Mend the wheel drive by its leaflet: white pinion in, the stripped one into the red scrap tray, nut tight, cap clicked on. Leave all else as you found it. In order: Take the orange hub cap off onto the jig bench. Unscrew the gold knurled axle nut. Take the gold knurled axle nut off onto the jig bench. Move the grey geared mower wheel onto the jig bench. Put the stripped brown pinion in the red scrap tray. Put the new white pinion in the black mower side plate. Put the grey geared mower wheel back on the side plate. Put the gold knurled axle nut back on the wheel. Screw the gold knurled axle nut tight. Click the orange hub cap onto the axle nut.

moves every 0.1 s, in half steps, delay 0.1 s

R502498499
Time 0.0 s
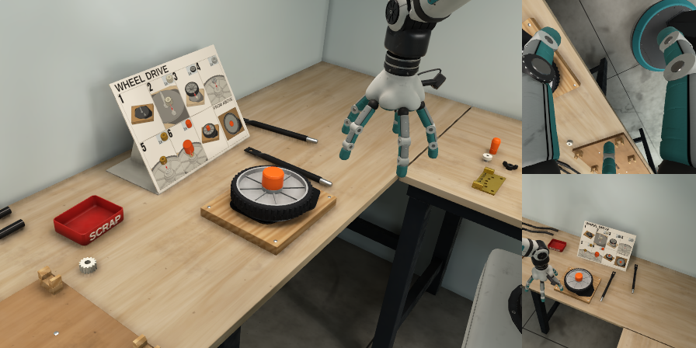C532 R571619475500600500454500411158t500410647i585472647m553573647r447573647l415472647e595505391

B502498500
B507492500
R500500500 B513484500
B520475500
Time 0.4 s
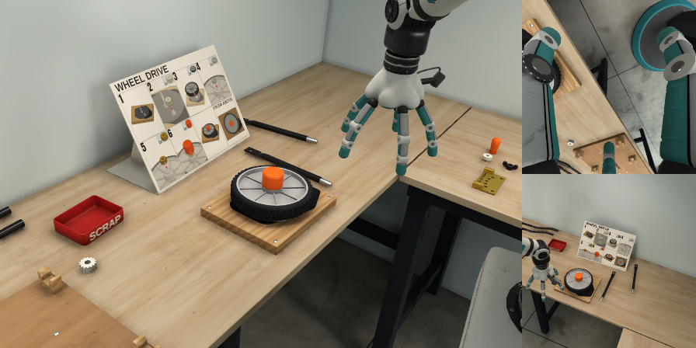C532 R570618477500600500454500411158t500410647i585472647m553573647r447573647l415472647e595505393

B526467500
B532461500
B536456500
B539452500
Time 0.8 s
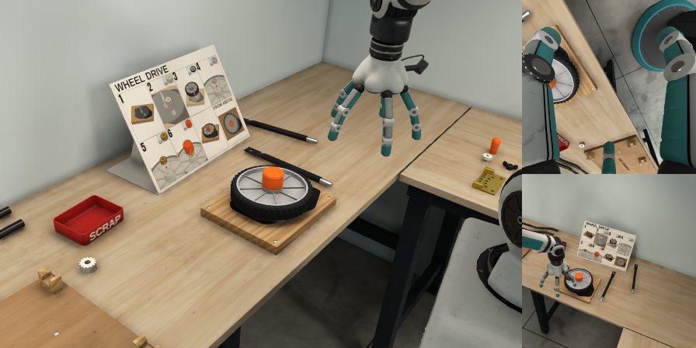C532 R567619496500600500454500411158t500410647i585472647m553573647r447573647l415472647e591505409

B541450500
B543448500
B543447501
B542448501
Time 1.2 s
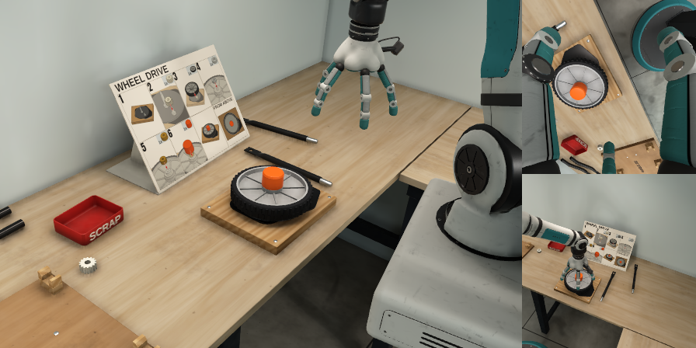C532 R560619524500600500454500411158t500410647i585472647m553573647r447573647l415472647e586505436

B540451500
B537455500
B533460500
B528466500
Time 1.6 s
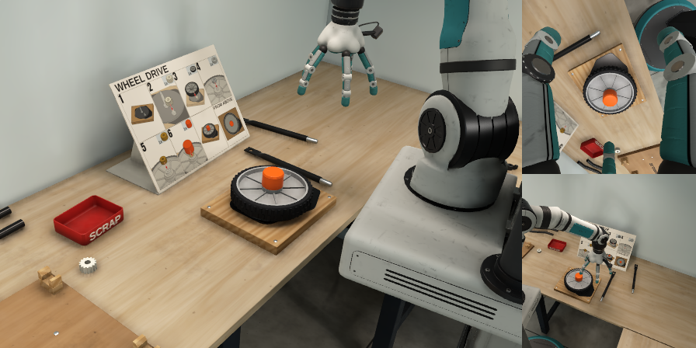C532 R555619550500600500454500411158t500410647i585472647m553573647r447573647l415472647e580505463

B522473500
B515481500
B509489500
hold
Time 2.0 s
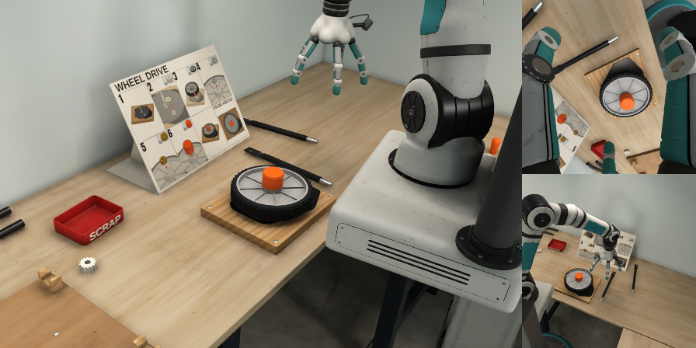C532 R552619564500600500454500411158t500410647i585472647m553573647r447573647l415472647e577504478

hold
hold
hold
hold
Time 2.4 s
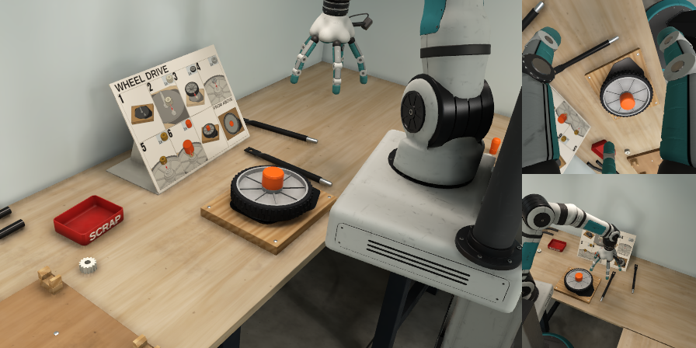C532 R552619563500600500454500411158t500410647i585472647m553573647r447573647l415472647e576505479

R498502497500516500500t500503500i497501500m498498500r502498500l503501500
R496504491500530500500t500506500i494502500m496495500r504495500l506502500
R493506485500536500500t500509500i491503500m495493500r505493500l509503500
R489508483500538500500t500510500i491503500m494492500r506492500l509503500
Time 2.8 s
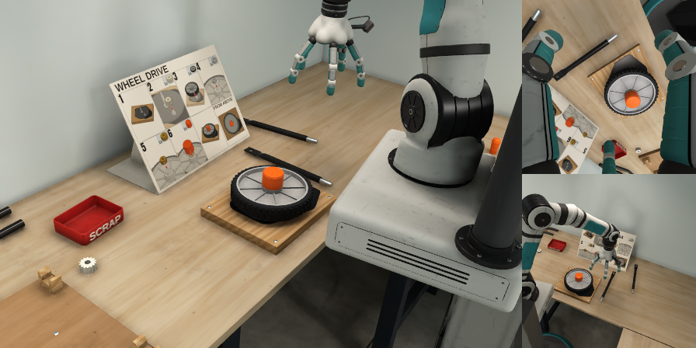C532 R551620563500600500442500418155t500415647i581474647m550569647r450569647l419474647e576505479

R486512483500538500500t500509500i490503500m494491500r506491500l510503500
R484516479500538500500t500507500i490503500m494491500r506491500l510503500
R482518476500536500500t500506500i490503500m494491500r506491500l510503500
R480520473500536500500t500505500i490504500m494491500r506491500l510504500
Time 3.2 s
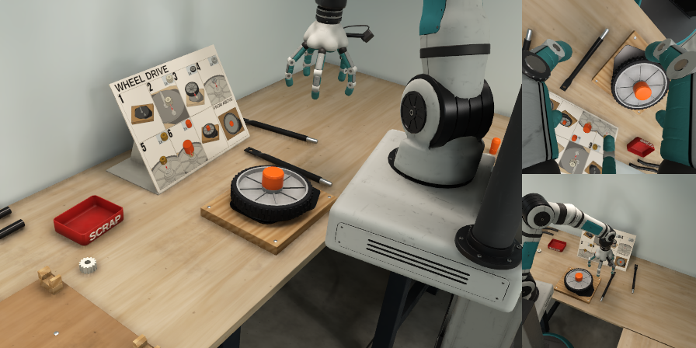C532 R548623559500600500421500438131t500425647i569477647m543559647r457559647l431477647e575504479

R476522470501536502500t500506500i490504500m494491500r506491500l510504500
R475524469501538502500t500507500i490504500m493491500r507491500l510504500
R477524467500538500500t500508500i489503500m493491500r507491500l511503500
R477526467500536500500t500509500i489503500m493491500r507491500l511503500
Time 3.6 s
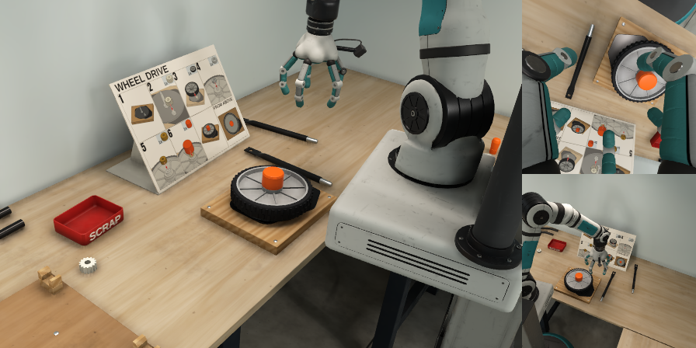C532 R542628553500600500407500462109t500433647i558482647m535548647r465548647l442482647e574504477

R475526469500536500500t500509500i489503500m493491500r507491500l511503500
R476526470500536500500t500509500i489504500m493490500r507490500l511504500
R478526469500536500500t500508500i494502500m496495500r503496500l510503500
R478526469501538502500t500509500i495502500m497495500r503495500l505502500
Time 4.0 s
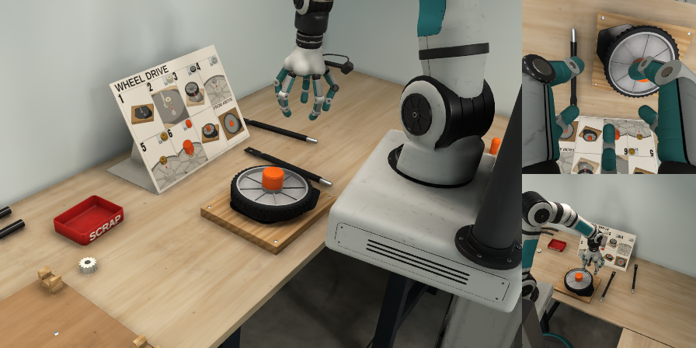C532 R537634546501600500401501489084t500444647i545485647m528538647r472538647l455485647e571505477

R478526469499538503500t500510500i496501500m498497500r502497500l504501500
R476528470498536501500i498500499m499499499r501499499
R476528470500536500500t500509498i485505496m491487496r509488496l514505496
R479530471500536500500t500502500i498501500m499499500r501499500l501500500
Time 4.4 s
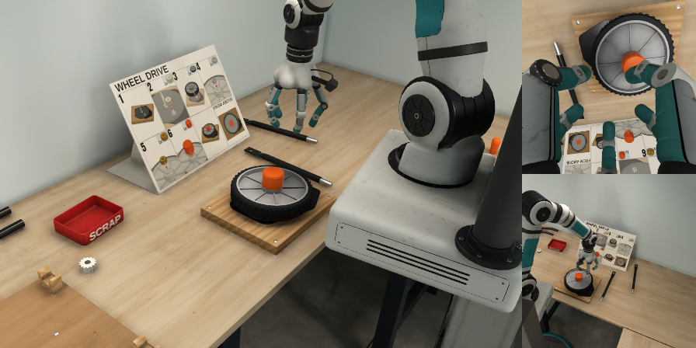C532 R531640540500600500401500517072t500454647i541486647m525535647r475535647l460487647e569505478

R480528473500538500500t500502500m500499500r500499500l500500499
R480528473501538502500t500501500m503505501r497504501l494498501
R481530474501536502500t500502500
R483528478498536501500t500501500
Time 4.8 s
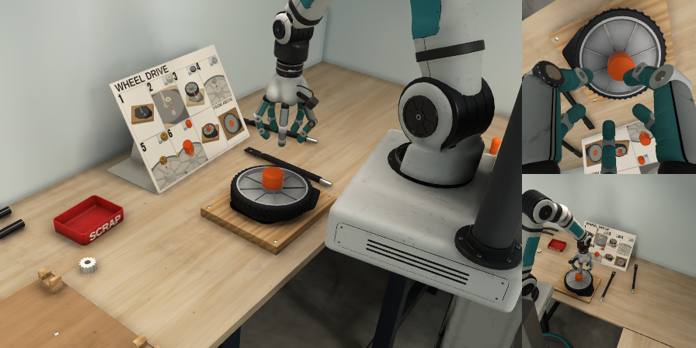C532 R526647534500600500410500544066t500458646i539488647m524533646r476533646l462488646e565507479

R486524483498536501500
R490524485500538500500
R494520490501538502500
R497518492501536502500
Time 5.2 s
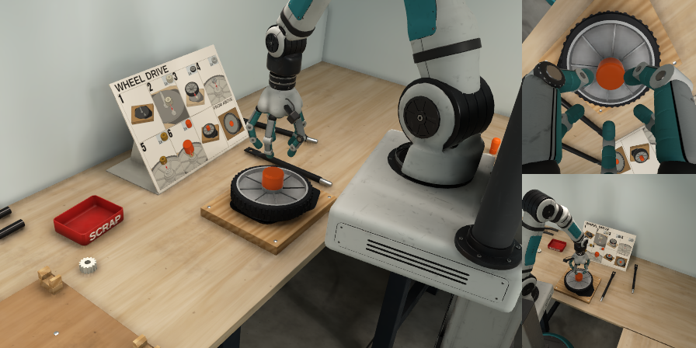C532 R523653530501600500426500567067t500458647i539488647m524534646r476533646l461487646e561508481

R500514496500536500500
R501510497500534500500
R502504499500522500500
hold
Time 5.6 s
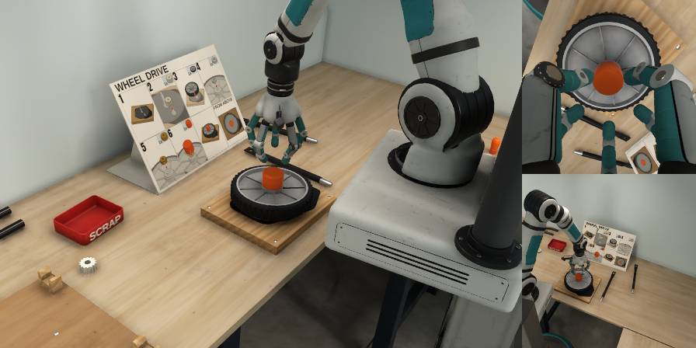C532 R523656530500600500445500583067t500458647i539488647m524534646r476533646l461487646e559510483

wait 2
R502498499
R503498498
R503496498
hold
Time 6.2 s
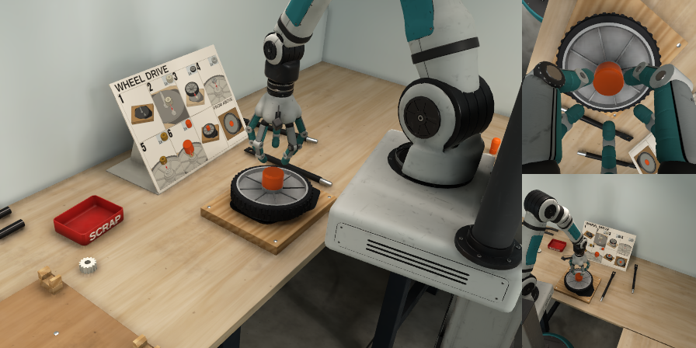C532 R523656530501600500446500584067t500458647i539488647m524534646r476533646l461487646e559510483

hold
hold
R503516501500516500500
R504536502500530500500
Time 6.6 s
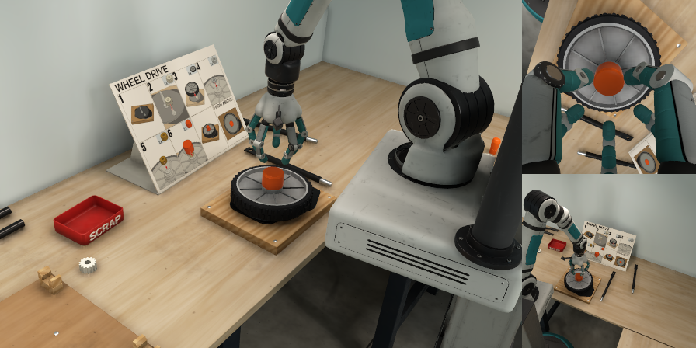C532 R523656530500600500447500585067t500458647i539488647m524534646r476533646l461487646e559510483

R502548503501536502500
R502550503501536502500
R503548501500522500500
R503542501
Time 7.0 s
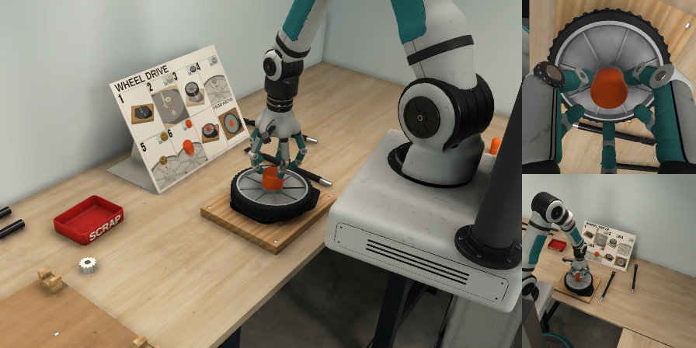C532 R523666530500600500470500595067t500458647i539488647m524534646r476533646l461487646e555514489

R502532499
R503522498
R502510499
hold
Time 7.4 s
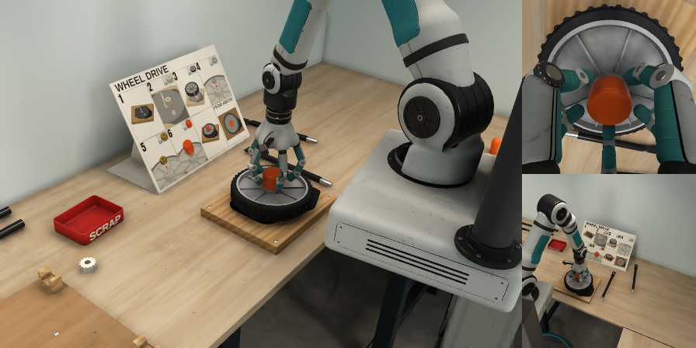C532 R523673530501600500471500596067t500458647i539488647m524534646r476533646l461487646e551519494

R502498499
hold
Rt500502500i498501500m500499501l501500501
Rt500505500i494502500m498496501r503497501l504501501
Rt500508500i491503500m496493500r505494500l508503500
Rt500510500i490503500m494491500r506491500l510503500
Rt500505500i494502500m496495500r504494500l506502500
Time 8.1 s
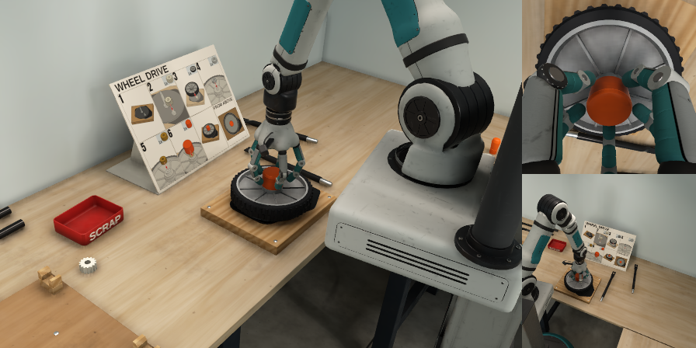C532 R523673530500600500471500596060t500463647i535489647m523531647r477531647l464488647e551519494

Rt500505500i499500499m497496500r503496500l505502500
Rt500505498i491502497m495494497r504495498l507502497
Rt500515493i477507489m487482490r512483491l521507490
Rt500524487i466511480m480472480r519473481l532510480
Rt500526486i463512477m478470478r521471478l535511478
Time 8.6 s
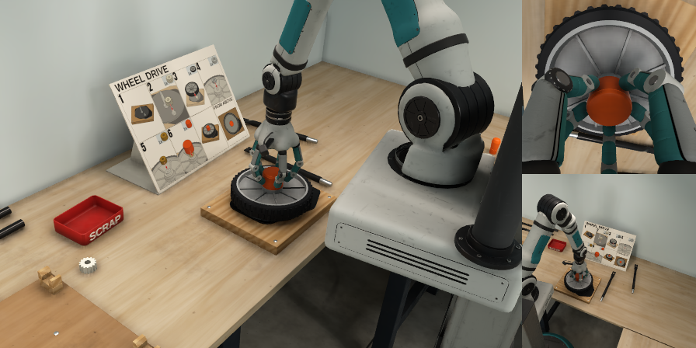C532 R523673530501600500471500596048t500468647i531490647m519526647r481526647l470490647e551519494

hold
Rr521472480
Ri465511478
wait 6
R503484501
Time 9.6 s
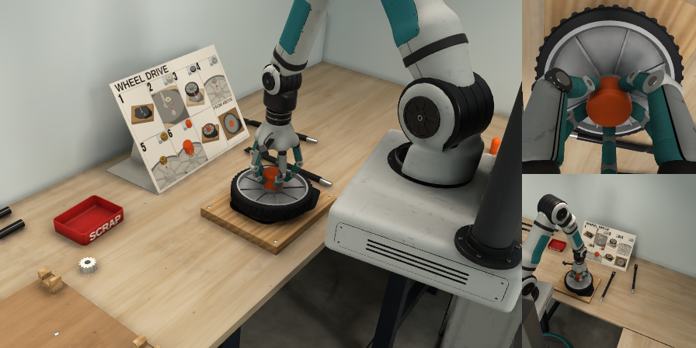C532 R523673530500600500471500596046t500469646i529491646m519525646r482525646l471491646e551519494

R503472501
R502464499
R502466499
R502466499
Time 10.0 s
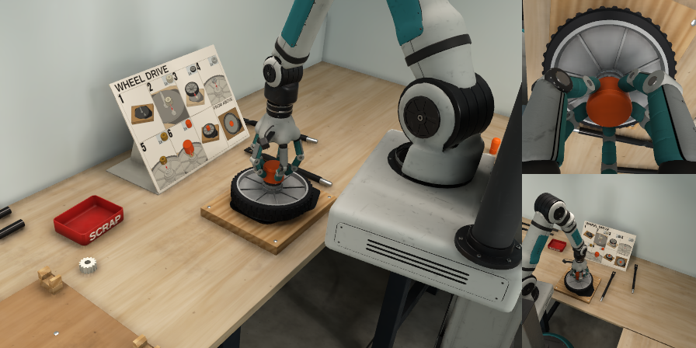C532 R523668530500600500471500596046t500469646i529491646m519525646r482526646l471491646e553516492

R504468502500504500500
R517474515500516500500
R535484532500530500500
R551496550498536501500
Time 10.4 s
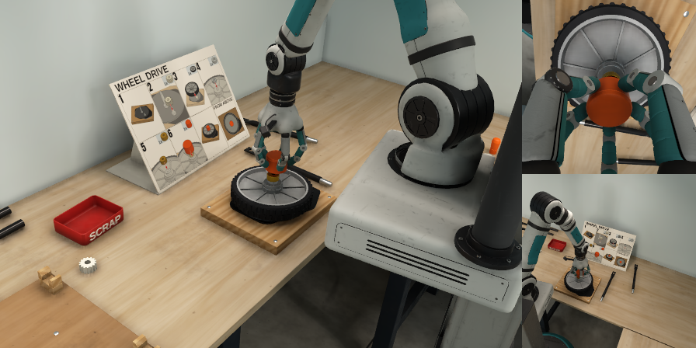C532 R525662532500600500478500598046t500469646i529491646m519525646r482526646l471491646e557513488

R563508561500538500500
R570518569500538500500
R570520572500536500500
R570522569502536499500
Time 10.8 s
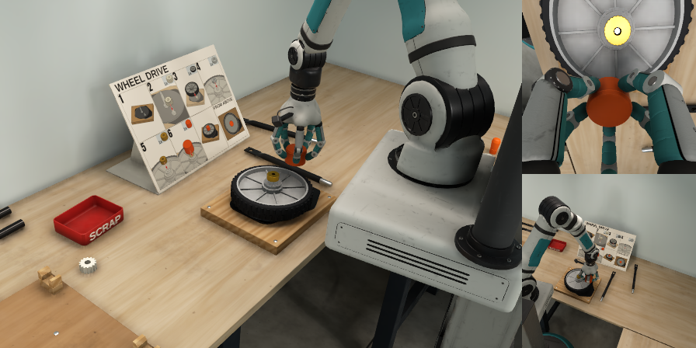C532 R539664546500600499507501600046t500469646i529491646m519525646r482526646l471491646e562515495

R569526567502538499500
R569528567502538499500
R569528567502536499500
R569530567502536499500
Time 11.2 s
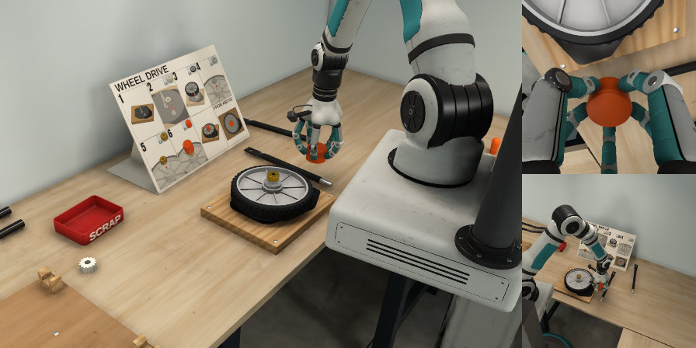C532 R554670561500600499534501594046t500469646i529491646m519525646r482526646l471491646e568521506

R567532567502538499500
R566534565502538499500
R566536565502536499500
R562540560502536499500
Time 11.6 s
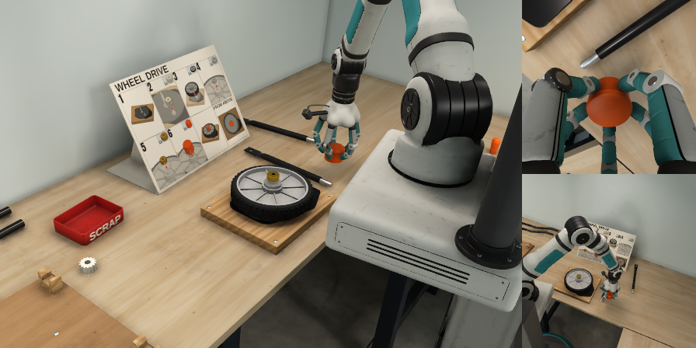C532 R568678576500600499559500581046t500469646i529491646m519525646r482526646l471491646e575530516

R556542554500536500500
R542540539502538499500
R527536523503534501500
R511530510503522501500
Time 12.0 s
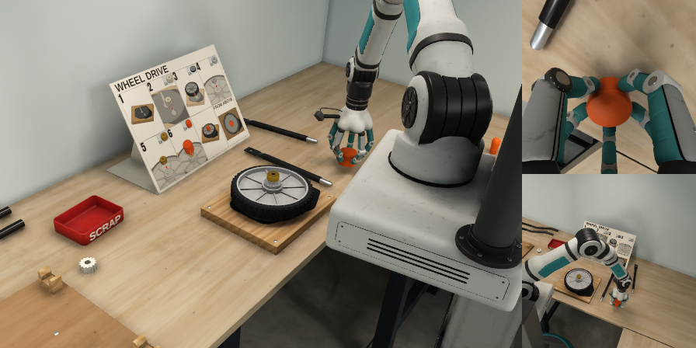C532 R579687586500600499578500562046t500469646i529491646m519525646r482526646l471491646e581541525

R504526502
R501518497
R500510496
R501502497
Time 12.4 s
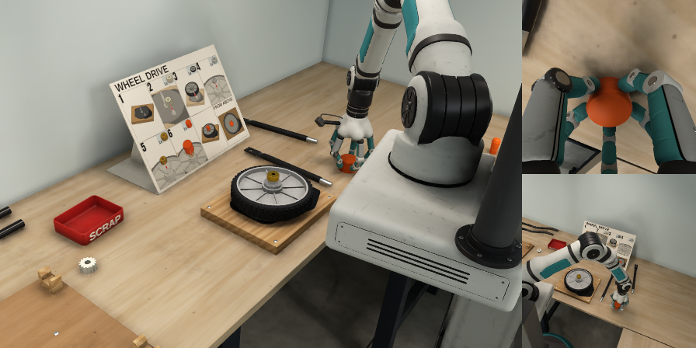C532 R580692587500600500582500557046t500469646i529491646m519525646r482526646l471491646e582546528

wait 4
R500500496
hold
hold
hold
R501500497500498500500t500513495i481507491m488484492r511484492l519505492
Rt500499500i499500500m500499500r500499500l501500500
R501500497500496500500i501500500m500501500r500501500l499500500
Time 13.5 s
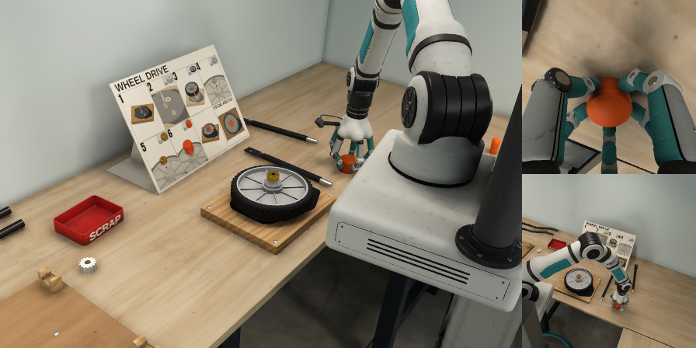C532 R580693587500600500582500557047t500469646i530491646m519525646r482526646l470491646e582547528

R500500496500496500500
R500500496500496500500t500500499m500500499r500500499
R501498497t500499500i500500499r500501500l499500500
R501486497500498500500t500495500i504498500m503503500r498503500l496499500
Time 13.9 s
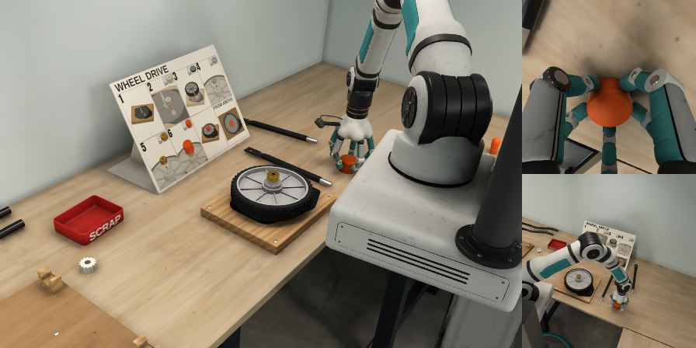C532 R580693587500600500580500559051t500467646i532490647m520527646r480528646l469490646e582546528

R501474497t500490500i509496500m505507500r495507500l491497500
R499464498t500492500r495507500
R497462495500502500500i505498500m502504500r497504500l495498500
R487458484500512500500
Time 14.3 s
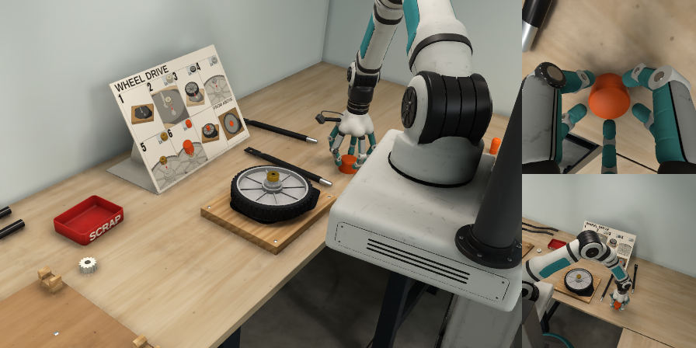C532 R580688587500600500580500560065t500459646i538487647m524532646r477533646l462488646e582543526

R474456471500524500500
R456454454500530500500
R442454440500530500500
R437454431500530500500
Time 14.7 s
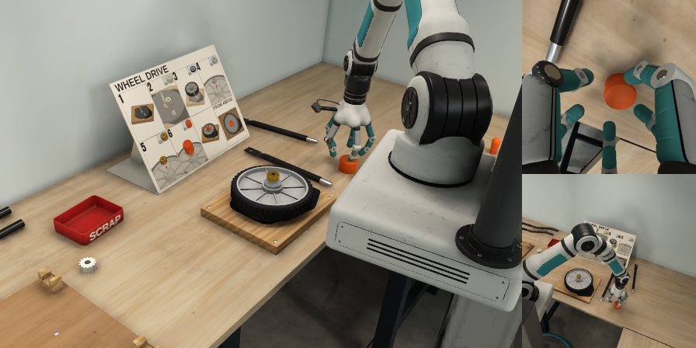C532 R574679581500600500588500548068t500458646i540487647m525534646r476534646l460487646e579535520

R436456430498532501500
R433460429498532501500
R432462427500530500500
R432464427500530500500
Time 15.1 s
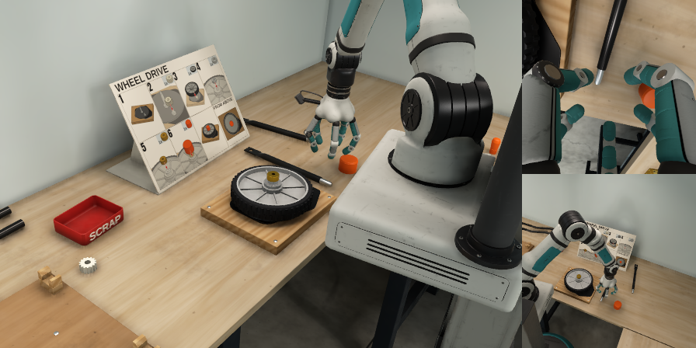C532 R560670567500600500597500526068t500458646i540487647m525534646r476534646l460487646e572524510

R432464427498530501500
R432466427498530501500
R431468426498530501500
R431472426498530501500
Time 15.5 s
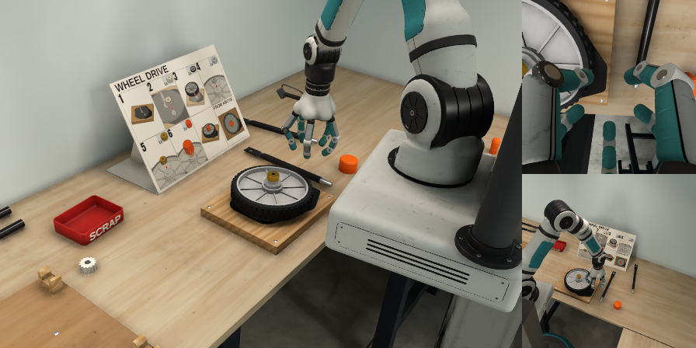C532 R544663552500600501600500504068t500458646i540487647m525534646r476534646l460487646e566516498

R432476427498530501500
R437484431498530501500
R445492440498532501500
R460502457500532500500
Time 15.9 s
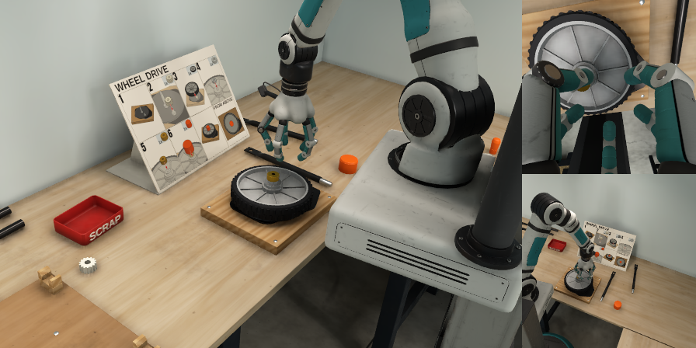C532 R529658536501600500598499481068t500458646i540487647m525534646r476534646l460487646e561511488

R477512475501528502500
R491510489499518503500
R500502496498506501500
hold
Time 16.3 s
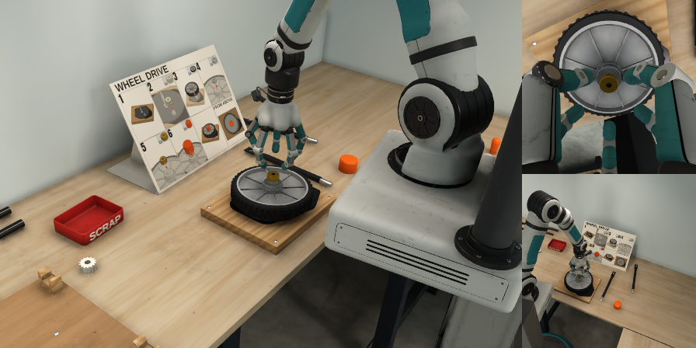C532 R523660530500600500593500462068t500458646i540487647m525534646r476534646l460487646e557512486

hold
hold
hold
R503500501
R504500502
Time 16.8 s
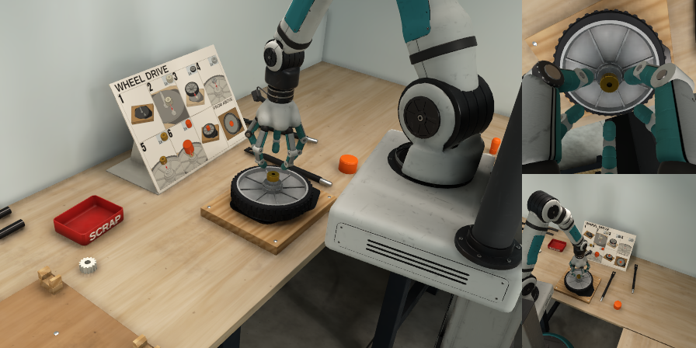C532 R523659530500600500593500462068t500458646i540487647m525534646r476534646l460487646e557512486

hold
hold
hold
R502502499500508500500t500502500i497501500m498498500r501498500l503501500
R502508499500516500500t500506500i493502500m496495500r503495500l506502500
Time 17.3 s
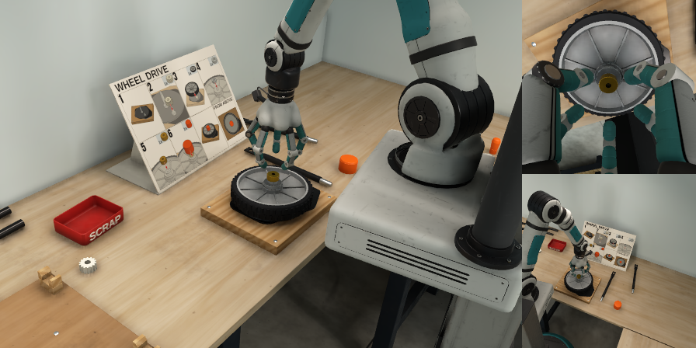C532 R523660530500600500593500462068t500458646i540487647m525534646r476534646l460487646e557512486

R502514499500518500500t500509500i490503500m494492500r505492500l509503500
R502516499501518502500t500510500i489504500m494491500r506491500l511503500
R502520499501520502500t500501500i496502499m498497499r502497499l503501499
R502520499500520500500t500510496i485505493m491488494r509488494l515505494
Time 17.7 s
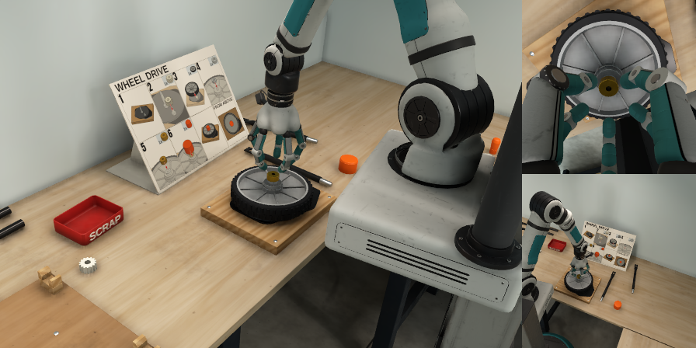C532 R523663530500600500587500451052t500466646i532489647m520527646r480528646l468490646e556513488

R502518499500518500500t500501500i498501500m499499500r500500501l501500500
R502518499500516500500t500502501m499499501r501499501l501500501
R502520499500510500500t500499502m502503503r499502503l497499503
R503524501t500502500i496501499m498497499r503496499l504501499
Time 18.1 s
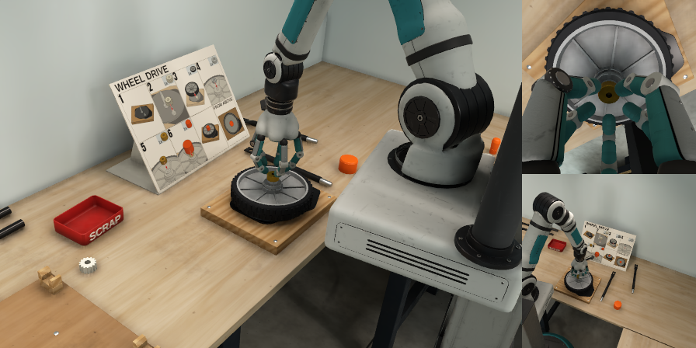C532 R523668530500600500579500439042t500470646i526492646m516523645r483524646l474491645e553516491

R503520498t500513494i481506490m489484491r512484491l519506491
R503514498t500501501i501500501m500500501r500500501l499500501
Rt500505498i494502497m496494497r504494497l506502497
Rt500494504i510497505m506508505r494507505l490497505
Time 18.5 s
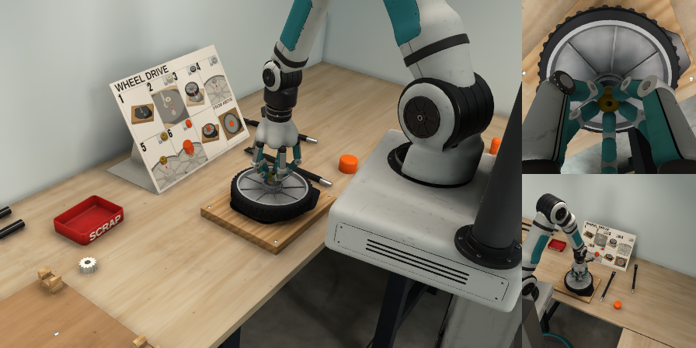C532 R523671530500600500579500438026t500478643i519494643m512516643r488517643l481493643e552518493

Rt500496502i507498503m504506503r496505503l493498503
Ri508497503r495507503
Rt500501501i500500501m500500501r500500501l500500501
Rt500505500i495502500m497496500r503496500l505502500
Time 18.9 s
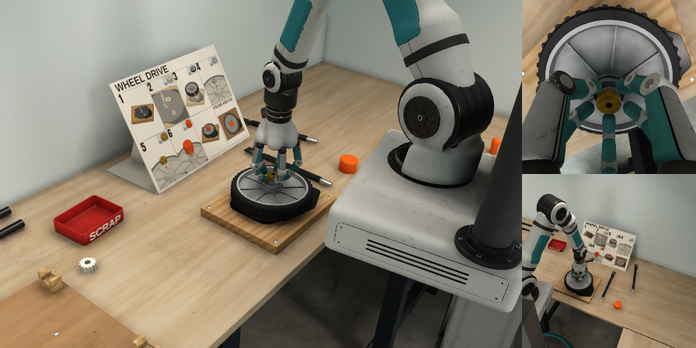C532 R523672530500600500579500438041t500472647i527491647m517523647r483523647l473491647e551518493

Rt500506500
Rt500506499i494502499m496495499r504495499l506502499
Rt500505500i494502500m497495500r504495500l506502500
Rt500503499i495501498m497496498r503496498l505502498
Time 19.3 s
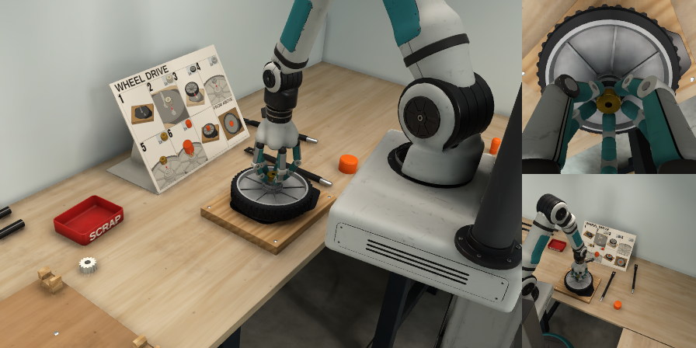C532 R523672530500600500579500438030t500477647i522493647m514519647r486519647l478493647e552518493

Rt500507496i490503495m494492495r506491495l510503495
Rt500512493i485505490m491487490r510486490l515505490
Ri484505490m491487491r510486490l516505490
Ri485505491r509487491l515505491
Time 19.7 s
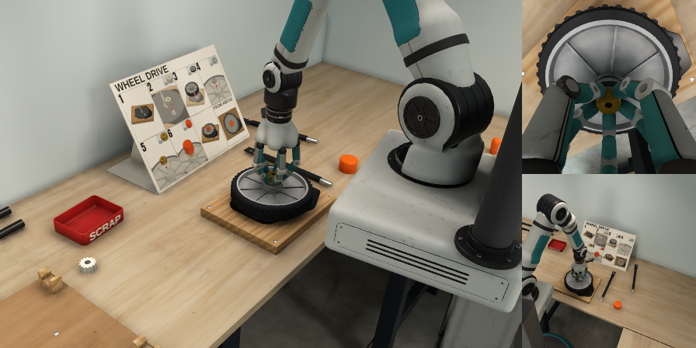C532 R523672530500600500579500438024t500479646i518494646m511516645r489516646l481494646e551518494

Ri486505492
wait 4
R502494499
hold
hold
R502494499500486500500
R502494499500468500500
R502494499500446500500
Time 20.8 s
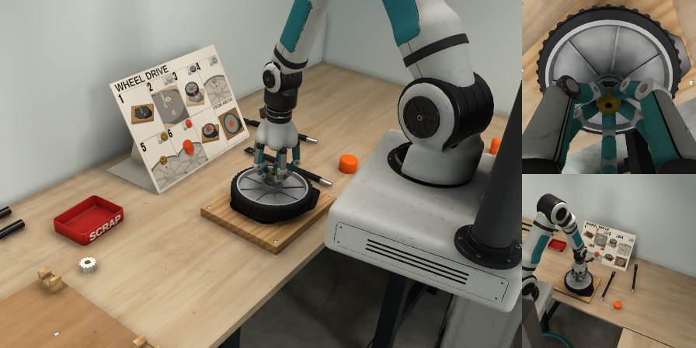C532 R523672530500600500583500444024t500479646i518495645m510516645r488516646l482493645e551518494

R502494499500430500500t500512494i486503492m494487492l514507492
R502494499500414500500i485501492m496485492l513510492
R502494499500400500500i484498492m499483492r513491492l511513492
R502494499500394500500i484495492m500482492r515493492l510516492
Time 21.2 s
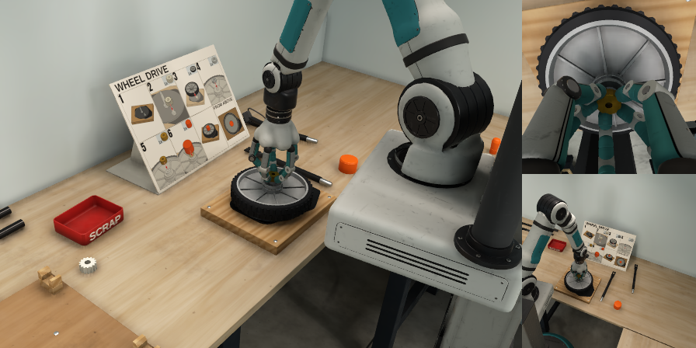C532 R523672530500600500600500496023t500481646i519500645m507519645r485512645l484489645e551518493

R502494499500392500500i483494492m501481492l510517492
R503494501500394500500
R501494502498394501500t500510494i482499491m494484491r509489492l510510493
R499496503498394501500
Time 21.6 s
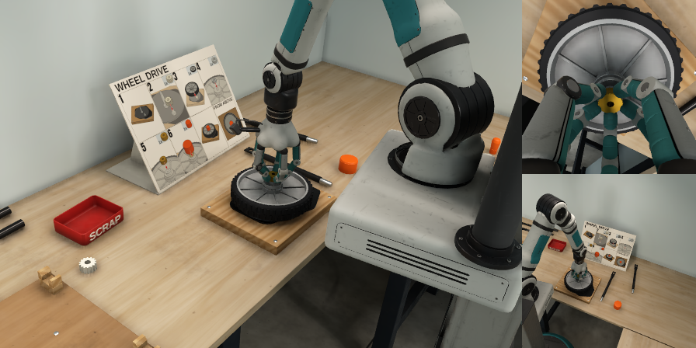C532 R524672530500600500566500575023t500480646i521494646m514516646r491516645l483496645e552518493

R498496501501394502500i481502490r507488492l510506493
R498494501501394502500
R498494501500394500500
R499494498500394500500
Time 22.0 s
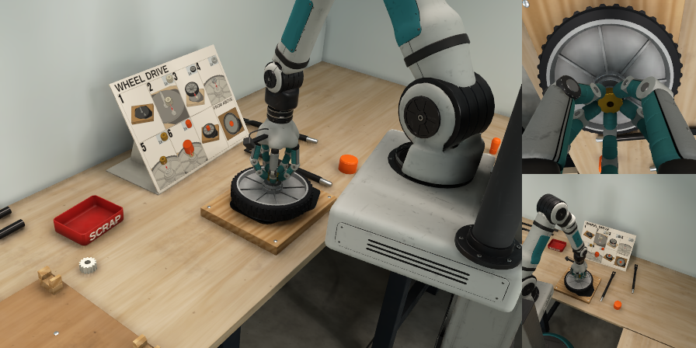C532 R524672530500600500503500600023t500480645i520494646m513516646r490515645l483495645e552518493

R499494498500394500500
R499494498500394500500
R500494496500394500500
R500496496500394500500
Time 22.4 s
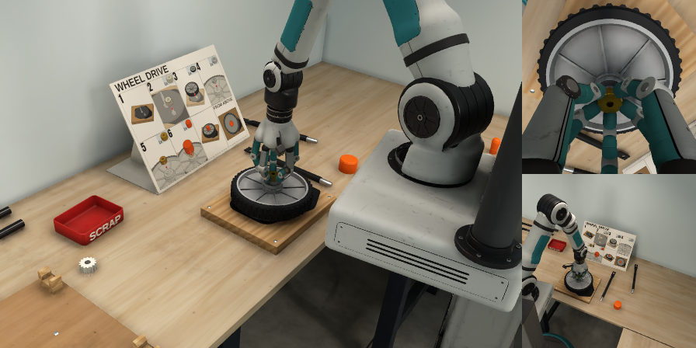C532 R523672531500600500431500573023t500480645i520494646m513516646r490515645l483495645e552518494

R501496494500394500500r508489493l510506494
R501494494500394500500
R502494496500394500500
R504496495500394500500
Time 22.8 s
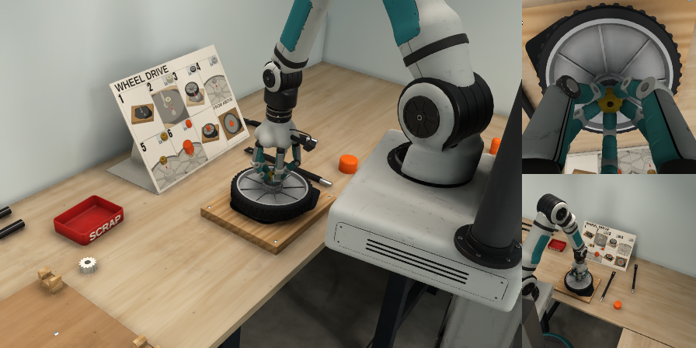C532 R523672531500600500400500503023t500480645i520494646m513516645r490515645l483495645e552518493

R504496495500396500500
R504494495500396500500
R504496495500394500500
R505496497500394500500
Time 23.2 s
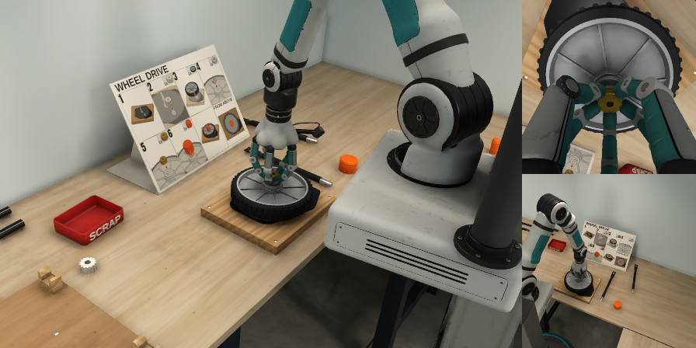C532 R523672530499600500427500431023t500480645i520494646m513516645r490515645l483495645e552518493

R505494497502394499500
R506496498502394499500
R506496498500394500500
R506494498500396500500t501511494i481502489l510505494
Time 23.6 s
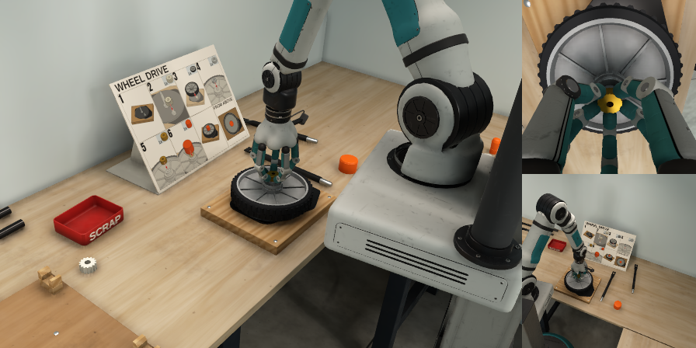C532 R523672530500600500507500400023t500480645i520494646m513516645r490515645l483494645e551518493

R506496501500426500500
R506496501500468500500
R506494501500492500500
Rt501511494i481502490r507490493
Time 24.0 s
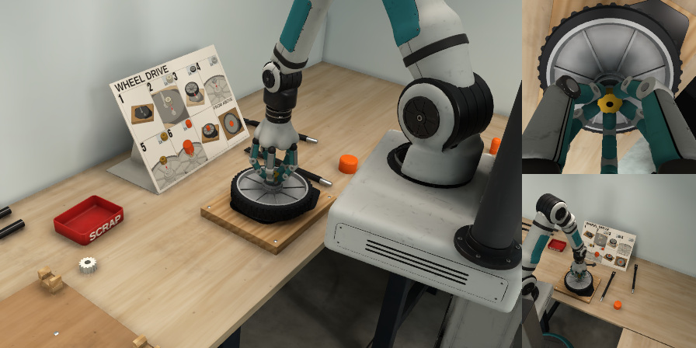C532 R523672530500600500540500408023t500480645i520494646m512516645r490515645l483494645e552518493

R503498501
hold
R503498501
hold
Rt501511494i482502490m493484490l509506495
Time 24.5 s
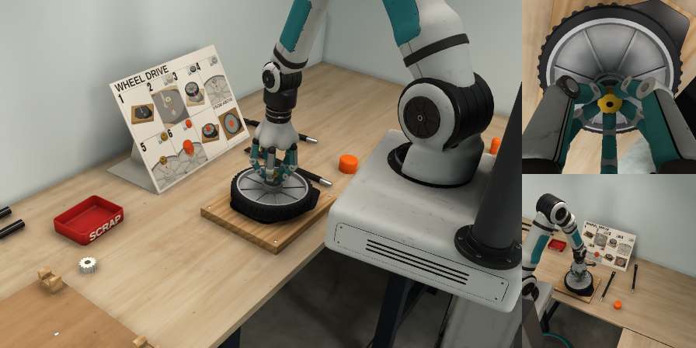C532 R523672530500600500541500409023t500480645i520494646m512516645r490515645l483494645e551518493

R503498501500500500500t501511494r507491493
Rt501511494
Rt501511494
Rt501511494r507491494
R503498501500502500500t501507497i488501495m496490495r504494497l505503498
R503496501500504500500t500501499i498500499m499498499r501499499l501501499
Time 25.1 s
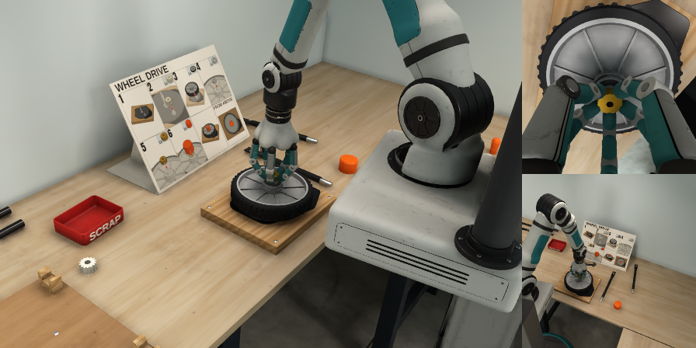C532 R523672530500600500541500409023t500480645i520494646m512516645r490515645l483494645e551518493

R506494501500508500500t500499500i501500500m500501500r500501500l499500500
R506496501500514500500
R503496501500528500500t500499500i501500500m501500500r500500499
R503498501500552500500m501500499r500500499l500499499
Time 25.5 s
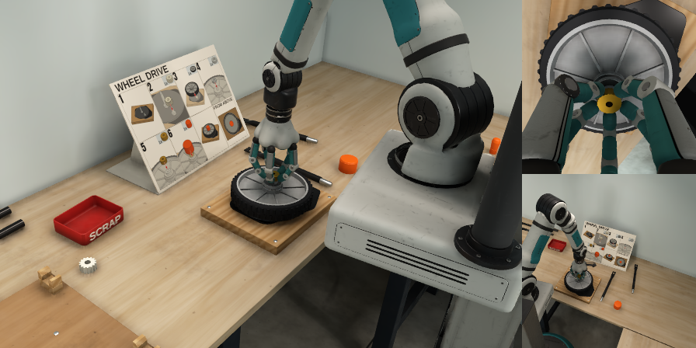C532 R523671530500600500533500406027t500478646i521494646m513518646r489517646l480494646e552518493

R502498499500576500500t500498499i503499500m502502499r498501499l498499499
R502498499500594500500l498498499
R502498499500602500500i502499500
R503500501500606500500
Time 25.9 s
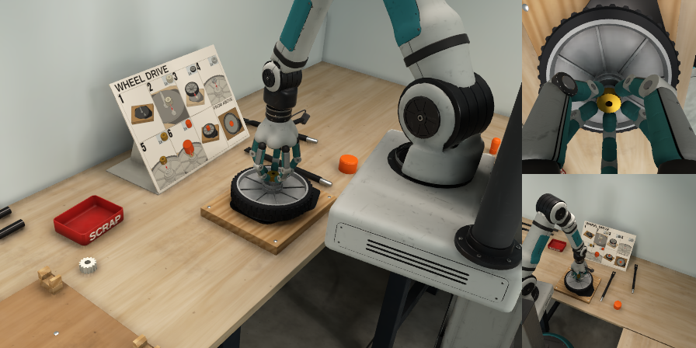C532 R523671530500600500475500403031t500476645i524493646m514519645r487518645l479493645e552518493

R503500501500606500500t500499501m500501501r499502501l498500501
R502498499500606500500t500498501i501499500m501501501r498502501l497500501
R502498499500606500500
R502498499500606500500m501501501r498502501l498500501
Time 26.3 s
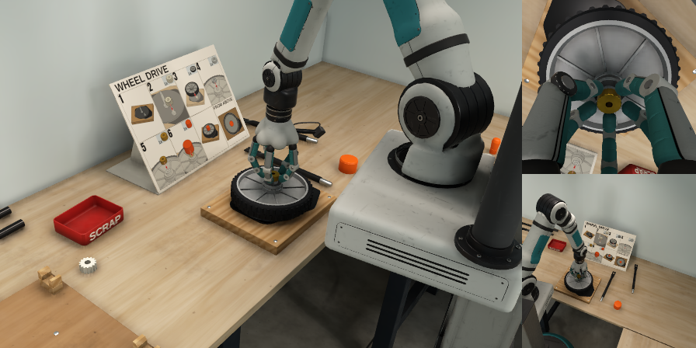C532 R523671530500600500414500450034t500475646i524492646m515520646r486520646l477492645e552518493

R502498499500606500500
R502498499501606502500i501500501m500501501l499500501
R502498499501606502500
R502498499500608500500
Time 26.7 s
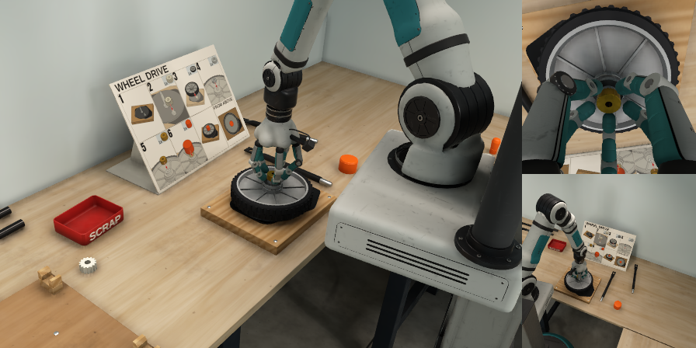C532 R523671530500600500406500535037t500474646i526492647m516521647r485521646l475492646e552518493

R502500499500608500500
R502500499500606500500t500499501
R503498498498606501500
R503498501498606501500
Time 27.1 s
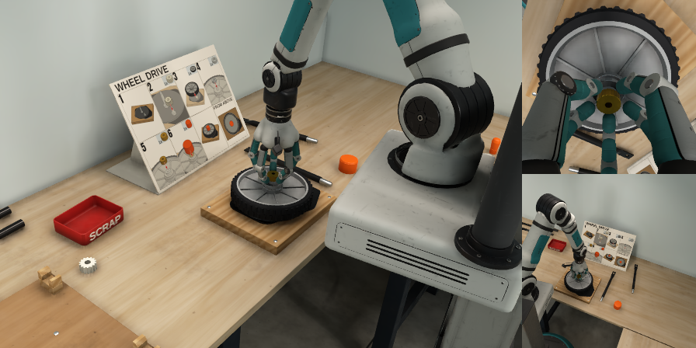C532 R523671530500600500451500587037t500473646i526492647m516521647r485521646l475492646e551518493

R503498501500606500500
R502498499500606500500
R502498499500606500500
R502498499500606500500
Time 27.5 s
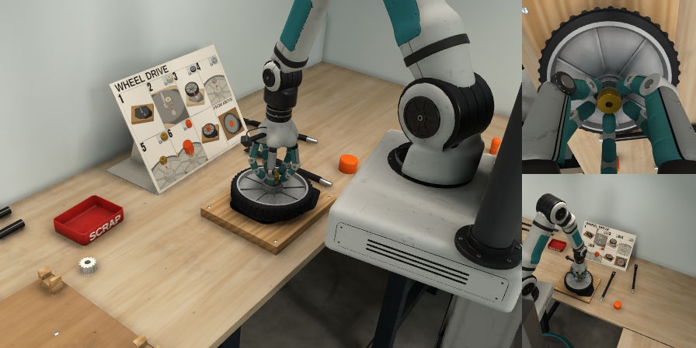C532 R523671530500600500528500596037t500473647i526492647m516521647r485521646l475492646e552518493

R502498499500606500500
R502498499500606500500
R502500499500606500500
R502500499502606499500
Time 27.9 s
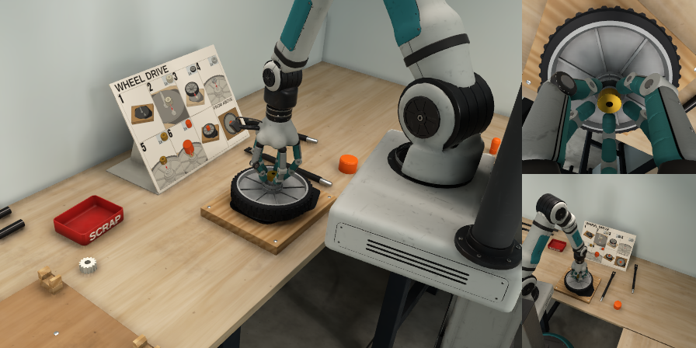C532 R523671530500600499588500548037t500473647i526492647m516521647r485521646l475492646e552518493

R502498499502606499500
R502498499500608500500
R503498501501608502500
R503498501500600500500
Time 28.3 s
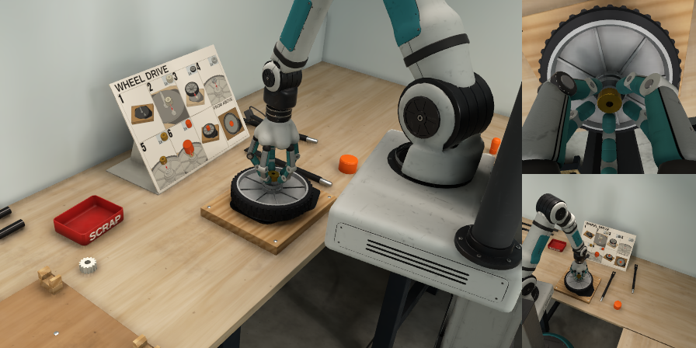C532 R523671530500600500596500471037t500473647i526492647m516521647r485521646l475492646e552518493

R502498499500562500500
R502498499500522500500
hold
hold
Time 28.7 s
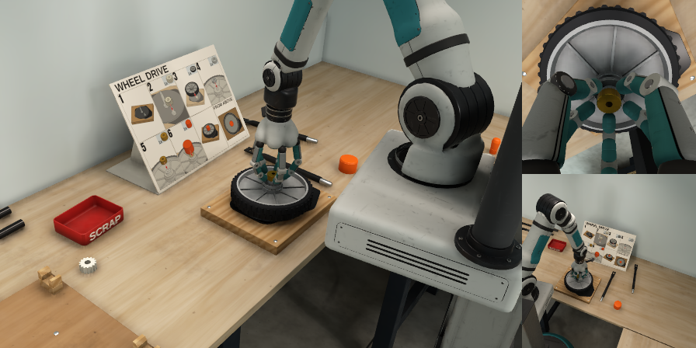C532 R523671530500600500578500437037t500473647i526492647m516521647r485521646l475492646e552518493

R502500499
hold
Rt500504500i496501500m498497500r502498500l503501500
R502498499500498500500t500506500i494501500m497496500r502497500l505501500
R502498499500492500500t500506500m497496500r502496500
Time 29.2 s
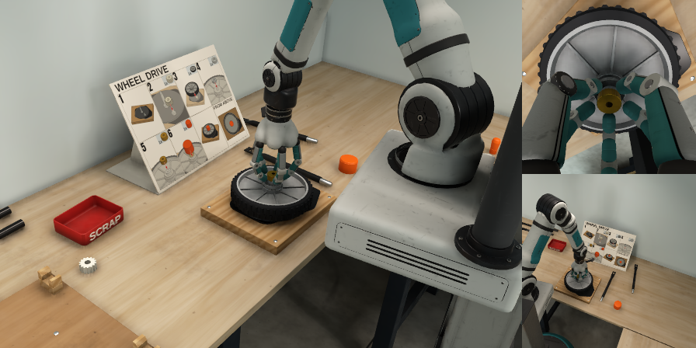C532 R523671530500600500578500438037t500473647i525492647m515521647r485521646l475492647e552518493

R502498499500486500500t500505500i494502500m497496500r502496500l505501500
R502498499500468500500r503496500l504501500
R502498499500444500500t500503498i496502498m498497498r502498499l503501499
R502498499500422500500t500507496i492502495m496493495r505495496l507503496
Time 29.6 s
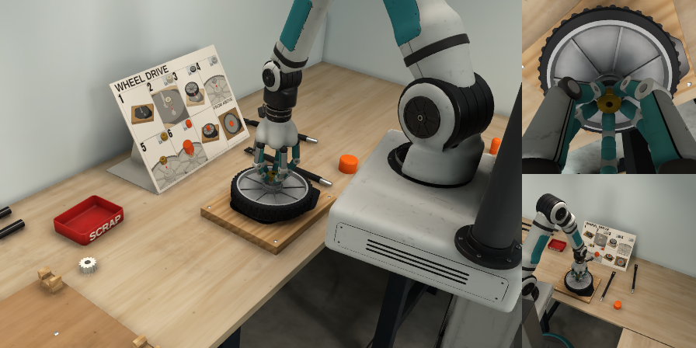C532 R523671530500600500586500448027t500479648i520494648m512517647r487517647l480493647e552518493

R502500499500404500500t500509495i488503493m494490494r507492494l510504494
R502498499501396502500t500511495i486504492m492488493r508490493l512504493
R503496498501394502500t500512493i483505490m491486491r510487491l515505491
R503496498500394500500
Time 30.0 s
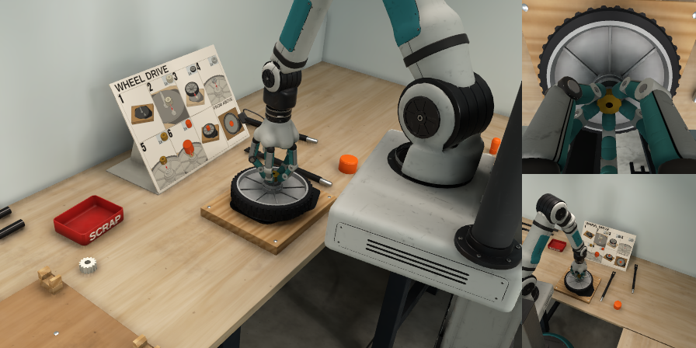C532 R523671530500600500599500513025t500480646i519494646m511516646r487517646l482494646e552518493

R502496499499394498500t500512493m491486491
R502496499500394500500t500512494
R502496499500392500500
R502496499500392500500
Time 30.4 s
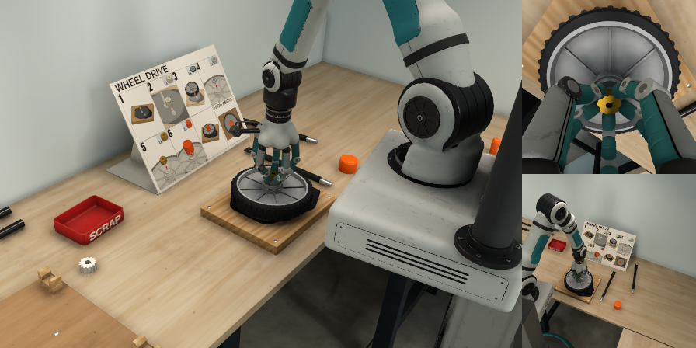C532 R523671530500600500561500579024t500481646i518494646m511516646r488517645l482494645e552518493

R502496499500394500500
R503496501500394500500
R502496499500394500500
R502496499500394500500
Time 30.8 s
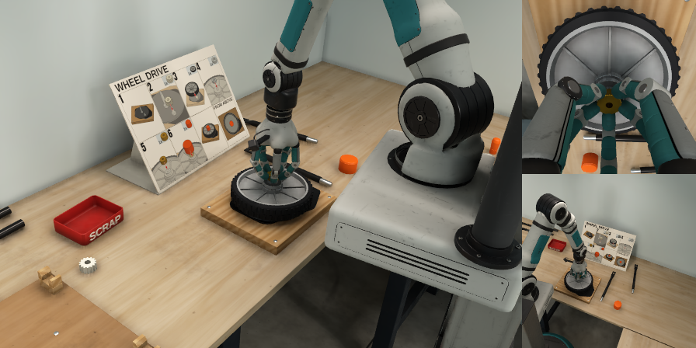C532 R523671530500600500486500599024t500481646i518494646m511516646r488517645l482494645e552518493

R502496499500392500500
R502496499500392500500
R502496499500394500500
R502496499500394500500
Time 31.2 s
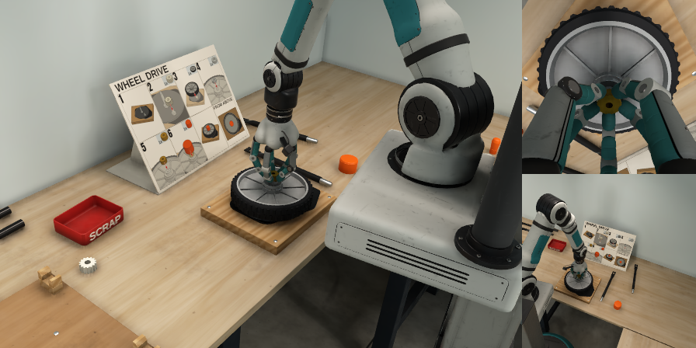C532 R523671530500600500420500559024t500481646i518494646m511516646r488517645l482494645e552518493

R502496499500394500500
R502496499500394500500r510487491l515503492
R502496499500392500500
R502498499500392500500
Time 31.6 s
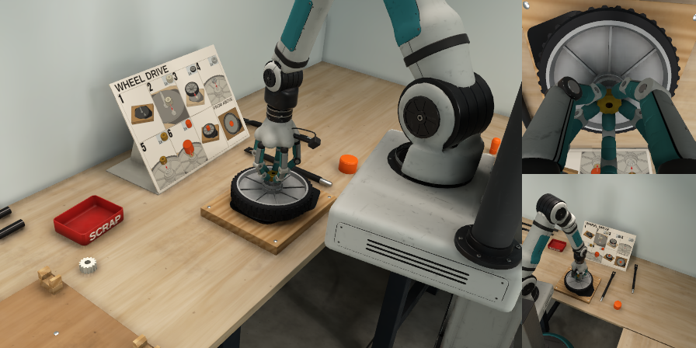C532 R523671530500600500401500485024t500481646i518494646m511516646r488516645l482494645e552518493

R502498499500394500500
R502496499502394499500
R502496499500394500500
R502498499500394500500
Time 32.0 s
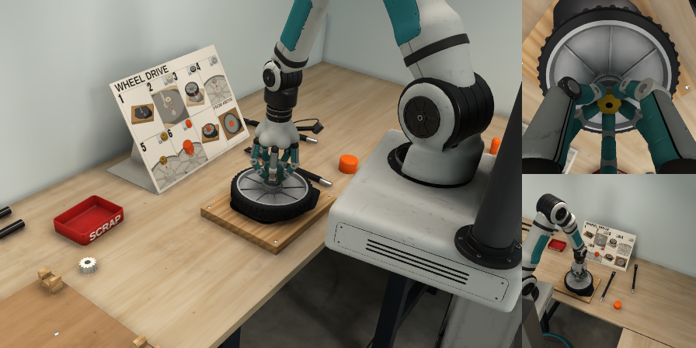C532 R523671530500600500442500419024t500481646i518494646m511516646r487516645l482494646e552518493

R502498499500392500500
R502496499501392502500
R502498499500406500500
R502498499500446500500
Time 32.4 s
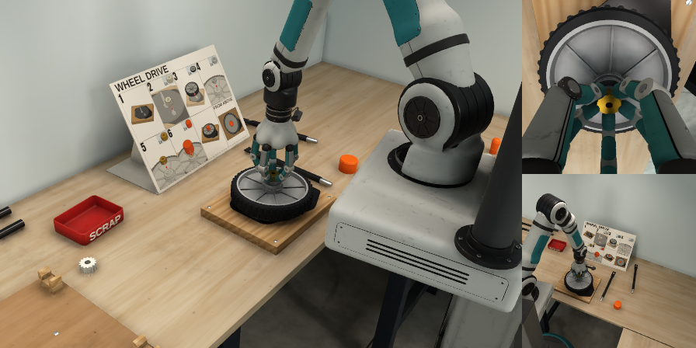C532 R523671530500600500517500401024t500480646i518494646m511516646r487516645l482494646e552518493

hold
Rt500510495i488504493m494489493r508490494l511503494
Rt500508496i489504495m495490495r507492495l510502495
hold
hold
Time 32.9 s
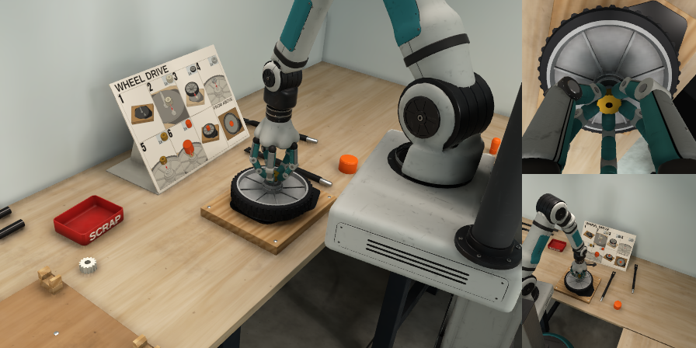C532 R523671530500600500540500408024t500480646i519494646m512516646r488516646l482494646e552518493

Rt500509496i489504494
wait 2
R502500499500502500500t500506497i493503496m496493497r505494497l506502497
R502500499500504500500t500501499i498501499m499498499r501499499l502500499
R502500499500510500500t500499500i501500500m500501500r499500500l499500500
R502500499500520500500m500501500r499501500
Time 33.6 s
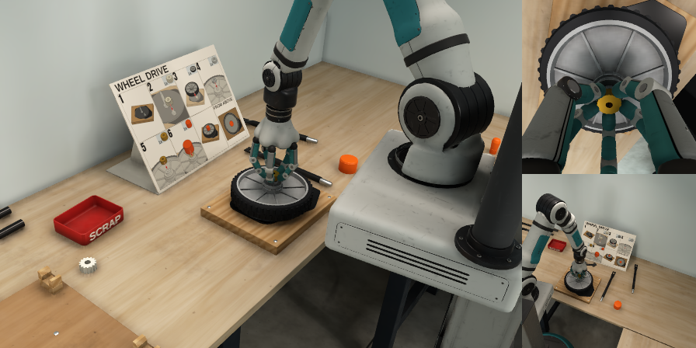C532 R523671530500600500538500407026t500479647i519493647m512516646r487517646l481494646e552518493

R502500499500544500500t500499500i501500500m500501500l499499500
R502500499500568500500t500499500i501500500m500501500r499501500
R503498498500588500500t500496500i503500500m502503500r498503500l497498500
R502498499501600502500t500496500i504499500m503504500l496498500
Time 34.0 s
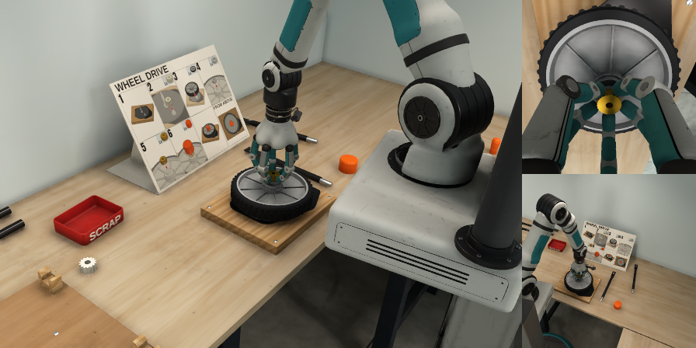C532 R523671530500600500500500400029t500478647i521492647m513518647r486518646l479493646e551518493

R503498501501606502500i503499500r499501500
R503498501500606500500t500498500i503499500m501502500r500501500
R502498499500606500500r500501500
R502498499500606500500t500499500
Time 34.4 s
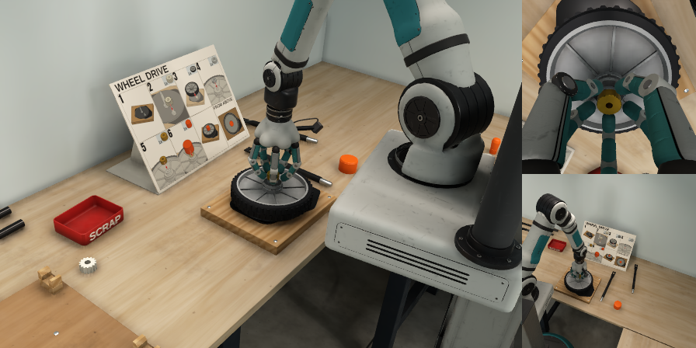C532 R523671530500600500423500436036t500474647i525491647m515521647r485520646l475492646e552518493

R502498499500606500500r499501501
R502498499500608500500m501500500l499500500
R502500499500608500500
R502500499500606500500
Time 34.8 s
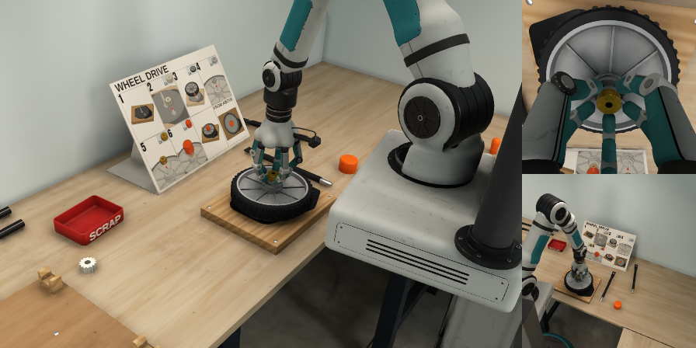C532 R523671530500600500400500501037t500473647i525491647m515521647r484521647l475492646e552518493

R502498499500606500500
R503498501501606502500
R503498501501606502500
R502498499498606501500
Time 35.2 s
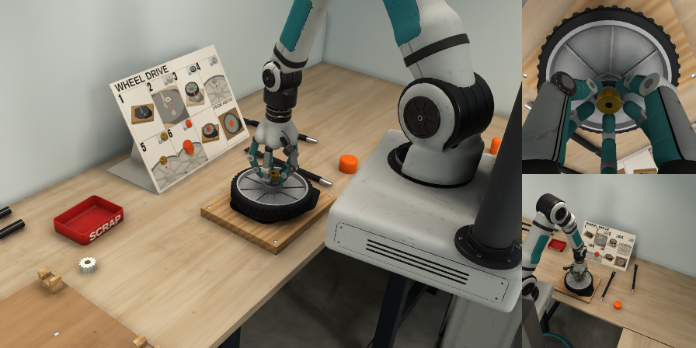C532 R523671530500600500430500572037t500473647i526491647m516521647r484522647l474492646e552518493

R502498499498606501500
R502500499500606500500
R502498499500606500500
R502498499500606500500
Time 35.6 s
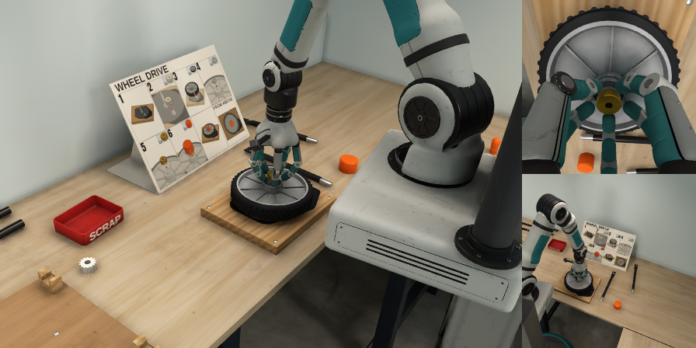C532 R523671530500600500502500600037t500473647i526491647m516521647r484522647l474492646e552518493

R503498501500608500500
R502498499500606500500
R502498499500606500500
R502498499500606500500
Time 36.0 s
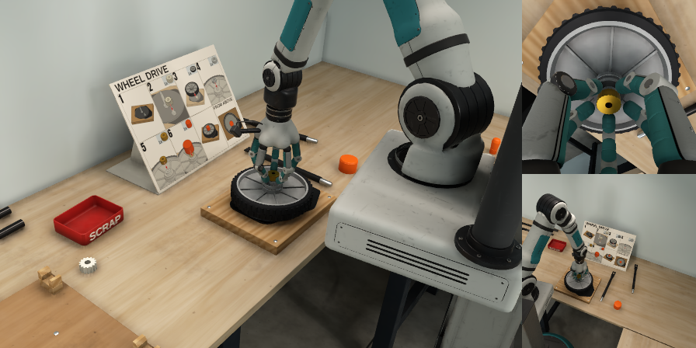C532 R523671530500600500573500569037t500473647i526491647m516521647r484522647l474492646e552518493

R502500499500606500500
R502500499502606499500
R502498499502606499500
R502498499500606500500
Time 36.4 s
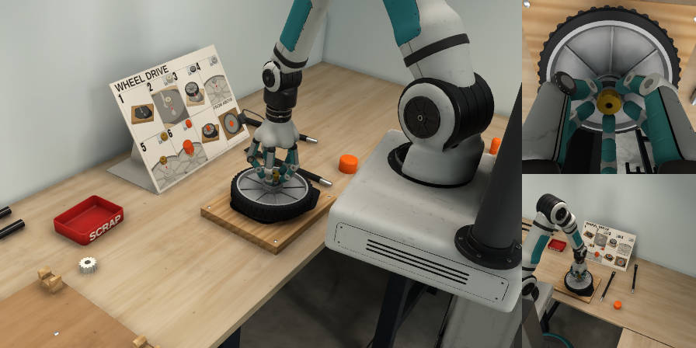C532 R523671530500600500600500497037t500473647i526491647m516521647r484522647l474492646e552518493

R502498499501606502500
R503498501500576500500
R502498499500532500500
hold
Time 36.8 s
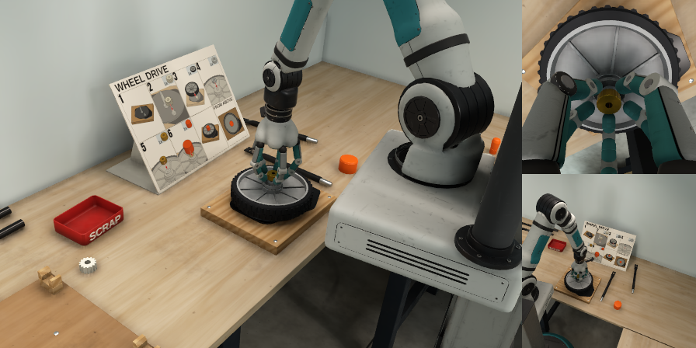C532 R523671530500600500579500438037t500473647i526491647m516521647r484522647l474492646e552518493

R502500499500500500500
Rt500501500i499501500m499500500r501499500
R502498499500498500500t500504500i496502500m497497500r503496500l503501500
R502498499500496500500t500505500i495502500m497496500l504501500
R502498499500492500500t500505500i495502500m497496500r503495500
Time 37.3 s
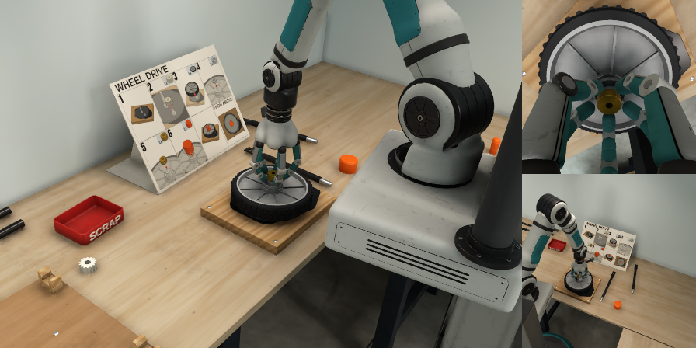C532 R523671530500600500579500438034t500476647i524492647m515520647r485520647l475492646e552518493

R503498501500484500500t500505500i495502500m497496500r503496500l504501500
R503498501501464502500l504502500
R502498499501440502500t500501500i499500499r501499499l504502500
R502498499500416500500t500504498i493501497m497495497r506494496l504502498
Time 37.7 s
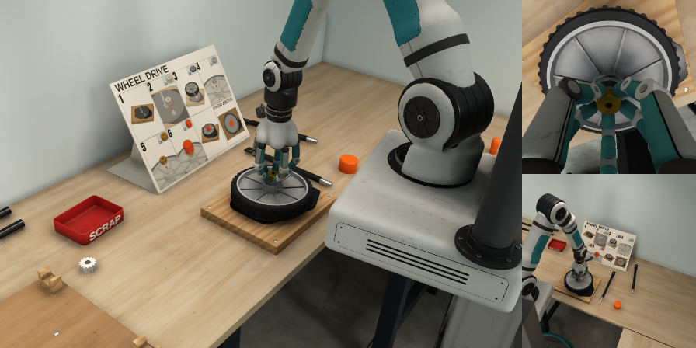C532 R523671530500600500589500455026t500480647i520494648m512517647r487517648l479493647e552518493

R502500499500402500500t500509495i487503493m493490493r510489492l510503494
R502498499500396500500t500511494i484504491m492488492r511487491l512504492
R502498499500394500500t500511494i484504491m491488492r512487491l513504493
R502498499500392500500t500512494i482505490m490487491r513485490l514505492
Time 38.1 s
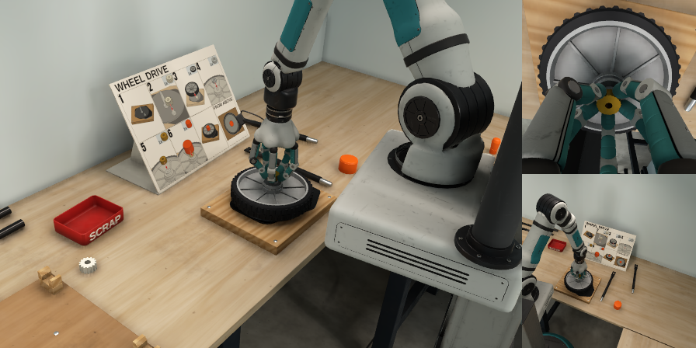C532 R523671530500600500597500526023t500481646i519494646m511516646r487515646l481494645e552518493

R502496499500392500500m490486491l515504492
R502496499500394500500t500512494
R502496499500394500500r513486489
R502496499500394500500
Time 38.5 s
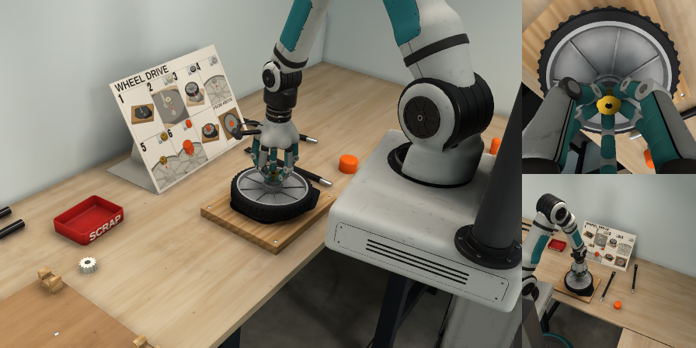C532 R523671530500600500540500592023t500481646i519495646m511515646r487515647l481494645e552518493

R502496499500394500500
R502496499500394500500
R502496499500392500500
R502496499500392500500
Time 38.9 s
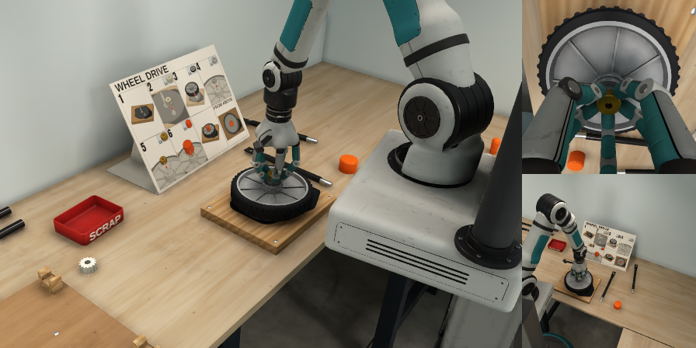C532 R523671530500600500473500596023t500481646i519495646m511515646r488515646l481494645e552518493

R503496501500394500500
R503496501500394500500
R502496499500394500500
R502496499500394500500
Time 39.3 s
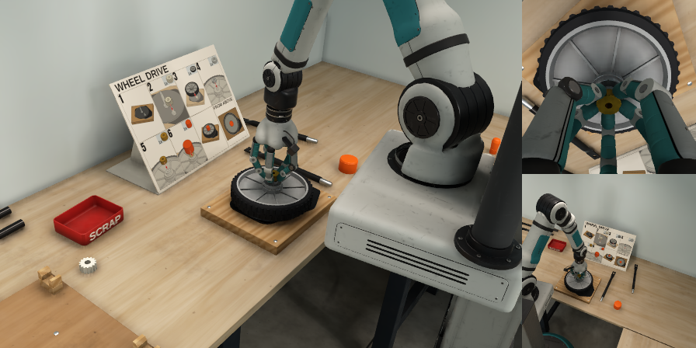C532 R523671530500600500412500548023t500481646i519494646m511515646r488515646l481494645e552518493

R502496499500392500500t500513493i482504490m490487491r514487490
R503496501500392500500
R503496501500394500500
R502496499500394500500
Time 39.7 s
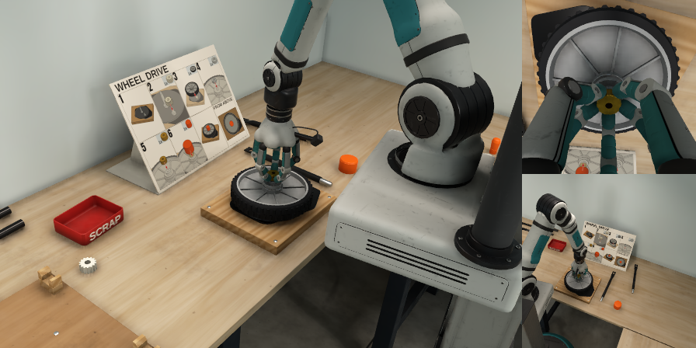C532 R523671530500600500404500471023t500481646i519494646m511515646r488515646l481494645e552518493

R502496499500394500500
R502496499500394500500
R502496499501392502500
R502496499501392502500
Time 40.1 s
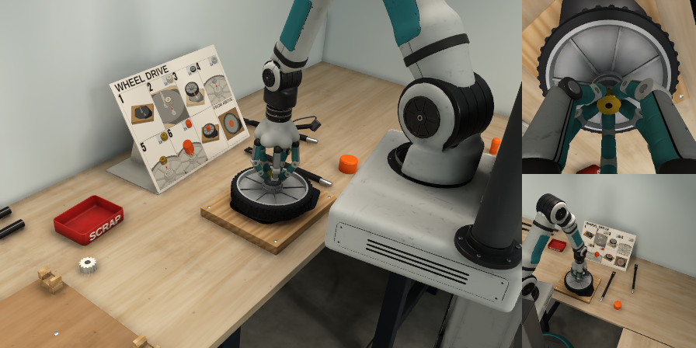C532 R523671530500600500453500412023t500481646i519494646m512515646r488515646l481494645e552518493

R502496499500394500500
R502496499500394500500
R502496499500414500500l514503492
R502496499500454500500
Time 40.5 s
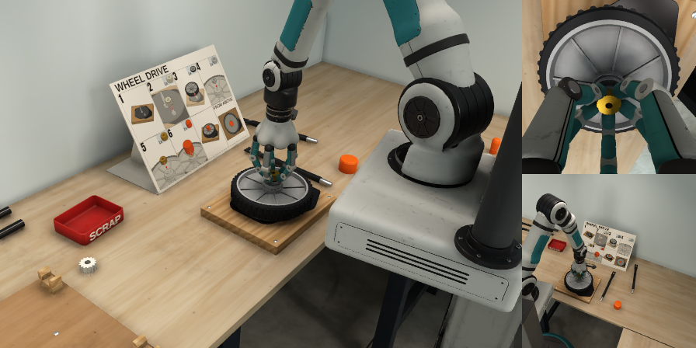C532 R523671530500600500529500404023t500481646i519494646m512515646r488515646l481494645e552518493

hold
hold
hold
hold
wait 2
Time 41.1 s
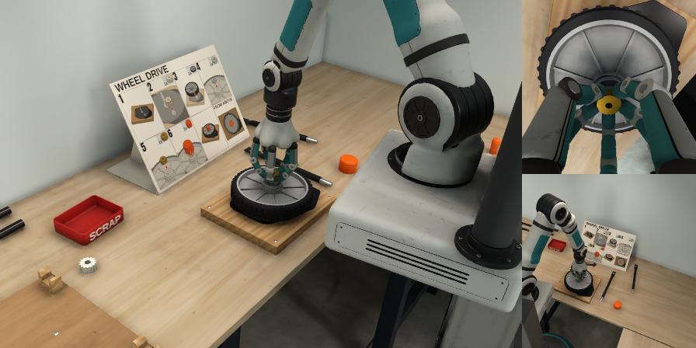C532 R523671530500600500540500408023t500481646i519494646m512515646r488515646l481494645e552518493

hold
R502496499501502502500t500507496i490503495m494493495r508492494l508501496
R502496499501504502500t500501500i499500500m499499500r501499500l501500500
R502496499500510500500t500499500i501500500m500501500r500501500l499500500
R502496499500520500500m500501500r500501500
R502498499500544500500t500499499i500500499m500501499r500500499l500499499
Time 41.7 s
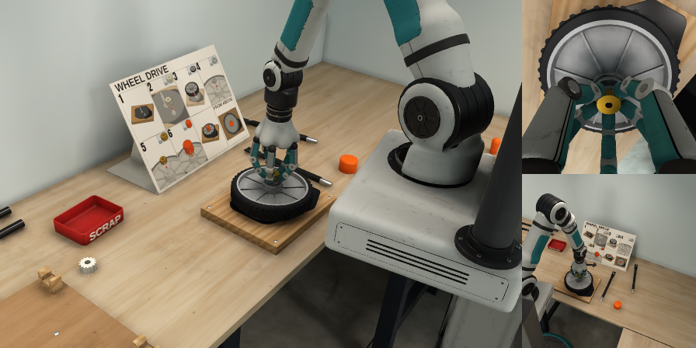C532 R523671530500600500536500407025t500479647i521493647m513516647r487516647l480494646e552518493

R502498499500568500500i501500499m500501499r499500499l499499499
R502498499500588500500t500496499i504499499m502503499r497503499l496498499
R502498499500600500500t500494500i505498500m502505500r496505500l494498501
R502498499500606500500t500494500r496505500l496498501
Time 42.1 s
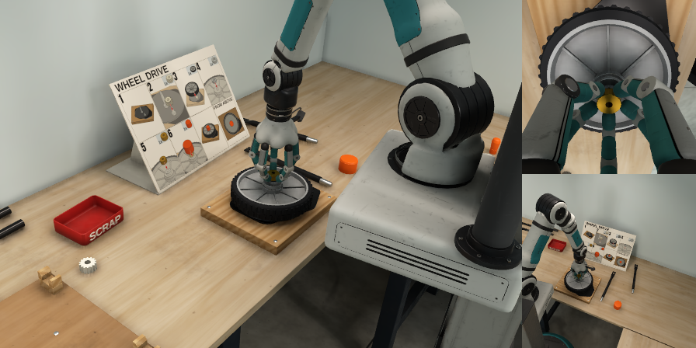C532 R523671530500600500491500400029t500477646i522493646m514518646r487518646l478493645e552518493

R502498499500608500500t500497501m501503501r498503501
R503498501500606500500r500501500l500500501
R503500501500606500500t500501500
R502500499500606500500t500501500
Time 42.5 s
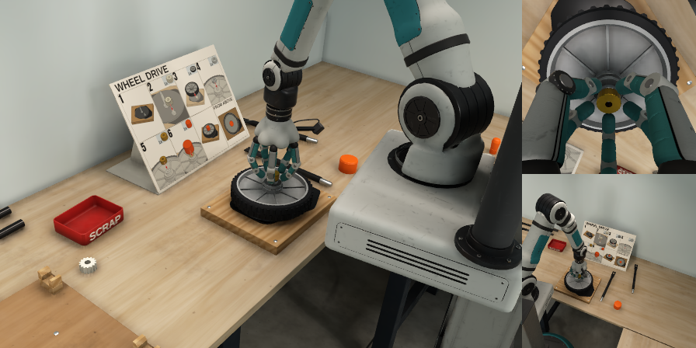C532 R523671530500600500423500436039t500472647i526492646m516522646r483522647l474491646e552518493

R502498499500606500500
R502498499500606500500
R502498499500608500500
R502498499500608500500
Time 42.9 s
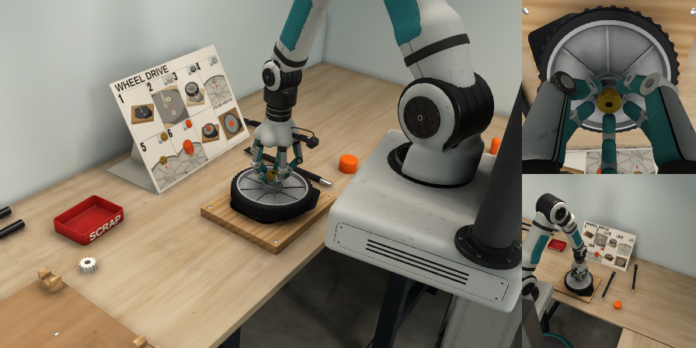C532 R523671530500600500401500510038t500473647i526492646m516522647r484522646l474492647e552518493

R502498499501606502500
R503498501501606502500
R503498501500606500500
R502498499500606500500
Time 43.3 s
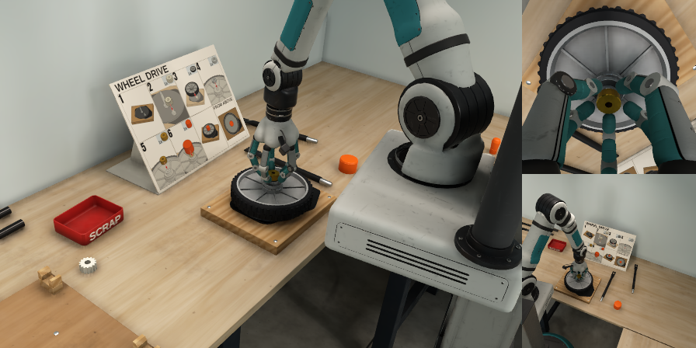C532 R523671530500600500446500584038t500473647i526492646m516522647r484522646l474492647e552518493

R502500499500606500500
R502500499500606500500
R502498499500606500500
R503498498501606502500
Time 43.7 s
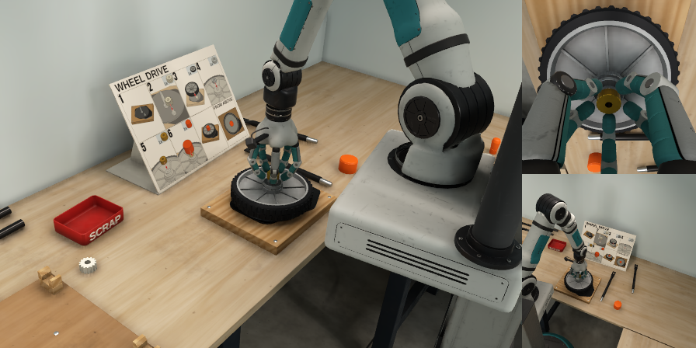C532 R523671530501600500512500599038t500473647i526492646m516522647r484522646l474492647e552518493

R503498498501606502500
R502498499500606500500
R500498500500608500500
R502500499500608500500
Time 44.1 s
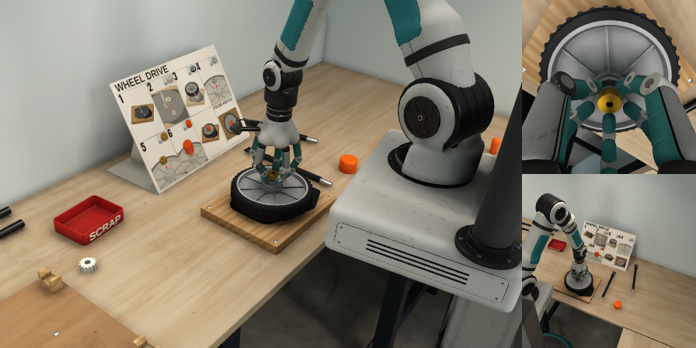C532 R523671530500600500579500561038t500473647i526492646m516522647r484522646l474492647e552518493

R503498501500606500500
R503498501500606500500
R502498499501606502500
R502498499501604502500
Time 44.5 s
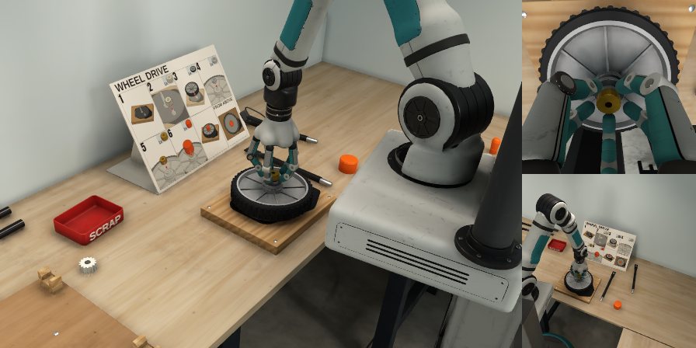C532 R523671530500600500599500486038t500473647i526492646m516522647r484522646l474492647e552518493

R502498499500574500500
R502498499500532500500
R502500499500508500500
hold
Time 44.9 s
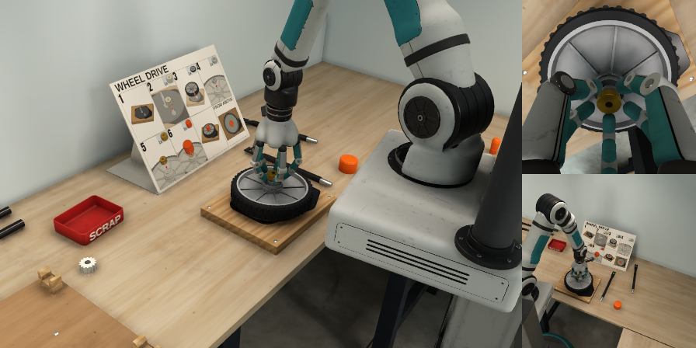C532 R523671530500600500578500438038t500473647i526492646m516522647r484522646l474492647e552518493

Rt500501500m500499500l501500500
R502498499500498500500t500504500i497501500m498496500r502497500l504502500
R502498499500496500500t500505500i496501500m497496500r503496500l505502500
R502498499500490500500t500505500m497496500l505502500
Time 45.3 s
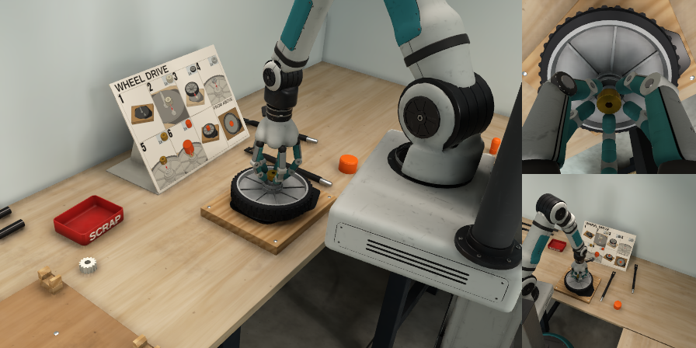C532 R523671530500600500578500438037t500474647i525492646m515521647r484522646l475492647e552518493

R502498499500484500500t500505500i496502500m497496500r503496500l505502500
R502498499500464500500i496502500m498496500r503496500l504501500
R502498499500438500500t500501500i499500500m499498499r501499500l502501499
R502498499500416500500t500505497i493502496m495492495r504494496l509503495
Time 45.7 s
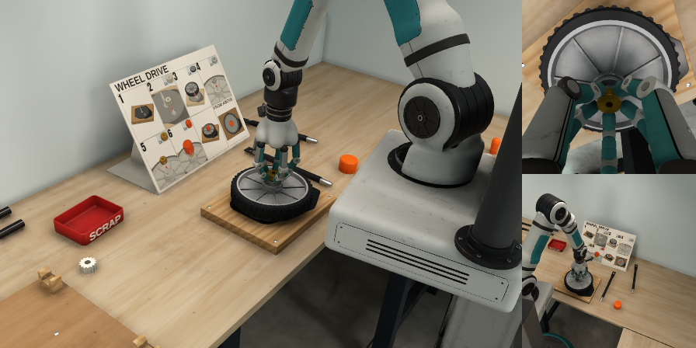C532 R523671530500600500587500450027t500479647i521494647m513518647r487517647l480493648e552518493

R503500501500402500500t500510494i487503492m491487491r508489492l515506491
R503500501500396500500t500512493i485504491m490486490r509488491l517507490
R503496501500394500500i485504492m490486491r509488492l517507490
R502496499501394502500t500511494m490486491
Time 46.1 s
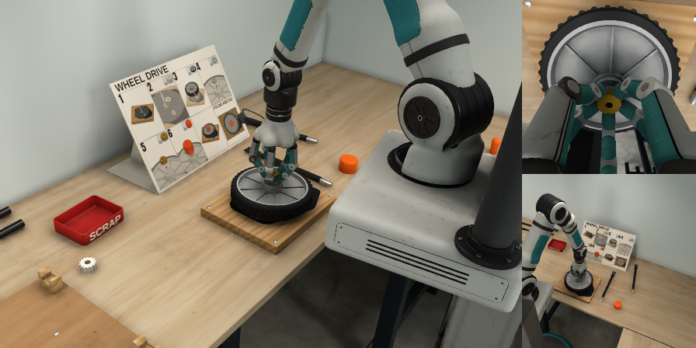C532 R523671530500600500599500517023t500481646i519494645m512516646r488515645l481493646e552518493

R502496499501394502500i485503492r510489492l517508490
R503496501500394500500
R503496501500392500500
R502496499500392500500
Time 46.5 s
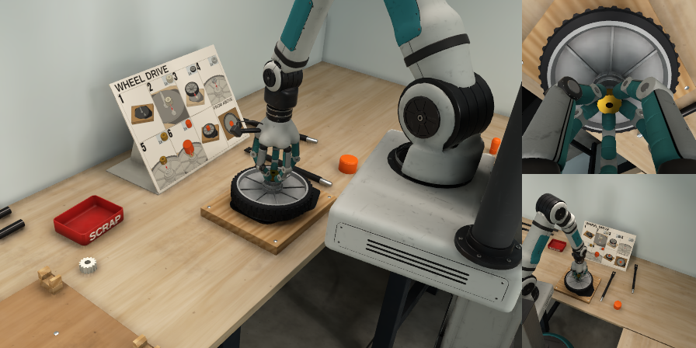C532 R523671530500600500558500582023t500481646i519494645m512516646r489515645l481494646e552518493

R502496499500394500500
R502496499500394500500
R502496499500394500500
R502496499500394500500
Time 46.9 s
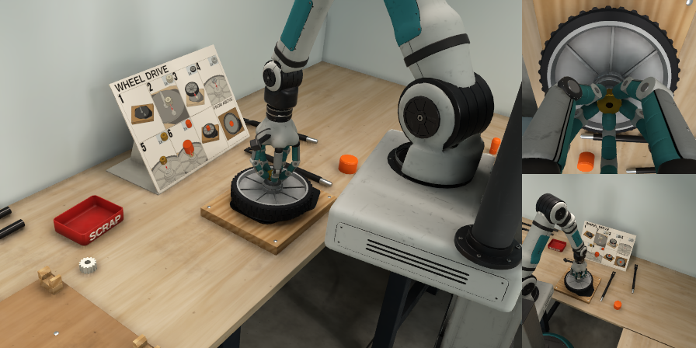C532 R523671530500600500482500598023t500481646i519494645m512516646r489516645l481494646e552518493

R502496499500394500500
R502496499500392500500
R502496499500392500500
R502496499500394500500
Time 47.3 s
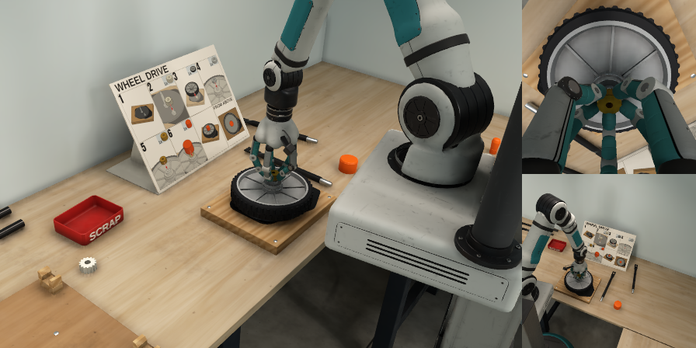C532 R523671530500600500417500556023t500481646i519494645m512516646r489516645l481494646e552518493

R502496499500394500500
R502496499500394500500
R502496499500394500500
R502496499500392500500
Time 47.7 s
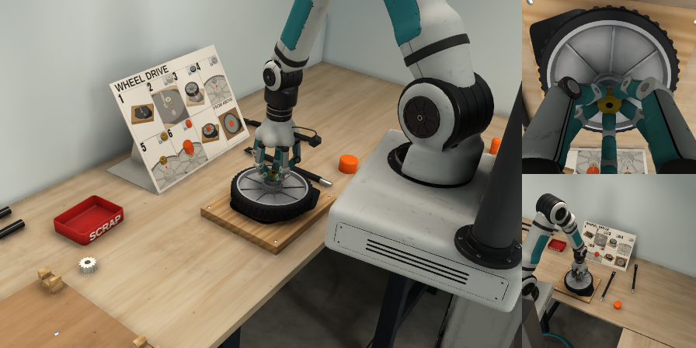C532 R523671530500600500402500481023t500481646i519494645m512516646r489516645l481494646e552518493

R502496499500392500500i485502492m489486490r509489492
R502496499500394500500
R503496498500394500500
R503496498500394500500
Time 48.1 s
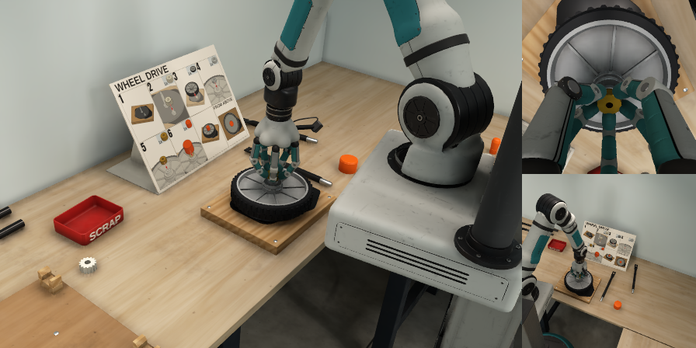C532 R523671530500600500445500417023t500481646i519494645m512516646r489516645l481494646e552518493

R503496498500394500500
R503496498500392500500
R503496498500412500500
R503496498500454500500
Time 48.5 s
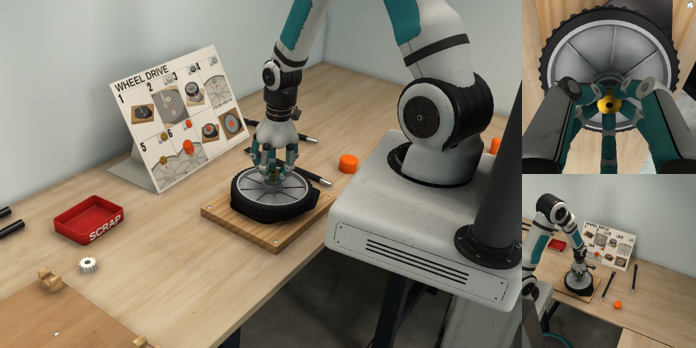C532 R523671530500600500521500402023t500481646i519494645m512516646r489516645l481494646e552518493

hold
hold
R503498498500504500500t500509495i488501494m491489492r507491494l514507491
R503498498500506500500t500503498i495501498m496496497r503497498l506503497
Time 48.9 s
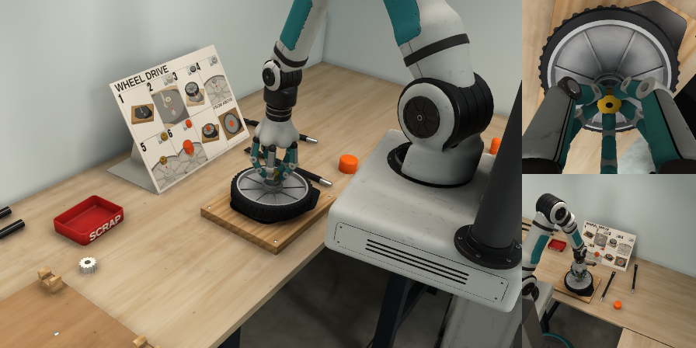C532 R523671530500600500541500409023t500481646i519494645m512516646r489516645l481494646e552518493

R503496498500512500500t500499500i501500500m500501500r500501500l499500500
R503496501500522500500
R503498501500544500500i501500500m500501500r499501500
R502498499500568500500t500499500m500501500l500500499
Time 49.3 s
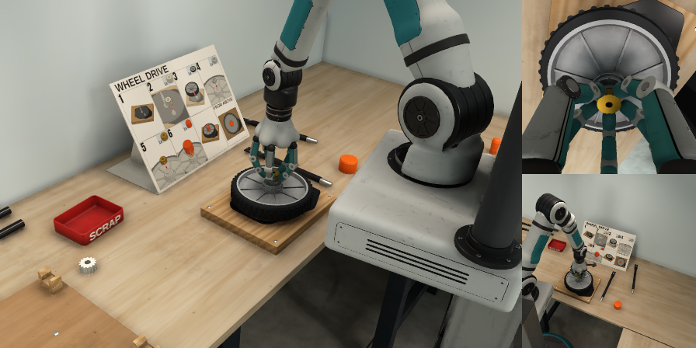C532 R523671530500600500532500405026t500479646i521493646m513517646r488517646l479493647e552518493

R502498499500588500500t500498500i503499500m501502500r498501500l498499500
R502498499500600500500t500496500m502503500r498502500l497498500
R502500499500606500500t500497499
R502500499500608500500i501500500
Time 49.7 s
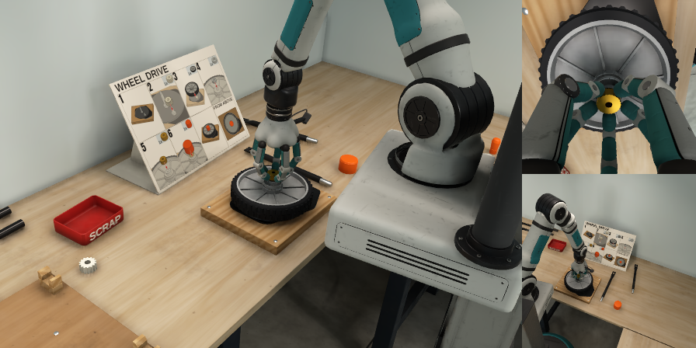C532 R523670530500600500472500404030t500477646i522493645m514519646r486519646l478493647e552518493

R502498499500606500500t500498500i501500500r499501500l498499500
R502498499500606500500i502499501r499502501
R502498499500606500500t500499501m500501500
R503498501500606500500l499500500
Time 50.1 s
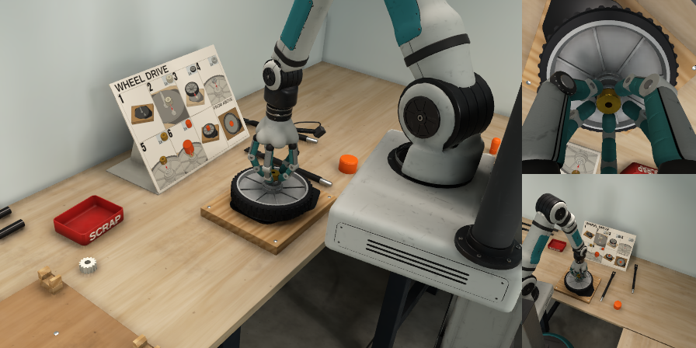C532 R523671530500600500412500453035t500474646i524493646m515521646r485520646l475492647e552518493

R503498501500606500500r499501500
R502498499500608500500
R502498499500608500500
R502498499500606500500
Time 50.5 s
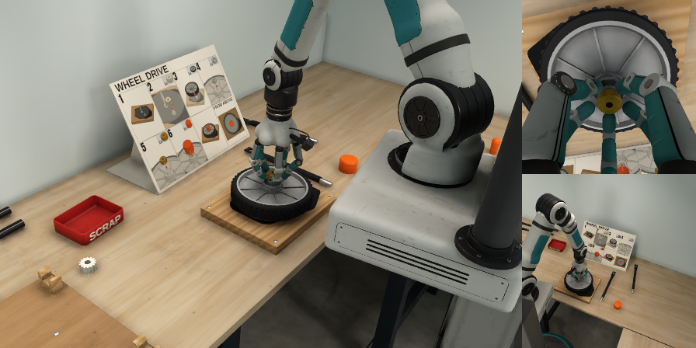C532 R523670530500600500405500530037t500474647i525492646m515521646r485521646l475492647e552518493

R502498499500606500500
R502500499500606500500
R502500499500606500500
R503498501500606500500
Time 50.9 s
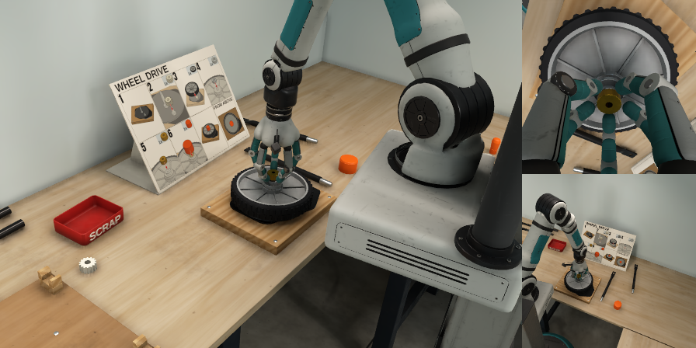C532 R523671530500600500454500589037t500474647i525492646m515521646r484522646l475492647e552518493

R503498501501606502500
R502498499501606502500
R502498499500606500500
R502498499500606500500
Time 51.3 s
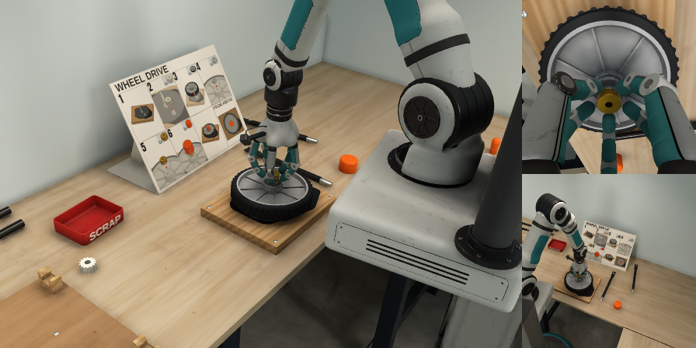C532 R523671530500600500531500595037t500474647i525492646m515521646r484522646l475492647e552518493

R502498499500606500500
R503498498500608500500
R502498499500608500500
R502500499500606500500
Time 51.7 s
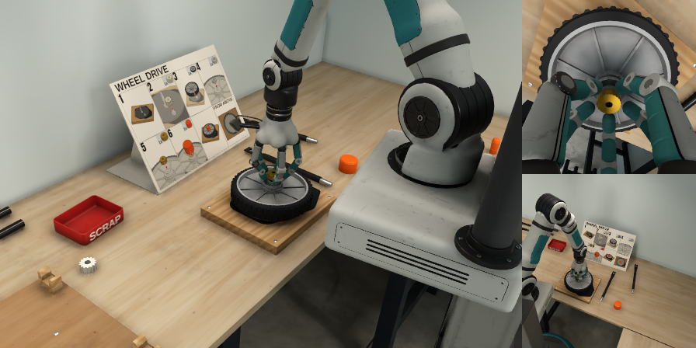C532 R523670530500600500590500544037t500474647i525492646m515521646r484522646l475492647e552518493

R502500499500606500500
R502498499500606500500
R502498499500604500500
R503498501500574500500
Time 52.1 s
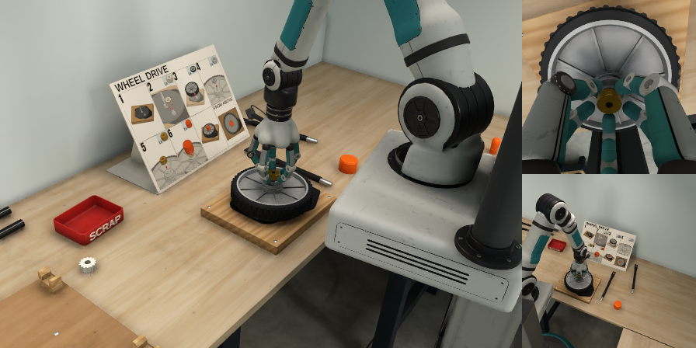C532 R523671530500600500594500467037t500474647i525492646m515521646r484522646l475492647e552518493

R503498501500532500500
R502498499
hold
hold
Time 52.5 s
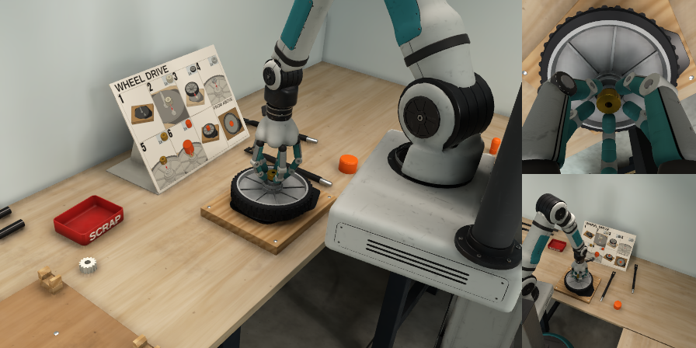C532 R523670530500600500578500438037t500474647i525492646m515521646r484522646l475492647e552518493

hold
hold
R503500501
hold
R502500499
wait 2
Rt500502500i498501500m499498500r501498500l502501500
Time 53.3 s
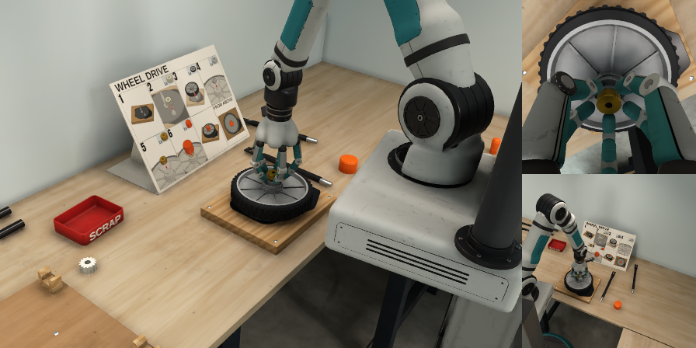C532 R523671530500600500579500438037t500474647i525492646m515521646r484522646l475492647e552518493

R502498499500496500500t500505500i496501500m497496500r503496500l505502500
R503498501500490500500
R503500501500480500500t500505500i495502500m497496500r503496500l505502500
R502500499501456502500t500504500i496502500m498496500r503496500l504501500
R502498499501432502500t500503498i496502498m497496498r503496498l505502497
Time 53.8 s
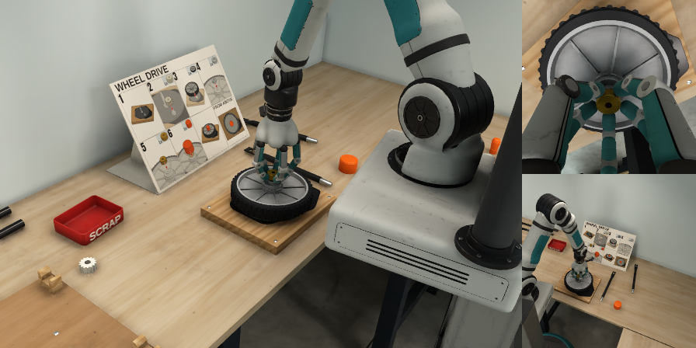C532 R523671530500600500583500445028t500478647i521493647m513518647r487518646l478493647e552518493

R502498499500412500500t500505496i492502495m495492495r505493495l510504494
R502498499500400500500t500508495i487503493m492489493r508490493l513505492
R502498499500394500500t500509495i486503492m492489492r508490493l514506492
R502496499500394500500t500511495i484503491m491487491r509489492l516506491
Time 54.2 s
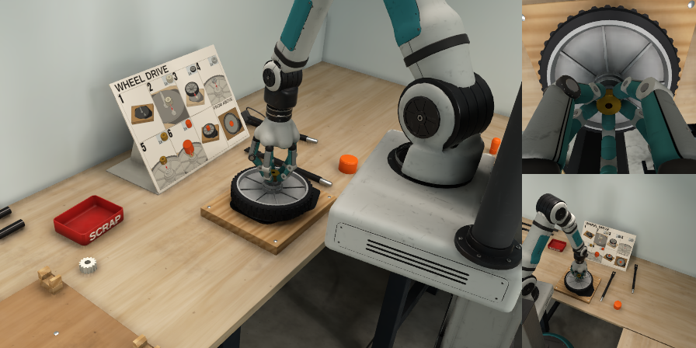C532 R523671530500600500600500503024t500480645i520494646m512516646r488516646l480493646e552518493

R502496499500394500500
R502496499500394500500
R502496499500392500500r510489492
R502496499500392500500
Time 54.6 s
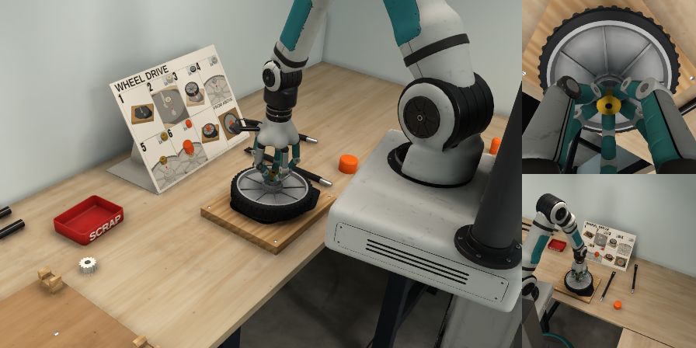C532 R523671530500600500561500579023t500481646i519495645m511516646r488515645l481494646e552518493

R502496499500394500500
R502496499500394500500
R502496499500394500500
R502496499500394500500
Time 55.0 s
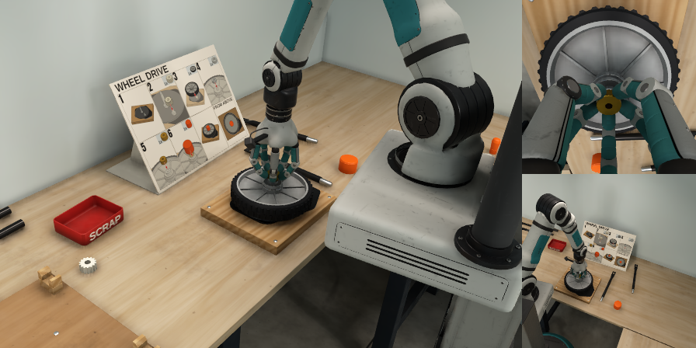C532 R523671530500600500496500600023t500481646i519495645m512515646r488515645l481494646e552518493

R502496499500394500500
R502496499500392500500i484501492m490488491
R503496501500392500500
R503496501500394500500
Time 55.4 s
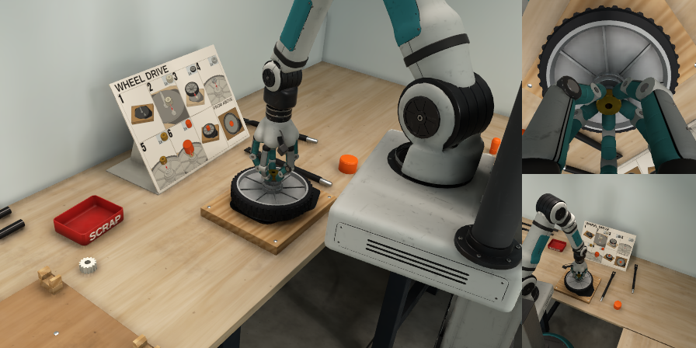C532 R523671530500600500426500567023t500481646i519494645m511515646r488515645l481494646e552518493

R502496499500394500500
R502496499500394500500
R503496501500394500500
R503496501500392500500
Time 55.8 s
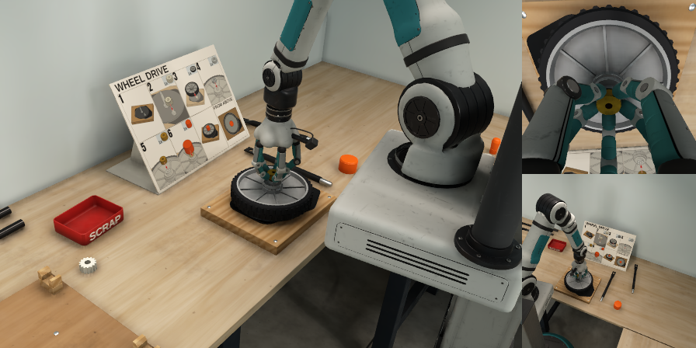C532 R523671530500600500400500495023t500481646i519494645m511516645r488515645l481494646e552518493

R503496501500392500500
R503496501500394500500
R502496499500394500500
R502496499500394500500
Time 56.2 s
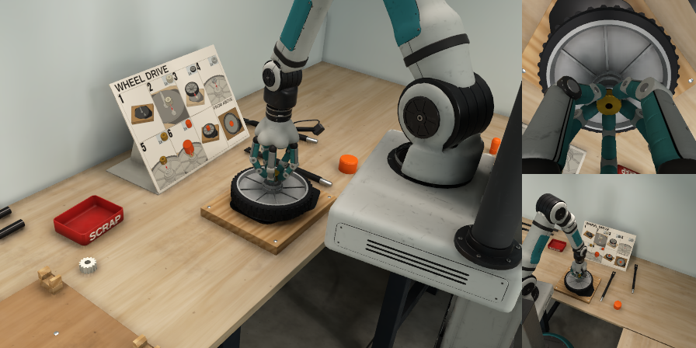C532 R523671530500600500434500425023t500481645i519494645m512516646r489516645l481494646e552518493

R503496501500394500500
R503496501500394500500
R503496501500394500500
R503496501500424500500
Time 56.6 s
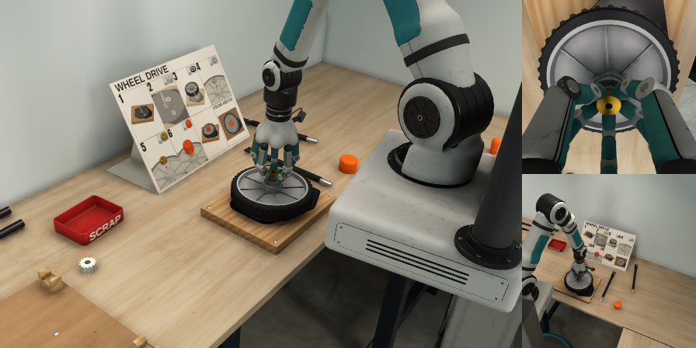C532 R523671530501600500516500401023t500481646i519494645m511516646r488516645l481494646e552518493

R503496501500466500500
hold
hold
R502496499498504501500t500509495i486501492m491489492r509491493l515504492
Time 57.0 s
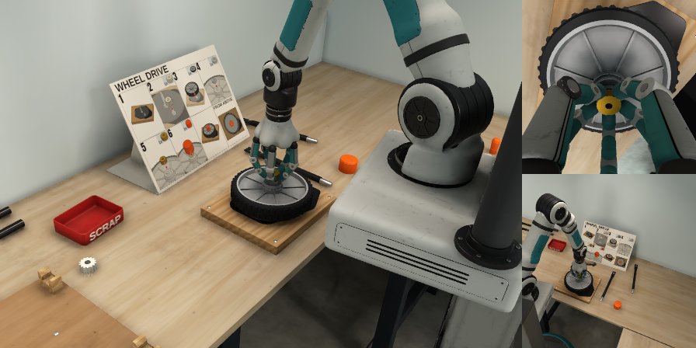C532 R523671530501600500540500409023t500481646i519494645m511516645r488515645l481494646e552518493

R502496499498506501500t500504498i493500497m496495497r504496497l507502497
R503496501500512500500t500499500i500501500m499500500r499500500l499500500
R503496501500520500500i501500500m500501500r499500500
R502496499500544500500t500499500r499500500
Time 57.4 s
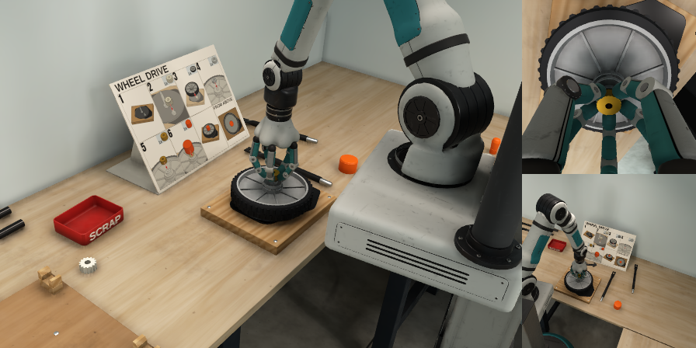C532 R523671530500600500536500407025t500480646i519494646m512516646r488517646l480494646e552518493

R502498499500568500500t500499500i501500500m500501500l500499500
R502498499500588500500t500498500i502499500m500501500r499501500l499499500
R502498499500600500500t500497500i503499500m501503499r498503500l497499500
R502498499500606500500r498502499
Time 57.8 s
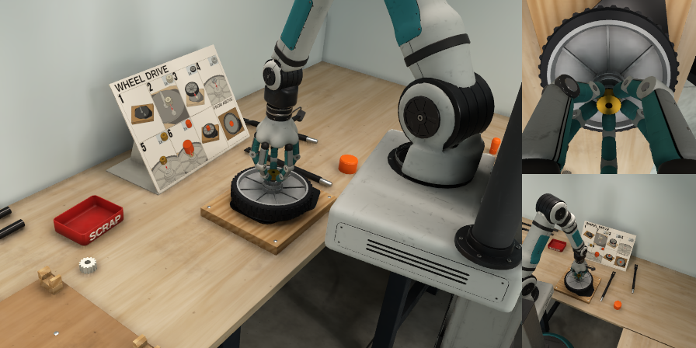C532 R523670530500600500491500400028t500478646i521494646m513518646r487518646l479493646e552518493

R502500499500608500500m501502500
R502500499500606500500t500498500i502499500m501502500r499501500
R502498499500606500500i502499501m501501501r499502501l499499500
R503498498500606500500l499499500
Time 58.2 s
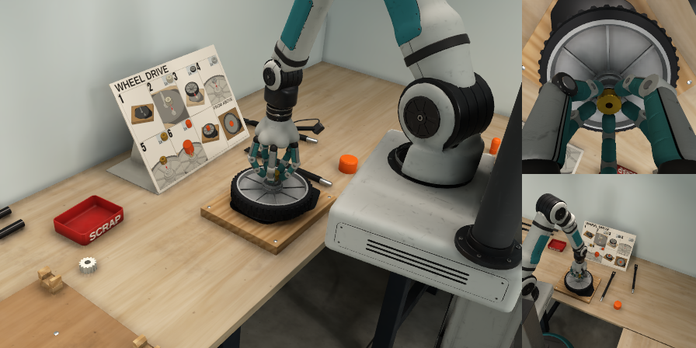C532 R523671530500600500423500437033t500475646i523493646m514520646r485520645l476493646e552518493

R504498500500606500500m501501501
R503498501500606500500
R500498500500606500500l499500500
R502498499500608500500t500499500
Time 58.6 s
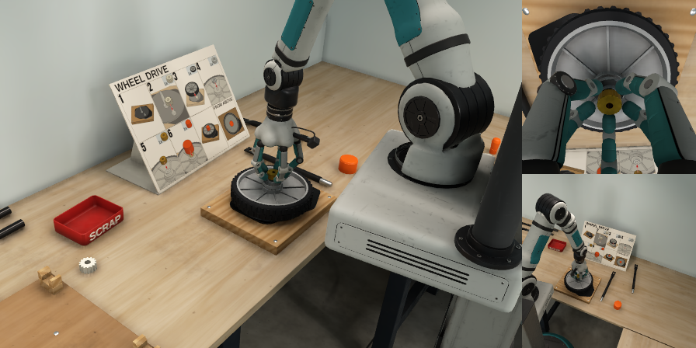C532 R523670530500600500401500510036t500474646i525492647m515521647r485521646l475492646e552518493

R502498499500608500500
R502498499500606500500
R502498499500606500500
R502500499500606500500
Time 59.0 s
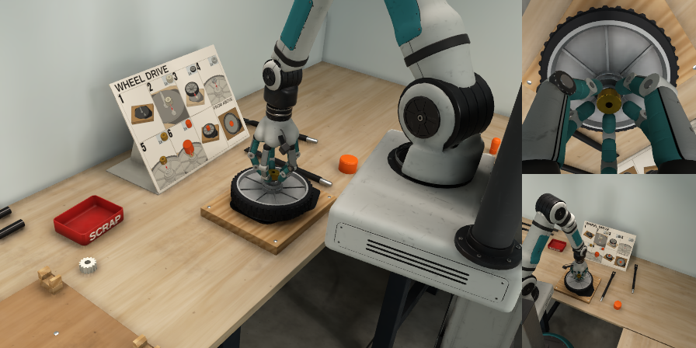C532 R523670530500600500438500578037t500473646i525492647m515521647r485521646l474492646e552518493

R502500499500606500500
R503498501501606502500
R504498500501606502500
R503498498500606500500
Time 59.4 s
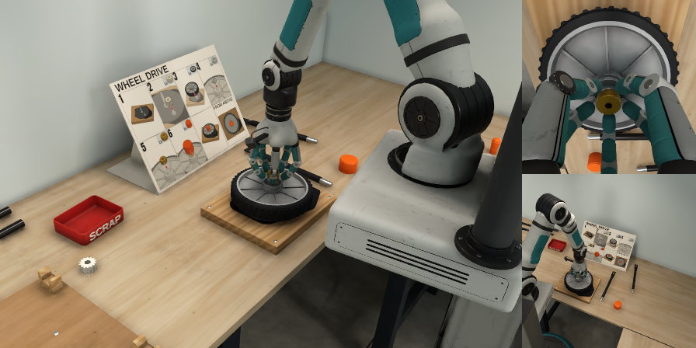C532 R523671530500600500512500599037t500473646i525492647m515521647r485521646l474492646e552518493

R502498499500606500500
R500498500500606500500
R502498499500608500500
R502498499501608502500
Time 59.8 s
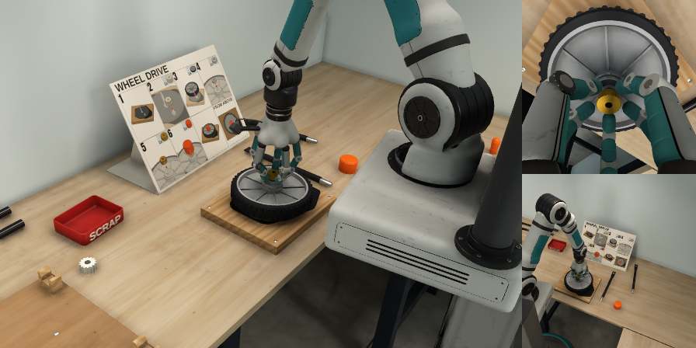C532 R523670530500600500579500561037t500473646i525492647m515521647r485521646l474492646e552518493

R502498499501606502500
R502498499500606500500
R502498499500606500500
R502500499500604500500
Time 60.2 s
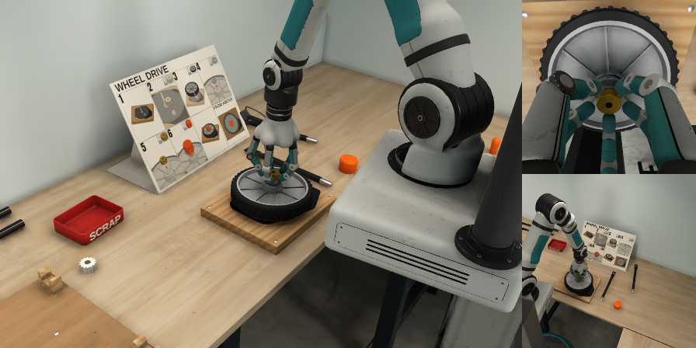C532 R523670530500600500599500486037t500473646i525492647m515521647r485521646l474492646e552518493

R503498498500574500500
R503498501500534500500
hold
hold
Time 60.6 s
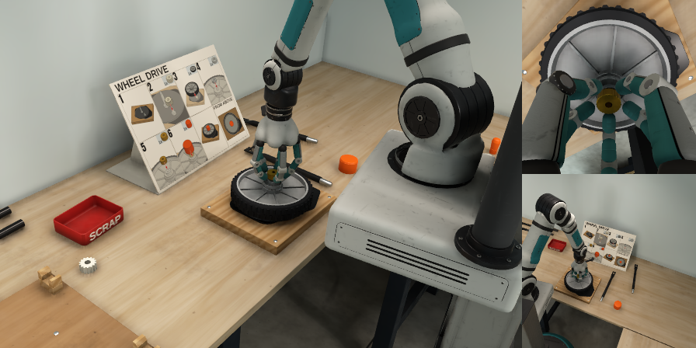C532 R523670530500600500578500438037t500473646i525492647m515521647r485521646l474492646e552517493

R502498499500496500500i499500500m500499500
R503498498500494500500t500503500i496501500m498496500r502497500l503501500
R503498498500488500500t500504500i495502500m497496500l504501500
R502498499500480500500i495502500m497496500
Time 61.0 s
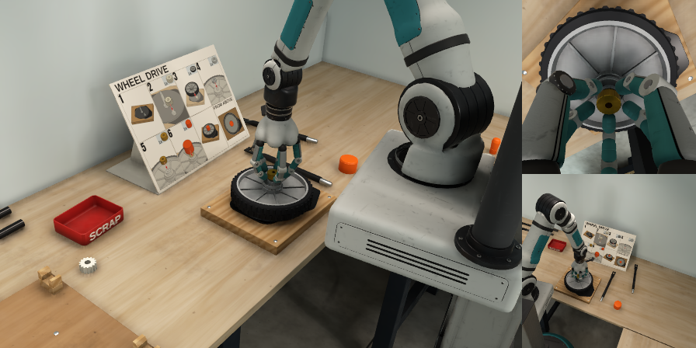C532 R523670530500600500579500439036t500474646i524492647m515520647r485521646l475492646e552518493

R500498500500456500500t500504501i495502500m497496500r502497501l504501501
R502500499501432502500t500504501i497501500r502497501l504501501
R502500499501412502500t500504500i499500499m499499499r502497500l504501500
R502498499500400500500t500502498i494501497m497495497r503496497l505502497
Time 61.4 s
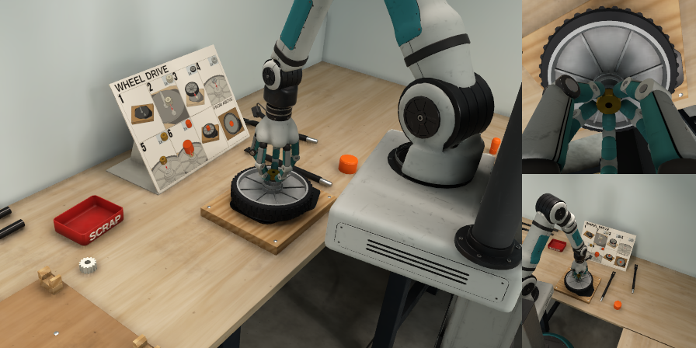C532 R523670530500600500594500467027t500479647i520495647m512517647r487518647l479493647e552518493

R502498499500394500500t500506495i487503493m493490493r507491493l511504493
R502498499500394500500t500510494i481505490m490485490r510487490l516505490
R502496499500394500500i481505490r510487491
R502496499500394500500t500510495m490486491l516505491
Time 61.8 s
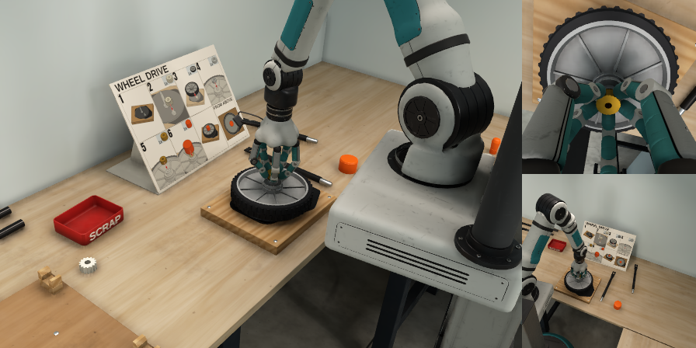C532 R523671530500600500591500541023t500480645i519495646m511515646r488516646l480494646e552518493

R502496499500394500500i482504490
R503496498500392500500r511489492
R503496498500392500500
R503496498500394500500
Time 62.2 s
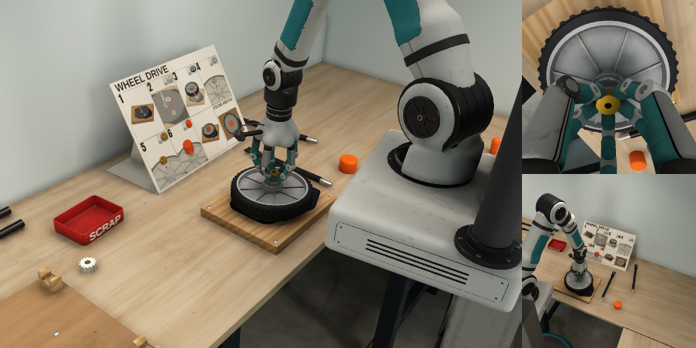C532 R523671530500600500535500594023t500480645i519496646m511515646r488515646l481494646e552518493

R503496498499394498500
R503496498499394498500
R503496498500394500500
R503496498500392500500i481503490l516504491
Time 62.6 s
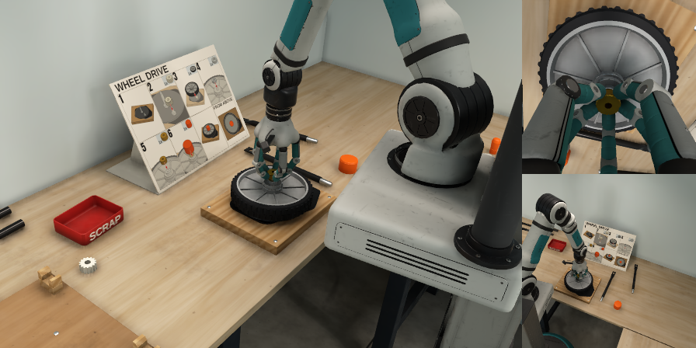C532 R523671530500600500458500591023t500480645i519496646m511515646r488516646l481494646e552518493

R504496500500392500500
R504496500500394500500
R503496501500394500500
R503496501500392500500
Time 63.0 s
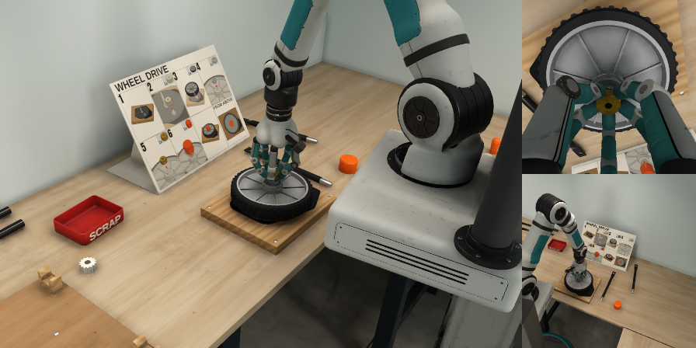C532 R523671530500600500406500534023t500480645i519496646m511515646r488516646l481494646e552518493

R503496501500392500500
R503498501502394499500
R503498501502394499500
R503496501500394500500
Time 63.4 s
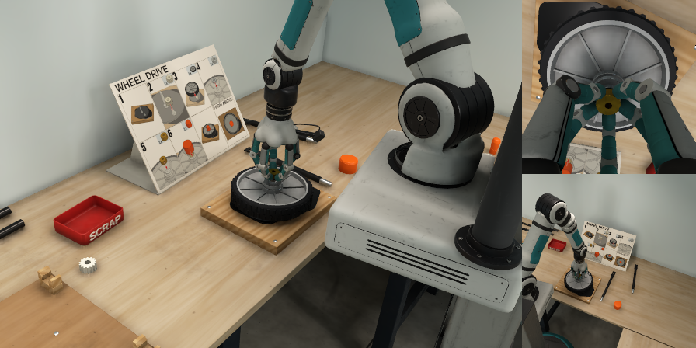C532 R523670530500600500410500456023t500480645i519495646m511514646r488516646l481494646e552517493

R503496501500394500500
R503496501501394502500i481503489m489488491l516502491
R502496499500394500500
R502494499500394500500
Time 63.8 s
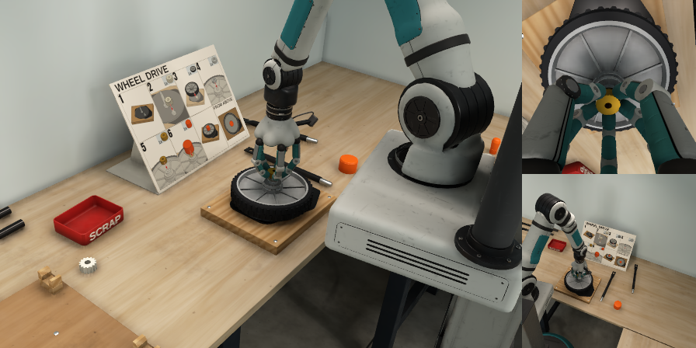C532 R523670530500600500468500405023t500480645i519495646m511514646r488516646l481494646e552517492

R500494500500394500500
R502496499500424500500
R502498499500468500500
hold
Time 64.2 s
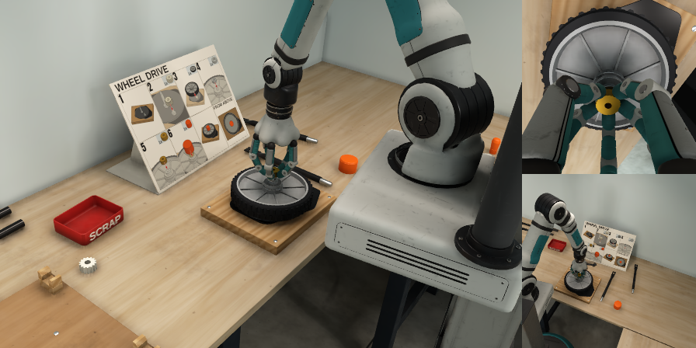C532 R523669530500600500537500407023t500480645i519495646m511515646r488516646l481493646e552517492

Rt500507497i484502492m492491494r508492495l513502494
Rt500506497i486502493m493492495r507494495l511501494
R502490499
R502478499l512501494
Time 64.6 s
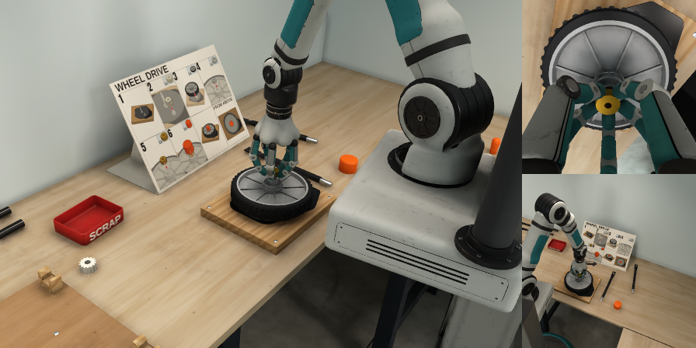C532 R523669530500600500540500408023t500479646i519495646m511515646r488516646l480493646e553517492

R486472493500510500500
R462476482500524500500t500508496i484503492m492491494r508493495l513502494
R434488471500534500500t500509496i483503491m491490493r509491494l515502493
R416502462500536500500t500510495i481504489m490488492r510490493l517503492
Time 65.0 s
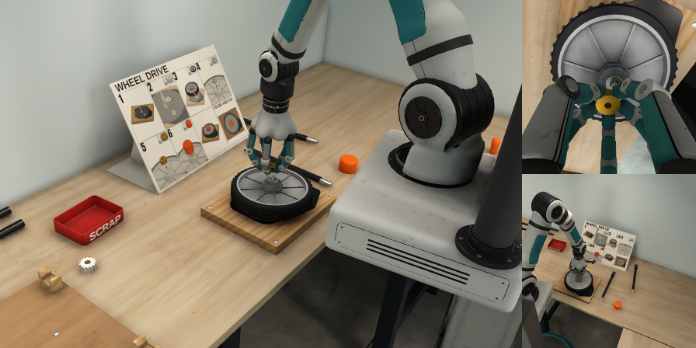C532 R519665529500600500532500405023t500479646i519495646m511515646r488516645l480493646e553515488

R404512457500536500500l517503491
R402520456498538501500i480504489r510490493
R402528456499538503500
R404532457499536503500
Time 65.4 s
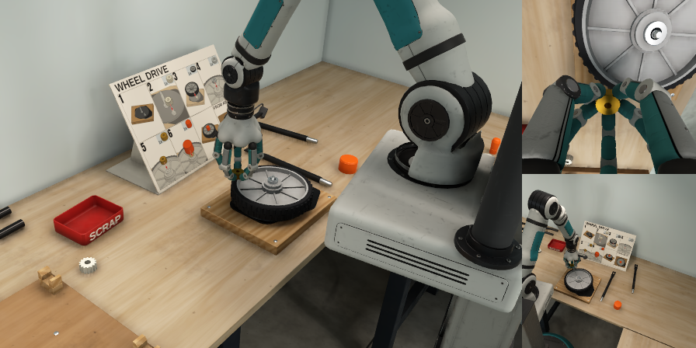C532 R499667520501600500505500400023t500480646i519495646m511514646r488515645l480493646e542519485

R406538458501536502500
R410546460501538502500
R418556465499536503500
R427564468498536501500
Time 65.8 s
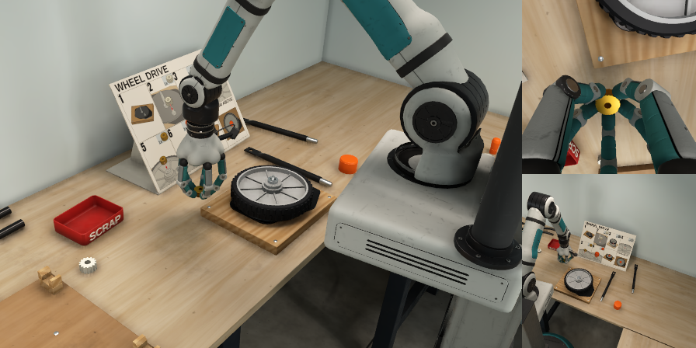C532 R478676511501600501477501403023t500480646i519495646m511514646r488515645l480493646e528529483

R449564476498536501500
R472558487499536503500
R491544497499526503500
R498532501501512502500
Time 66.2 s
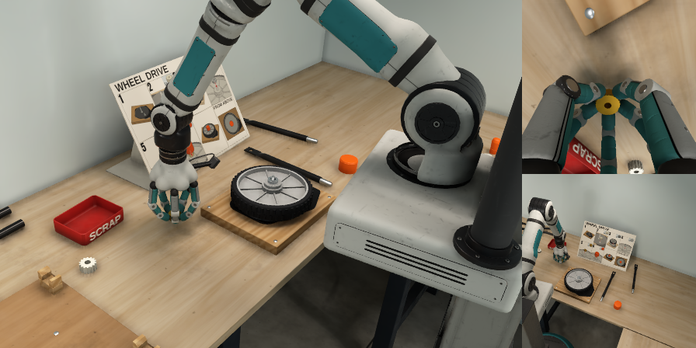C532 R466690506501600500452500412023t500480646i519495646m511514646r488515645l480493646e517542482

R501520502
R503512501
hold
R503500501
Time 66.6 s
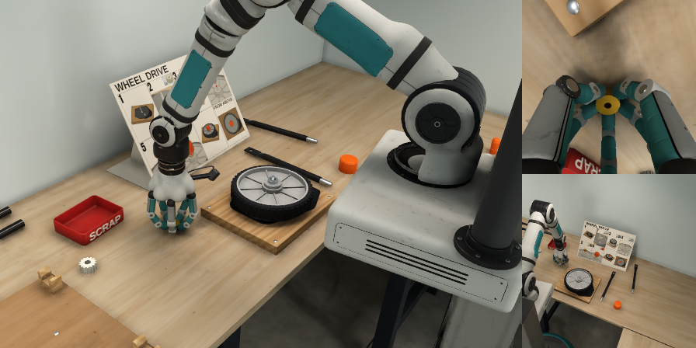C532 R466695506500600500448500415023t500480646i519495646m511514646r488515645l480493646e514546483

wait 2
Rt500507496i486502493m494492495r507494496l511501494
R503498501500502500500t500502499i497501499m498498499r502498499l503500499
R503498501500504500500t500499500i501500500m500501500r500501500l499500500
Rr500501500
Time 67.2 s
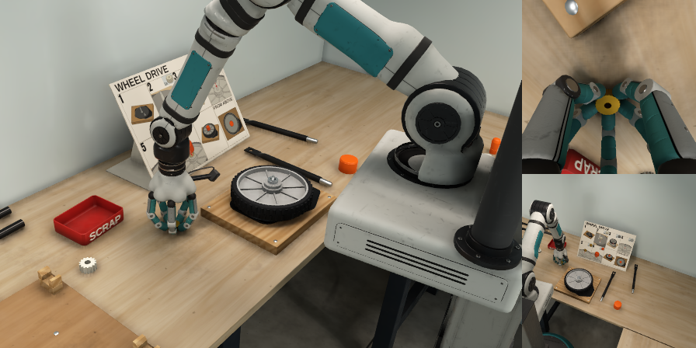C532 R466696506500600500447500415023t500479646i519495646m511514646r487516646l480493646e514546483

R503498501498504501500t500499500i501500500m501501500
R503494501t500499500i501499500r500501500l499499500
R503480501t500496500i503499500m502503500r498503500l497498500
R504462502t500492500i509496500m505508500r495507500l492497500
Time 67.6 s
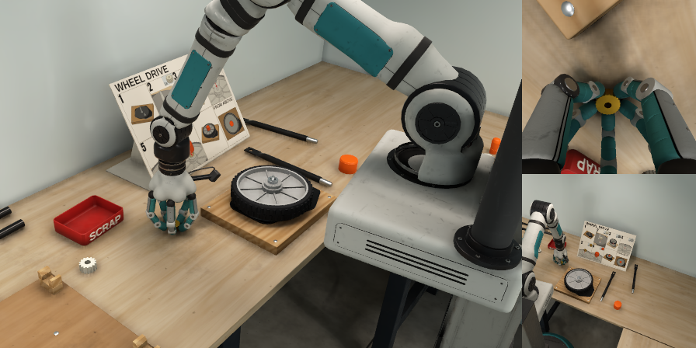C532 R466695506500600500445500417027t500477646i521494647m512516646r487517646l478493646e514546483

R513450506t500489500i511495500m507511500r494510500l490497500
R525448510t500488500i513495500m508512500r493511500l488497500
R545444518t500489500i511496500m508511500r493510500l489497500
R563440528500498500500
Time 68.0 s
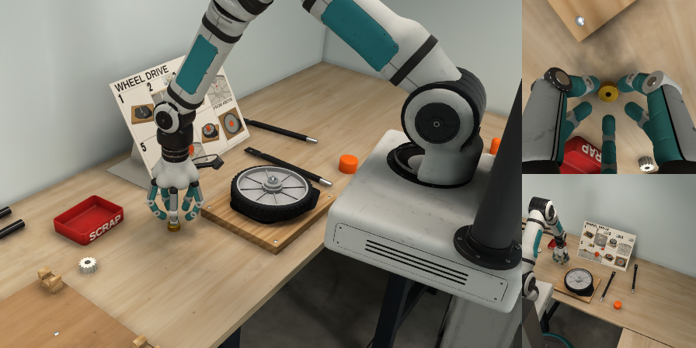C532 R469685507500600500445500416052t500465646i532490647m519527646r480527646l468489646e521535482

R577440534
R582446535i502499500
R585450536
R585454536
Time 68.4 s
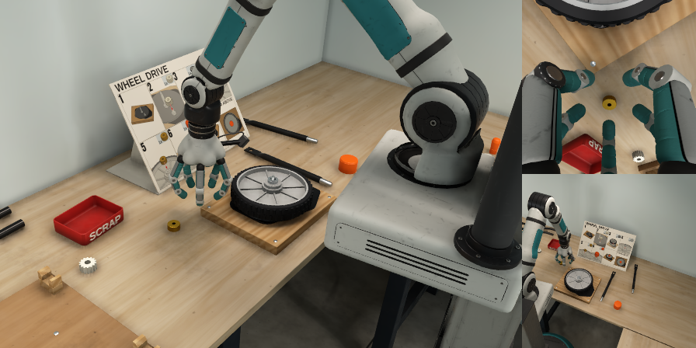C532 R483674513499600500446499416064t500460646i538488647m523533646r476532646l462488646e531526484

R586458537502498499500
R589460538
R591464539
R590470537499498498500
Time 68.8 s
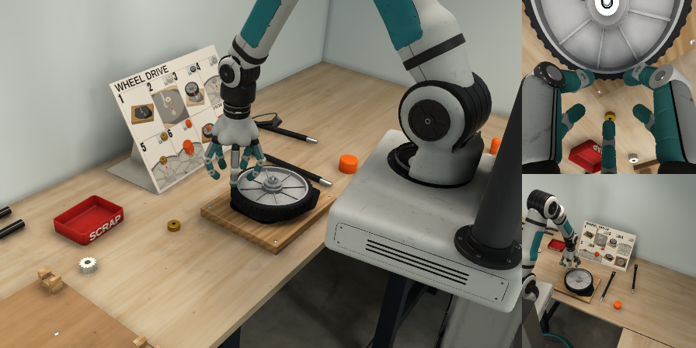C532 R504664522499600500447500416065t500460646i538487647m524533646r476532646l462488646e548515485

R584478534
R572488530
R552502521
R532512513
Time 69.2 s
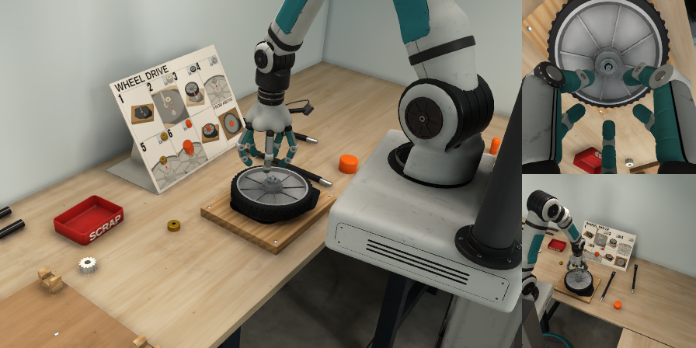C532 R519660528499600500447499415065t500460646i538487647m524533646r476532646l462487646e555512486

R515510505502498499500
R506504501
hold
hold
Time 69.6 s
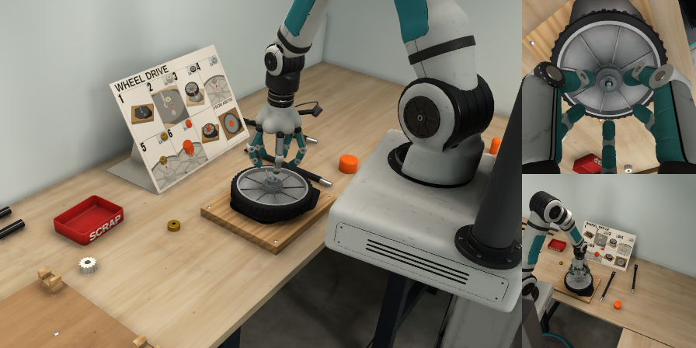C532 R523662530500600500448500415065t500460646i538487647m524533646r476532646l462487646e556513487

R502514499
R502534499
R500546500
R500548500
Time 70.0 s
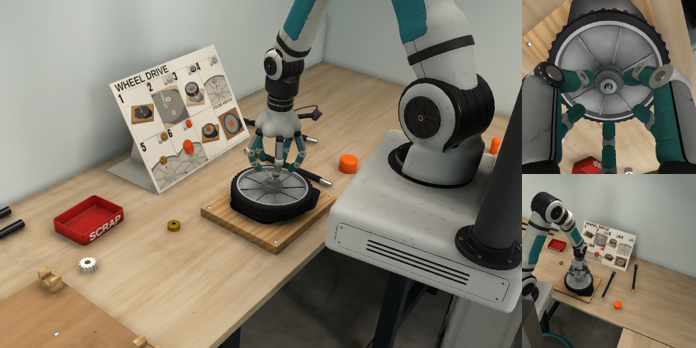C532 R523666530500600500448500415065t500460646i538487647m524533646r476532646l462487646e554515490

R502548499
R503544498
R503532498
R503520501
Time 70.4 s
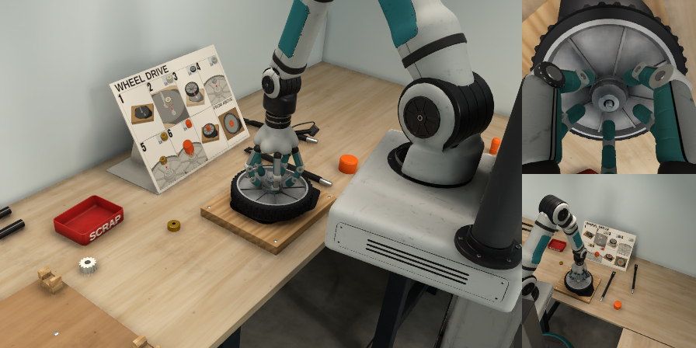C532 R523676530500600500448500415065t500460646i538487647m524533646r476532646l462487646e549521496

R503510501
R502502499
Rr500500501
Rm500500501
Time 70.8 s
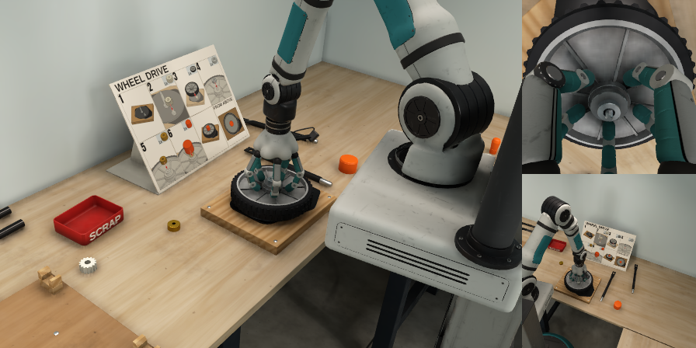C532 R523679530500600500448500415065t500460646i538488646m524533646r476532646l462488646e548523498

Ri499500501l501500501
Rt500504500i496502500m498497500r502497500l504501500
Rt500507500i492503500m496494500r504494500l508503500
Rt500510501i489504500m494491500r506492500l510503500
Rt500503501i498501500m499498500r501499500l502501500
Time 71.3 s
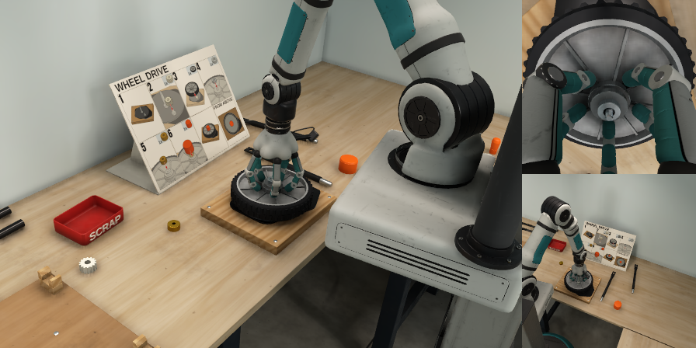C532 R523679530500600500448500415059t500463646i536488647m522531646r478530646l465488647e548523498

Rt500507498i489504496m493490496r507490496l511504496
Rt500517491i476508487m485479487r515479487l524508487
Rt500527485i464511477m477469477r523469477l536512477
Rt500526485i465511477m478470477l534511477
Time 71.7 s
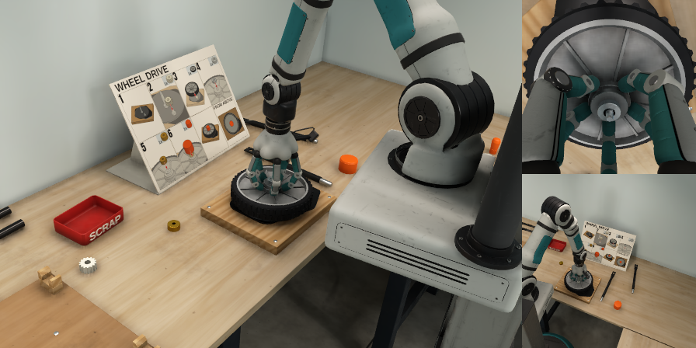C532 R523679530500600500448500415045t500469646i529491645m518525645r482524645l472491645e548523498

hold
Rt500525486m480470478l533512478
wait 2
R502486499
R502472499
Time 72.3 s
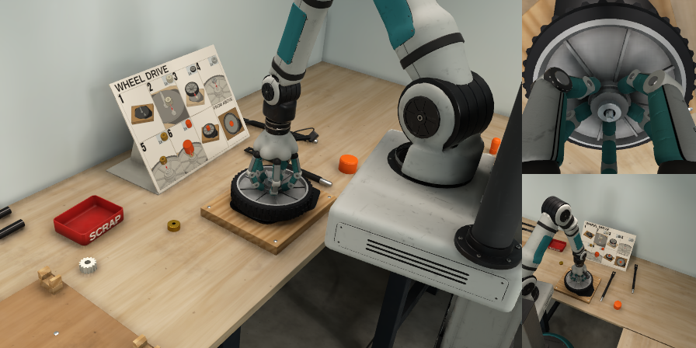C532 R523679530500600500448500415043t500470645i528491645m517525645r483523645l473491645e548523497

R502458499
R502452499
R502446499
R502448499
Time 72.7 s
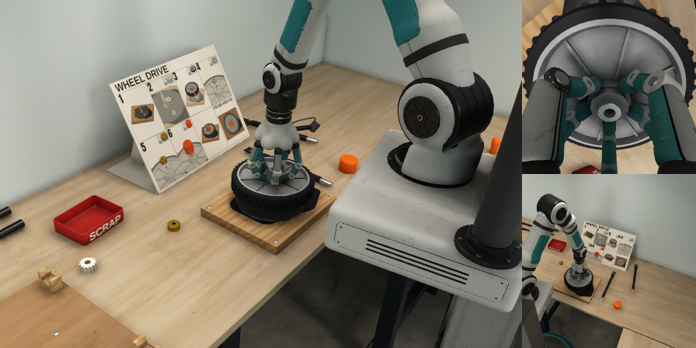C532 R523671530500600500448500415043t500470645i528491645m517525645r483523645l473491645e551518494

R502450499
R500452496i465510477m481469477r520471478
R488458477
R475470454
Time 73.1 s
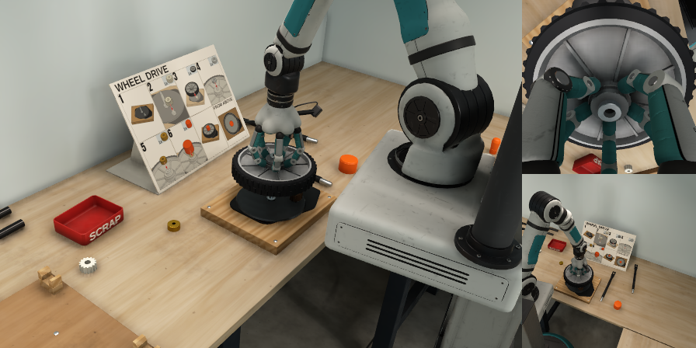C532 R523661529500600500448500415043t500470645i528491645m518524645r484523645l473491645e556513487

R462482430
R450492415
R448502408
R448508408
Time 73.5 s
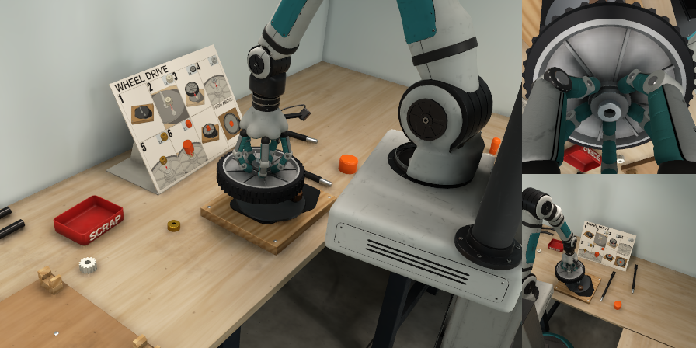C532 R513659514500600501448501415043t500470645i528491645m518524645r484523645l474491645e554510479

R450514408
R449518409
R450524411
R449530414
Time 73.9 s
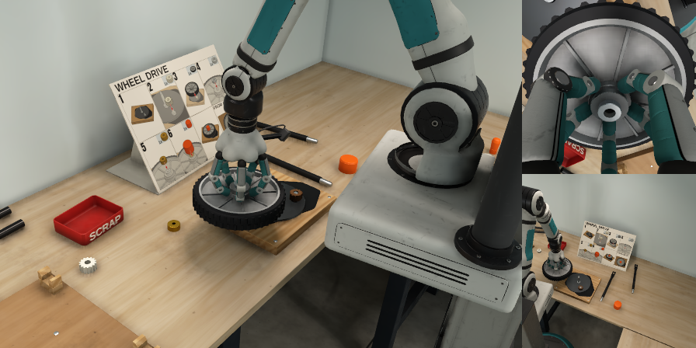C532 R502663494501600501448501415043t500470645i528491645m518524645r484523645l474491645e547511471

R452538414m482469478r519471478l532513478
R454546418
R459556429
R468564442
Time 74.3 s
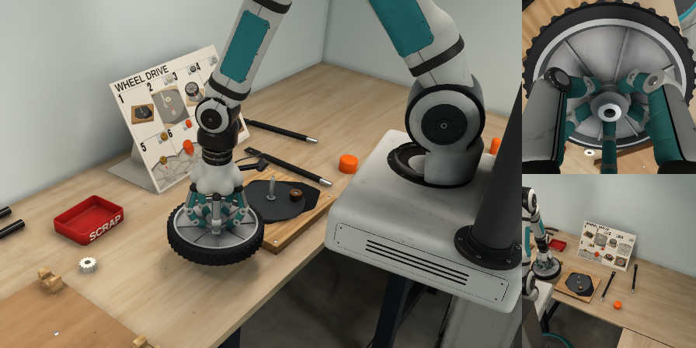C532 R491672476501600501448501415043t500470645i528491645m518524645r484523645l473491645e535516465

R482562464
R492552484
R500538496
R502526499
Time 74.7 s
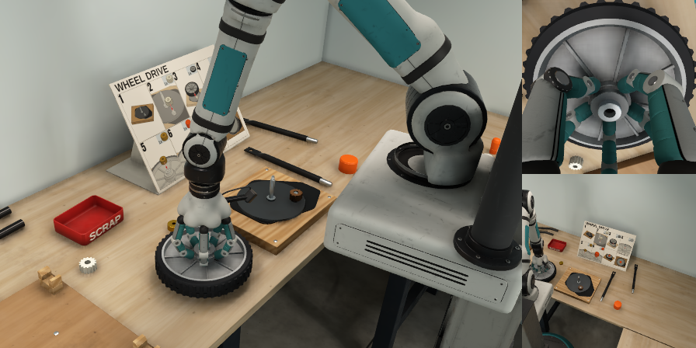C532 R487685470500600501448501415043t500470645i528491645m518524645r484523645l473491645e523526462

R503516501
R503508501
hold
hold
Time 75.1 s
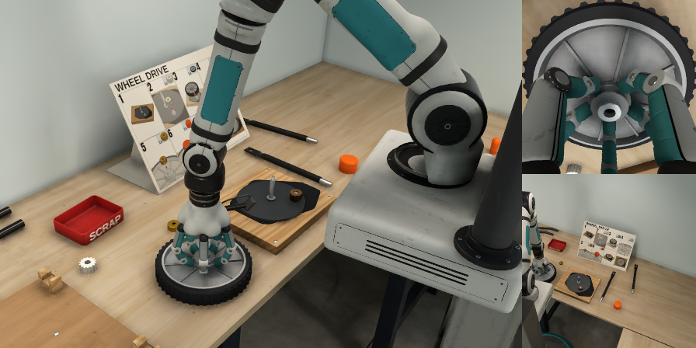C532 R487689469500600500448500415043t500470645i528491645m518524645r484523645l473491645e519530463

R501498502
hold
R501500502500502500500t500513494i481505491m490482491r510484491l518507491
Rt500499500i499500500m500499500r500499500l501500500
R503498501500502500500i501500500m500501500r499500500l499500500
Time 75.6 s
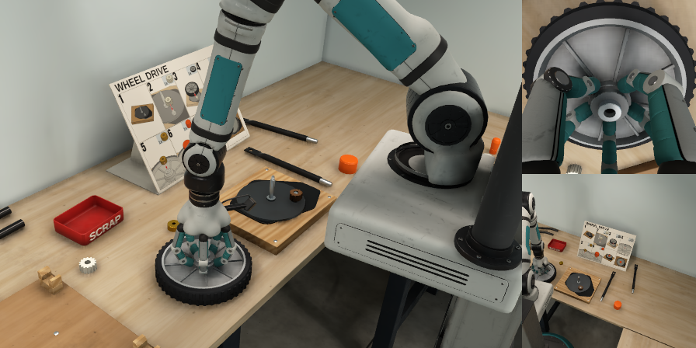C532 R487689469500600500447500415044t500469645i529491645m518524645r484523645l473491645e519530463

R503500501500504500500r499500500
R503500501t500500499m500500499r499500500
R503498501500504500500i500501500m500501500r499500500l499500500
R503492501t500496500i504499500m502504500r497504500l495498500
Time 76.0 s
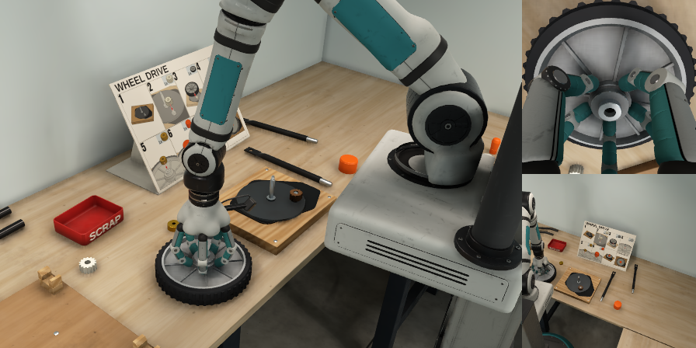C532 R486689469501600500446500416048t500467645i531490645m520526645r483525645l471491645e519530463

R503480501t500493501i507498501m504506501r494507501l491497501
R503468501t500492501i508498501r494507501l491497501
R503462501t500496501i505498501l494498501
R511458510r498502501
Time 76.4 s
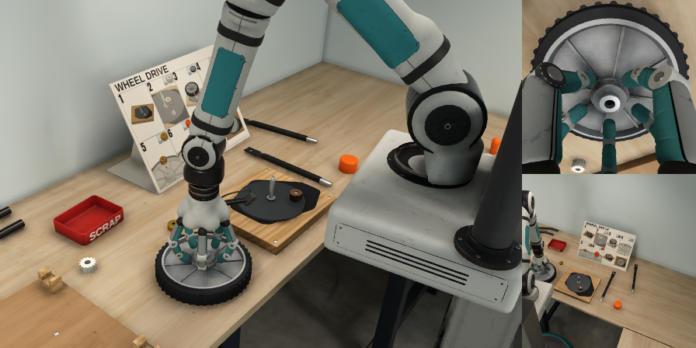C532 R486684469500600500445500417062t500460646i537488646m523531646r477531646l464488646e521527462

R525458527500496500500
R542458547500494500500
R559458566500492500500
R570460579500492500500
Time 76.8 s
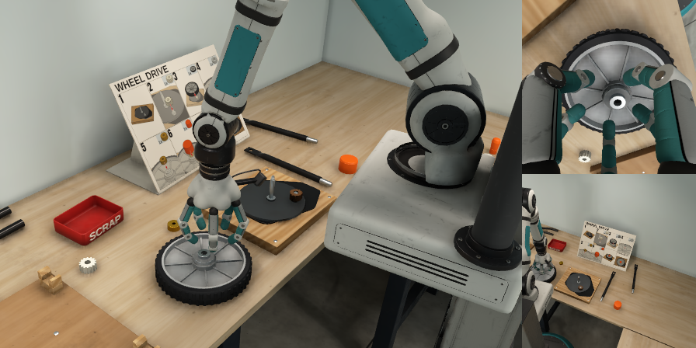C532 R493676476500600500448500415064t500460646i538487647m523532646r476533647l462488646e530520465

R573464584500494500500
R573466584500494500500
R574468585502492499500
R574472585502492499500
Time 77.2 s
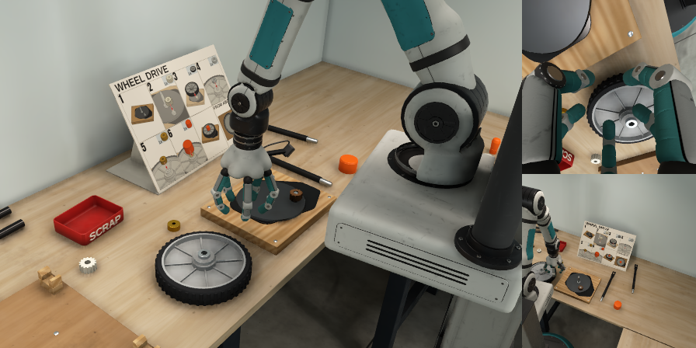C532 R508668494499600499452499412064t500460646i538487647m523532646r476533647l462488646e543513473

R574476585502492499500
R575478587502492499500
R576480589502494499500
R574486585502494499500
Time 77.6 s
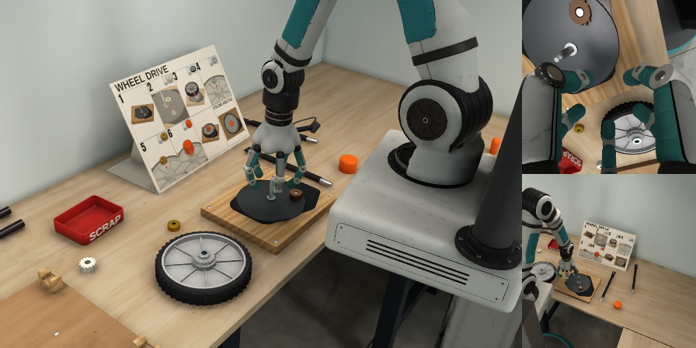C532 R524663512499600500457499410064t500460646i538487647m523532646r476533647l462488646e555510479

R568494580501492497500
R554504565501492497500
R537514543502492499500
R521516522
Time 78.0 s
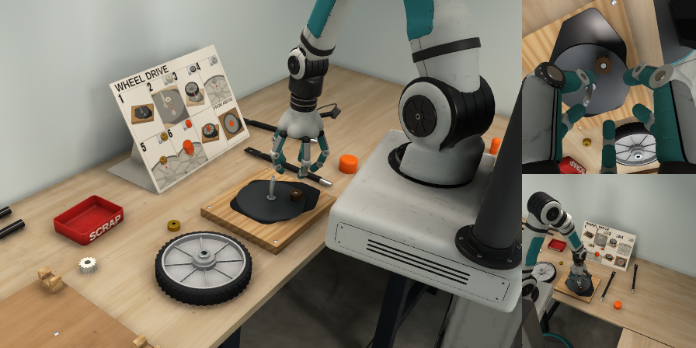C532 R537663527500600499462499407064t500460646i538487647m523532646r476533647l462487646e562510486

R508508509502498499500
hold
hold
hold
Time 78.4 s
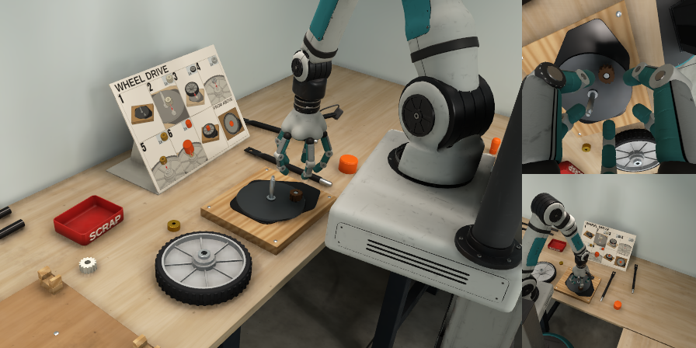C532 R538664529500600500464500407064t500460646i538487647m523532646r476533647l462487646e562511489

R500514500500498500500t500503501i497501500m498498501r502497500l502501501
R501530502500494500500t500506501i495502500m496495501r503496500l506502501
R500544504500492500500t500505500r503496500l509503500
R502552506500492500500t500506500i495502500m497495500r503496500l505502500
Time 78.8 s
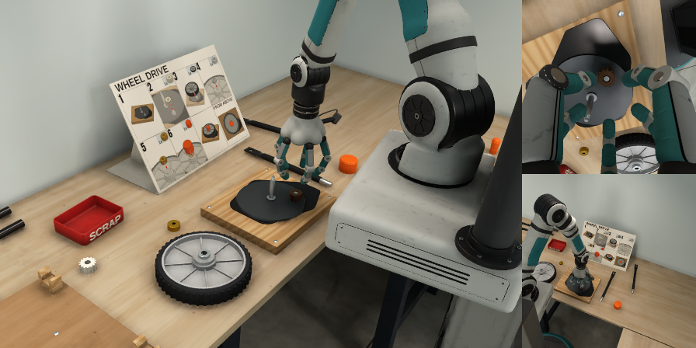C532 R538669530500600500466500406057t500464647i535488647m522530647r478530647l465488647e561513491

R502554503500492500500t500505500i495502500m497496500r503496500l505502500
R503546501501494502500t500501500i499500500m499498500r501499500l501501500
R500536500501496502500t500508497i490503496m493490496r507491496l512504496
R502528499t500501500i498501500m499499500r502498500l501500500
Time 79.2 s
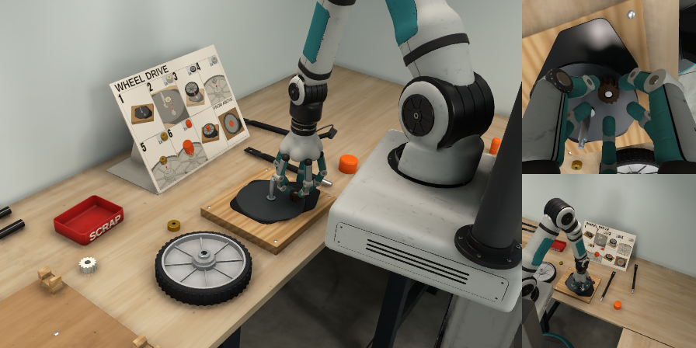C532 R538680531500600500471500404048t500468647i531490647m519525647r481527647l470491647e556521500

R502520499r501499500
R502514499
R502506499
hold
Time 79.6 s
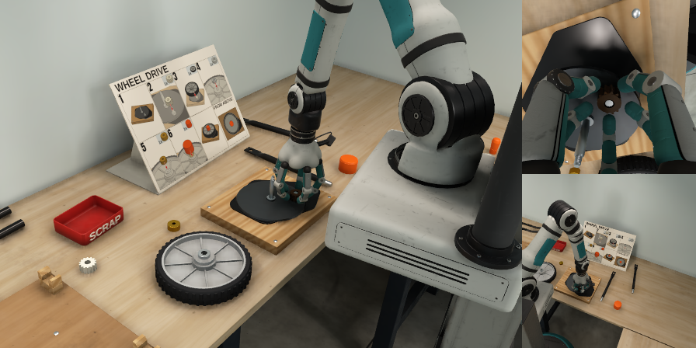C532 R538684531500600500472500404044t500470647i529491646m517524647r483524646l472491647e554524503

hold
Rt500502500i498500500m498498500r500499500l502501500
Rt500506500i495501500m497495500r502496500l506502500
Ri492502500r505493501
Rt500506500i495502500m496495500r506492501l506502500
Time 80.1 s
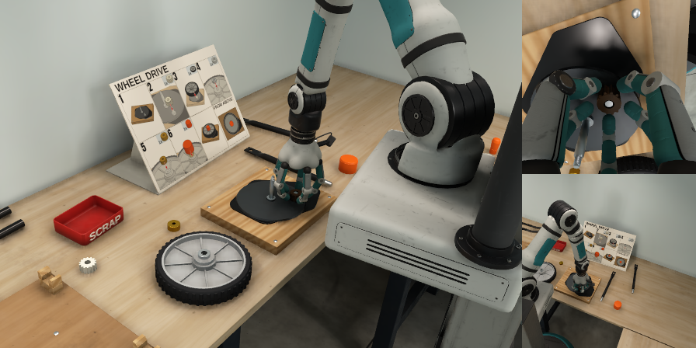C532 R538684531500600500472500404039t500473647i526491647m516522647r483523646l474492647e554525504

Rt500506500i495502500m496495500r503496500l506502500
Rt500501499i499501499m498498499l502501499
Rt500505498i493502497m496494497r504494496l507502497
Rt500508495i488504494m493490493r508489493l512504493
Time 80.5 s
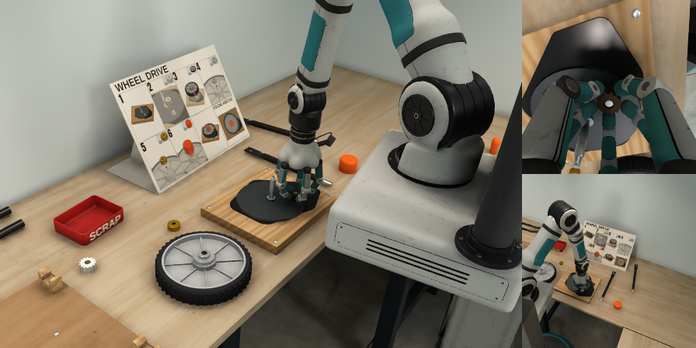C532 R538684531500600500472500404030t500477647i522493647m514519647r486518647l478493647e554525504

Rt500511495i485505493m491487492r510487492l515505492
Ri486505493
Rl514504493
Rt500506497i491503496m494492496r505492496l509502496
hold
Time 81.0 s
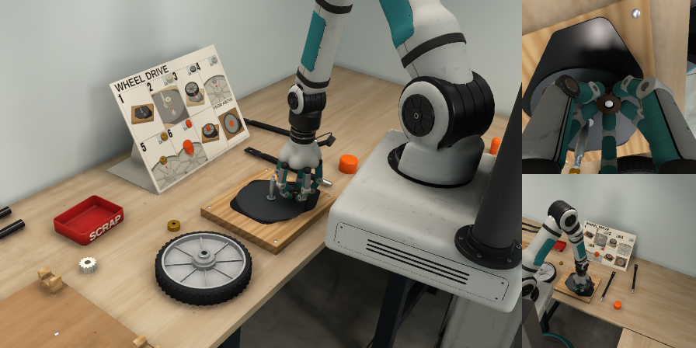C532 R538684531500600500472500404027t500478646i521493646m513517646r488517646l479494646e554525504

R502496499m494492495
R502486499r506492495
R502474499
R502466499
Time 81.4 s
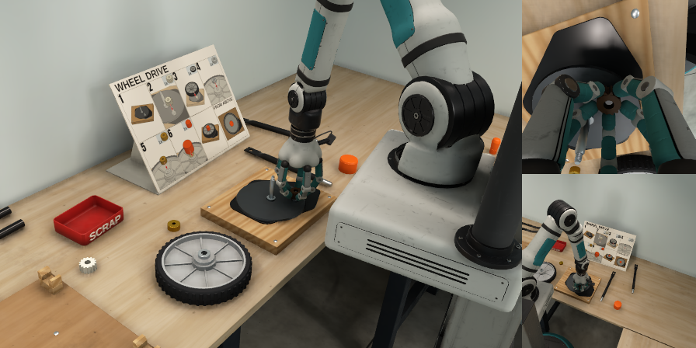C532 R538682531500600500472500404027t500478646i521493646m512518646r487517646l479493646e554524503

R503464498
R502462499
R500462500
R502462499
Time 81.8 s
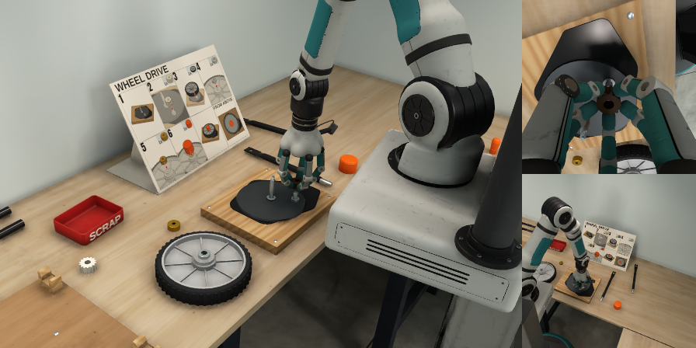C532 R538675531500600500472500404027t500478646i521493646m512518646r487517646l479493646e557519498

R498464497
R478466492i491504495m496492496r506493496
R455470489500498500500
R428474484500496500500
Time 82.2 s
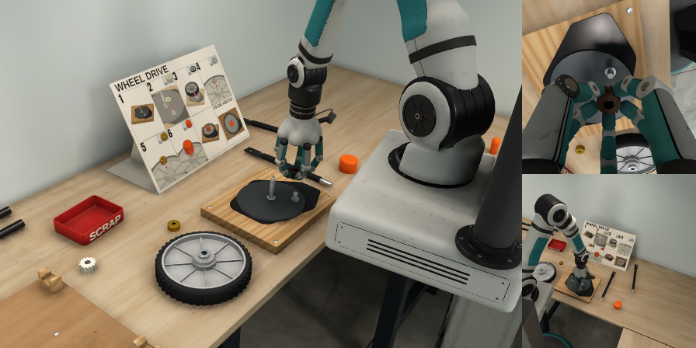C532 R533667529500600500472500404027t500478646i521493646m513517646r488517646l479493646e559513490

R408478479500496500500
R398482475500496500500
R398484475t500508496i490504495m494491495l510502495
R397484476498498501500t500509496i488505494m493490494r506491495l512503494
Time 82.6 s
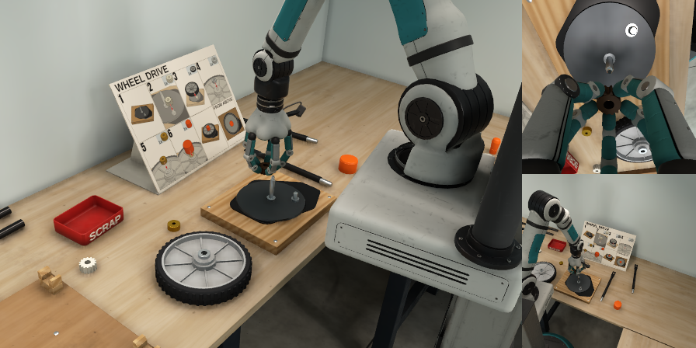C532 R515663525501600500475501403027t500478646i521493646m513517646r488517646l479493646e552514486

R397486476498496501500t500510495i487505493m493489493r507490494l513503493
R397488476t500508496i488505494m494490494r506491495l512503494
R398490475499496503500i490504495m495491495r505492496l510502495
R396490475t500507497m495492496r505493496
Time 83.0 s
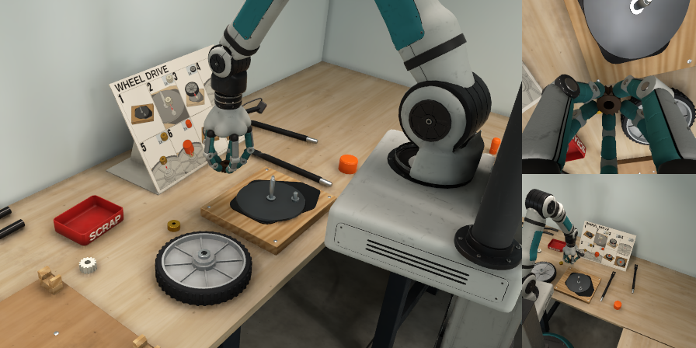C532 R492661520501600500477500403027t500478646i521493646m513517646r487517646l479493646e543517483

R396492475500496500500m495491495
R397492476m495492496
R397494476499496503500
R397494476
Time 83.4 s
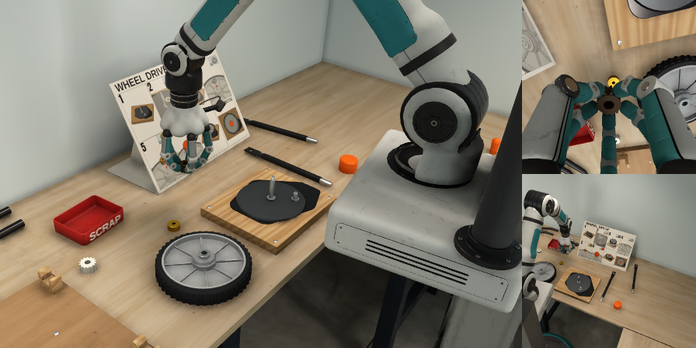C532 R469659515501600500479501402027t500478646i521493646m513518646r487517646l479493646e532523480

R397496476499498503500t500508496i489504494m494490494r506492495l511502494
R397496476500496500500t500507496i491504495m495491495r505493496l510502495
R397498476i490504495r506492496
R397500476499498503500t500507497r505493496
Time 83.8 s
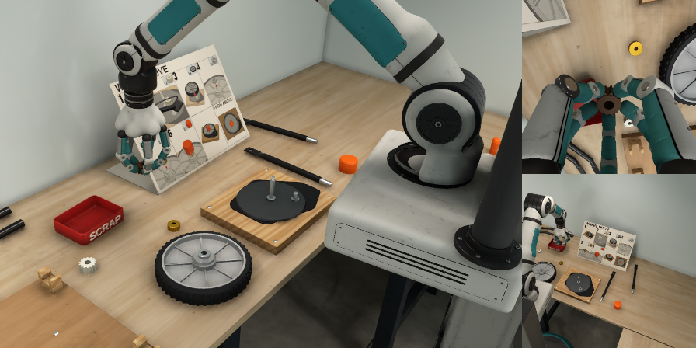C532 R446659510501600500482500402027t500478646i521493646m513518646r487517646l479493646e521533478

R399504477499496503500
R408508479t500508496i488505494m494490494r507491494l512503494
R420512483499496503500t500508496i490504495m495491495r506492495l510502495
R442514487t500509496i488505494m494490494r506491495l512503494
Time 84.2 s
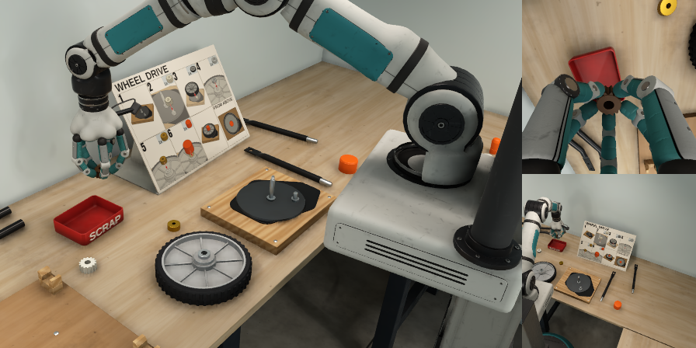C532 R424660505501600500484500401027t500478646i521493646m513517646r487517646l479493646e510548476

R464516492501498502500t500507497i490504495m495491495r505493496l510502495
R486510497m496492496
hold
hold
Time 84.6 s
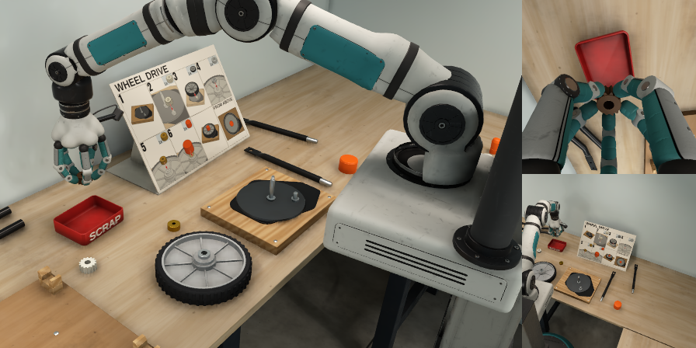C532 R417663504501600500485500401027t500478646i521493646m513517646r487517646l479493646e506558475

hold
R503498501
hold
R503508501
R504528500498504501500
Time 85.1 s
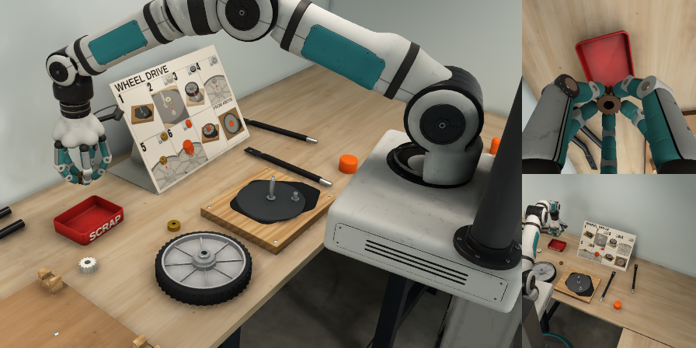C532 R417663504500600500485500401027t500478646i521493646m513518646r487517646l479493646e505558475

R504554500498506501500
R504576500500506500500
R506584498500506500500
R506574498500506500500
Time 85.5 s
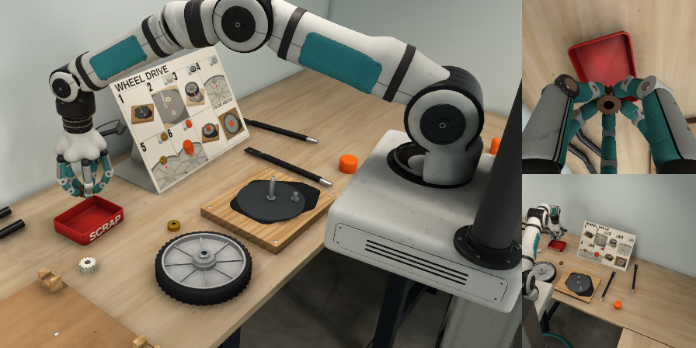C532 R417677504500600500481500402027t500478646i521493646m513518646r487517646l479493646e503568476

R506560501501506502500
R506552501
R503542501
R503528501
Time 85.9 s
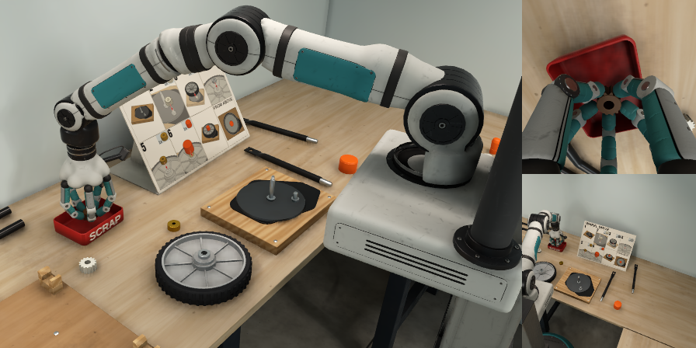C532 R418690503500600500478500402027t500478646i521493646m513518646r487517646l479493646e501576477

R503514501
hold
hold
Rm496491496r505494497
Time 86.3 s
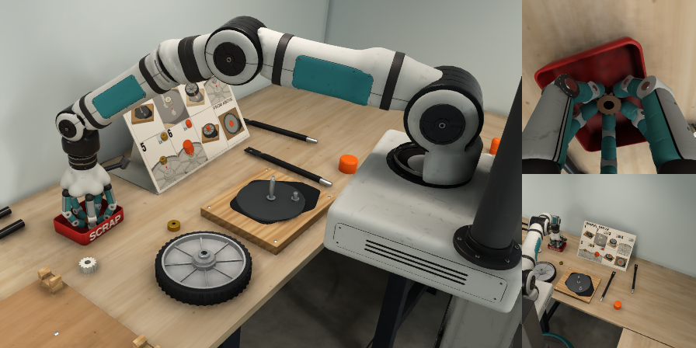C532 R418693503500600500478500402027t500478646i521493646m513518646r487517646l479493646e501578477

hold
hold
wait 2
R504496502
hold
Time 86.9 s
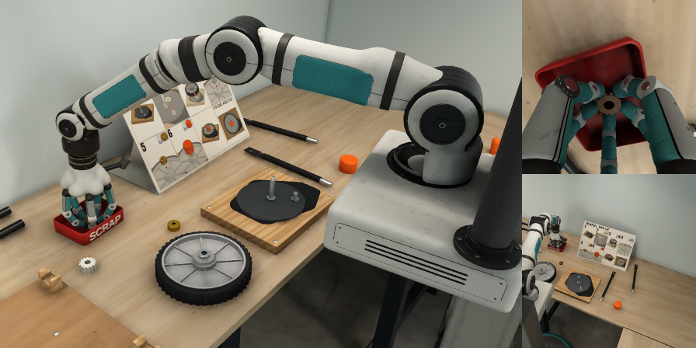C532 R418693503500600500478500402028t500478646i521493646m513518646r487517646l479493646e501578477

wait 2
Rt500504498i495502498m498495498r502496498l505501498
R503496501500502500500t500499500i499500500m500499500r500499500l501500500
R503494501500504500500i501500500m500501500r500501500l499500500
R503492501m501501500r500501500
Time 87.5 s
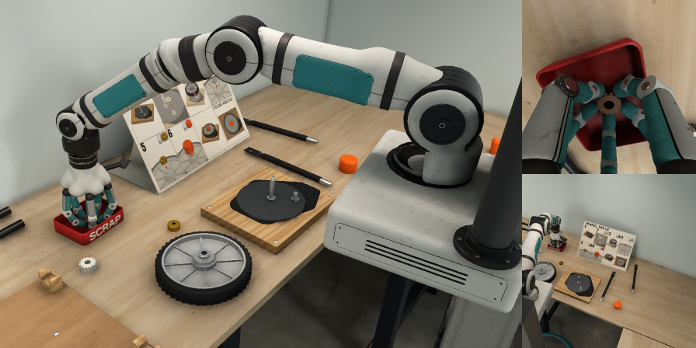C532 R418693504500600500478500403029t500477646i521493646m513518647r487518647l479493646e501577477

R503490501500502500500t500499500i501500500r499501500l499500500
R503486501500504500500m501501500r499501500
R504480500t500495500i505498500m503504500r497504500l495498500
R504472500t500494500i506498500m504505500r496506500l494498500
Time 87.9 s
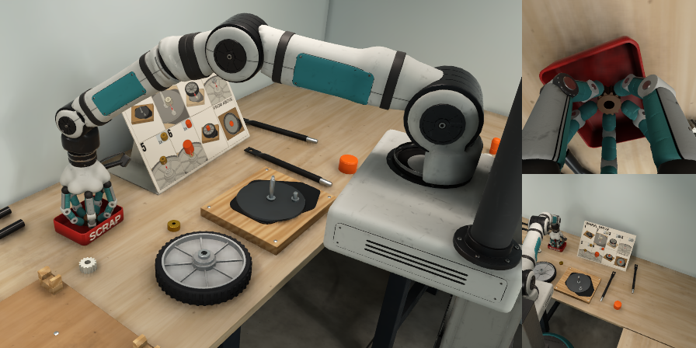C532 R418691504500600500475500403032t500476646i523492646m514520647r486519647l477493646e502575477

R503466501
R503462498
R506458484
R511456465500498500500l499499500
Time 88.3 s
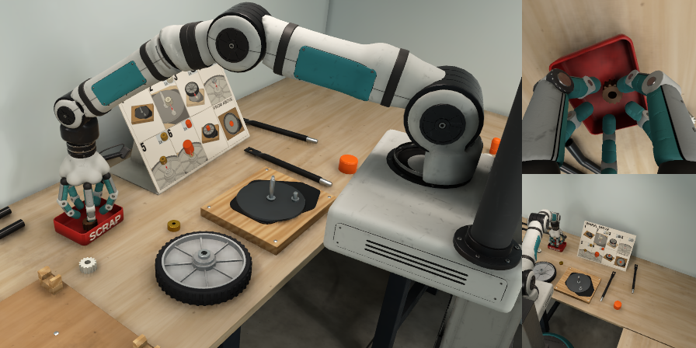C532 R418685503500600500475500403044t500470646i528491646m518524647r483524647l472491646e502571476

R518456439
R523460418500498500500
R526466404
R527476402499498498500
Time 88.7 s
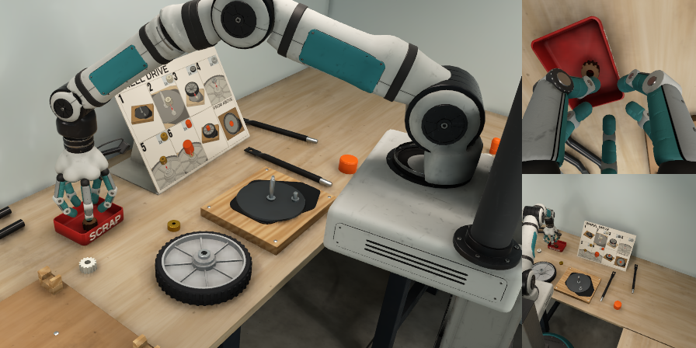C532 R421676491500600501476501403045t500470646i529490646m518524647r482525647l471491646e504558470

R525490410
R521502422498498501500
R516512444498496501500
R511520469
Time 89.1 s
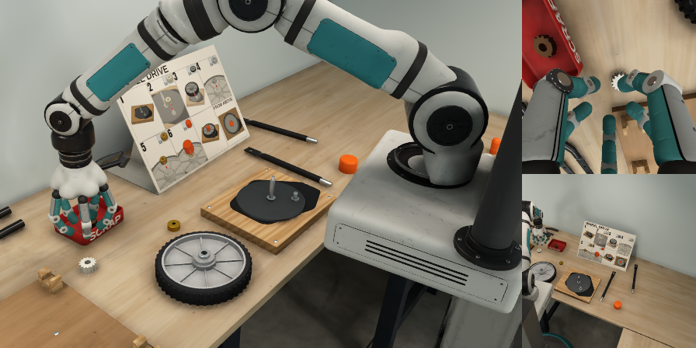C532 R425674472500600501477500403045t500470646i529490646m518524647r482525647l471490646e506549460

R507514488
hold
hold
R503520501
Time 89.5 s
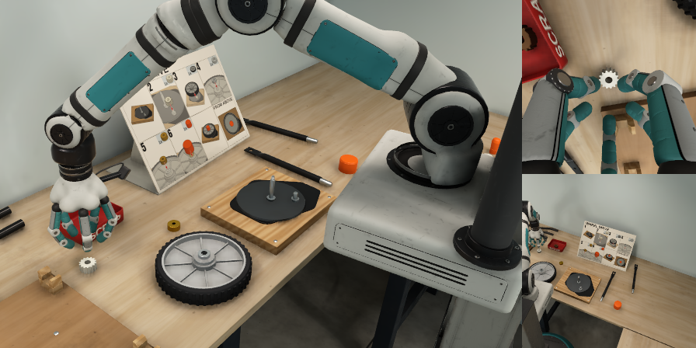C532 R426677467500600500478500402045t500470646i529490646m518524647r482525647l471490646e505550459

R501544502
R501560502
R500560500
R503548501
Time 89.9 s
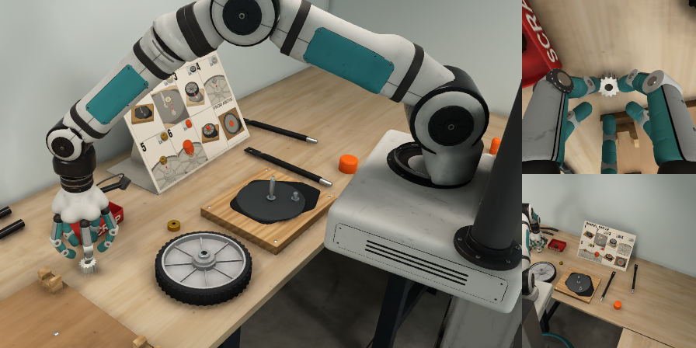C532 R426685467500600500478500402045t500470646i529490646m518524647r482525647l471490646e503556459

R503532501
R503518501
R503512501
R501504502
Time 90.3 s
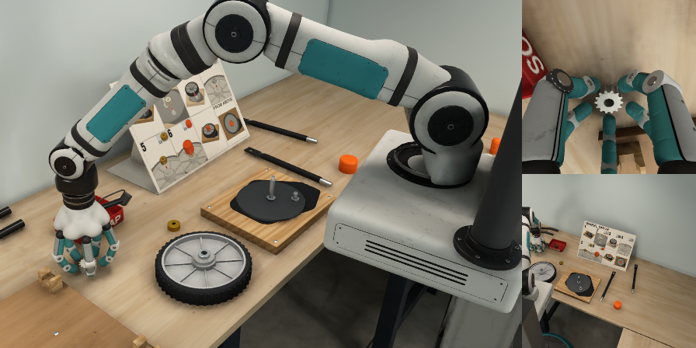C532 R426694467500600500478500402045t500470646i529490646m518524647r482525647l471490646e501562459

hold
R503498501
hold
Rt500501500i499501500m498498500r501498500l501500500
Rt500505500i496502500m496496500r503495500l505502500
Rt500508500i492503500m494493500r505492500l508503500
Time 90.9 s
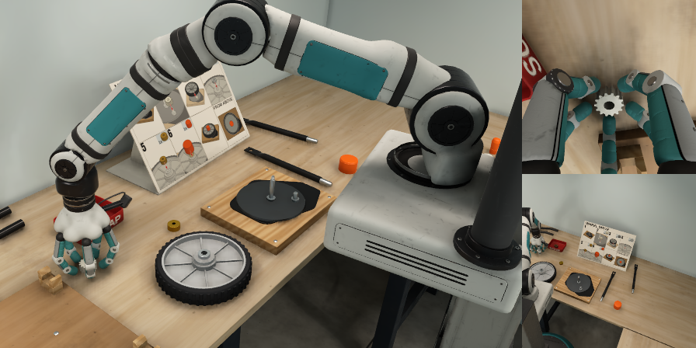C532 R426695467500600500478500402043t500470646i528491646m517524647r483524647l471490646e501562459

Rt500509500i491503500m497495500r503495500l510503500
Rt500504500i495501500m497495499r504495499l505502500
Rt500499500m499498499r501498499
Rt500504497i494502496m495492495r505493496l506502496
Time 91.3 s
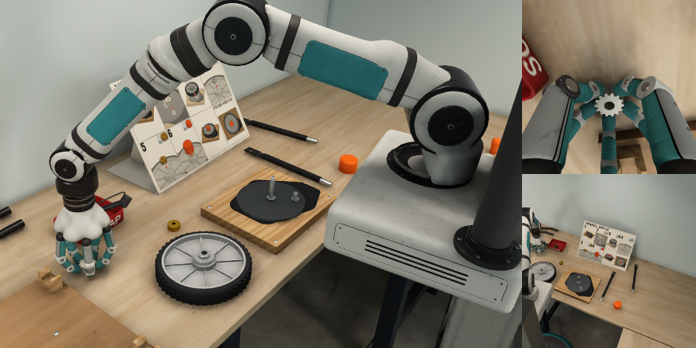C532 R426695467500600500478500402030t500477647i522493647m514519647r486518647l478493647e501562459

Rt500510495i487504493m491487492r509488493l513504493
Rt500512495i485505492m490487492r510488492l515504492
Rt500508496i489504494m492490494r507491494l511503494
hold
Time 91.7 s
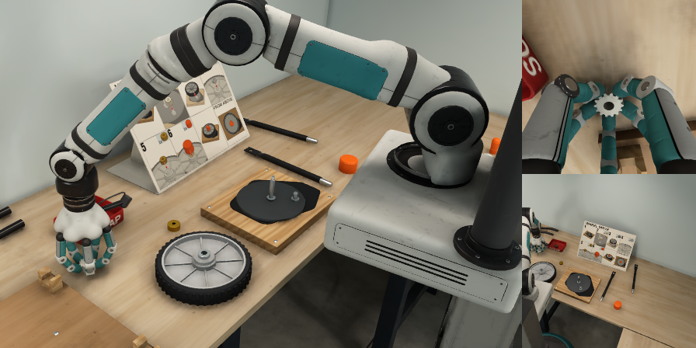C532 R426695467500600500478500402027t500478646i521493646m512518646r488517646l479493646e501562459

Rt500508496m493490495r507491495
hold
R503496501
R503490501
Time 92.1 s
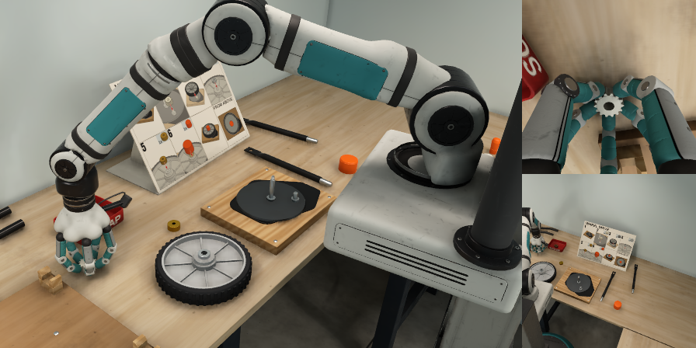C532 R426695467500600500478500402027t500478646i521493646m512518646r487517646l479493646e501562459

R503482501
R503474501
R507470503
R523468514
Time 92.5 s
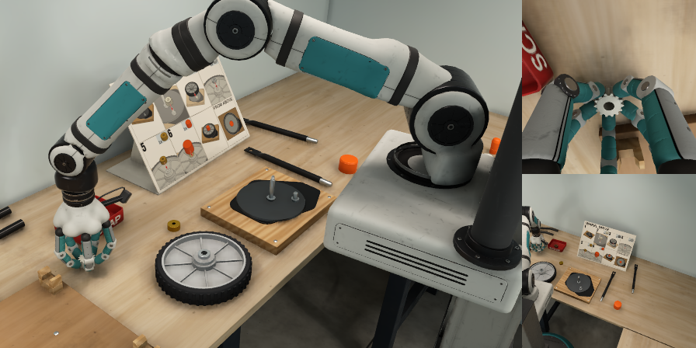C532 R426691467500600500478500402027t500478646i521493646m512518646r487517646l479493646e501560459

R542464525500502500500
R568462539
R585462547
R594464554
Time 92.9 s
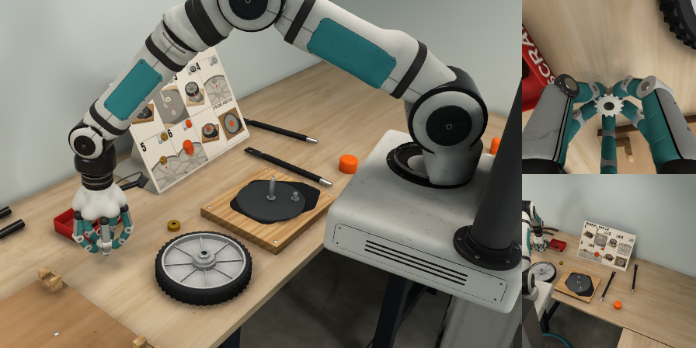C532 R437684473500600500478500403027t500478646i521493646m512518646r487517646l479493646e506549462

R597466554499502498500i490505494m494489494l511502494
R597470554t500509496i488506494m493487493r508489494l513502494
R597472554502502499500t500508497i490505495m494489494r507491495l511502495
R598472556502502499500t500508496
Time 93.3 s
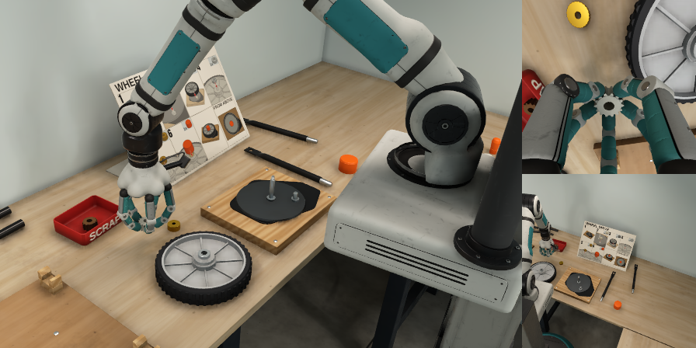C532 R457677485500600500477499403027t500478646i521493646m513517646r487517646l479493646e516535468

R598474556t500509496i488505494m493489494r507490494l512502494
R596476557t500510495i486506493m492487493r508489493l514503493
R598476556499502498500t500509496i488505494m493489494r507490494l512502494
R598476556i489505495m494489494r507491495l511502495
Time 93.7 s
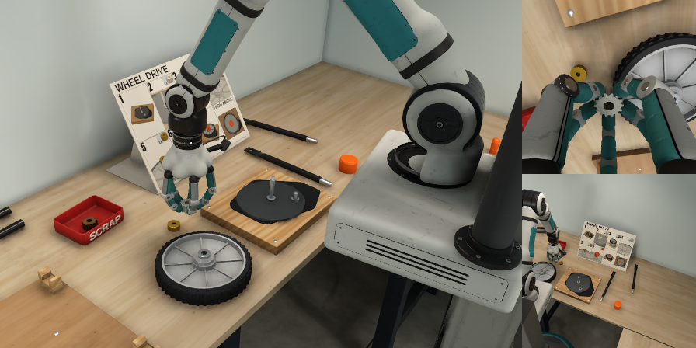C532 R478672497500600500476500403027t500478646i521493646m513517646r487516646l479493646e527525474

R598478556502502499500t500510495i488505493m493488493r508490494l513503494
R598480556t500511495i486506492m492486492r509488493l515503493
R598482556t500512494i484507491m491485491r510487492l516504492
R598484556500502500500r510487491l516504491
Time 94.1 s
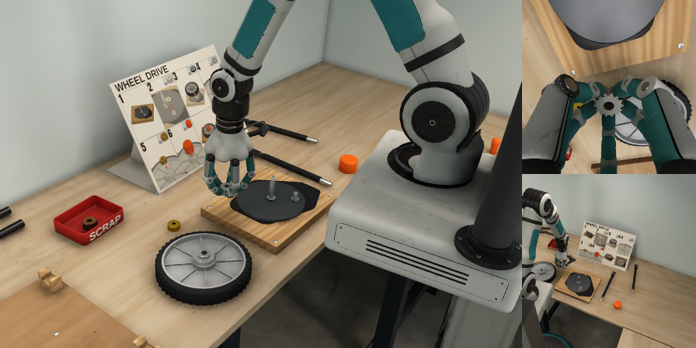C532 R499668508500600500474500403027t500478646i521493646m513517646r487516646l480493646e540517479

R598486556i484506491
R598488556501502497500
R598492556501502497500
R597498554
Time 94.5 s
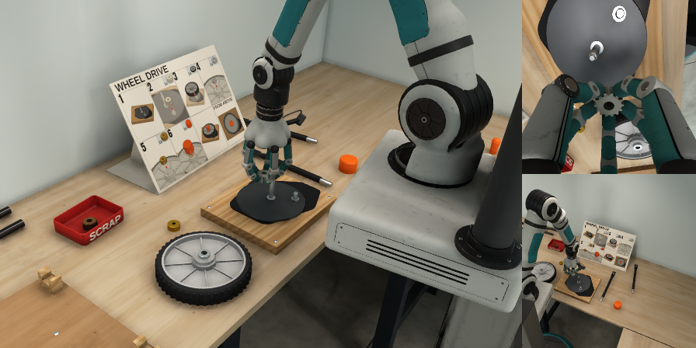C532 R519665520500600499473499404027t500478646i521493646m513517646r488516646l480493646e552513484

R590504551502502499500
R571516540
R548526526
R523532514
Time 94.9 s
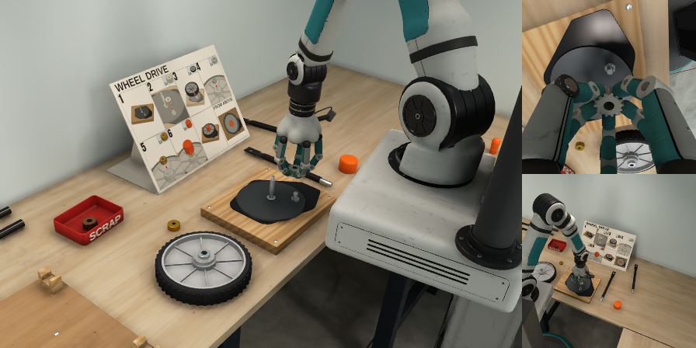C532 R537667530499600500472499404027t500478646i521493646m513517646r488516646l480493646e560513490

R508530505t500511495i487506493m493487493r508490494l513502494
R502528499t500509496i489505494m494489494r506492495l511501495
R501526497
R501524497
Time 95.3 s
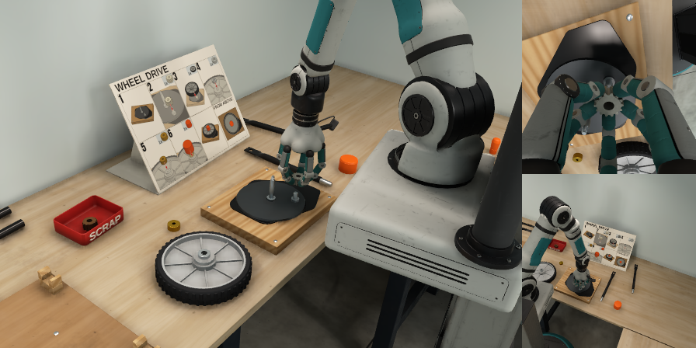C532 R538674531500600500472500404027t500478646i521493646m513517646r487517646l480493646e558517496

R502522499
R500516500
R502510499
hold
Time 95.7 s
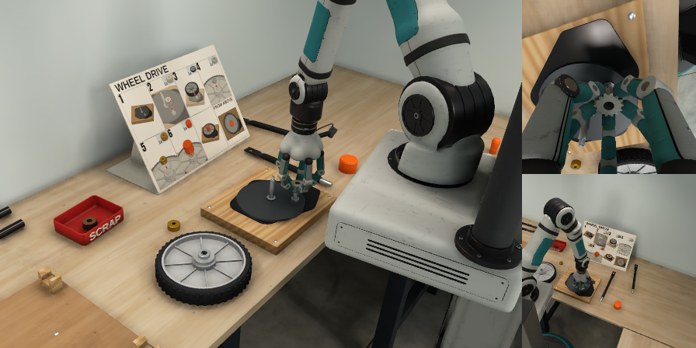C532 R538679531500600500472500404027t500478646i521493646m513517646r487517646l479493646e556520500

hold
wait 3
R501500497
hold
hold
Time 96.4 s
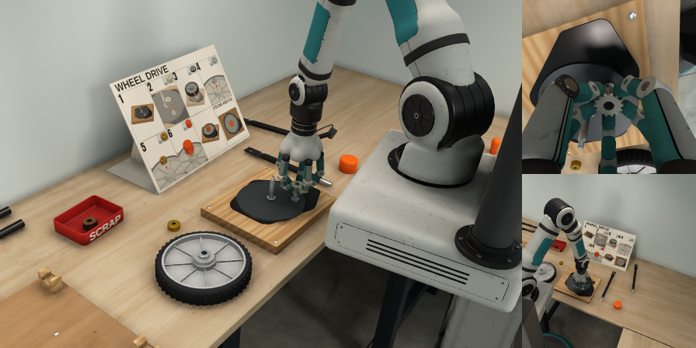C532 R538679531500600500472500404027t500478646i521493646m513517646r487517646l479493646e556521500

hold
R502500499
R502506499
R502510499
R502510499
R502510499
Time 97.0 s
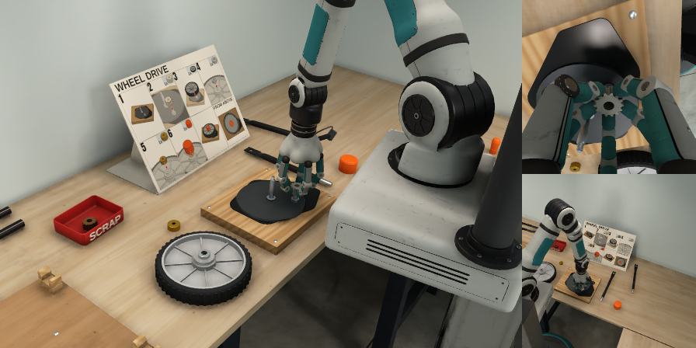C532 R538680531500600500472500404027t500478646i521493646m513517646r487517646l479493646e555522501

R502510499
R502510499
R502510499
R502510499
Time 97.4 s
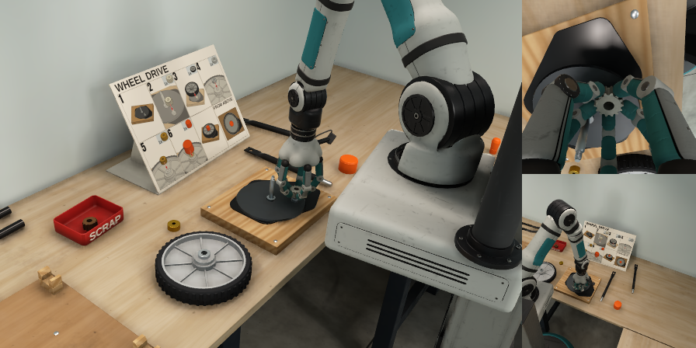C532 R538683531500600500472500404027t500478646i521493646m513517646r487517646l479493646e554524503

R502508499
R502504499
hold
hold
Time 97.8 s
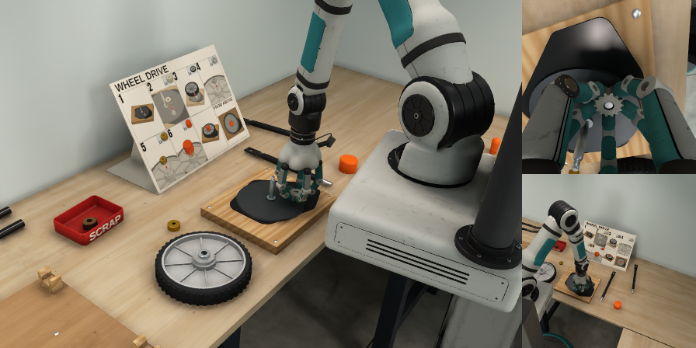C532 R538685531500600500472500404027t500478646i521493646m513517646r487517646l479493646e554525504

R502498499500502500500t500507496i492504496m496492496r504494497l508501496
R502498499500504500500t500503499i497501499m499497499r501498499l503500499
Rt500499500i501500500m500501500r500501500l499500500
R502498499500504500500
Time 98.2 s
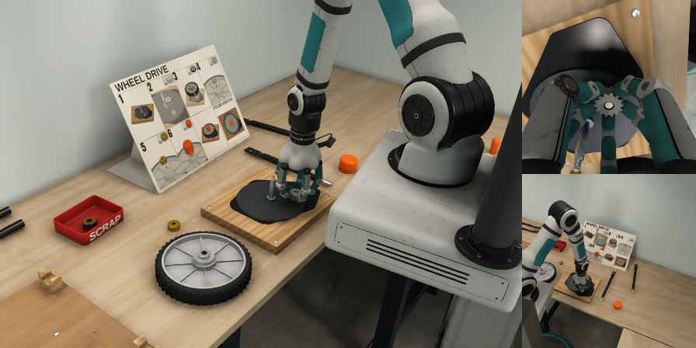C532 R538685531500600500470500404028t500477646i521493646m513518647r487517646l479493646e554525504

Rt500499500m500501500r500501500
R502496499500502500500t500499500i501500500m501500500l499499500
R502484499t500497500i503499500m502502500r498502500l497499500
R502472499t500493500i507498500m505506500r495506500l493497500
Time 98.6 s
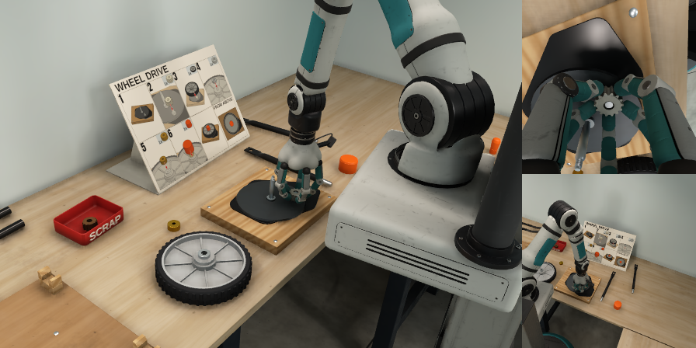C532 R538684531500600500469500405032t500476646i523492646m514519647r486518647l477492646e554525504

R502466499t500490500i510497500m506509500r494509500l491497500
R503464498t500489500i512496500m507510500r493511500l489497500
R502460499t500490500i510497500m507509500r493510500l489497500
R502460499r495507500
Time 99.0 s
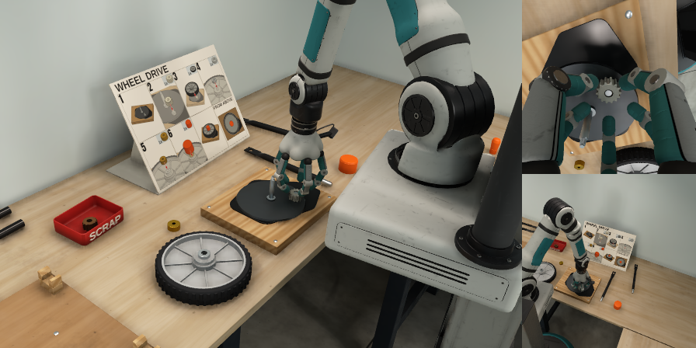C532 R538677530500600500469500405053t500465646i533489646m520528647r480527647l468489646e556520499

R502462499
R500462496
R485464481i501500500
R470468460
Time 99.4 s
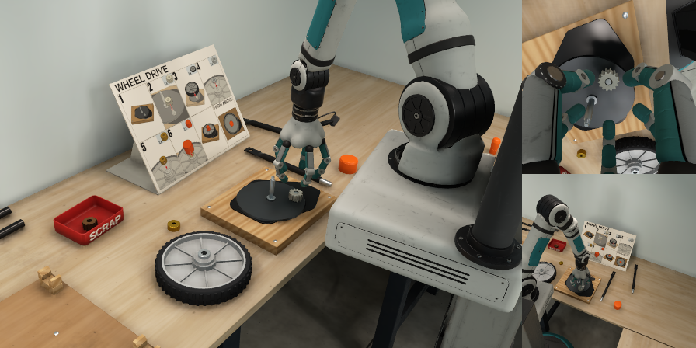C532 R538669530500600500469500405065t500460646i538488646m524532647r476533647l462488646e560515493

R451476439
R437482421
R430488414
R429494412498498501500
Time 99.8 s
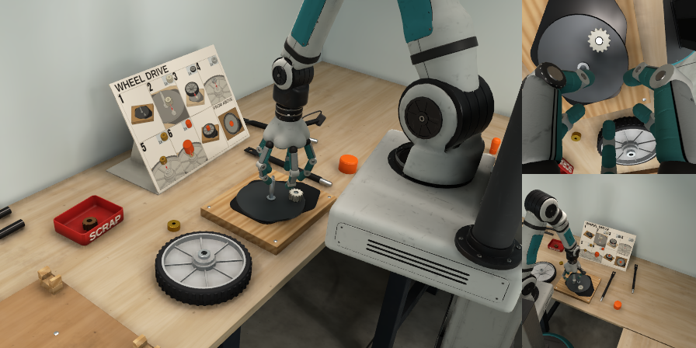C532 R526664516501600500469501405065t500460646i538488646m524532647r476533647l462487646e557511483

R429496412
R429498412
R429502412498498501500
R429506412
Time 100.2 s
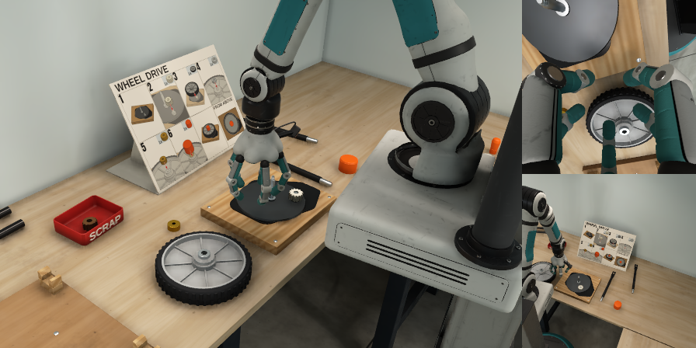C532 R508664495501600501470501405065t500460646i538488646m524532647r476533647l462487646e548510472

R429508412
R430512414
R435516421499498503500
R443522430
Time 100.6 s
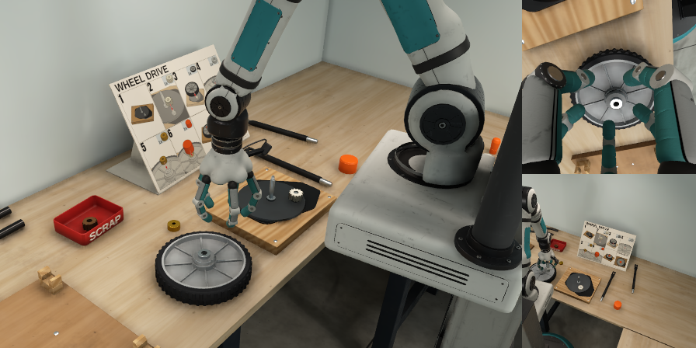C532 R495666479501600501470501404065t500460646i538488646m524532647r476533647l462487646e541513465

R459526451
R477526472
R492514488
R501504497498498501500
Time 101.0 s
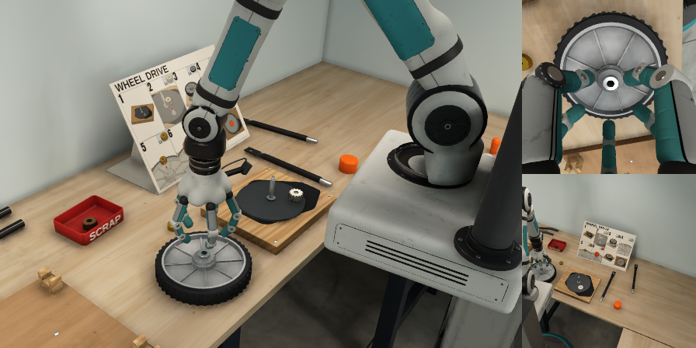C532 R486672470500600501471501404065t500460646i538488646m524532647r476533647l462487646e532518460

hold
hold
R501498502
hold
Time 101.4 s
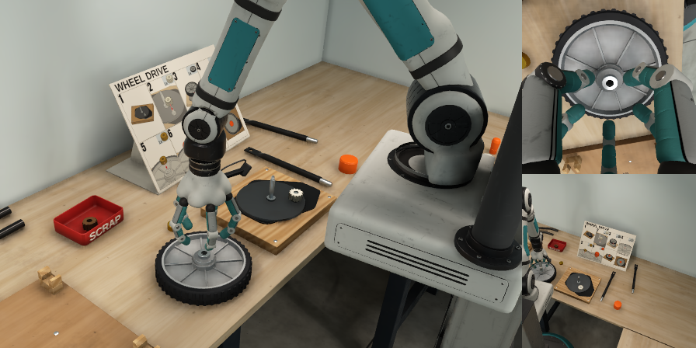C532 R486672469500600500472500404065t500460646i538488646m524532647r476533647l462487646e531518460

R502498503
hold
hold
hold
R503516501
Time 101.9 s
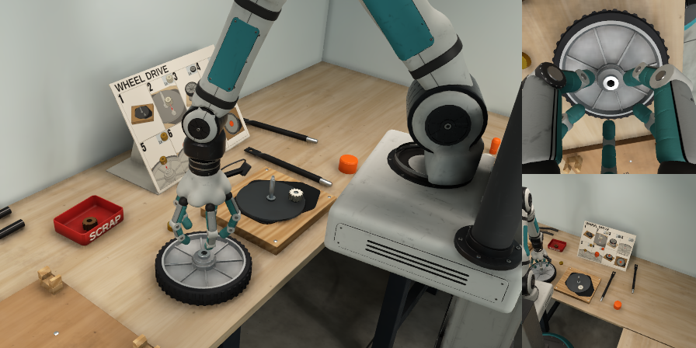C532 R486672470500600500472500404065t500460646i538488646m524532647r476533647l462487646e531518461

R504534500
R503546498
R503550498
R503548501
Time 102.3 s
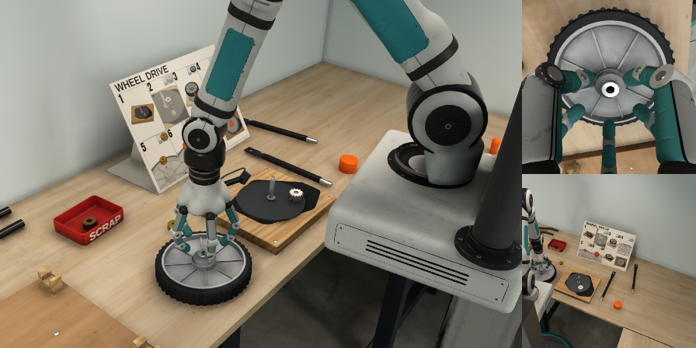C532 R486678470500600500472500404065t500460646i538488646m524532647r476533647l461487646e527522461

R503542501
R503532501
R503522501
R503510501
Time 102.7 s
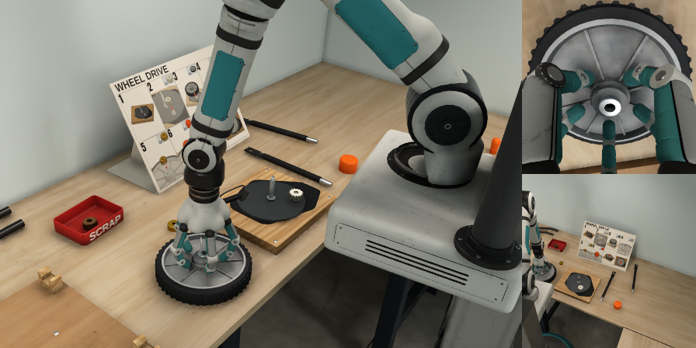C532 R486688469500600500472500404065t500460646i538488646m524532647r476533647l461487646e520529463

hold
hold
Rt500503500i497501500m498498500r502498500l503501500
Rt500507500i494502500m496495500r504495500l506502500
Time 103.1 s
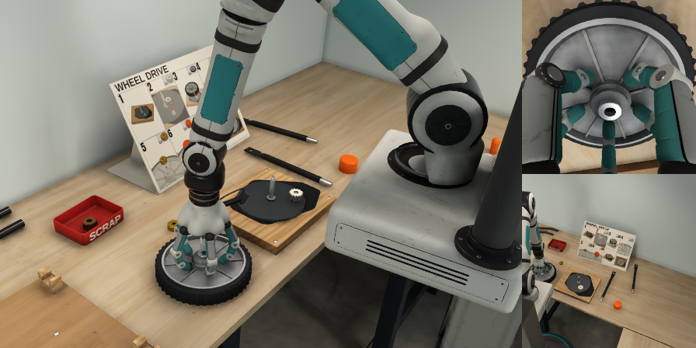C532 R486689469500600500472500404064t500460646i538488646m524532646r476532646l462487646e519530463

Rt500510500i491503500m494492500r506492500l509503500
hold
Rt500511496i485505494m490487494r509487494l515505494
Rt500520490i472509485m483477485r517477485l528509485
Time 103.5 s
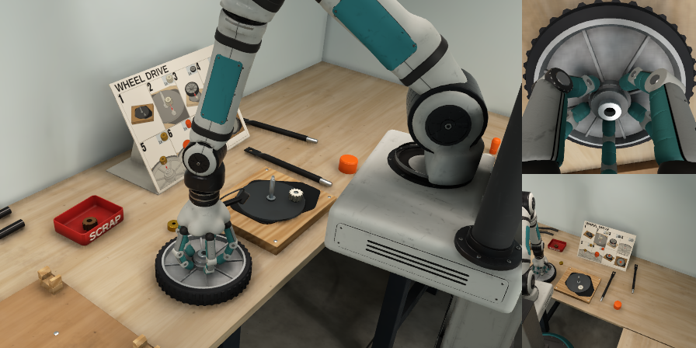C532 R487689469500600500472500404048t500469647i531490646m519526647r481526646l469490646e519530463

Rt500527484i463512475m478469475r521471476l536512476
Ri464511477m478470477r520473479l534511478
Rt500524486
Ri465510478l534509479
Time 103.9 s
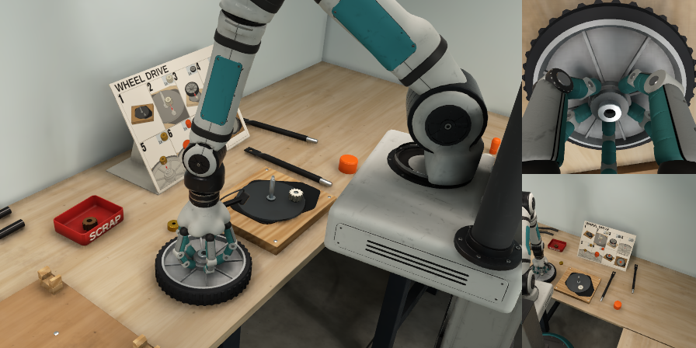C532 R487689469500600500472500404042t500471645i529492645m518524645r483523644l472492645e519530463

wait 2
R501490502
R501480502
R503472501
R507468503
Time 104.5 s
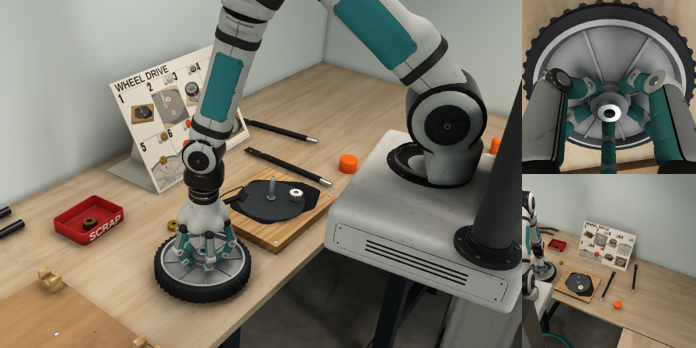C532 R486687469500600500472500404042t500471645i529492645m518524645r483522644l471491645e520529463

R509454511
R514442522
R525434543
R540436562i465508478m479471478r521474480l534509478
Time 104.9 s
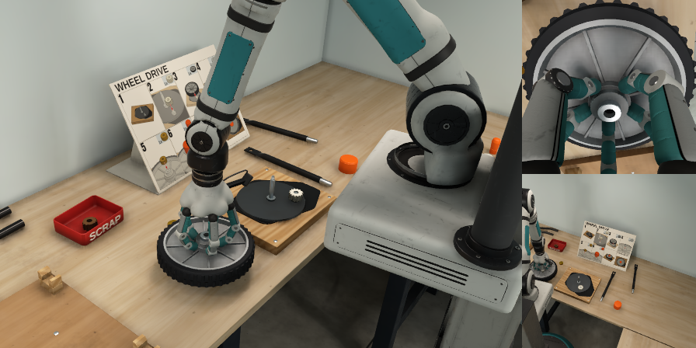C532 R488677473500600500472500404042t500471645i529492645m517524645r483522644l471491645e527522463

R547440577
R550448582
R552456585
R552460588
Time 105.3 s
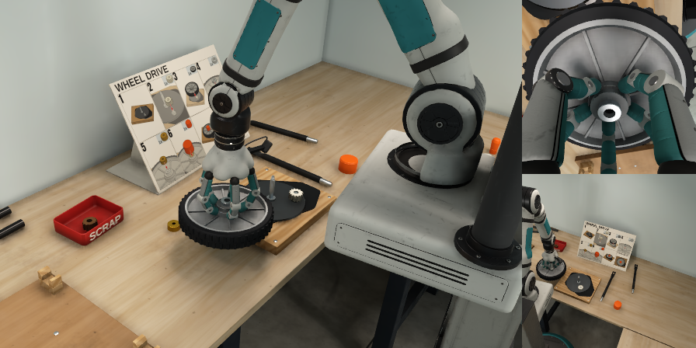C532 R498666489500600500472500404042t500471645i529491645m518524645r483522644l472491645e540514469

R553464590
R554468591
R555472593
R555476593
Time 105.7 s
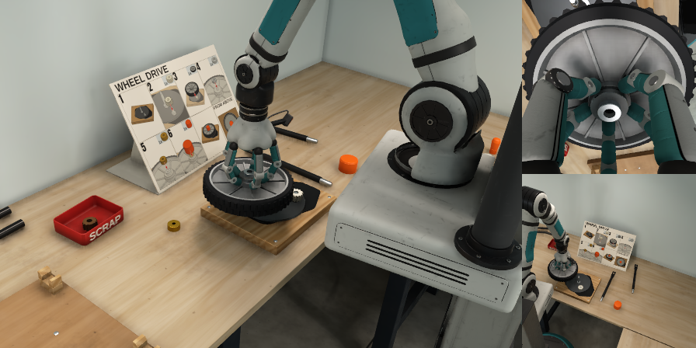C532 R509659508500600500472499404042t500471645i529491645m518524645r483522644l472491645e551510475

R553484590
R551492583r521475480
R541506567
R529516545
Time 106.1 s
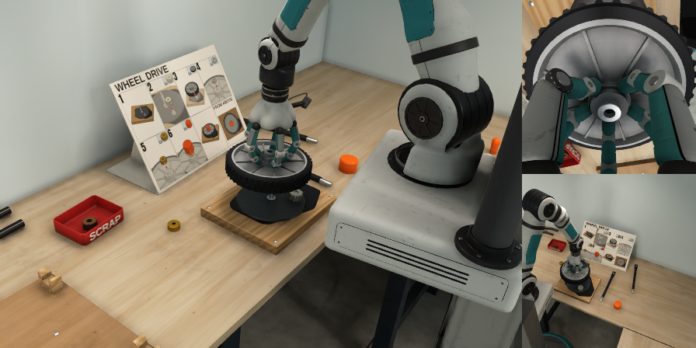C532 R521657526499600500472499404042t500471645i529491645m518524645r483523644l472491645e557510482

R514518522
R504512507
R500506500
R502502499i464508477l534508478
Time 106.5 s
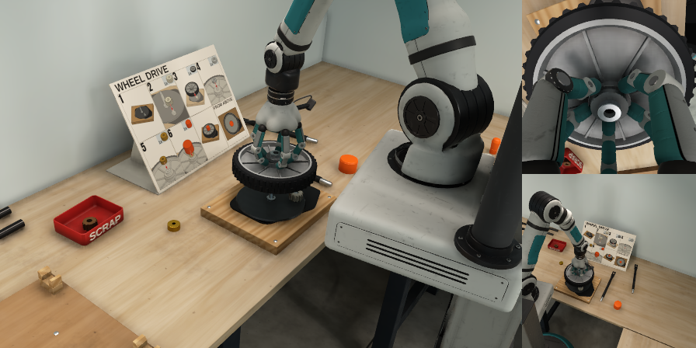C532 R523661531500600500472500404042t500471645i529491645m518524645r483523644l472491645e557512487

hold
R502496499
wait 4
R502496496
hold
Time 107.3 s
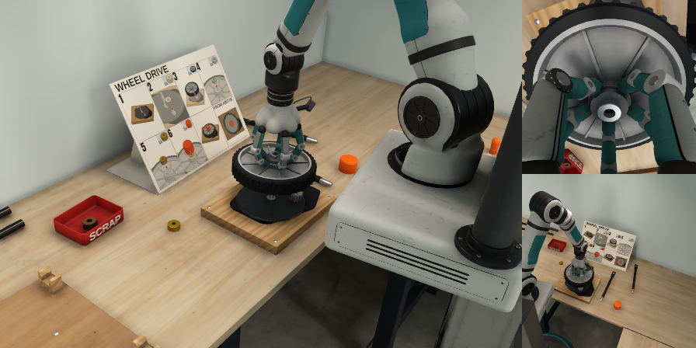C532 R523662531500600500472500404042t500471645i529491645m518524645r483523644l472491645e556513487

Ri464507477r522476481l535508478
hold
hold
R502498499
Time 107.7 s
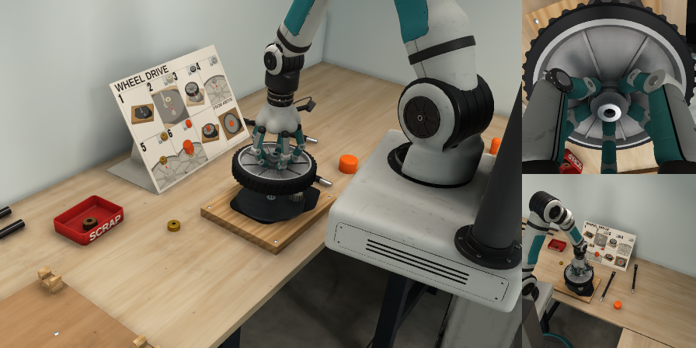C532 R523662530500600500472500404042t500471645i529491645m518524645r483523644l472491645e556513487

R502504499
R502506499
R502506499
R503506501
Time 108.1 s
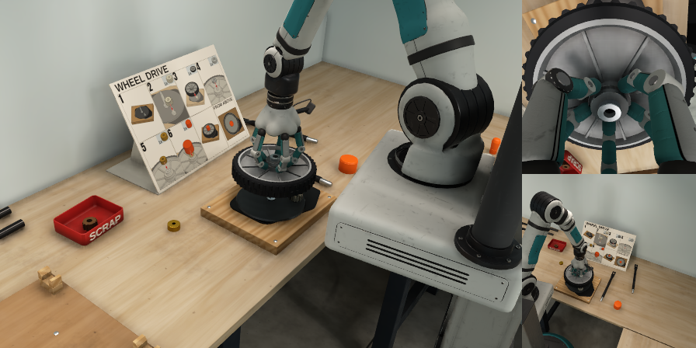C532 R523663530500600500472500404042t500471645i529491645m518524645r484523644l472491645e556513488

R503508501
R502508499
R502506499
R502506499
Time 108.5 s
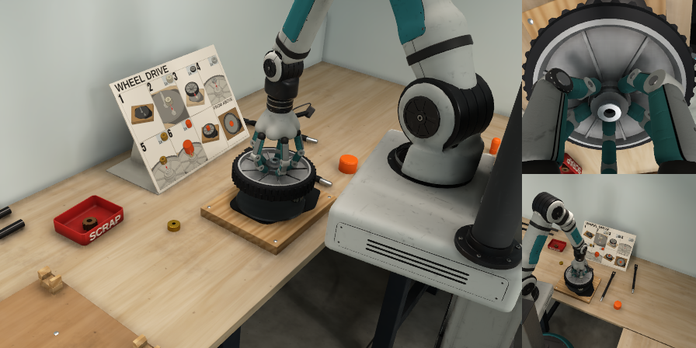C532 R523666530500600500472500404042t500471645i529491645m518524645r484523644l472491645e554515490

R502506499
R502508499
R502508499
R502508499
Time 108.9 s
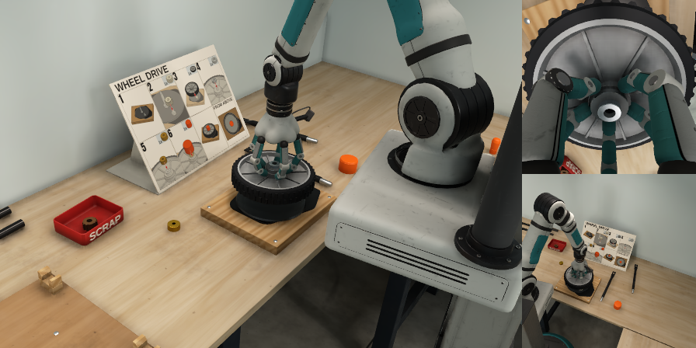C532 R523668530500600500472500404042t500471645i529491645m518524645r484523644l472491645e553516491

R502506499
R502506499
R502506499
R502508499
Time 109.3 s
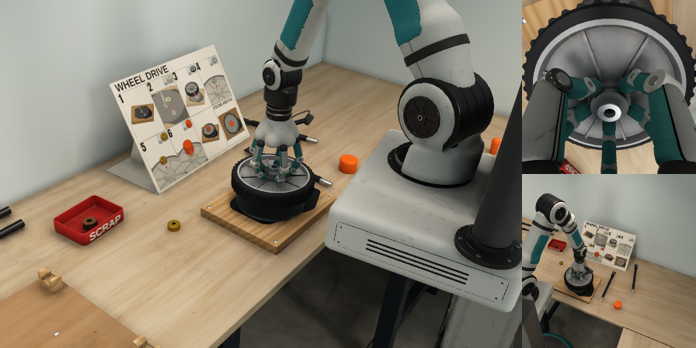C532 R523671530500600500472500404042t500471645i529491645m518524645r484523644l472491645e552518493

R502508499
R503506498
R503506498
R502508499
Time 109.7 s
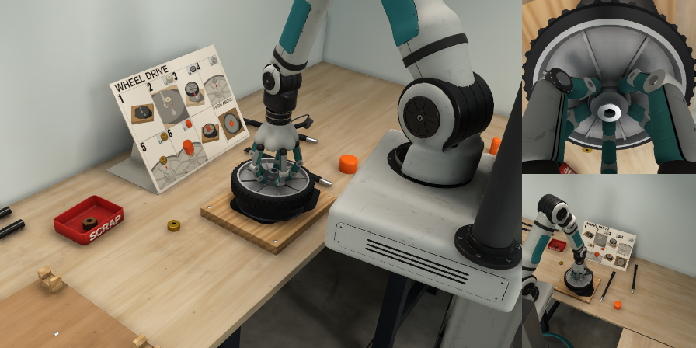C532 R523673530500600500472500404042t500471645i529491645m518524645r484523644l472491645e551519494

R502508499
R503506501
R503506501
R502506499
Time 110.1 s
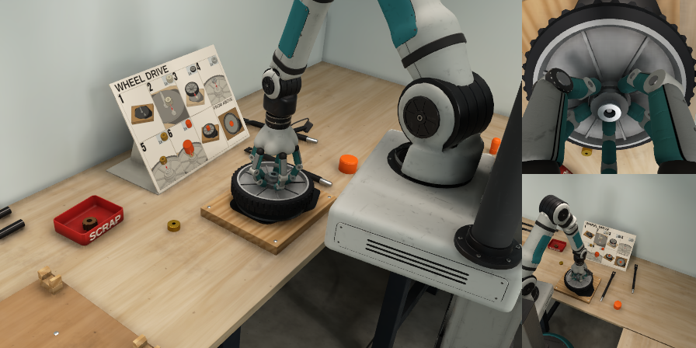C532 R523676530500600500472500404042t500471645i529491645m518524645r484523644l472491645e550521496

R502508499t500525486m478472478r521476481l535507477
R502508499
R502506499
R502506499
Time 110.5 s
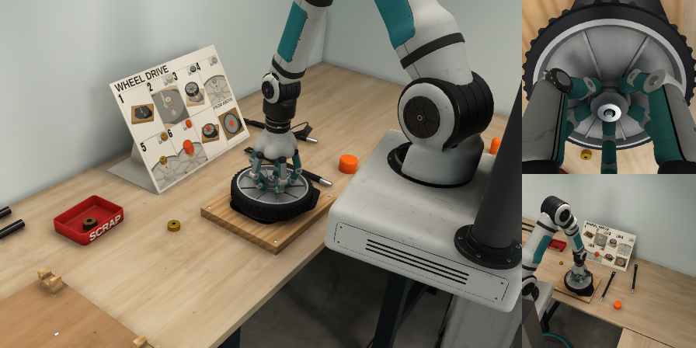C532 R523678530500600500472500404042t500471645i529491645m518524645r483523644l472491645e549522497

hold
hold
hold
Rt500524487i465508478m479473480r520477483l533508479
R502500499500502500500t500512494i481503491m489486492r510488493l518504492
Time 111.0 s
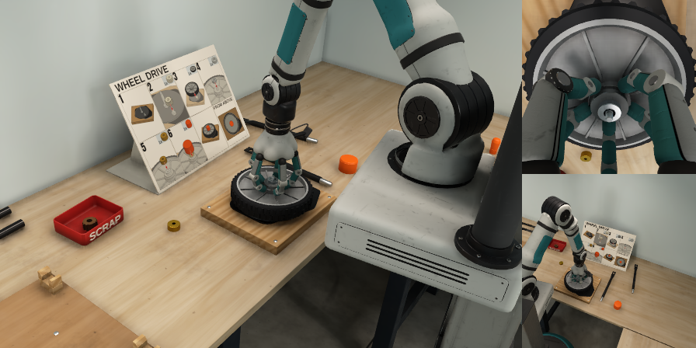C532 R523679530500600500472500404042t500471645i529491645m518524645r483523644l472491645e548523498

R502500499500504500500t500499500i499500500m500499500r500499500l501500500
Ri501500500m500501500r500501500l500499500
R503500501500504500500l500499500
Rt500500499m500501500r500501500l500500499
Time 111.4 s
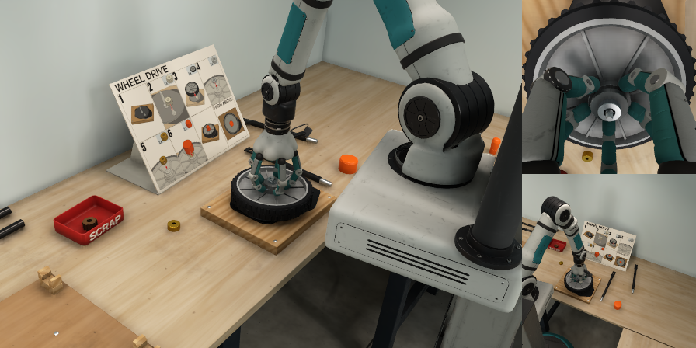C532 R523679530500600500470500405046t500469645i531490645m520525645r482524645l470490645e548523498

R502498499500504500500t500499500i501500500r499501500l499499500
R503488498t500495500i504498500m503504500r497504500l495498500
R503478498t500492501i507497501m504506501r495506501l493497501
R503470501
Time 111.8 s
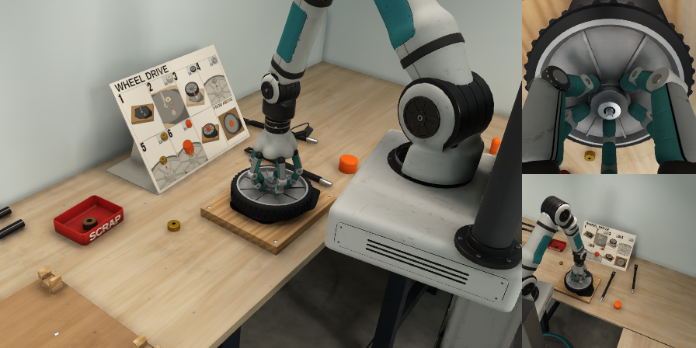C532 R523678530500600500468500405051t500466645i533490645m521527645r481527645l467489645e548523497

R501466502i503498501r497504501l496499501
R502466499
R498466497500498500500t500499501
R481468489498494501500m500501500
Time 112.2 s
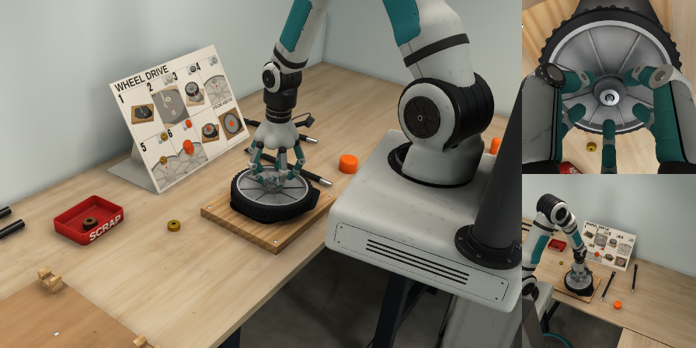C532 R523671530500600500468500405062t500461646i538487646m524532646r477531646l463488646e551518493

R459472481498488501500
R434482471500486500500
R414492463500486500500
R405500456500486500500
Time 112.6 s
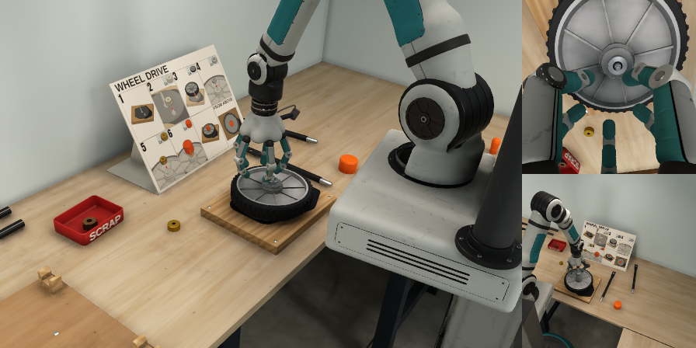C532 R512666526500600500476500403063t500460647i537487647m524532646r477531646l462488646e550516488

R404502457500484500500
R404508457498484501500
R404512457499486503500
R406518458499486503500
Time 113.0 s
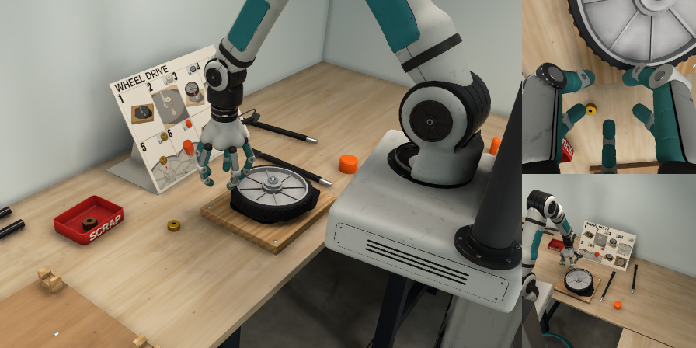C532 R490668517501600500487500401063t500460647i537487647m524532646r477531646l462488646e539520484

R409520459499486503500
R417526463500486500500
R430530469500486500500
R453530478499484503500
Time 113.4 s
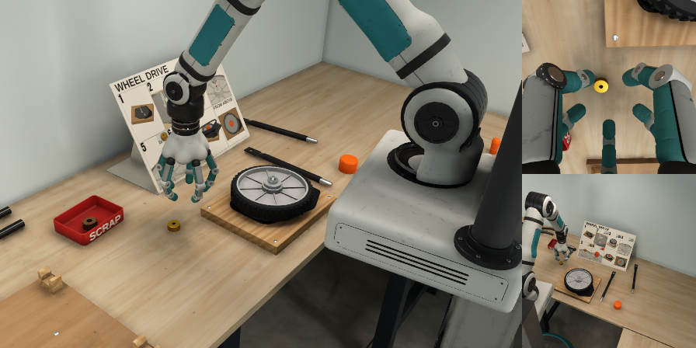C532 R471673508501600500498500400063t500460647i537487647m524532646r477531646l462488646e527528480

R475526490499486503500
R491514497
R500504500
hold
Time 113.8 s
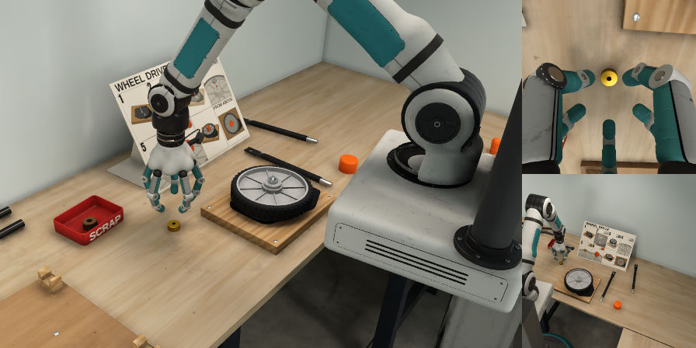C532 R465678506500600500505500400063t500460647i537487647m524532646r477531646l462488646e521534480

R503498501500498500500
R503498501
R503502501t500502499i499501500m499499500l501500500
R504520502t500506499i495502500m497496500r502497500l504501500
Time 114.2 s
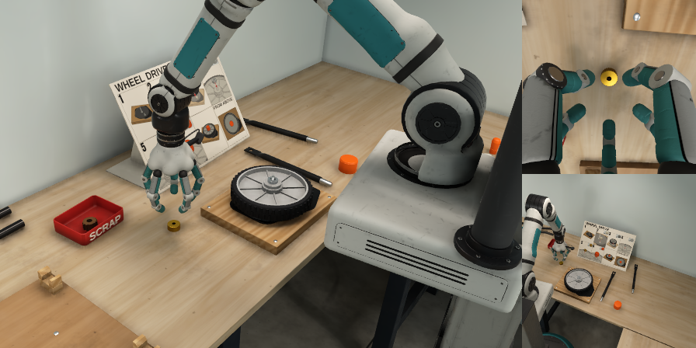C532 R465678506500600500506500400063t500460647i537487647m524532646r477531646l462488646e521534480

R503542501t500509500i492503500m495494500r504494500l508502500
R503556501t500510500i491503500m494492500r506492500l510503500
R503560501t500506498i490503497m494492497r506492497l509503497
R503548501t500500501i499500500m500500501r500501500l500501500
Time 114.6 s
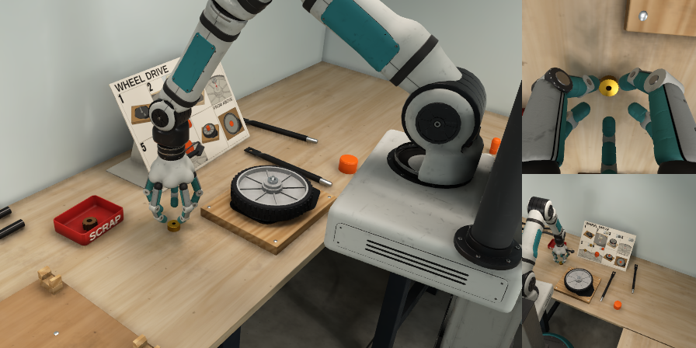C532 R466688506501600500506500400047t500470646i530490647m519526646r481526646l470490646e518539481

R504534500t500501501i499501501m500500501r500500501l500500501
R503520501t500501500i499501500m499499500r500499500l501500500
R503512501t500514494i481506491m488483491r511484492l519506492
R503506501t500501500i499500500m499499500r500500501l501500500
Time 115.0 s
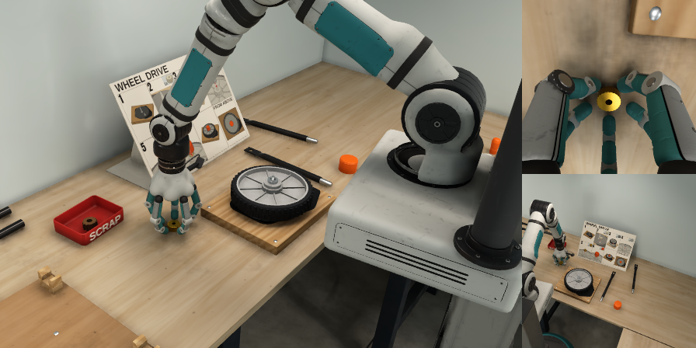C532 R466695506501600500506500400043t500471646i527491646m517524646r482524646l472491646e515545483

Rt500499501i501500501m501501501r499502501l499500501
Rt500493503i508497504m505507504r495507505l493498504
Rt500497501r498503502
Rm501501501l498500501
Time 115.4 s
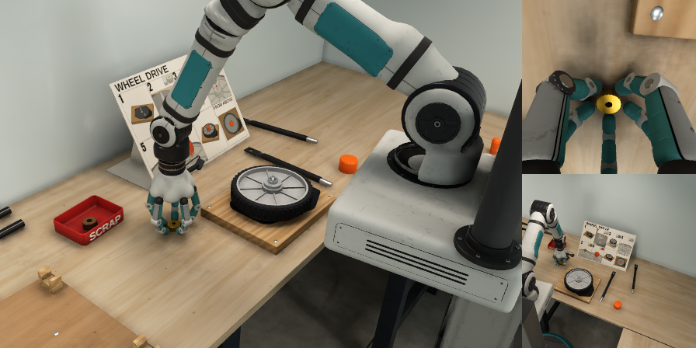C532 R466695506500600500506500400040t500472646i525492646m516522646r483523646l474492646e514546483

Ri501500500
hold
R504496502r501499500
hold
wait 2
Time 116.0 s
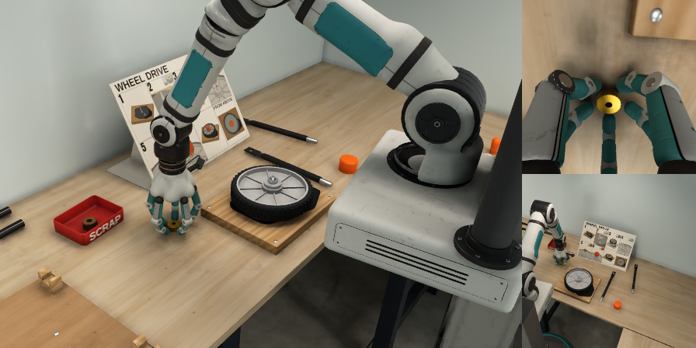C532 R466695506500600500506500400041t500471646i527491646m517523647r483523647l473492647e515546483

Rt500503500i497501500m498497500r502497500l504501500
Rt500507500i494502500m497496500r503496500l505501500
Rt500505500i494502500m497496500r503495500l505501500
Rt500505500m497496500r503495500l505501500
Rt500505500i495501500m497496500r503496500l505502500
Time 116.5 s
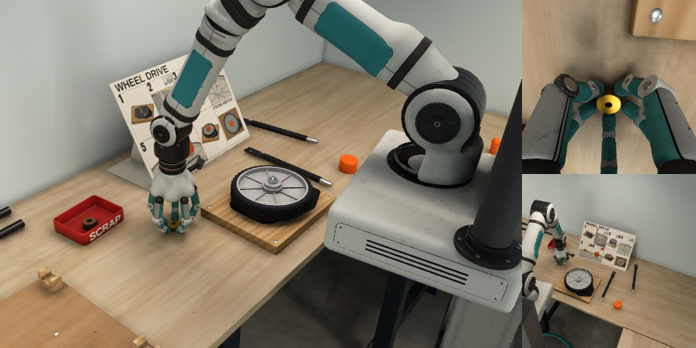C532 R466695506500600500506500400031t500477646i522493647m514519647r486519647l477493647e515546483

Rt500501500i498500499m499498499r502498499l502501499
Rt500504498i493502497m496494496r505494496l507502496
Rt500507495i488504493m493490493r508489492l512504493
Rm493491494r507490494
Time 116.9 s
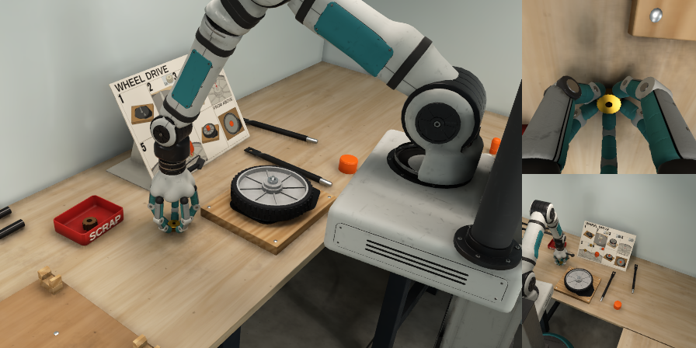C532 R466695506500600500506500400025t500480646i520493646m513516646r488516646l480493646e515546483

hold
Rm493493496r506491495
Ri490503495
hold
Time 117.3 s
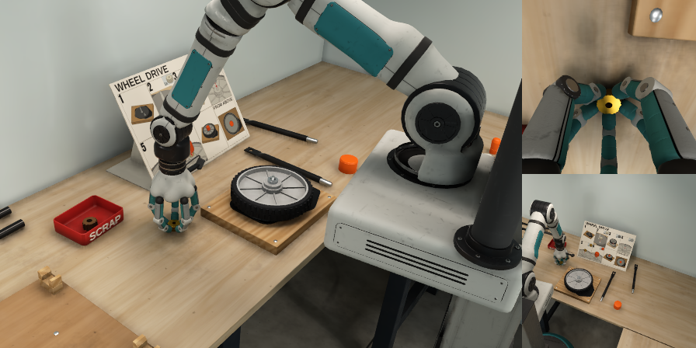C532 R466695506500600500506500400024t500480645i519494645m512516645r488516646l480493646e515546483

R501490502t500506497
R501476502
R508460502498498501500
R518446505498492501500
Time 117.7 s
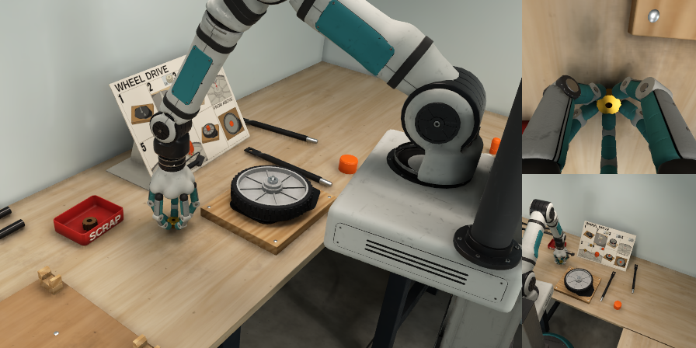C532 R466692506500600500507500400024t500480645i519494645m512516646r488516646l480493646e515544483

R536436515500488500500t500508497i488504494m492491494r507489494l512504494
R560430526500488500500t500509496i486504493m491490493r508488492l514505493
R579432535500488500500t500510495i485504492m490488492r510487491l516505492
R590440540500486500500
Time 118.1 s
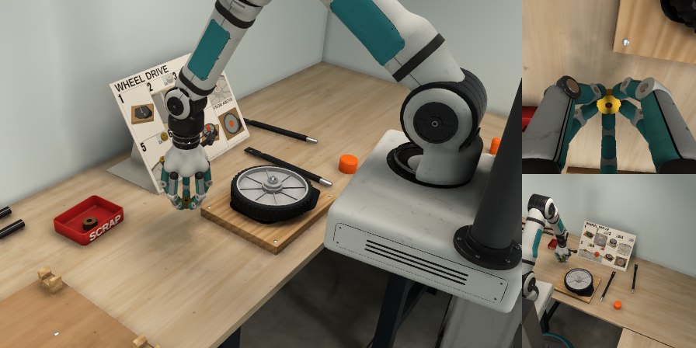C532 R477677511500600500516500401023t500481645i519494645m512516645r488515646l481493646e527529483

R595448541500486500500
R597454540499488498500l515506491
R598460541501488497500
R599466543502486499500
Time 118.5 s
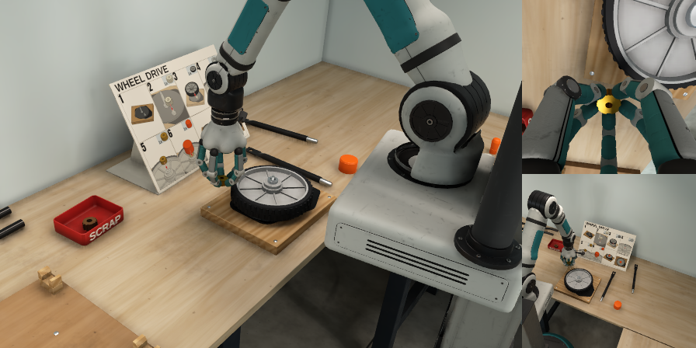C532 R495668519500600500524500403023t500481645i519494645m512516645r488516646l481493646e538521484

R601472542500486500500
R601480542499486498500
R588494536501486497500
R565510527502488499500
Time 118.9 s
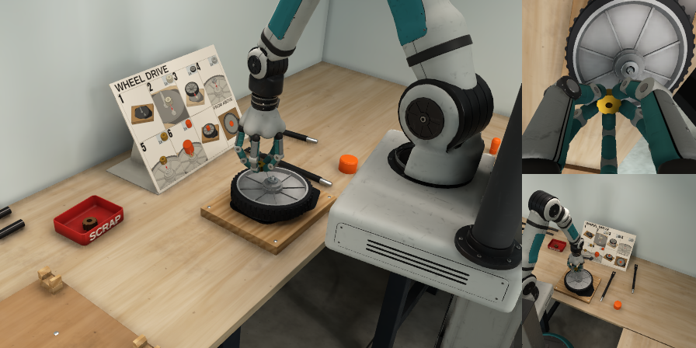C532 R516663527499600500534500406023t500481645i519494645m512516645r489516646l481494646e551514486

R539520516502490499500
R516520506
R504514500
R500508500
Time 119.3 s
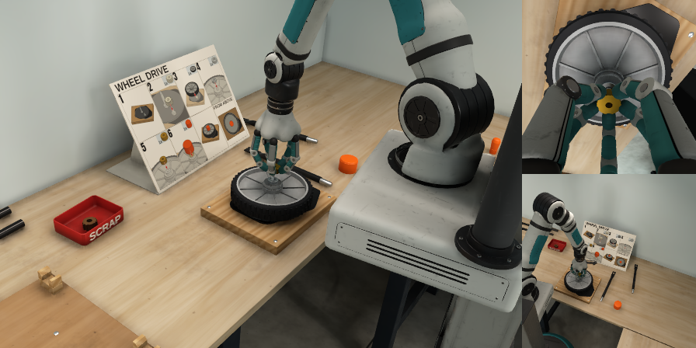C532 R523667531500600500540500408023t500481645i519494645m512516645r489516646l481494646e554516491

R502504499
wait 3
Ri484504491m490489492r509487491
hold
hold
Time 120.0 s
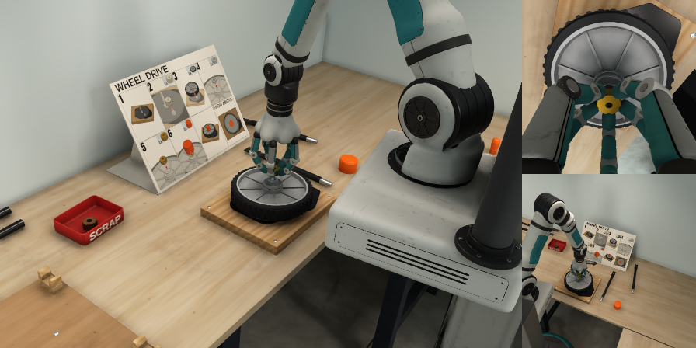C532 R523668530500600500539500408023t500481645i519494645m512516645r488515646l481494646e553516491

R501498497
hold
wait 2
R503502501
R503506501
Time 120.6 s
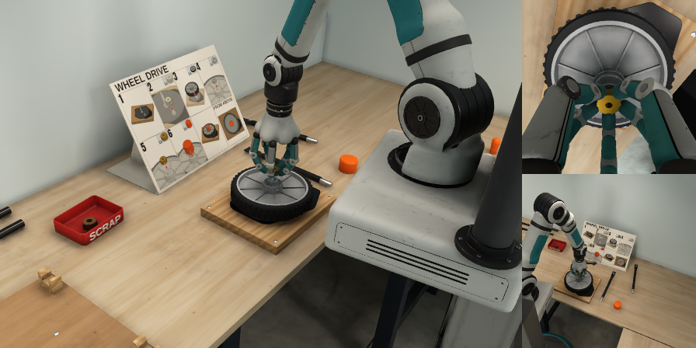C532 R523668530500600500539500408023t500481645i519494645m512516645r488515646l481493646e553516491

R502508499
R502510499
R502510499
R502508499
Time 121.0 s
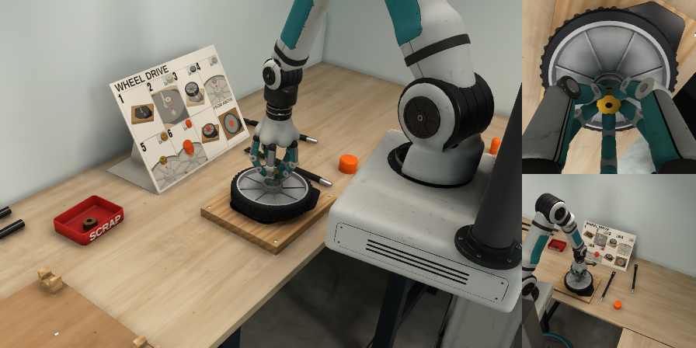C532 R523670530500600500539500408023t500481645i519494645m512516645r488516646l481494646e552517492

R502498499
hold
hold
hold
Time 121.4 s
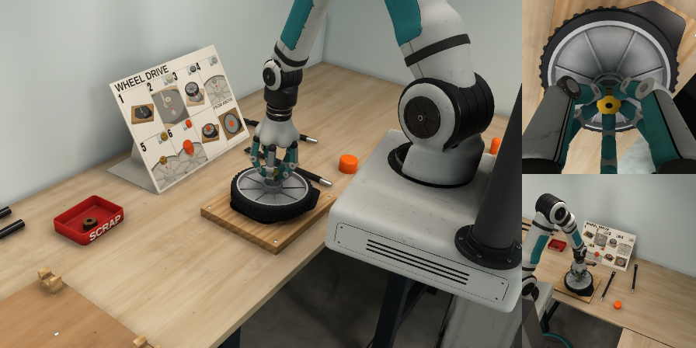C532 R523670530500600500539500408023t500481645i519494645m512516645r488516646l481494645e552517493

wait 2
R503498501498516501500
R503498501498534501500i484503491r508487492
R502498499500552500500
R502498499500568500500
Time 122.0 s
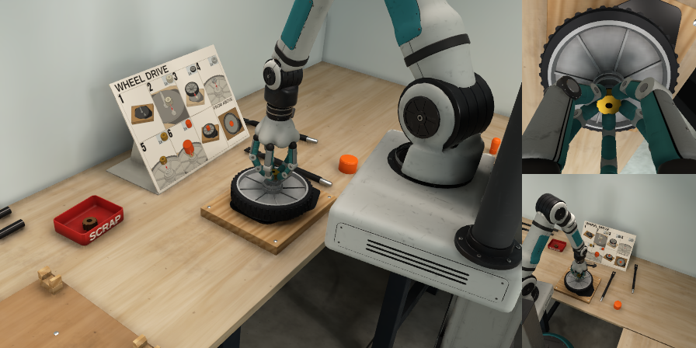C532 R523670530500600500524500403023t500481645i518494645m512516645r488516646l481494645e552518493

R502498499500586500500
R502498499500600500500
R502498499500606500500
R503500501500606500500
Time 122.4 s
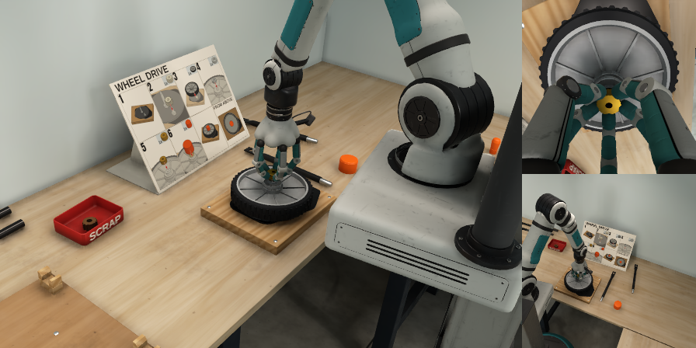C532 R523670530500600500459500409023t500481645i518494645m512516645r488516646l481494645e552517493

R503500501500606500500
R503498501500606500500
R503500501500606500500m489490492l515504492
R503500501500606500500
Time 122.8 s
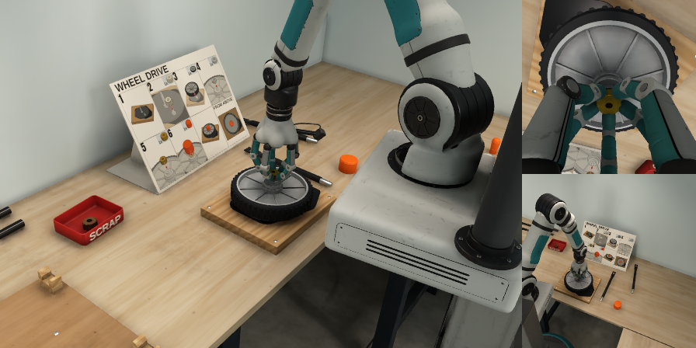C532 R523670530500600500406500465023t500481645i518494645m512516645r488516646l481494645e552518493

R503498501500606500500
R503500501500606500500
R503500501500606500500
R503500501500606500500
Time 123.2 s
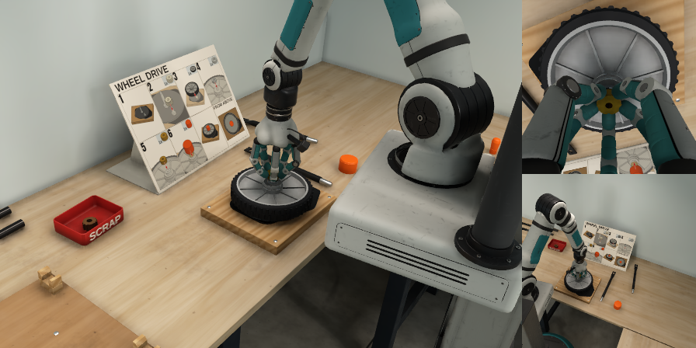C532 R523670530500600500409500542023t500481645i518494645m512516645r488516646l481493645e552518493

R503500501500606500500
R503500501500606500500
R503500501500606500500
R503500501501606502500
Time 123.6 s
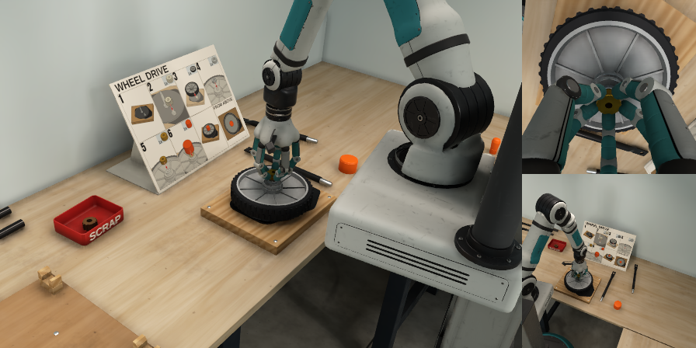C532 R523671530500600500465500594023t500481645i518494645m512516645r488515646l481493645e552518493

R503500501501606502500
R503500501500606500500m490490493l515506492
R503500501500606500500
R503500501500606500500
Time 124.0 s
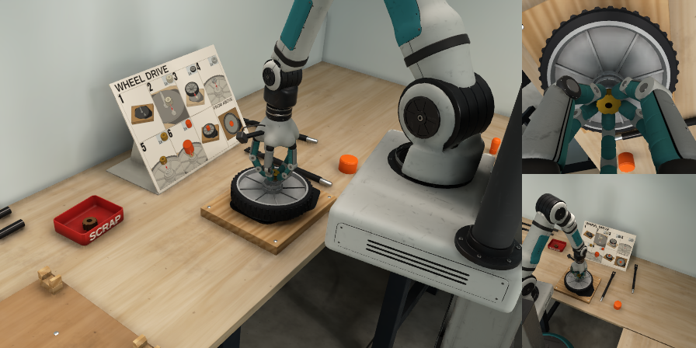C532 R523671530500600500542500591023t500481645i518494645m511516645r488515646l481493646e552518493

R504500500500606500500
R504498500500606500500
R503498501500606500500
R503496501500606500500
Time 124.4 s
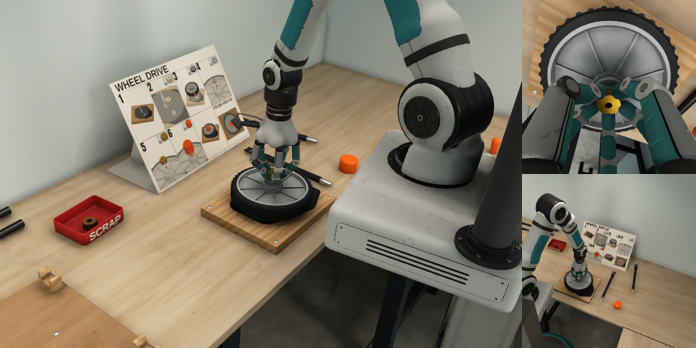C532 R523671530500600500594500534023t500481645i518494645m511516645r488515646l480493646e552518493

R503494501500606500500
R502494499502606499500
R502494499502604499500
R502492499500574500500
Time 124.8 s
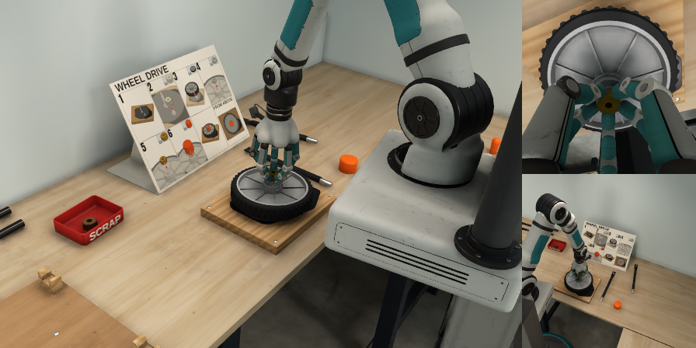C532 R523670530500600500590500457023t500481645i518494645m511516645r488515646l480493646e552518493

R503492501500532500500
hold
hold
R502498499500500500500
hold
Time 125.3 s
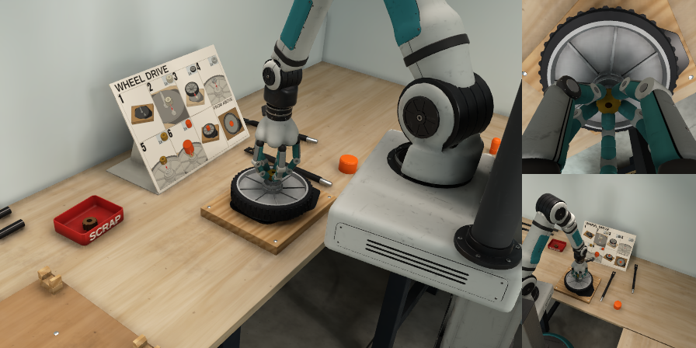C532 R523670530500600500578500437023t500481645i518494645m511516645r488515646l480493646e552518493

hold
hold
hold
R502498499i484502492r509487492l516506491
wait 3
R502496499500498500500t500506497i490501495m494494496r506492495l510504495
R502494499500494500500t500501499i498500499m499499499r501499499l502501499
R502494499501490502500t500499500i501500500m500501500r500501500l499500500
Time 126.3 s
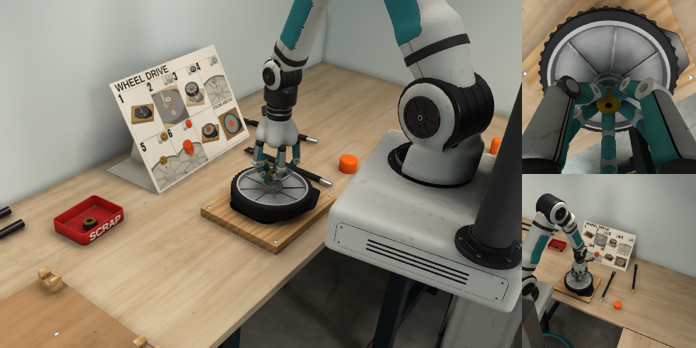C532 R523670530500600500578499438023t500481645i518494645m511516645r488516646l480493646e552518493

R502494499501480502500r500501500
R503494501500456500500t500499500i500499500m500500499r500500499l499500500
R502496499500432500500t500499500i500499500m501500500r500501500
R502498499500412500500t500497500i502498500m502502500r498502500l497499500
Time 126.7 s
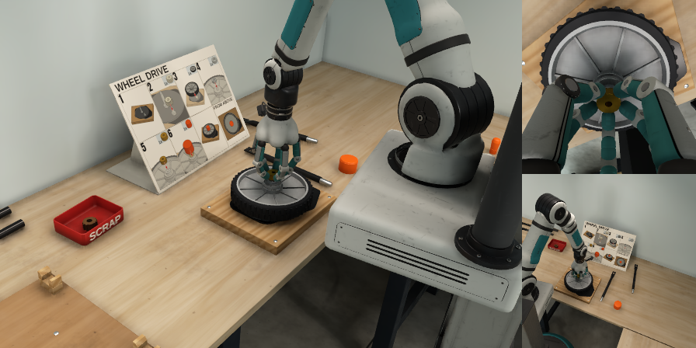C532 R523670530500600500588500453027t500479646i521494646m512517646r486517646l479493646e552517492

R502500499500400500500t500497499i502499499r499502499
R502500499500394500500
R502500499500394500500t500499500i502500500m501502500r499502500
R504500500500394500500t500498501i503499501m502502501r499502501l499500500
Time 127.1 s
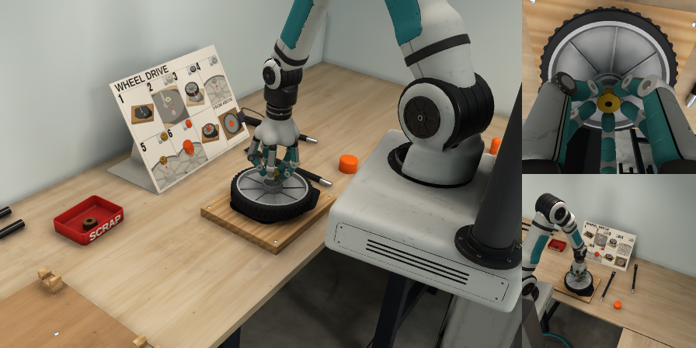C532 R523670530500600500598500522032t500476645i522492645m513519646r485519646l476492646e552517492

R503500501500394500500
R502498499500394500500r500502501l499500500
R502498499500392500500t500499501m501501500
R502498499500392500500r500501500
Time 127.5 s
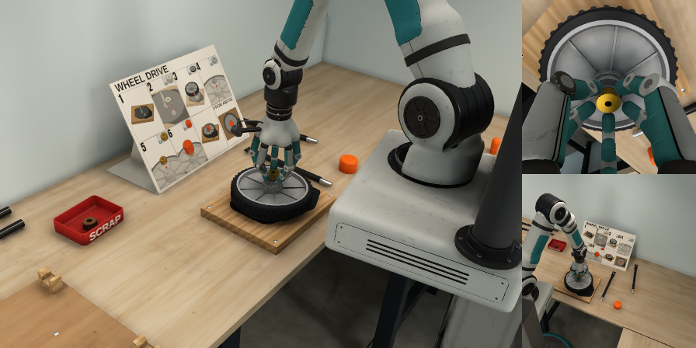C532 R523670530500600500553500585036t500474646i524492646m515521646r484521646l475492646e552517492

R502500499498394501500
R502500499498394501500
R503498501500394500500
R503498501500394500500
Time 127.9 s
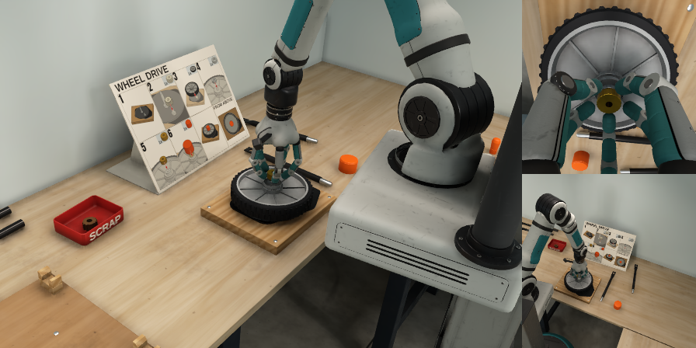C532 R523670530500600500477500597037t500473647i525492646m516521646r485522646l475492646e552517493

R502500499500394500500
R502500499500394500500
R502498499500392500500
R502498499500392500500
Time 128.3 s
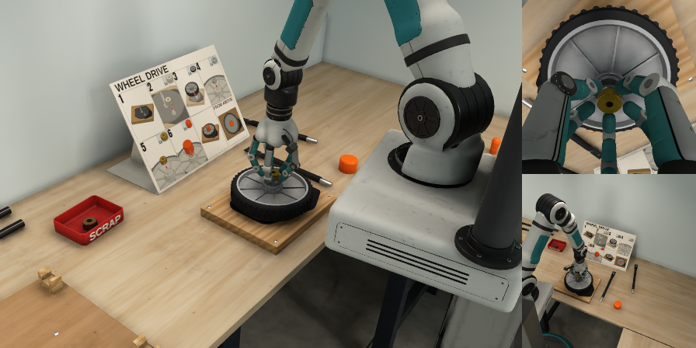C532 R523670530500600500414500552037t500473647i525492646m516522646r484522646l475492646e552518493

R502498499501394502500
R502500499500394500500
R502500499500394500500
R502500499500394500500
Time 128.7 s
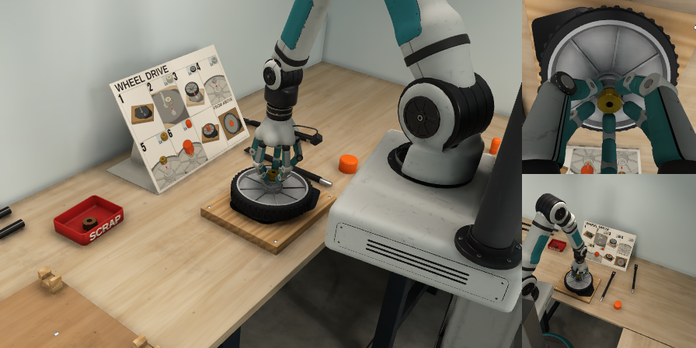C532 R523670530500600500403500475037t500473647i525492646m516522646r484522646l475492646e552518493

R503498498500394500500
R503498498500394500500
R502498499501394502500
R502500499501394502500
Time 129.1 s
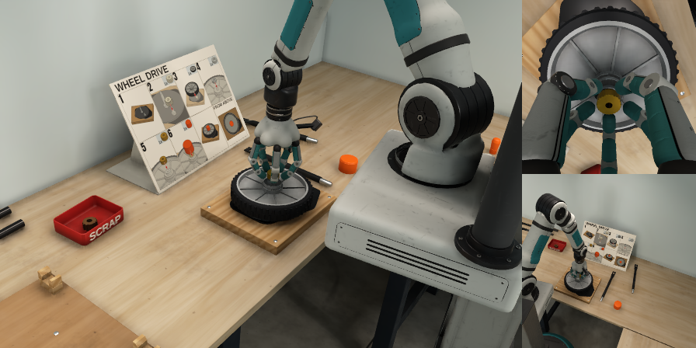C532 R523670530500600500450500414037t500473647i525492646m516522646r484522646l475492646e552518493

R503500501500394500500
R503498501500394500500
R502498499500424500500
R502498499500468500500
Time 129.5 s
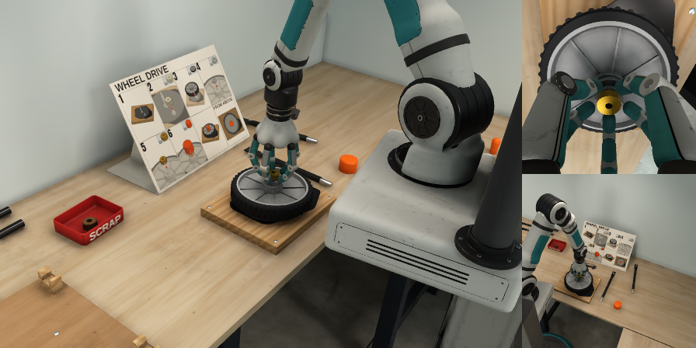C532 R523671530500600500526500403037t500473647i525492646m516522646r484522646l475492646e552518493

hold
hold
Rt500501500
R502500499500504500500t500504500i497501500m498497500r502497500l504501500
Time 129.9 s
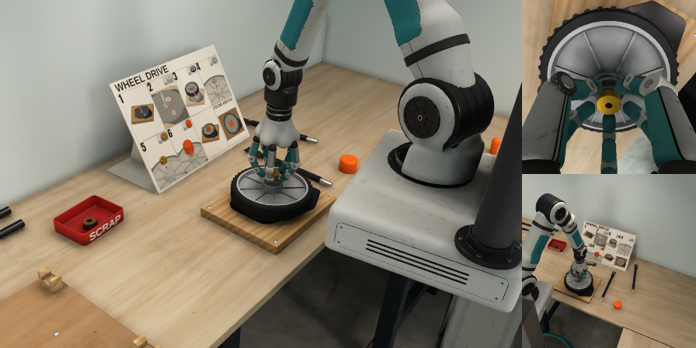C532 R523671530500600500539500408037t500473647i525492646m516522646r484522646l475492646e552518493

R502500499500512500500t500505500r503496500
R502498499500520500500t500505500i496502500m497497500l504501500
R502498499500544500500t500505500i496502500m497496500r503496500l505501500
R502498499500568500500i496502500r502496500l504501500
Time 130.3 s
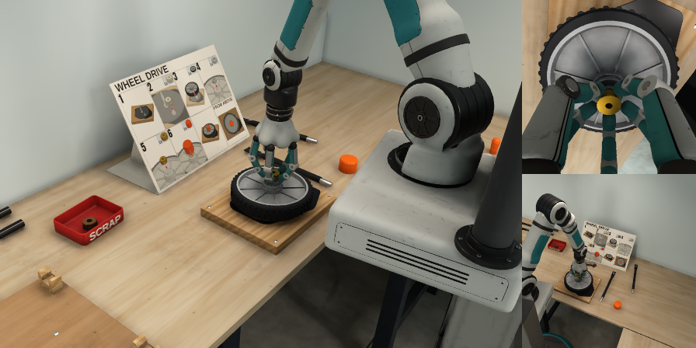C532 R523671530500600500528500404029t500479647i522493646m514519646r487518647l478493646e552518493

R502498499500588500500t500502499i498501499m499498499r502497499l503501499
R503498501500598500500t500506496i492503495m495493495r505492495l509503495
R503500501500580500500t500511493i486505491m490488491r509487490l515505490
R502498499500552500500t500512493i485505491m489487491r510486490l517505490
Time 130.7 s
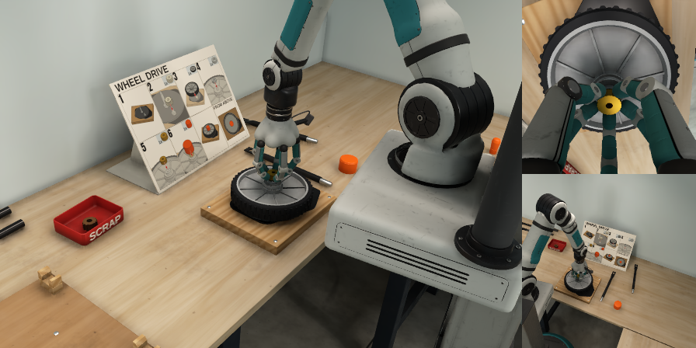C532 R523671530500600500465500406025t500481646i519494646m513517646r488517646l480494646e552518493

R502496499500538500500t500511494
R502496499500536500500
R502496499500534500500
R502496499500534500500i486504492
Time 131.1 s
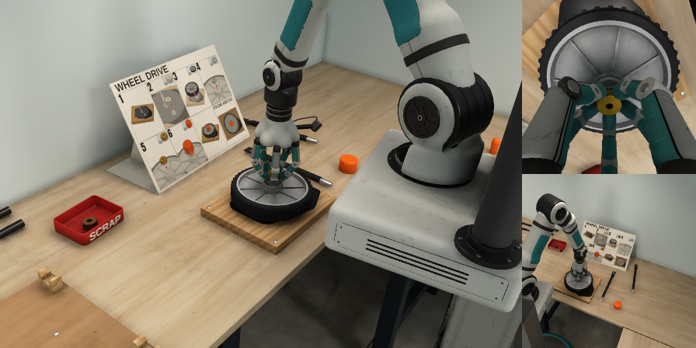C532 R523671530500600499439500421023t500481645i519494645m513516645r489516646l481494645e552518493

R502496499500554500500
R502496499502582499500
R502496499502584499500
R502496499501562502500m489489491l515504491
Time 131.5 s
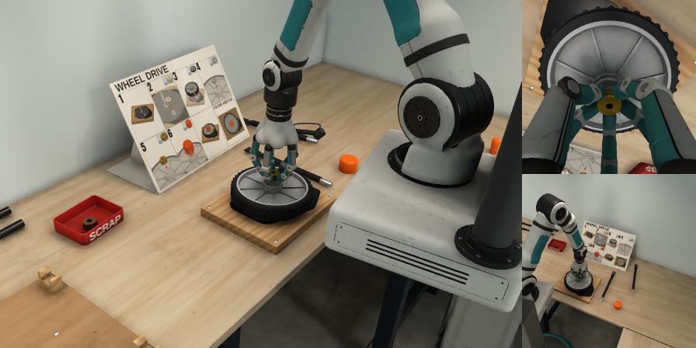C532 R523671530501600500409500457023t500481645i519494645m513516645r489516646l481494645e552518493

R502496499501542502500
R502496499500536500500
R502498499500498500500t500507497i491502496m491494495r505491495l510503495
hold
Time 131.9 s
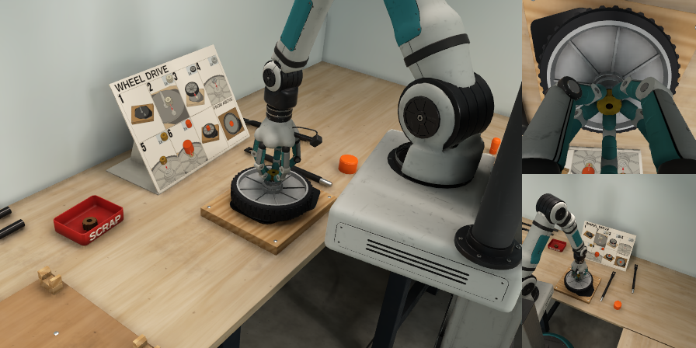C532 R523671530500600500401500486023t500481645i519494645m512516645r489516646l481494645e552518493

Rr506491495
Rm493493495
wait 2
R502498499500512500500i490501495r508491494l511504494
R502498499500528500500
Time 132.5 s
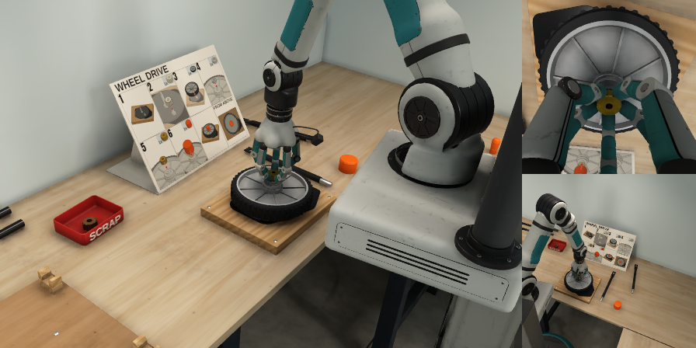C532 R523671530500600500402500479024t500481646i519494645m512517645r488516646l481493646e552518493

R503498501500548500500t500508496i489501495m492492495l512504494
R503498501501566502500
R502498499501584502500t500509495i488502494m491492494r508489493l513504493
R502498499500598500500t500510495i487503493m489491493r509488492l514504492
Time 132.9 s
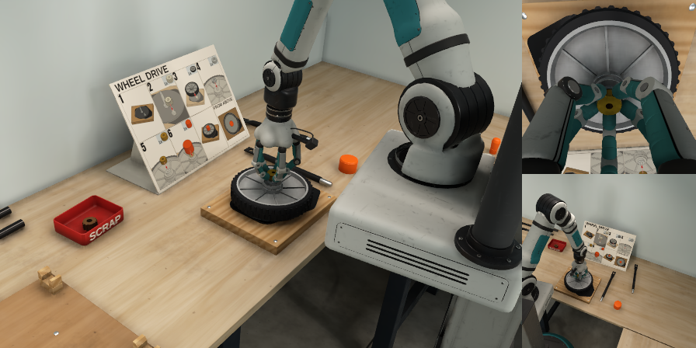C532 R523671530500600500401500512024t500481646i519494645m512516645r489516646l481494646e552518493

R502498499498606501500t500511494i485503492m488490492r509487491l516505491
R503498501498608501500
R503498501500608500500i486503492
R503498501500608500500
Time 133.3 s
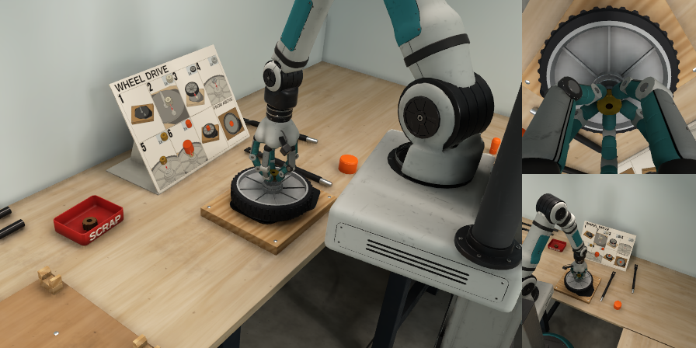C532 R523671530500600500436500577023t500481646i519494645m512516645r489516645l481494646e552518493

R503498501501608502500
R503498501501608502500
R503496501500608500500
R503496501500608500500
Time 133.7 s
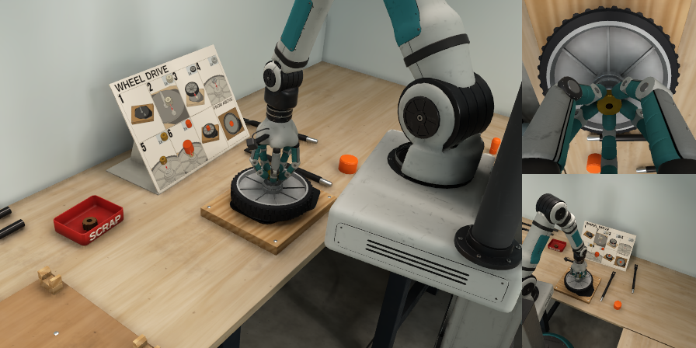C532 R523671530500600500521500598023t500481646i519494645m512516645r489516645l481494646e552518493

R503496501500606500500
R503496501500606500500
R503496501500608500500
R503496501500608500500
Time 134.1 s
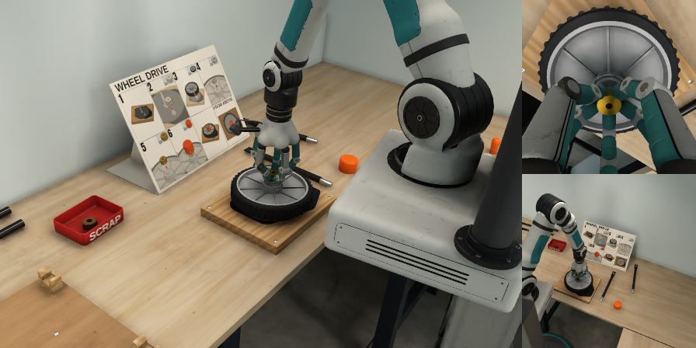C532 R523671530500600500579500561023t500481646i519494645m512516645r489516645l481493646e552518493

R503496501500608500500
R503496501500608500500
R503496501500608500500
R503496501500606500500
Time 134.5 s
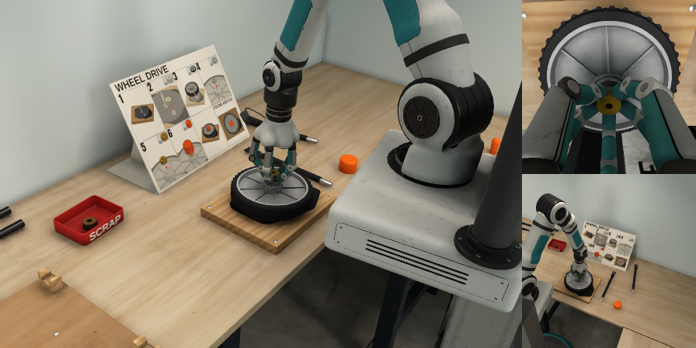C532 R523671530500600500599500486023t500481646i519494645m512516645r489516645l481493646e552518493

R503496501500572500500
R503496501500530500500
hold
hold
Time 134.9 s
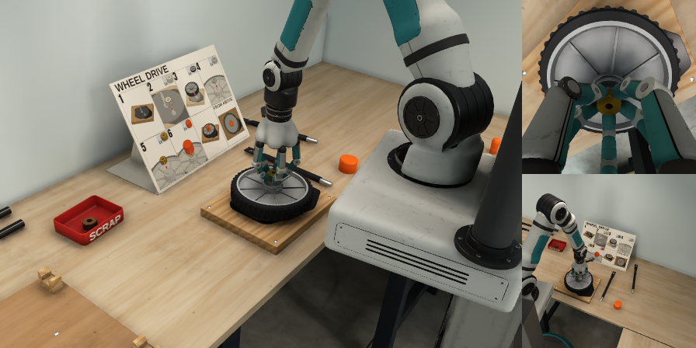C532 R523671530500600500578500438023t500481646i519494645m512516645r488516645l481493646e552518493

R502496499500496500500t500509495i488502494m490492494r508489493l514505492
R502496499500494500500t500504498i495501498m496496498r504495497l506502497
R503496501501488502500t500499500i500499500m501500500r500501500l499500500
R502496499501480502500
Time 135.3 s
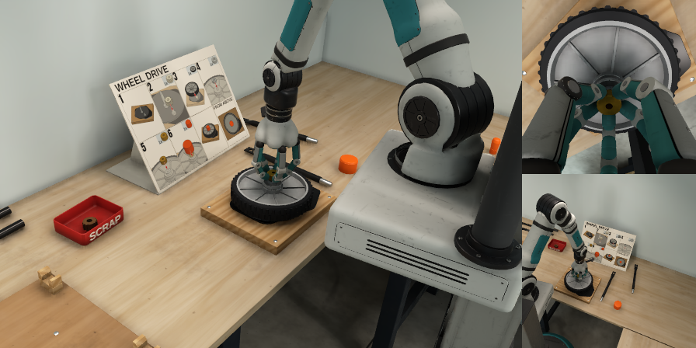C532 R523671530500600500579500439024t500481646i519494645m512516645r488516646l481493646e552518493

R502496499502456499500t500499500i501499500m501501500r500501500
R502498499502430499500l500500499
R502498499500410500500t500498499i502499499m501502499r499502499l498500499
R503498501500400500500t500497499i503499499m502503499r499503499l497499499
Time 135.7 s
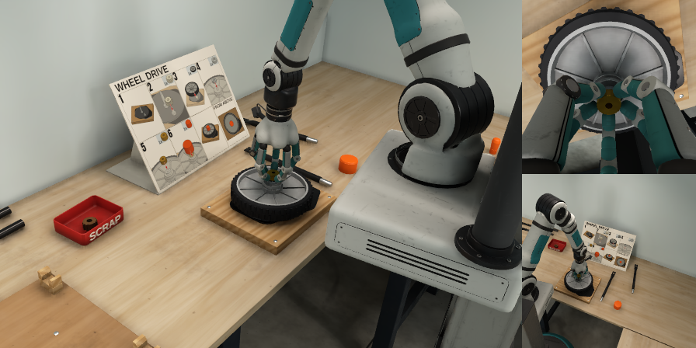C532 R523671530500600501594500467028t500479646i521493646m513518646r486518646l479493646e552518493

R503498501500396500500t500497500m502502500l497499500
R502500499500394500500i501500500
R502500499500394500500t500498501i501500501r499501501l499500501
R502498499500394500500t500498501i501499502m500501501r499501501l499500501
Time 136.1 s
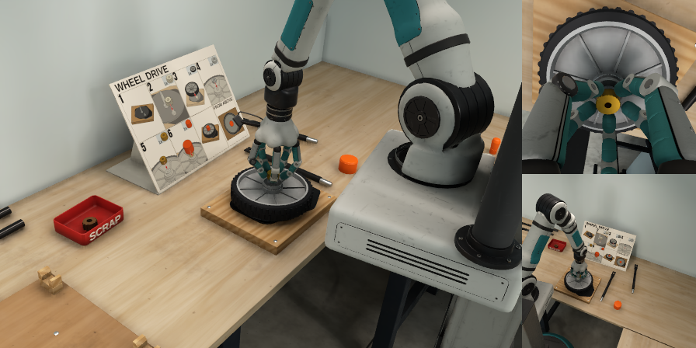C532 R523671530500600500591500541033t500476646i523493645m515520645r485520645l477492645e552518493

R503498498500394500500i502499502m501501501l499500501
R503498498500392500500l499500501
R502498499500392500500t500499500
R500498500500394500500i501500500m500501500
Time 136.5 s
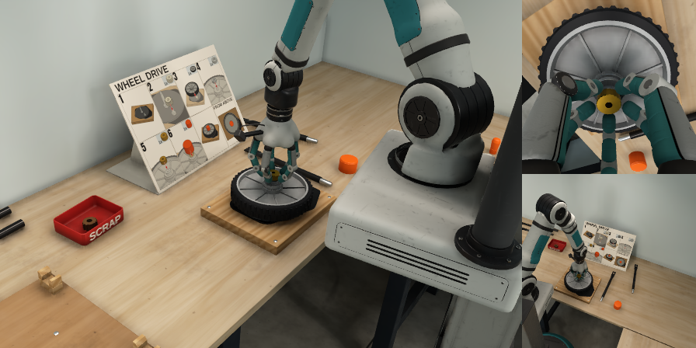C532 R523671530500600500534500594036t500474647i525492647m516521646r485521646l475492646e552518493

R502500499502394499500t500499500
R503500501502394499500
R502498499500394500500
R502498499500394500500
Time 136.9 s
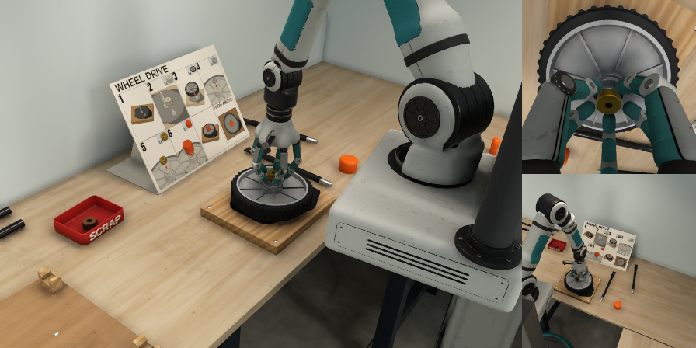C532 R523671530500600501457499590037t500473647i525492647m516522646r485521646l475492647e552518493

R502498499500394500500
R502498499500394500500
R503498501500394500500
R503498501500394500500
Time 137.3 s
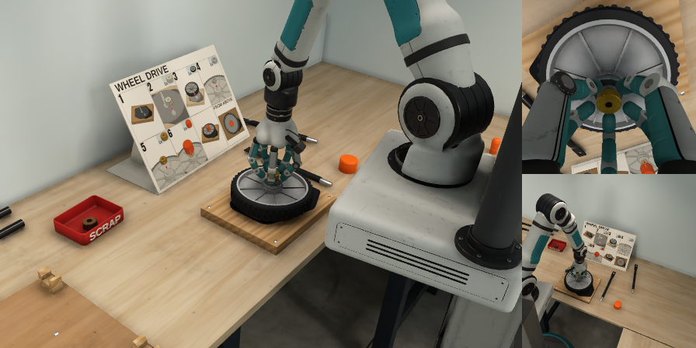C532 R523671530500600500406500533037t500473647i525492647m516522646r485521646l475492647e552518493

R502498499500392500500
R502498499502392499500
R502500499502394499500
R502500499500394500500
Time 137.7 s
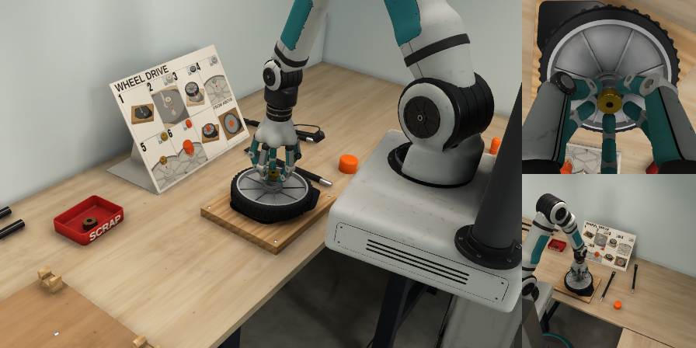C532 R523671530500600500410500456037t500473647i525492647m516522646r485521646l475492647e552518493

R502498499500394500500
R502498499500394500500
R502498499500394500500
R502498499500394500500
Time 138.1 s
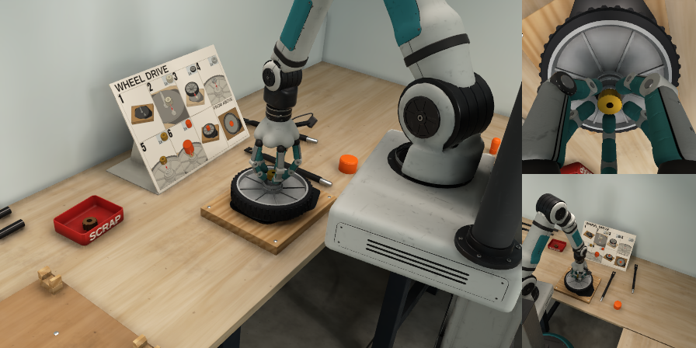C532 R523671530500600500468500405037t500473647i525492647m516522646r485521646l475492647e552518493

R503498501501394502500
R502498499501424502500
R503498498500468500500
hold
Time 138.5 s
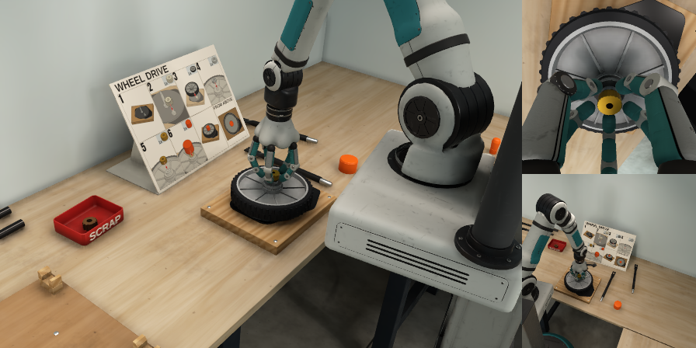C532 R523671530500600500538501407037t500473647i525492647m516522646r485521646l475492647e552518493

hold
R502500499500502500500t500501500i499500500l501500500
R502498499500506500500t500504500i496501500m498497500r502497500l505501500
R503498501500512500500t500505500i495502500m498496500l505502500
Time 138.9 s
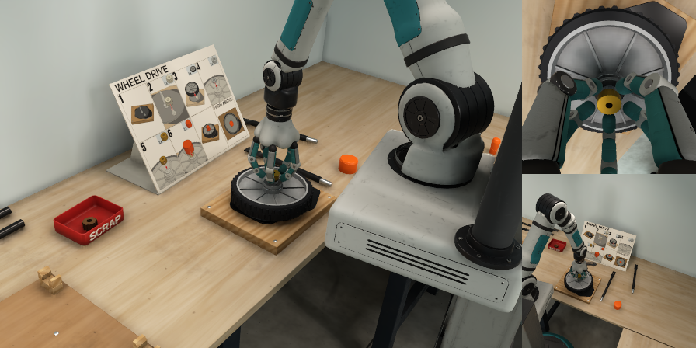C532 R523671530500600500540500408037t500473647i525492647m516522646r485521646l475492647e552518493

R503498501500520500500t500505500i495502500m498496500r502497500l505502500
R502500499500542500500t500505500i495502500m497496500r503496500l505502500
R502500499500568500500m497496500l501500499
R502498499500588500500t500501499i497501498m499499499r501499499l504501498
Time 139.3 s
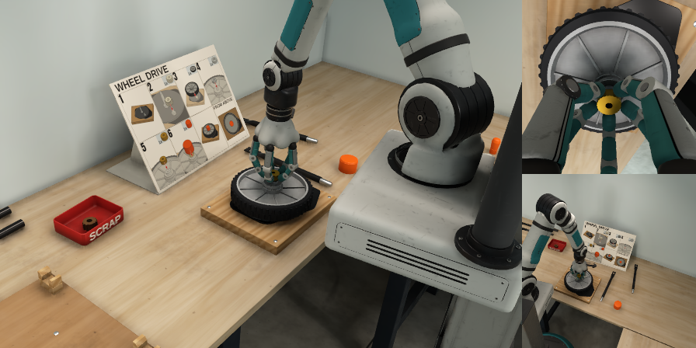C532 R523671530500600500523500403028t500479647i521493647m513518646r487518646l479494647e552518493

R502498499501600502500t500505496i491503494m494494495r504494495l511503494
R502500499501606502500t500510494i485505491m490488491r508488492l517505491
R502498499500608500500t500512494i483506490m489487490r509486491l518505490
R502496499498608501500i484505491r508487492
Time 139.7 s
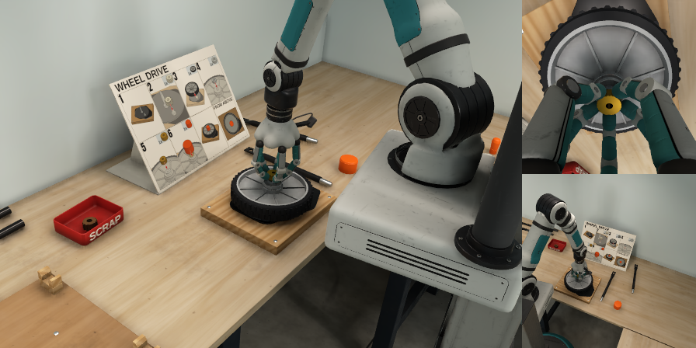C532 R523671530500600501454500411024t500481645i519494646m513516646r488517645l481494646e552518493

R502496499500606500500
R500496500500606500500l516506491
R500496500500606500500
R500496500500608500500
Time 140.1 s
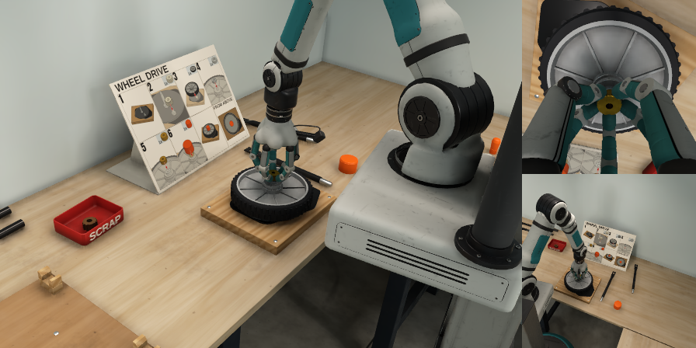C532 R523671530500600500404500471023t500481646i519494646m513516645r489516645l481494646e552518493

R500496500501608502500
R500496500499606503500
R501496502499606503500
R501496502500608500500m488489491
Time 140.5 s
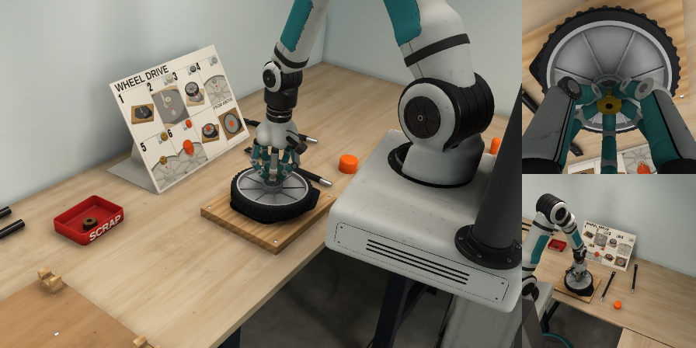C532 R523671530500600500412500548023t500481646i518494646m513516645r489516645l481494646e552518493

R501496502500608500500
R501496502501606502500
R501496502501606502500
R501496502501606502500
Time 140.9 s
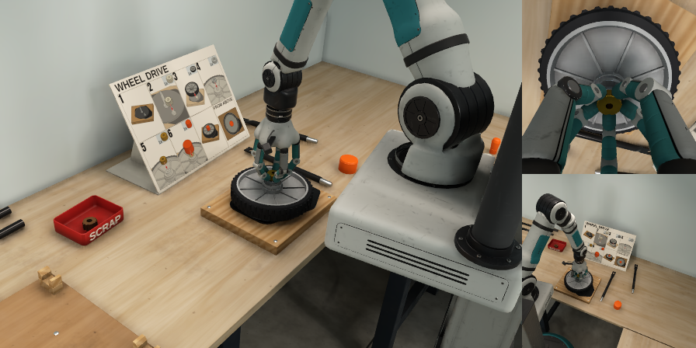C532 R523671530500600500473500596023t500481646i518494646m513516645r489516645l481494646e552518493

R501496502501608502500
R501496502501608502500
R501496502501606502500
R503496501500606500500l516507491
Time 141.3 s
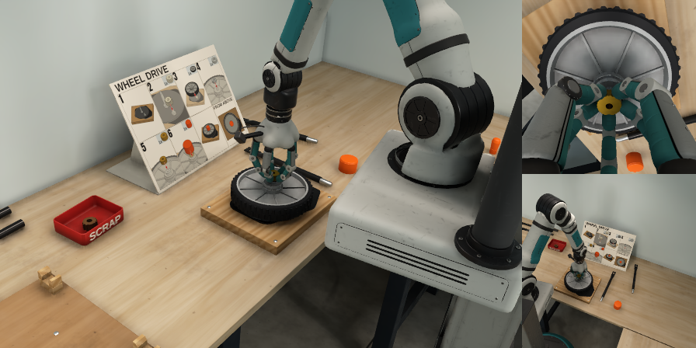C532 R523671530500600500550500587023t500481646i518494646m513516645r488516645l481494646e552518493

R503496501500608500500
R503496501501608502500
R503496501501606502500
R503496501500606500500
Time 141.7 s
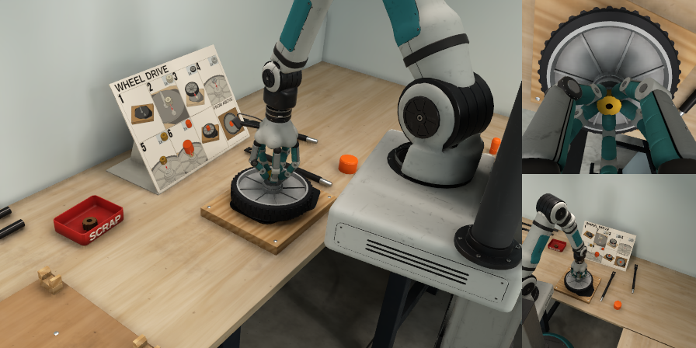C532 R523671530500600500597500526023t500481646i518494646m512516645r488516645l481494646e552518493

R503496501500606500500
R503496501500606500500
R503496501500576500500
R503496501500532500500
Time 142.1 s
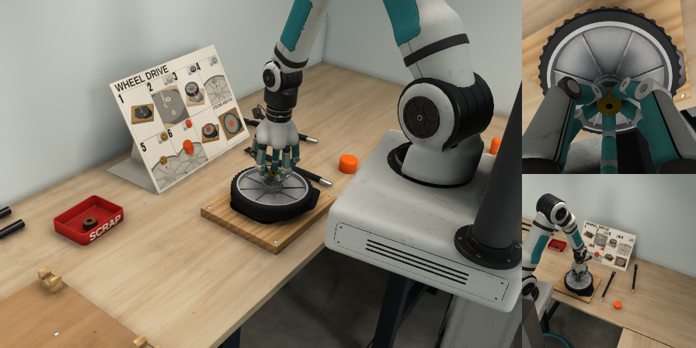C532 R523671530500600500586500449023t500481645i518494646m512516645r488516645l481494646e552518493

hold
hold
Rt500507496i490503495m492492495r506492495l511505494
R502496499500496500500t500502499i498501499m498498499r501498499l503501499
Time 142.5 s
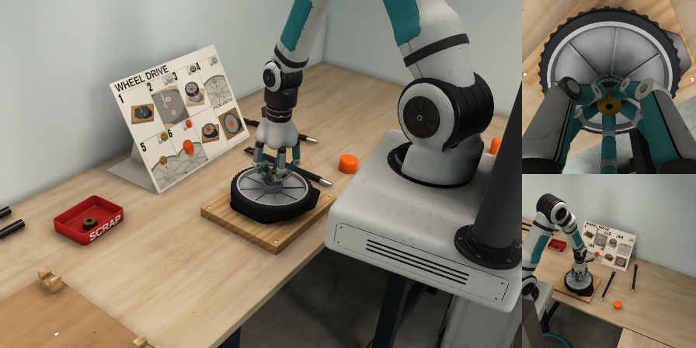C532 R523671530500600500578500438023t500481645i518494645m512516645r488516645l481494646e552518493

R502496499500490500500t500499500i501500500m500501500r500501500l499500500
R502498499502480499500
R502498499502456499500t500499500m500500499r500501500
R503498498500430500500i501499499m501500499l499500499
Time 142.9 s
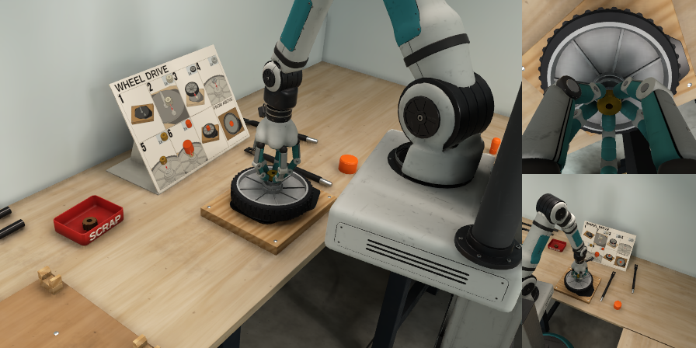C532 R523671530500600501585500447027t500480646i520495646m513518646r487518646l479493647e552518493

R504498500500410500500t500496500i503498500m503502500r498503500l497499500
R503498501500400500500i503498499r498503499l496499499
R502500499500396500500m501502500l497499500
R502500499500394500500t500498500i502499500r500501500
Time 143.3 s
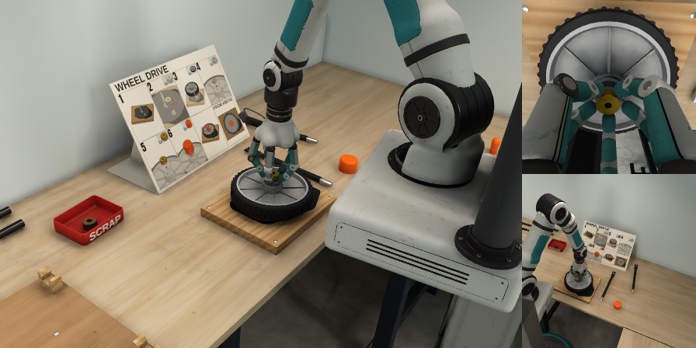C532 R523671531500600500599500512033t500476646i523493645m515519646r485520645l477492646e552518493

R502498499500394500500t500498500i502499501m500501500r500500501l499500500
R502498499500394500500m501501501r500500501
R502498499500394500500r499501501l499500500
R502498499500394500500t500499501m501501501
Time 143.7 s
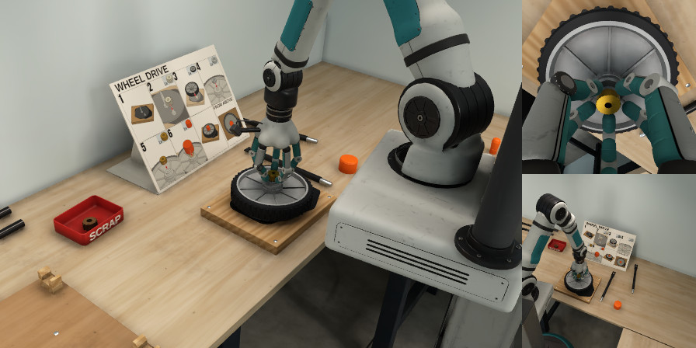C532 R523671530500600500561500579035t500474646i525492646m515520646r485521646l475492646e552518493

R502498499500394500500
R502498499500392500500
R502500499500392500500m500501500
R503500501500394500500
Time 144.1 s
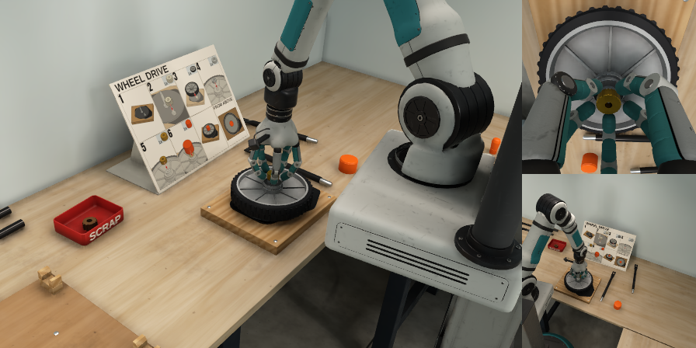C532 R523671530500600500486500599037t500473647i525492646m516521646r484522646l475492646e552518493

R503498501500394500500
R502498499502394499500
R502498499502394499500
R502498499500394500500
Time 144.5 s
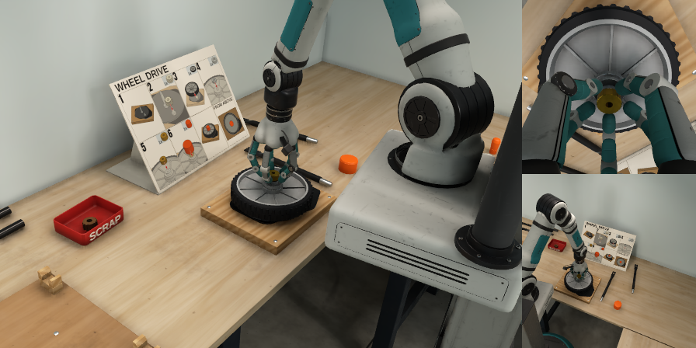C532 R523671530500600501420500560038t500473647i525492646m516522646r484522646l475492646e552518493

R502498499500394500500
R502498499500394500500
R502498499500394500500
R503498501500394500500
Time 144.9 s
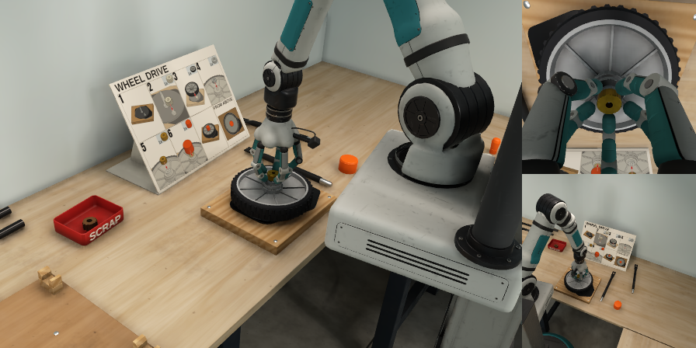C532 R523671530500600500401500485038t500473647i525492646m516522646r484522646l475492646e552518493

R502500499500392500500
R502500499500392500500
R502498499500394500500
R502498499500394500500
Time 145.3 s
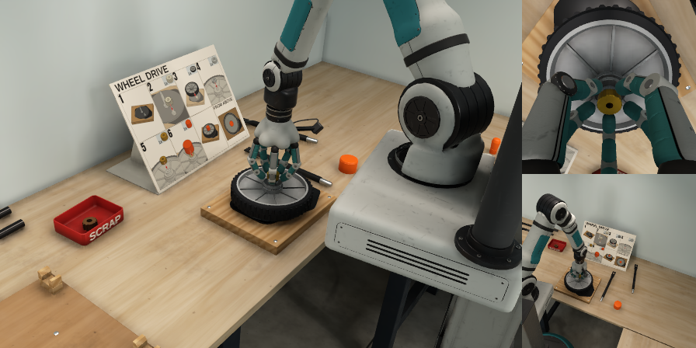C532 R523671530500600500442500419038t500473647i525492646m516522646r484522646l475492646e552518493

R502498499501394502500
R502498499501394502500
R503498501502396499500
R503498501502424499500
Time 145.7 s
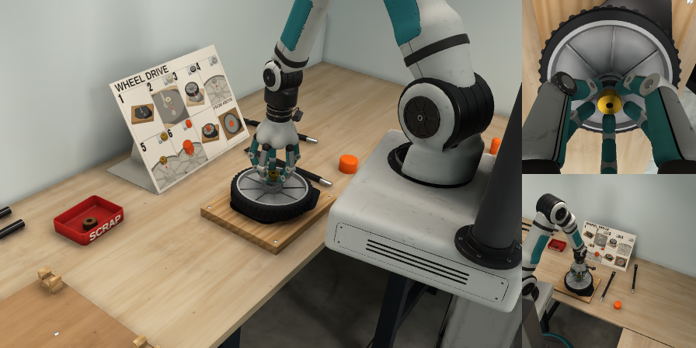C532 R523671530500600500516500401038t500473647i525492646m516522646r484522646l475492646e552518493

R502498499500466500500
hold
hold
R502500499500504500500t500501499
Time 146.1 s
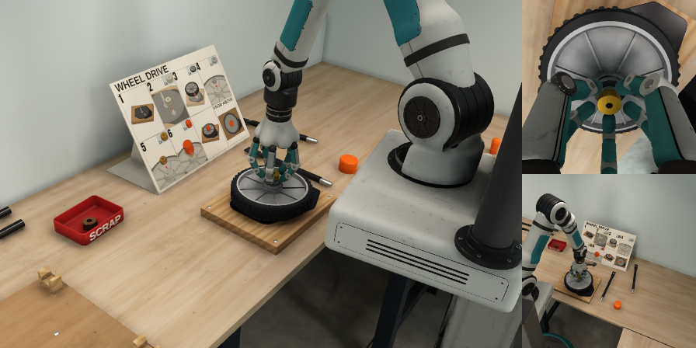C532 R523671530500600500540500408038t500473647i525492646m516522646r484522646l475492646e552518493

R502500499500506500500t500505499i497501500m498497500r502497500l503501500
R502498499500510500500t500505500m497496500l504501500
R502498499500520500500i496501500r503496500
R502498499501544502500t500504500i496501500m497496500r503496500l504501500
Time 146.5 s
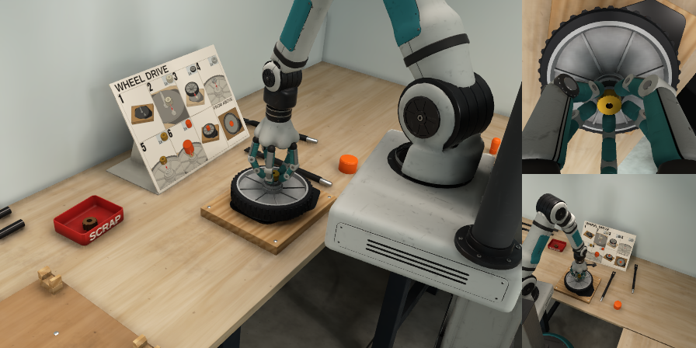C532 R523671530500600500534500406031t500478646i523493646m514519647r486520646l477493646e552518493

R502500499501568502500t500503500i496501500m497496500r503496500l504501500
R503498501500588500500t500501499i499500499m499499499r501499499l501500499
R502498499498600501500t500505497i494502496m494494495r504494496l506502496
R502500499498606501500t500510495i488504493m490488492r508488492l513504493
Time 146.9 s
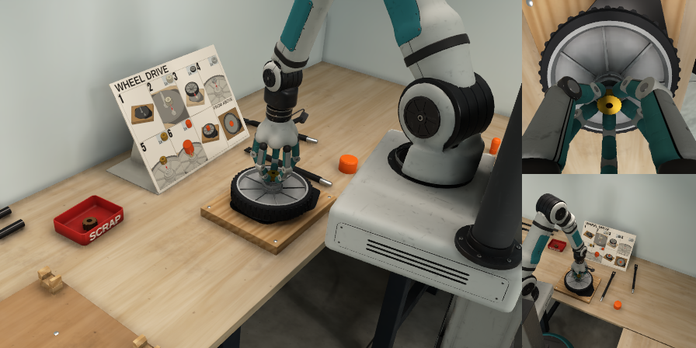C532 R523671530500600500481500402027t500479646i520493646m514518647r488518647l480493646e552518493

R502498499500608500500t500512494i485505492m488486490r509486491l515505492
R502498499500606500500
R502498499500606500500
R502496499500608500500l513505493
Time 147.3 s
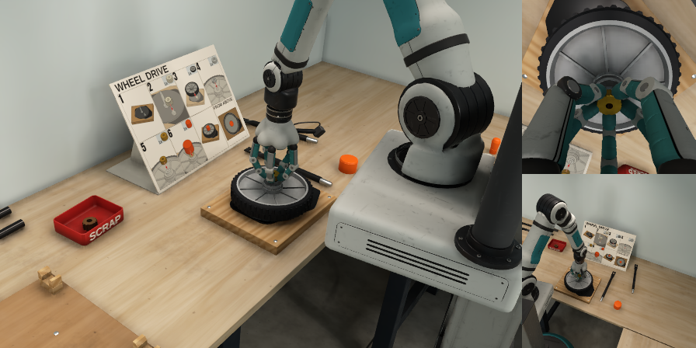C532 R523671530500600500417500445024t500481646i518494645m513516646r489516645l482494645e552518493

R500496500500608500500
R500498500500606500500
R500498500501606502500
R500496500501606502500
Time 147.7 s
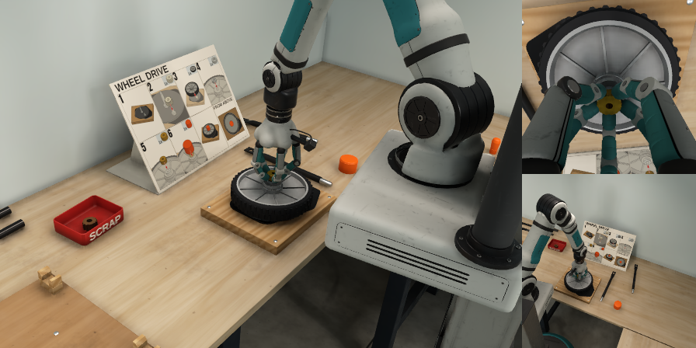C532 R523671530500600500405500530024t500481646i518494645m513516646r489516645l482493645e551518493

R501496502498606501500
R501498502498608501500
R501498502501608502500
R501496502501606502500
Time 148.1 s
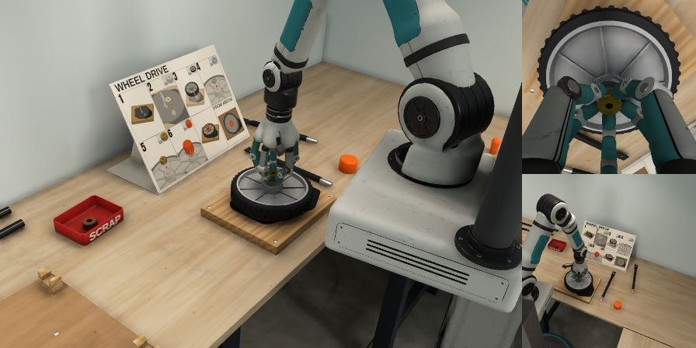C532 R523672530500600500446500584024t500481646i518494645m513516646r489516645l482493645e552518493

R501496502500606500500
R501498502500606500500
R501498502501606502500
R503496501501608502500
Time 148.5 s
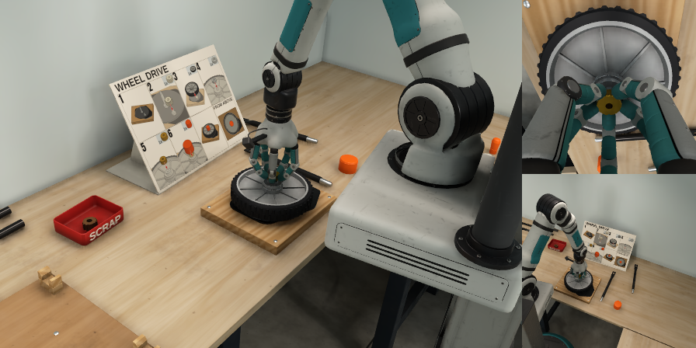C532 R523672530500600500522500598024t500481646i518494645m513516646r488516645l482493645e551518493

R503498501500608500500t500511494i487504493r509488492l512506493
R503498501500606500500
R503496501500606500500
R503498501501608502500
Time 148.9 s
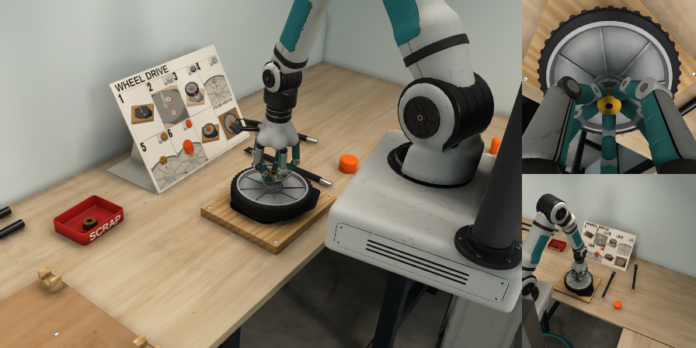C532 R523672530500600500585500553024t500481646i518494645m513516646r489516645l482494645e551518493

R503498501501608502500
R503496501500606500500
R503498501500606500500
R503498501500606500500
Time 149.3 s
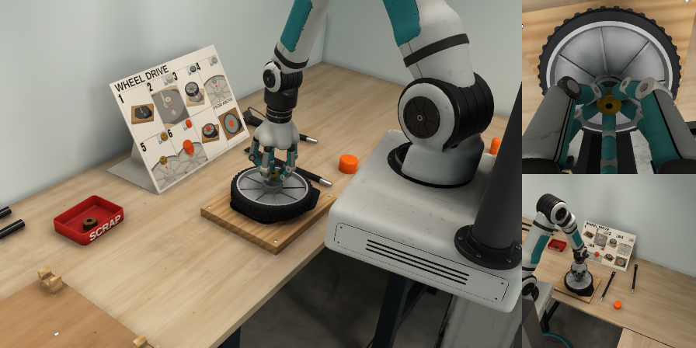C532 R523672530500600500597500476024t500481646i518494645m513516646r488516645l481494645e552518493

R503496501500576500500
R503498501500532500500
hold
hold
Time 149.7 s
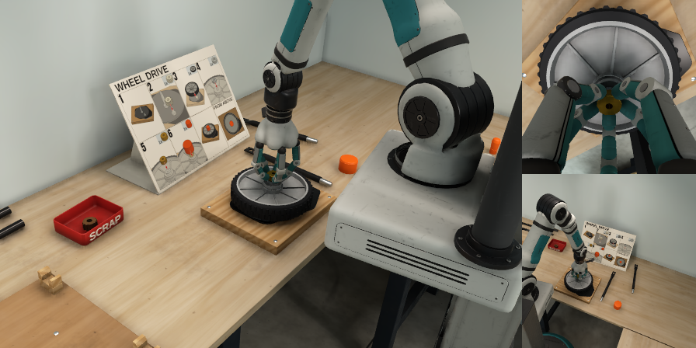C532 R523672530500600500578500437024t500481646i518494645m513516646r488516645l481494645e552518493

Rt500508496i492502496m492492495r506492495l508504496
R502496499500494500500t500502499i498501499m498498499r501498499l502501499
R502496499500488500500t500499500i501500500m501500500r500501500l499500500
R503498501500478500500m501500500
R502498499500456500500t500499500i501499500m501500500r500501500l499500500
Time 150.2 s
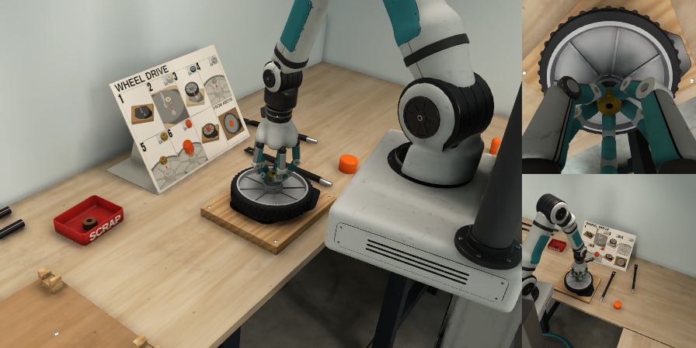C532 R523671530500600500580500440026t500480646i519494645m513517646r487517646l480493646e552518493

R502498499500432500500t500499500m501501500
R503498498500412500500t500497500i503498500m502503500r499502500l497500500
R503498501500398500500i503498499r499503499l497500499
R503500501500394500500
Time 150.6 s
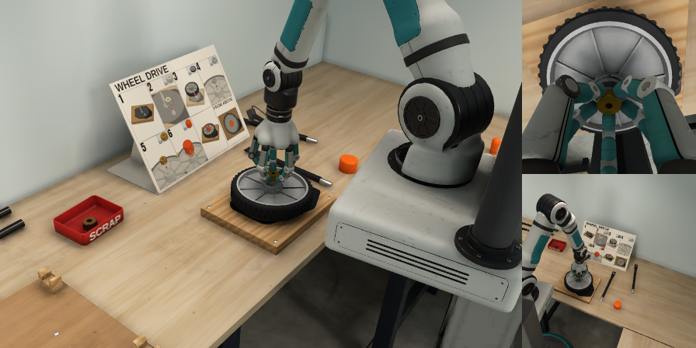C532 R523671530500600500598500483029t500478646i521493646m514518646r486518646l479493646e552518493

R502500499500394500500t500498500i501500500r499501500l499500500
R502498499500394500500t500498500i501500501m500501500r499501501l499500501
R502498499500394500500t500498500i502500501m500501500r499501501l499500501
R502498499500394500500t500498500i502500501l498499501
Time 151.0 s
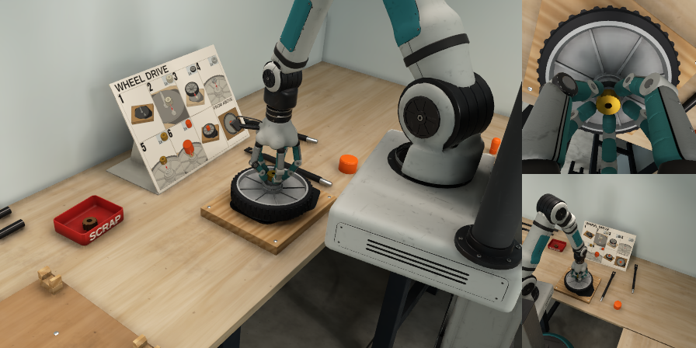C532 R523671530500600500582500558034t500475646i523492645m516520646r485521646l476492645e552518493

R502498499500394500500m500501500
R502498499500394500500t500499501
R502500499500394500500
R502500499500392500500r499501500
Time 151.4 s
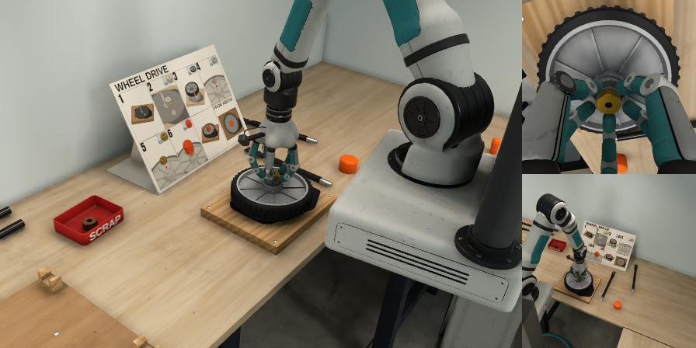C532 R523671530500600500516500599037t500473646i525492646m516521646r485521646l475492646e552518493

R502498499500392500500
R503498501500394500500
R503498501500394500500
R502498499500394500500
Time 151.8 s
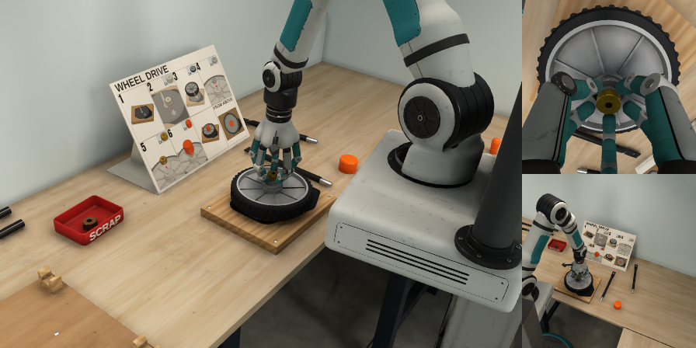C532 R523671530500600500441500581037t500473647i525492646m516521646r484522646l475492646e552518493

R502498499500394500500
R502498499500394500500
R502500499500394500500
R502500499500394500500
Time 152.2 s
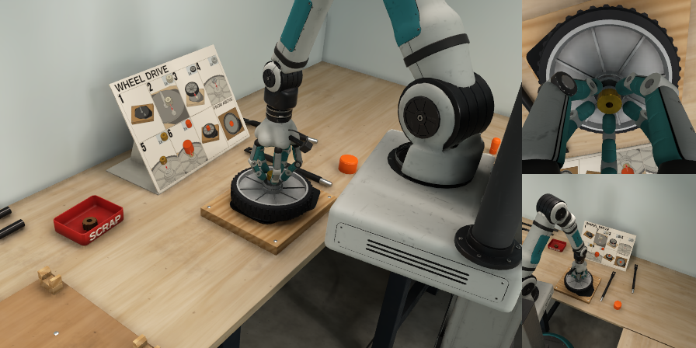C532 R523671530500600500401500515038t500473647i525492646m516521646r484522646l475492646e552518493

R502498499500394500500
R502498499500394500500
R502498499501392502500
R502498499501392502500
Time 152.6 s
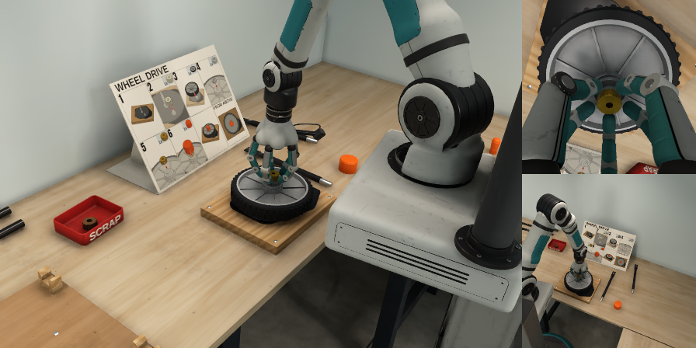C532 R523671530500600500420500440038t500473647i525492646m516521646r484522646l475492646e552518493

R503498501502394499500
R503498501502394499500
R502498499500394500500
R502498499500396500500
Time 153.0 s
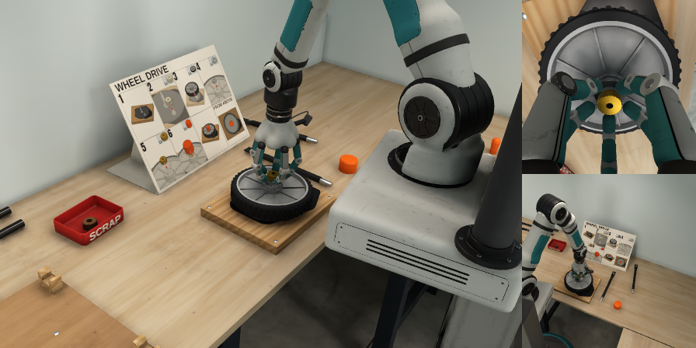C532 R523671530500600500487500401038t500473647i525492646m516521646r484522646l475492646e552518493

R502500499500426500500
R502500499500468500500
R502498499500492500500
hold
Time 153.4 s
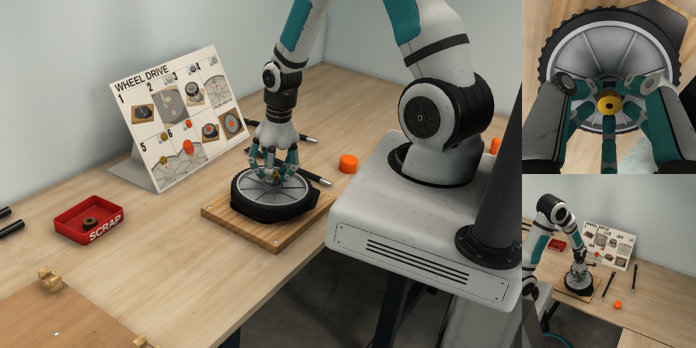C532 R523672530500600500539500408038t500473647i525492646m516521646r484522646l475492646e552518493

Rt500501499
R502498499500502500500t500505499i497500500m498497500r502497500l503501500
R502498499500504500500t500505500i497501501l504501501
R502500499500510500500i496501500m497496500r502497500
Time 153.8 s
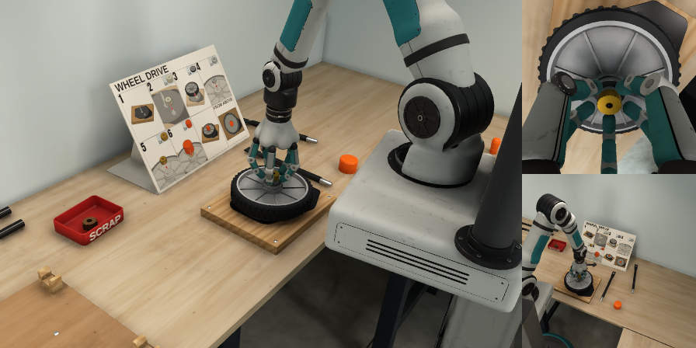C532 R523671530500600500539500408036t500475646i525492646m515521646r484522646l475492646e552518493

R503500501501516502500t500504500i496501500m497496500r503496500l504502500
R503498501501536502500i495501500m497496500l505502499
R502498499500562500500i496501500m499499500r503496500
R502498499500584500500t500503498i496501498m496496497r502497498l506502497
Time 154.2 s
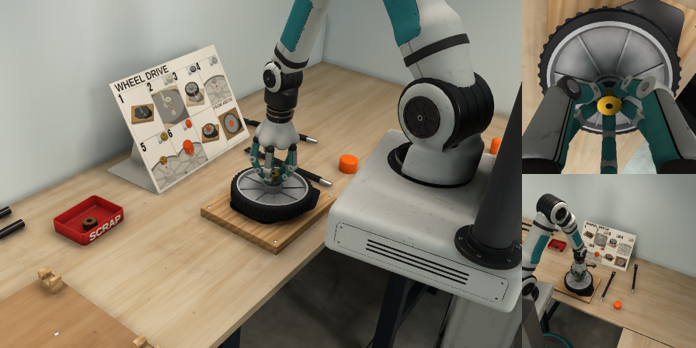C532 R523671530500600501525501403027t500480647i520493646m513517647r487518647l479493647e552518493

R502498499500596500500t500508496i490504494m491491493r506491494l512503494
R502500499498604501500t500512493i484506490m487486489r509486490l517505490
R502498499498606501500l517505490
R502496499500606500500
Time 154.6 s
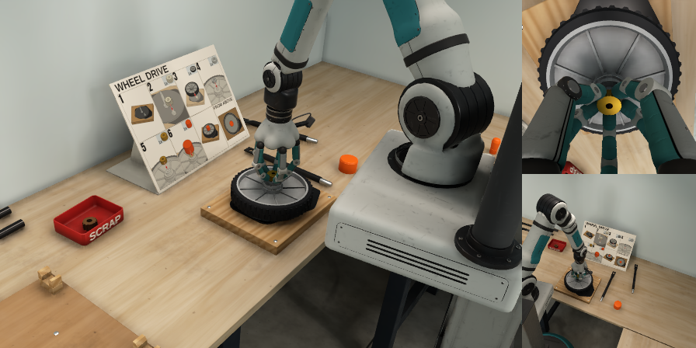C532 R523672530500600500458500409024t500481646i519494646m513516646r489516646l481493646e552518493

R502496499500606500500
R500496500500608500500i485504492
R500496500500608500500
R500496500500606500500
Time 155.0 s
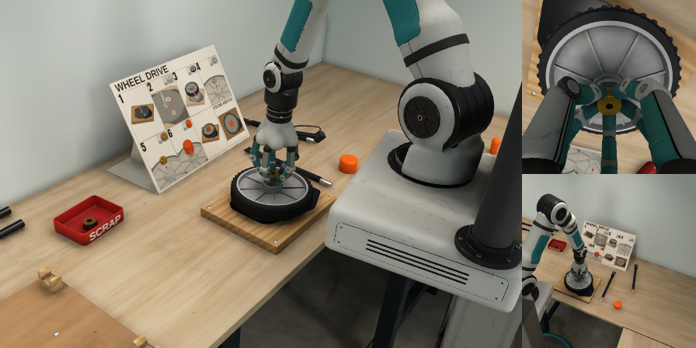C532 R523672530500600500406500466023t500481645i518494645m513516646r489516645l482493646e552518494

R500496500501606502500
R500496500501606502500
R501496502500608500500
R501496502500608500500
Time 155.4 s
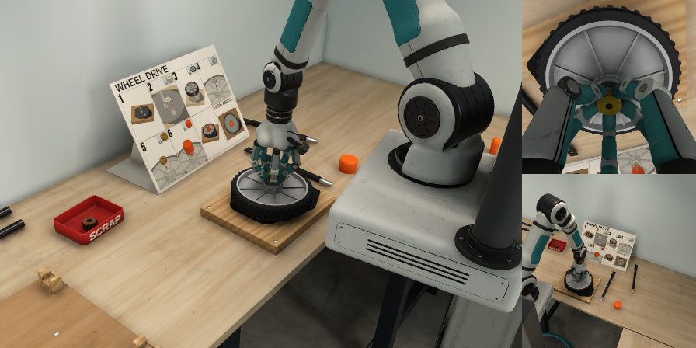C532 R523672530500600500410500543023t500481645i518494645m513516646r489516645l482493646e551518493

R501496502501606502500r508488492l515506491
R501496502501606502500
R501496502501606502500
R501496502500606500500
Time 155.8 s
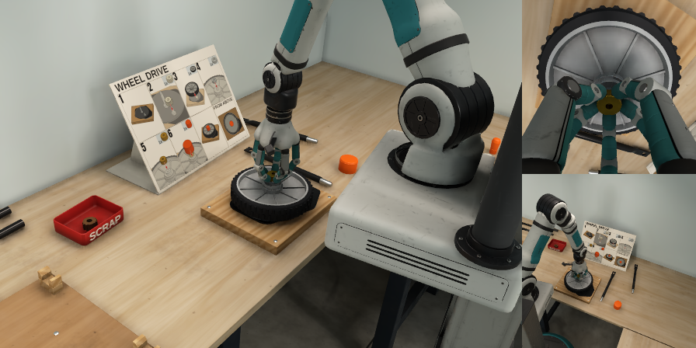C532 R523672530500600500467500595023t500481645i518494646m513515646r489516645l481493646e551518493

R501496502500608500500m487488491
R503496501501608502500
R503496501501606502500
R503496501500606500500
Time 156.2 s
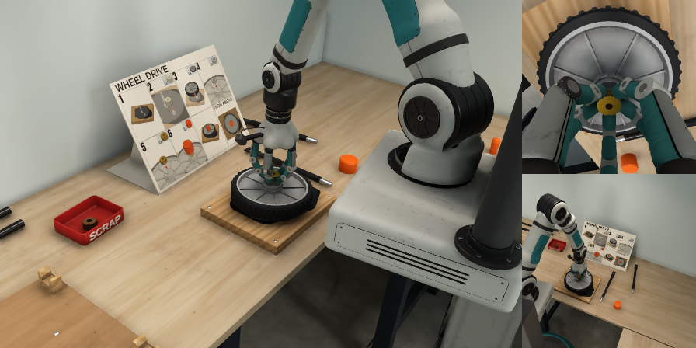C532 R523672530500600500545500589023t500481645i518494645m513516646r488516645l481493646e551518493

R503496501500606500500
R503496501501606502500
R503496501501608502500
R503496501500608500500
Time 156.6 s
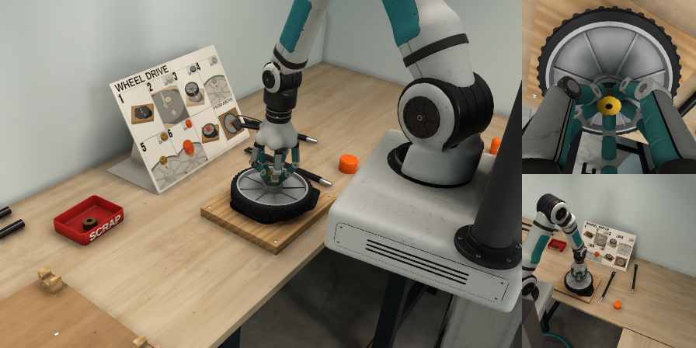C532 R523672530500600500595500531023t500481645i518494645m512516646r488516645l481493646e551518493

R503496501500606500500
R504496500500606500500
R503496498500586500500
R502496499500546500500
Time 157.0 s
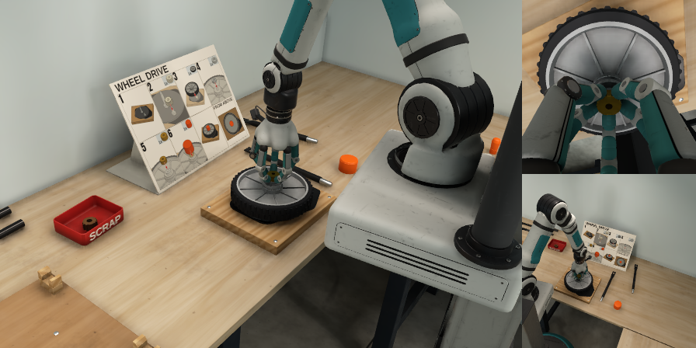C532 R523672530500600500589500454023t500481645i518494645m512516646r488516645l481493646e551518494

hold
hold
hold
hold
hold
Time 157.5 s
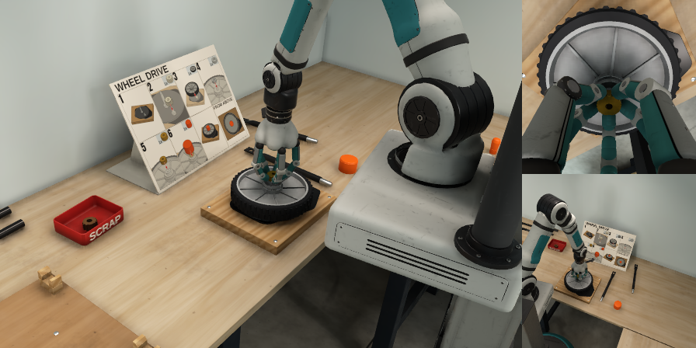C532 R523672530500600500578500437023t500481645i518494645m512516646r488516645l481493646e551518494

R503494498m486488491r509488492l515507491
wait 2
R503494498500498500500t500506497i492502496m492493495r505493496l509504496
R502494499500496500500t500501500i499500500m499499500r501499500l501500500
R502494499500490500500t500499500i501500500m501500500r500501500l499500500
R502494499500480500500m501501500r500501500
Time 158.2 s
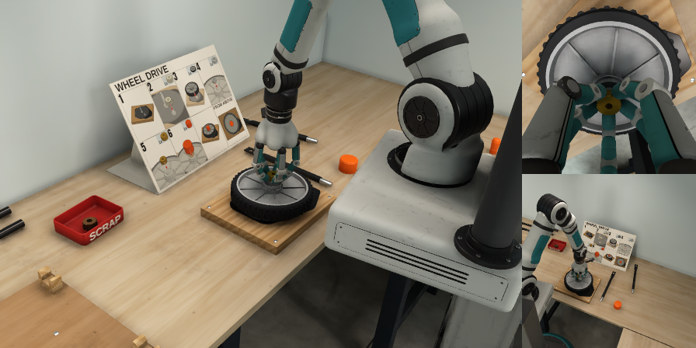C532 R523672530500600500579500438024t500480646i519494646m512516646r488516646l481493647e551518493

R502496499500456500500t500499499i500500499r500501499l500500499
R502498499500432500500i501499499m500501499r500501499l499500499
R502500499500412500500t500496499i503498499m502503499r498503499l497500499
R502500499500400500500t500496500
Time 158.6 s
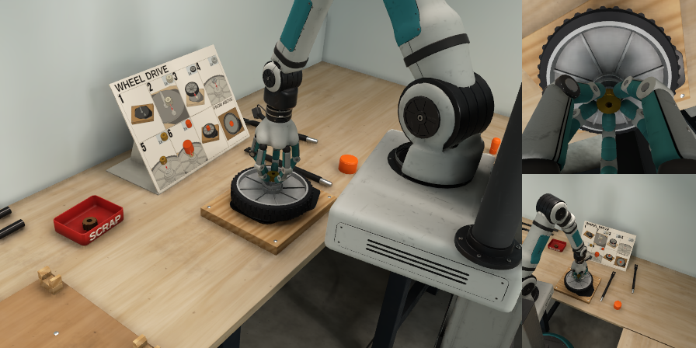C532 R523671530500600500594500466028t500479645i521494646m513517646r486518646l479492646e552518493

R502498499500394500500t500496500m502502500
R502498499500392500500t500498501i502499501m501502501r499501501l498499501
R502498499500394500500i502499501
R502498499500394500500t500499501m501502501r499501501l498500501
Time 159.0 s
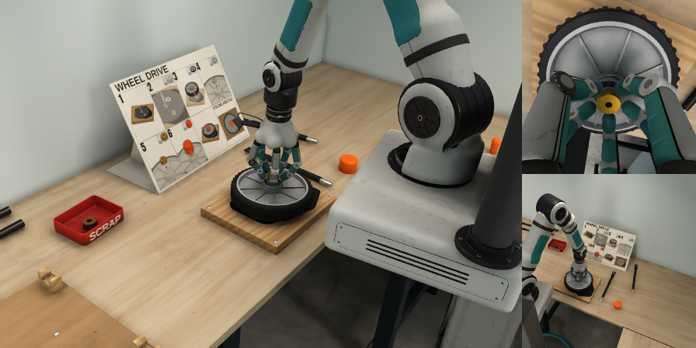C532 R523671530500600500591500541035t500474645i523492645m515520646r485521645l476492646e552518493

R503498501500394500500
R503500501500394500500
R502500499500394500500
R502498499500394500500
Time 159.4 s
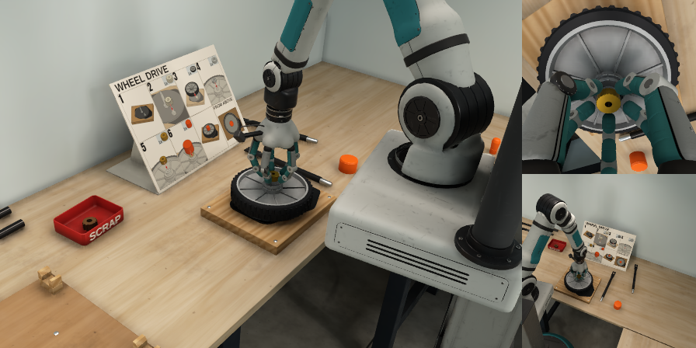C532 R523671530500600500535500594037t500474646i525492646m516521647r484521646l475492647e552518493

R502498499500394500500
R502498499500394500500
R502498499500392500500
R502498499500392500500
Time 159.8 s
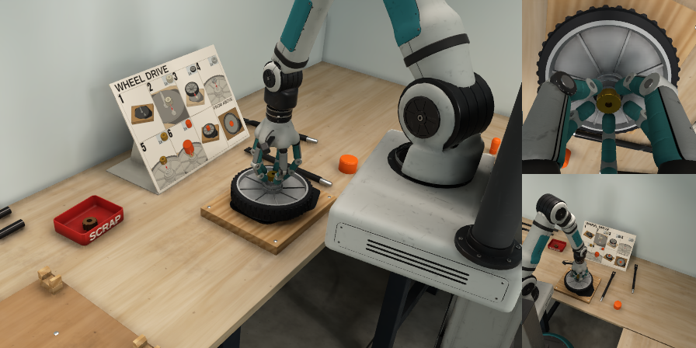C532 R523671530500600500459500591037t500474646i525492646m516522647r484521646l475492647e552518493

R503498501500394500500
R503498501502394499500
R502498499502394499500
R501500497500394500500
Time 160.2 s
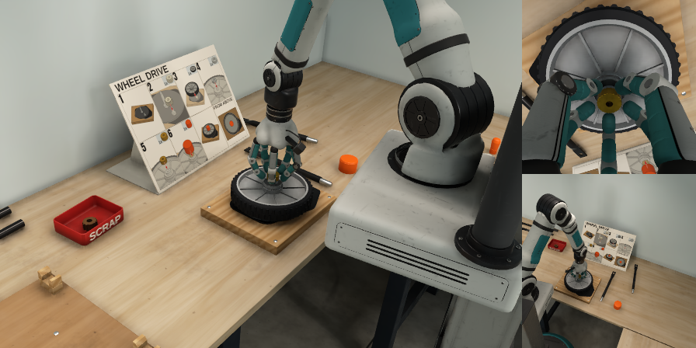C532 R523671530500600500403500524037t500474646i525492646m516522647r484521646l475492647e552518493

R502500499500394500500
R503498501500394500500
R503498498500394500500
R502498499500394500500
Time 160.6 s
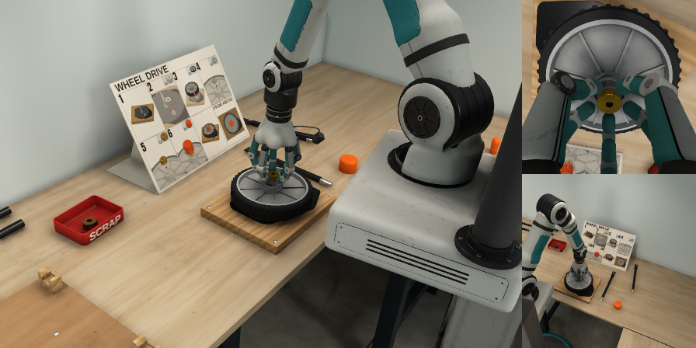C532 R523671530500600500410500457037t500474646i525492646m516522647r484521646l475492647e552518493

R502498499500394500500
R502498499500394500500
R502498499500396500500
R502498499501428502500
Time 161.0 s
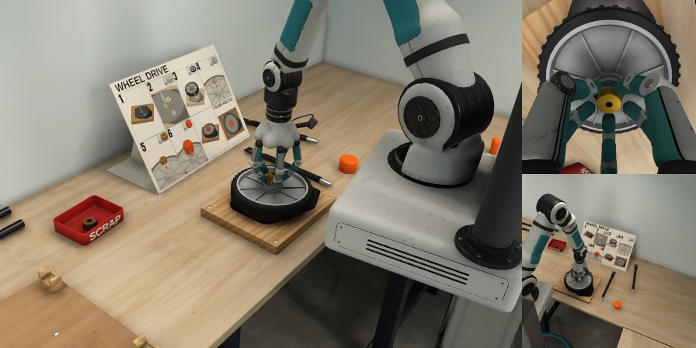C532 R523671530500600500467500406037t500474646i525492646m516522647r484521646l475492647e552518493

R503498501501470502500
hold
hold
hold
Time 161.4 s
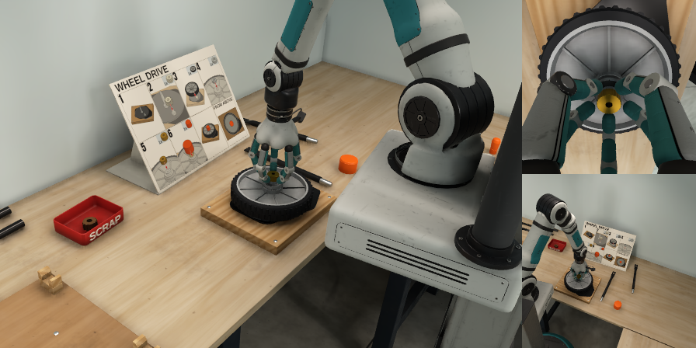C532 R523671530500600500499500400037t500474646i525492646m516522647r484521646l475492647e552518493

hold
R502500499
R502502499
hold
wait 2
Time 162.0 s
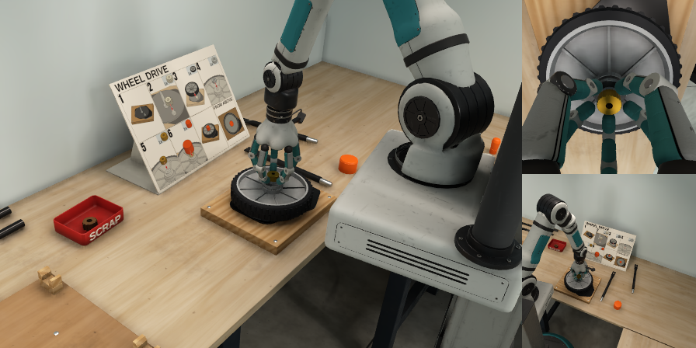C532 R523672530500600500499500400037t500474646i525492646m516522647r484521646l475492647e552518494

R503498498500502500500t500502500i499501500m498498500r501499500l503501500
R502498499500506500500t500505500i497501500m497496500r502497500l505501500
R502498499500510500500
R502498499500520500500t500505501i496501501m497495500r503497501l505501500
R502498499500544500500t500504501i496501501m497496500r503497501l504501500
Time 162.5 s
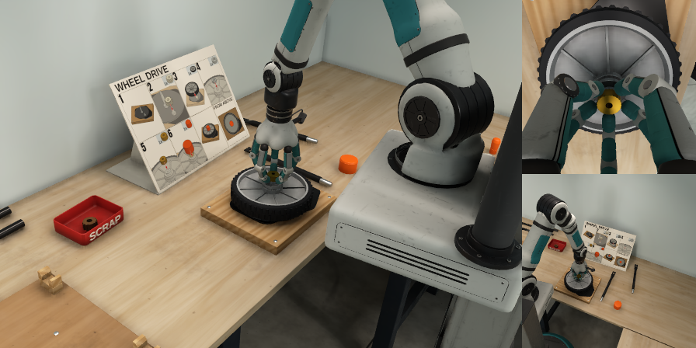C532 R523672530500600500495500400031t500477646i523492646m514519647r486519646l478493647e552518493

R502498499500568500500t500500499i496502500r503496500
R502500499500588500500t500505497i495502497m496495497r503496497l506502497
R502500499500600500500t500510494i489504493m491489492r507489492l513504492
R503498501500604500500t500514493i484506490m488485489r510485489l518505489
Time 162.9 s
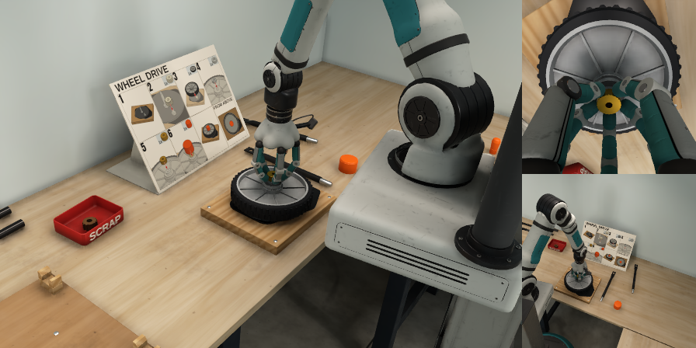C532 R523672530500600500450500413026t500479647i520493647m513516647r488518647l480494647e552518493

R503498501500606500500t500516491i480508487m486482486r512481487l522506486
R502496499500606500500
R502496499500606500500m485482486
R503496501501606502500r511481487l522505486
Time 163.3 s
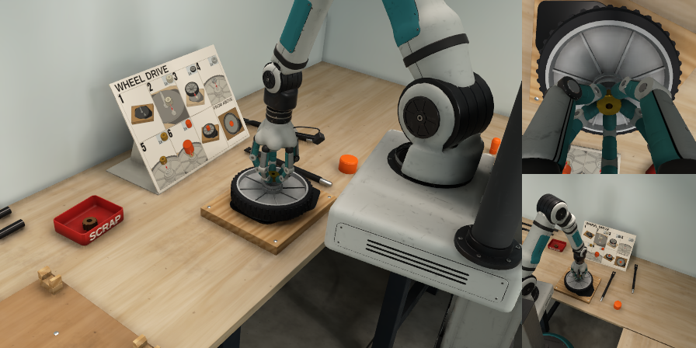C532 R523672530500600500404500473023t500481646i518493645m512515646r489517646l482495646e551518494

R503496501501606502500
R503496501498606501500
R503496501498606501500
R503496501500606500500
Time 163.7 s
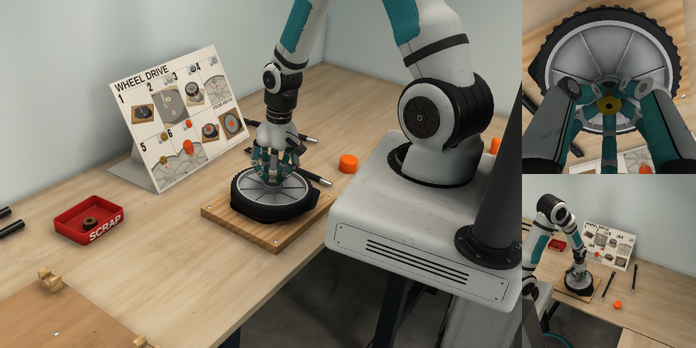C532 R523672530500600500413500549023t500481646i518493645m512515646r489517646l482495646e551518494

R502496499500606500500
R502496499500596500500
R503496501500576500500i482509488l522504486
R503496501500562500500
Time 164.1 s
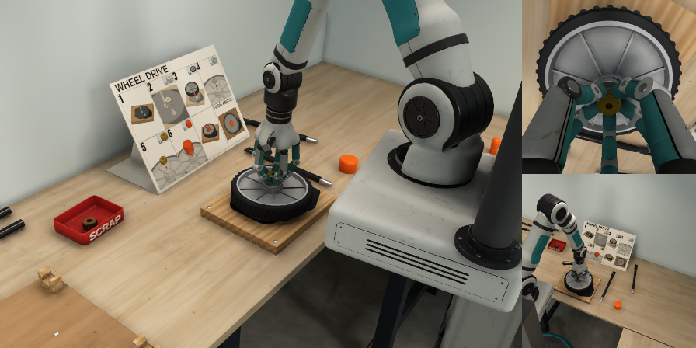C532 R523672530500600500471500596023t500481646i518493645m512515646r489517646l482495646e551518494

R503496501501558502500
R503496501501556502500
R503496501500556500500
R503496501500556500500
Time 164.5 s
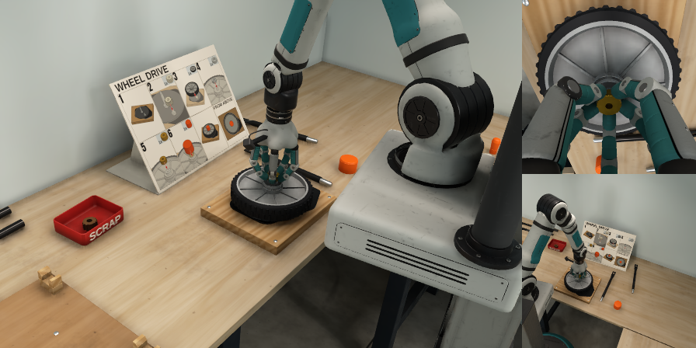C532 R523672530500600500515500599023t500481646i518493645m512515646r488517646l482494646e551518494

R503496501500556500500
R503496501500556500500
R503496501500556500500
R503496501501556502500
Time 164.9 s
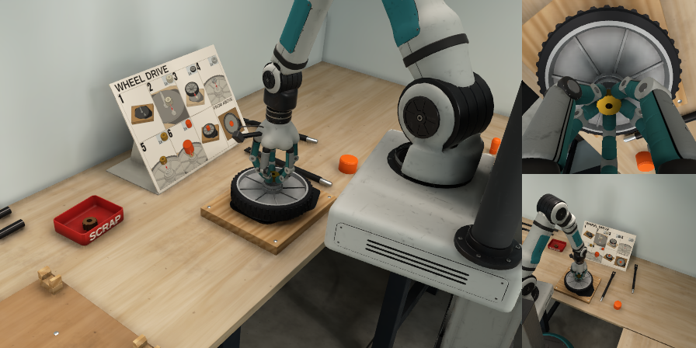C532 R523672530500600500554500584023t500481646i518493645m512515646r489517646l482494646e551519494

R503496501501556502500m484483485r509481487l523503486
R503496501500556500500i483511489r509480488l523502487
R503496501500556500500i483513488m482484485r508480488l523500487
R501496502500558500500
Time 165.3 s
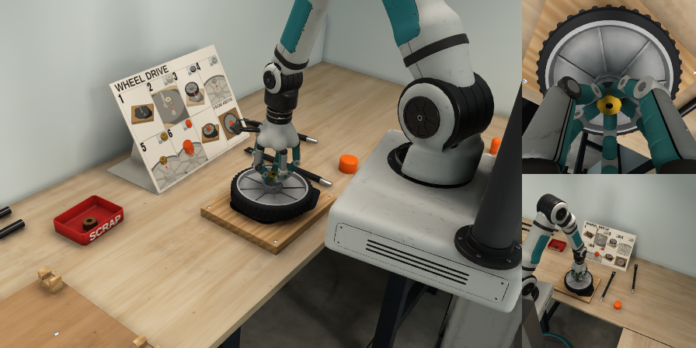C532 R523672530500600500583500555022t500481646i518491645m514513646r490517645l482496645e551519494

R501496502500558500500t500516491i483514488m480485485r507481489l523499487
R501496502500558500500i484517488m479487485r506481489l524496487
R503494501500558500500i485519488m477488485r504480489l525492487
R503494501500552500500i485520488m475490485r502479489l525488487
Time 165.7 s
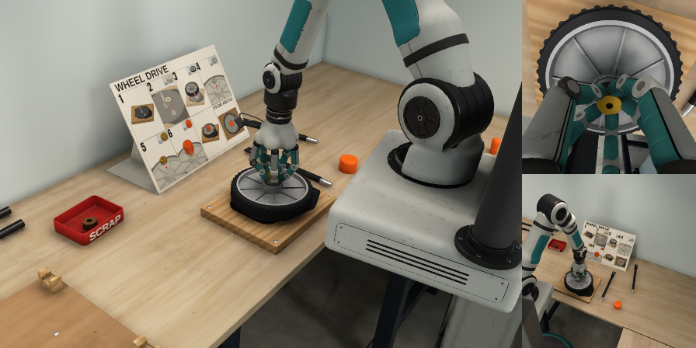C532 R523672530500600500598500517023t500481646i517488645m517511645r493517645l481500645e551519494

R503498501500496500500m473492486r501479489l525485487
Ri486517489m472493486r500476489l525492486
R505498497i487515490m473493486r502476488l524500486
Rt501515491i488511491l518511488
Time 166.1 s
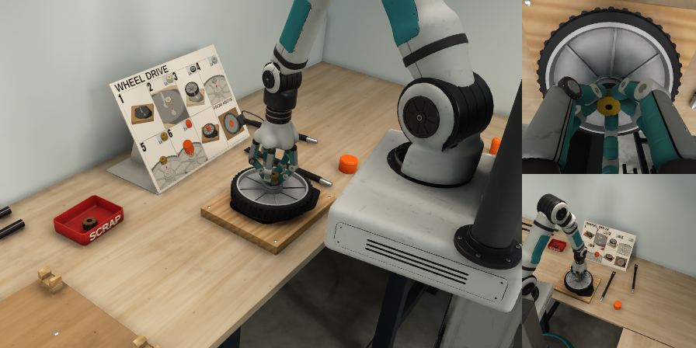C532 R523672531500600500600500510023t500481646i517495645m515511645r490518645l487485645e551519494

Rt500514492i490507493m478491486l515519488
R501498497500500500500i491506494
Rm477492486l515517488
Rm477492486l516516488
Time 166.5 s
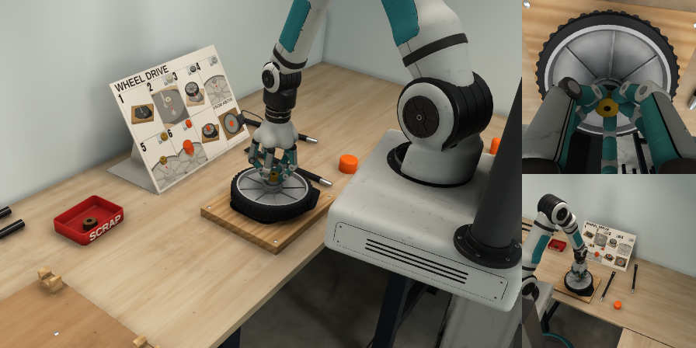C532 R522672531500600500600500510022t500483645i515498644m512512645r488519646l488485644e551519494

R504498495
R502498499i492504495r507475486
hold
hold
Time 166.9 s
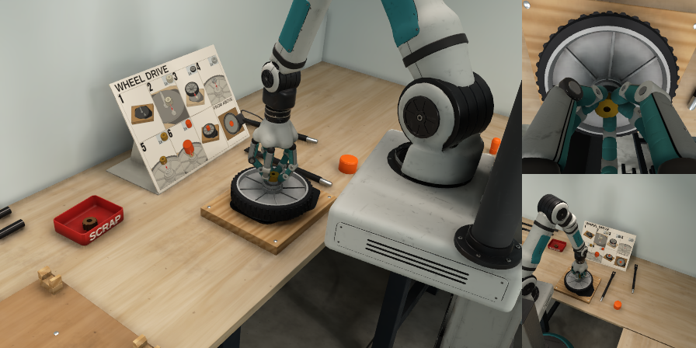C532 R522672531500600500600500510022t500484645i514498643m511513645r487520646l488485644e551519494

Ri493503496m478492487l517516487
hold
R502498499500500500500t500513492i494503497l518516486
hold
Rl517516486
Ri495502497r508474486
R503498498t500508495i497501498m487493492r508484492l512509491
R506498491t500502499i499500500m497499499r501496499l502503499
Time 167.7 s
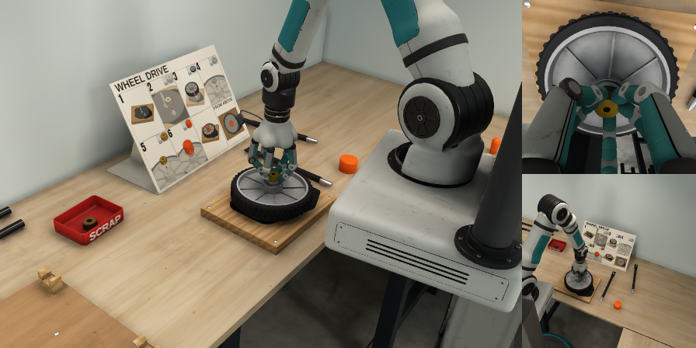C532 R522672531500600499599500511022t500484644i514498644m511513645r487520646l488485644e551519494

R509498487501500502500t500499500i501500500m500501500r499500500l499500500
R510500489500496500500m499501500r499500500l498501501
R508500490500494500500t500500499i500500499m499501499r498501500l498501500
R506500491500488500500t500500499i500500499m499501499
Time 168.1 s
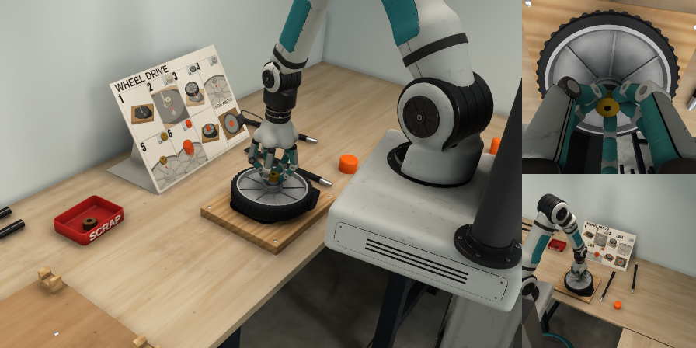C532 R523672531500600500599500512026t500481645i517497645m514513646r487520646l486484644e551519494

R506498491499482498500t500498499i502500499m500504499r497503500l496500500
R507498493497472499500t500495500i506497500m501507500l493502501
R506498494498464501500t500494500i507495501m501508500l491504502
R504498495500462500500t500495501i506494502m501508501r499500500l492506502
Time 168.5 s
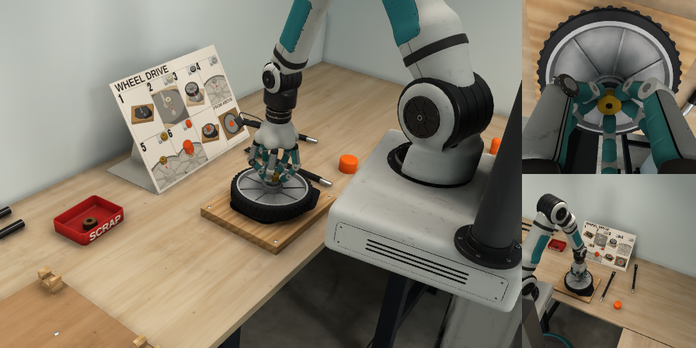C532 R523672530500600500597500525032t500478645i521497645m515517645r484522646l483484644e551518494

R502498496500462500500i505495502m501503501r500499500
R501498497500462500500t500499501i501498501m500500501l498504501
R502498499500468500500i499500501l499502501
R502498499500482500500i498501500
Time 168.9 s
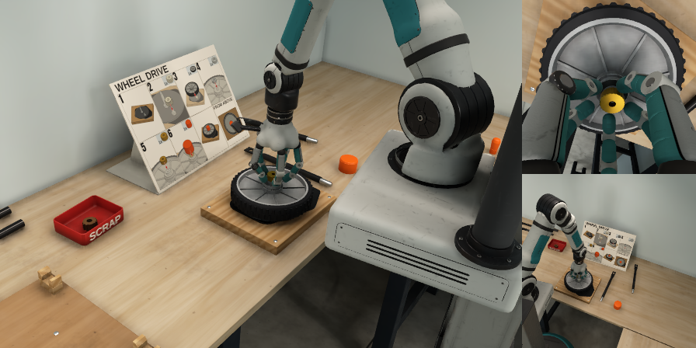C532 R523672529500600500586500551039t500473646i527491647m516523646r484522646l475490646e551518493

Ri499501500
hold
hold
R503498501500502500500t500502500i497501500m499498500r501499500l503501500
R503498501500504500500t500504500i495502500m497496500r502497500l505502500
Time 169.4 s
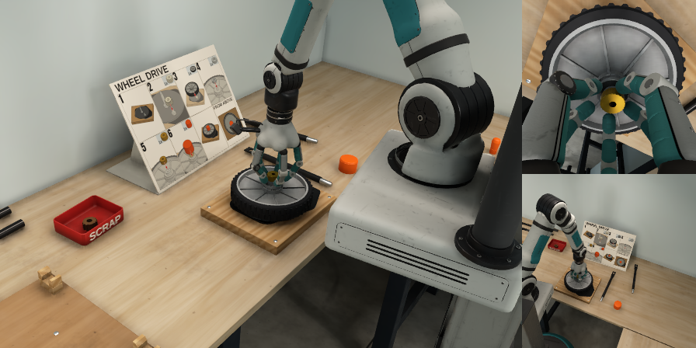C532 R523672529500600500582500558038t500473646i526492647m516522647r484522646l475491647e551518493

R502498499500508500500t500504500m497496500l505502500
R502498499500514500500t500504501i499500500m497496500r503496501l506502500
R502498499500524500500t500504500i500500499m500499499r503496500
R503500498500532500500t500504500r503496500
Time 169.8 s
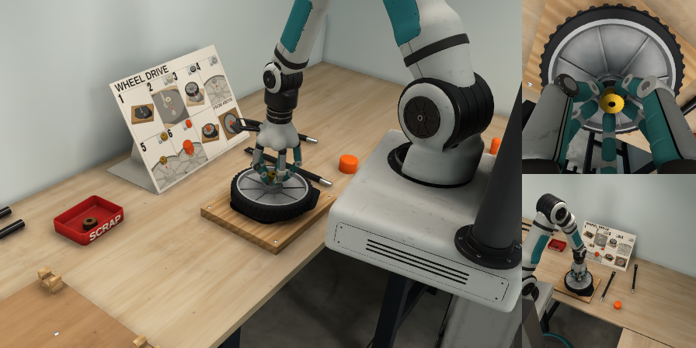C532 R523672529500600500586500551030t500478647i523492647m514519647r486519647l480493647e552518493

R503500498500536500500t500502499i495503498m497496498r502498498l504501498
R503498498500540500500t500505497i488505495m492491495r504494496l508503495
R503498501500546500500t500508495i483507492m488486492r507490493l513504492
R502498499500552500500t500511494i481507490m486484490r508488492l516505490
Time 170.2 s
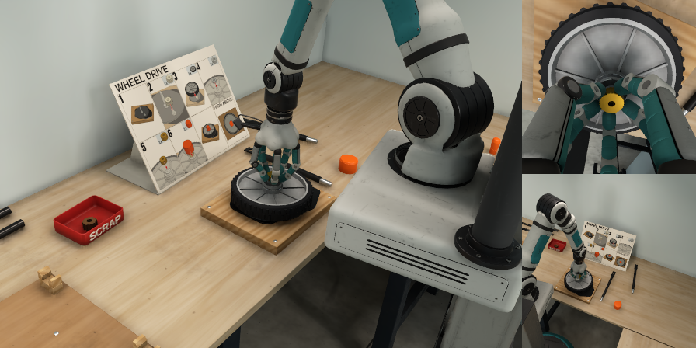C532 R523672529500600500596500529026t500480646i523492647m515518647r489515645l483495646e552518493

R502498499500556500500t500512493i481509489m486484489r508488492l518504489
R503496501500556500500i481511489m486485489r506487492l517502490
R504496502500556500500i482514489m484487490r503486493l515500492
R504496502500554500500i482517489m481489489r501485493l514498493
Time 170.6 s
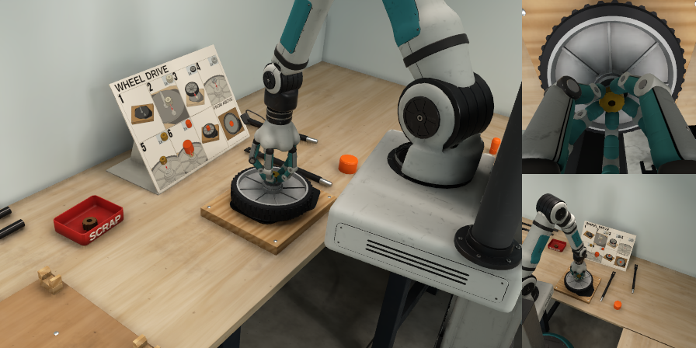C532 R523672529500600499600500490023t500480646i520487646m517514646r494516644l485498644e551518493

R505496504500536500500i484519489m479490489l513495493
Ri487520490m479491489l515492493
Ri489521490m479492489l517490492
R502498499500500500500i489523490m478493489l518489491
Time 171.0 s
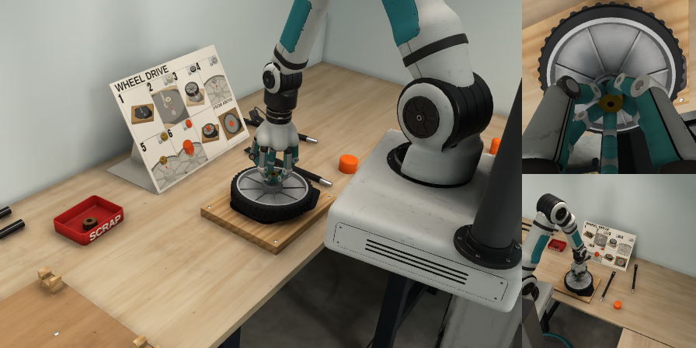C532 R523672529500600499594500466023t500480645i516486646m517512646r491514644l484500645e551518493

Rl518487492
Rm477493489r503486492
Rm476493489r503485492
R504498500l518490491
Rt500510495i488516491m482490490r505488493l516492492
Rt500504498i496508497m493496497r502495497l507498497
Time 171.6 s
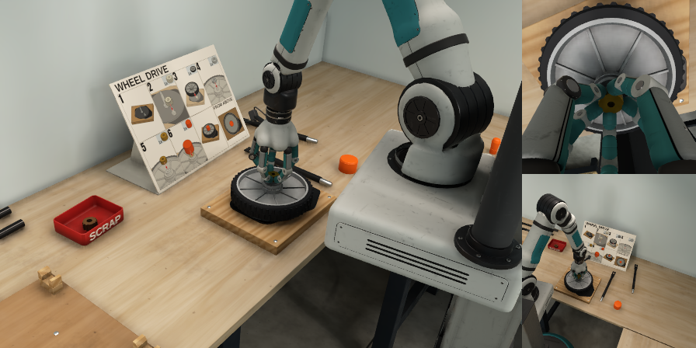C532 R523672529500600499594500467022t500481645i517487646m516514646r490514644l484497645e551518493

R504498500502500499500t500499500i501500500m501500500r501501500l500501500
Rr500501500l499500500
R503498501500498500500i501501500m500501500r500501500
R503498501t500500499i501501500m500501500r499501500l499499500
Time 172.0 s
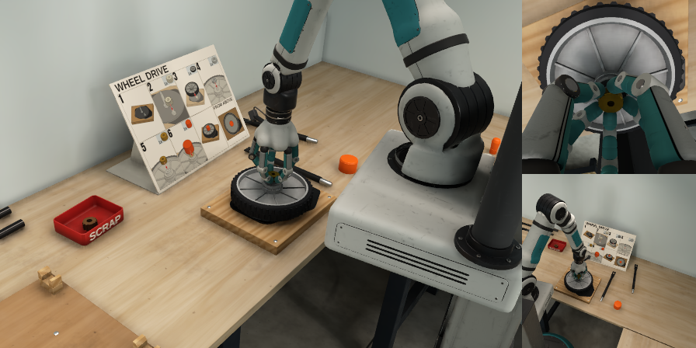C532 R523672529500600500595500467026t500478646i518485646m518514646r490516644l483498645e551518493

R503496501501498502500t500498500i502501500m501502500r499502500l498498500
R502482499t500494500i507501500m502506500r495506501l493496500
R503466501500498500500t500488500i512502500m503510500r493509501l486492500
R514462510t500487501i513502500m503512500r491511502l485493501
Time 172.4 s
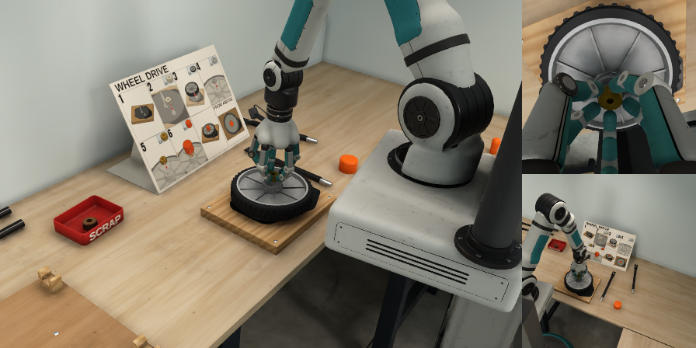C532 R523670529500600500595500469033t500475646i522486646m519517646r488519645l479496645e552517492

R529470527500500500500t500487500i513501500m504512500r491511501l486494501
R546480546500502500500t500490501i511499501m505511500r492510501l489496501
R562486563t500494500
R570492569i505500500l496498500
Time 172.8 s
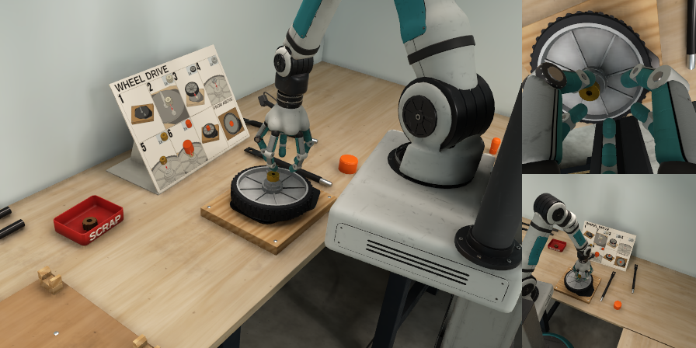C532 R530664537500600500595500469062t500460646i536487646m523531646r478531646l463489646e558514491

R574498571
R574502571m500501500
R573502572502502499500
R572504570
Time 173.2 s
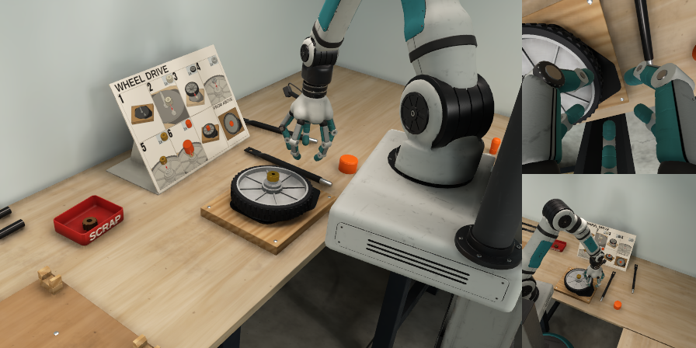C532 R548664554499600500595500468067t500458646i540487646m525534646r476534647l460487646e567517500

R573506569
R573510569
R572512570500502500500
R572514570
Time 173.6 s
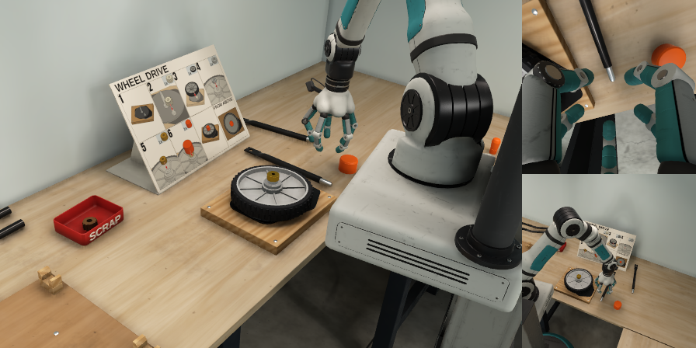C532 R561666567500600500595500468067t500458646i540487646m525534646r476534647l460487646e573521506

R570516569
R564520563
R555524552502502499500
R538526537
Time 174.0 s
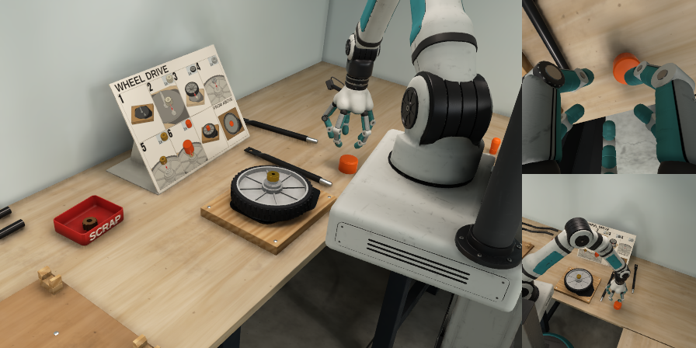C532 R576670582499600499594500467067t500458646i540487646m525534646r476534647l460487646e580529516

R523524521
R510514508
R504504500
hold
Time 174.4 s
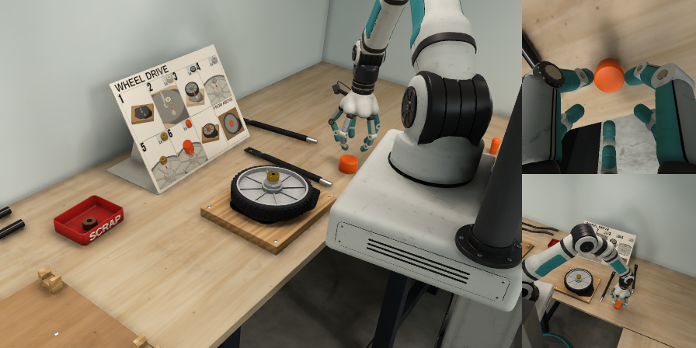C532 R580675586500600500594500466067t500458646i540487646m525534646r476534647l460487646e583534520

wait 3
R499498498
R498496497
R498496497
hold
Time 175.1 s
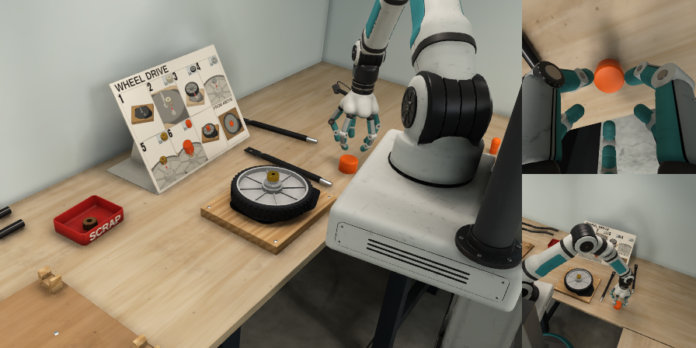C532 R580675586500600500594500466067t500458646i540487646m525534646r476534647l460487646e583534520

hold
R499516498
R500536500
R500548500
R500550500
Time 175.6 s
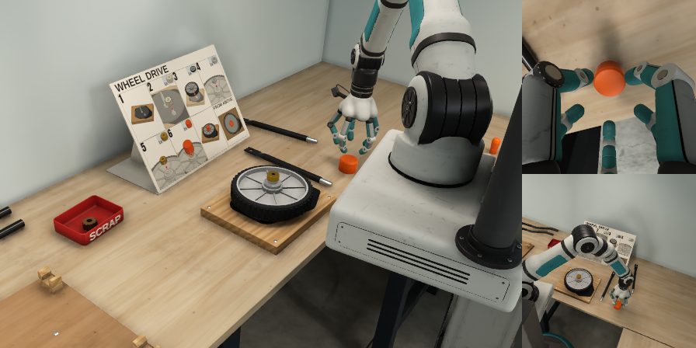C532 R580678587500600500594500466067t500458646i540487646m525534646r476534647l460487646e583537522

R499550498
R501544497
R501532497
R501520497
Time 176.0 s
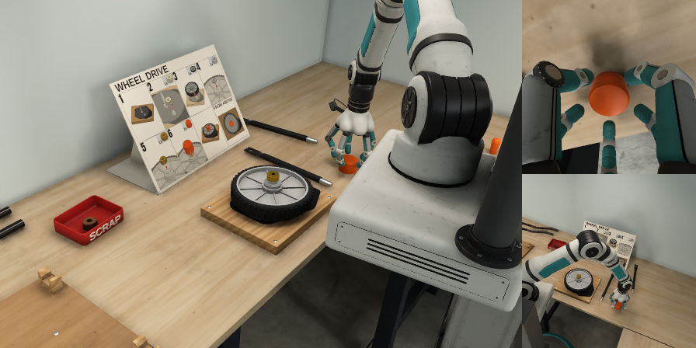C532 R580689587500600500594500466067t500458646i540487646m525534646r476534647l460487646e582544527

R501510497
hold
hold
hold
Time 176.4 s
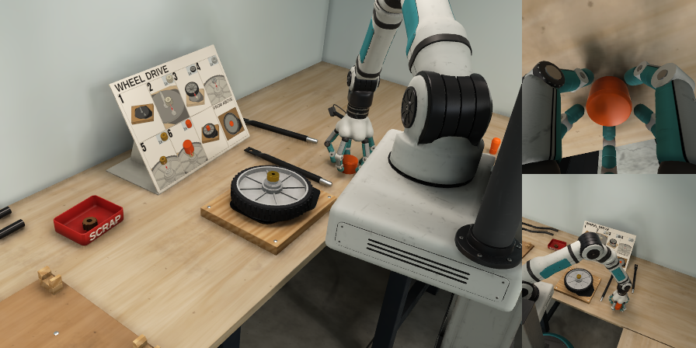C532 R580692587500600500594500466067t500458646i540487646m525534646r476534647l460487646e582546528

Rt500503500i497501500m498498500r502497500l503501500
Rt500506500i494502500m496495500r504494500l506502500
Rt500509500i491503500m494492500r506492500l509503500
Rt500511500i489503500m493491500r506492500l510503500
Rt500506498i492502497m495493497r505493497l508503497
Rt500514494i480506491m488483491r513482490l520507491
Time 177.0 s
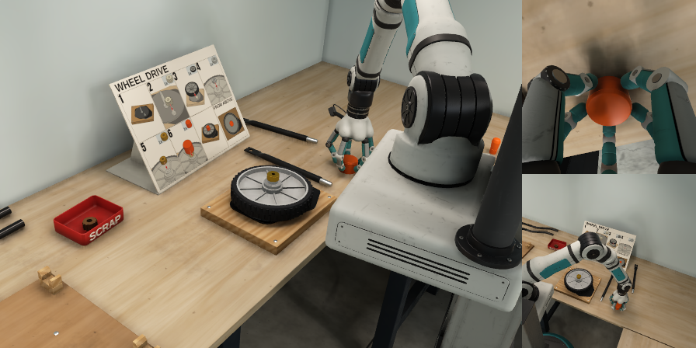C532 R580692587500600500594500466051t500467646i532490646m520527647r481527647l468490647e582546528

Rt500523488i469510482m481473482r520472481l531510482
Rt500525487i467511480m480472480r520471479l533511480
Ri468511481m480473481r520472480l532510481
Rm480474481
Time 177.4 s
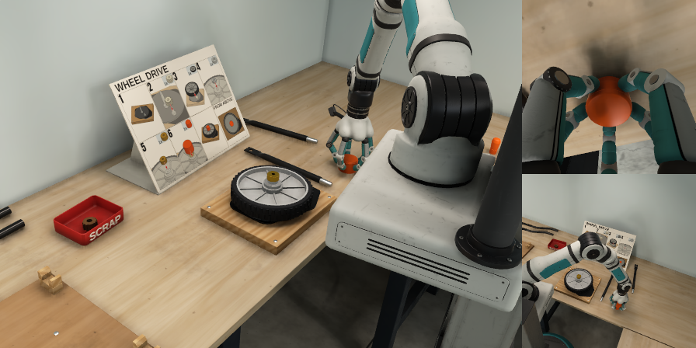C532 R580692587500600500594500466046t500469645i530490645m518525645r482525645l471491645e582546528

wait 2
R501482497
R498468494
R487460484
R474458471
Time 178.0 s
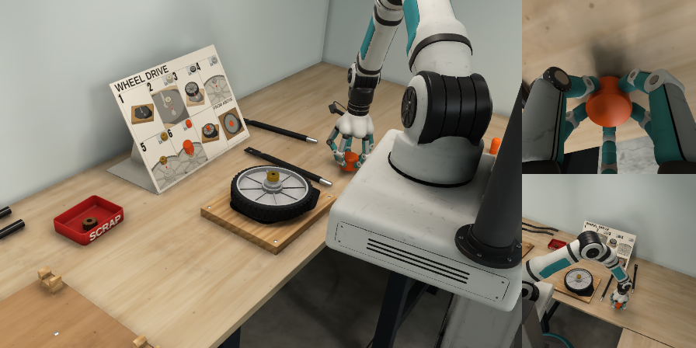C532 R580689587500600500594500466046t500469645i530490645m518525645r482525645l471491645e582544527

R457456456
R446454442
R439456435
R435458432
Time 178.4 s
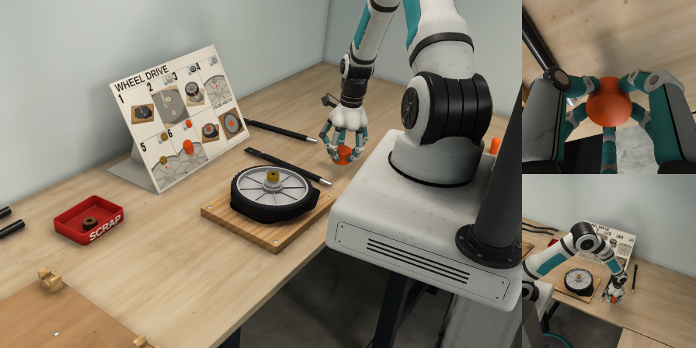C532 R571680578500600500594500466046t500469645i530490645m518525645r482525645l471491645e578534520

R434460431
R434462431
R434464431
R434466431
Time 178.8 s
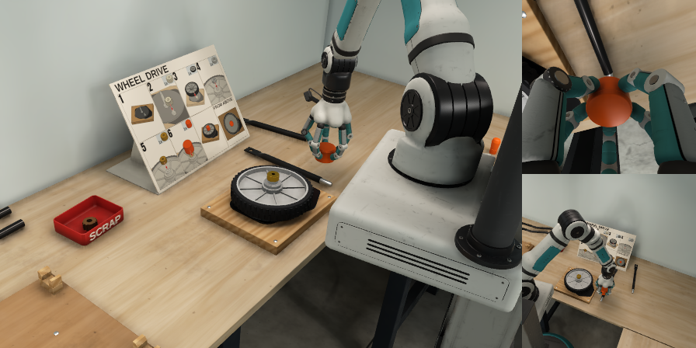C532 R557672564500600501594500466046t500469645i530490645m518525645r482525645l471491645e570524509

R433468429
R433470429
R433472429
R433474429
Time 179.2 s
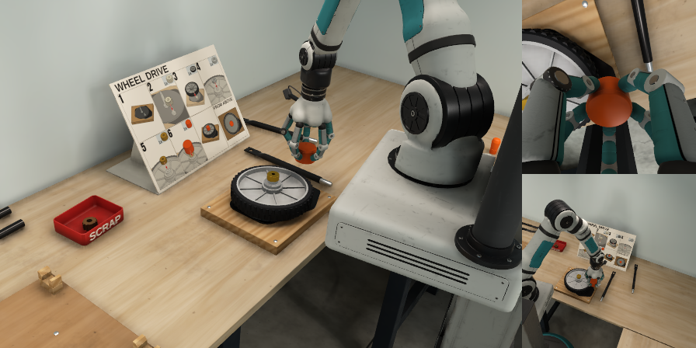C532 R542665549500600501594500466046t500469645i530490645m518525645r482525645l471491645e564517498

R434480431
R439486435
R453500449
R467514464
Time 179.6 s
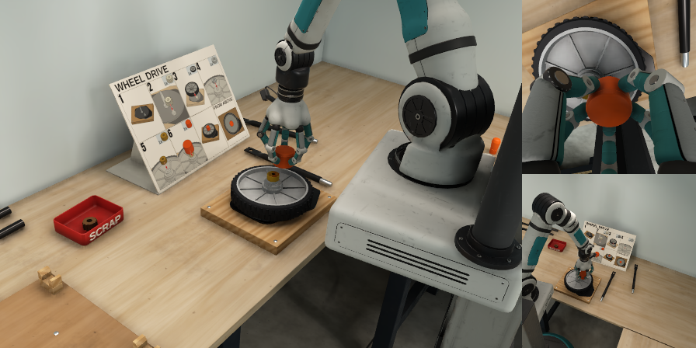C532 R527661535500600501594500466046t500469645i530490645m518525645r482525645l471491645e558513489

R484530482
R497536495
R503530501
R503518501
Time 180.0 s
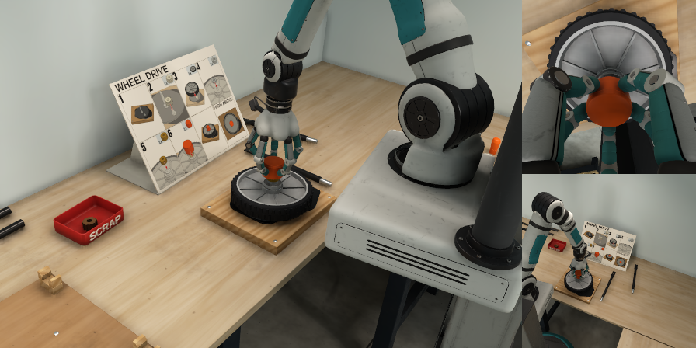C532 R523667530500600500594500466046t500469645i530490645m518525645r482525645l471491645e554515490

R503508501
hold
R502498499
hold
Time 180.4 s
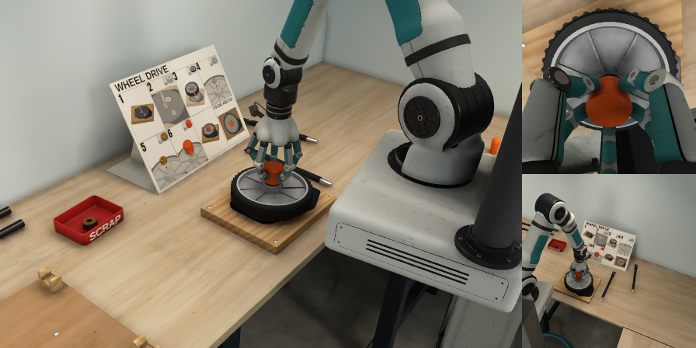C532 R523669530500600500594500466046t500469645i530490645m518525645r482525645l471491645e552517492

hold
hold
R503498501
hold
R503500501
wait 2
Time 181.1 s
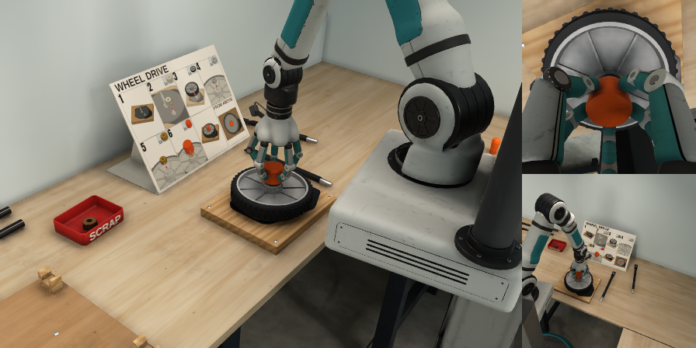C532 R523669530500600500594500466046t500469645i530490645m518525645r482525645l471491645e553517492

hold
R503502498
R505506497
R503510498
R502512499
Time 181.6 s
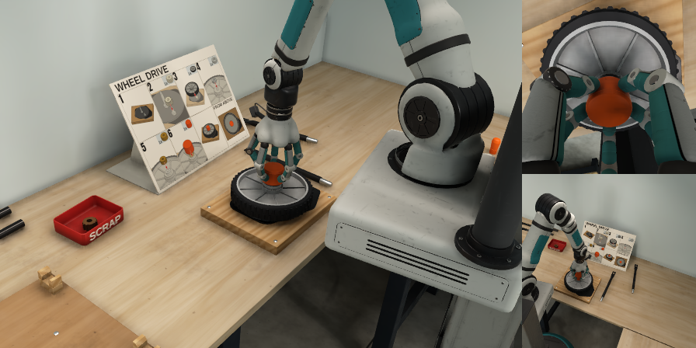C532 R523670530500600500594500466046t500469645i530490645m518525645r482525645l471491645e552517493

R502512499
R503510498i469512481r519472480l532509481
R503508498
R502508499
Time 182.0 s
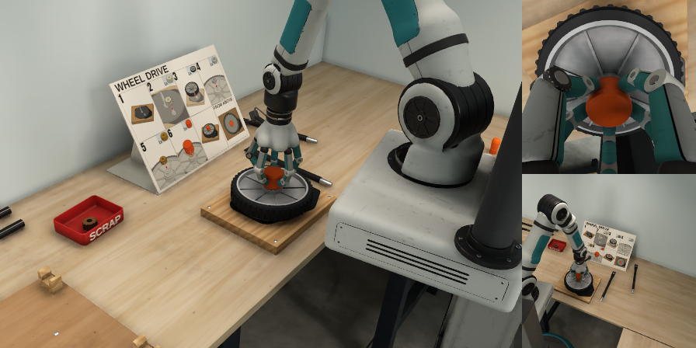C532 R523673530500600500594500466046t500469645i530490645m518525645r482525645l471490645e551519494

R502510499
R502512499
hold
R502508499
R502504499
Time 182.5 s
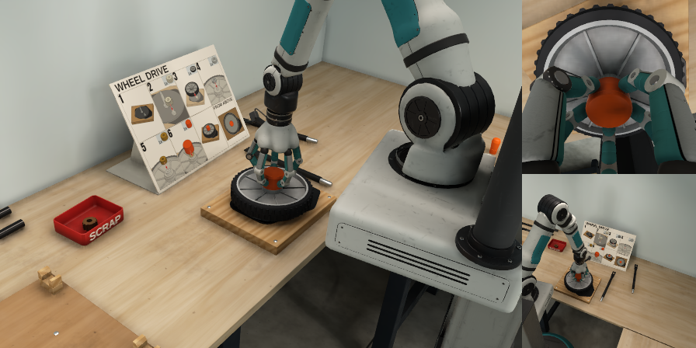C532 R523673530500600500594500466046t500469645i530491645m518525645r482525645l471490645e551519495

R502498499
R502494499
R502490499
R502488499
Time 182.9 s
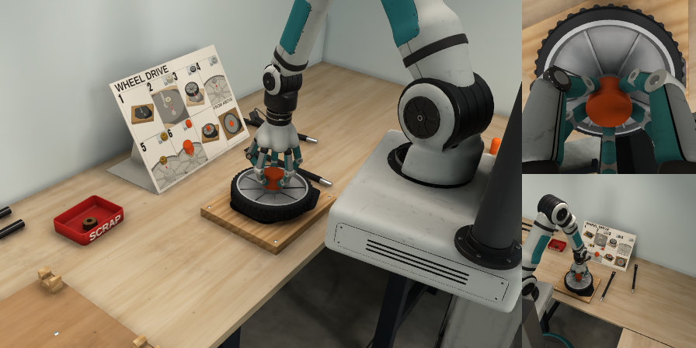C532 R523673530500600500594500466046t500469645i530491645m518525645r482525645l471490645e551519494

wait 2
R502492499t500512495i483506492m490485492r511485492l517505492
R502492499500498500500t500501500i499500500m500499500r500499500l501500500
R502494499500496500500t500499500i501500500m500501500r500501500l499500500
R502496499
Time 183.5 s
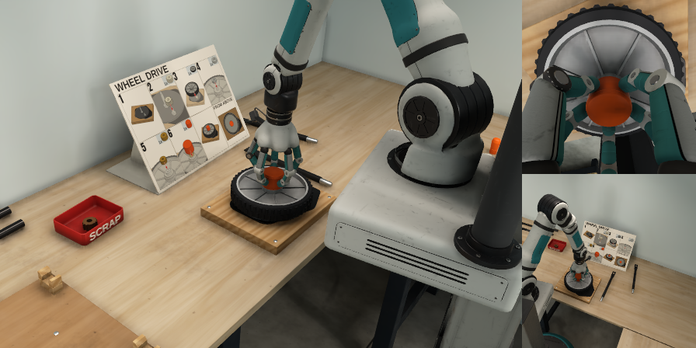C532 R523673530500600500594500467047t500468646i531491645m518526646r481525646l470490646e551519494

R502498499500496500500t500500499i500500499m500500499r500500499l500500499
R502496499t500500499i500500499m500500499r500500499
R503484498500496500500t500495500i504499500m503503500r497503500l496498500
R503464498t500489500i509496500m507508500r493509500l490497500
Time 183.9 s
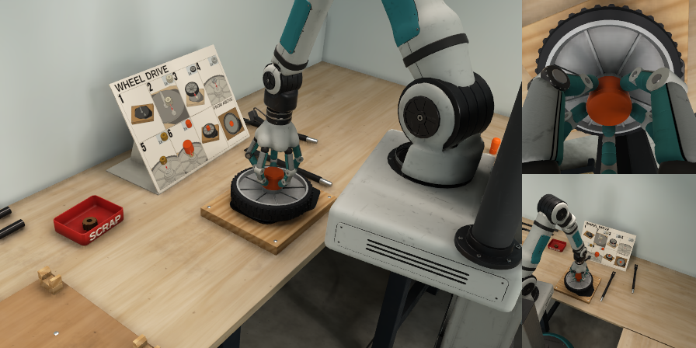C532 R523673530500600500595500469051t500466645i532490645m519528646r480527646l468489646e551519494

R505438497500498500500t500486501i513495501m509511501r492511501l486496501
R506420494500496500500t500490501i510496501m507509501l489497501
R510410489
R512410485499496498500
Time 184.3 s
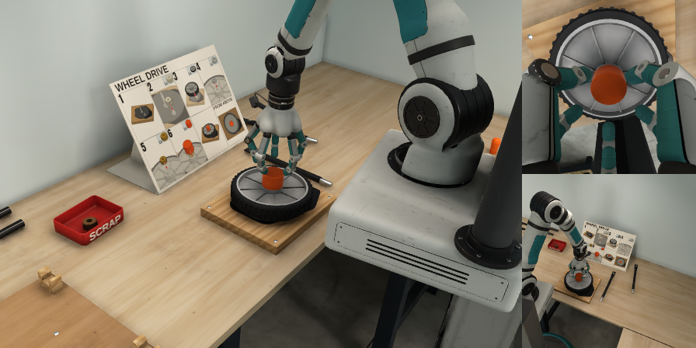C532 R524661530500600500596500471075t500453646i543486646m527537646r473536647l457486646e557512486

R510428489
R507450493500498500500
R505474497
hold
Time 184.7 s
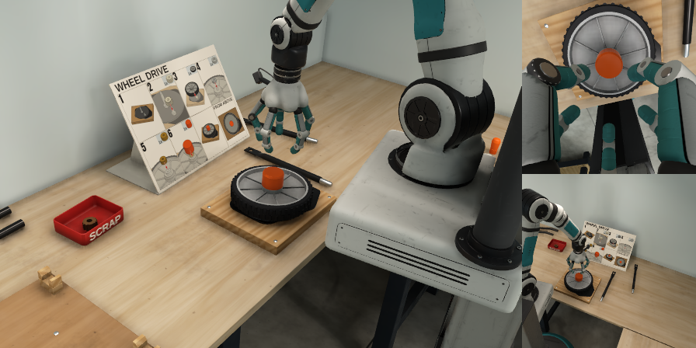C532 R525645527500600500596500474079t500452646i545486646m528539647r472538647l455485647e566505475

hold
hold
hold
hold
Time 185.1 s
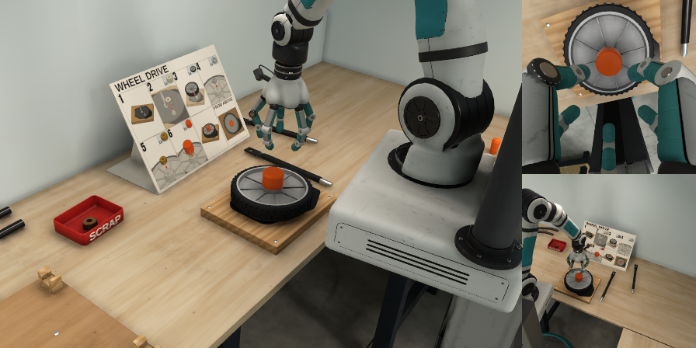C532 R526644527500600500596500474079t500452646i545485646m528539647r472538647l455485647e566505474

hold
hold
hold
hold
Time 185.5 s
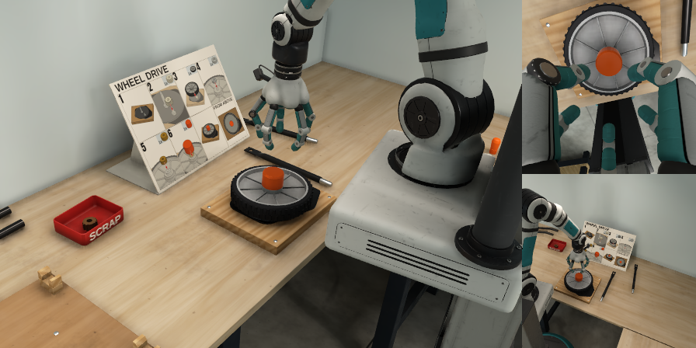C532 R526644527500600500596500474079t500452646i545485646m528539647r472538647l455485647e566505474

hold
hold
hold
hold
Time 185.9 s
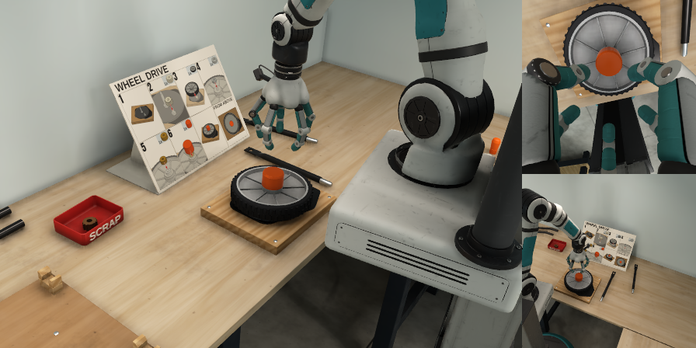C532 R526644527500600500596500474079t500452646i545485646m528539647r472538647l455485647e566505474

done
